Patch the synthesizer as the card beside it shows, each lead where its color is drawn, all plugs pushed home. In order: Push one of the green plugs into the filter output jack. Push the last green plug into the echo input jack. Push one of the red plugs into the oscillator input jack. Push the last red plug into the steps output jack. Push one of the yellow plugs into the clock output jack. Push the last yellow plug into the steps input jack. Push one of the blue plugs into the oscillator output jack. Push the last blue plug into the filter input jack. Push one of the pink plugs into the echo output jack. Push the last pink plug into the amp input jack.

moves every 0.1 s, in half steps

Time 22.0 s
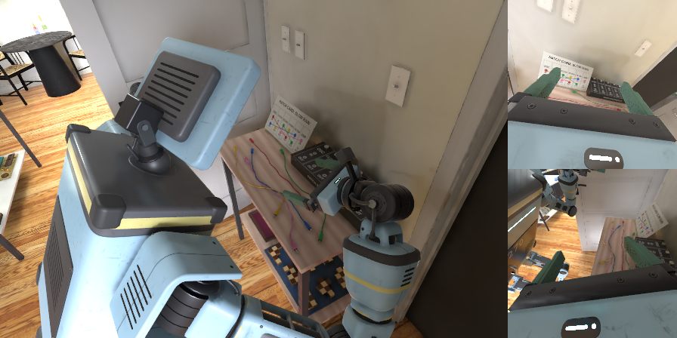C539 R512617377438531572571482568110e525660294 L440605484595515528530480407110e365670475

hold
R500494500e501490496 L498492500
R498478500e502472488 L496476497500500498500e500480500
R498462498e502452486 L496458499e471454502
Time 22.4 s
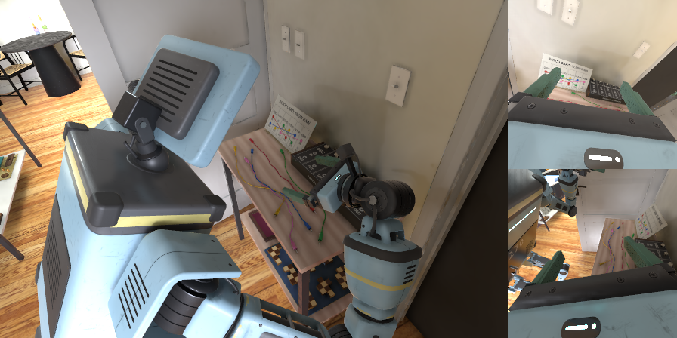C539 R512613377438531572571482568110e526657293 L440601484595514528530480407110e365668475

R498452498500500498500e502444488 L500452500e429426504
R500448500e503442490 L502450500e431420504
R500454502e499448492 L500456500e462438501
R502464500e495456491 L502466500e482456496
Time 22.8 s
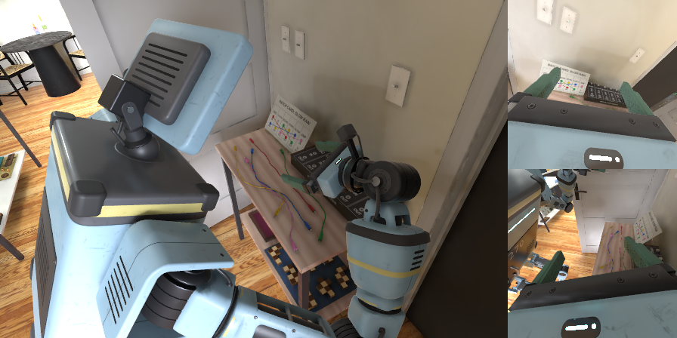C539 R512603377439532572571481568110e526645291 L440591484595514528530480407110e354652476

R502480500500500502500e491466489 L504480503500500502500e487470490
R502494500e493482491 Le491486493
hold
hold
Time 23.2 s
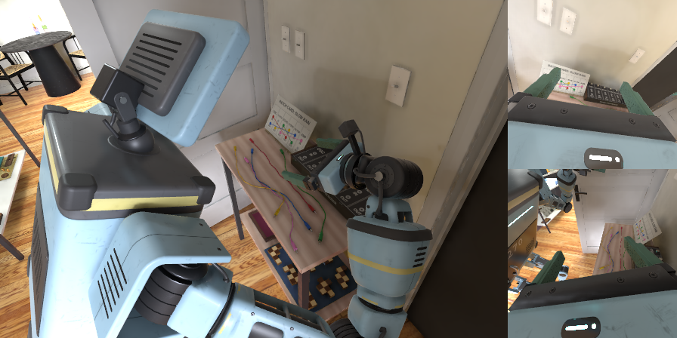C539 R512602377438531572571482568110e525641289 L441589485595515528530480407110e352649474

hold
hold
B500500498
B498500490
B495500477
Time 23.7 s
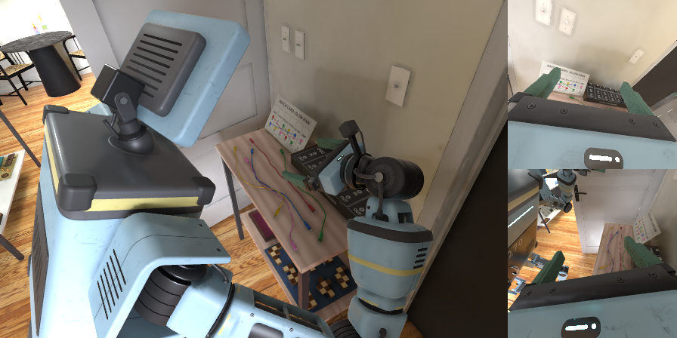C539 R513601376439531573572482567110e524641288 L442589484595515527529480407110e353648475

B492500463
B489501451
B487501440
B486501433
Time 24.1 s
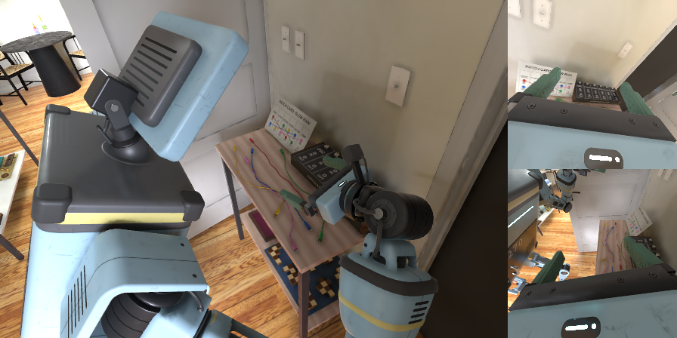C539 R512601358450531581580482557110e511641269 L457589475598515513516480403110e368648478

B485501428
B484501425
B484501425
B485501429
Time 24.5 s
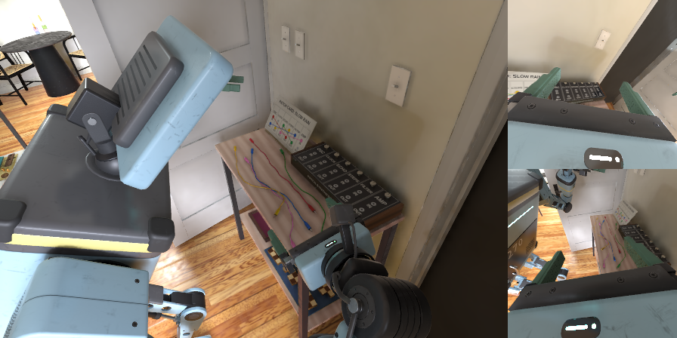C539 R505601329469531590591481538110e485641243 L478589456598515491494480402110e391648479

B486501435
B488501442
B490501452
B493500465
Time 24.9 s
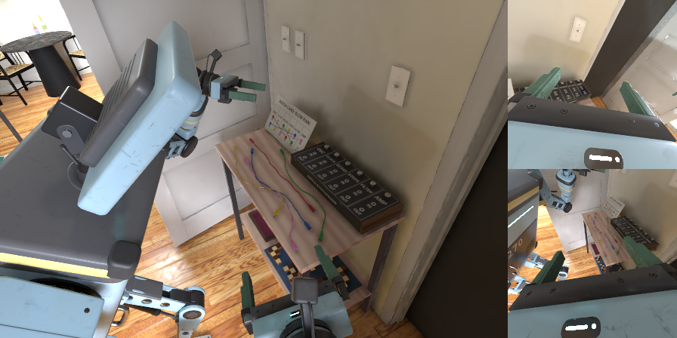C539 R496601308486531594596481521110e461641227 L491589438595515474477480405110e410648475

B495500479
B498500491
hold
hold
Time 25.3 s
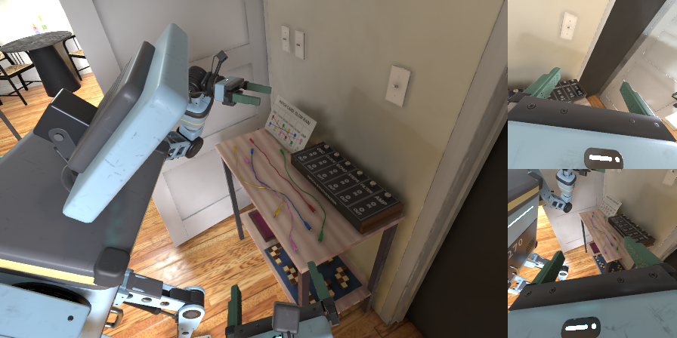C539 R493601304489531594597481517110e455641224 L493589433594515470474480406110e414648474

hold
hold
hold
hold
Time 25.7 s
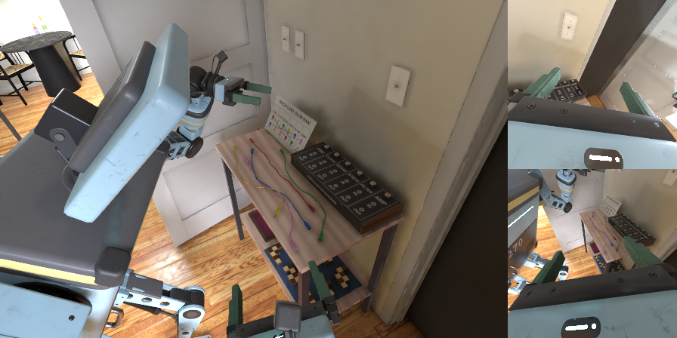C539 R494601304489531594597481517110e456641224 L493589433594515470474480406110e414648474

L501500496498502500500
L501498490494506499500
L503494482492510499500
L503494476488512500500e504500501
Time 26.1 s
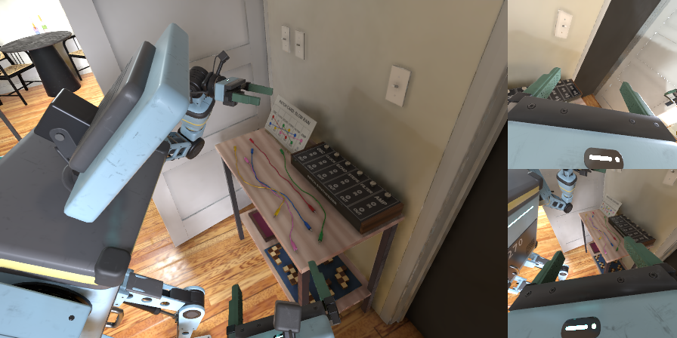C539 R494601304489531594597481517110e455641224 L494588431593513465469476408110e415649474

L502492472484516500500e502500498
L502488468480520499500e507504497
L501482462476524499500e511504493
L500478458472526498500e513506492
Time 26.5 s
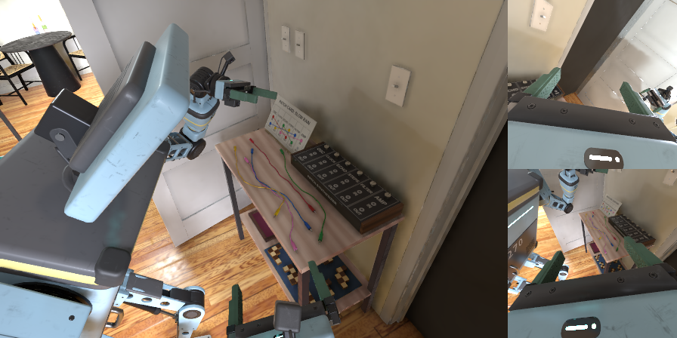C539 R494601304489531594597481517110e455641224 L494586424587508452457464417110e416649473

L498474457468528499500e513506492
L496470457464530501500e513506492
L493462461460532500500e516506490
L493456465453536501500e518508488
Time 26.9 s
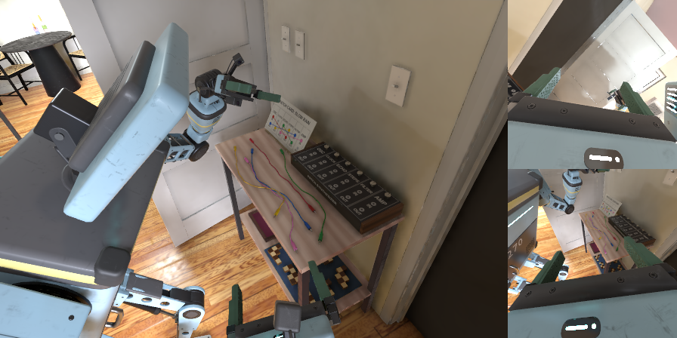C539 R494601304489531594597481517110e455640224 L493578414572489431439442445110e419650471

L494450471449536505500e520508489
L495446479445536506500e520508489
L497442492438536509500e520510487
L505440505436536513500e522510485
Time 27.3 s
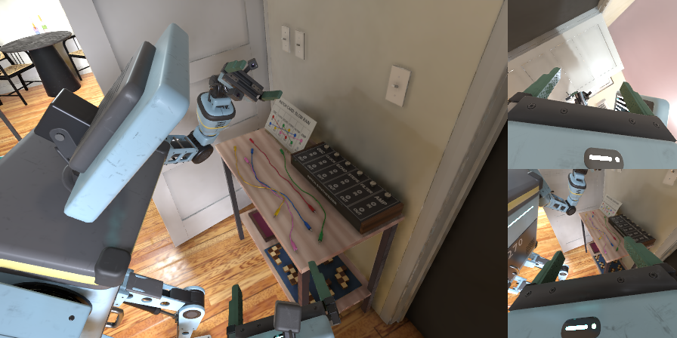C539 R494601304489531594597481517110e455641224 L492566411553461425435424493110e424652469

L514440516433536515500e527506484
L526444528429534518500e527508484
L541454540426534526500e525508483
L554464550425532530500e525506481
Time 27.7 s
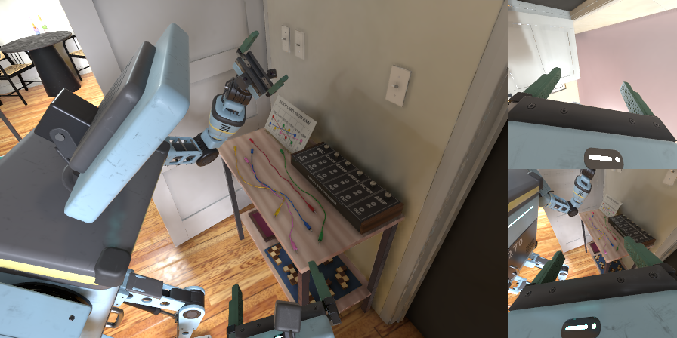C539 R494601304489531594597481517110e455641224 L499555418544433441453426549110e429653466

L571478556425530534500e527504482
L589498559423530542500e529504482
L605520557423528548500e529504482
L614540548424526550500e529500482
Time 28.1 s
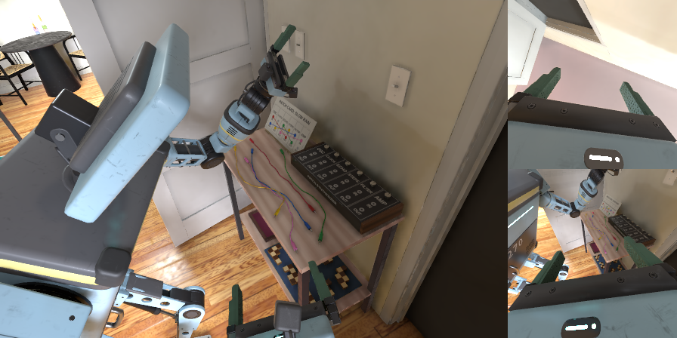C539 R494601304489531594597481517110e456641224 L519556430558423472487458590110e436654462

L624566536427526556500e529498480
L628590522431526563500e529498480
L627614504436524568500e529496482
L619634485439522572500e529494482
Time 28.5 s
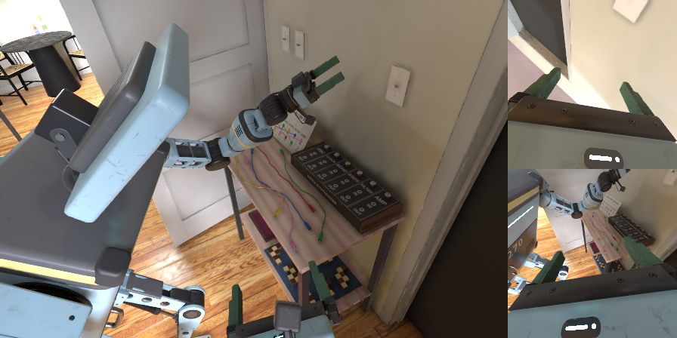C539 R494601304489531594597481517110e456641224 L543572434582444491512502599110e442654457

L607646471441520574500
L590654460445520575500
L573660456445518577500
L553654457445514577500e528484486
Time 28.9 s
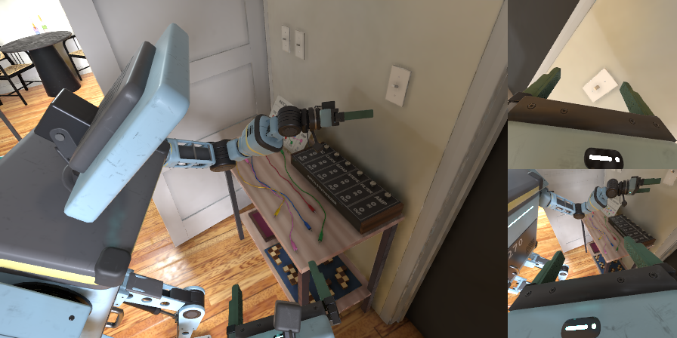C539 R494601304489531594597481517110e455641224 L565609425599499490509556583110e448652453

L532646456447512577500e527480492
L514636458447508575500e527478492
L498628455449506576500e526478489
L484610455453504574500e526476489
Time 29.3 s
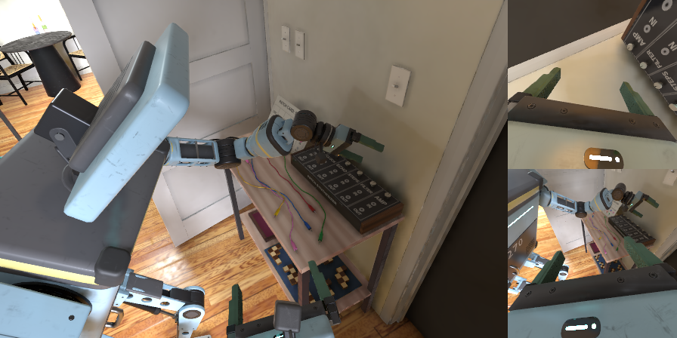C539 R494601304489531594597481517110e455641224 L568635417589541477479578559110e454648451

L472596456455502572500e525478491
L460582454460502569500e523478491
L452566455464502568500e521478491
L447550458467502564500e521478491
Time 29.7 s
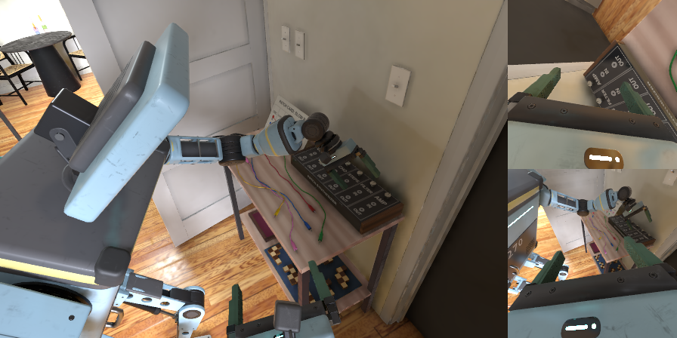C539 R494601304489531594597481517110e455641224 L559654406554572457436569534110e459644449

L445538460471502561500e520480491
L445524464474504557500e518480490
L444514470476504553500e518482490
L447506474481504550500e515482492
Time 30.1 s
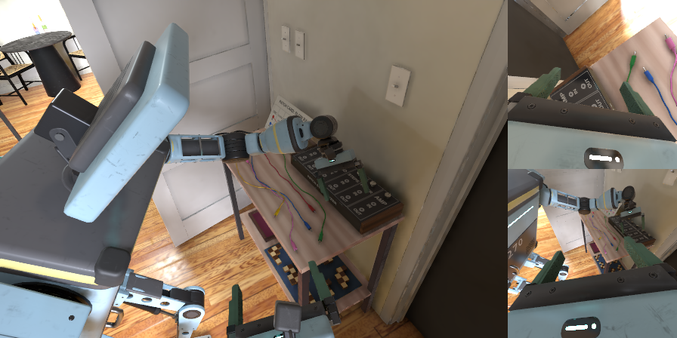C539 R494601304489531594597481517110e455641224 L547659399521578442413542525110e463640447

L451498477484504544500e515482494
L456492482484504540500e513484494
L460490486487504537500e511486493
L463488489489506533500e509488491
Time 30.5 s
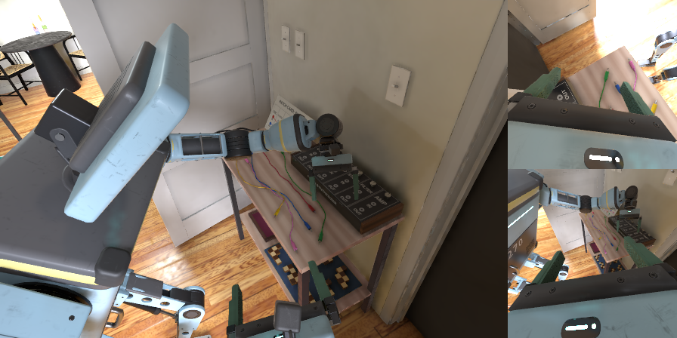C539 R494601304489531594597481517110e456641224 L537658395497575433405518525110e465637446

L469486492490506527500e509488495
L475486494491504523500e507490497
L478488497493502519500e504492499
L482488496496502516500
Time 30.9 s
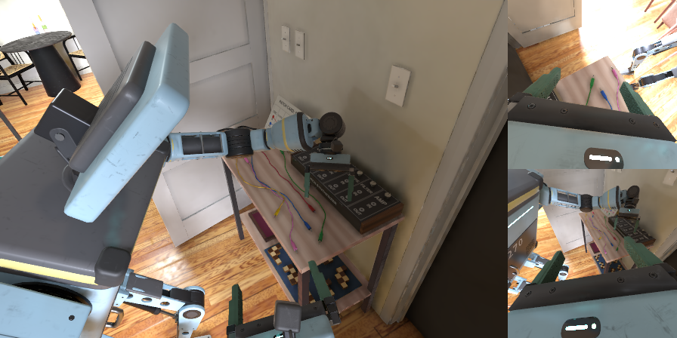C539 R494601304489531594597481517110e455641224 L532655394483569429404504527110e467634445

L488492498496502512500
L492496499
L498498500500502502500
hold
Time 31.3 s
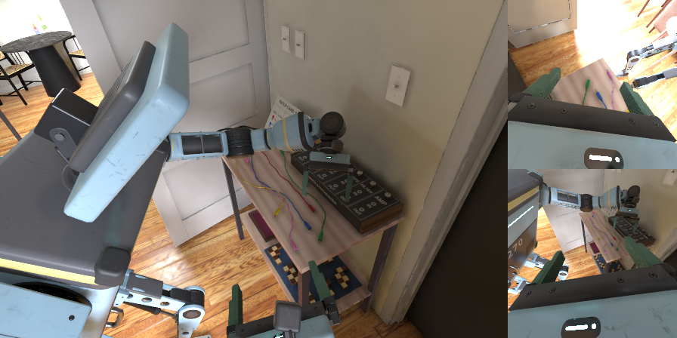C539 R494601304489531594597481517110e455641224 L531654394479567429404500528110e467634444

L500500500
hold
hold
L500502500503498496460
L500506500509498493460
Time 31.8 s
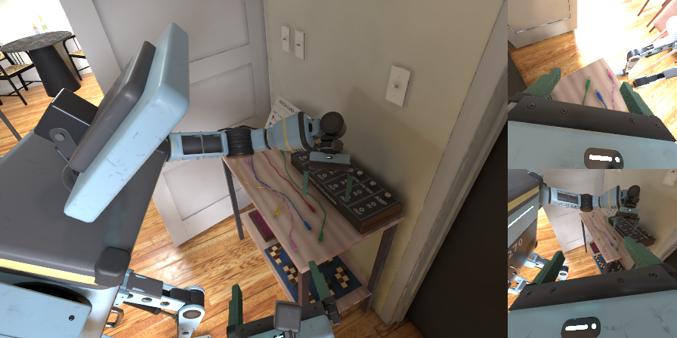C539 R494601304489531594597481517110e455641224 L531654394480568429404501528103e467634444

L500510500518496486460
L500516498527494480460
L498522498534494473470
L498528500537494469500
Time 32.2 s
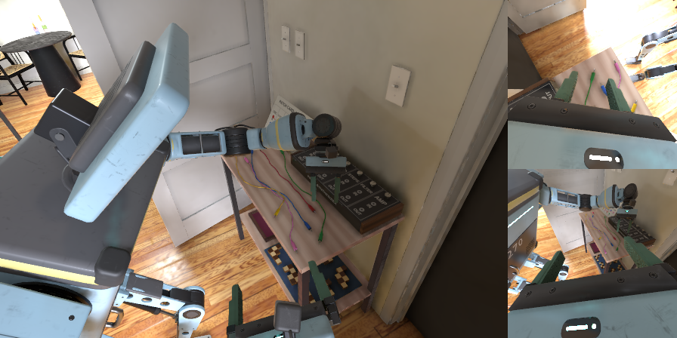C539 R494601304489531594597481517110e455641224 L530658393494582443404510525045e464635448

L498536500532494472500
L500542500523496481500
L500546502509500495500
L500544502493504507500
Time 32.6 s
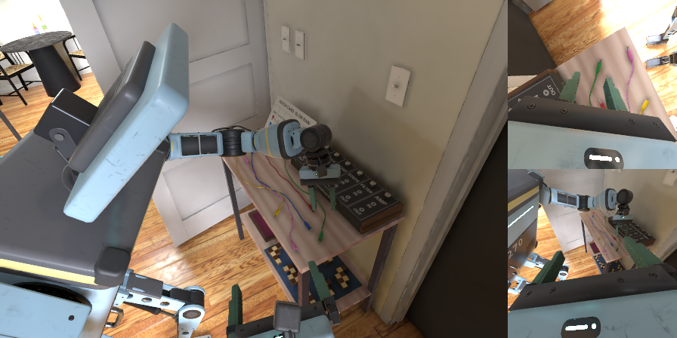C539 R494601304489531594597481517110e455641224 L530666393507590457405519525044e461638451

L500538500477508519500
L500530502466510527500
L500524502464510529500
L500526502466508529500
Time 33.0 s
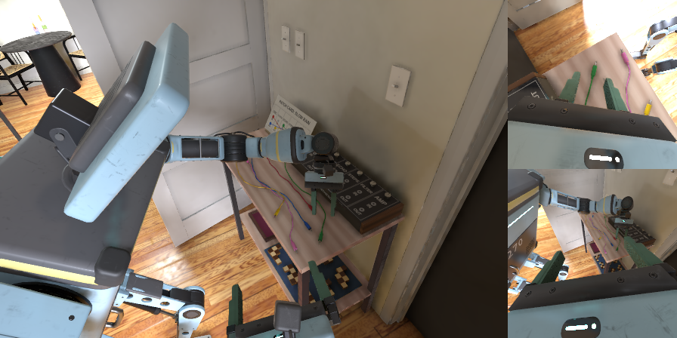C539 R494601304489531594597481517110e455641224 L530673394488579439404508529044e463641446

L500526500475506523500
L498526500482504516500
L498522500491502509500
L500518500
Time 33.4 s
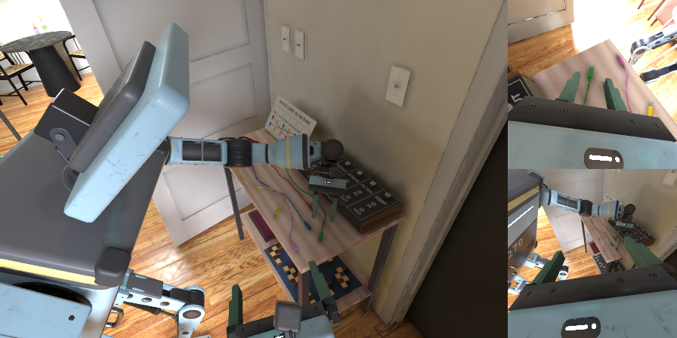C539 R494601304489531594597481517110e455641224 L530678394477567429405500531044e466641440

L502510500500500500500
hold
hold
hold
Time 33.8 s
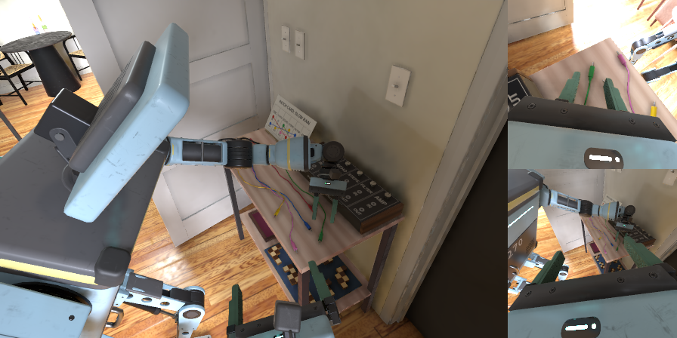C539 R494601304489531594597481517110e455641224 L530680394477566429405500531044e466642439

L497504492500500500482
L494510483
L492520473
L491524466502500498500
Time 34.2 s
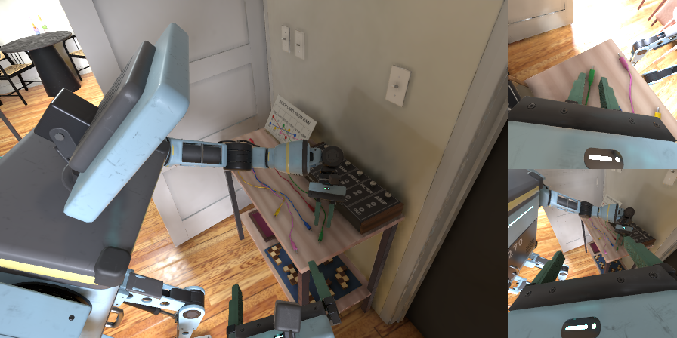C539 R494601304489531594597481517110e455641224 L529683389477567429405500531026e465644438

L492522473
L496516487
L499508496
hold
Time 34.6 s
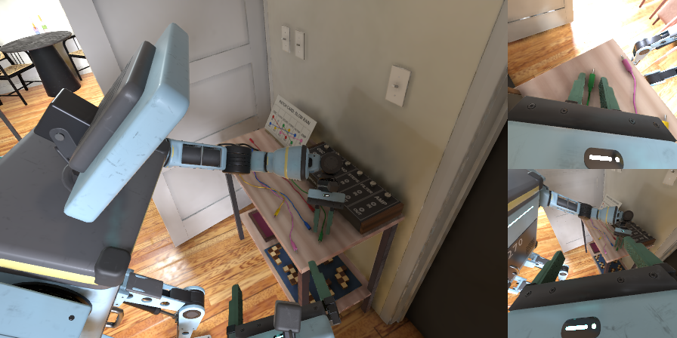C539 R494601304489531594597481517110e455641224 L528685387477567430405500531026e465646437

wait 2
L500502500
L500506502
L500508500
L500508500
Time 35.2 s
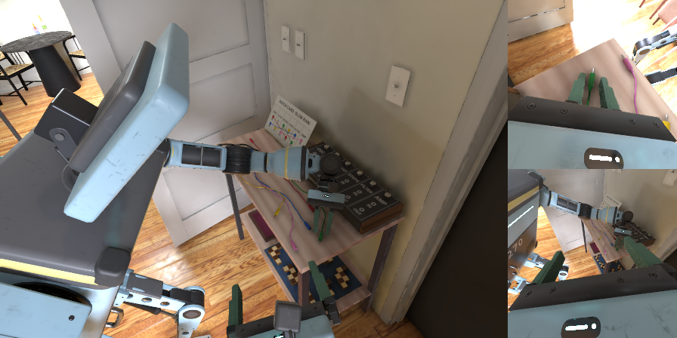C539 R494601304489531594597481517110e455641224 L528686387477567430405500531026e464646437

L500508500
L500508500
L500508500
L500508500
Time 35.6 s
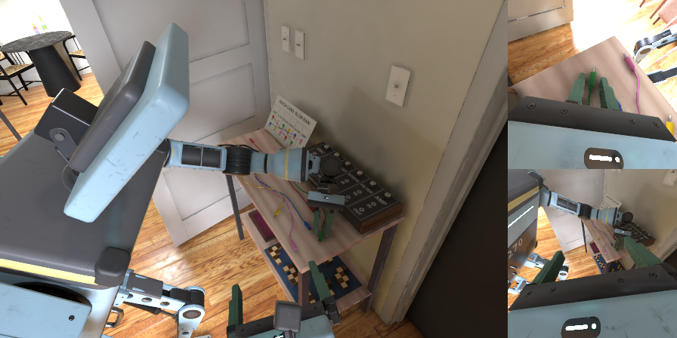C539 R494601304489531594597481517110e455641224 L528688387477567430405500531026e465647437

L500508500
L500508500
L500500500
hold
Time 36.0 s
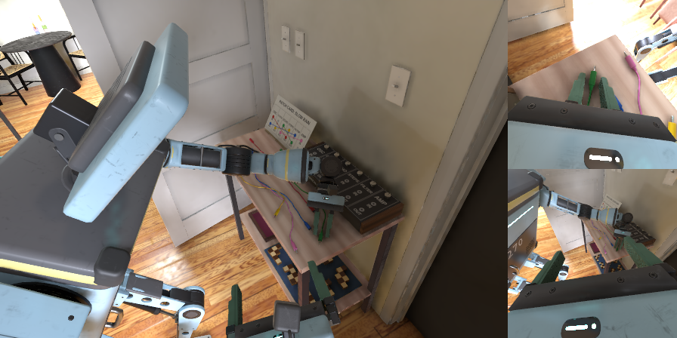C539 R493601304489531594597481517110e455641224 L528689387477567429405500531026e465647436

hold
hold
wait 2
L500500500500500500474
hold
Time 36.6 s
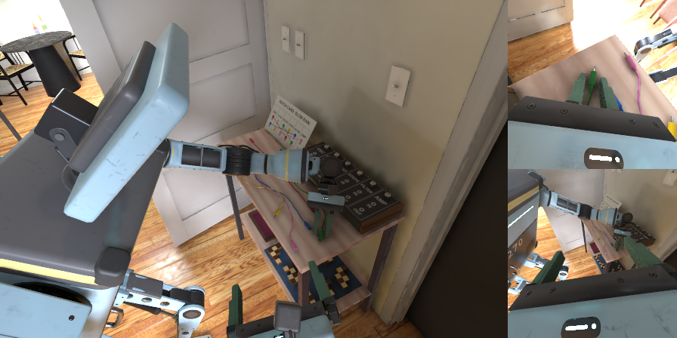C539 R494601304489531594597481517110e455641224 L528689387477567430405500531018e465647436

hold
hold
hold
hold
L498492500
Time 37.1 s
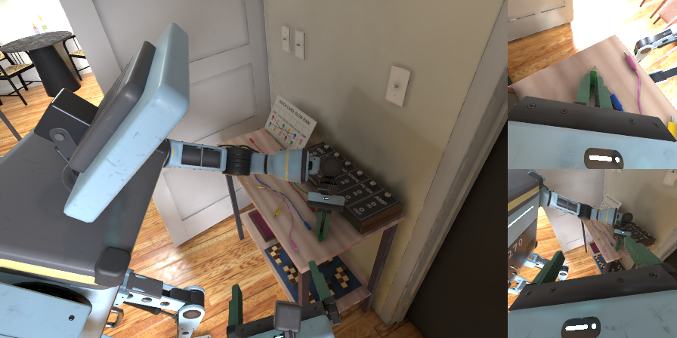C539 R494601304489531594597481517110e455641224 L528689387477567430405500531010e465647436

L494484499
L490470497502500498500
L487456492503500496500
L479446489505502493500
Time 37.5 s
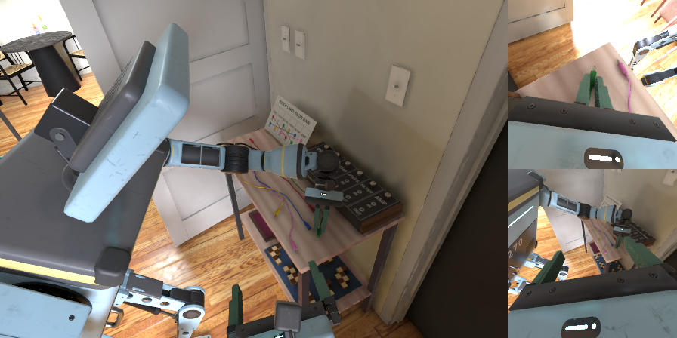C539 R494601304489531594597481517110e455641224 L526681385478569431405502531010e463647440

L472442486508502487500
L462446481511504479500
L453452475516506472500
L444458470521508465500
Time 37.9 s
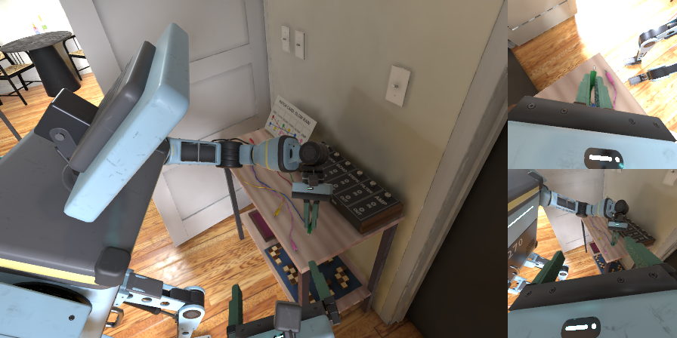C539 R494601304489531594597481517110e455641224 L517670381490579439408515535010e457647448

L436464465526510461500
L434466464528512460500
L434466464528514460500
L445466472530516462500
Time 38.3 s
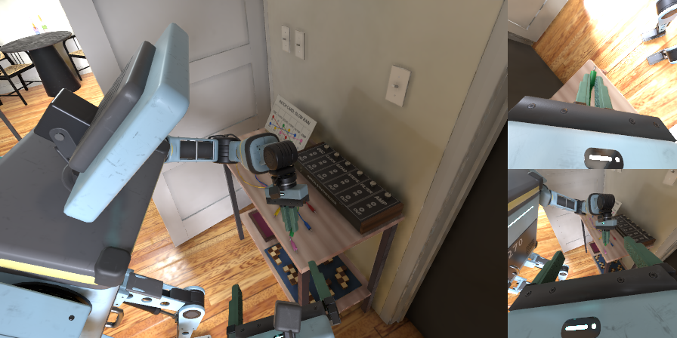C539 R494601304489531594597481517110e455641224 L503663374511590457419533548010e454646453

L463470487531516464500
L495472509531520466500
L522474533531522468500
L551478556530524472500
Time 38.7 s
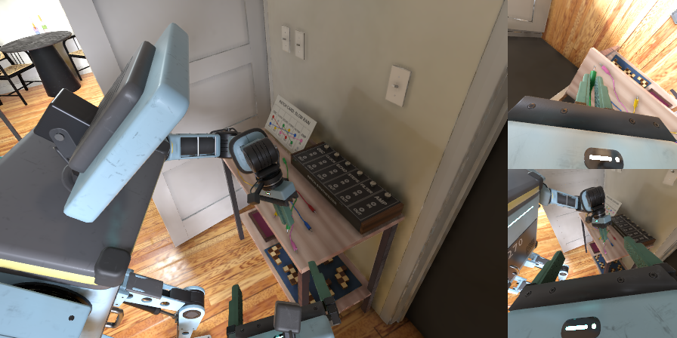C539 R494601304489531594597481517110e455641224 L502658376528592473434538564010e457640454

L571482569532526474500e504456527
L580482576531528478500
L582482578531528478500
L580482578531528478500
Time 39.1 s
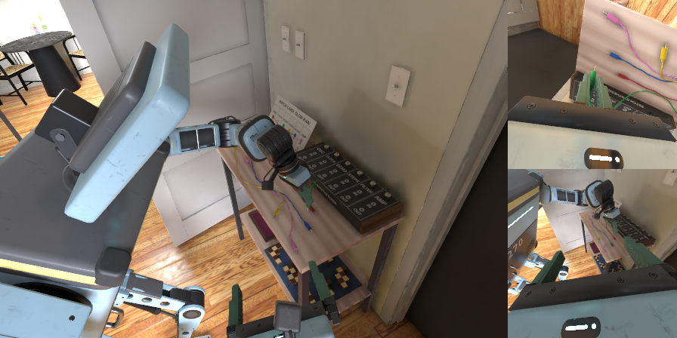C539 R494601304489531594597481517110e456641224 L520654394541590490458529586010e457632459

L576484577532526476500
L573484573534524474500
L567486568536522473500
L557490556534518474500
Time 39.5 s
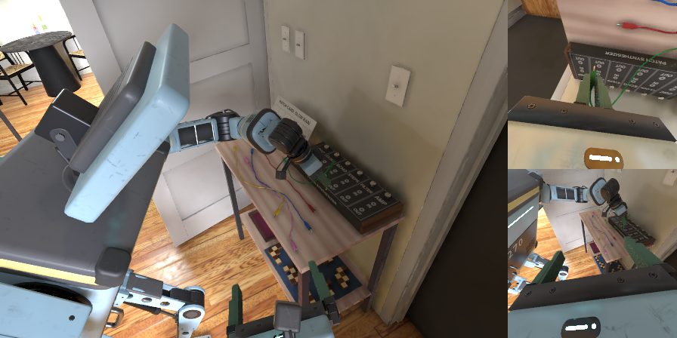C539 R494601304489531594597481517110e456641224 L536651409557582503478511597010e456627463

L544492545529514478500
L530494531521510483500
L518496519512506490500e495492507
L507498509507502495500
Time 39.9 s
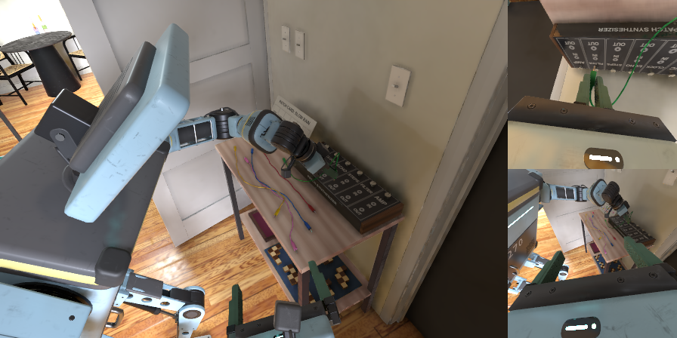C539 R494601304489531594597481517110e456641224 L541650415566575510485500599010e454626465

L502498502
hold
hold
L506508499
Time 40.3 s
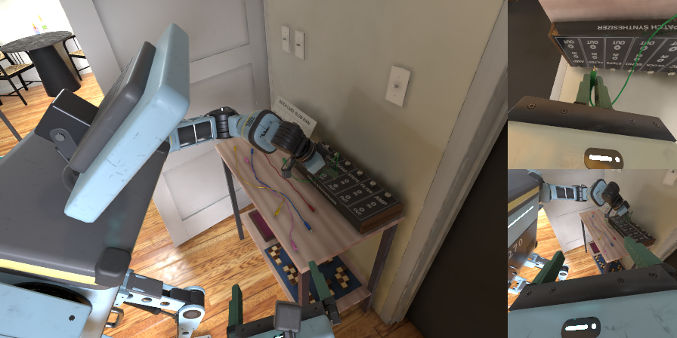C539 R494601304489531594597481517110e456641224 L541650415566574511485499599010e454626465

L514516500
L524528499
L534536501
L540546500498500498500
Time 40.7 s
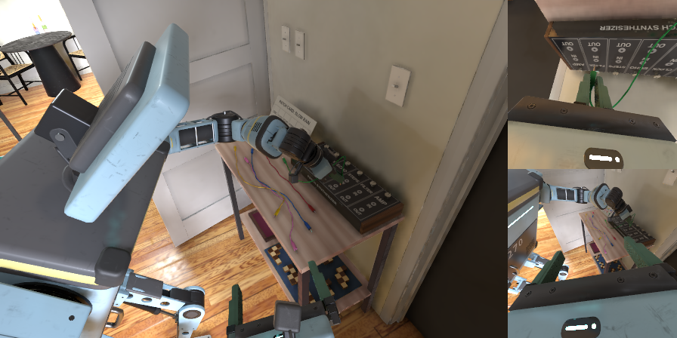C539 R494601304489531594597481517110e456641224 L548656415566574510485500599010e456628462

L540550502
L530548500
L520538501
L510526499
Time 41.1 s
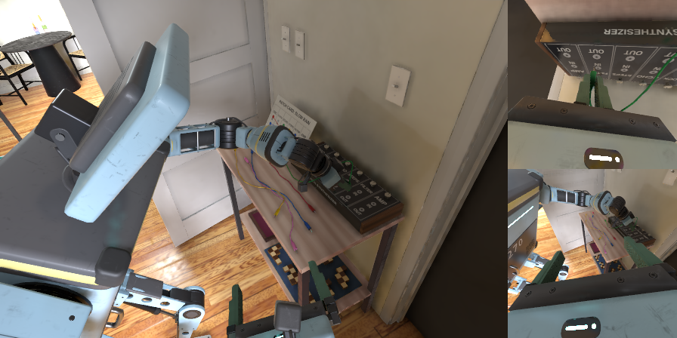C539 R494601304489531594597481517110e456641224 L554665415567574510485501599010e457632459

L504514501
hold
L500500500
hold
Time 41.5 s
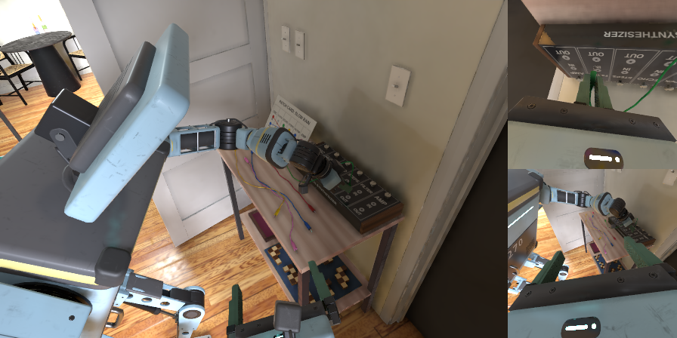C539 R494601304489531594597481517110e456641224 L554666415567574510485500599010e457633458

hold
L498506500
L496512501
L496514501e497498504
L498514500
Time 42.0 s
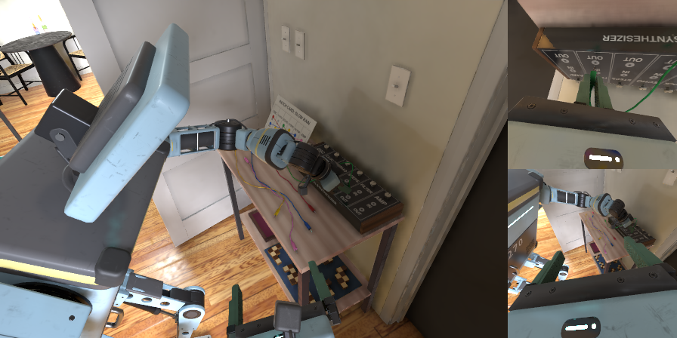C539 R494601304489531594597481517110e456641224 L553668415567574510485500599010e457633459

L502512500
L506514503
L506512503
L500512500
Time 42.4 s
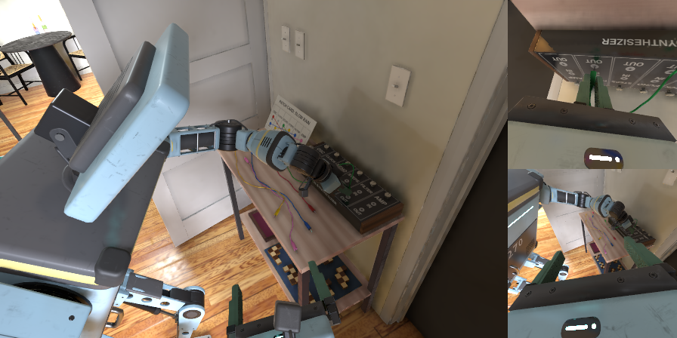C539 R494601304489531594597481517110e455641224 L554671415567574510485501599010e457634458

hold
hold
hold
hold
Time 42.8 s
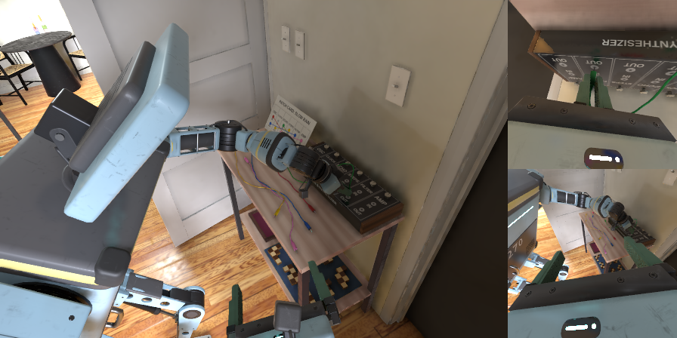C539 R494601304489531594597481517110e455641224 L554671415568573510485501599010e457634458

L496510499
L496514499
L496518499
L496522499
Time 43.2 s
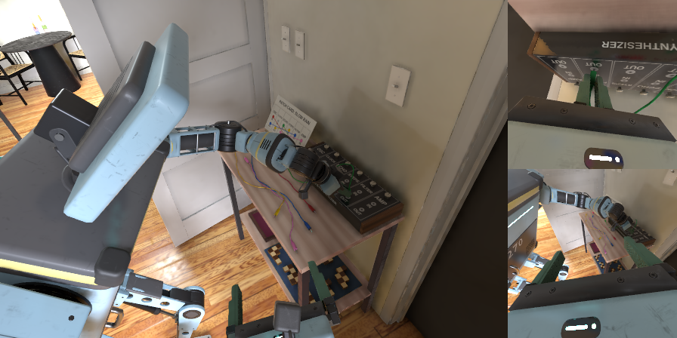C539 R494601304489531594597481517110e455641224 L554672415568573510485501599010e457635458

L496522499
L496526499
L494528499
L494532499
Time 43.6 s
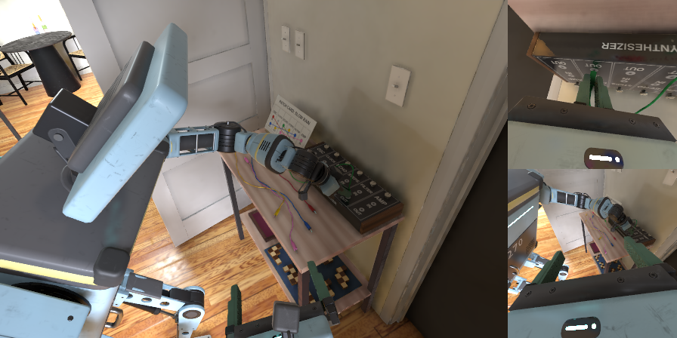C539 R493601304489531594597481517110e455641224 L554673415569571510485501599010e456636458

L494538499
L494540499
L492542499
L492544501
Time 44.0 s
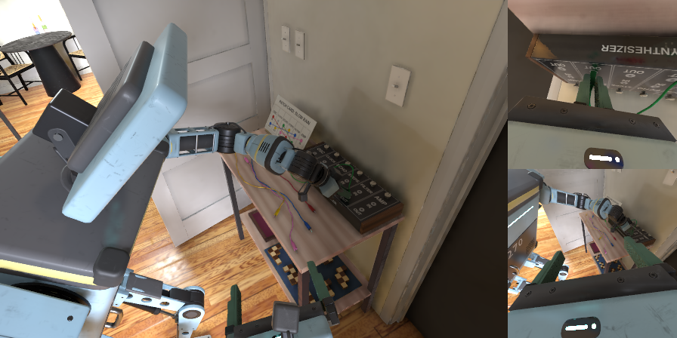C539 R493601304489531594597481517110e455641224 L554674415570571510484501599010e456636458

L502502500500500500500
hold
hold
hold
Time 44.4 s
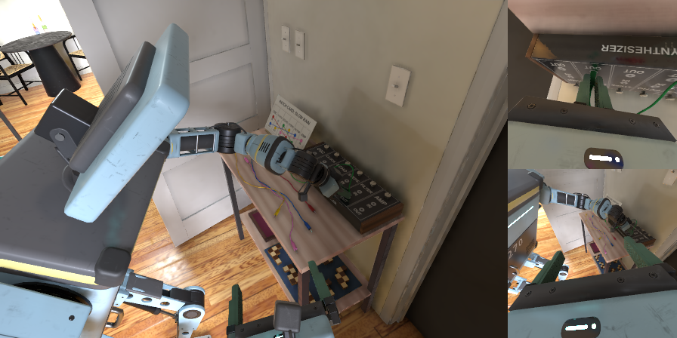C539 R493601304489531594597481517110e456641224 L554674415570571510484501599010e456636458

hold
hold
L502500500
L502496500
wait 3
L502496500500500500534
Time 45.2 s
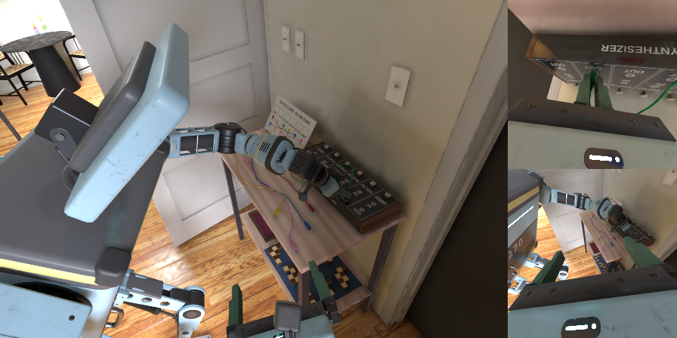C539 R494601304489531594597481517110e455641224 L554674415569572510484501599010e456636458

hold
L500496500500500498500
L498502500
hold
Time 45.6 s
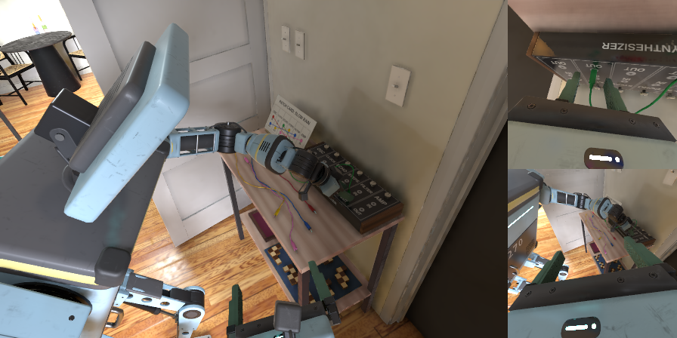C539 R494601304489531594597481517110e455641224 L554673415570571510485501599044e456636458

hold
L498498500
L494494499
L482482497
L466466495
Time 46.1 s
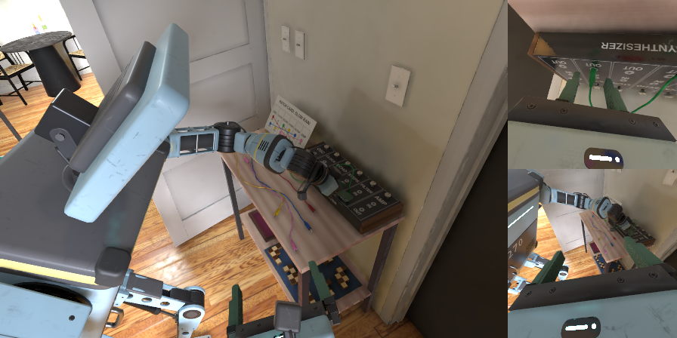C539 R494601304489531594597481517110e455641224 L553671415570571510485501599044e455636459

L452450493
L441438492
L435432489e484470530
L433432489e486468526
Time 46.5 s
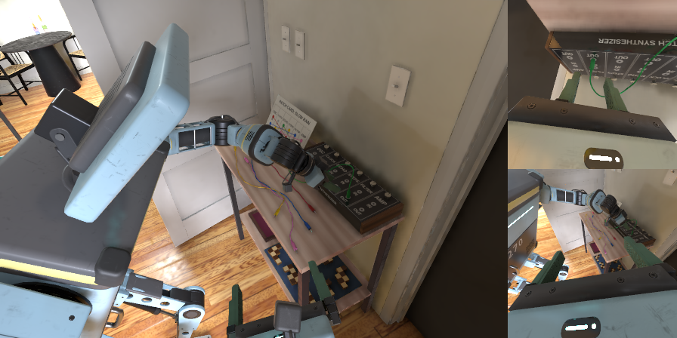C539 R494601304489531594597481517110e455641224 L540659413570571510485501599044e451631465

L443440492
L458456494
L475474494
L490490499
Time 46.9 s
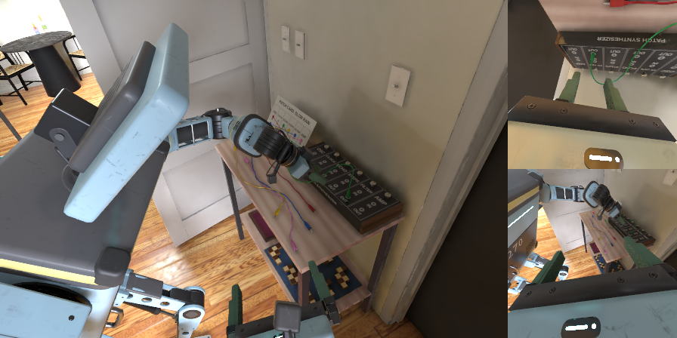C539 R494601304489531594597481517110e455641224 L531649412570571510485501599044e449627468

hold
hold
hold
L497500506503502505476
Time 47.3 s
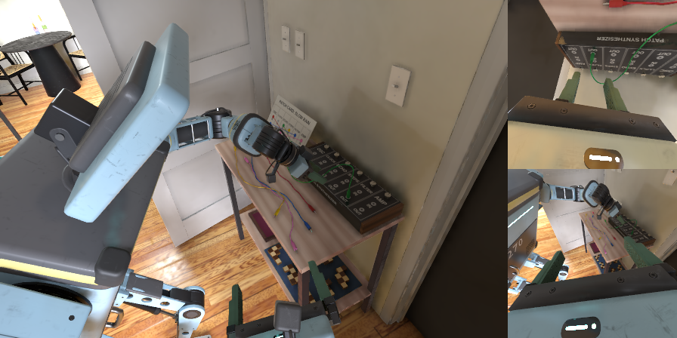C539 R494601304489531594597481517110e455641224 L531649412569571510485500599044e449627468

L494500513507506507500
L488502527512510514500
L483502538519516521500
L479502552525522526500
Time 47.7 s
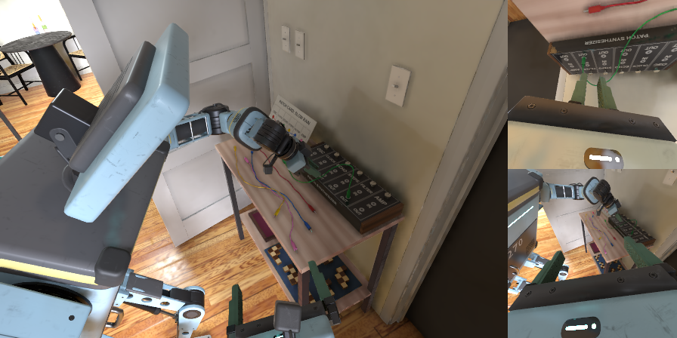C539 R494601304489531594597481517110e455641224 L528649418561578513495488599020e448624470

L477504559526526528500
L474506567528528530500
L472510569528532528500
L474516567527534526500e468472526
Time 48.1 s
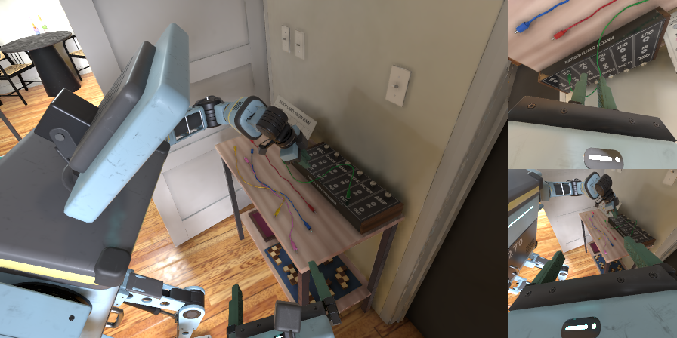C539 R494601304489531594597481517110e455641224 L523650431549585517517471594020e442619475

L474520567527536526500e466480524
L474524567527536524500e467488520
L474530567527538522500e465490519
L477532565527536522500
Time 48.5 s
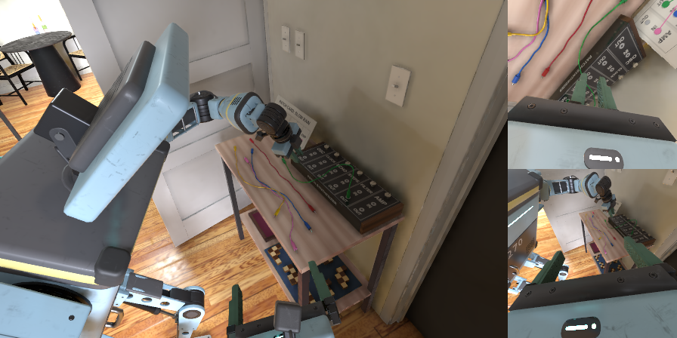C539 R494601304489531594597481517110e455641224 L517657447538589524551458575020e435615480

L477530565527536524500
L477530561527534526500
L480528558528534528500
L480528556528530530500
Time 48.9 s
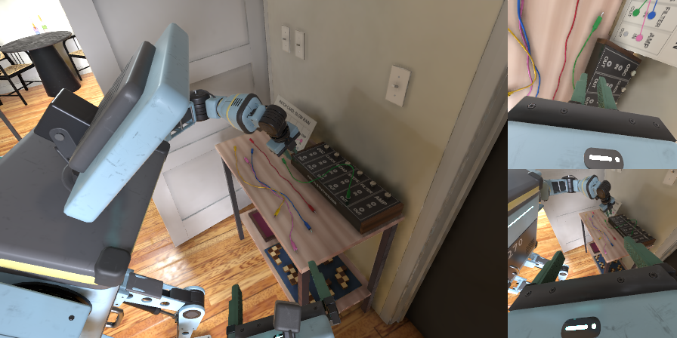C539 R494601304489531594597481517110e455641224 L512663460527590534576458550020e431615482

L480524554528528530500
L481524552528526532500
L483522548527526534500
L486524542527524538500
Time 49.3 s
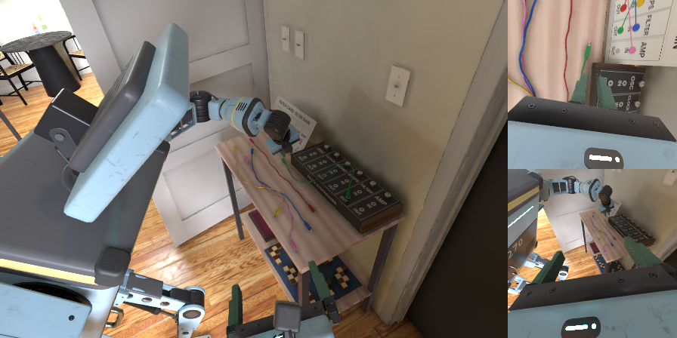C539 R494601304489531594597481517110e455641224 L508668471514587548592471526020e432615481

L489526537527520538500
L492532527523516538500
L493536519520514533500e535510481
L497538510516512527500
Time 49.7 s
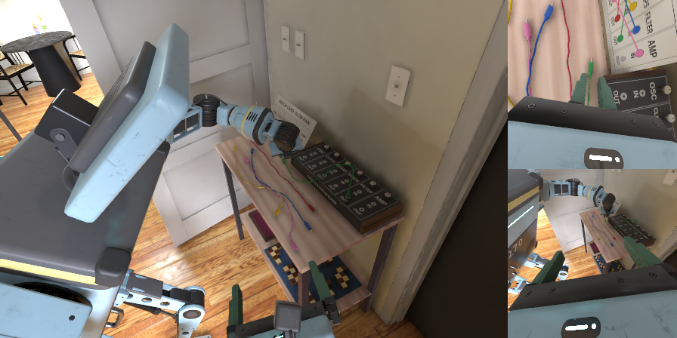C539 R494601304489531594597481517110e455641224 L507675476498579561599494512020e439618478

L499534504511508520500
L500528500507504511500
L500520500
hold
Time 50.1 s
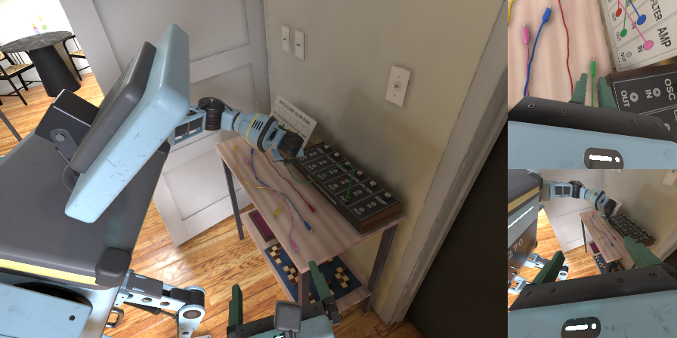C539 R494601304489531594597481517110e456641224 L507681477494577564600500509020e442621475

L500504500
hold
hold
L499502506500502500503
L498506516500504500500
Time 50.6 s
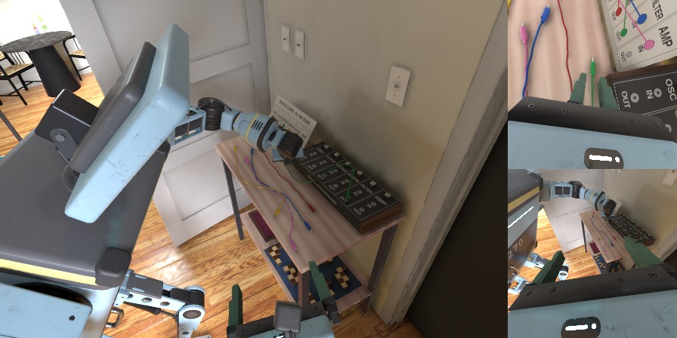C539 R494601304489531594597481517110e456641224 L507681477495577564600500508023e442621475

L496514530500506500500
L497520538500510500500
L497522534500510500500
L496522526500506500500
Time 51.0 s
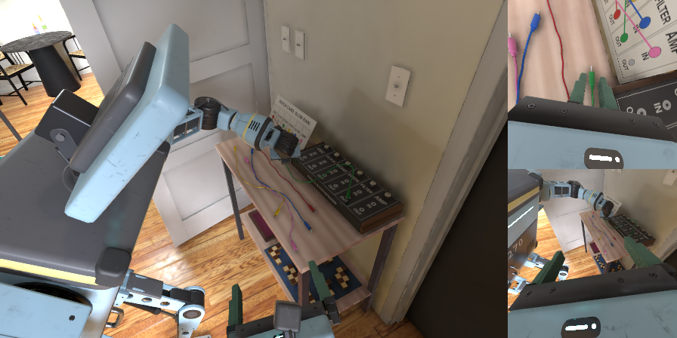C539 R494601304489531594597481517110e456641224 L506685484498577564600500502023e438621477

L498516514500504500500
L499510506
hold
L500502500
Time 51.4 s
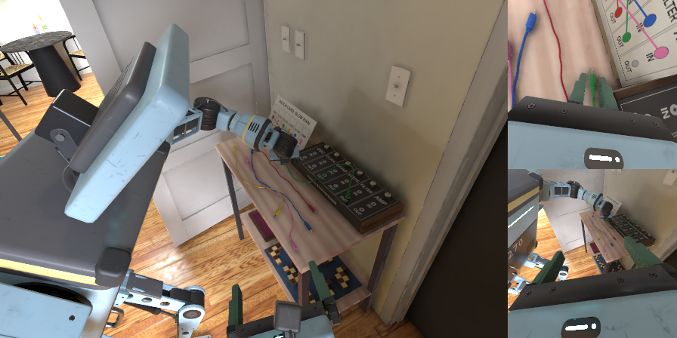C539 R494601304489531594597481517110e456641224 L506687486499577564600500501023e437621478

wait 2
L500502500
L500506500
L500508500
L500508500
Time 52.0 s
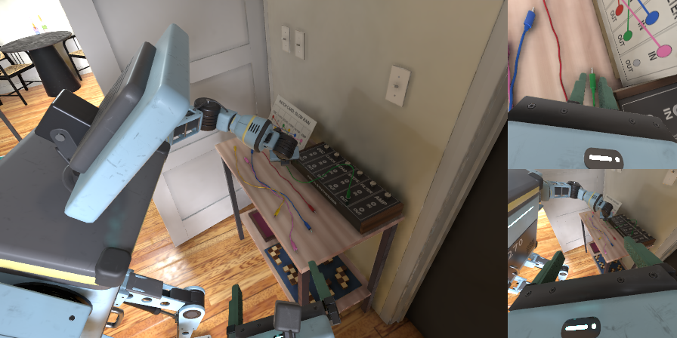C539 R494601304489531594597481517110e456641224 L506689486499577564600500501023e437622477

L500508500
L500508500
L500508500
L500508500
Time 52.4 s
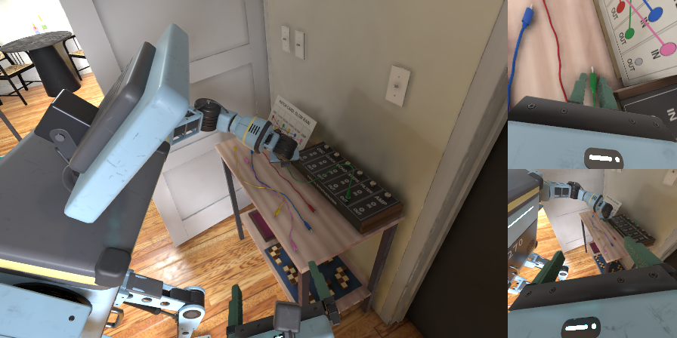C539 R494601304489531594597481517110e456641224 L506690486500577564600500501023e438622477

L500500500
hold
hold
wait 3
L500500500500500500477
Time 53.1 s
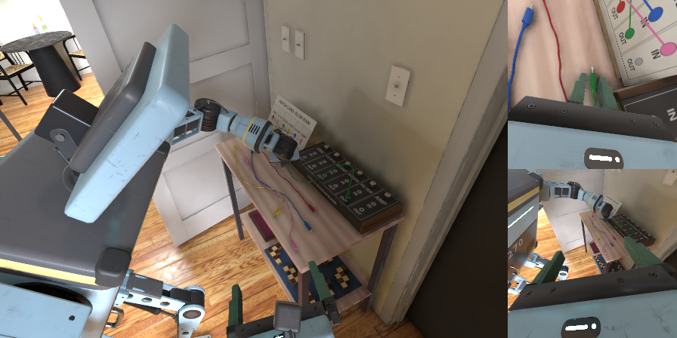C539 R494601304489531594597481517110e456641224 L506690486499577564600500501023e438622477

hold
hold
hold
hold
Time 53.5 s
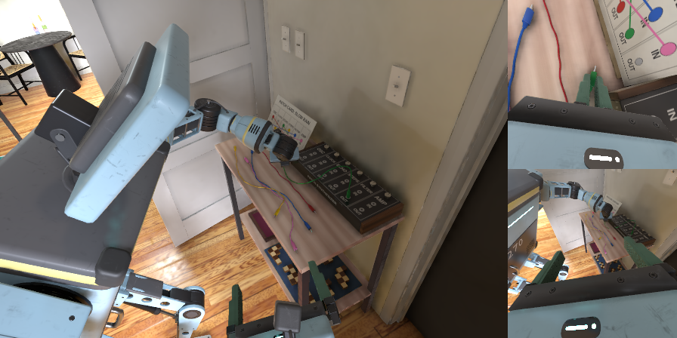C539 R494601304489531594597481517110e456641224 L505690486499577564600500501009e438622477

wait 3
L500492498
L500482498498498498500
L501466496497498495500
L501452494495496491500
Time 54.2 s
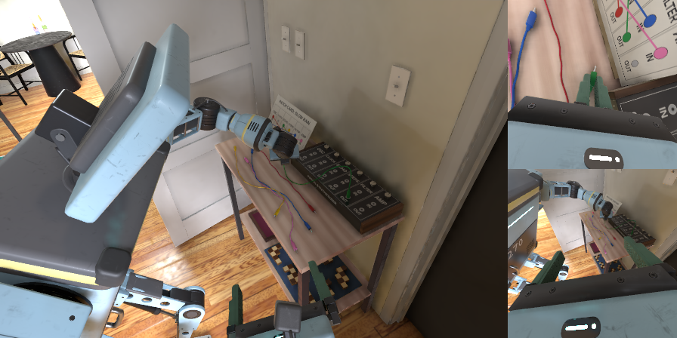C539 R494601304489531594597481517110e456641224 L506686485500577563600498501009e437621478

L503444490492492483500
L506440487487488476500
L509446481482484467500
L516454474479480463500
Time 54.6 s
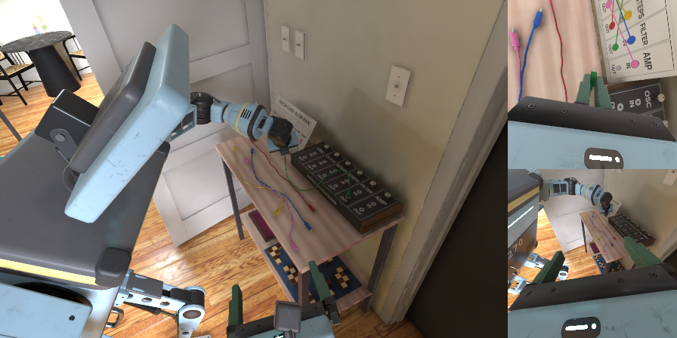C539 R494601304489531594597481517110e456641224 L507674482509582557598482511009e431617481

L525460469475476460500
L533464466473472462500
L539470465473470464500
L544470464473470464500
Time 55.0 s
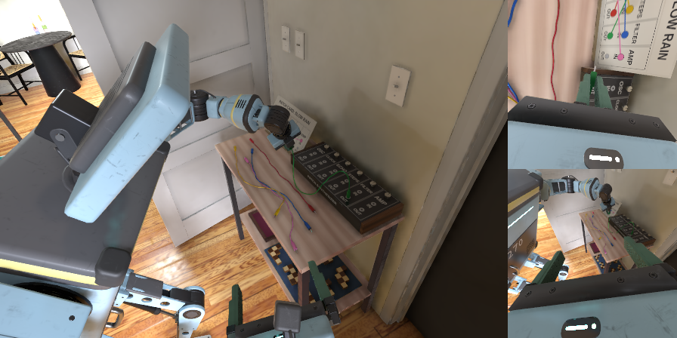C539 R494601304489531594597481517110e456641224 L513666475523587544585460535009e430615482

L546472462473468466500
L548470462474466468500
L548470462474464472500e528498488
L548470460472462472500
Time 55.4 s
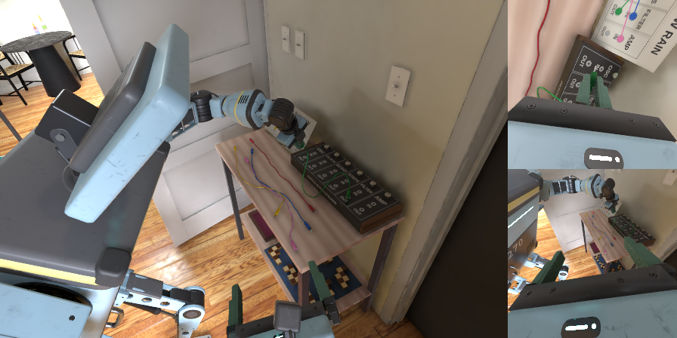C539 R494601304489531594597481517110e456641224 L523659467534588534561452563009e434615480

L548468460474462472500
L548470458476462472500
L548470460476460472500
L546470460476460472500
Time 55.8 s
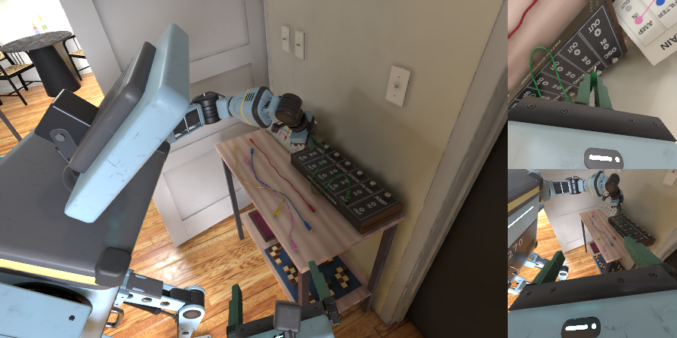C539 R494601304489531594597481517110e456641224 L532653460542586529534456583009e441617477

L544472462476462470500
L544472462476464468500
L541478467474466466500
L536486473474468466500
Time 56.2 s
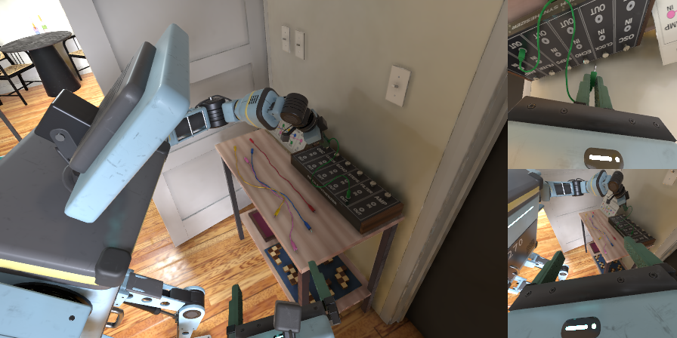C539 R494601304489531594597481517110e456641224 L543647451555580526496471596010e447619473

L533500482475470464500e498516498
L529514492475472464500
L524536503478478469500
L517554508484486473500
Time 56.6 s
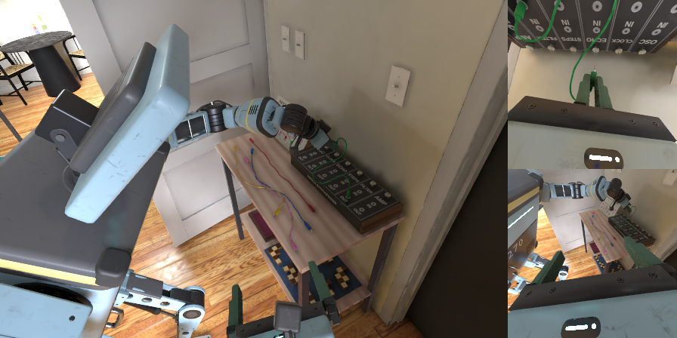C539 R494601304489531594597481517110e456641224 L549650448568569525472493596010e445624472

L511564510490492482500
L507566505493496491500
L504560503
L502550502
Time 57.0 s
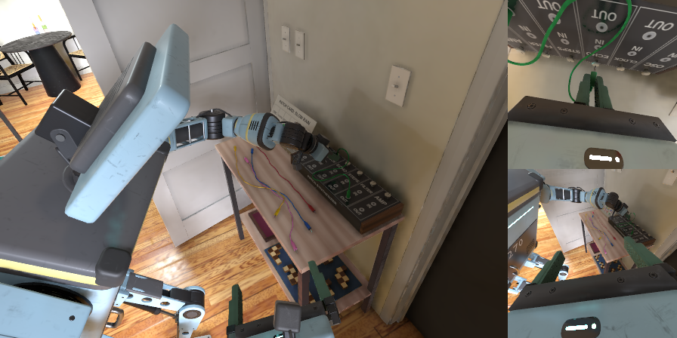C539 R494601304489531594597481517110e456641224 L551663450573564524468501595010e442631472

L500530500
L500516500
L500506500
hold
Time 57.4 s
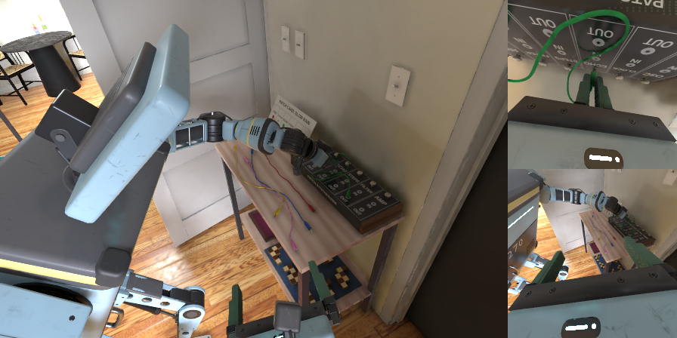C539 R494601304489531594597481517110e456641224 L551668450573564524468501595010e442632471

hold
L496504497
L493510495
L493512495
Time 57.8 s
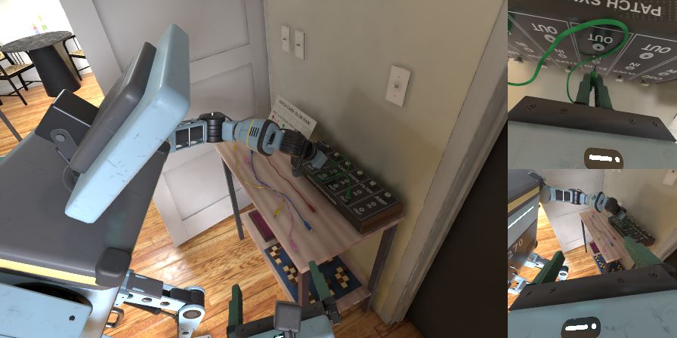C539 R494601304489531594597481517110e456641224 L550669449573564524468501595010e442633471

L496510499
L504510503
L508512503e507498497
L506512501
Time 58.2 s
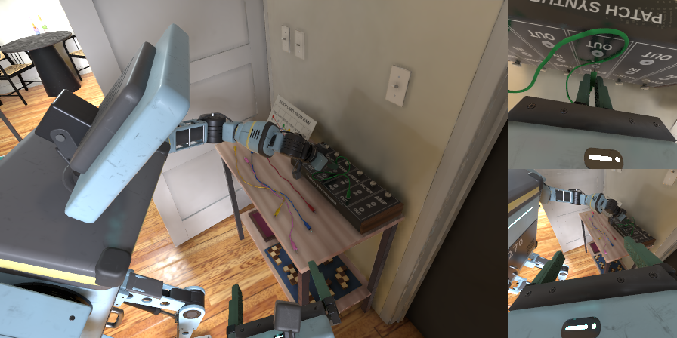C539 R494601304489531594597481517110e456641224 L551672449573564524468501595010e442633471

L500510500
L498510500
hold
hold
L498510500
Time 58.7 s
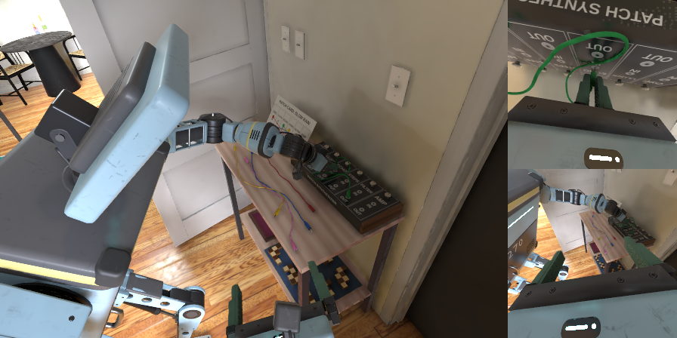C539 R494601304489531594597481517110e456641224 L551672449573564524468501595010e442633471

L498514500
L498520502
L498524502
L498526500
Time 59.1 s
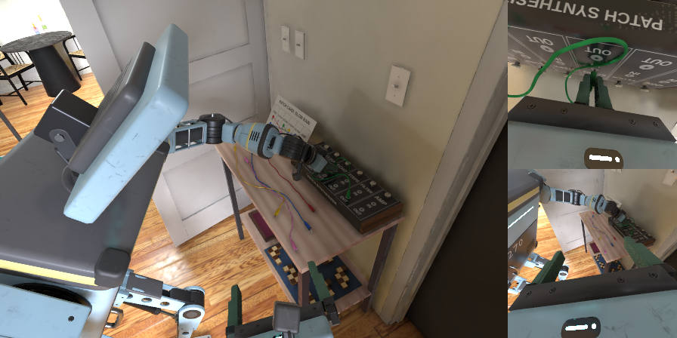C539 R493601304489531594597481517110e456641224 L551673449574563524468502595010e441634471

L498528500
L496532501
L496536501
L496540501
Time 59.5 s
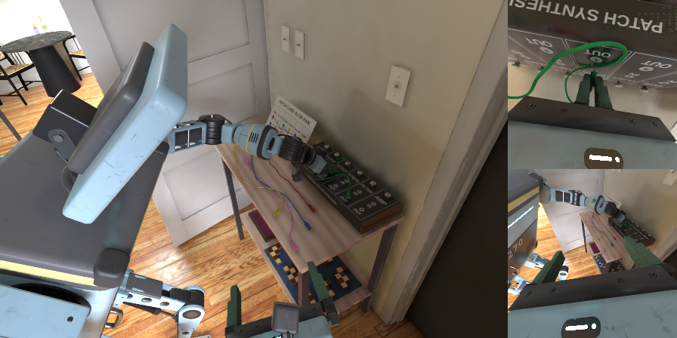C539 R493601304489531594597481517110e456641224 L551673449575562524468502595010e441635471

L502504502500500500500
hold
L504502501
hold
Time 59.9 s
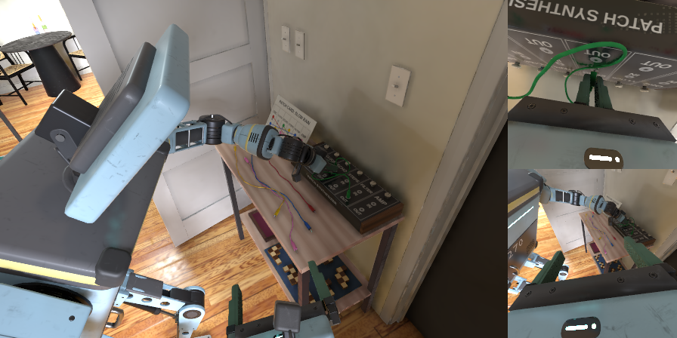C539 R494601304489531594597481517110e456641224 L551673449575562524468502595010e441635471

hold
hold
L502498502
L502496502
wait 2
L502498500
L502502500
L502508500
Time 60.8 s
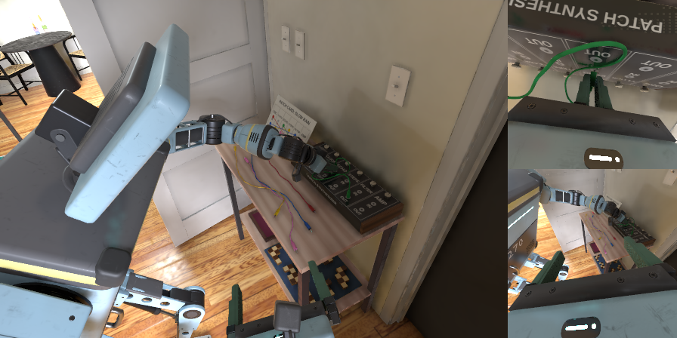C539 R494601304489531594597481517110e456641224 L551673449575562524468502595010e441635471

L502512502
L502518502
L502522502
L502528502
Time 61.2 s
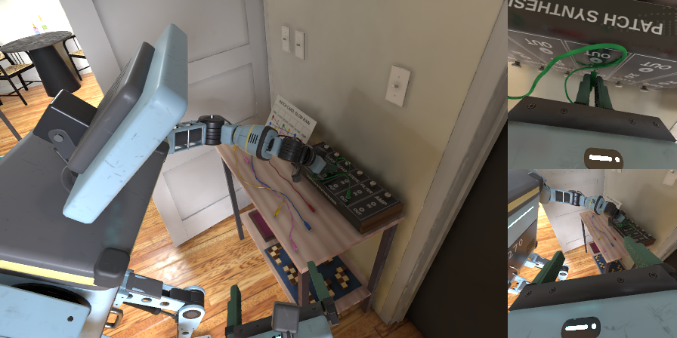C539 R493601304489531594597481517110e456641224 L551673449576561524468502595010e440635471

L500532502
L500538502
L500542502
L500548502
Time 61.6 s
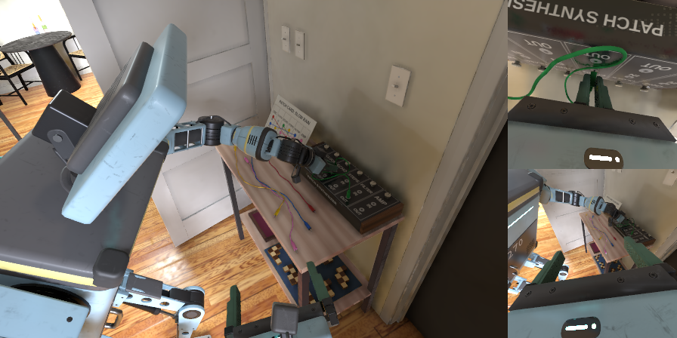C539 R493601304489531594597481517110e456641224 L551673449577559525468502595010e440636471

L498552502
L504506503500500500500
hold
hold
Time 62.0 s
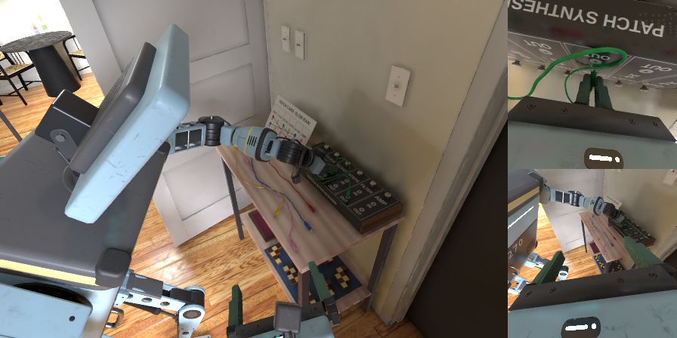C539 R494601304489531594597482517110e456641224 L551673449578558525468502595010e440636471

hold
hold
hold
L504502503
L504498503
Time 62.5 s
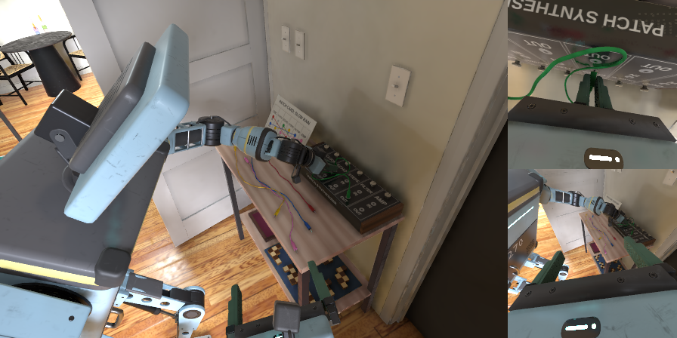C539 R493601304489531594597481517110e456641224 L551673449578558525468502595010e440636471

hold
L504496503500500500500
hold
hold
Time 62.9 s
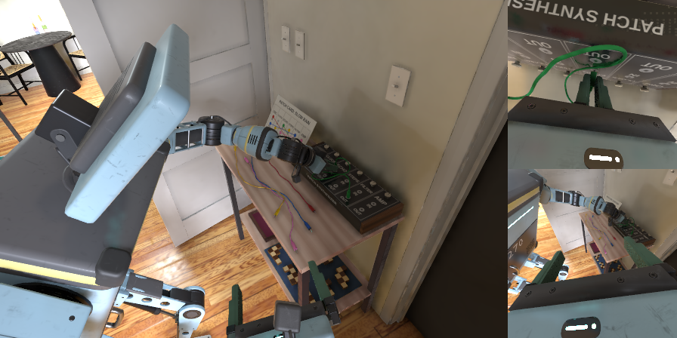C539 R494601304489531594597481517110e456641224 L551673449577559524468502595010e440636471

L504498501500500502500
L502498500499500506500
L502498498499500506500
L500498498499500506500
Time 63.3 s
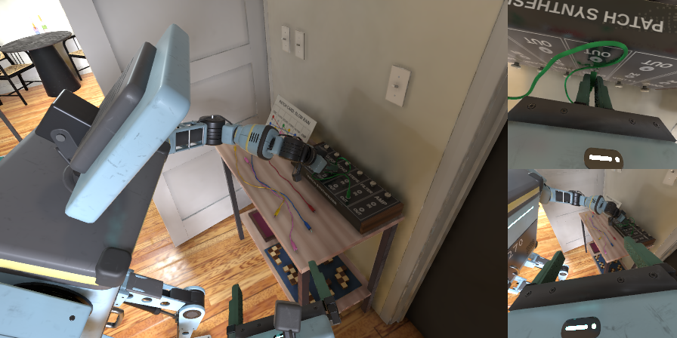C539 R494601304489531594597481517110e456641224 L551673450575562524468501595010e441635471

L500498498499500504500
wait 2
L498500498
L498506498500500502500
L498510500
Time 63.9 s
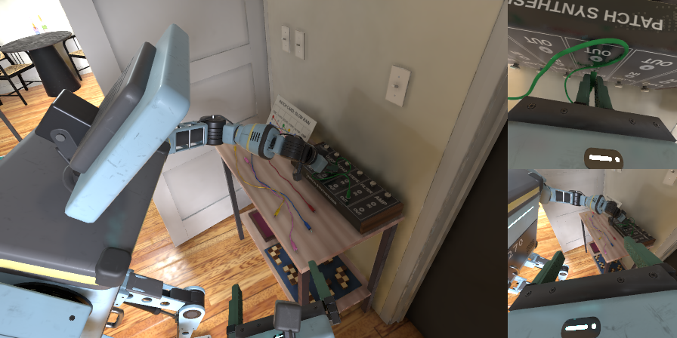C539 R494601304489531594597481517110e456641224 L551673450573564524468501595010e442635470

L498516500
L498520500499500504500
L498526500
L498530500
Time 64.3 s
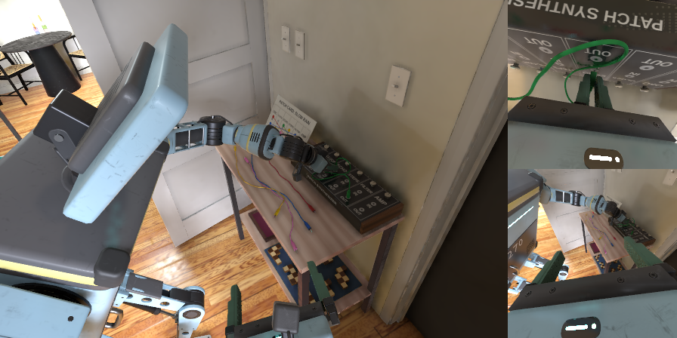C539 R493601304489531594597481517110e456641224 L551673450574563525468501595010e442635470

L498536500497500508500
L498540500
L496546499
L496550499
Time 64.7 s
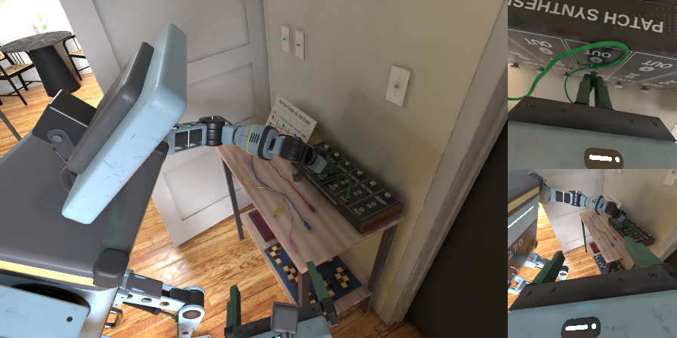C539 R493601304489531594597481517110e456641224 L551674449574562524468501595010e441636470

L496554499498500512500
L496554499
L494558499
L504504503500500500500
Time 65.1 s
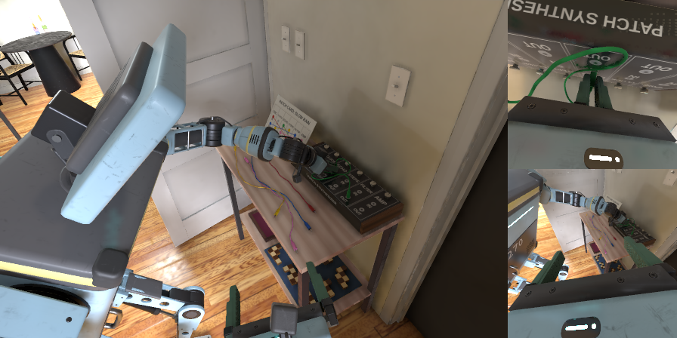C539 R493601304489531594597481517110e456641224 L551674450575561525468501595010e441636470

L504504503500500502500
hold
hold
hold
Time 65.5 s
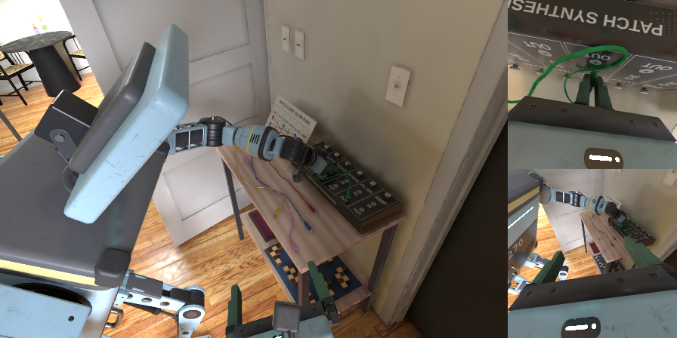C539 R493601304489531594597481517110e456641224 L551674450574563525468501595010e441636470

hold
L502502500
hold
hold
hold
L500500500
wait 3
L500500500500500500534
L502502500
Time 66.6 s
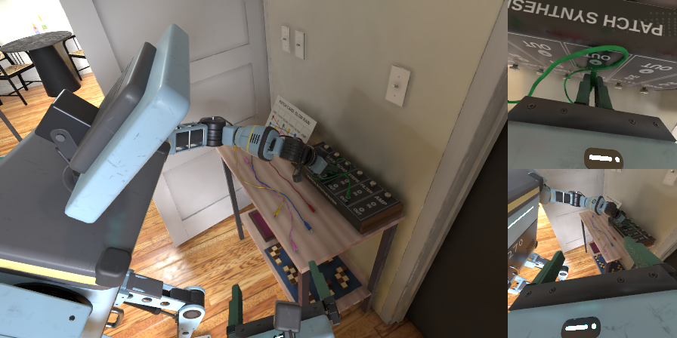C539 R494601304489531594597481517110e456641224 L551674450574563525468501595010e441636470

L504504501
hold
hold
hold
L498500500
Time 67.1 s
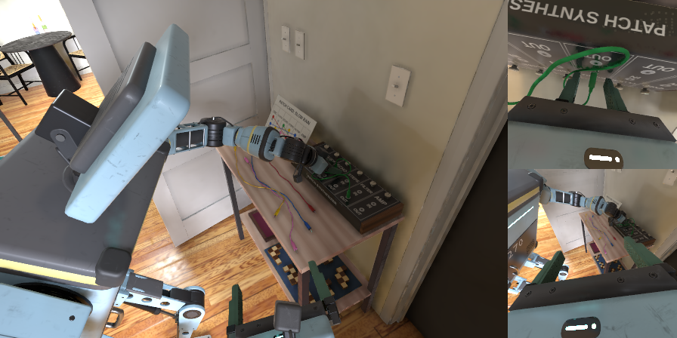C539 R494601304489531594597481517110e456641224 L552675450574563525468501595044e442637470

L494496499
L488490496
L473476492
L456460486
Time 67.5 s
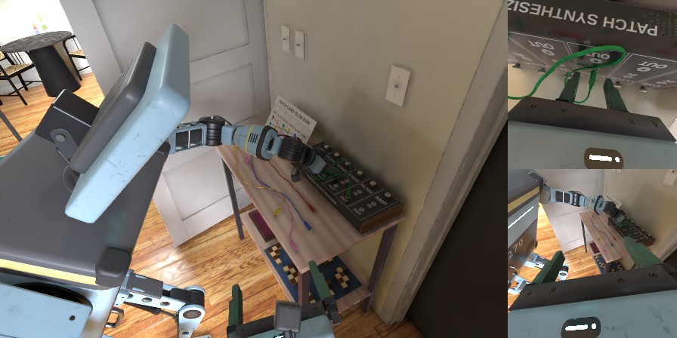C539 R494601304489531594597481517110e456641224 L549672449574563525468501595044e440636471

L440444481
L432436478
L431432476
L433432476
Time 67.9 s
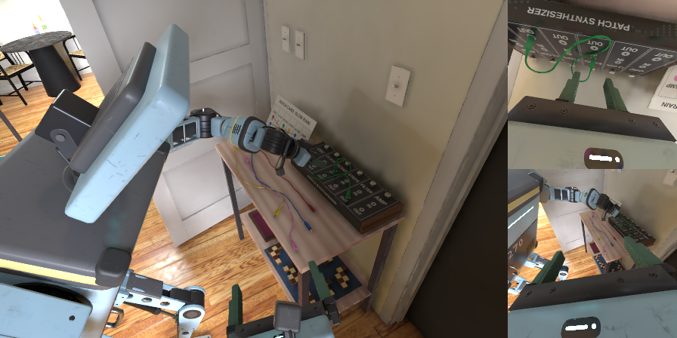C539 R494601304489531594597481517110e456641224 L535659444574562525468501595044e433630477

L444444482
L461462488e486474514
L481480493
hold
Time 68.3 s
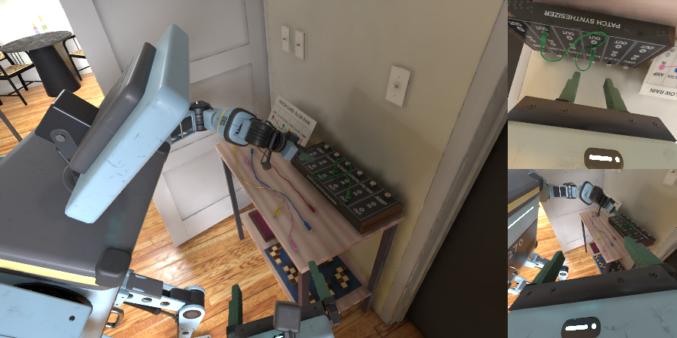C539 R494601304489531594597481517110e456641224 L526650441574563525468501595044e429625480

hold
L500500500
hold
L495500505501502504500
L490500515505504509500
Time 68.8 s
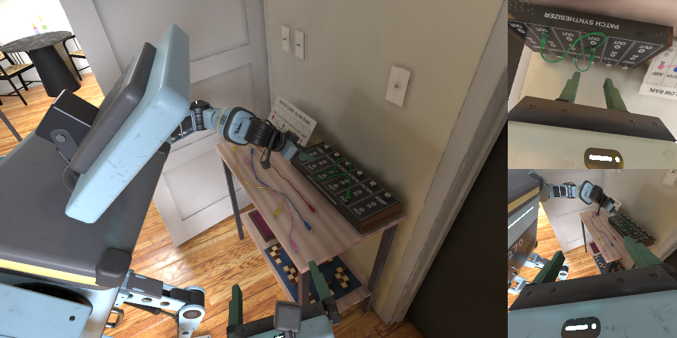C539 R494601304489531594597481517110e456641224 L525650442573564525469499595044e429624481

L480500529510506518500
L470500542514510528500
L462502555517514535500
L455504564521518539500
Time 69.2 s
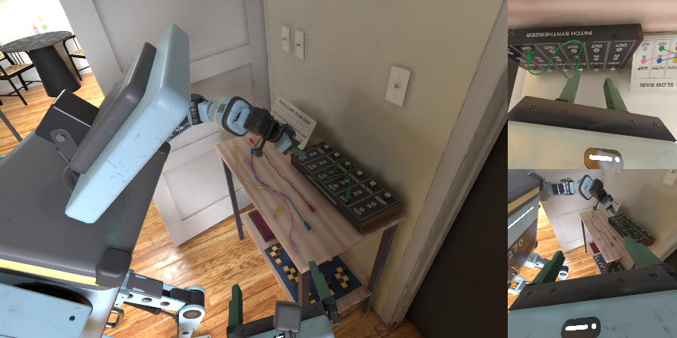C539 R494601304489531594597481517110e456641224 L519650450563573527477485596044e425619483

L449510572520520541500
L447512577520524541500
L446516581521526539500
L444520583523528538500
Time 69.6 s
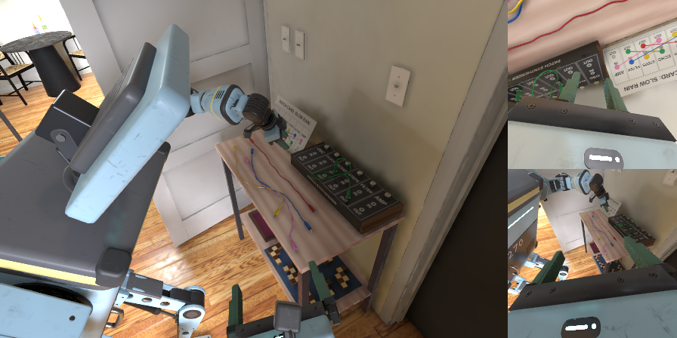C539 R494601304489531594597481517110e456641224 L507654468542586531504465593044e416612486

L444526583523530536500
L444528583521532535500
L446528583521532535500
L446528583523532536500
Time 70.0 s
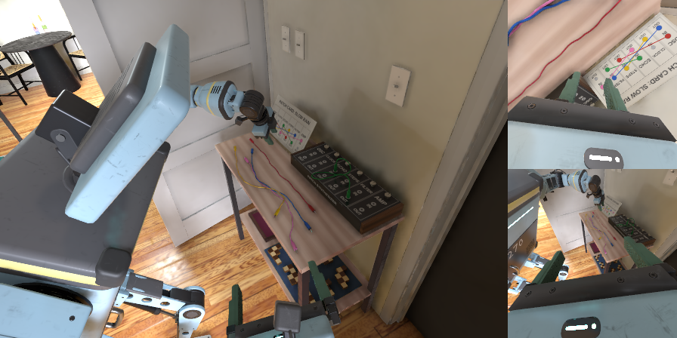C539 R494601304489531594597481517110e456641224 L496659484528589536532456584044e407607488

L446528579523530536500
L449526576521528537500
L454524570520526541500
L456524567520522543500
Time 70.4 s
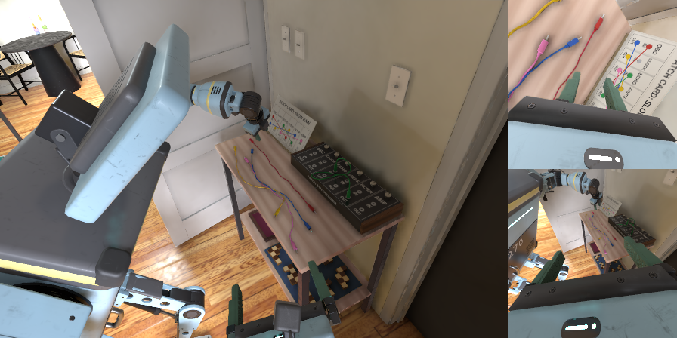C539 R494601304489531594597481517110e456641224 L484665502510588547564458565044e403604488

L459524563520520545500
L461520559518518545500
L466520554518516547500
L469520548516514547500
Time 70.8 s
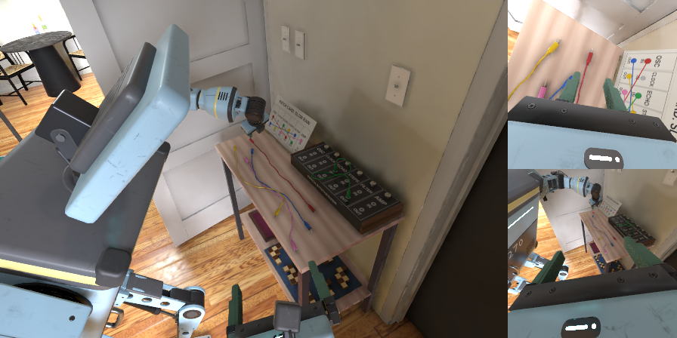C539 R494601304489531594597481517110e456641224 L476670515487580558583476550044e407608488

L477528537514510544500
L482534528512508542500e538532491
L490540517511506534500
L497538508509504523500
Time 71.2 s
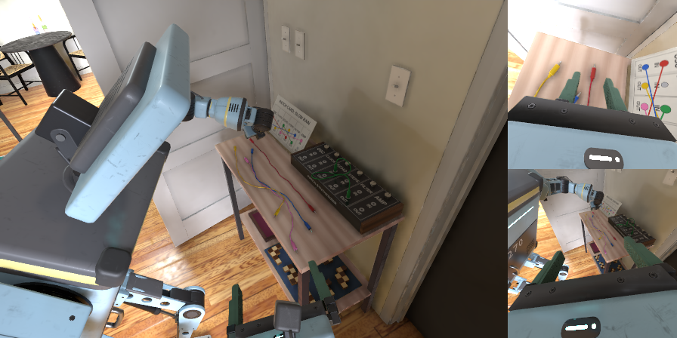C539 R494601304489531594597481517110e456641224 L473678520470569566590497544044e415615486

L500534502504502515500
L500520500
L500510500
L500504500
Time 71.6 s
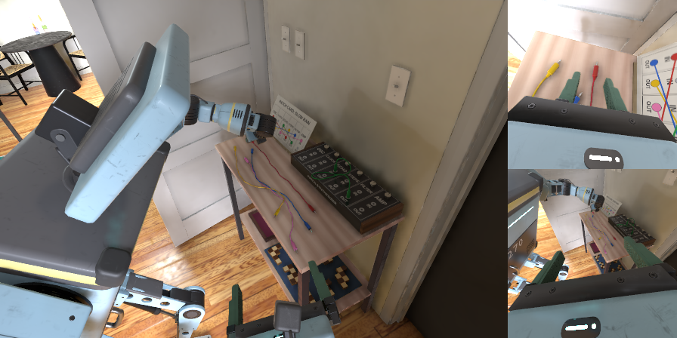C539 R494601304489531594597481517110e456641224 L473682520467567567590500544044e418619485

hold
hold
L497504508500500500482
L496508518500502500500
L494516531
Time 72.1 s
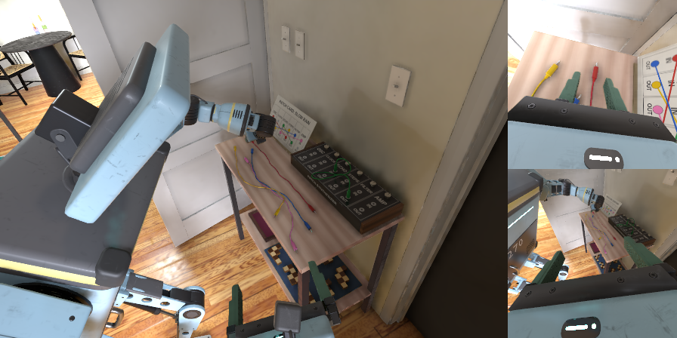C539 R494601304489531594597481517110e456641224 L472683522468567567590500543044e417619485

L493524537
L494528529502502500500
L497526518
L499520508
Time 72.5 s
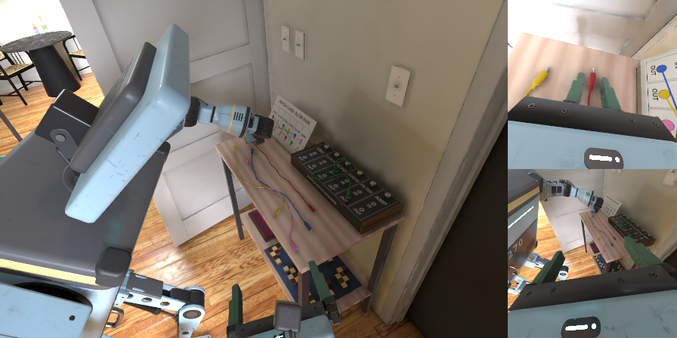C539 R494601304489531594597481517110e456641224 L471688528468567567590500543026e418621485

L500514502
hold
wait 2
L500502500
L500506500
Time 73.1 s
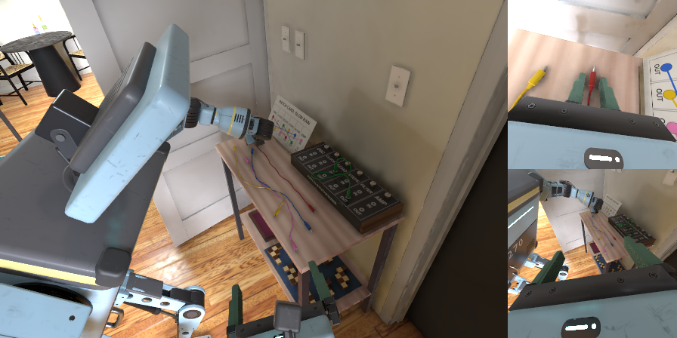C539 R494601304489531594597481517110e456641224 L471690528468567568591500543026e418622485

L500508500
L500500500
hold
hold
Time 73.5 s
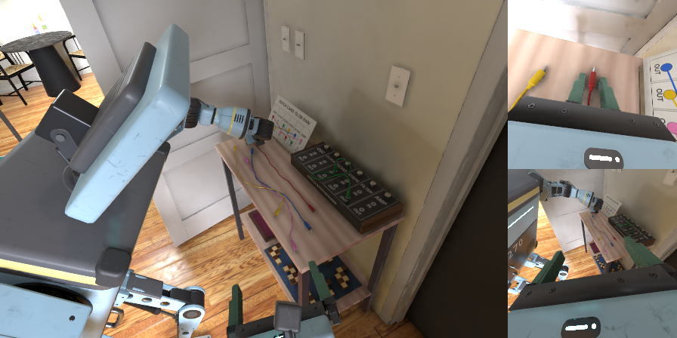C539 R494601304489531594597481517110e456641224 L471690528468567568591500542026e418622485

hold
hold
hold
L500500500500500500474
hold
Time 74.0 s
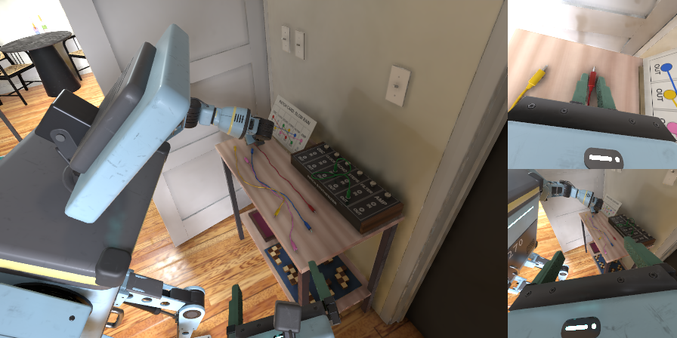C539 R494601304489531594597481517110e456641224 L471690528468567568591500543011e418622485

hold
hold
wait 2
L500492498498500498500
L502482498
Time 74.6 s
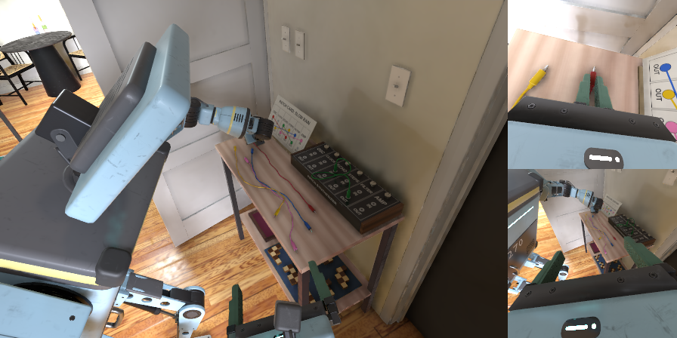C539 R494601304489531594597481517110e456641224 L471689528469567567591499542010e418621485

L507468495497498492500
L511456491496496483500
L518448484494494473500
L528448476491490464500
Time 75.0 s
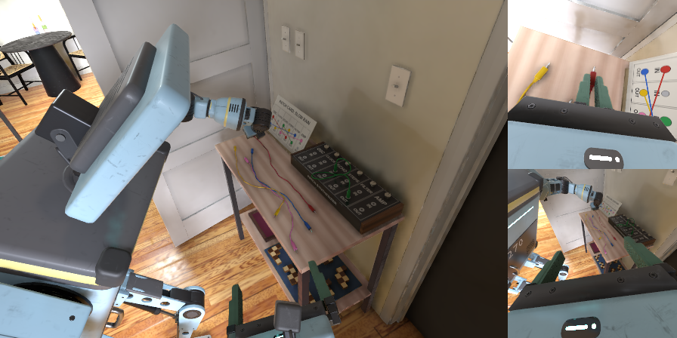C539 R494601304489531594597481517110e456641224 L474681526475572565589490545010e414616486

L537454469488486458500
L544460462486484454500
L548466458484482453500
L553466457484480453500
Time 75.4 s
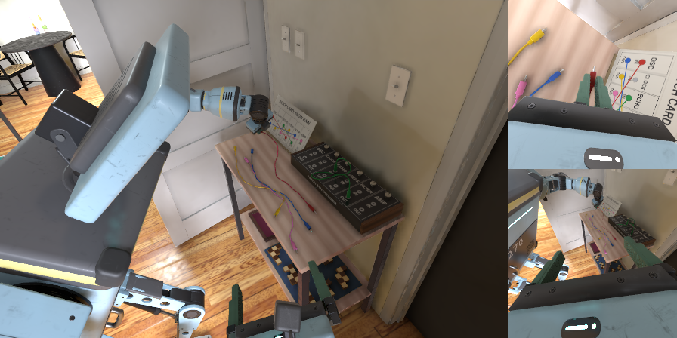C539 R494601304489531594597481517110e456641224 L483672518494583555576467557010e410611488

L555468453484478453500
L557468452482474455500
L560466450482472459500
L564464446481470461500
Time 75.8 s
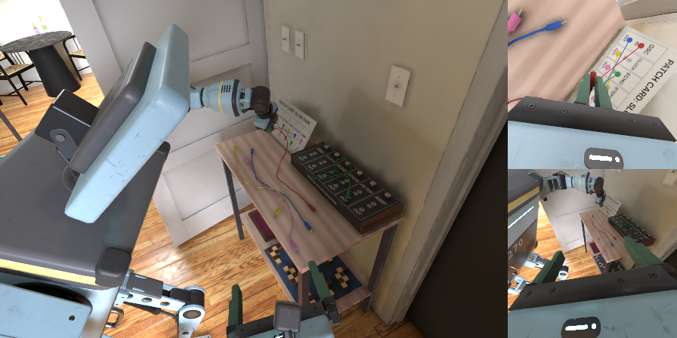C539 R494601304489531594597481517110e456641224 L496663507515588544546454576010e411610488

L564464444481468463500
L567462443481464463500
L569462441481464465500
L569464441480464467500e548516487
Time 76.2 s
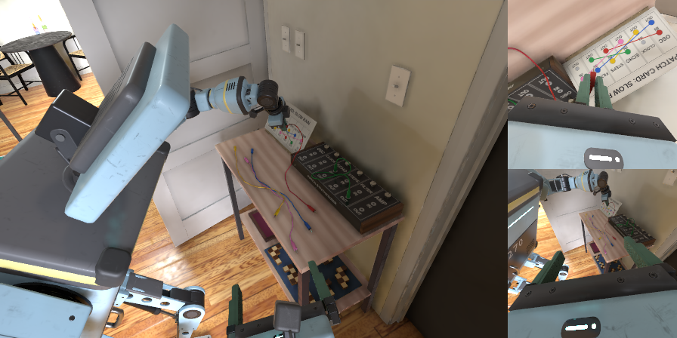C539 R494601304489531594597481517110e456641224 L511655494528589537512459590010e418614486

L569464441480462467500
L567464441481462465500
L565466442481464465500
L560470448481468463500
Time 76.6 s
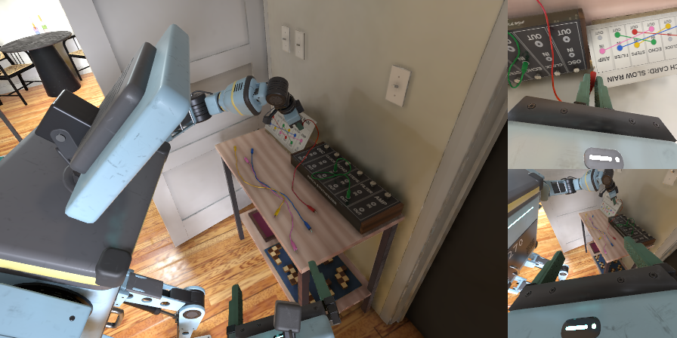C539 R494601304489531594597481517110e456641224 L525647482541585534478474594010e429618482

L556486461479470461500
L548508476481472463500
L538532491482478467500
L528554502486484474500
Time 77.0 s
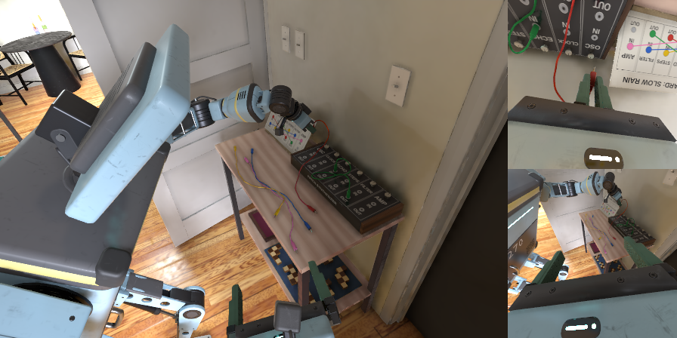C539 R494601304489531594597481517110e456641224 L535651478555577531456495590010e431622480

L517564508492490483500
L509568505497496492500
L504560503499500496500
L502548502
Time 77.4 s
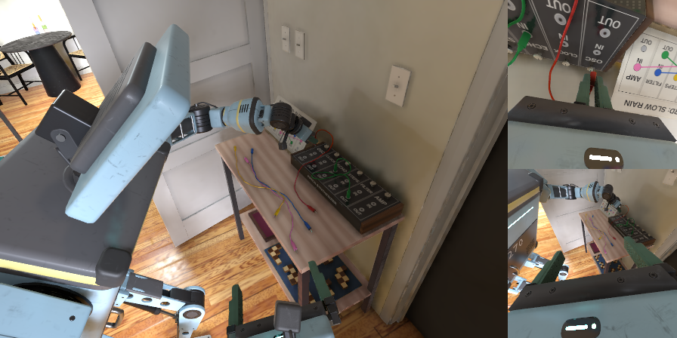C539 R494601304489531594597481517110e456641224 L537664479559574531454501589010e429627480

L500530502e500502500
L500516500
L500506500
hold
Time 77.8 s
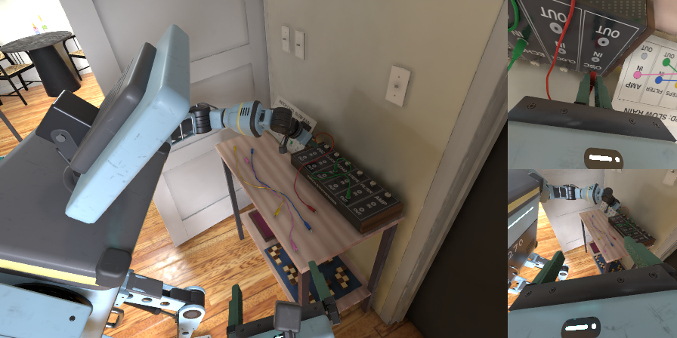C539 R494601304489531594597481517110e456641224 L537667479559574531454501589010e429628480

hold
hold
L498504498
L496508497
L494512497
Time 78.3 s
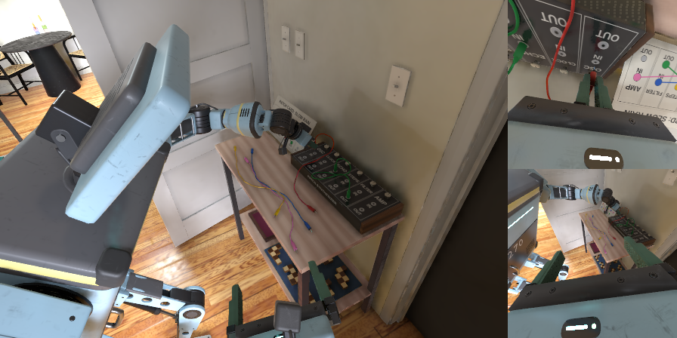C539 R494601304489531594597481517110e456641224 L536668478559574531454501589010e429628480

L496512499
L502512502
L505512505
L504514503
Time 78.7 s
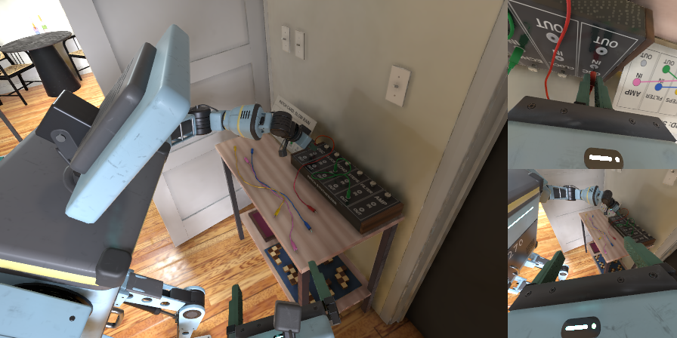C539 R494601304489531594597481517110e456641224 L537671479559574531454501589010e429629480

L500512500
hold
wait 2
L500508500
L500514500
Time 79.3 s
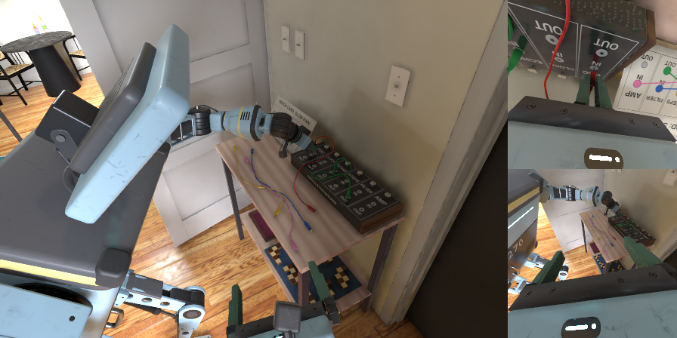C539 R494601304489531594597481517110e456641224 L537672479560574531454501589010e429629479

L498518500499498504500
L498520500
L498522500499500504500
L498526500
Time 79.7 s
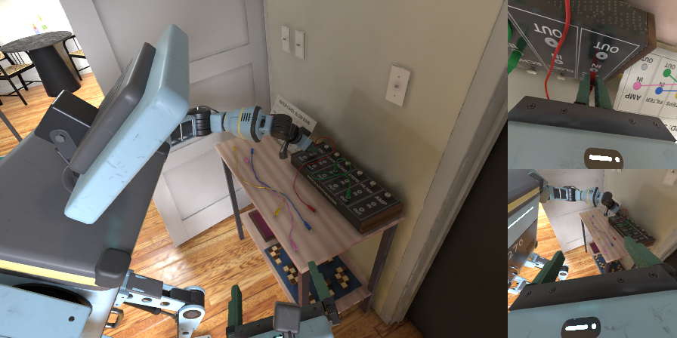C539 R493601304489531594597481517110e456641224 L537673479560574531453501588010e429630479

L498528500497500506500
L496532499497500508500
L496536499
L496540499
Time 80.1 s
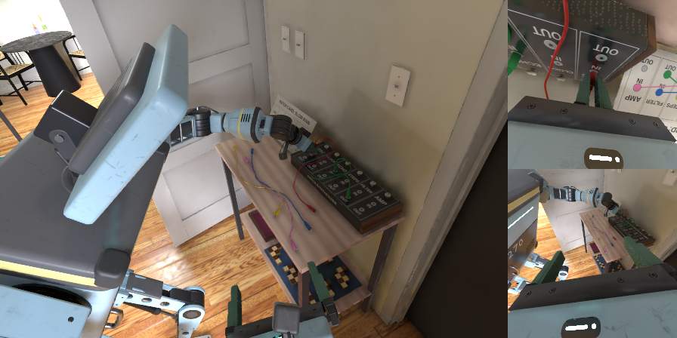C539 R493601304489531594597481517110e456641224 L537674479560574531453501588010e429630479

L496540499497500510500
L494544499
L494548499
L504504503500500500500
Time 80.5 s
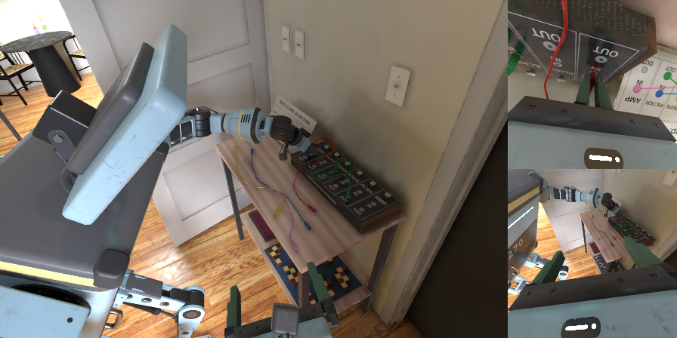C539 R493601304489531594597481517110e456641224 L537674479560573531453501588010e429631479

hold
hold
hold
hold
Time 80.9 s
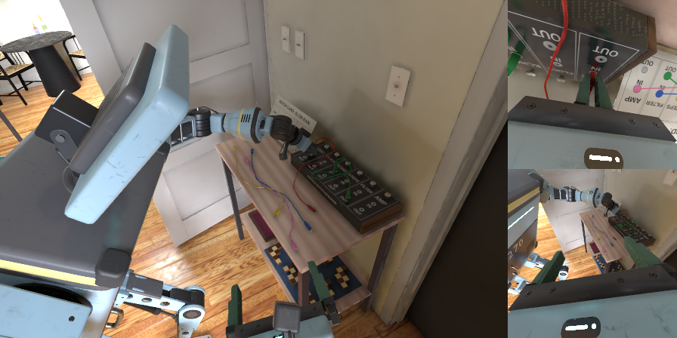C539 R493601304489531594597481517110e456641224 L537674479560574531453501588010e429631479

hold
L504500503500500500500
L504498503
L504496503
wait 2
L500500500500500500500
hold
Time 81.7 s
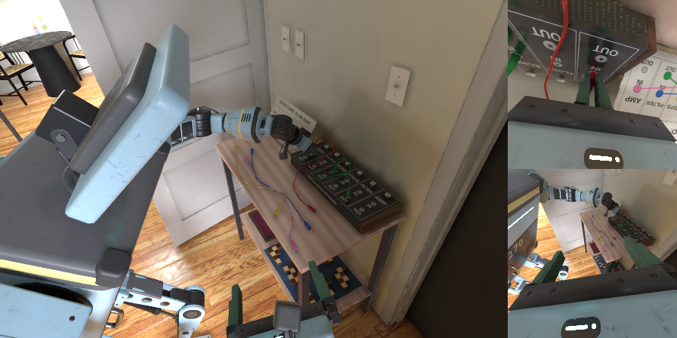C539 R494601304489531594597481517110e456641224 L537674479559575530453501588010e429630479

hold
hold
L500500500500500500534
L502498502
L502496502500500498500
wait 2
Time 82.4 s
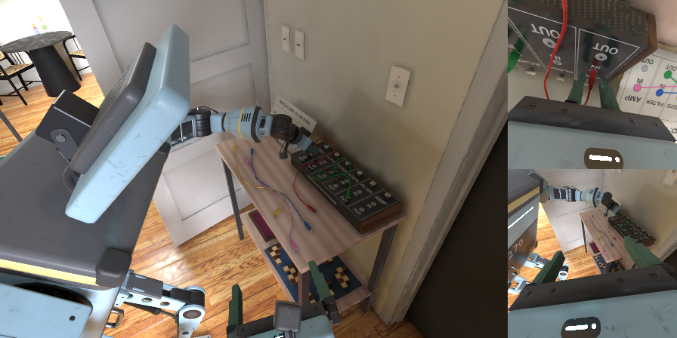C539 R494601304489531594597481517110e456641224 L537674479560574531453501588027e429630479

hold
hold
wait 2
L496494497
L489484492
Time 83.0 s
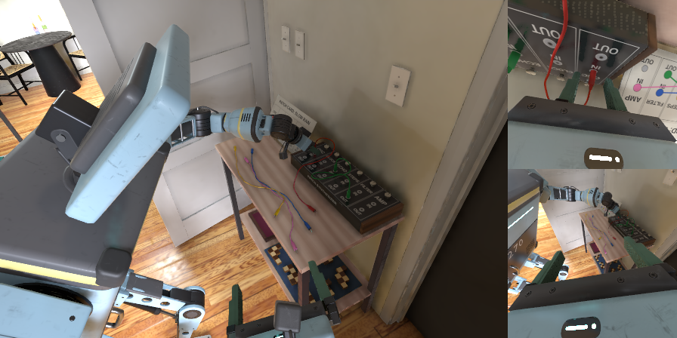C539 R494601304489531594597481517110e456641224 L537673479560574530453501588044e428630479

L475470488
L462454483
L453440475
L447434472
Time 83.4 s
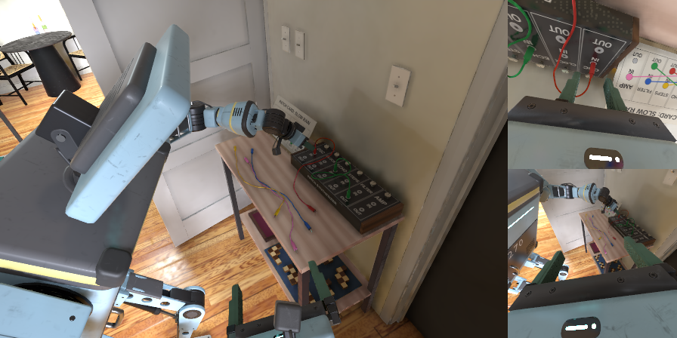C539 R494601304489531594597481517110e456641224 L529664475560574531453501588044e423625483

L446430470
L449436473
L460452480
L475472488
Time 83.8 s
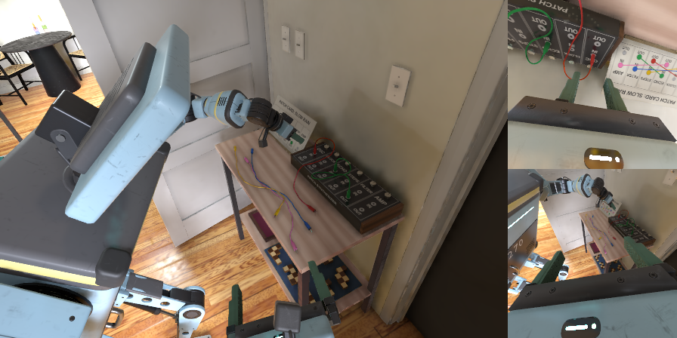C539 R494601304489531594597481517110e456641224 L519651470560574531453501588044e416617486

L491486495
L498496498
hold
hold
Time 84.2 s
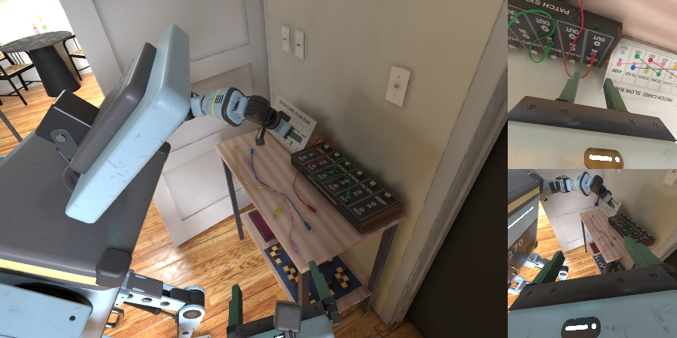C539 R494601304489531594597481517110e456641224 L517649469560574531453501588044e416616486

L501500494496498501500
L500500486490494503500
L502500474479488503500
L503500462469484504500
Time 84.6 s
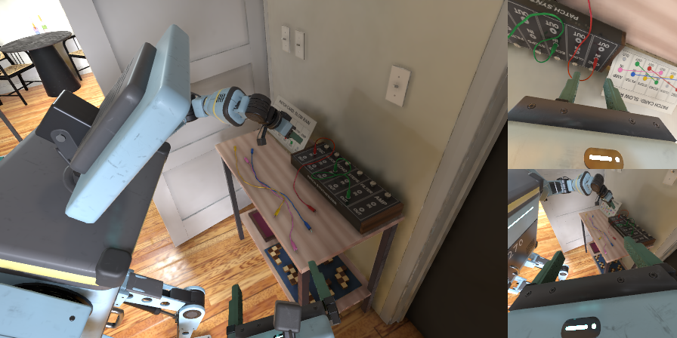C539 R494601304489531594597481517110e456641224 L518650465557578526448510585044e418618486

L503500450461478505500
L502500444459474506500e538516485
L503500438458470508500e541518484
L505500436459466506500
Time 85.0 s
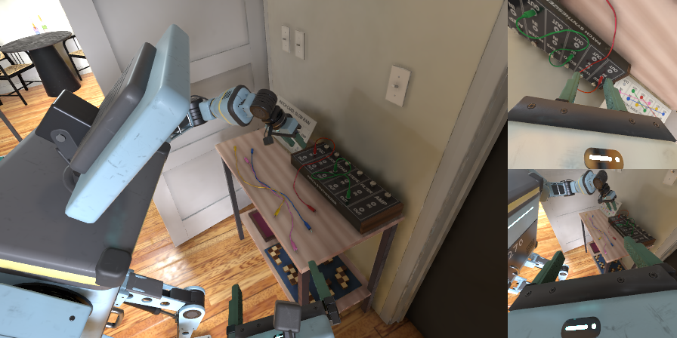C539 R494601304489531594597481517110e456641224 L518649452549586511431530566044e425621483

L506500432461464505500
L506500432463462505500
L506498432463462505500
L505500434463462505500
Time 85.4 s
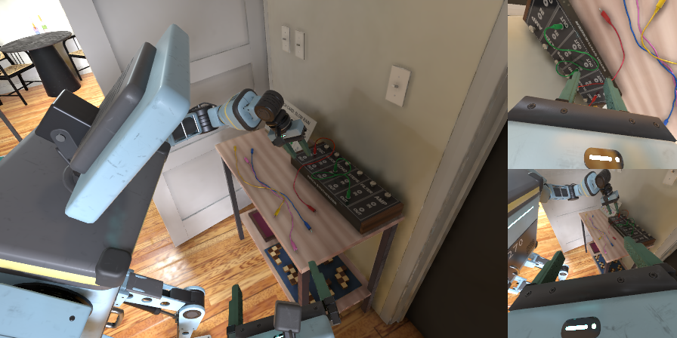C539 R494601304489531594597481517110e456641224 L520649438544590500416542534044e434627478

L505500434461464505500
L505500438461466505500
L505504448459468506500
L504508458456472508500e501518492
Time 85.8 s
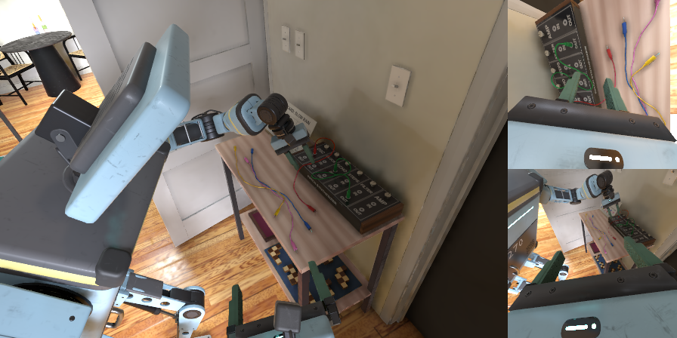C539 R494601304489531594597481517110e456641224 L520649427543589486410543503044e439633473

L504516470454476510500
L503524482452478511500
L503532492452482513500
L502538502451484515500
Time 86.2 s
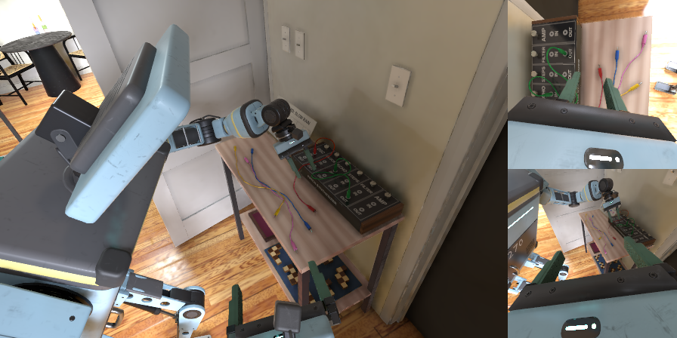C539 R494601304489531594597481517110e456641224 L521655423538583459408529472044e435638473

L501540504453484516500
L502540502455486516500
L502544502462490515500
L502550502470492514500
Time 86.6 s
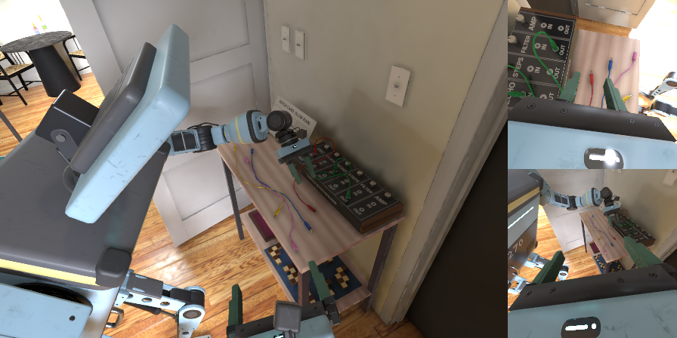C539 R494601304489531594597481517110e456641224 L522664423534571438410506458044e430645472

L500558502480494509500
L500560500489496505500
L498558500
L500552500
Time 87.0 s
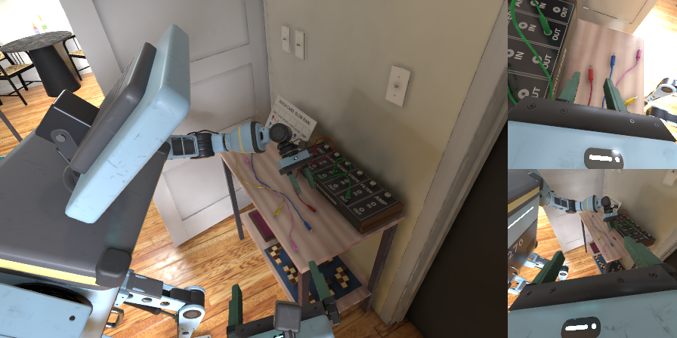C539 R494601304489531594597481517110e456641224 L522676423533567434411500455044e428650469

L500538500
L500524500
hold
L500504500
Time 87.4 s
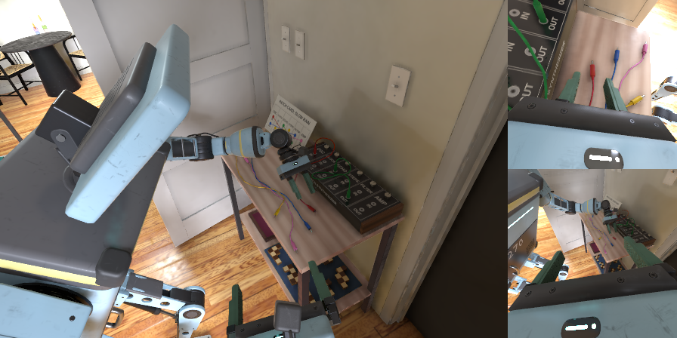C539 R494601304489531594597481517110e456641224 L522681423533567434411500455044e427652468

L500500500
hold
L500500500500500500482
L503504492500494500500
L508510483500488500500
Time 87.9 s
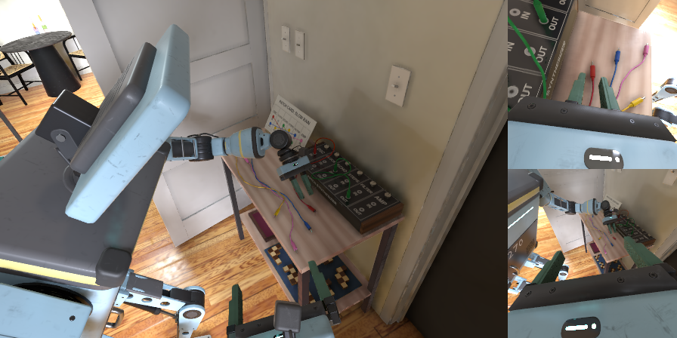C539 R494601304489531594597481517110e456641224 L522681422535567435412500453026e427653468

L512518473500480500500
L515524468500476500500
L512528471500480500500
L508526483500488500500
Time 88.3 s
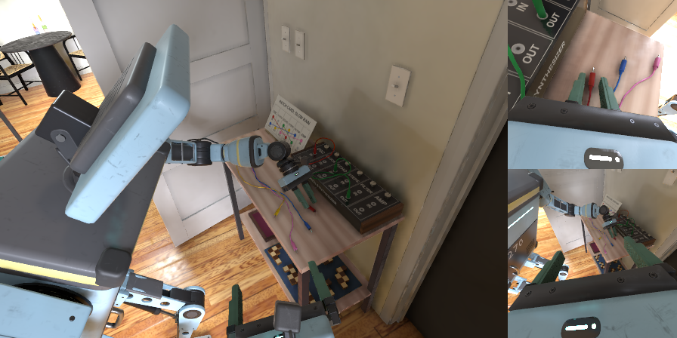C539 R494601304489531594597481517110e456641224 L525686417543567440419500441026e425656465

L503522494500494500500
L500516498
L500508500
hold
hold
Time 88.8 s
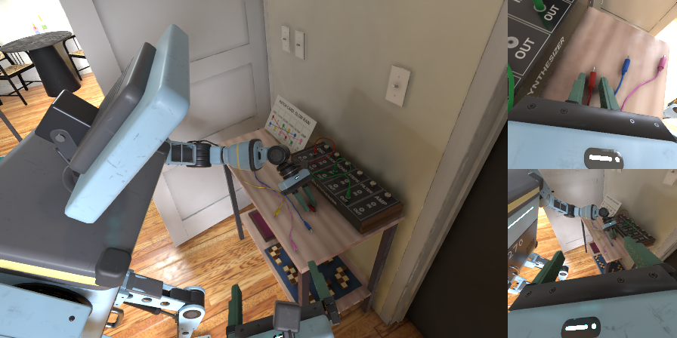C539 R494601304489531594597481517110e456641224 L525689416545567441421500439026e425658464

L500502500500500500474
hold
hold
hold
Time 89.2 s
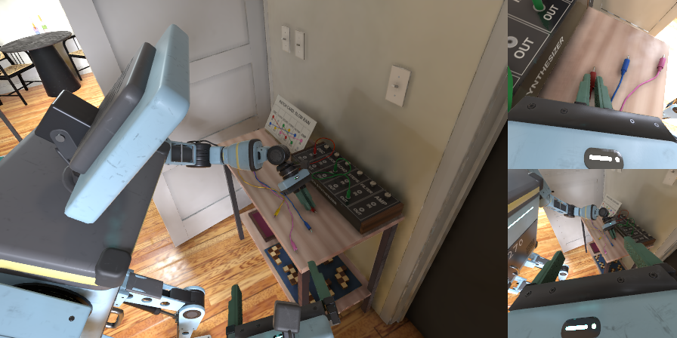C539 R494601304489531594597481517110e456641224 L525689416545567441421500439009e425658464

hold
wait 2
L502492500502500500500
L502482502504502499500
L502464502507502497500
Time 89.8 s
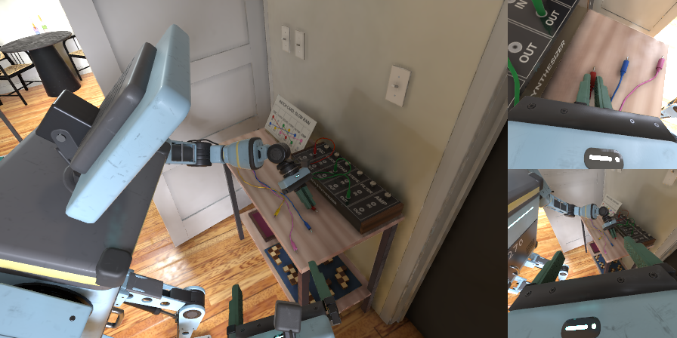C539 R494601304489531594597481517110e456641224 L525686416545568442420501440009e425657465

L502448502508502497500e512474518
L504434501511504495500
L504428503515506494500
L503432505521510493500
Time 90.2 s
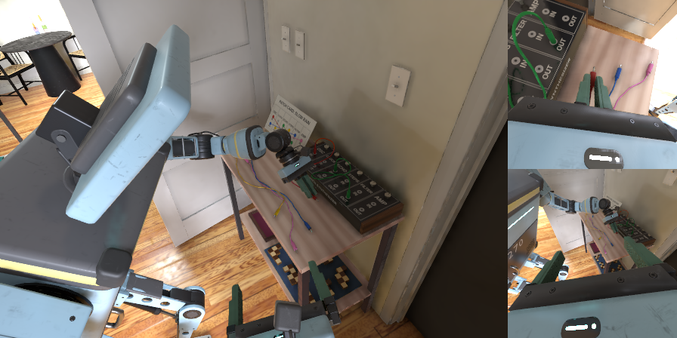C539 R494601304489531594597481517110e456641224 L526672417546572447419511443009e428651468

L505440505526514489500
L509450505534518487500
L509454507540520486500
L509458507542524486500
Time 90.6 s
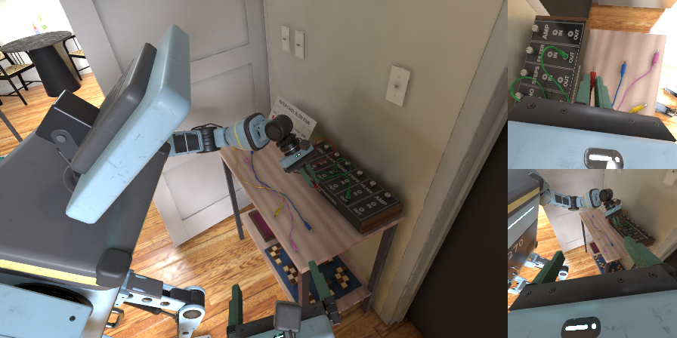C539 R494601304489531594597481517110e456641224 L527663418547578459414529457009e434645470

L509460507544526488500
L511462506546528490500
L511462506546528490500
L511460506544530490500
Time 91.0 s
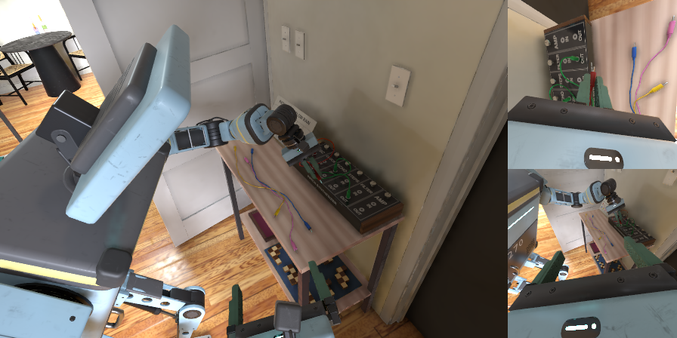C539 R494601304489531594597481517110e456641224 L529653419548585480412547492009e442638469

L511460508542532492500
L515462510539534493500
L518466513537538495500
L520472517535540495500
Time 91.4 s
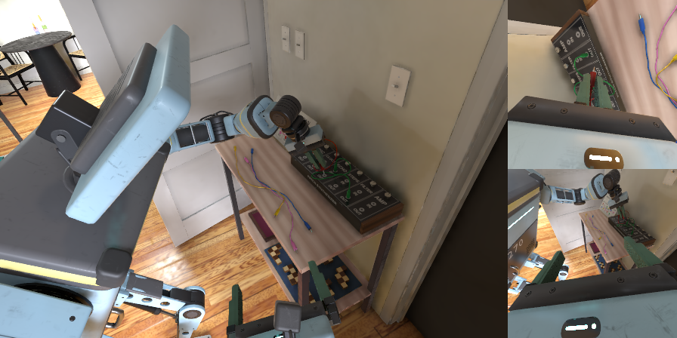C539 R494601304489531594597481517110e456641224 L533646422548587492418548530009e449632467

L523480521533540495500
L525488526533542493500e505474505
L527494526533542493500
L527498526534542491500
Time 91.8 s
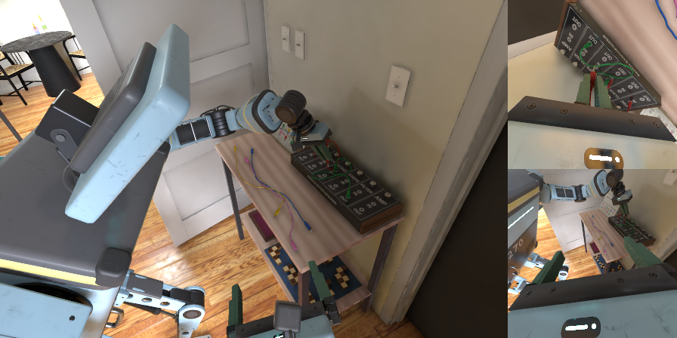C539 R494601304489531594597481517110e456641224 L538643427551586498435540564009e451627467

L525504522536540491500
L522512517538538489500
L523516511538536489500
L522522503540534489500
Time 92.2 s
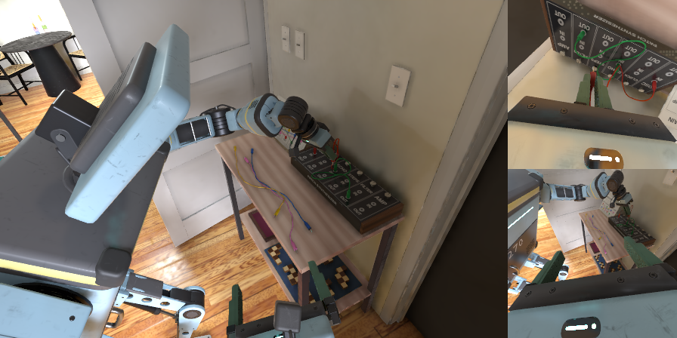C539 R494601304489531594597481517110e456641224 L543646430558581507458523588009e450626468

L520528499540532489500
L517538496535526493500
L512548498527520494500
L510560499517512496500
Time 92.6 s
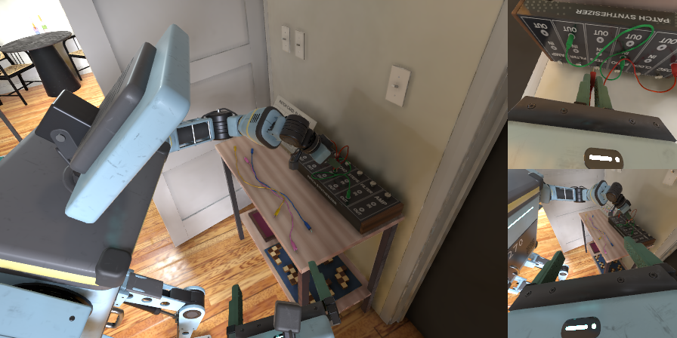C539 R494601304489531594597481517110e456641224 L547655430564575514476502597009e450628467

L506564501508506497500e494518499
L504558501504502499500
L500546500
L500530498
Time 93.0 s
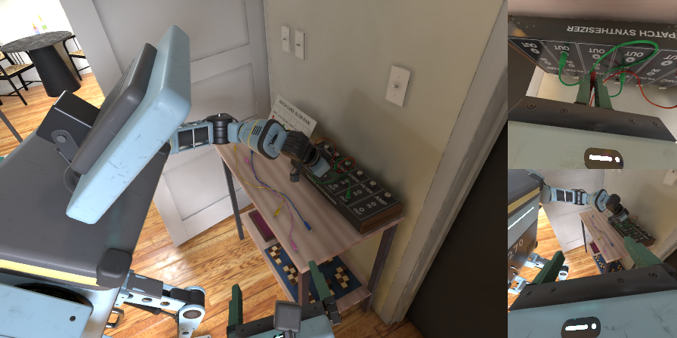C539 R494601304489531594597481517110e456641224 L547666430565574515477500597009e449632467

L500518500
hold
hold
L500500500
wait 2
L496504499
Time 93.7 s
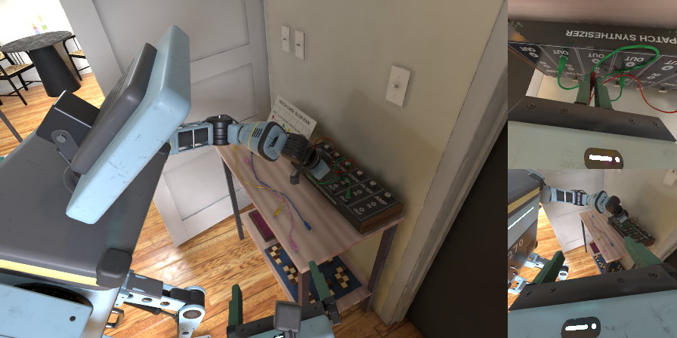C539 R494601304489531594597481517110e456641224 L547668430565574515477500597009e449633466

L492510501
L492510501
L496510499
L504510501
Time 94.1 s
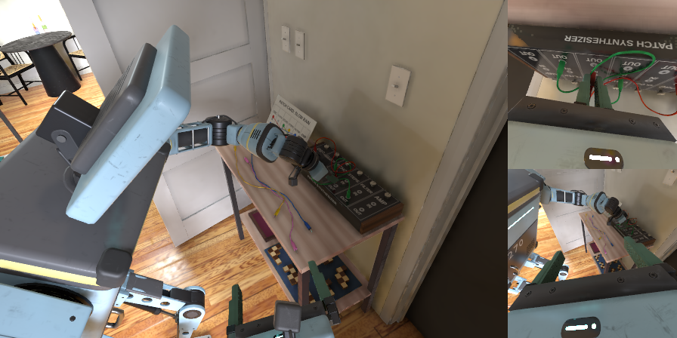C539 R494601304489531594597481517110e456641224 L546670430565574515477500597009e448634467

L508512501
L504512501
L500512500
L498510500
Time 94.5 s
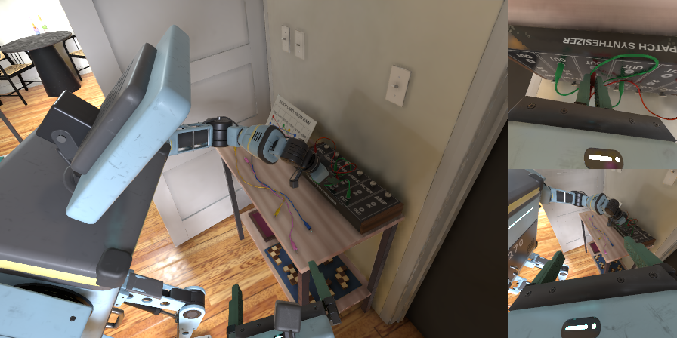C539 R494601304489531594597481517110e456641224 L547672430566574515477500597009e448635466

hold
hold
L498510500
L498514500499500504500
L498518500
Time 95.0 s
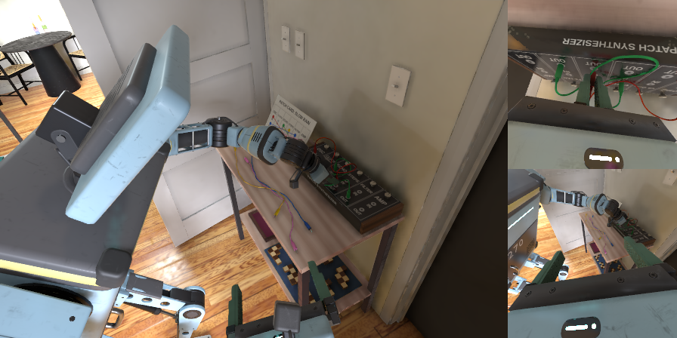C539 R493601304489531594597481517110e456641224 L547672430566574515477500597009e448635466

L498520500
L496522499499500506500
L496526499
L496530499
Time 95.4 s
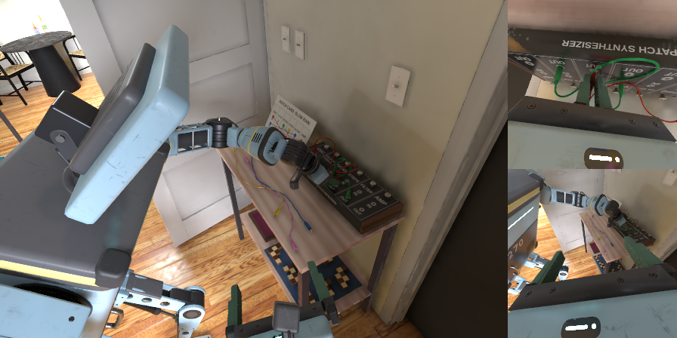C539 R493601304489531594597481517110e456641224 L547673430566574516477500597009e448636466

L496534499499502508500
L494538499
L494538499
L494540499499500510500
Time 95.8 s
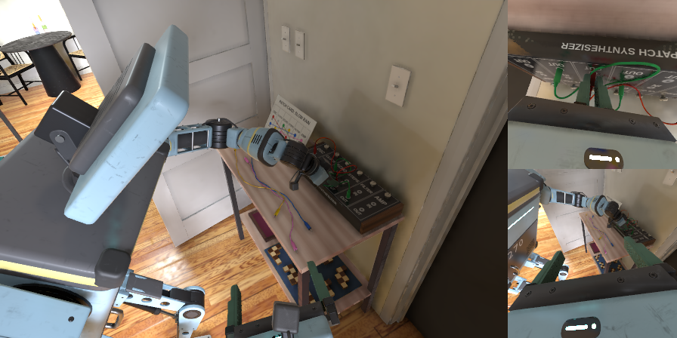C539 R493601304489531594597481517110e456641224 L547674430566573515478500597009e448636466

L494546499
L492550501498500512500
L504504503500500500500
hold
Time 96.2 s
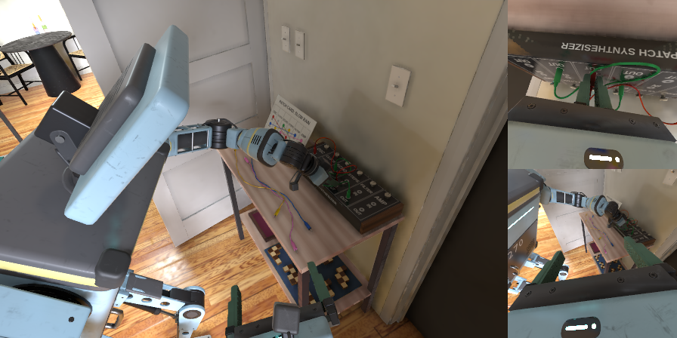C539 R494601304489531594597482517110e456641224 L547674430567573515478500597009e447637466

L504504501
hold
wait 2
L504500501
L504496501
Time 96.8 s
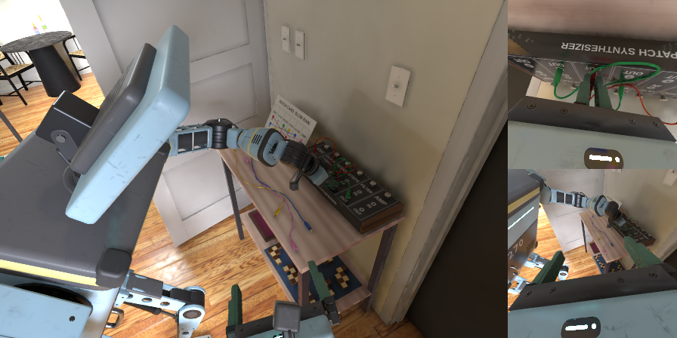C539 R493601304489531594597481517110e456641224 L547674430566574515477500597009e448637466

hold
hold
L500500500500500500500
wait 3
L500500500500500500534
L502498500
L502496500
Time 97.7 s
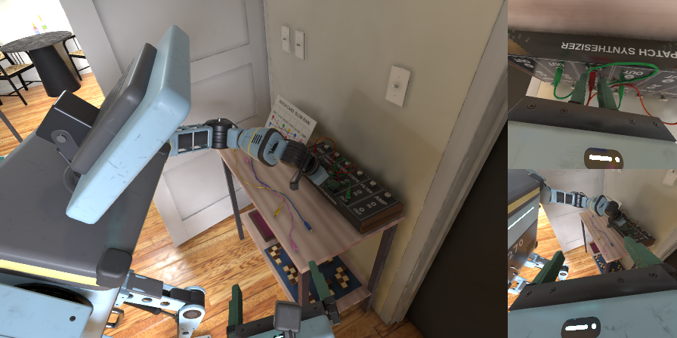C539 R494601304489531594597481517110e456641224 L547674430566574515477500597021e448636466

L502496500
hold
hold
hold
L498498500
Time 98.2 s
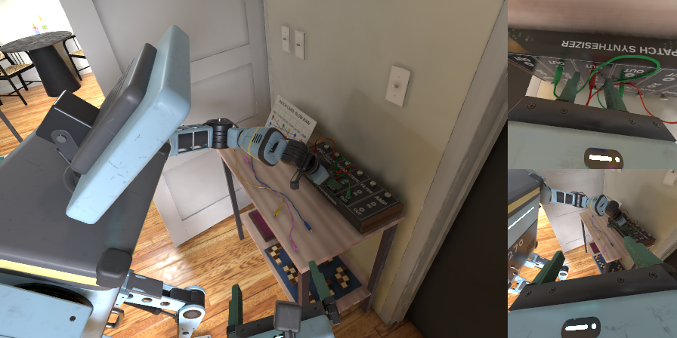C539 R494601304489531594597481517110e456641224 L548673430566574515477500597043e448636466

L492492499
L478476497
L467462493
L453446489
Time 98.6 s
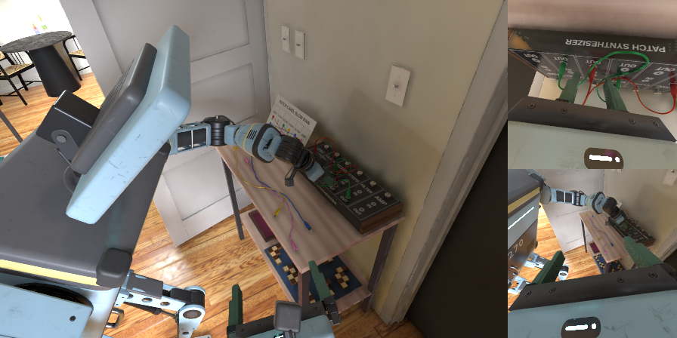C539 R494601304489531594597481517110e456641224 L542667429566574515478500597043e446635468

L443436486
L439432485
L439432485
L449446489500500500500e487472518
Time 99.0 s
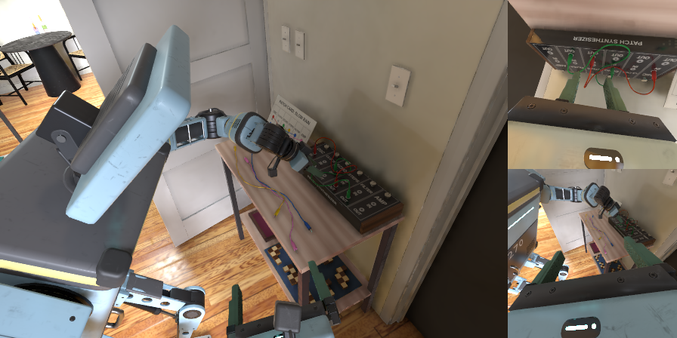C539 R494601304489531594597481517110e456641224 L531655426566573515478500597043e442630473

L465460491
L482478496
L494492499
hold
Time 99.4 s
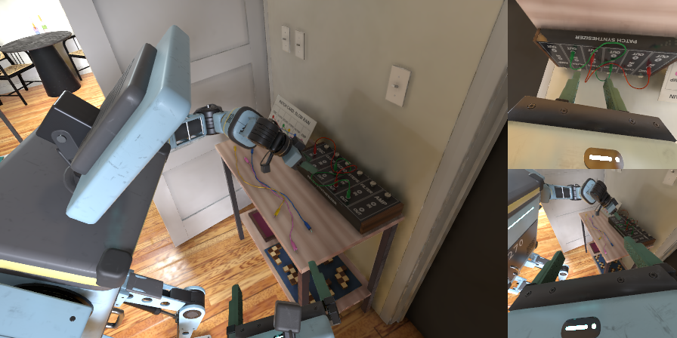C539 R494601304489531594597481517110e456641224 L526649425566573515478500597043e441627474

hold
L493500507503502505500
L483500518507506509500
L469500534514512514500
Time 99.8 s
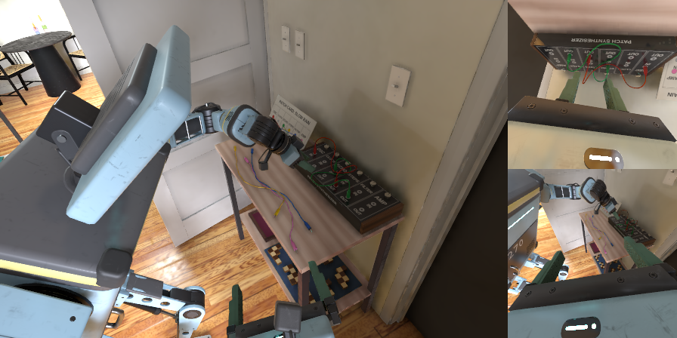C539 R494601304489531594597481517110e456641224 L523649428563576516481495598043e440626475

L457502548521516521500
L443502563527522526500
L433502575528526530500
L428502581530530532500
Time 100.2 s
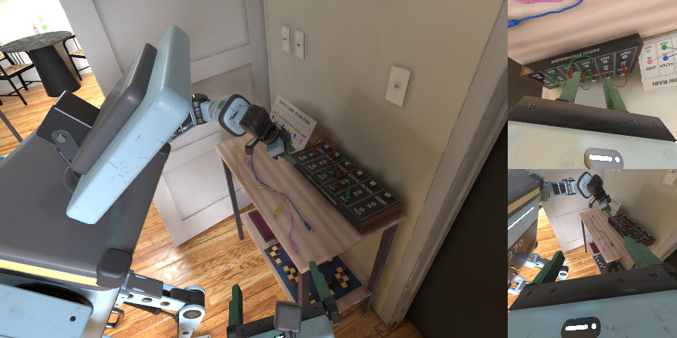C539 R494601304489531594597481517110e456641224 L510650442551583522501474597043e429619482

L428502581528532530500
L427506585528534530500
L427508585528534528500
L425512584528534528500
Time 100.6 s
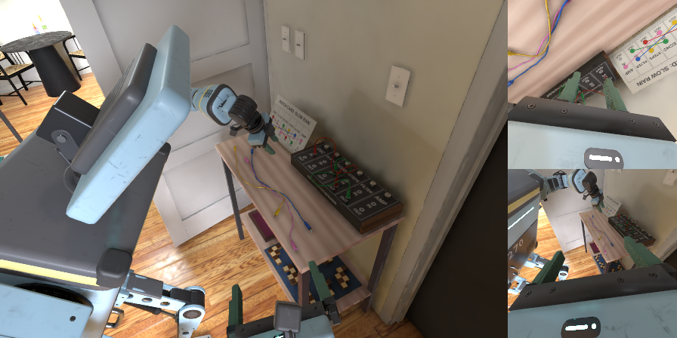C539 R494601304489531594597481517110e456641224 L495651460539587529531458585043e412609487

L427514585528536528500
L428516583528536530500
L430516583528534530500
L430518579528532532500e438464495
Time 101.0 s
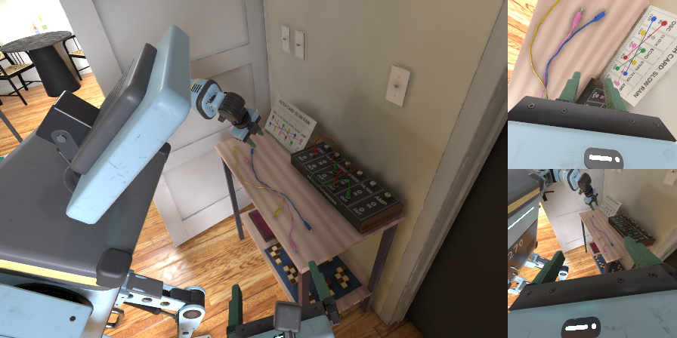C539 R494601304489531594597481517110e456641224 L479655477528588538561453564043e395598488

L433518577528532532500
L437518576527530534500
L440520570527528536500
L444526565529526538500
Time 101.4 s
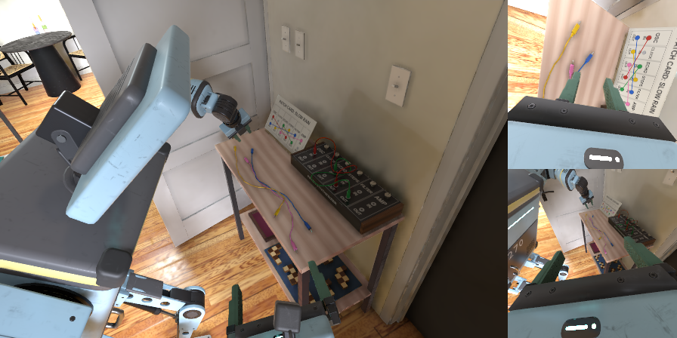C539 R494601304489531594597481517110e456641224 L466659493516585551584461538043e386591486

L447534559529524538500
L452540554527522538500
L457546550527520540500
L468552540525516540500
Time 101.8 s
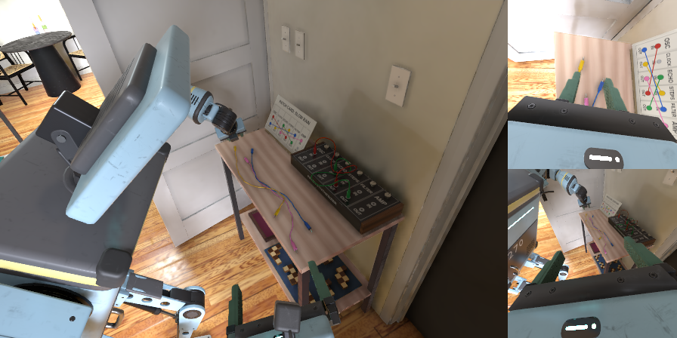C539 R494601304489531594597481517110e456641224 L457667503504577564596479519043e388590486

L476556529521514537500
L486554516516510529500
L493548507512506518500
L498536502507504509500
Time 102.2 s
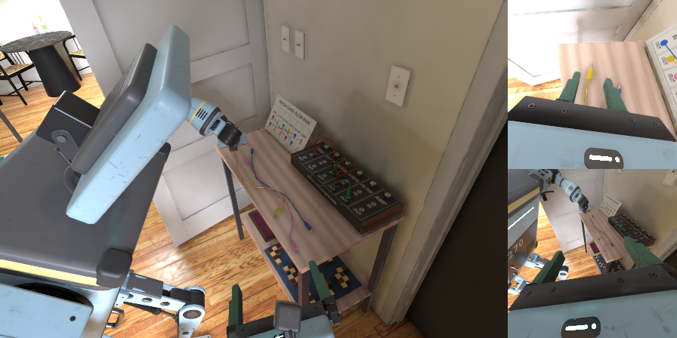C539 R494601304489531594597481517110e456641224 L453679507494568573599498510043e396598488

L500522500503502505500
L500510500
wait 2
L500500500
L500500502500500500482
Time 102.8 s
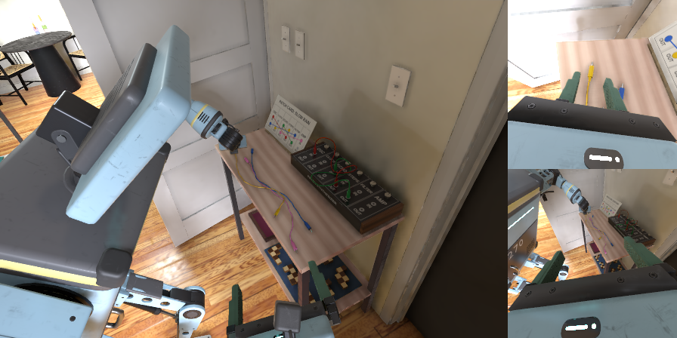C539 R494601304489531594597481517110e456641224 L453682507493567574600500509043e397600488

L499504508
L498510516
L496518526
L494524531
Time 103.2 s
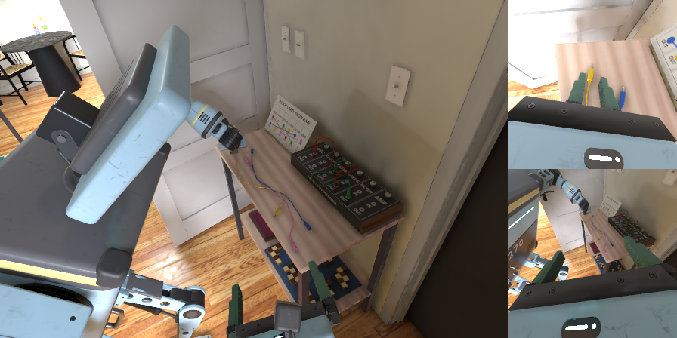C539 R494601304489531594597481517110e456641224 L453684511493567574600500509025e397601488

L494528525
L498526516500500498500
L499520506
L500514502
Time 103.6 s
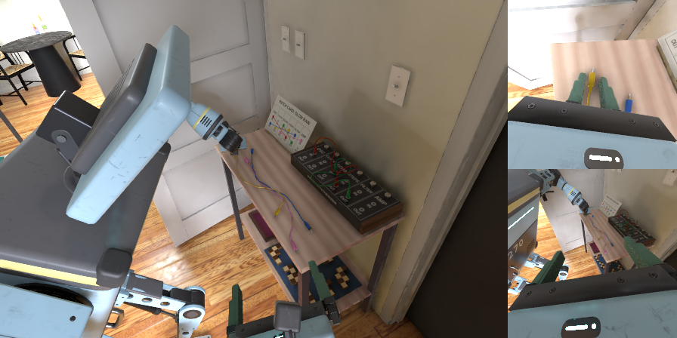C539 R494601304489531594597481517110e456641224 L452689515493567574600499510025e398602488

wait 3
L500502500
L500506500
L500500500
hold
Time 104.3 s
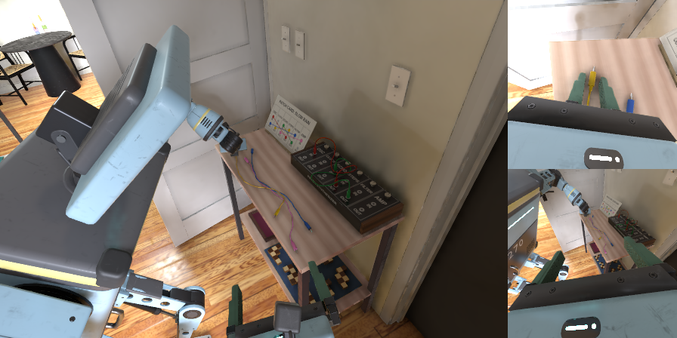C539 R494601304489531594597481517110e456641224 L452690515493567574600500510025e399603488

hold
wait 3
L500500500500500500474
hold
hold
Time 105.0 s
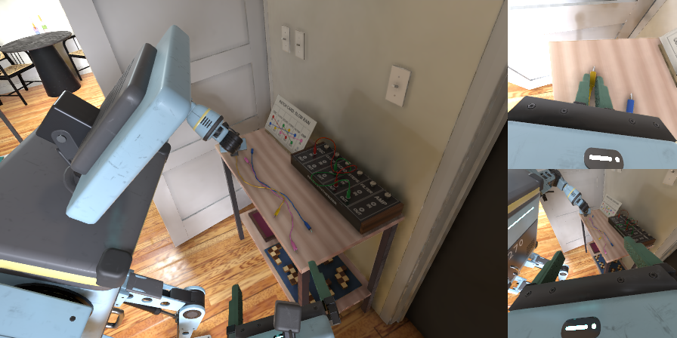C539 R494601304489531594597481517110e456641224 L452690515493567574600500510010e399603488

hold
hold
hold
L500492498
L502482498498498498500
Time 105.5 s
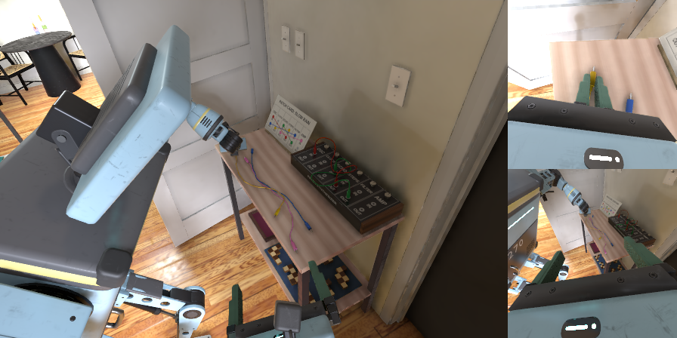C539 R494601304489531594597481517110e456641224 L452689514493567574600499510010e398603488

L507468495495496493500
L514456490494496487500
L523444481489492478500
L534438474484486469500
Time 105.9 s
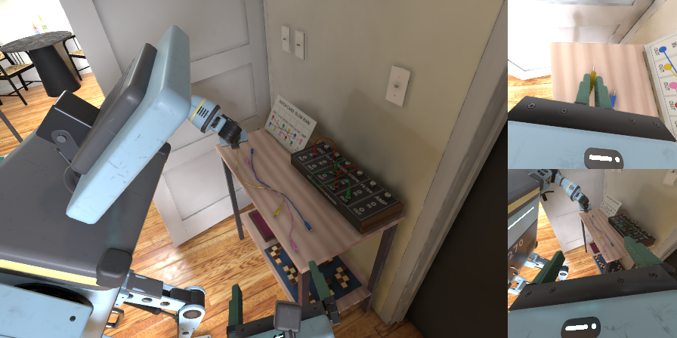C539 R494601304489531594597481517110e456641224 L455681512497571570599491514010e395597488

L545440466481482463500
L552446461477480460500
L554448459475478460500
L557446457475476460500
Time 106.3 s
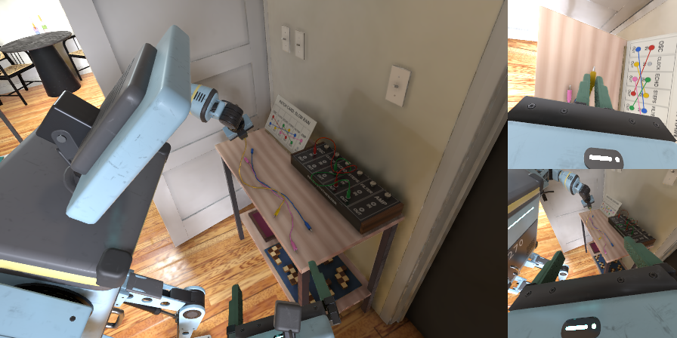C539 R494601304489531594597481517110e456641224 L465668504509581559589467531010e391593487

L559444456475472462500
L561446454475472464500
L565446453475470464500
L568446451477468464500
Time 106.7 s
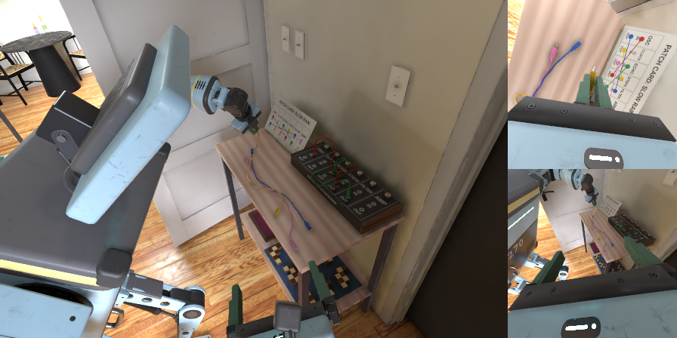C539 R494601304489531594597481517110e456641224 L480655493522586545565452559010e393595488

L568450449476466466500
L570456447476466468500
L575464444476464470500
L577472442476464470500
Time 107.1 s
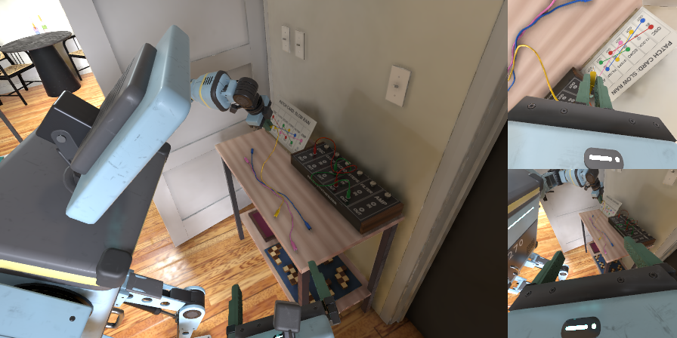C539 R494601304489531594597481517110e456641224 L494646483530587538539452579010e404604488

L577480442478464471500
L575486442478464471500e573538486
L575492442478462471500
L575498442476464468500
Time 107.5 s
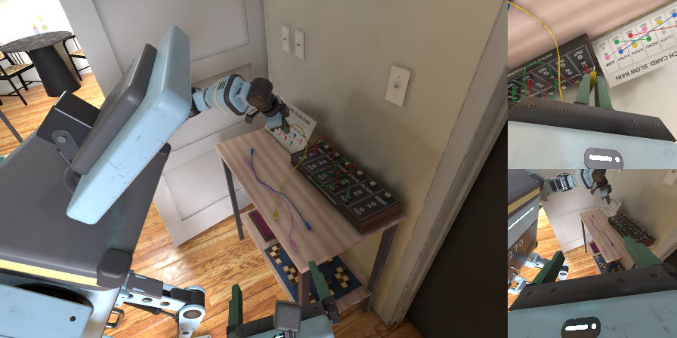C539 R494601304489531594597481517110e456641224 L512643469541585532502464593010e420613486

L573504442476466468500
L570506447474468468500
L562518458474470466500
L554532473476472466500
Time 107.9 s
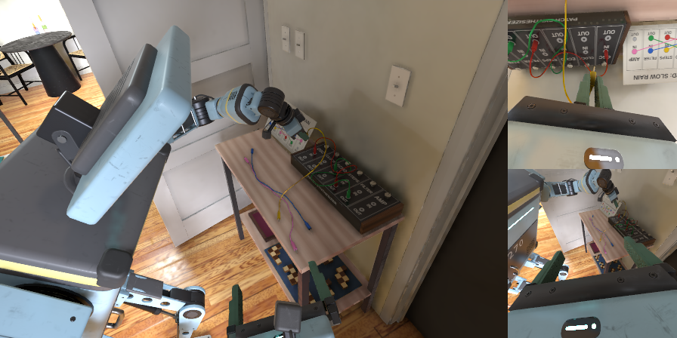C539 R494601304489531594597481517110e456641224 L525644460552581528476482595010e431621481

L544548490480476473500
L532562502483484479500
L519568507490490486500
L509568505495496493500
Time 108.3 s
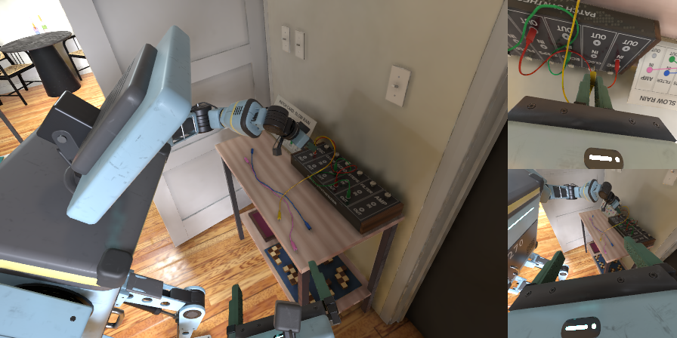C539 R494601304489531594597481517110e456641224 L533658459561575526461500592010e431627479

L504558503e492512499
L500546502e494508499
L500528500e498504500
L498518498
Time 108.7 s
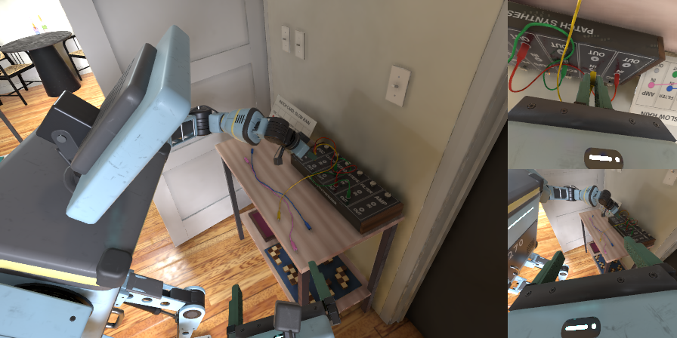C539 R494601304489531594597481517110e456641224 L533667459561575525461501592010e430629479

hold
L500502500
hold
L500500500
hold
L498504498
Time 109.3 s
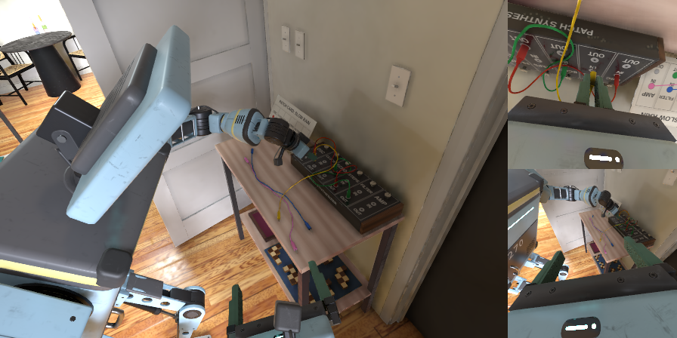C539 R494601304489531594597481517110e456641224 L533668459561575525461500592010e430629479

L497510495
L495512495
L496512497
L502512500
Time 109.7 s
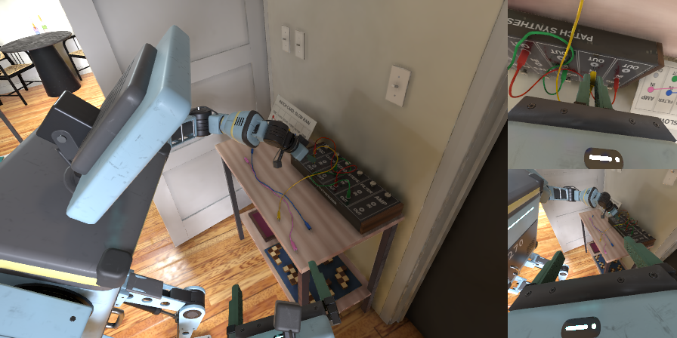C539 R494601304489531594597481517110e456641224 L532669459561575525461500592010e429630479

L508514503
L506512503
L500512502
hold
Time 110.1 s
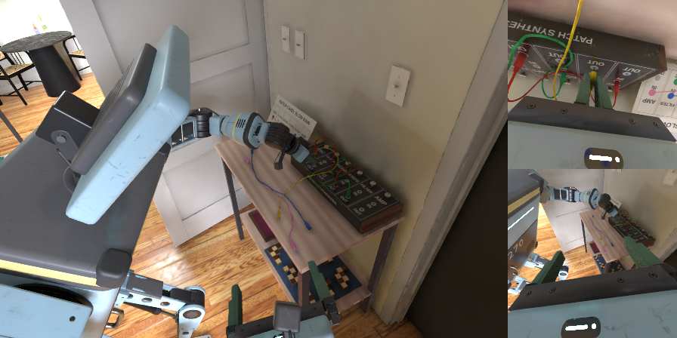C539 R493601304489531594597481517110e456641224 L533672459562575525461501592010e430631479

hold
hold
L500510500
L500514500
L500520500
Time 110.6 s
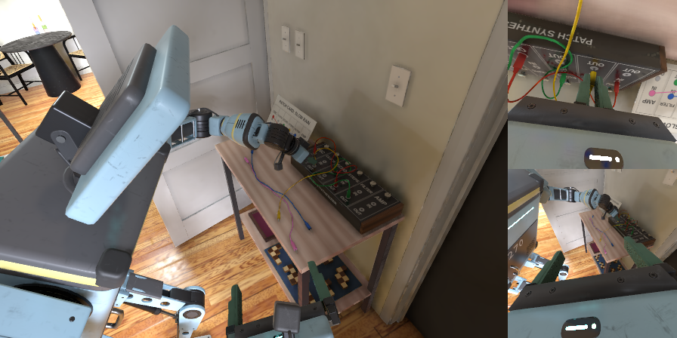C539 R493601304489531594597481517110e456641224 L533672459562574526461501592010e429631479

L500522500499500504500
L498522500
L498528502
L498532502
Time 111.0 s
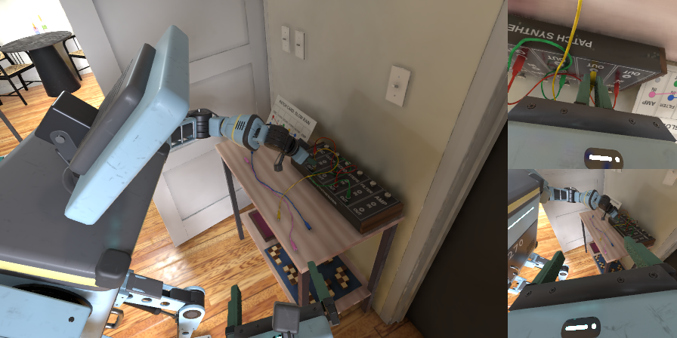C539 R493601304489531594597481517110e456641224 L533673459562574526461500592010e429632478

L498534502497500508500
L498538502
L498540502
L496542501499500508500
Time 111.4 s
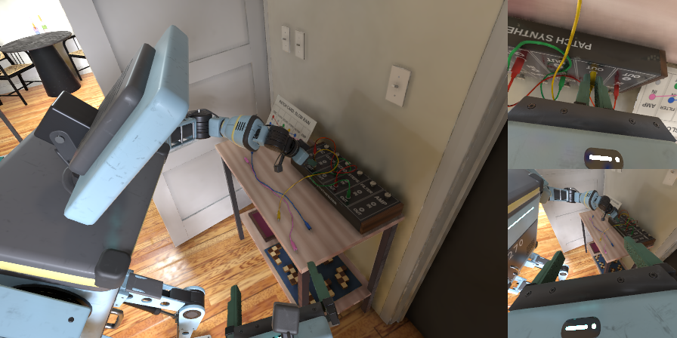C539 R493601304489531594597481517110e456641224 L533674459562574525461501592010e429632478

L496546501499500510500
L504504503500500500500
hold
hold
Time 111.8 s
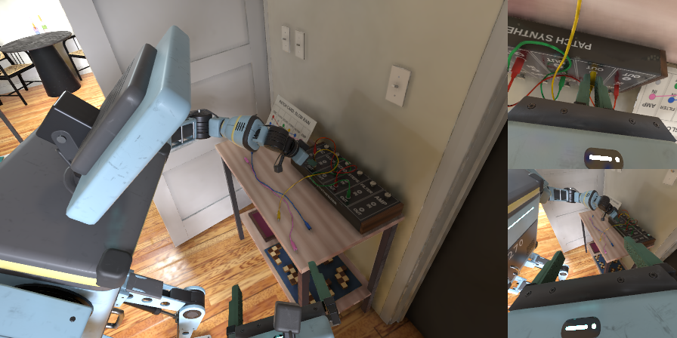C539 R494601304489531594597482517110e456641224 L533674459563574526461501592010e429632478

hold
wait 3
L504500503
L504496503
hold
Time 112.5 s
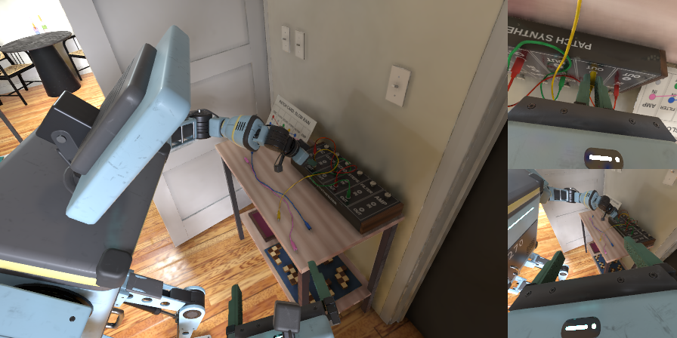C539 R494601304489531594597481517110e456641224 L533674459562574525461501592010e429632478

hold
L500500500500500500500
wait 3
L500500500500500500534
L502498500
L502496502
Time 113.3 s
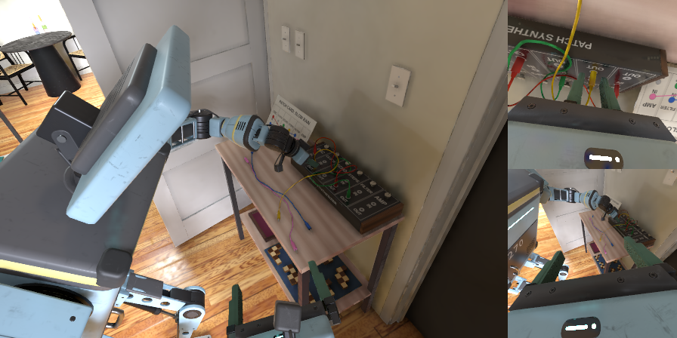C539 R494601304489531594597481517110e456641224 L533674459562574525461501592035e429632478

L502496502
hold
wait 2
L498498498
L492492497500500498500
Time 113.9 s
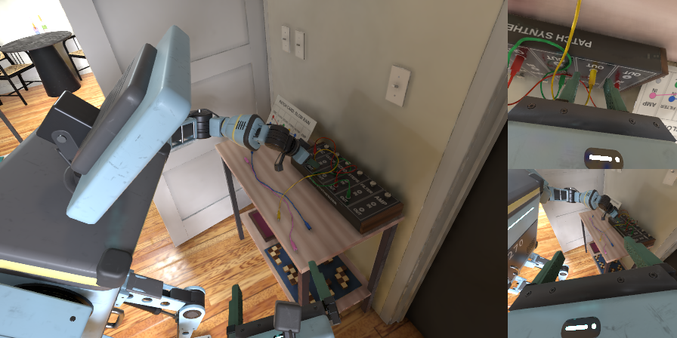C539 R494601304489531594597481517110e456641224 L533673459562574525461501592044e429632478

L481478493
L467462487
L456446482
L447436478
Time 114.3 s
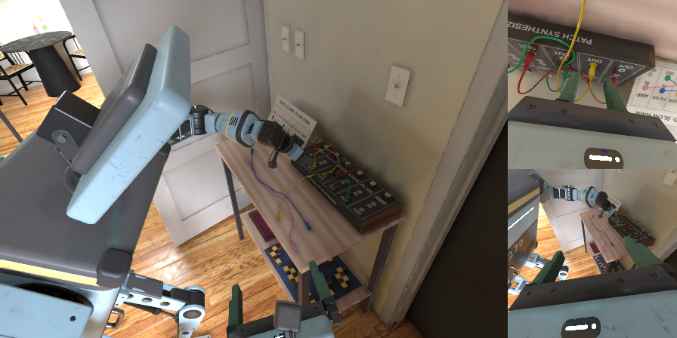C539 R494601304489531594597481517110e456641224 L527666457563574526461501592044e425628481

L443430476
L443430476
L452444481
L467462487
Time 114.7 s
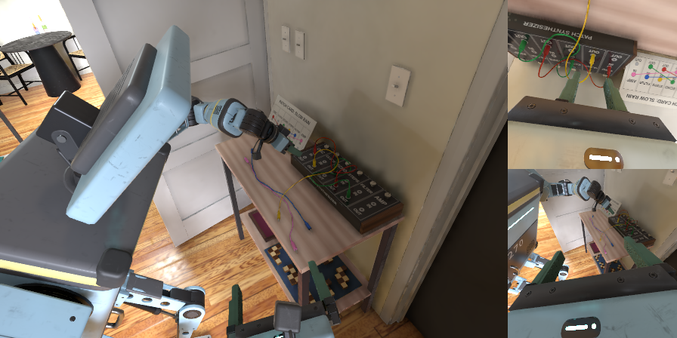C539 R494601304489531594597481517110e456641224 L515652452563574526461501592044e420621485

L485480492
L494492497
hold
hold
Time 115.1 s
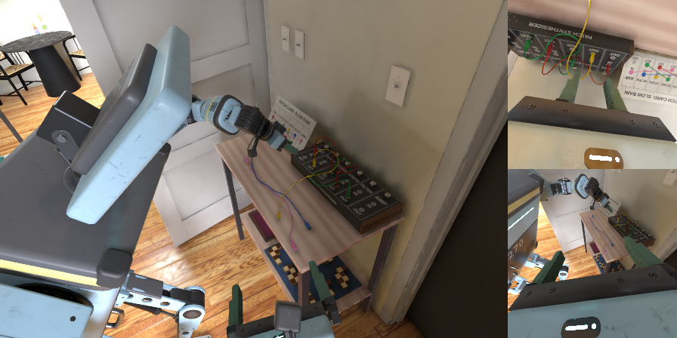C539 R494601304489531594597481517110e456641224 L513649451563574526461501592044e419619485

L499502494495498503500
L496502487489496507500
L491502479479492509500
L486502468470488514500
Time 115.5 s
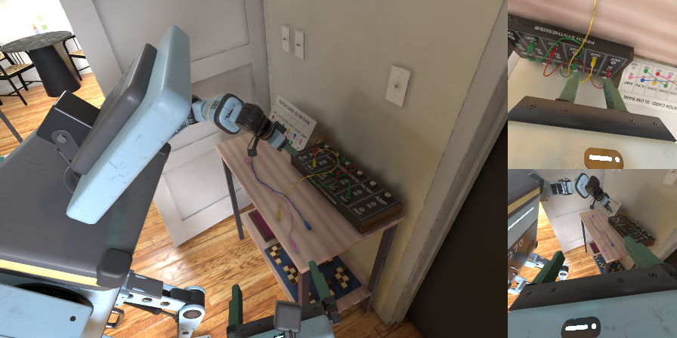C539 R494601304489531594597481517110e456641224 L512650448559578521458507591044e420620485

L482504457463482517500e521506493
L477506448461476519500e525506491
L474512444461472519500e524516489
L474518440461468519500e524522487
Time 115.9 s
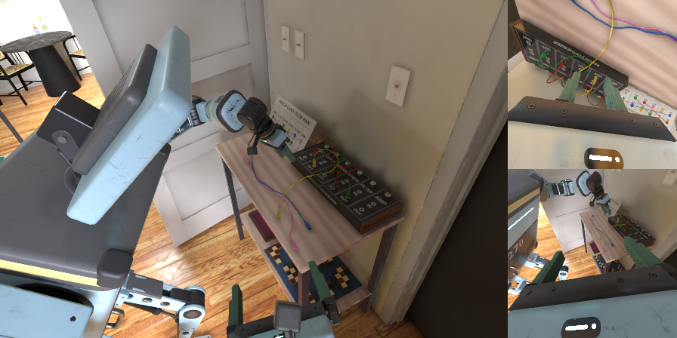C539 R494601304489531594597481517110e456641224 L507651438546589506442524578044e425622483

L474524440461466517500
L476526440462466515500
L476528442461468517500
L479526449461470519500
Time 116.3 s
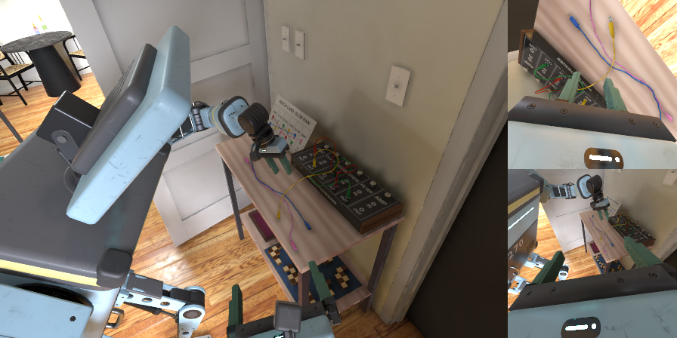C539 R494601304489531594597481517110e456641224 L502656425535593490422534552044e428627481

L480524453460474523500
L483522461460478525500
L488522470458480526500
L491522477458484526500
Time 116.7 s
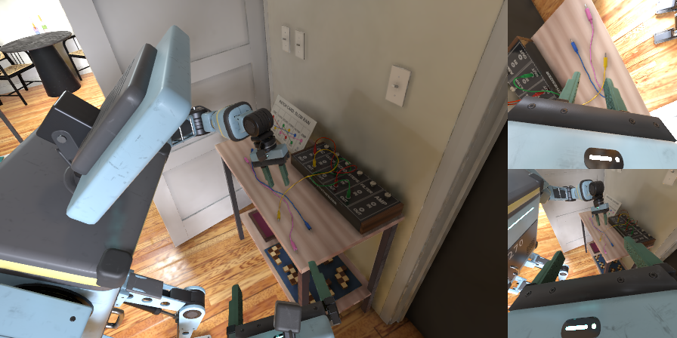C539 R494601304489531594597481517110e456641224 L498661417521592467409531527044e427631480

L494524485458488528500
L497526493457490530500
L500528498459492531500
L502530500461494531500
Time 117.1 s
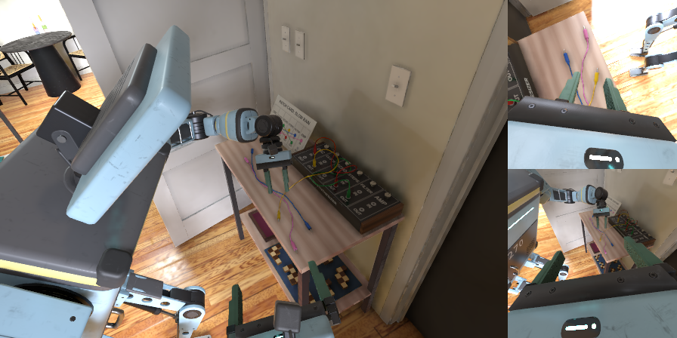C539 R494601304489531594597481517110e456641224 L497666414505580441402515512044e425635479

L502538502468496528500
L502544502477498521500
L500546500486498514500
L498544500493498507500
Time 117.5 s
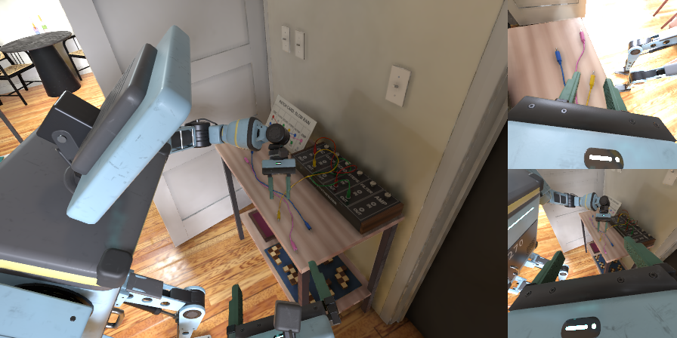C539 R494601304489531594597481517110e456641224 L498675415495568427400501508044e426642475

L498534500
L500522502
L502510502
L500504500
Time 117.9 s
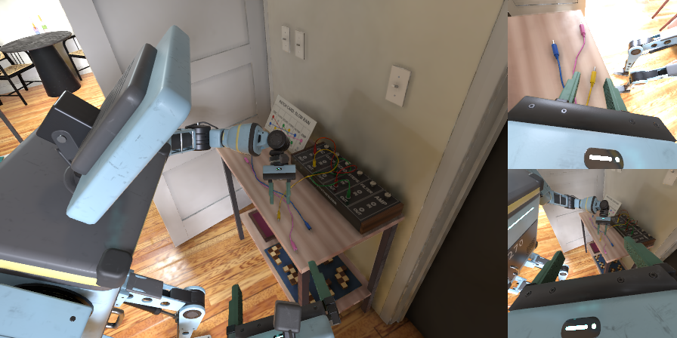C539 R494601304489531594597481517110e456641224 L498680415494567426400500507044e426644474

hold
hold
L499506494500500500482
L495512489
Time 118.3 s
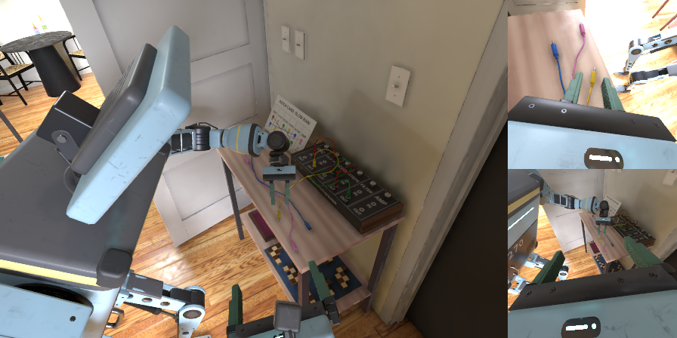C539 R494601304489531594597481517110e456641224 L497681414494567426400500507028e426644474

L492522483
L493528481
L494530485
L497526492
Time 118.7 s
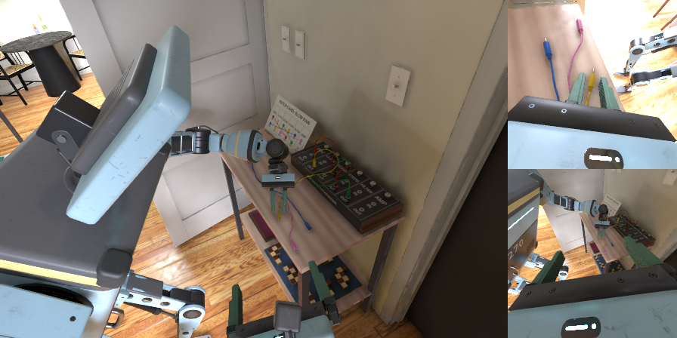C539 R494601304489531594597481517110e456641224 L496686411494567426400500507026e425647473

L498520498
L498514500
L500506500
hold
hold
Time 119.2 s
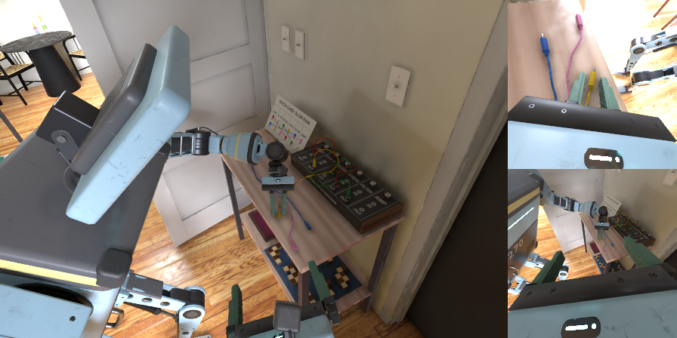C539 R494601304489531594597481517110e456641224 L496689411494567426400500507026e425648472

L500502500500500500474
L500500500
hold
hold
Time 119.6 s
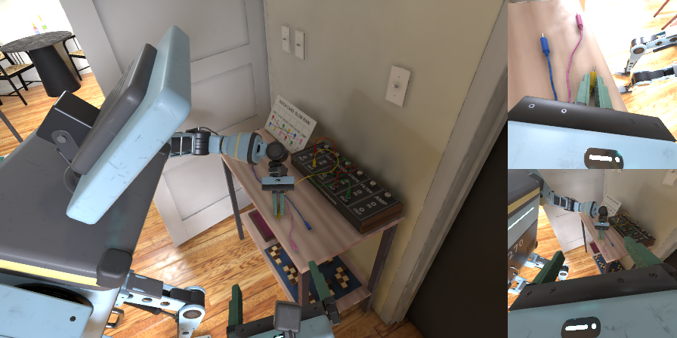C539 R494601304489531594597481517110e456641224 L496689411495567426400500507010e425648472

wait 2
L500492498
L502482500502500498500
L504466501505500497500
L504454503507500493500
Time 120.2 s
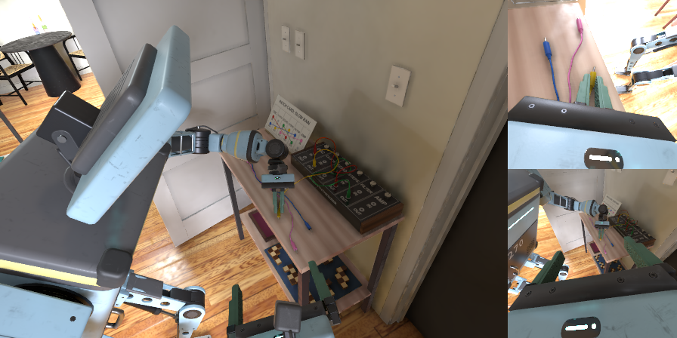C539 R494601304489531594597481517110e456641224 L496686411495568426400501507010e425646473

L506444503512502488500
L511438506517504482500
L517440506525506477500
L521442507532508470500
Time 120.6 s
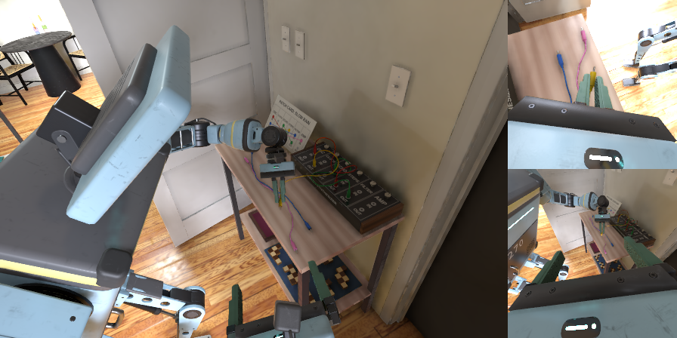C539 R494601304489531594597481517110e456641224 L498674412501575434401510510010e426640476

L525444510535510469500
L529444512535512469500
L533444513537514469500
L538442514539516469500
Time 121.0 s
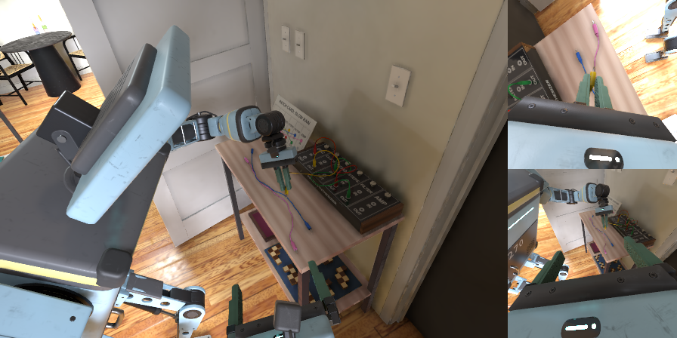C539 R494601304489531594597481517110e456641224 L504661414518589458408531525010e432634476

L542444516538518471500
L548444517538522473500
L557448522538526475500e549472481
L569454528538528477500e549470479
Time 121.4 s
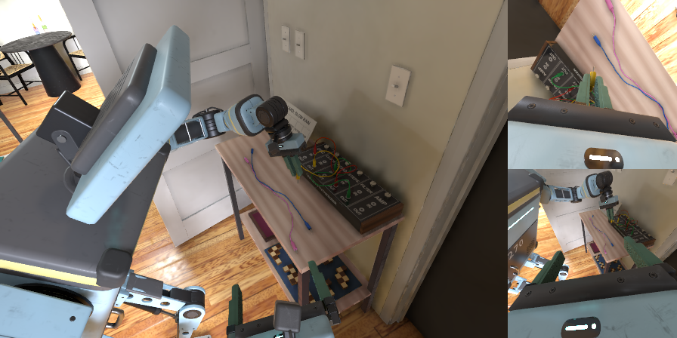C539 R494601304489531594597481517110e456641224 L515649418532593480421538549010e442629473

L578464533535532479500
L584476536533534482500
L591486539533536482500
L593494541535536483500
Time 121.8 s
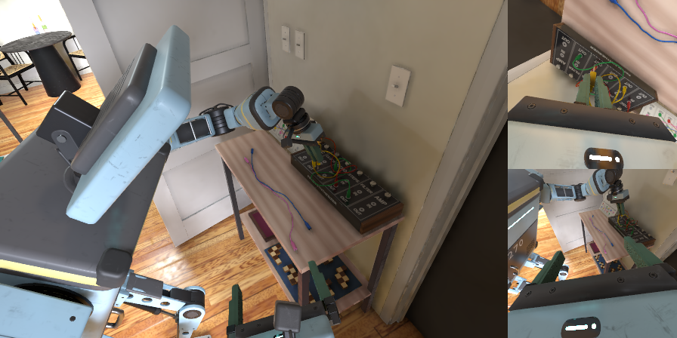C539 R494601304489531594597481517110e456641224 L533643426542591494442531575010e451625468

L587502539535534481500
L580508534535530479500
L571520526538528477500
L558534520537524479500
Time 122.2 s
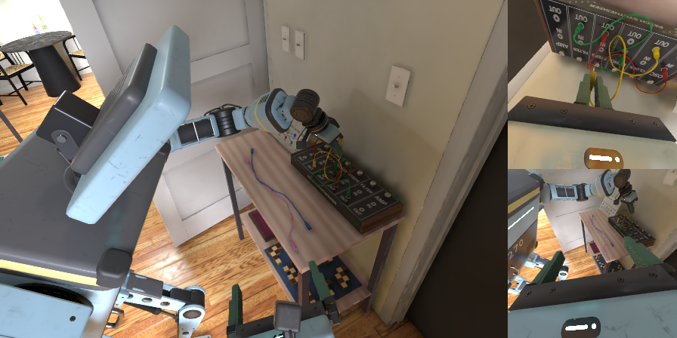C539 R494601304489531594597481517110e456641224 L551644433555584507465515593010e456624464

L541552512531518482500e496516497
L529564506524512485500
L516568502514506490500
L508570499507504495500
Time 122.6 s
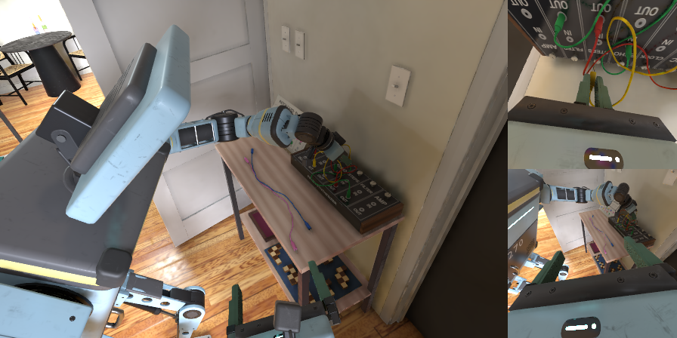C539 R494601304489531594597481517110e456641224 L557657435564575516475501597010e455629463

L504558501
L500544500
L500528502
L500518500
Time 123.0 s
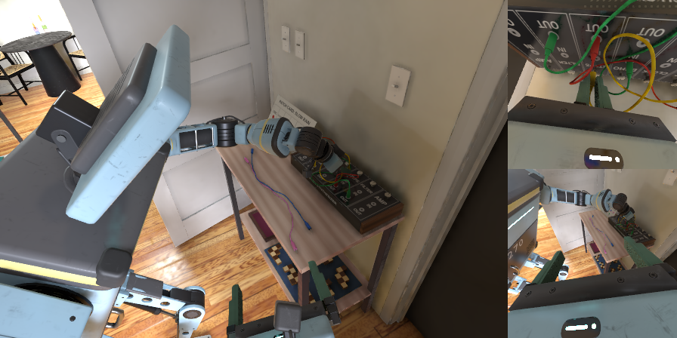C539 R494601304489531594597481517110e456641224 L558667435565575516476500597010e454633462

hold
hold
hold
hold
L498504502
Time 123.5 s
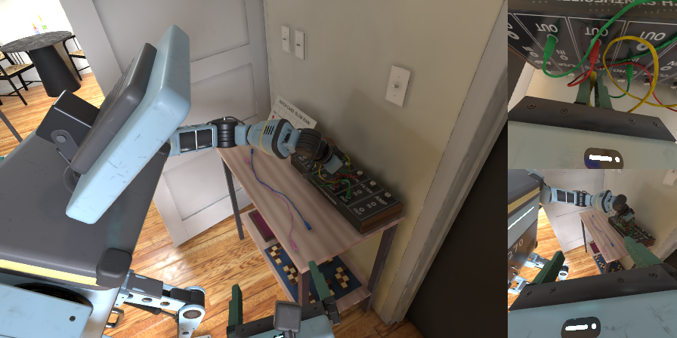C539 R494601304489531594597481517110e456641224 L558668435565575516476500597010e454633462

L496510501
L496512501
L498512500
L502512502
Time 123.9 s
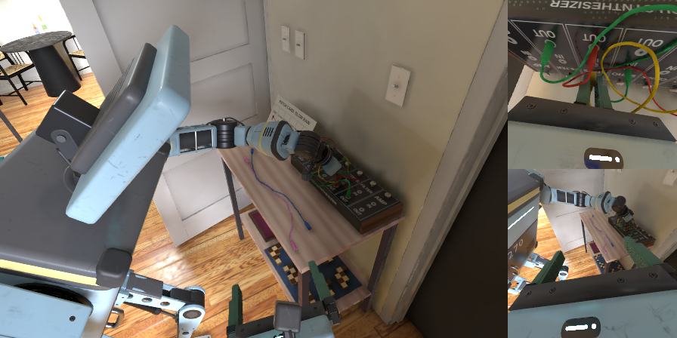C539 R494601304489531594597481517110e456641224 L557670435565575516476500597010e453634462

L506514503
L504514503
L500512500
L498508500
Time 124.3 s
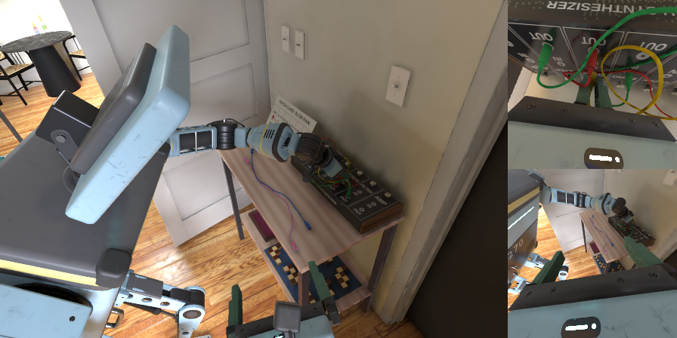C539 R494601304489531594597481517110e456641224 L558671435565574516476500597010e453635461

hold
hold
L498510500
L498514500
L498520502499500504500
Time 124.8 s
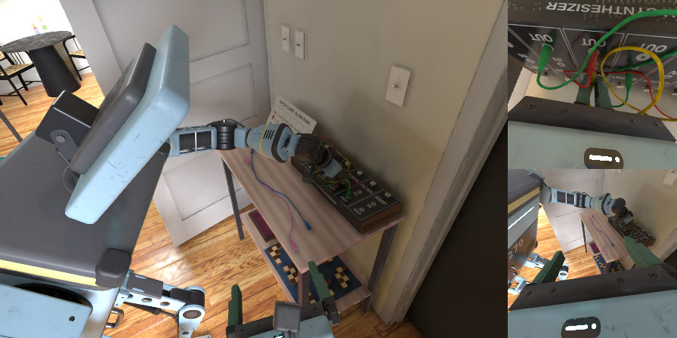C539 R493601304489531594597481517110e456641224 L558672435566574516476500597010e453636462

L498524502
L498526502501500506500
L498528502
L496532501
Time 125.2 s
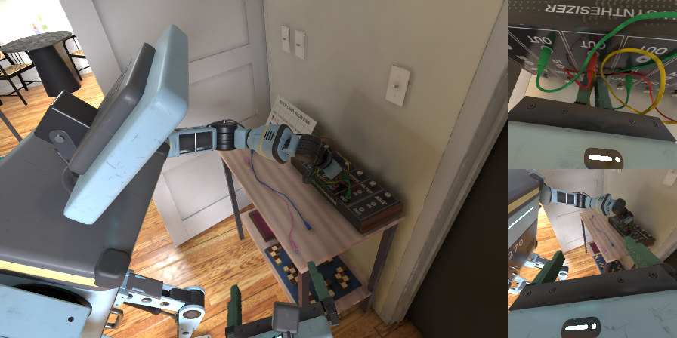C539 R493601304489531594597481517110e456641224 L558673435565574516476500597010e453636461

L496536501499500506500e502502498
L496540501499500508500
L496544501499500510500
L496548501
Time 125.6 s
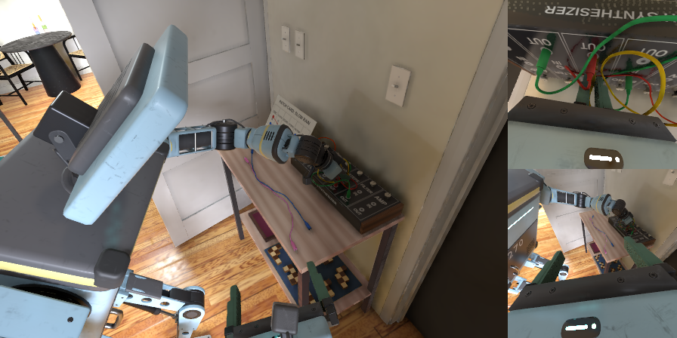C539 R493601304489531594597481517110e456641224 L558674435565574516476500597010e453635461

L493550503
L493552503499500510500
L504504503500500500500
hold
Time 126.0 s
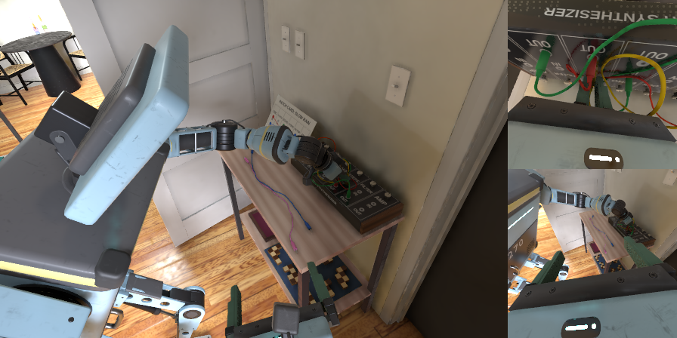C539 R494601304489531594597481517110e456641224 L558674435565574516475500597010e453636461

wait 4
L504500503
L504496503
hold
hold
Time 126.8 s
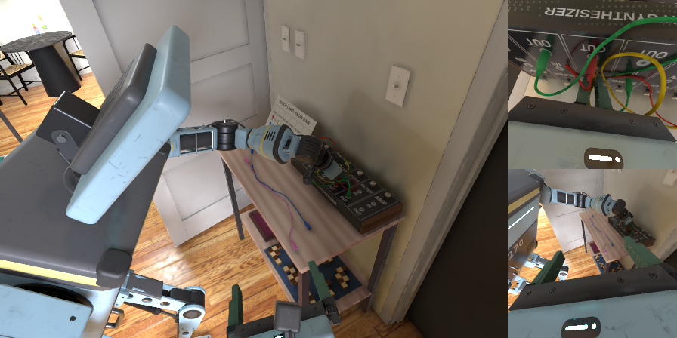C539 R494601304489531594597481517110e456641224 L558674435565575516475500597010e454636461

hold
L504496503500500498534
hold
L502496500
hold
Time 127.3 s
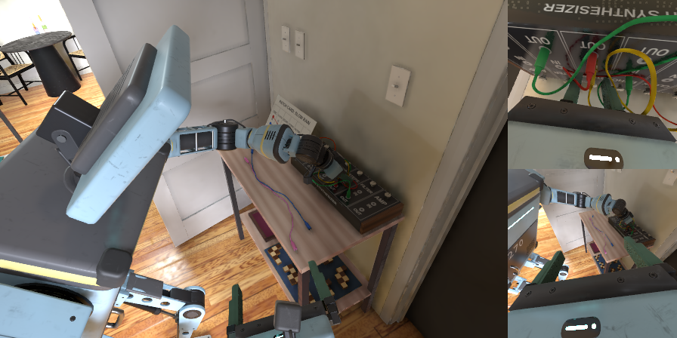C539 R494601304489531594597481517110e456641224 L559674435565574516475500597035e454636461

hold
L500500500
L498498500
L494494499
L484482496
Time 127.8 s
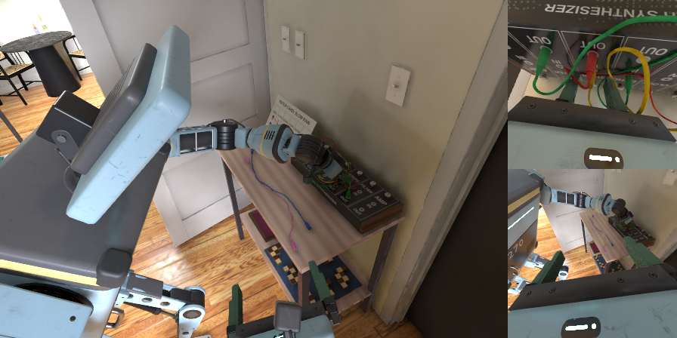C539 R494601304489531594597481517110e456641224 L558673435565574516475500597044e453635462

L471468492
L459450490
L447438487
L441432486
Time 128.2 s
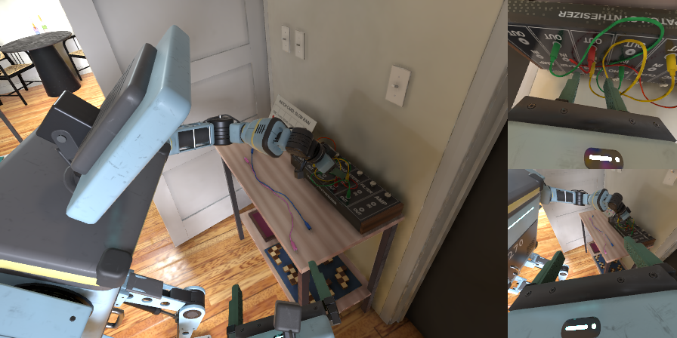C539 R494601304489531594597481517110e456641224 L550663433565574516476500597044e449633466

L440430483e480468529
L447440487
L461456490
L477476495
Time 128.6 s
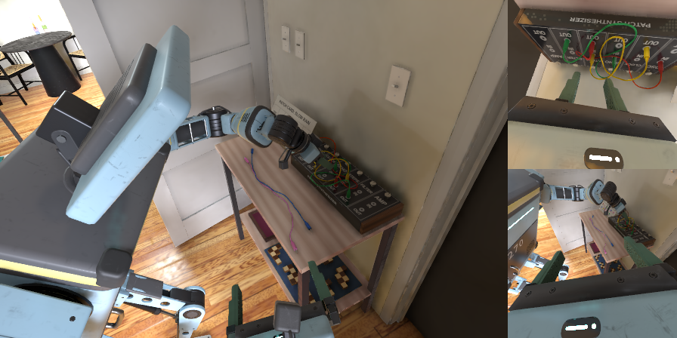C539 R494601304489531594597481517110e456641224 L538650430565574516476500597044e446627471

hold
L500498500
hold
hold
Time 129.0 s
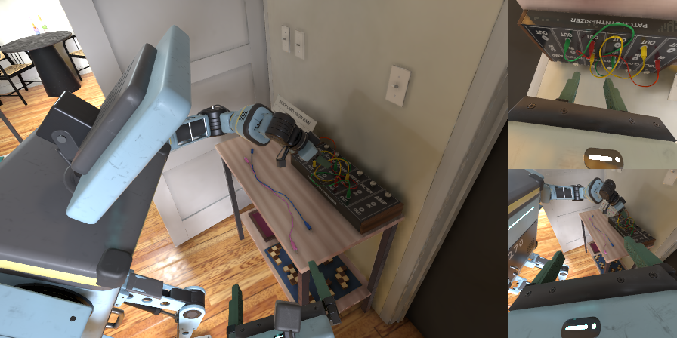C539 R494601304489531594597481517110e456641224 L537649430565574516476500597044e446627471

L493500505504504503500
L484500516509506507500
L469500530516512514500
L458500542521518521500
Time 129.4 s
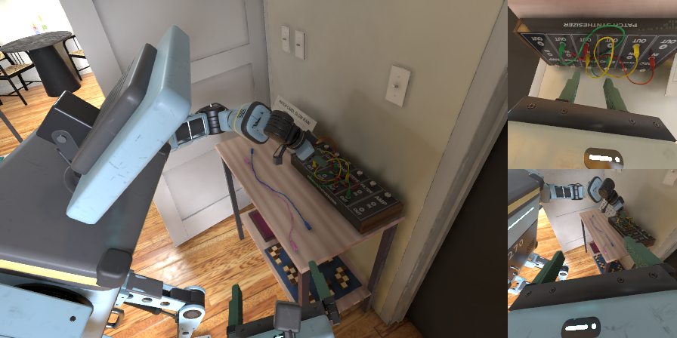C539 R494601304489531594597481517110e456641224 L534649433562576518481493598044e444625473

L446500557525524526500
L436500564528528530500
L432500569530532531500
L432500569530534531500
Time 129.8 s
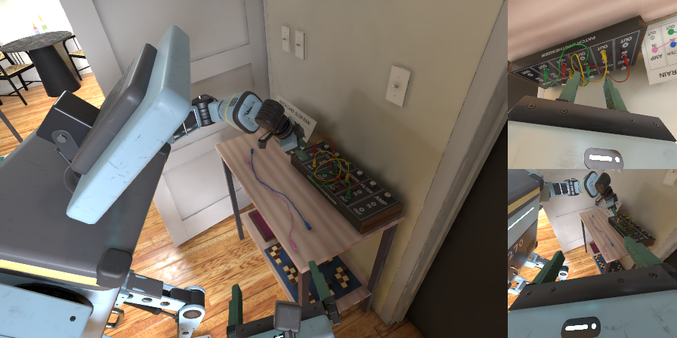C539 R494601304489531594597481517110e456641224 L521649446550584523504471596044e434619480

L431500573528536528500
L431498573526536528500
L431498573527536526500
L431498573529538526500
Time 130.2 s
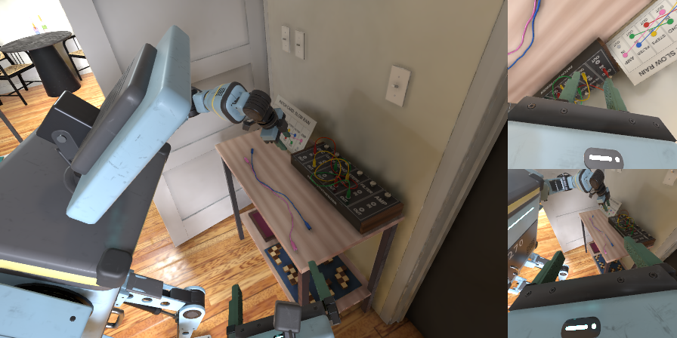C539 R494601304489531594597481517110e456641224 L506649462539587529536456582044e419612486

L431500571529538526500
L431502571528536528500
L434502569528534530500
L436504568528534530500
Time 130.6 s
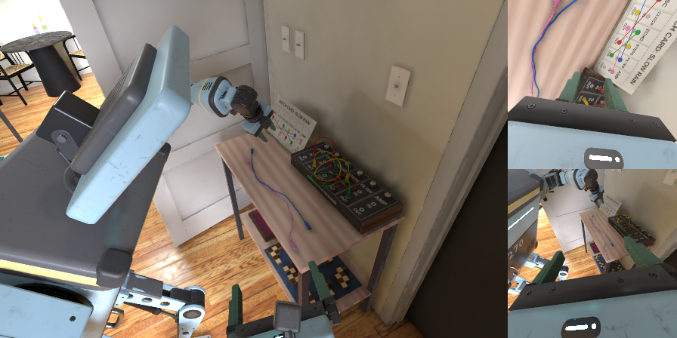C539 R494601304489531594597481517110e456641224 L491649477530587538565452559044e404604488

L440510564530532531500
L443516561530530532500
L446524555529528536500
L450530552529526536500
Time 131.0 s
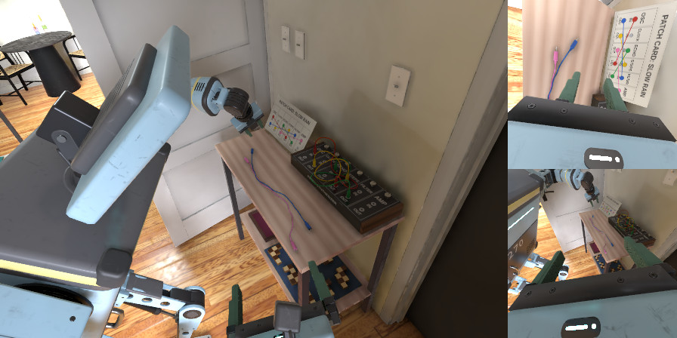C539 R494601304489531594597481517110e456641224 L479653490520584551587461531044e395599488

L460538543531524537500
L467544536531522539500
L479552523527520538500
L488558514525516536500
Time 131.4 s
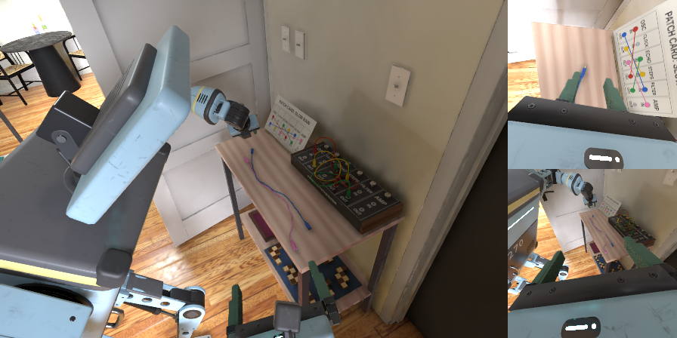C539 R494601304489531594597481517110e456641224 L471662498507575566598482509044e398601488

L495566505522512531500
L500568500515508522500
L502560498508504513500
L500550500
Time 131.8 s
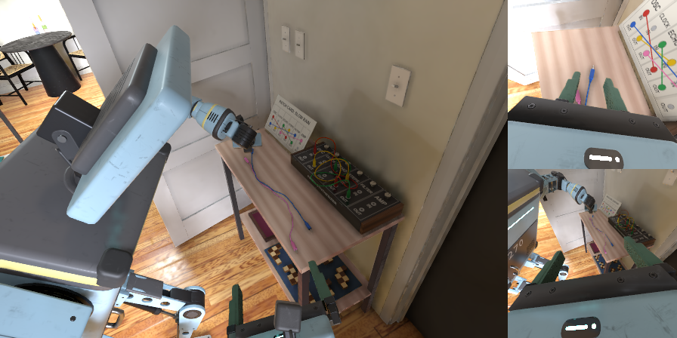C539 R494601304489531594597481517110e456641224 L471676498500567574600500501044e406610488

L500538500
L500522500500500500500
L500510500
hold
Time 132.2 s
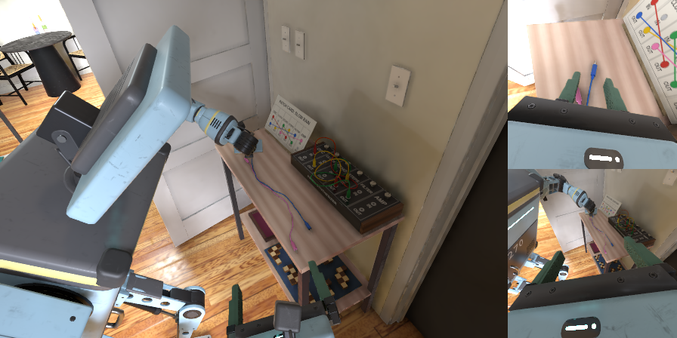C539 R494601304489531594597481517110e456641224 L471682499499567574600500501044e408613488

hold
hold
L501504508500502500482
L503510519
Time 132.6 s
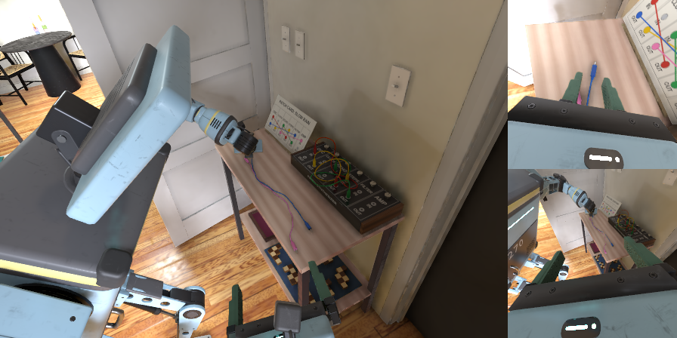C539 R494601304489531594597481517110e456641224 L471682500500567574600500500030e407613488

L503518533500502500500
L505524539500504500500
L503528533
L503528521
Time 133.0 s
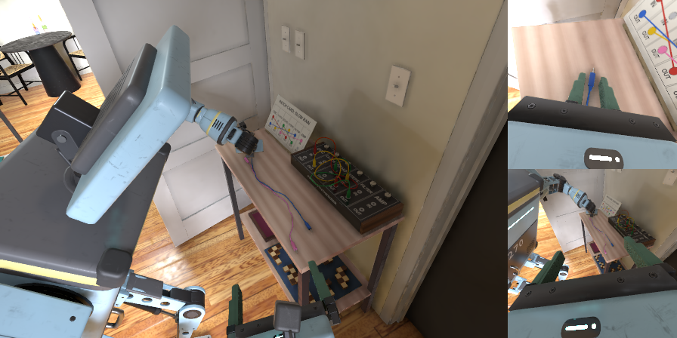C539 R494601304489531594597481517110e456641224 L472688507501567574600500499026e407613488

L501522508
L500514502
hold
hold
hold
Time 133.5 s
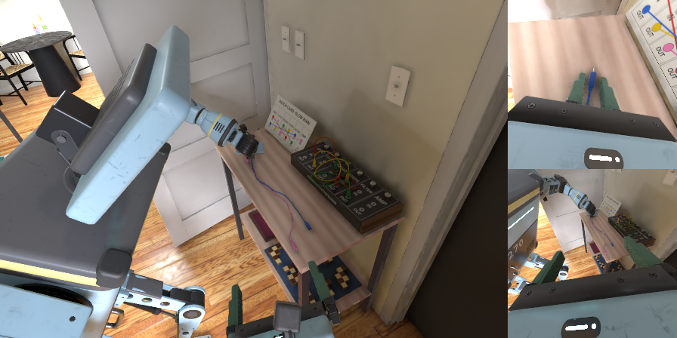C539 R494601304489531594597481517110e456641224 L472690507501567574600500499026e408614488

L500502500500502500474
hold
hold
hold
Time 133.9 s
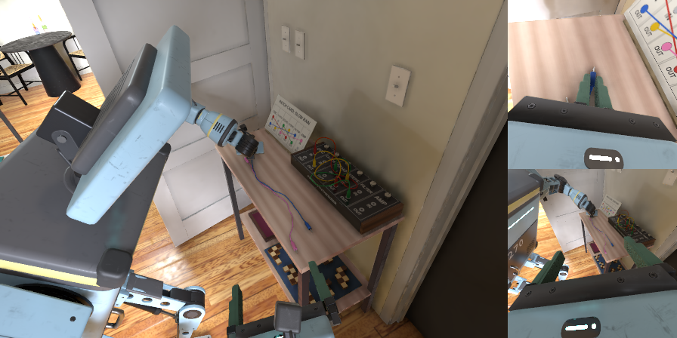C539 R494601304489531594597481517110e456641224 L472690507502567574600500497009e408614488

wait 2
L498494500500498500500
L498484500498498500500
L502468498497498495500
L505454495495496491500
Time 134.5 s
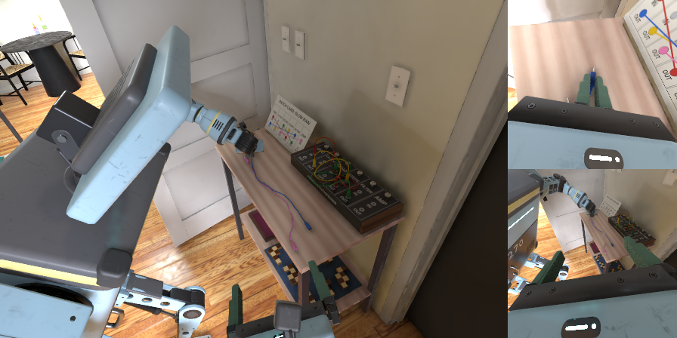C539 R494601304489531594597481517110e456641224 L472687507502568574600498499009e406612488

L511444491492492485500
L516440490487488476500
L522442485480484469500
L527446482477480464500
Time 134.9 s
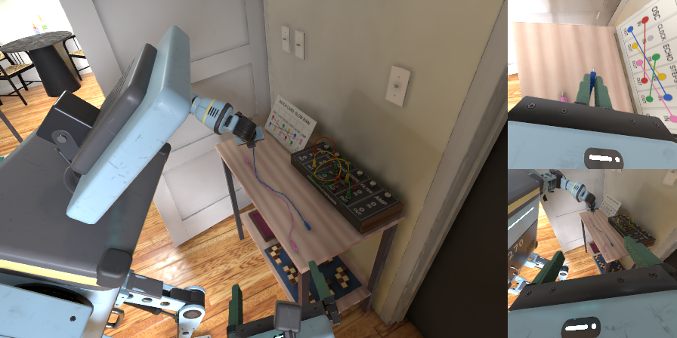C539 R494601304489531594597481517110e456641224 L475676505507572569599485506009e402605488

L529446478475476462500
L532448476475474462500
L534448476475472464500
L536450477475472464500
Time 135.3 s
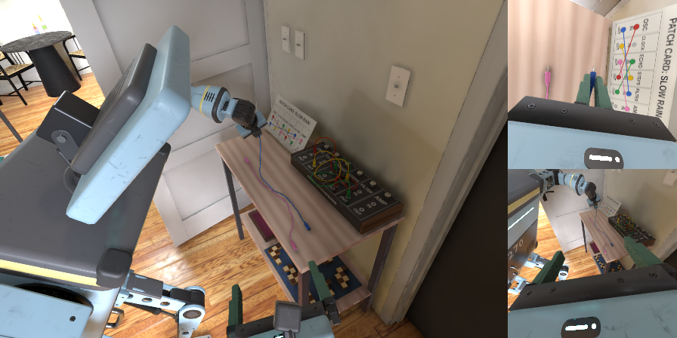C539 R494601304489531594597481517110e456641224 L482663500517581555586460531009e399602488

L538450475474470466500
L538452473474468468500
L543454470474466468500
L545458468476464470500
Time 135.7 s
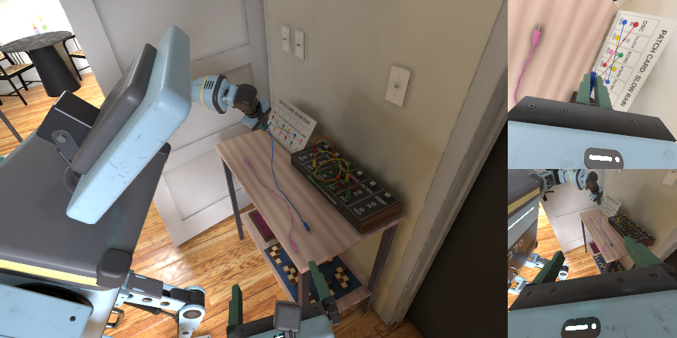C539 R494601304489531594597481517110e456641224 L491652494526586545564450558009e401602488

L547464466478462471500
L547470464478462473500
L550476463478462473500
L552482461478462471500
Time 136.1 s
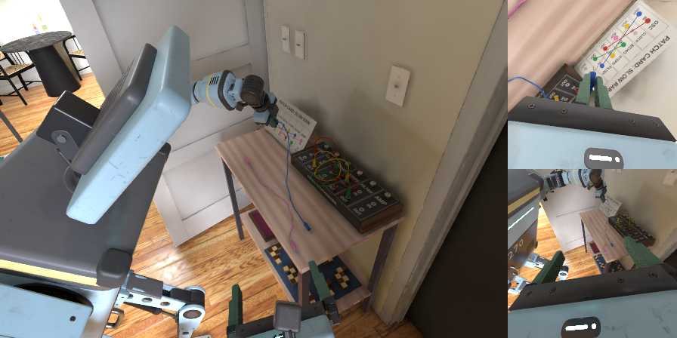C539 R494601304489531594597481517110e456641224 L501645487532587538534452581009e410608488

L552488461480462471500
L550492461480460471500e544522490
L550496461480462471500e540520489
L550500461478464469500e536520489
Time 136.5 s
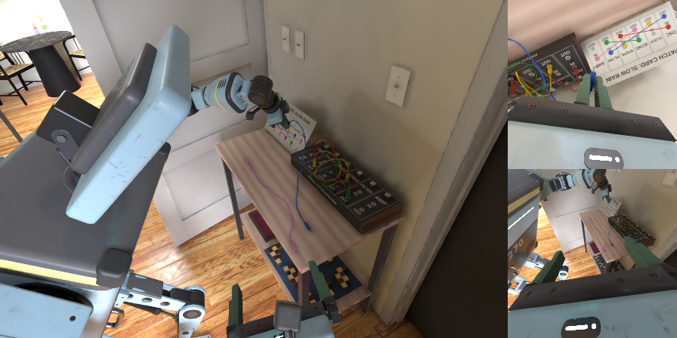C539 R494601304489531594597481517110e456641224 L512643478540584536499462592010e419613486

L545506464478464469500e530518490
L542510472478464469500
R500500500 L538520485476468466500
L533532497476472468500
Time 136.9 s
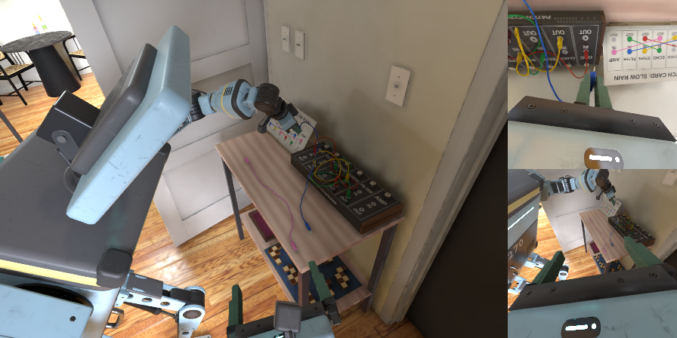C539 R494601304489531594597481517110e456641224 L521646472550580534467482593010e424617484

L523546505480476473500
L519558511485482480500
L511566510492490487500
L505566505495496493500
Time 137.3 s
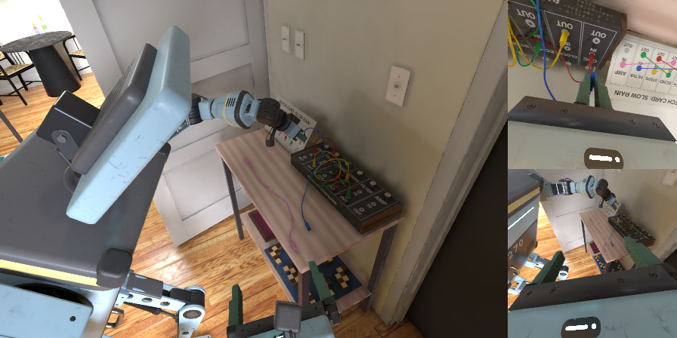C539 R494601304489531594597481517110e456641224 L525657474558575532453499588010e421620484

L502558502498498498500
L502544502
L502528500
L500516500
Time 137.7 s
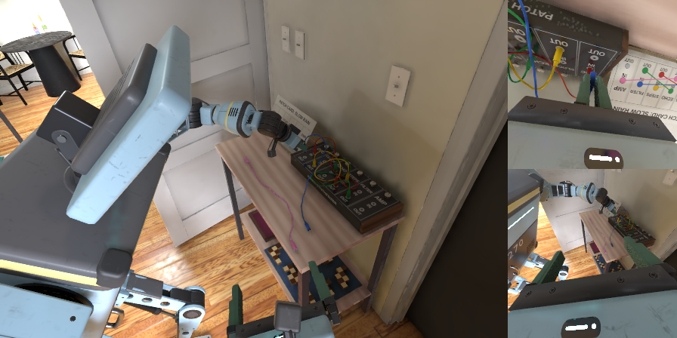C539 R494601304489531594597481517110e456641224 L526667474558575532452500588009e421623484

hold
hold
hold
L499504496
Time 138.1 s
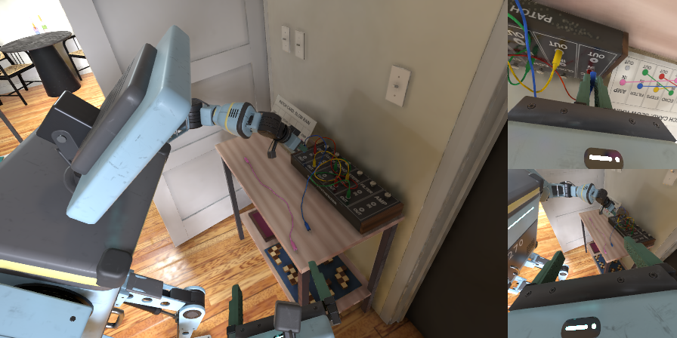C539 R494601304489531594597481517110e456641224 L526668474558575532452500588009e421623484

L497510492
L495512493
L497510495
L502510502
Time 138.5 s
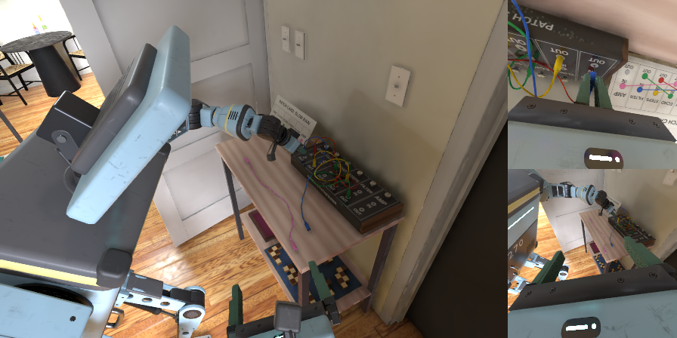C539 R494601304489531594597481517110e456641224 L525670473558575532452500588009e421624484

L505512505
L504512503
L500512500
hold
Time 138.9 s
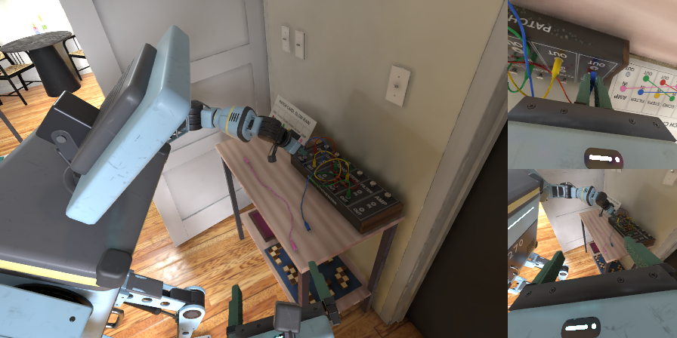C539 R494601304489531594597481517110e456641224 L526672473559574532453500588009e421625483

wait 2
L500510500
L500514500
L500518500
L498522500497500504500
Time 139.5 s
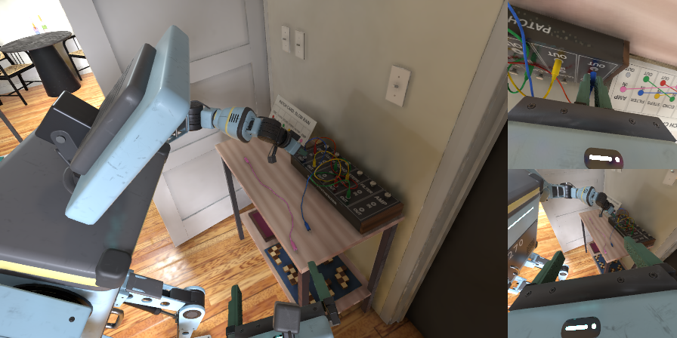C539 R493601304489531594597481517110e456641224 L526673473559574532453500588009e421625483

L498524500
L498526500499500506500
L498530500
L498536502497500508500
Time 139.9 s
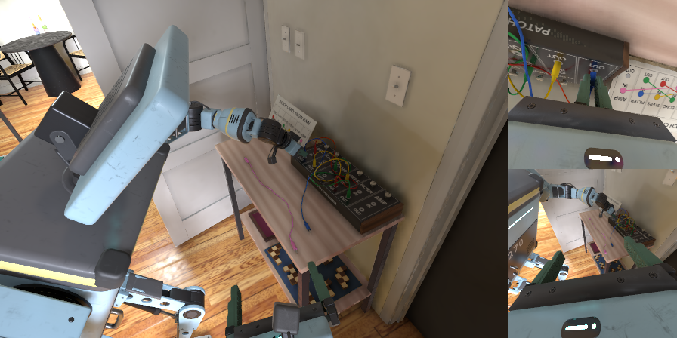C539 R493601304489531594597481517110e456641224 L526673473559574532452500588009e422626483

L496540501
L496542501
L496548499497500510500
L496548499
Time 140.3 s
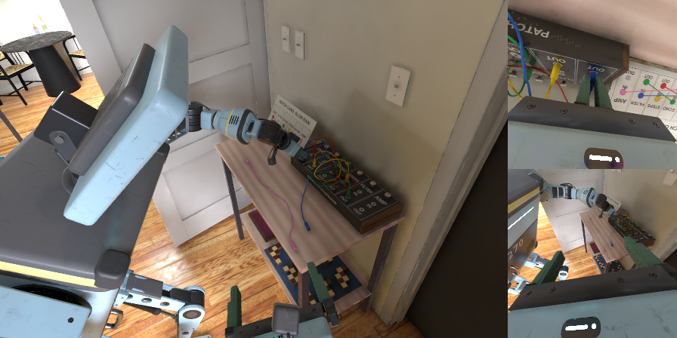C539 R493601304489531594597481517110e456641224 L526674473560574532453500588009e421626483

L502504502500500500500
hold
hold
hold
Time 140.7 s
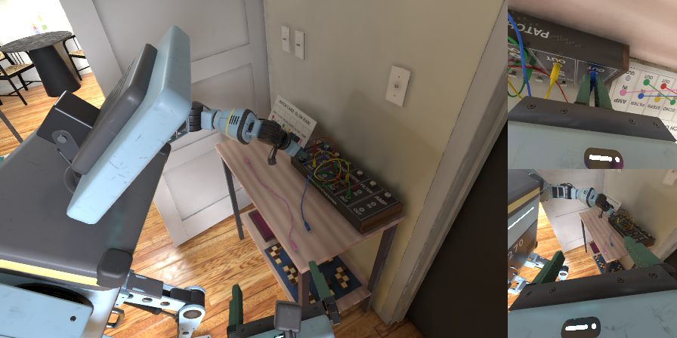C539 R494601304489531594597481517110e456641224 L526674473560574532453500588009e421626483

hold
hold
L504500503
L504496503
hold
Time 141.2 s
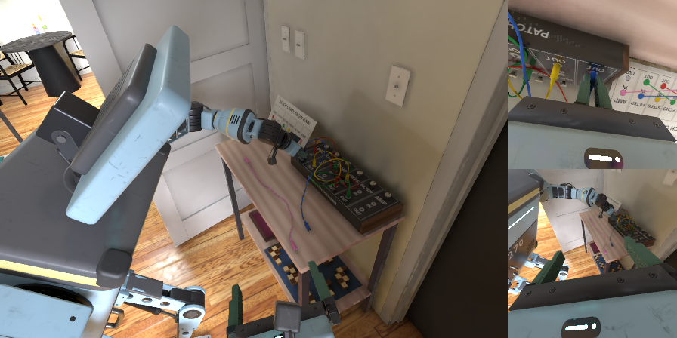C539 R494601304489531594597481517110e456641224 L526674473559574532453500588009e421626483

hold
hold
L500500500500500500500
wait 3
L500498500500500500534
L502496500
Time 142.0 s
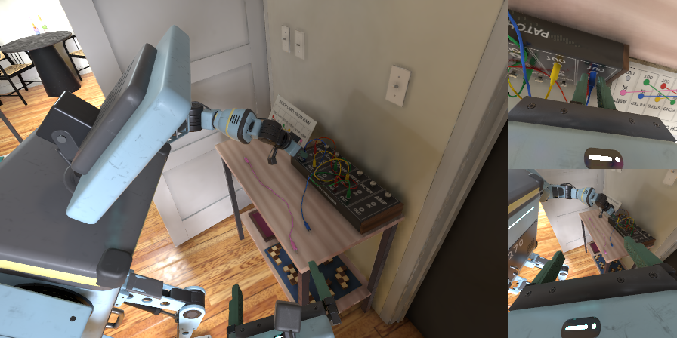C539 R494601304489531594597481517110e456641224 L526674473559574532453500588025e421626483

L502496502500500498500
L502498502
hold
hold
L498498498
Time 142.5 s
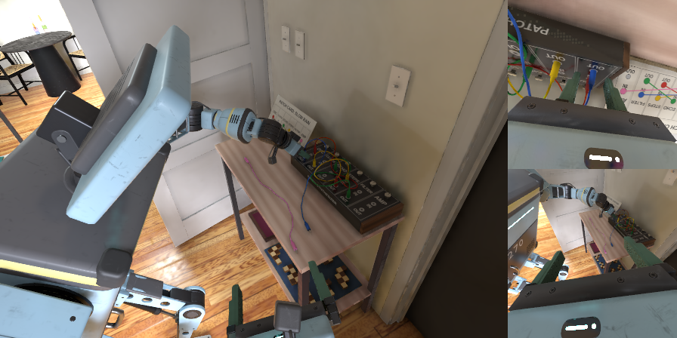C539 R494601304489531594597481517110e456641224 L526674474560574532453500588043e421626483

L494494497
L489486494
L478472487
L464454481
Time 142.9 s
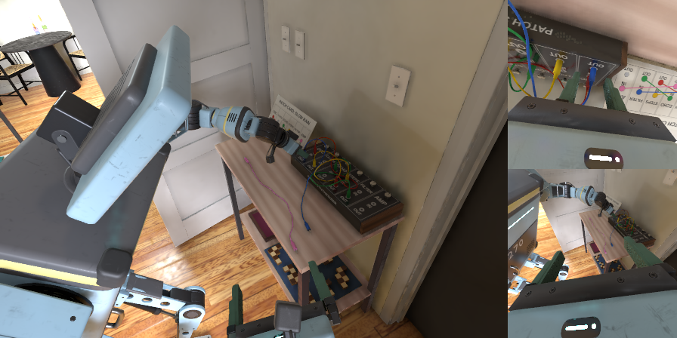C539 R494601304489531594597481517110e456641224 L524670472560574532453500588043e419624484

L453440475
L447432472
L444430470
L449438473
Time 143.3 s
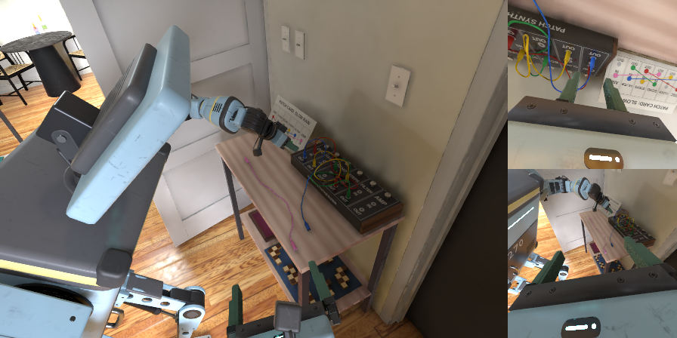C539 R494601304489531594597481517110e456641224 L512657466560574532453500588043e412614487

L463454479
L478470487
hold
hold
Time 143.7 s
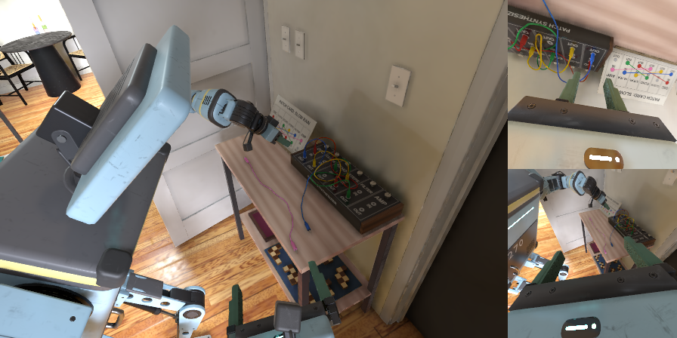C539 R494601304489531594597481517110e456641224 L507649463559574532453500588043e409610488

L500500500
hold
L500500498498500500500
L501500490494498501500
L503500478485494504500
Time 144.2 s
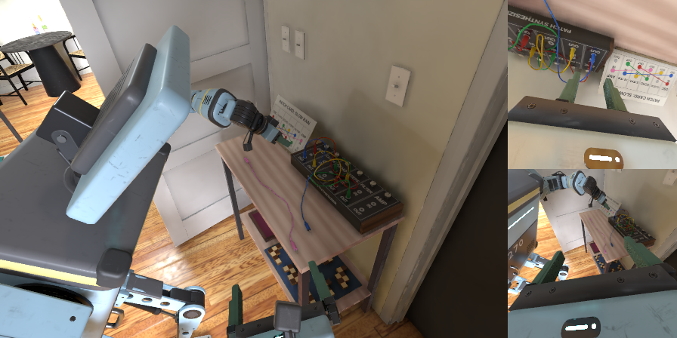C539 R494601304489531594597481517110e456641224 L507650462559575531452502588043e410610488

L507500463475488507500
L510502447466484509500
L511502433460478511500
L513502423456474510500e559536480
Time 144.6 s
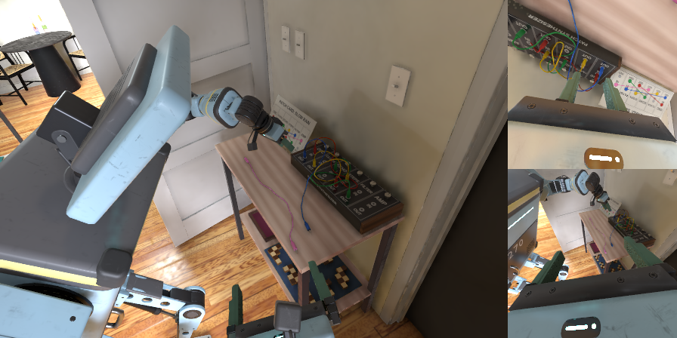C539 R494601304489531594597481517110e456641224 L508649454553582521444515581043e418617485

L514500417456470508500
L514500413458468508500
L517502411458466508500
L517502411460464509500
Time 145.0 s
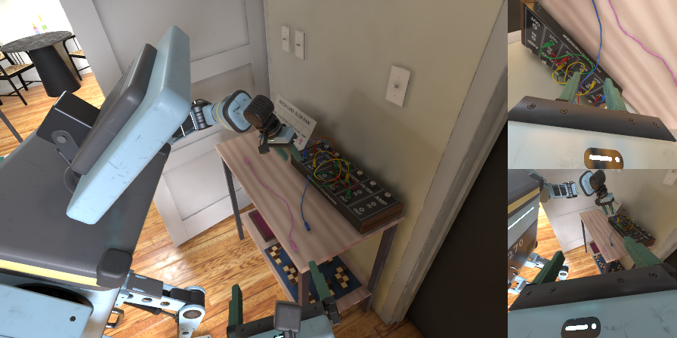C539 R494601304489531594597481517110e456641224 L511650436544590504426534558043e432626479

L517504411460464509500
L516506415458466508500
L515508423458470510500e532528470
L514510429458472514500e524526473
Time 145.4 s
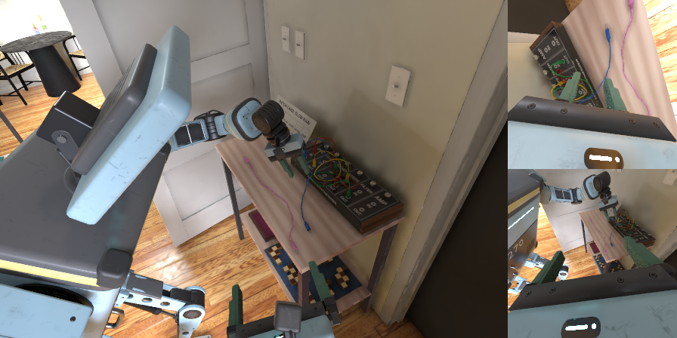C539 R494601304489531594597481517110e456641224 L515651416538591485411541522043e442633471

L513512437455476516500
L510518447453478518500
L507526463453482520500
L505532478453484522500
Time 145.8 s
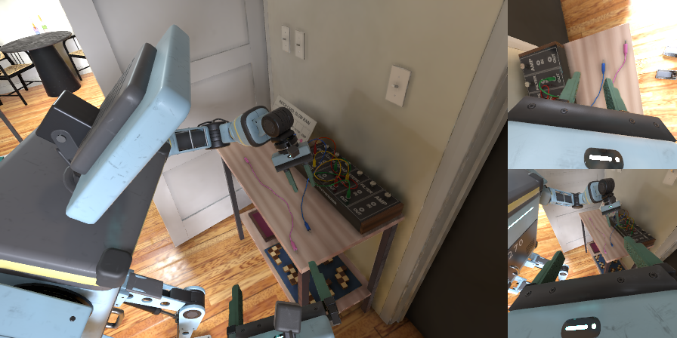C539 R494601304489531594597481517110e456641224 L517654404530586460405531494043e444640467

L505538493454488522500
L502544498456490522500
L502548500460492523500
L502554502467494520500
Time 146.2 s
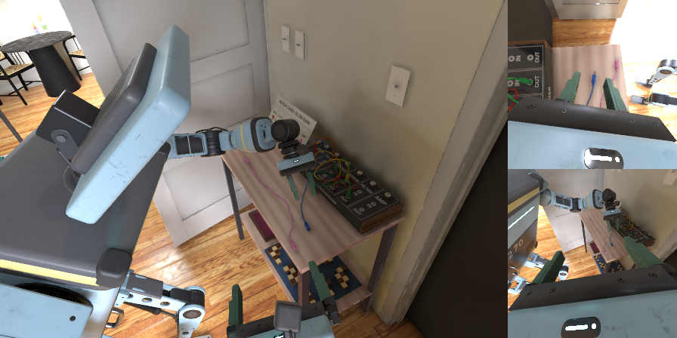C539 R494601304489531594597481517110e456641224 L518663403521574436403509479043e439647465

L500558502478496513500
L500560500487498508500
L500556500
L500548500
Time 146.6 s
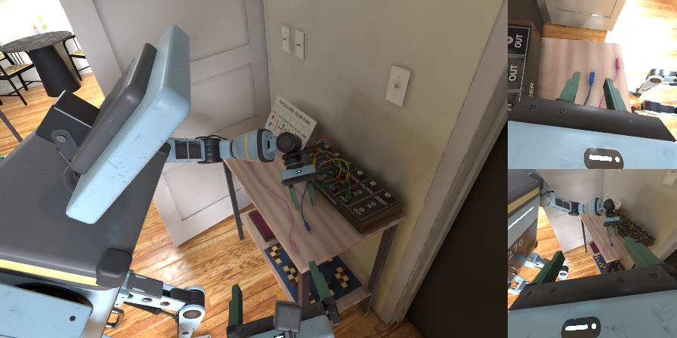C539 R494601304489531594597481517110e456641224 L518674403517567428403500477043e436653463

L500534500
L498520500
hold
L500502502500498500500
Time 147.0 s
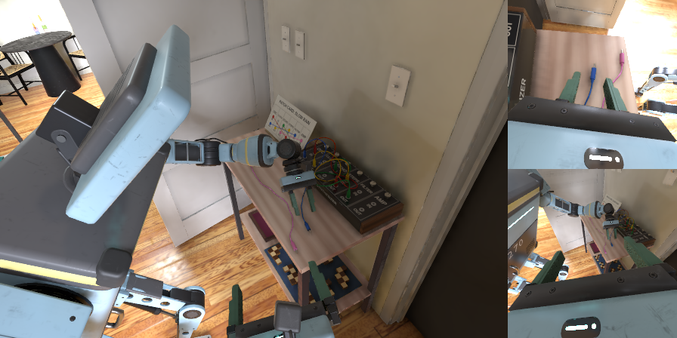C539 R494601304489531594597481517110e456641224 L518680403517567428403500477043e435655462

hold
L500500500500500500500
L501502496500500500482
L501506490
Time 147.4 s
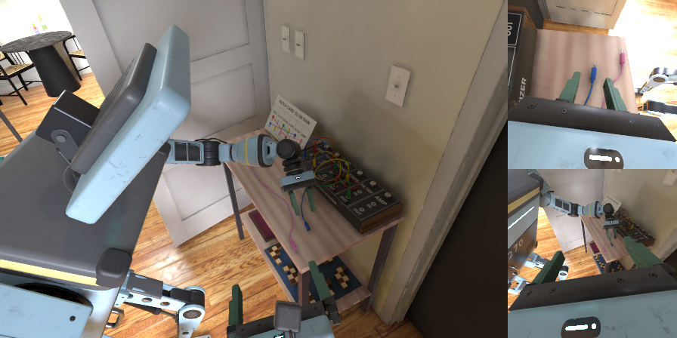C539 R494601304489531594597481517110e456641224 L518681403518567428403500476043e435655462

L501512482
L502522474500498500500
L502528470500496500500
L501530478
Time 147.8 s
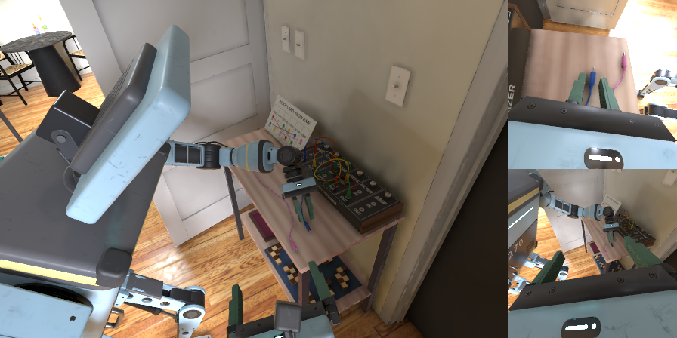C539 R494601304489531594597481517110e456641224 L519684399518567428403500475025e435657460

L499526490
L501518496
L500512498
hold
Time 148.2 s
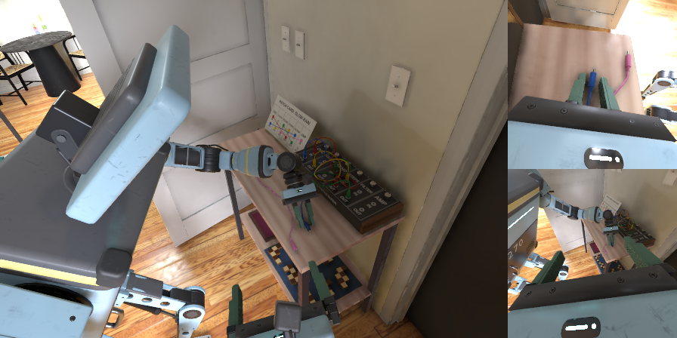C539 R494601304489531594597481517110e456641224 L519689397519567428403500474025e435659458

hold
L500502500500500500474
hold
hold
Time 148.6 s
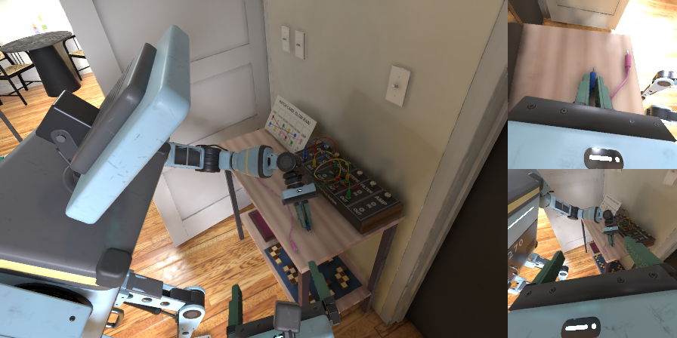C539 R494601304489531594597481517110e456641224 L519689397519566428403500475010e434659458

hold
hold
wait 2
L502494500502500500500
L502484500
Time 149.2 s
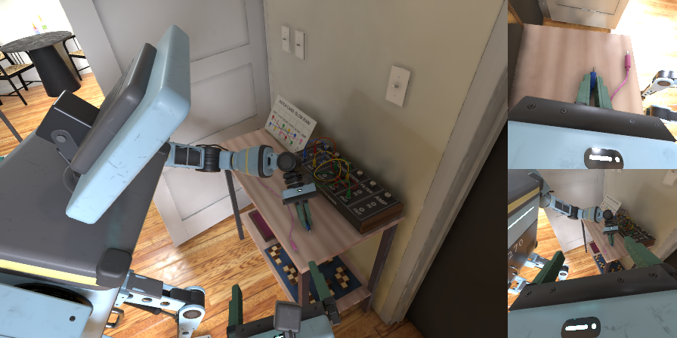C539 R494601304489531594597481517110e456641224 L519688397519567428403500475009e435659458

L502466500504500499500
L502452502505500495500
L504438503507502493500
L504434503509504493500
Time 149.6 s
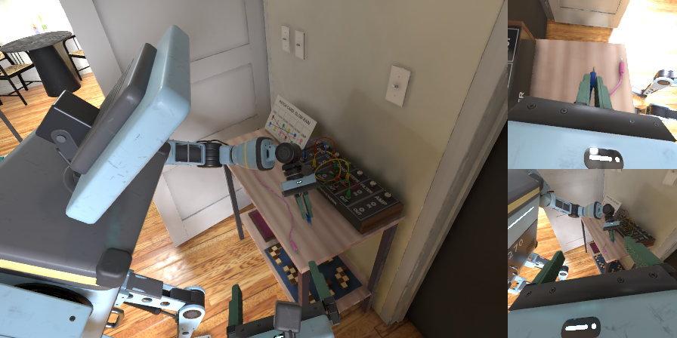C539 R494601304489531594597481517110e456641224 L519677397521570431403505475009e436656460

L506432503516506490500
L508436503522508485500
L512442504529510480500
L513446506536514477500
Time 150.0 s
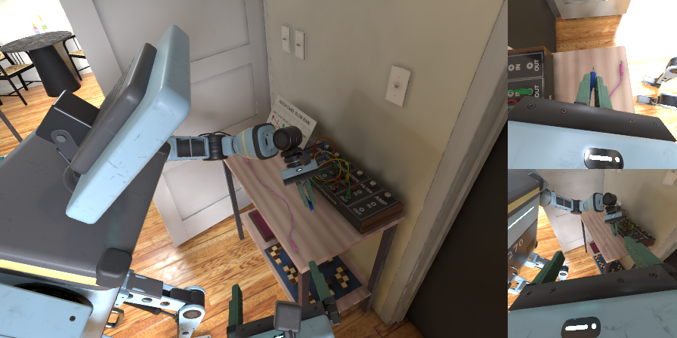C539 R494601304489531594597481517110e456641224 L521664398526578443403521484009e442649462

L515448506538516475500
L517450508540518475500
L521452509540520475500
L524452514540522477500e539454495
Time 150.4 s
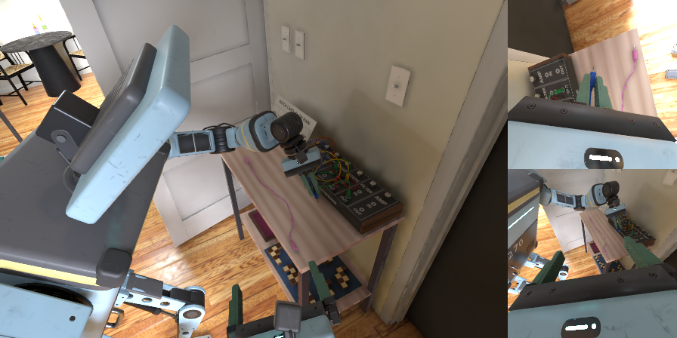C539 R494601304489531594597481517110e456641224 L525653400535586464409540507009e449641462

L532454517539526479500
L537458521539528481500
L543468524536530485500
L547476527536534485500
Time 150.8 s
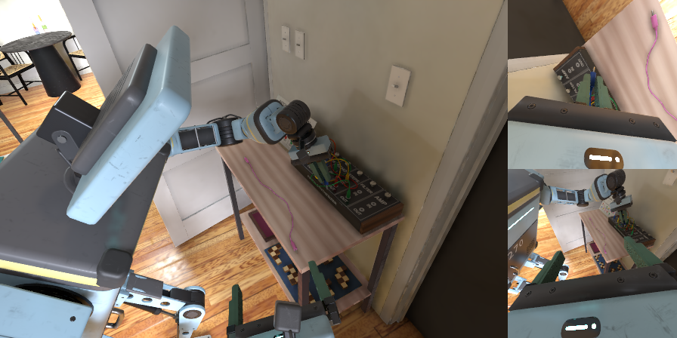C539 R494601304489531594597481517110e456641224 L534645405541589481419545538009e457632460

L552484532534536487500
L556490534532536486500
L557494536532538486500
L557498536532540486500
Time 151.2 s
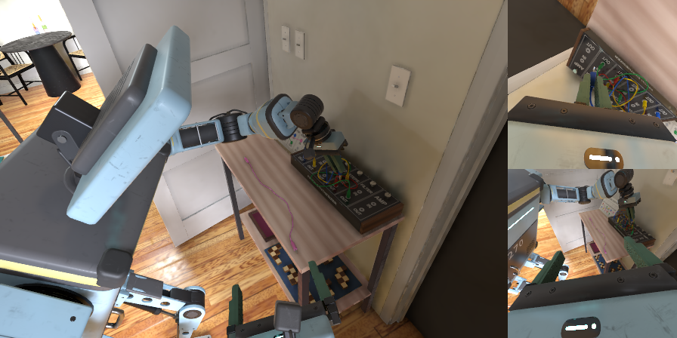C539 R494601304489531594597481517110e456641224 L546643412546589491438539569009e462626457

L556498534533538484500
L554500532533536484500
L550506529534534485500
L545512523537532483500
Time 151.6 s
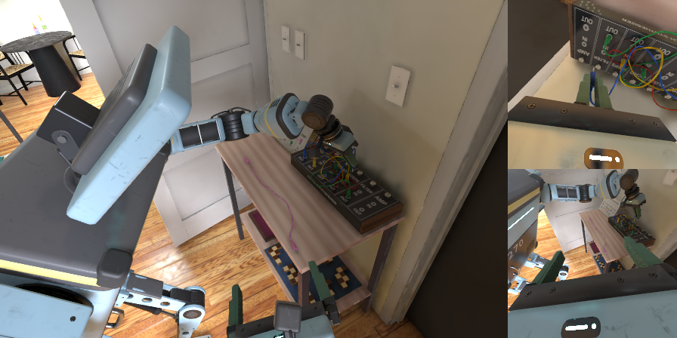C539 R494601304489531594597481517110e456641224 L557644419554584500463524590009e464623456

L540522514539530483500e503498496
L535534509537526483500e500504498
L528546504530520486500
L518558501523514491500
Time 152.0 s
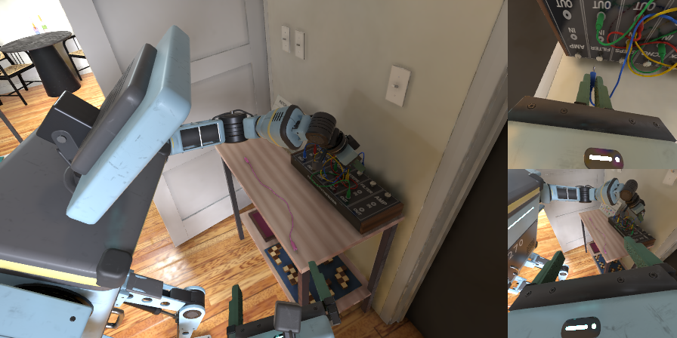C539 R494601304489531594597481517110e456641224 L564652420563577509481504598009e464624455

L512564500515508494500
L506566501507504497500
L502556500
L500542500
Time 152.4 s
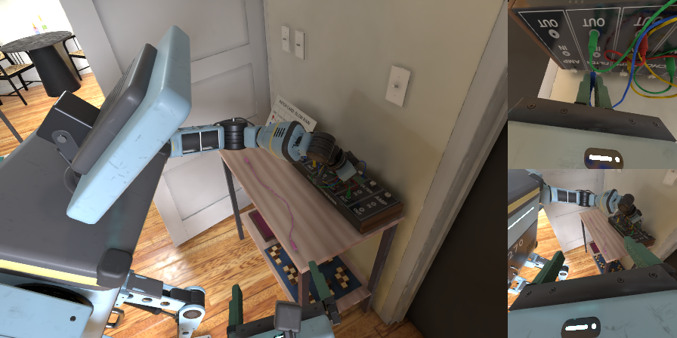C539 R494601304489531594597481517110e456641224 L565664420565575511484499599009e463630453

L500526500
L500516500
L500506500
hold
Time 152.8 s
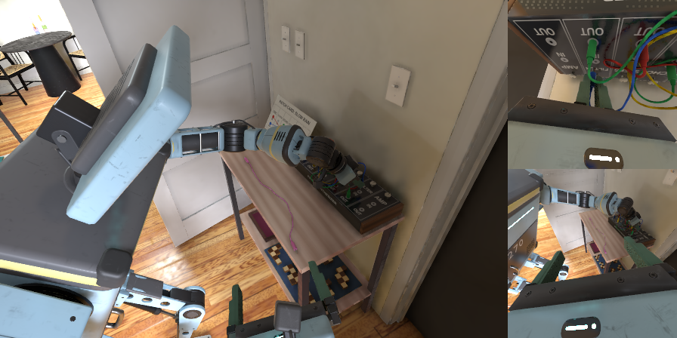C539 R494601304489531594597481517110e456641224 L565668420565575511484499599009e463632453

hold
L498504500
L496508501
L494510501
L496510499
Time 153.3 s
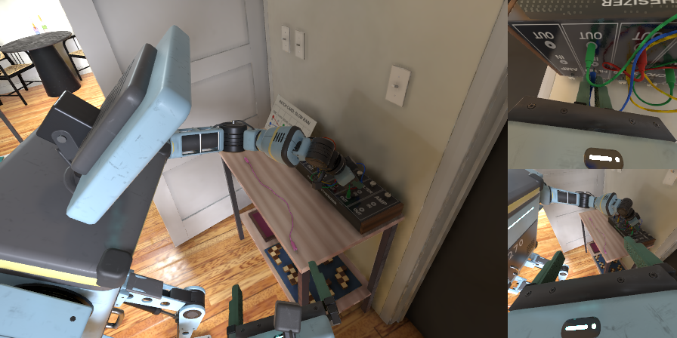C539 R494601304489531594597481517110e456641224 L565669420565575511484499599009e462633453

L504510501
L508512503
L506512503
L500510500
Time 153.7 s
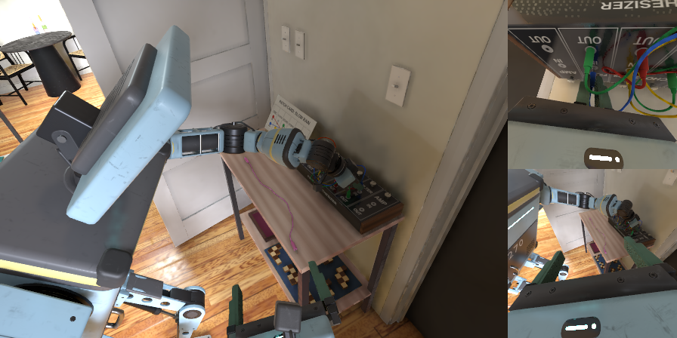C539 R494601304489531594597481517110e456641224 L565671421565575511484499599010e462634453

L498508500
L498508500502500500500
hold
hold
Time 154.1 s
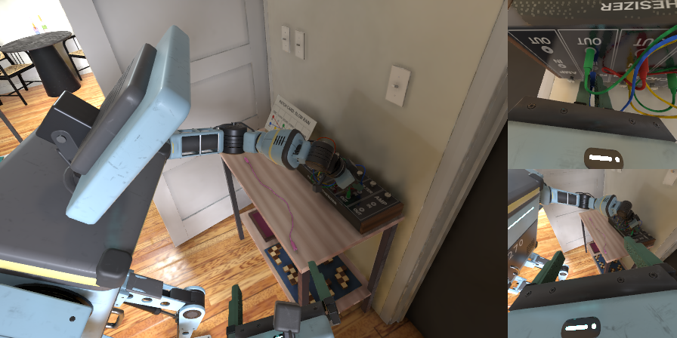C539 R494601304489531594597481517110e456641224 L565672421566574512484499599009e462634453

L500508500
L500512500
L500516500e502496500
L498522500499500504500e502498498
L498524502
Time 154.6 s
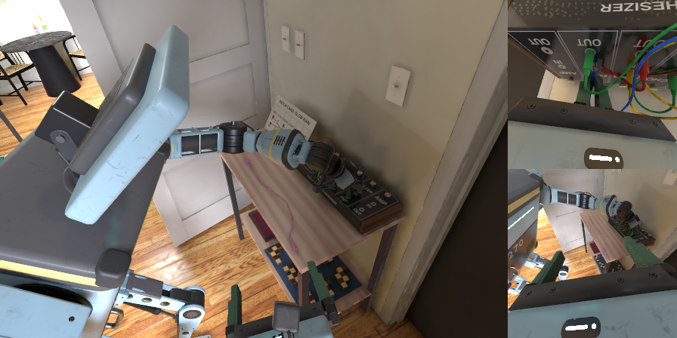C539 R493601304489531594597481517110e456641224 L565672421566574512484499599009e462633453

L498530500499500506500
L498530500
L498534502
L498538502
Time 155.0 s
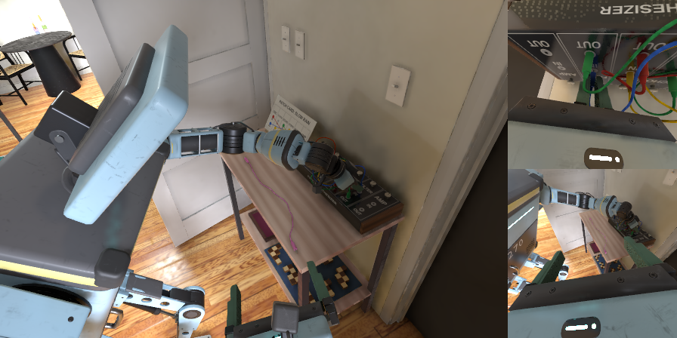C539 R493601304489531594597481517110e456641224 L565673421566574511484499599009e462634453

L496542501499500508500
L496548501
L496552501501500510500
L504504501500500500500
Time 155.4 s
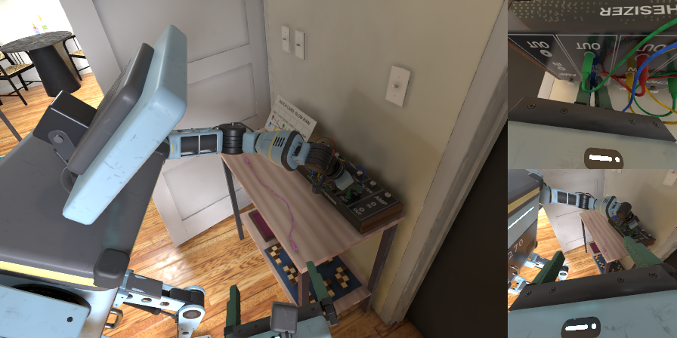C539 R493601304489531594597481517110e456641224 L565673421567574511484499599009e462634453

hold
hold
hold
hold
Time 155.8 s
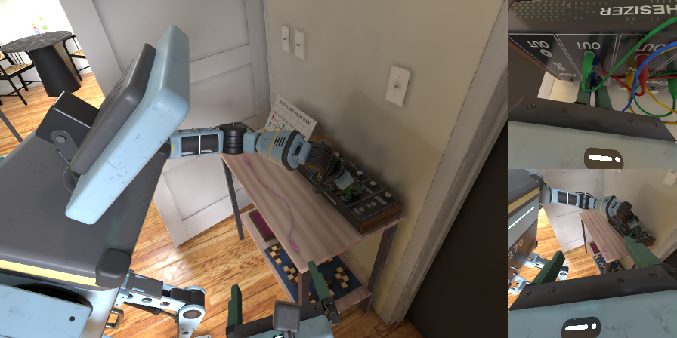C539 R493601304489531594597481517110e456641224 L565673421566574510484500599009e462634453

hold
L504498501
L504494501
hold
L504494501500500498500
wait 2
L502494500
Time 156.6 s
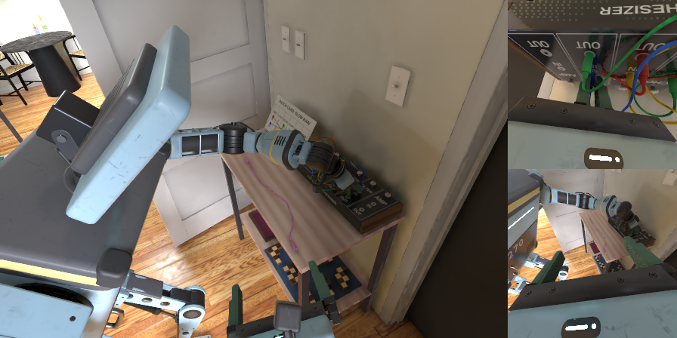C539 R494601304489531594597481517110e456641224 L565673421565575510485500599009e462634453

L502496500
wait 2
L502498500
L502502500
L502508500500500500500
L502512500
L502518500
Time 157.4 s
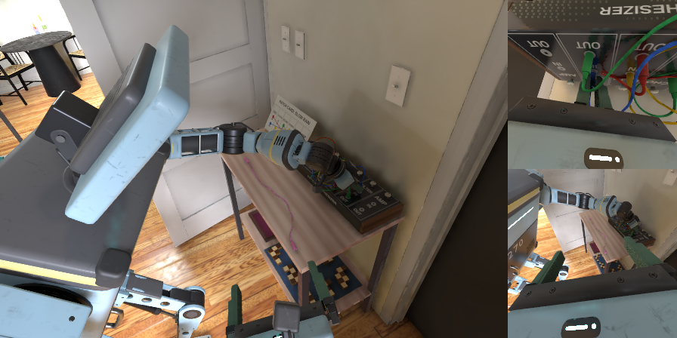C539 R493601304489531594597481517110e456641224 L565673421566575510485500599009e462634453

L500522500502500502500
L500528502
L500532502
L500538502499500506500
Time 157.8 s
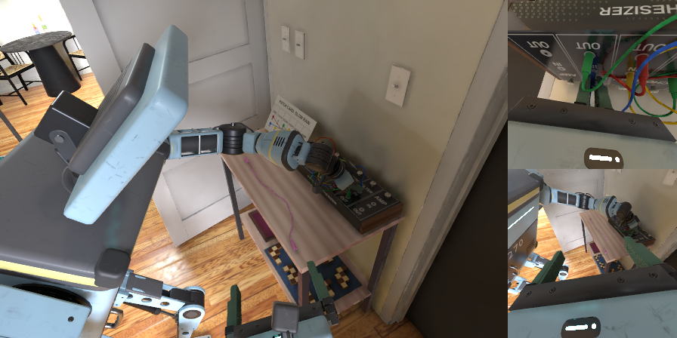C539 R493601304489531594597481517110e456641224 L565673421566574510485500599009e462635453

L500542502
L500548502
L498552502
L498558502501500510500
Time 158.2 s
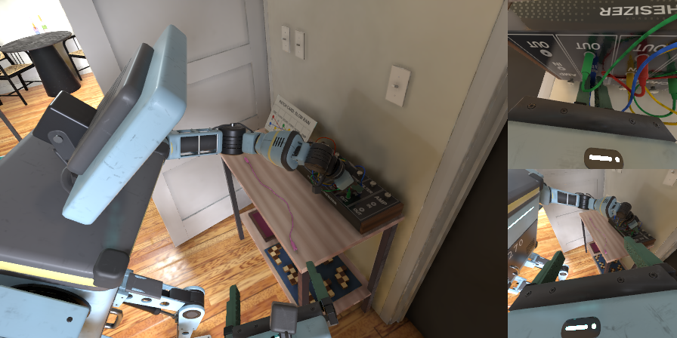C539 R493601304489531594597481517110e456641224 L565673421567573510485500599009e461635453

L498562502
L498564502
L506506501500500500500
hold
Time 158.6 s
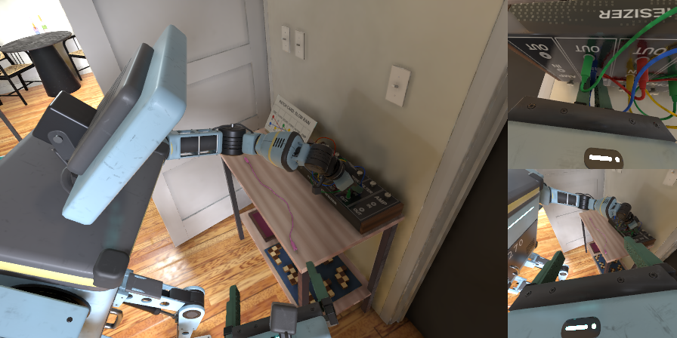C539 R493601304489531594597481517110e456641224 L565674421567574510485500599009e461635453

hold
hold
hold
hold
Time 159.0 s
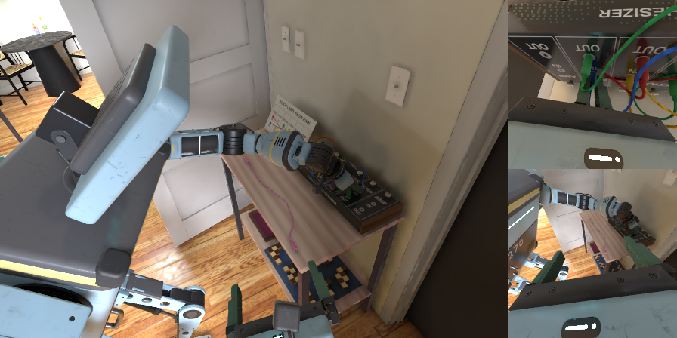C539 R493601304489531594597481517110e456641224 L565674421566575510485500599009e462635453

R502502500 L504498501
L504494501
L504492501
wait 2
L500500500500500500500
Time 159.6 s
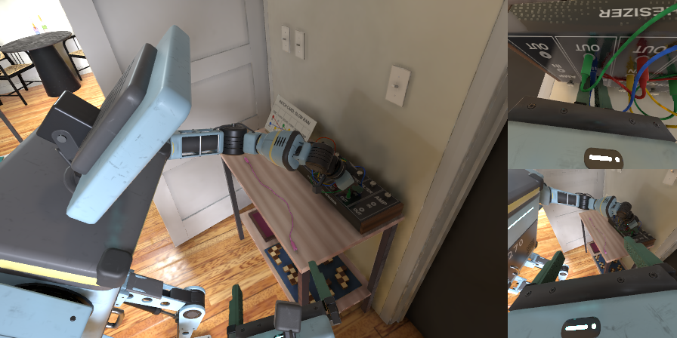C539 R494601304489531594597481517110e456641224 L565674421565575510485500599009e462635453

hold
hold
hold
L500498500500500498534
L502494500
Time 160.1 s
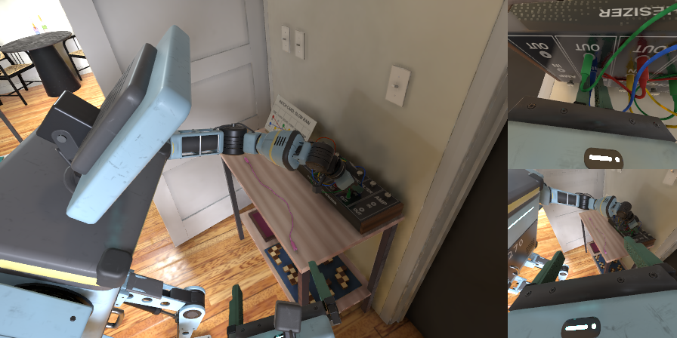C539 R494601304489531594597481517110e456641224 L566674421566575509485501599018e462635453

L504492501503500496500
hold
hold
hold
L496498499
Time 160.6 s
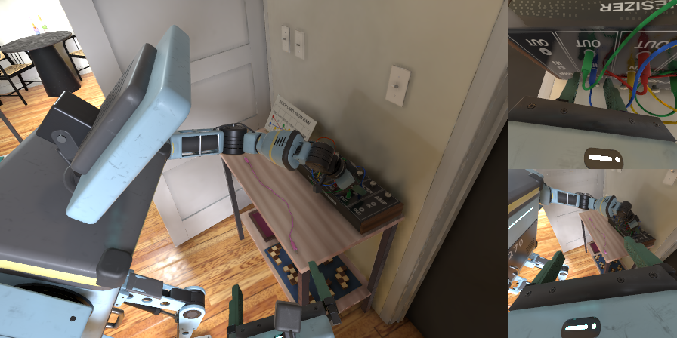C539 R494601304489531594597481517110e456641224 L566673421566574510485500599043e462635453

L488488498
L474472496
L456450494
L439430491
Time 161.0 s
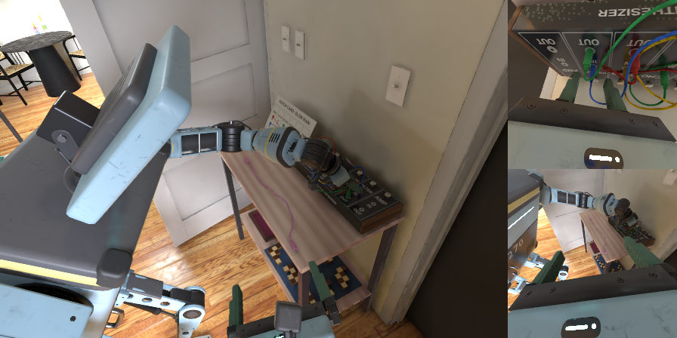C539 R494601304489531594597481517110e456641224 L560667420566574510485500599043e459634457

L429418490
L431422490e479470535
L447440492e486472526
L465460493
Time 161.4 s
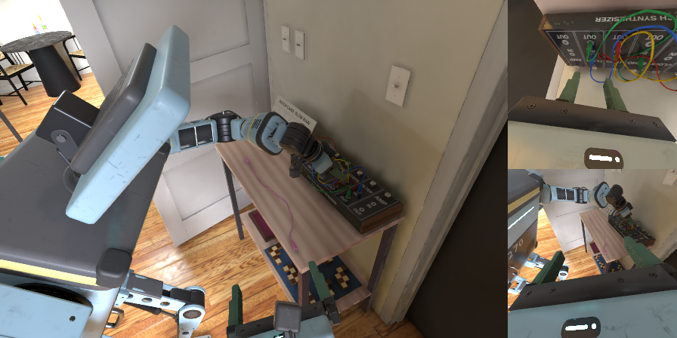C539 R494601304489531594597481517110e456641224 L546651418567574510485500599043e455628464

L482482496
hold
hold
L493500507501502504500
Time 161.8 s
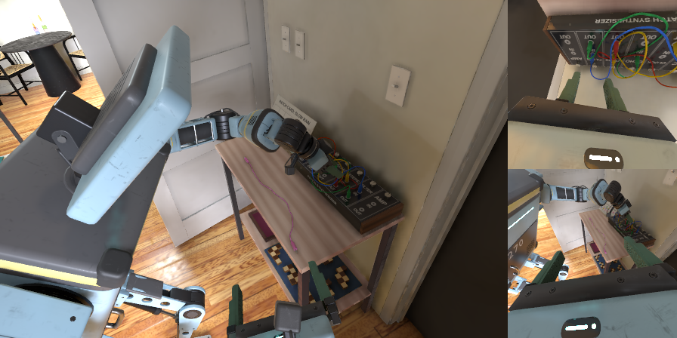C539 R494601304489531594597481517110e456641224 L544649418566574510485500599043e454627465

L481500518507504509500
L463498533514508516500
L447500545519514525500
L431500561524520532500
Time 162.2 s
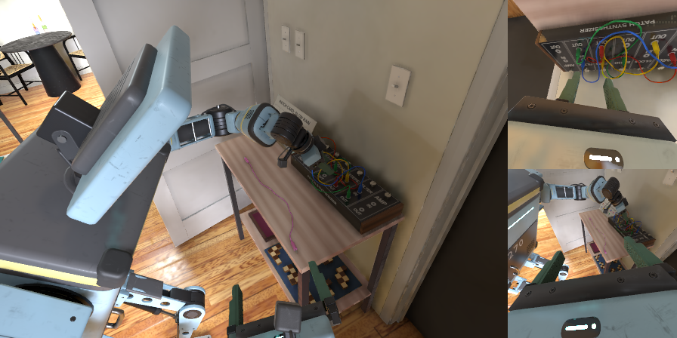C539 R494601304489531594597481517110e456641224 L537649424558580513492489599043e451624469

L419502571526524534500
L412500578526528534500
L408500582528530532500
L407502584526530530500
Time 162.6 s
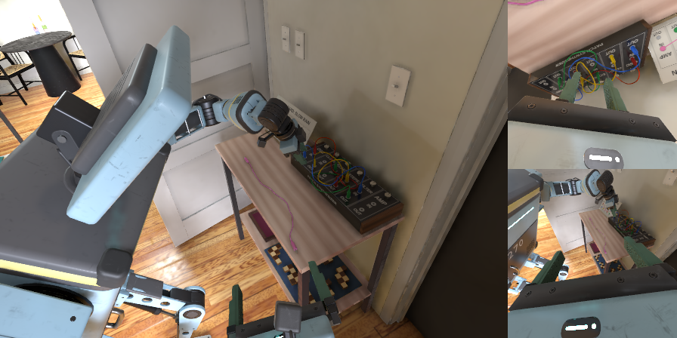C539 R494601304489531594597481517110e456641224 L519649440541589520516471594043e439618478

L407504584526532528500
L410504582526532528500
L412506580526530530500
L414510579526528534500
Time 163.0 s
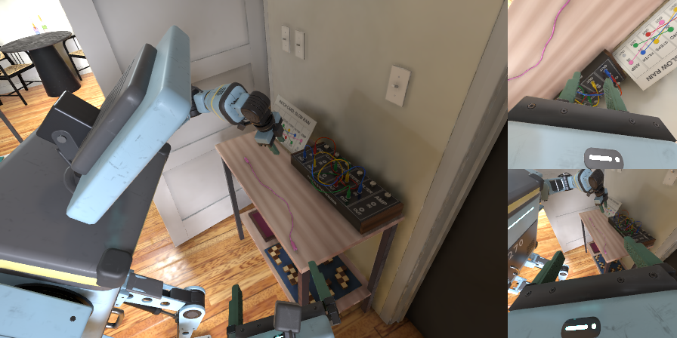C539 R494601304489531594597481517110e456641224 L501650456530591529541461582043e421611486

L417514573525528536500
L421518570525526538500
L428520565527522540500
L435522559524520544500
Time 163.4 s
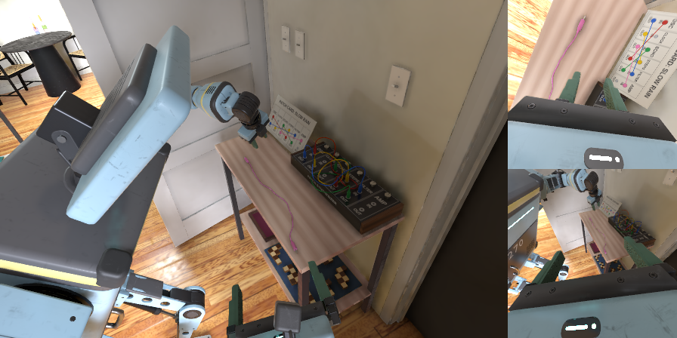C539 R494601304489531594597481517110e456641224 L484653471513590541567461564043e410607488

L442524554524516546500
L451528544524514548500
L465534531520512545500
L481534518515508536500
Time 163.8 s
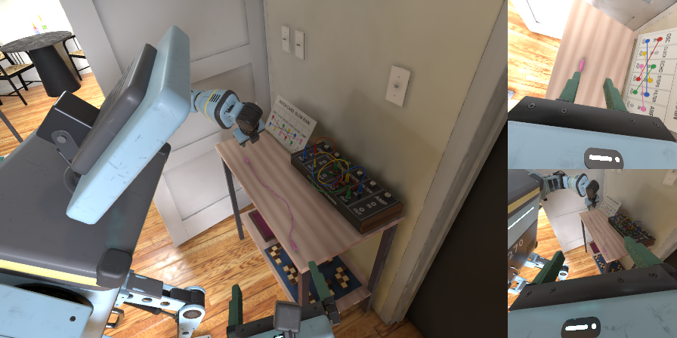C539 R494601304489531594597481517110e456641224 L471660482486581557586480548043e411610488

L491532507511506526500e531512494
L496530501509504521500e533498495
L500528502509502520500e537492493
L500544502509502520500e542502490
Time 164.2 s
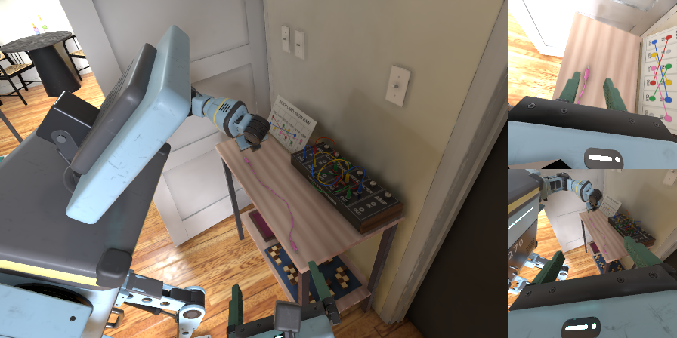C539 R494601304489531594597481517110e456641224 L470667484475573564590493544043e418611486

L500558502507504519500e544512486
L500560500504502513500
L500552498501500506500
L500538500
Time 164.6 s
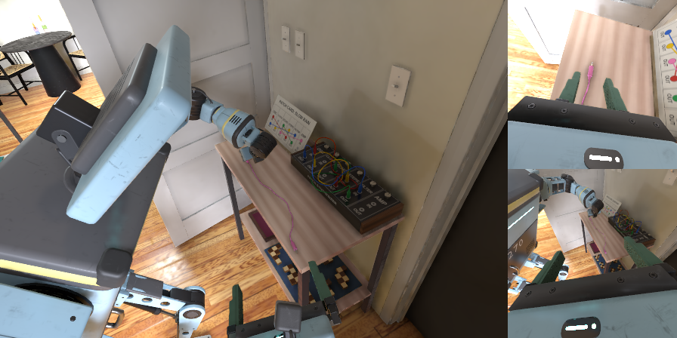C539 R494601304489531594597481517110e456641224 L470679484468567567590500543043e426614484

L500524500
L500512500
hold
hold
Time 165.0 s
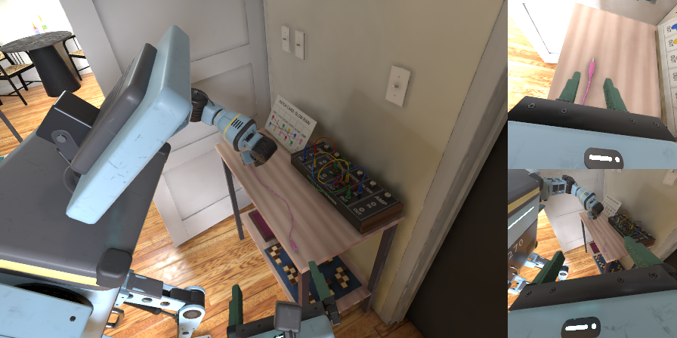C539 R494601304489531594597481517110e456641224 L470682484468567567590500543043e426615484

L495504507500502500482
L489508519
L483516532502500500500
L481522538
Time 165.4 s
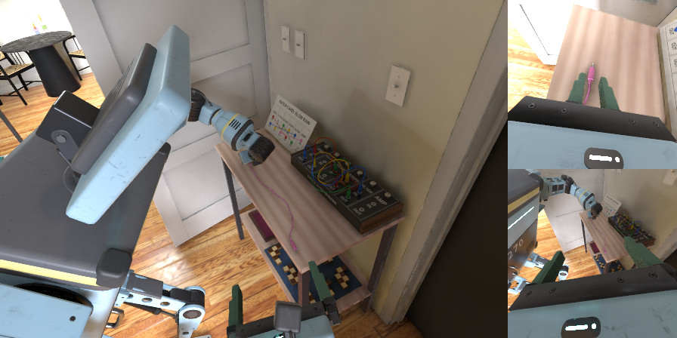C539 R494601304489531594597481517110e456641224 L468684488469567567591500542025e424615484

L483528532
L489528519
L495522507
L500514502
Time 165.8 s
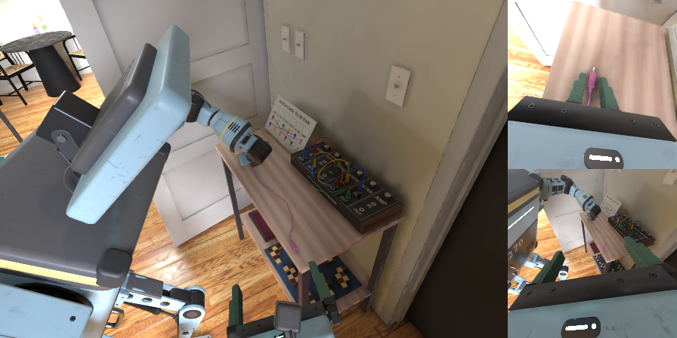C539 R494601304489531594597481517110e456641224 L466690492469567567591500542025e422615485

hold
hold
L500504500500502500500
hold
hold
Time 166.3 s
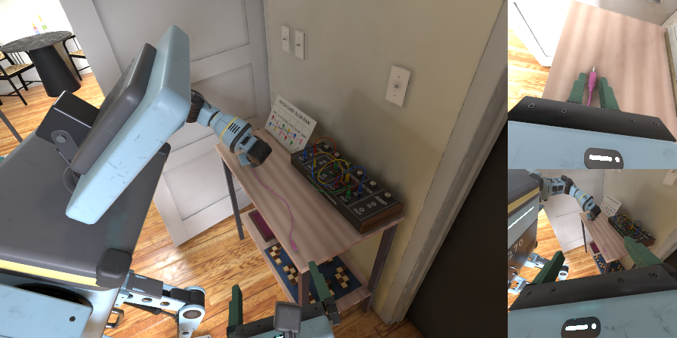C539 R494601304489531594597481517110e456641224 L466690492469566568591500542025e422616485

L500504500498500500474
L500502500
hold
hold
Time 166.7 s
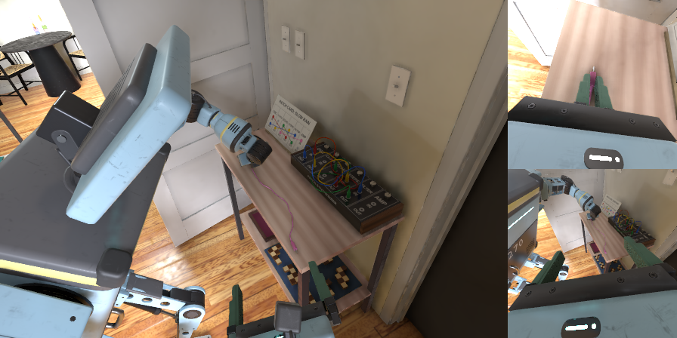C539 R494601304489531594597481517110e456641224 L466690492469567568591500541010e422616485

hold
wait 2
L498494500
L498484500500500498500
L502468500
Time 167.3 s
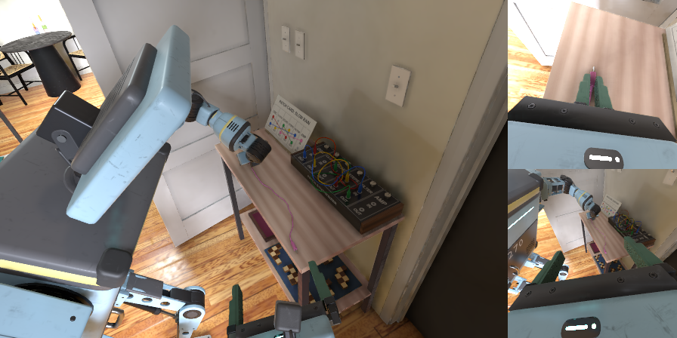C539 R494601304489531594597481517110e456641224 L466687492470567568591499541010e421615485

L502454498499498496500
L505440495495498491500
L507432493494496483500
L513430492493494475500
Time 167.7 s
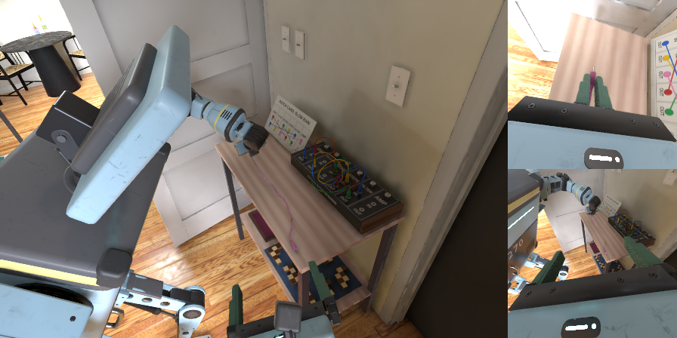C539 R494601304489531594597481517110e456641224 L467676491474571566590494543010e416611487

L518432486490492468500
L527432482486490460500
L534436476484488455500
L543440470482484455500
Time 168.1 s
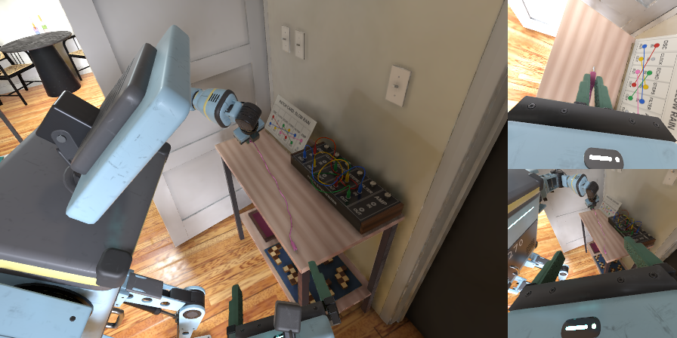C539 R494601304489531594597481517110e456641224 L473660487494583556580471553010e407606488

L549442465480482455500
L556446461480480457500
L558452458480478459500
L565462453479476461500
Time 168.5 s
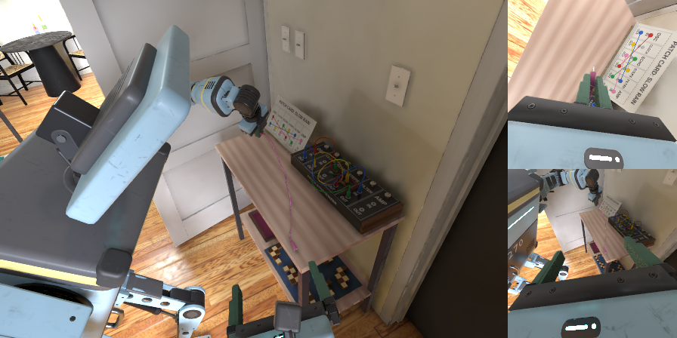C539 R494601304489531594597481517110e456641224 L486649478514589543558458569010e408605488

L574468450477474460500
L581476445477472464500e551496493
L585482439476470466500e562494489
L588488438478468469500
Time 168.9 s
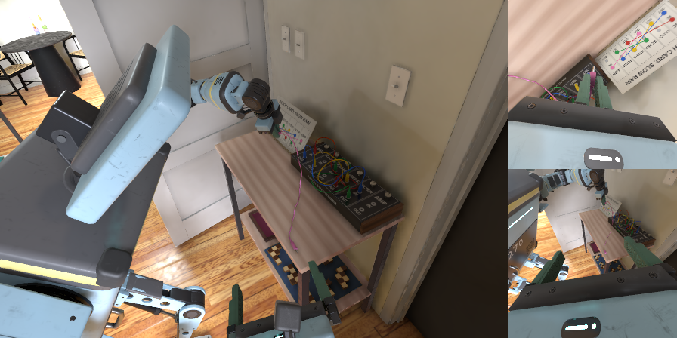C539 R494602304489531594597481517110e456641224 L503644466529590533530459586009e419604486

L588492438478466469500
L588494436478464469500
L588500436476466468500
L585502439476468466500
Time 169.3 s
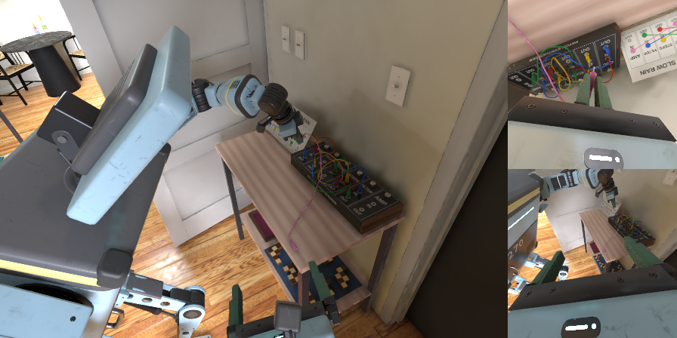C539 R494601304489531594597481517110e456641224 L522643452541587526499472596009e434605481

L578506446477470464500
L570518459477472464500e531516482
L560534474479476465500e516520490
L546552488482482469500e503528496
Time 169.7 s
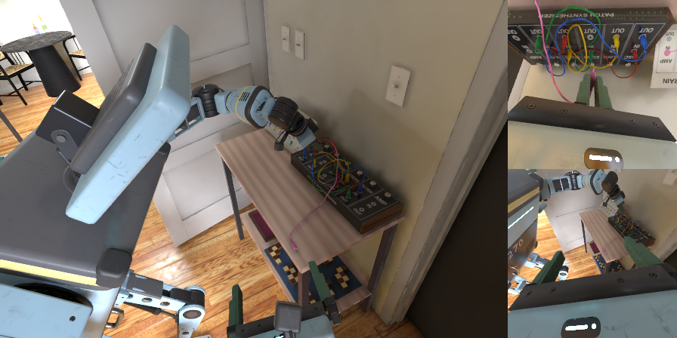C539 R494602304489531594597481517110e456641224 L536648444558579522475491596009e442609477

L530566500485488478500e494532501
L517568506492494487500e494528501
L507568507497496493500e496524499
L504556503
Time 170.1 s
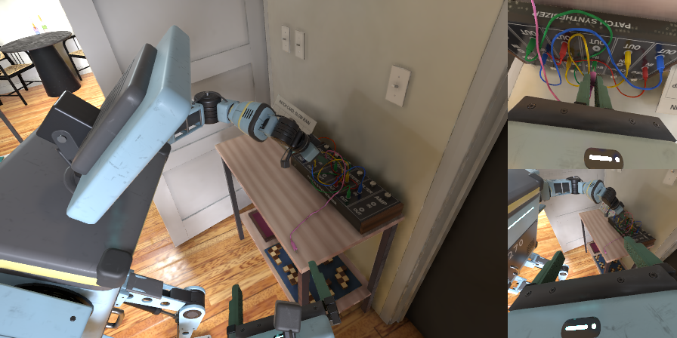C539 R494601304489531594597481517110e456641224 L540662445563575521469499595009e441615477

L502544502
L500530500
L500514500
L500506500
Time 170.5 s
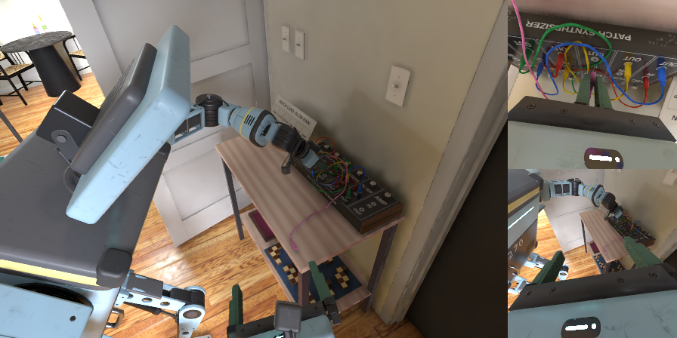C539 R494601304489531594597481517110e456641224 L540668445563575521469499595009e442618476

hold
hold
hold
L496504497
L495508495
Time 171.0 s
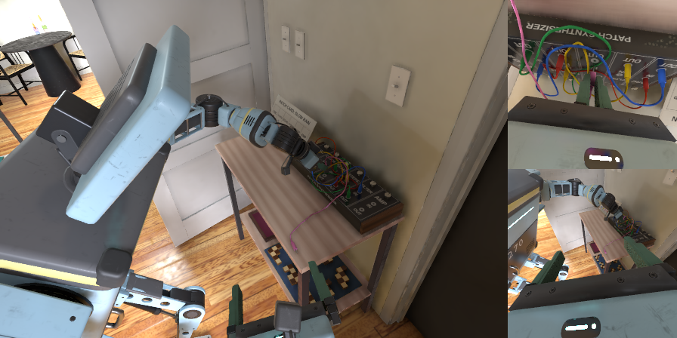C539 R494601304489531594597481517110e456641224 L540668444563575521469499595009e442618476

L495512495
L496512497
L502512500
L506512503
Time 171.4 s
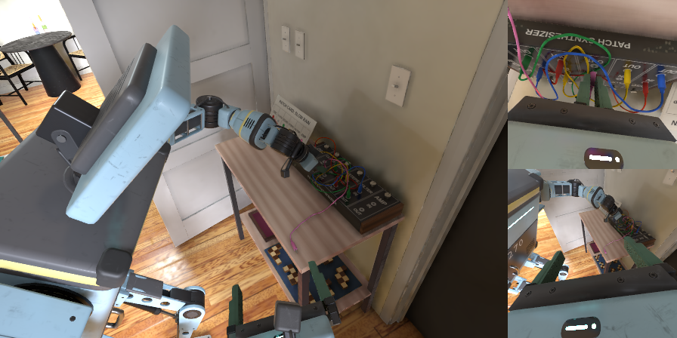C539 R494601304489531594597481517110e456641224 L540671444563575521469499595009e441619476

L504514503
L500512500
L498508500
hold
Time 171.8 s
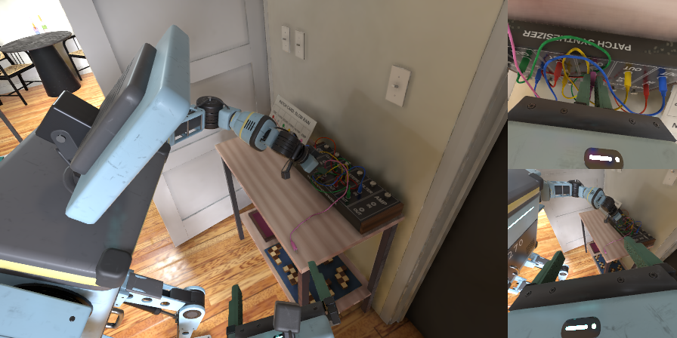C539 R494601304489531594597481517110e456641224 L540672444564574521469499595009e442620476

hold
L500510500
L500514500
L500518500
L498522500
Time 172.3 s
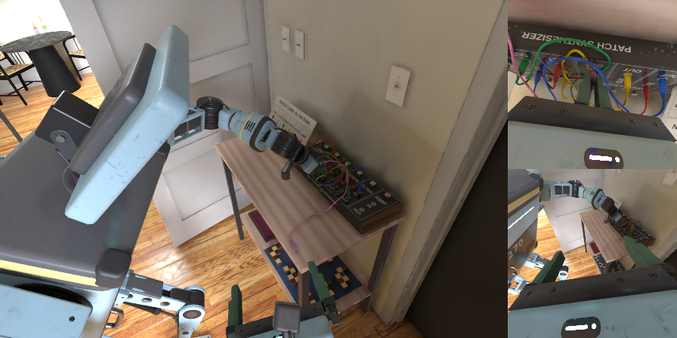C539 R493601304489531594597481517110e456641224 L540673444564574521469499595009e442620476

L498522500499500504500
L498526500
L498530500497500506500
L498534500497502508500
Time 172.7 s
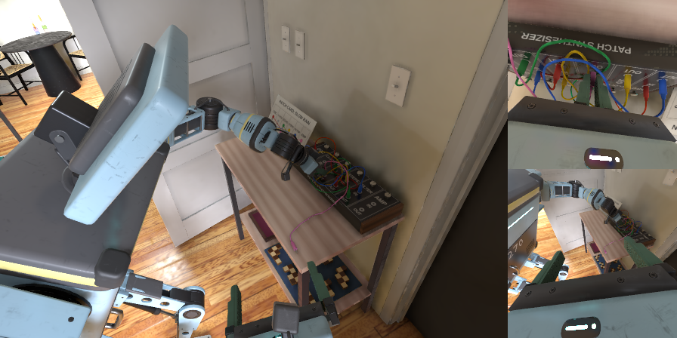C539 R493601304489531594597481517110e456641224 L540673444564573521469499595009e442621476

L498538500
L496542499
L496546499499500510500
L496546499
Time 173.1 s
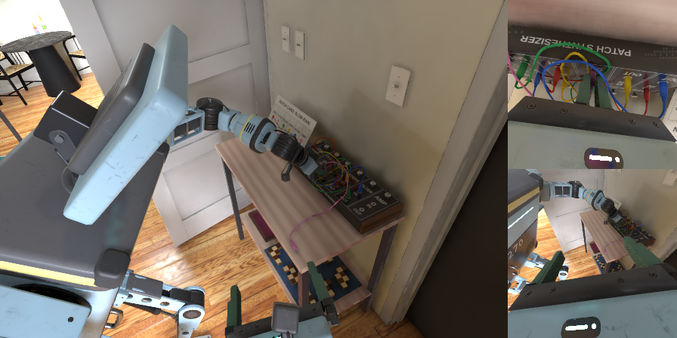C539 R493601304489531594597481517110e456641224 L540674444564574521470499595009e442621476

L496548499
L494554501496500512500
L504504503500500500500
hold
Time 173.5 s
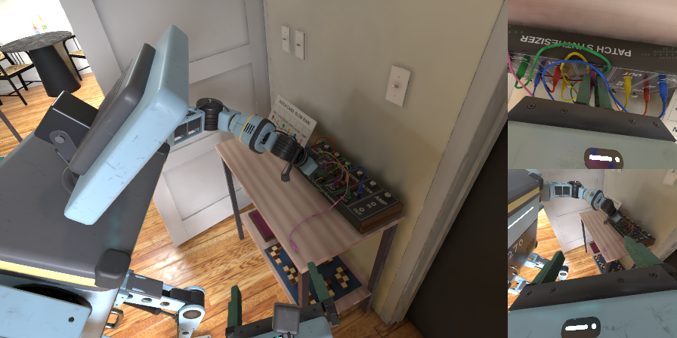C539 R494602304489531594597482517110e456641224 L540674444565573521470499595009e441621476

L504504501500500502500
hold
hold
hold
L504500503
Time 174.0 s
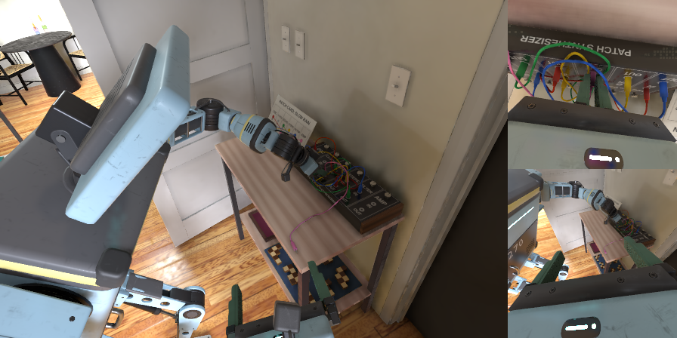C539 R493601304489531594597481517110e456641224 L540674444564574521470499595009e441621476

L504498503
L504496503
hold
hold
L500500500500500500500
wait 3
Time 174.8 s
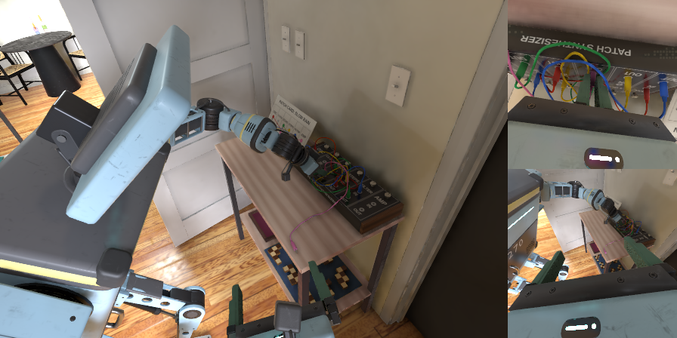C539 R494601304489531594597481517110e456641224 L540674444564574521470499595009e441621476

L500500500500500500534
L502498500
L504496503500500498500
hold
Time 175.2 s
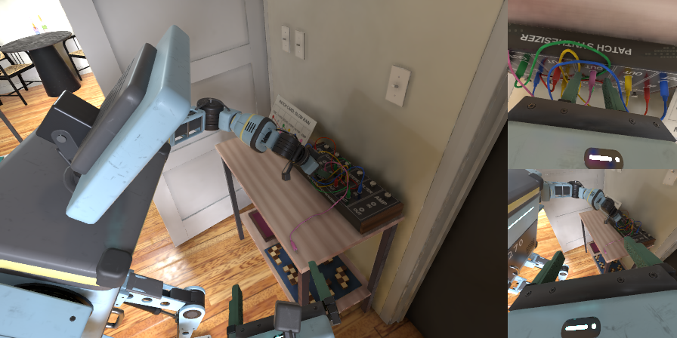C539 R494601304489531594597481517110e456641224 L540674445564574521470500595043e441621476

hold
hold
L498498500
L494494497
L487486494
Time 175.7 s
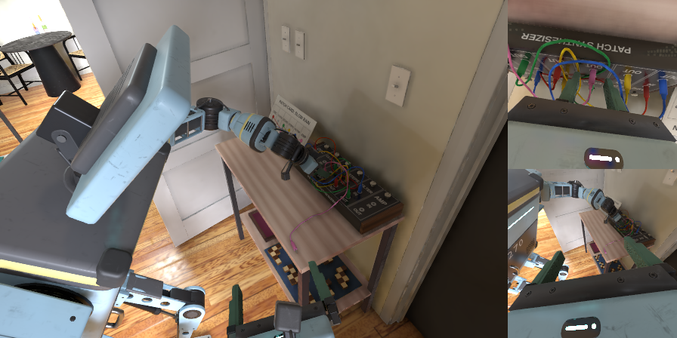C539 R494601304489531594597481517110e456641224 L540673444564574521470500595043e441621476

L475470492
L461454488
L450440483
L442434480
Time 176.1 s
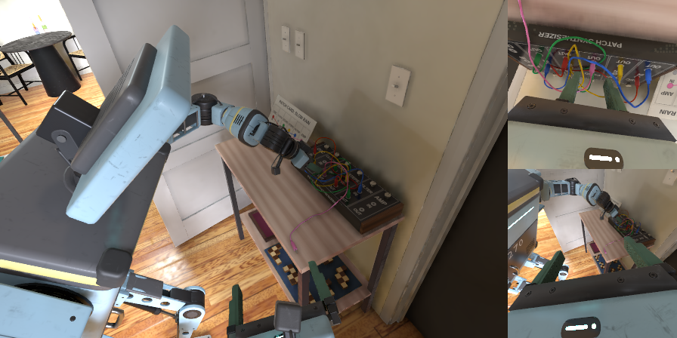C539 R494601304489531594597481517110e456641224 L530662441565574521470500595043e437617479

L440432479
L446436482
L460454486
L475470492
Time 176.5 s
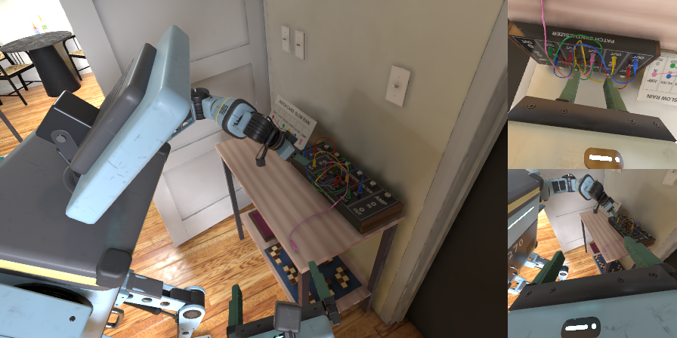C539 R494601304489531594597481517110e456641224 L521651438565573521470499595043e431613482

L488488496
hold
L500500500
hold
L500500498498498502500
L499500492494496501500
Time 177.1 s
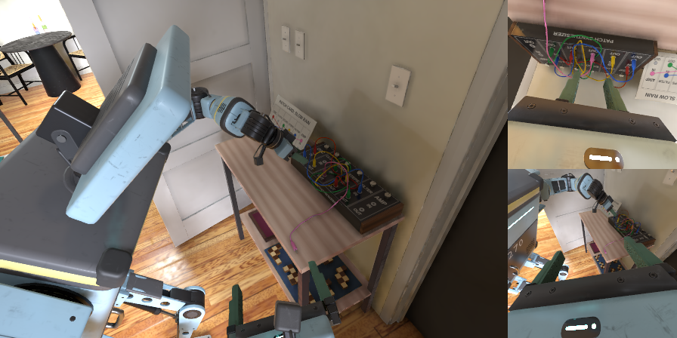C539 R494601304489531594597481517110e456641224 L519650438564574521469500595043e431613482

L496502483487494504500e506494499
L492502471477490507500
L487502460468484510500
L485504449462478513500
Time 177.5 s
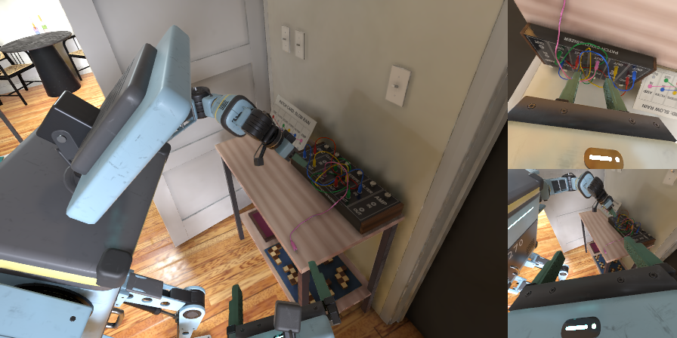C539 R494601304489531594597481517110e456641224 L517650432559580513462513591043e433612481

L484504443460472513500
L484508439460470513500
L482512439460468513500
L482518439462464513500e527510484
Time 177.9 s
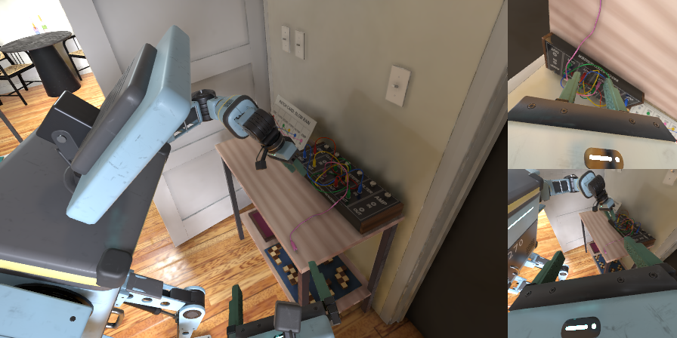C539 R494601304489531594597481517110e456641224 L514652419550587500441533573043e438614479

L484520439464464511500e522512487
L484524439464464511500e523518483
L484526439462464511500e516522486
L486526443462464511500
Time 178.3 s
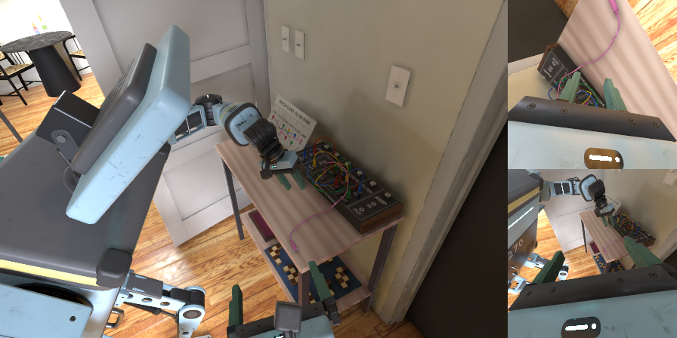C539 R494601304489531594597481517110e456641224 L511656408544589491423542548043e443618475

L485524445462466513500
L485524447460468514500
L489520452460470514500
L488520456459474516500
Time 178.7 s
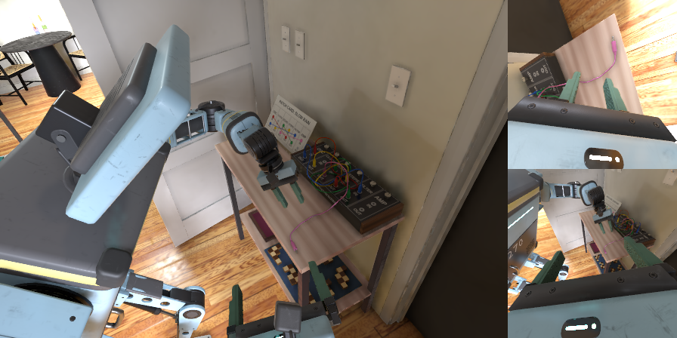C539 R494601304489531594597481517110e456641224 L508661396539589475411543514043e444623474

L490520458457478518500
L491520464457480520500
L492522471456480524500e481516507
L495526479456484524500
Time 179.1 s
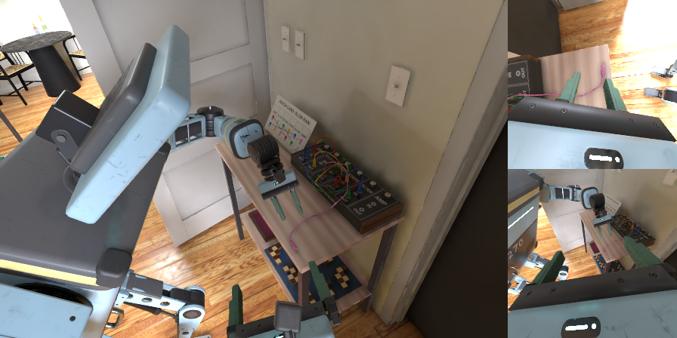C539 R494601304489531594597481517110e456641224 L505666387531581451405526484043e440628474

L497534490458488524500
L499540496462490523500
L500544500471492518500
L502544502480494511500
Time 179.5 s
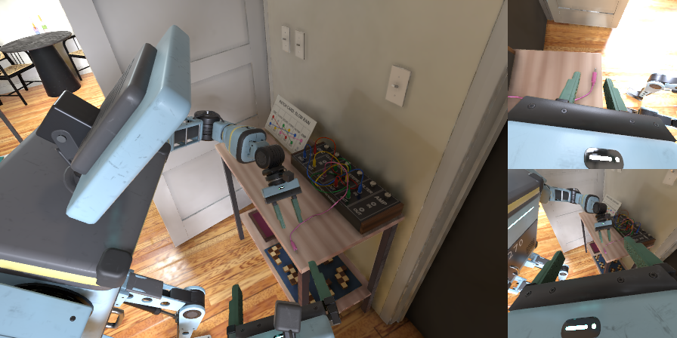C539 R494601304489531594597481517110e456641224 L505674385523570432404504472043e436633475

L502540502489498507500
L500530500
L498518500
L498508500500500500500
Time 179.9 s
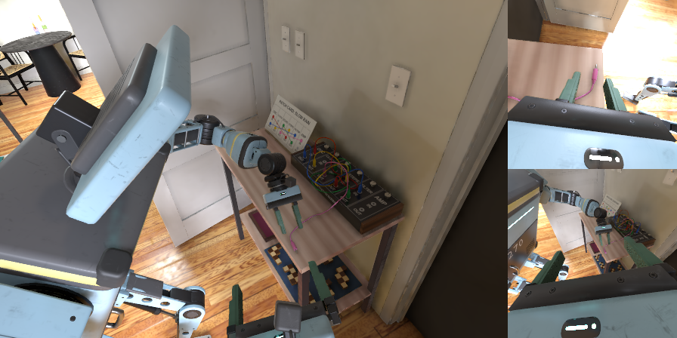C539 R494601304489531594597481517110e456641224 L505680386522567429404500471043e434636474

L500502500
hold
hold
L499504492500500500482
L500510484
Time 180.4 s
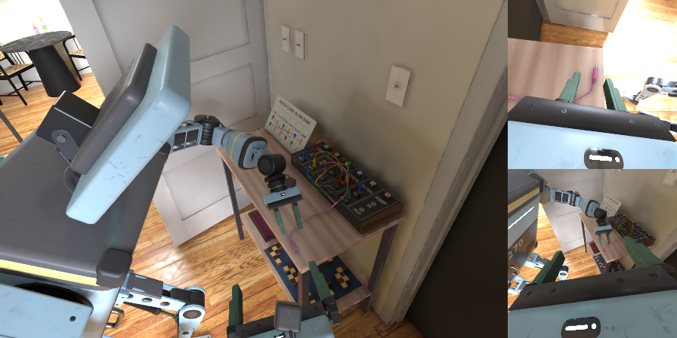C539 R494601304489531594597481517110e456641224 L505680386522567429404500471043e435636474

L500520474
L500526470
L499530476
L500528486
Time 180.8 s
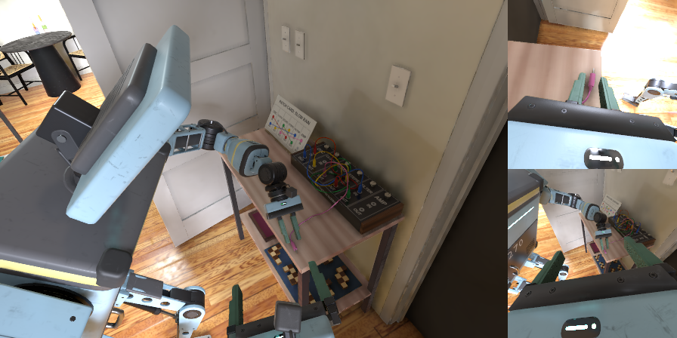C539 R494601304489531594597481517110e456641224 L505685380522567429404500471025e437640471

L501522494
L500514500
hold
hold
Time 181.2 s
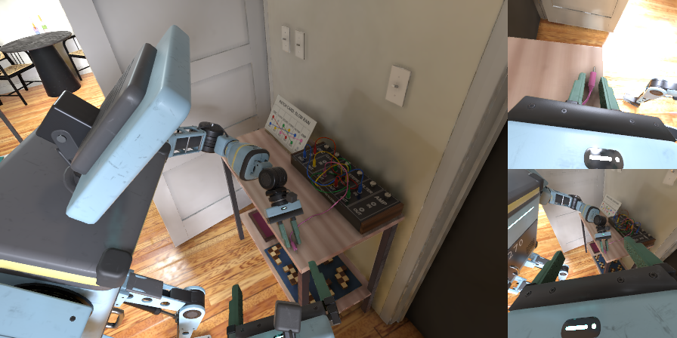C539 R494601304489531594597481517110e456641224 L505689379522567429404500471025e437642470

L500502500500500500474
hold
hold
hold
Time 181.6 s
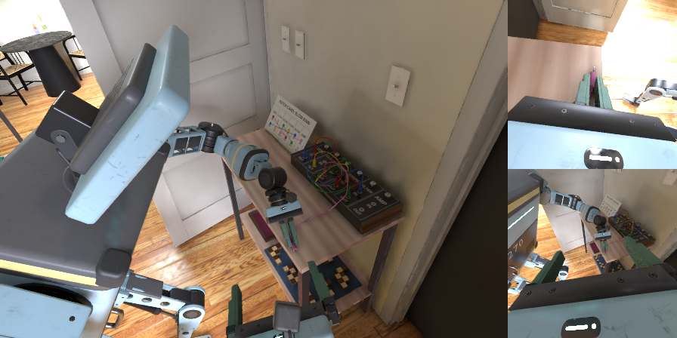C539 R493601304489531594597481517110e456641224 L505689379522567429404500471010e437642470

hold
hold
L502494500500500498500
L504484501502500498500
L506466501505502497500e509478507
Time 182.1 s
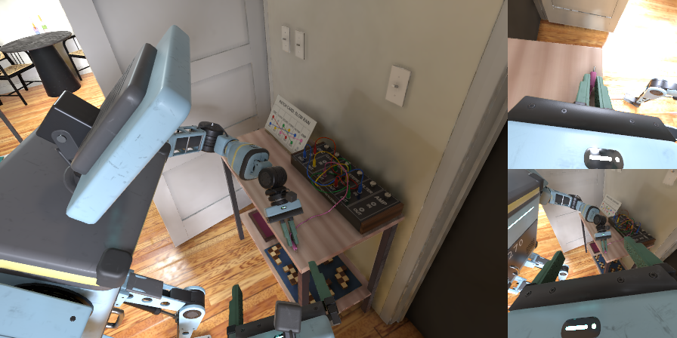C539 R494601304489531594597481517110e456641224 L506687379522567429404501471010e437641470

L506452503509502493500
L511444506516504488500
L517438506523508483500
L523438509529512478500
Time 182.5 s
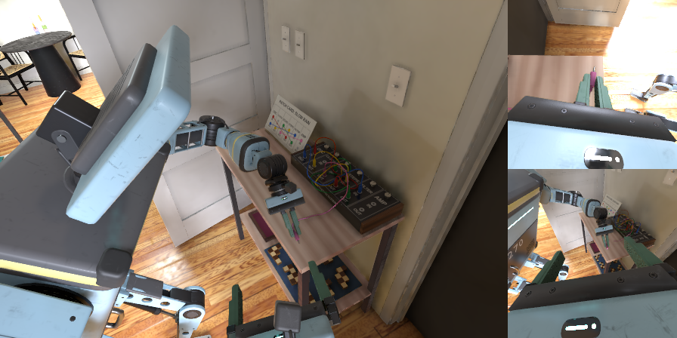C539 R494601304489531594597481517110e456641224 L508676380526573436404512475010e441635471

L529442512536516475500
L534444515540518473500
L538444517540520475500
L540442518540522475500
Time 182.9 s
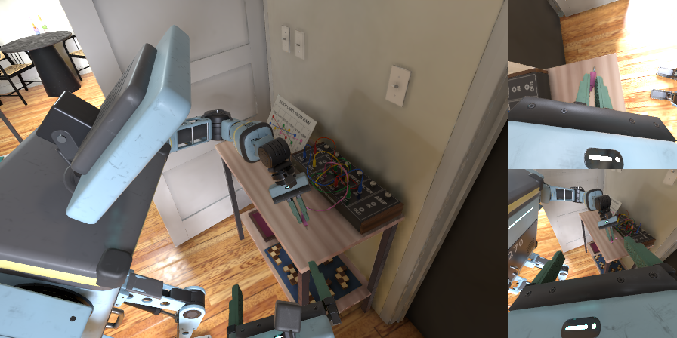C539 R494601304489531594597481517110e456641224 L514665383533581452406533491010e449628469

L542442518540524477500e541458480
L546444519539528479500e542454478
L552446521539530479500
L557450524539532481500
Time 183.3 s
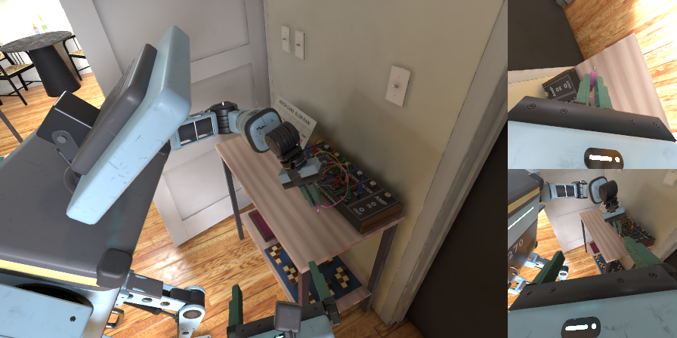C539 R494601304489531594597481517110e456641224 L525652388540587472415547525010e457619464

R500500500 L561454527537534483500
L567464530534536485500
L570474532534538485500
L574484535534538485500
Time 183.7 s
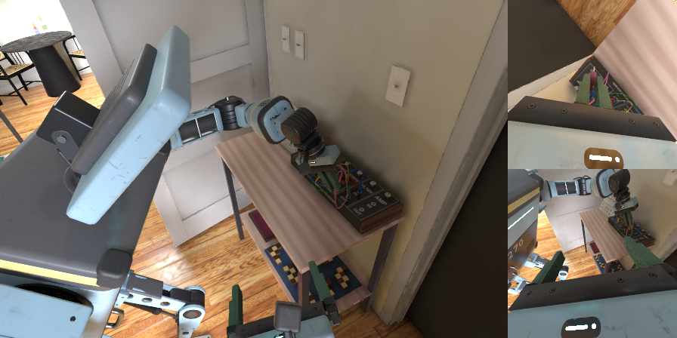C539 R494601304489531594597481517110e456641224 L537644393544588483429546554010e464613459

L576492535533538484500e519480478
L576496535533538484500e515482482
L574498533535538483500e515486480
L568504530537536481500
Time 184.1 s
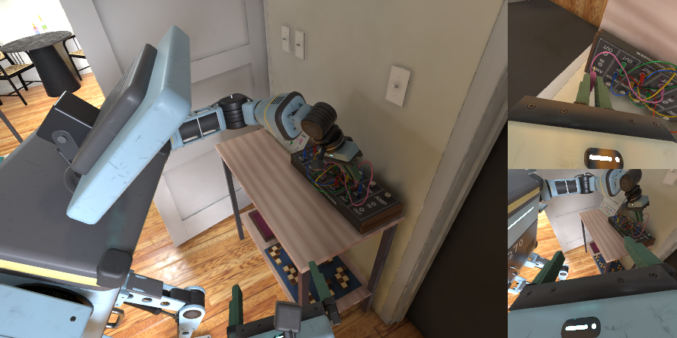C539 R494601304489531594597481517110e456641224 L555643401551585492457534584010e468609454

L565506525537534481500
L558518518537530481500
L551530511537526481500
L538548505533522484500
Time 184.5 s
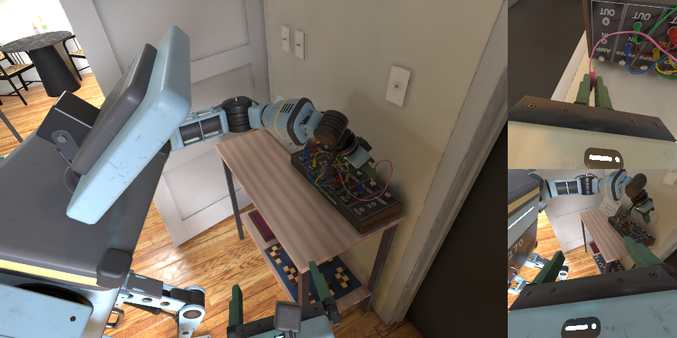C539 R494601304489531594597481517110e456641224 L568646406562579502481513597010e471610449

L526560502526516489500
L516568498515510492500e506526487
L510568497509504495500e501524490
L504556501
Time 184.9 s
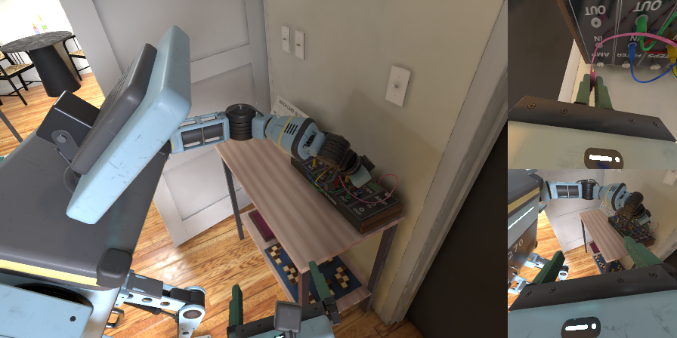C539 R494601304489531594597481517110e456641224 L572660406567574507489500599010e472615446

L500546500
L500528500
L500516500
hold
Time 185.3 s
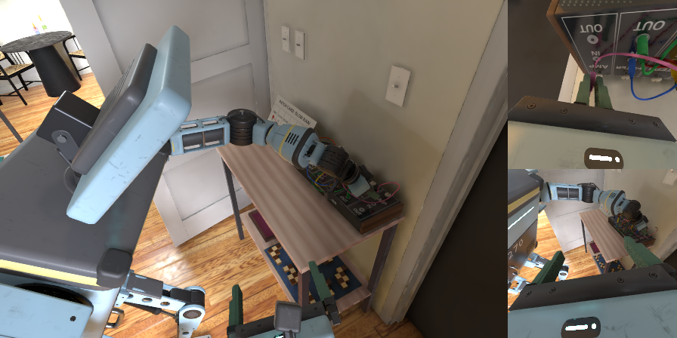C539 R494601304489531594597481517110e456641224 L572667406567574507489500599010e472619445

L500502500
hold
hold
L498508498
L498516498
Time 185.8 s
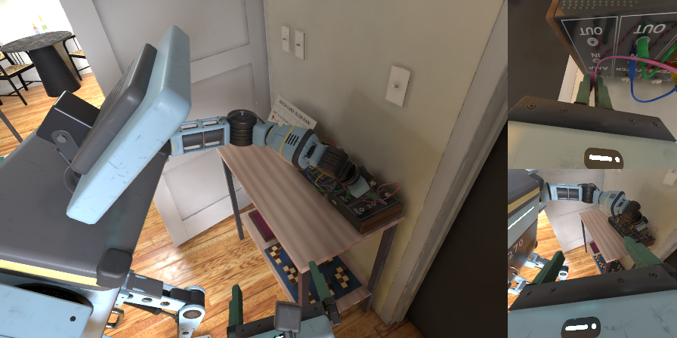C539 R494601304489531594597481517110e456641224 L572669405567574507489500599010e472619445

L500516502
L501510508
L500506516
L499502520
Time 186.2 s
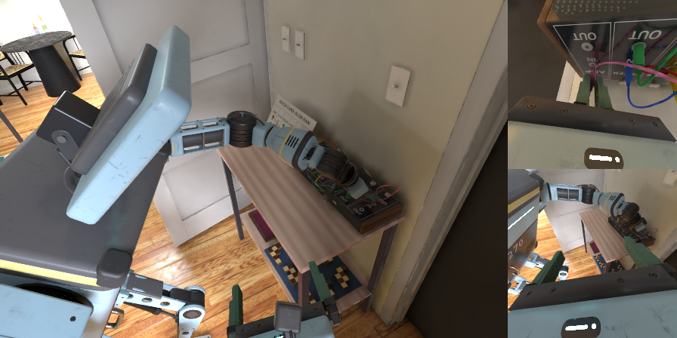C539 R494601304489531594597481517110e456641224 L572671407567574507489500599010e471621446

hold
L500498498
L500496488
L500494486
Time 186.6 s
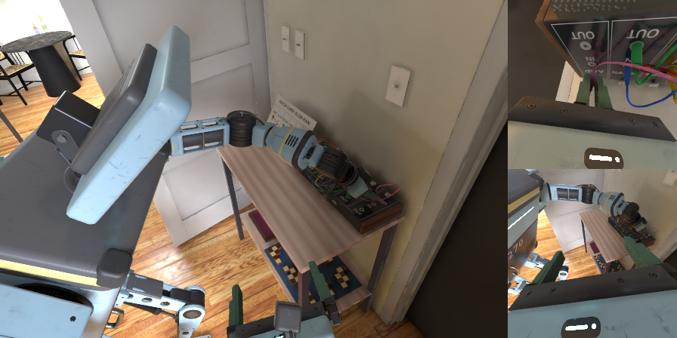C539 R494601304489531594597481517110e456641224 L572670407567574507489500599010e471621446

L499496490
hold
hold
L498500498
L497498495
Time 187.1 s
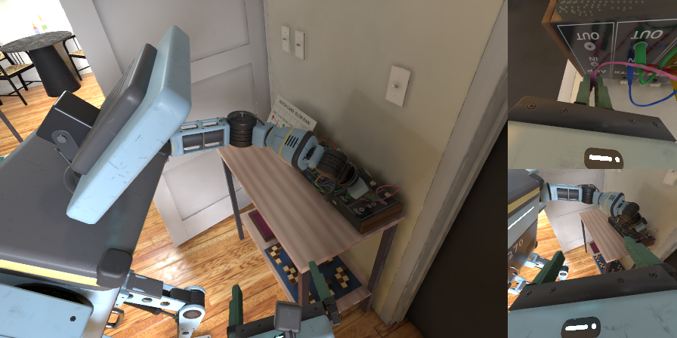C539 R494601304489531594597481517110e456641224 L572670406567574507489500599010e471621445

L496500497
L498504500
L502510500
L506512501
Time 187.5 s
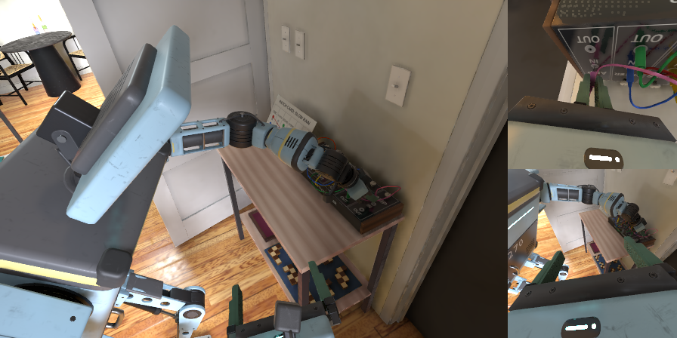C539 R494601304489531594597481517110e456641224 L572671406567574507489500599010e471621445

L504514501
L500512500
hold
hold
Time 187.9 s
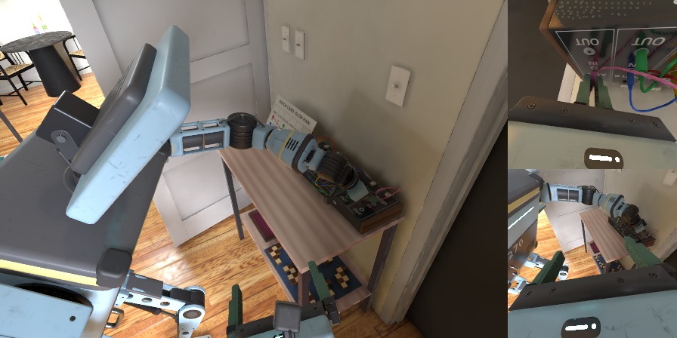C539 R494601304489531594597481517110e456641224 L572672406567574507489500599010e472622445

hold
L498508500
L498512500
L500516500
L500520500499502504500
L498524498
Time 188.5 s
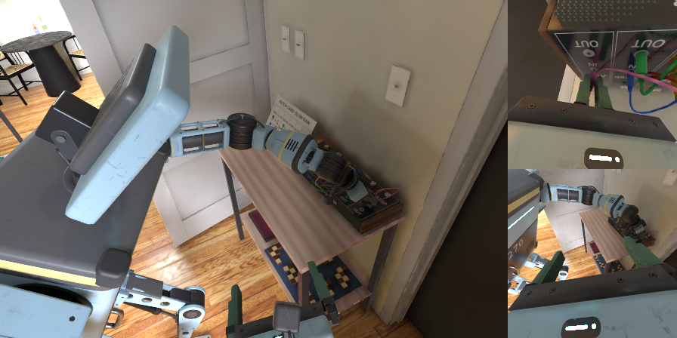C539 R493601304489531594597481517110e456641224 L572673406567574507490500599010e471622445

L498524500499500504500
L498528500e503502494
L498532500499500506500
L496536499499500508500
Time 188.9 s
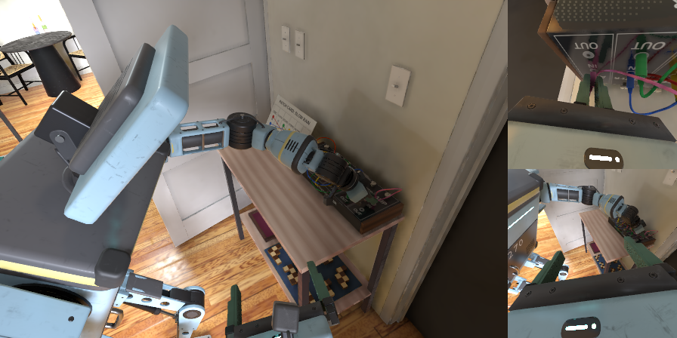C539 R493601304489531594597481517110e456641224 L572673406568573507489500599010e472622445

L496542499
L496546499
L496546499501500510500
L496548499
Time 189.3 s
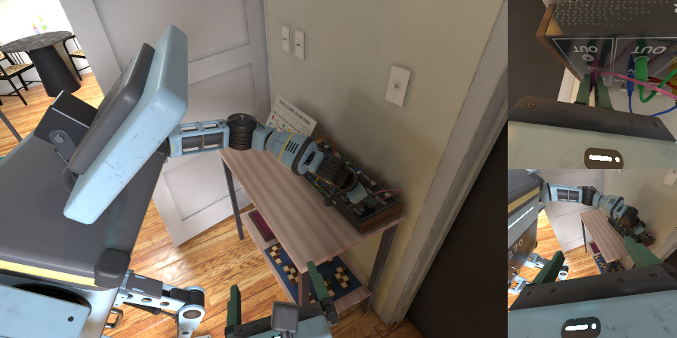C539 R493601304489531594597481517110e456641224 L572674406568573507489500599010e472623444

L494552499
L494558499500502512500
L506506501500500500500
hold
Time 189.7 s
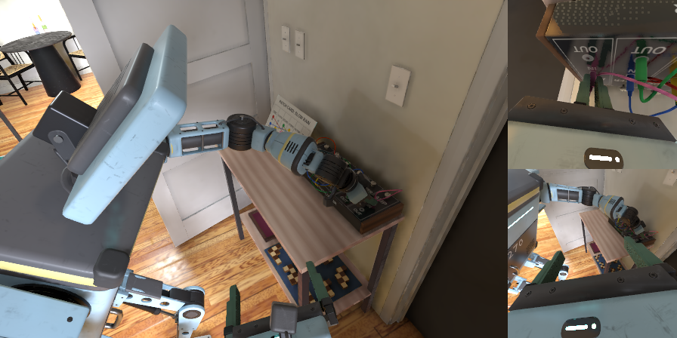C539 R493601304489531594597481517110e456641224 L572674406568573507489500599010e471623444

hold
L504506501
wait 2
R502502500
L504502501
L504498501
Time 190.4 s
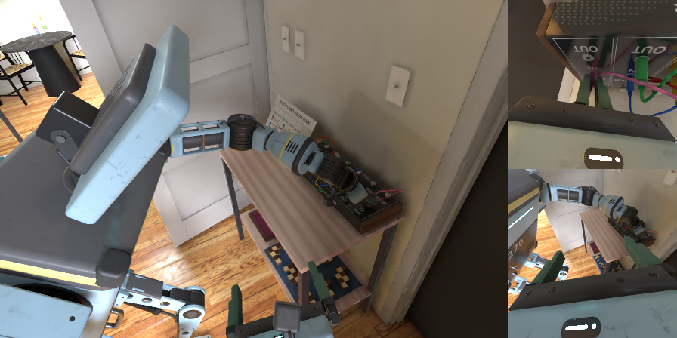C539 R493601304489531594597481517110e456641224 L572674406568573507489500599010e471623444

L504496501
hold
hold
L500500500500500500500
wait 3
L500500500500500500534
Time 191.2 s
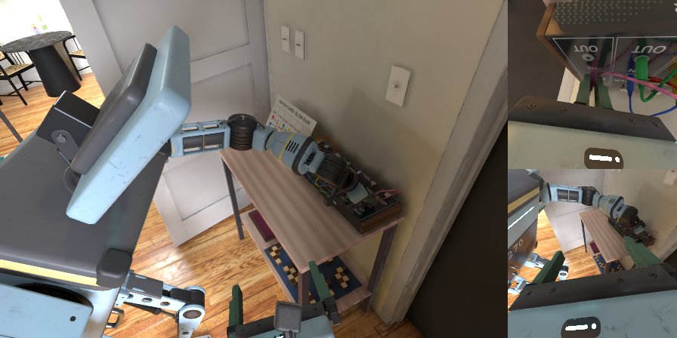C539 R494602304489531594597481517110e456641224 L572674406567574507489500599010e471623444

L502498500
L504496501
hold
hold
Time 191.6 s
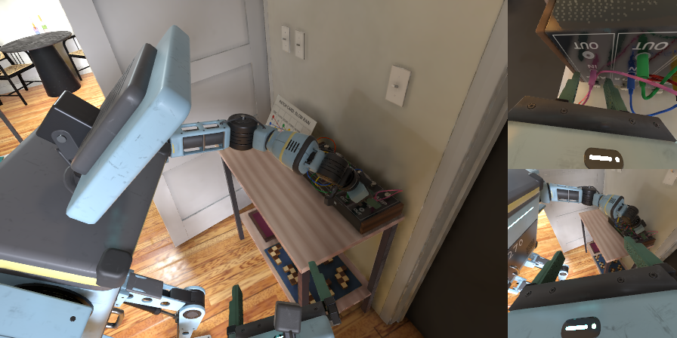C539 R494602304489531594597481517110e456641224 L573674406567574507489500599044e472623444

hold
L498498500
L490490499
L478476499
L462458497
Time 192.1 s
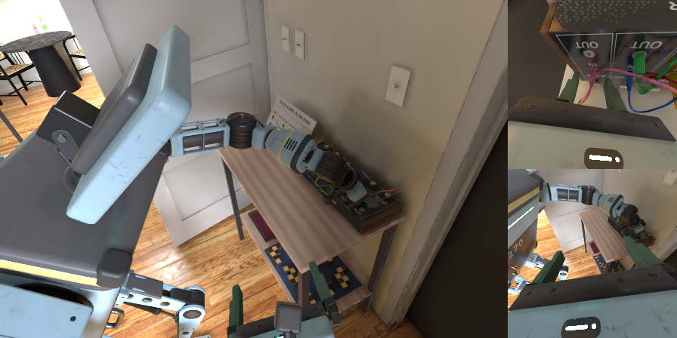C539 R494602304489531594597481517110e456641224 L570671406567574507489500599044e471622446

L444440494
L434428493
L430422492e478462541
L433424490499500506500e481458534
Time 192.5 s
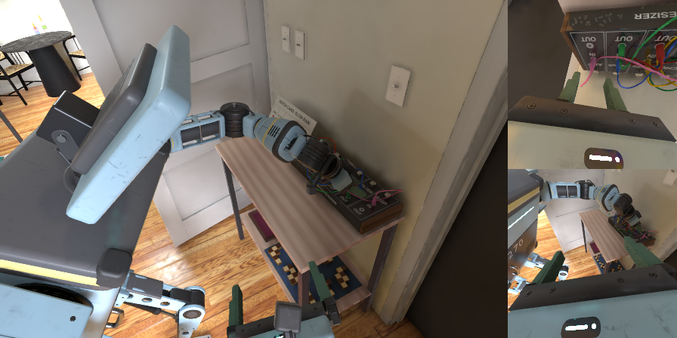C539 R494602304489531594597481517110e456641224 L557657404568573507489500599044e466616456

L442428494498500512500e489458521
L456434496497500524500
L468444496496500530500
L480458495496500526500
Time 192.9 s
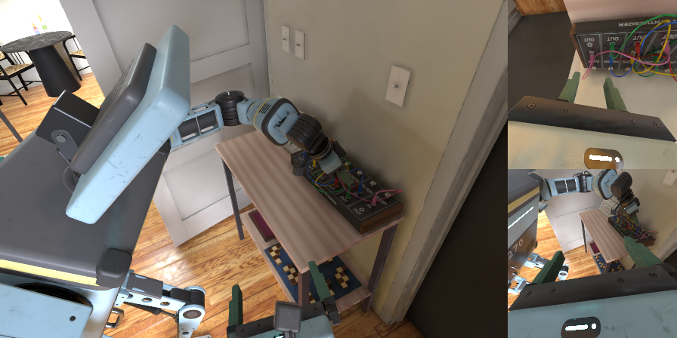C539 R494602304489531594597481517110e456641224 L548644404559581506489500599044e465607458

L488474496497500518500
L494488499
hold
hold
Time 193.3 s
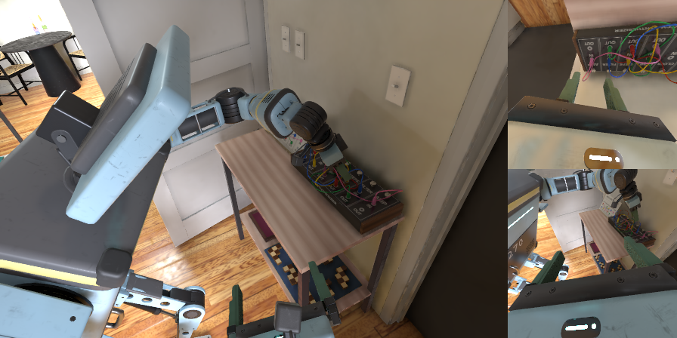C539 R494602304489531594597481517110e456641224 L545639403550586505489501599044e466605456

hold
hold
hold
hold
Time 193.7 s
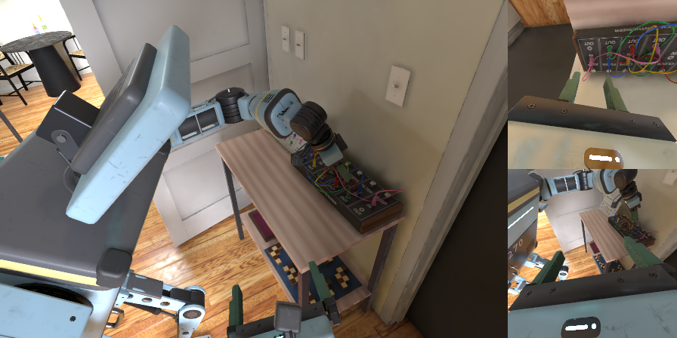C539 R494602304489531594597481517110e456641224 L545639403550586505489501599044e466605456

hold
hold
hold
hold
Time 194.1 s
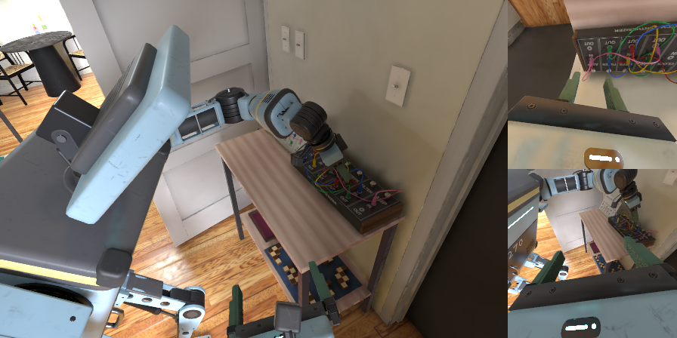C539 R494602304489531594597481517110e456641224 L545639403550586505489501599044e466605456

done
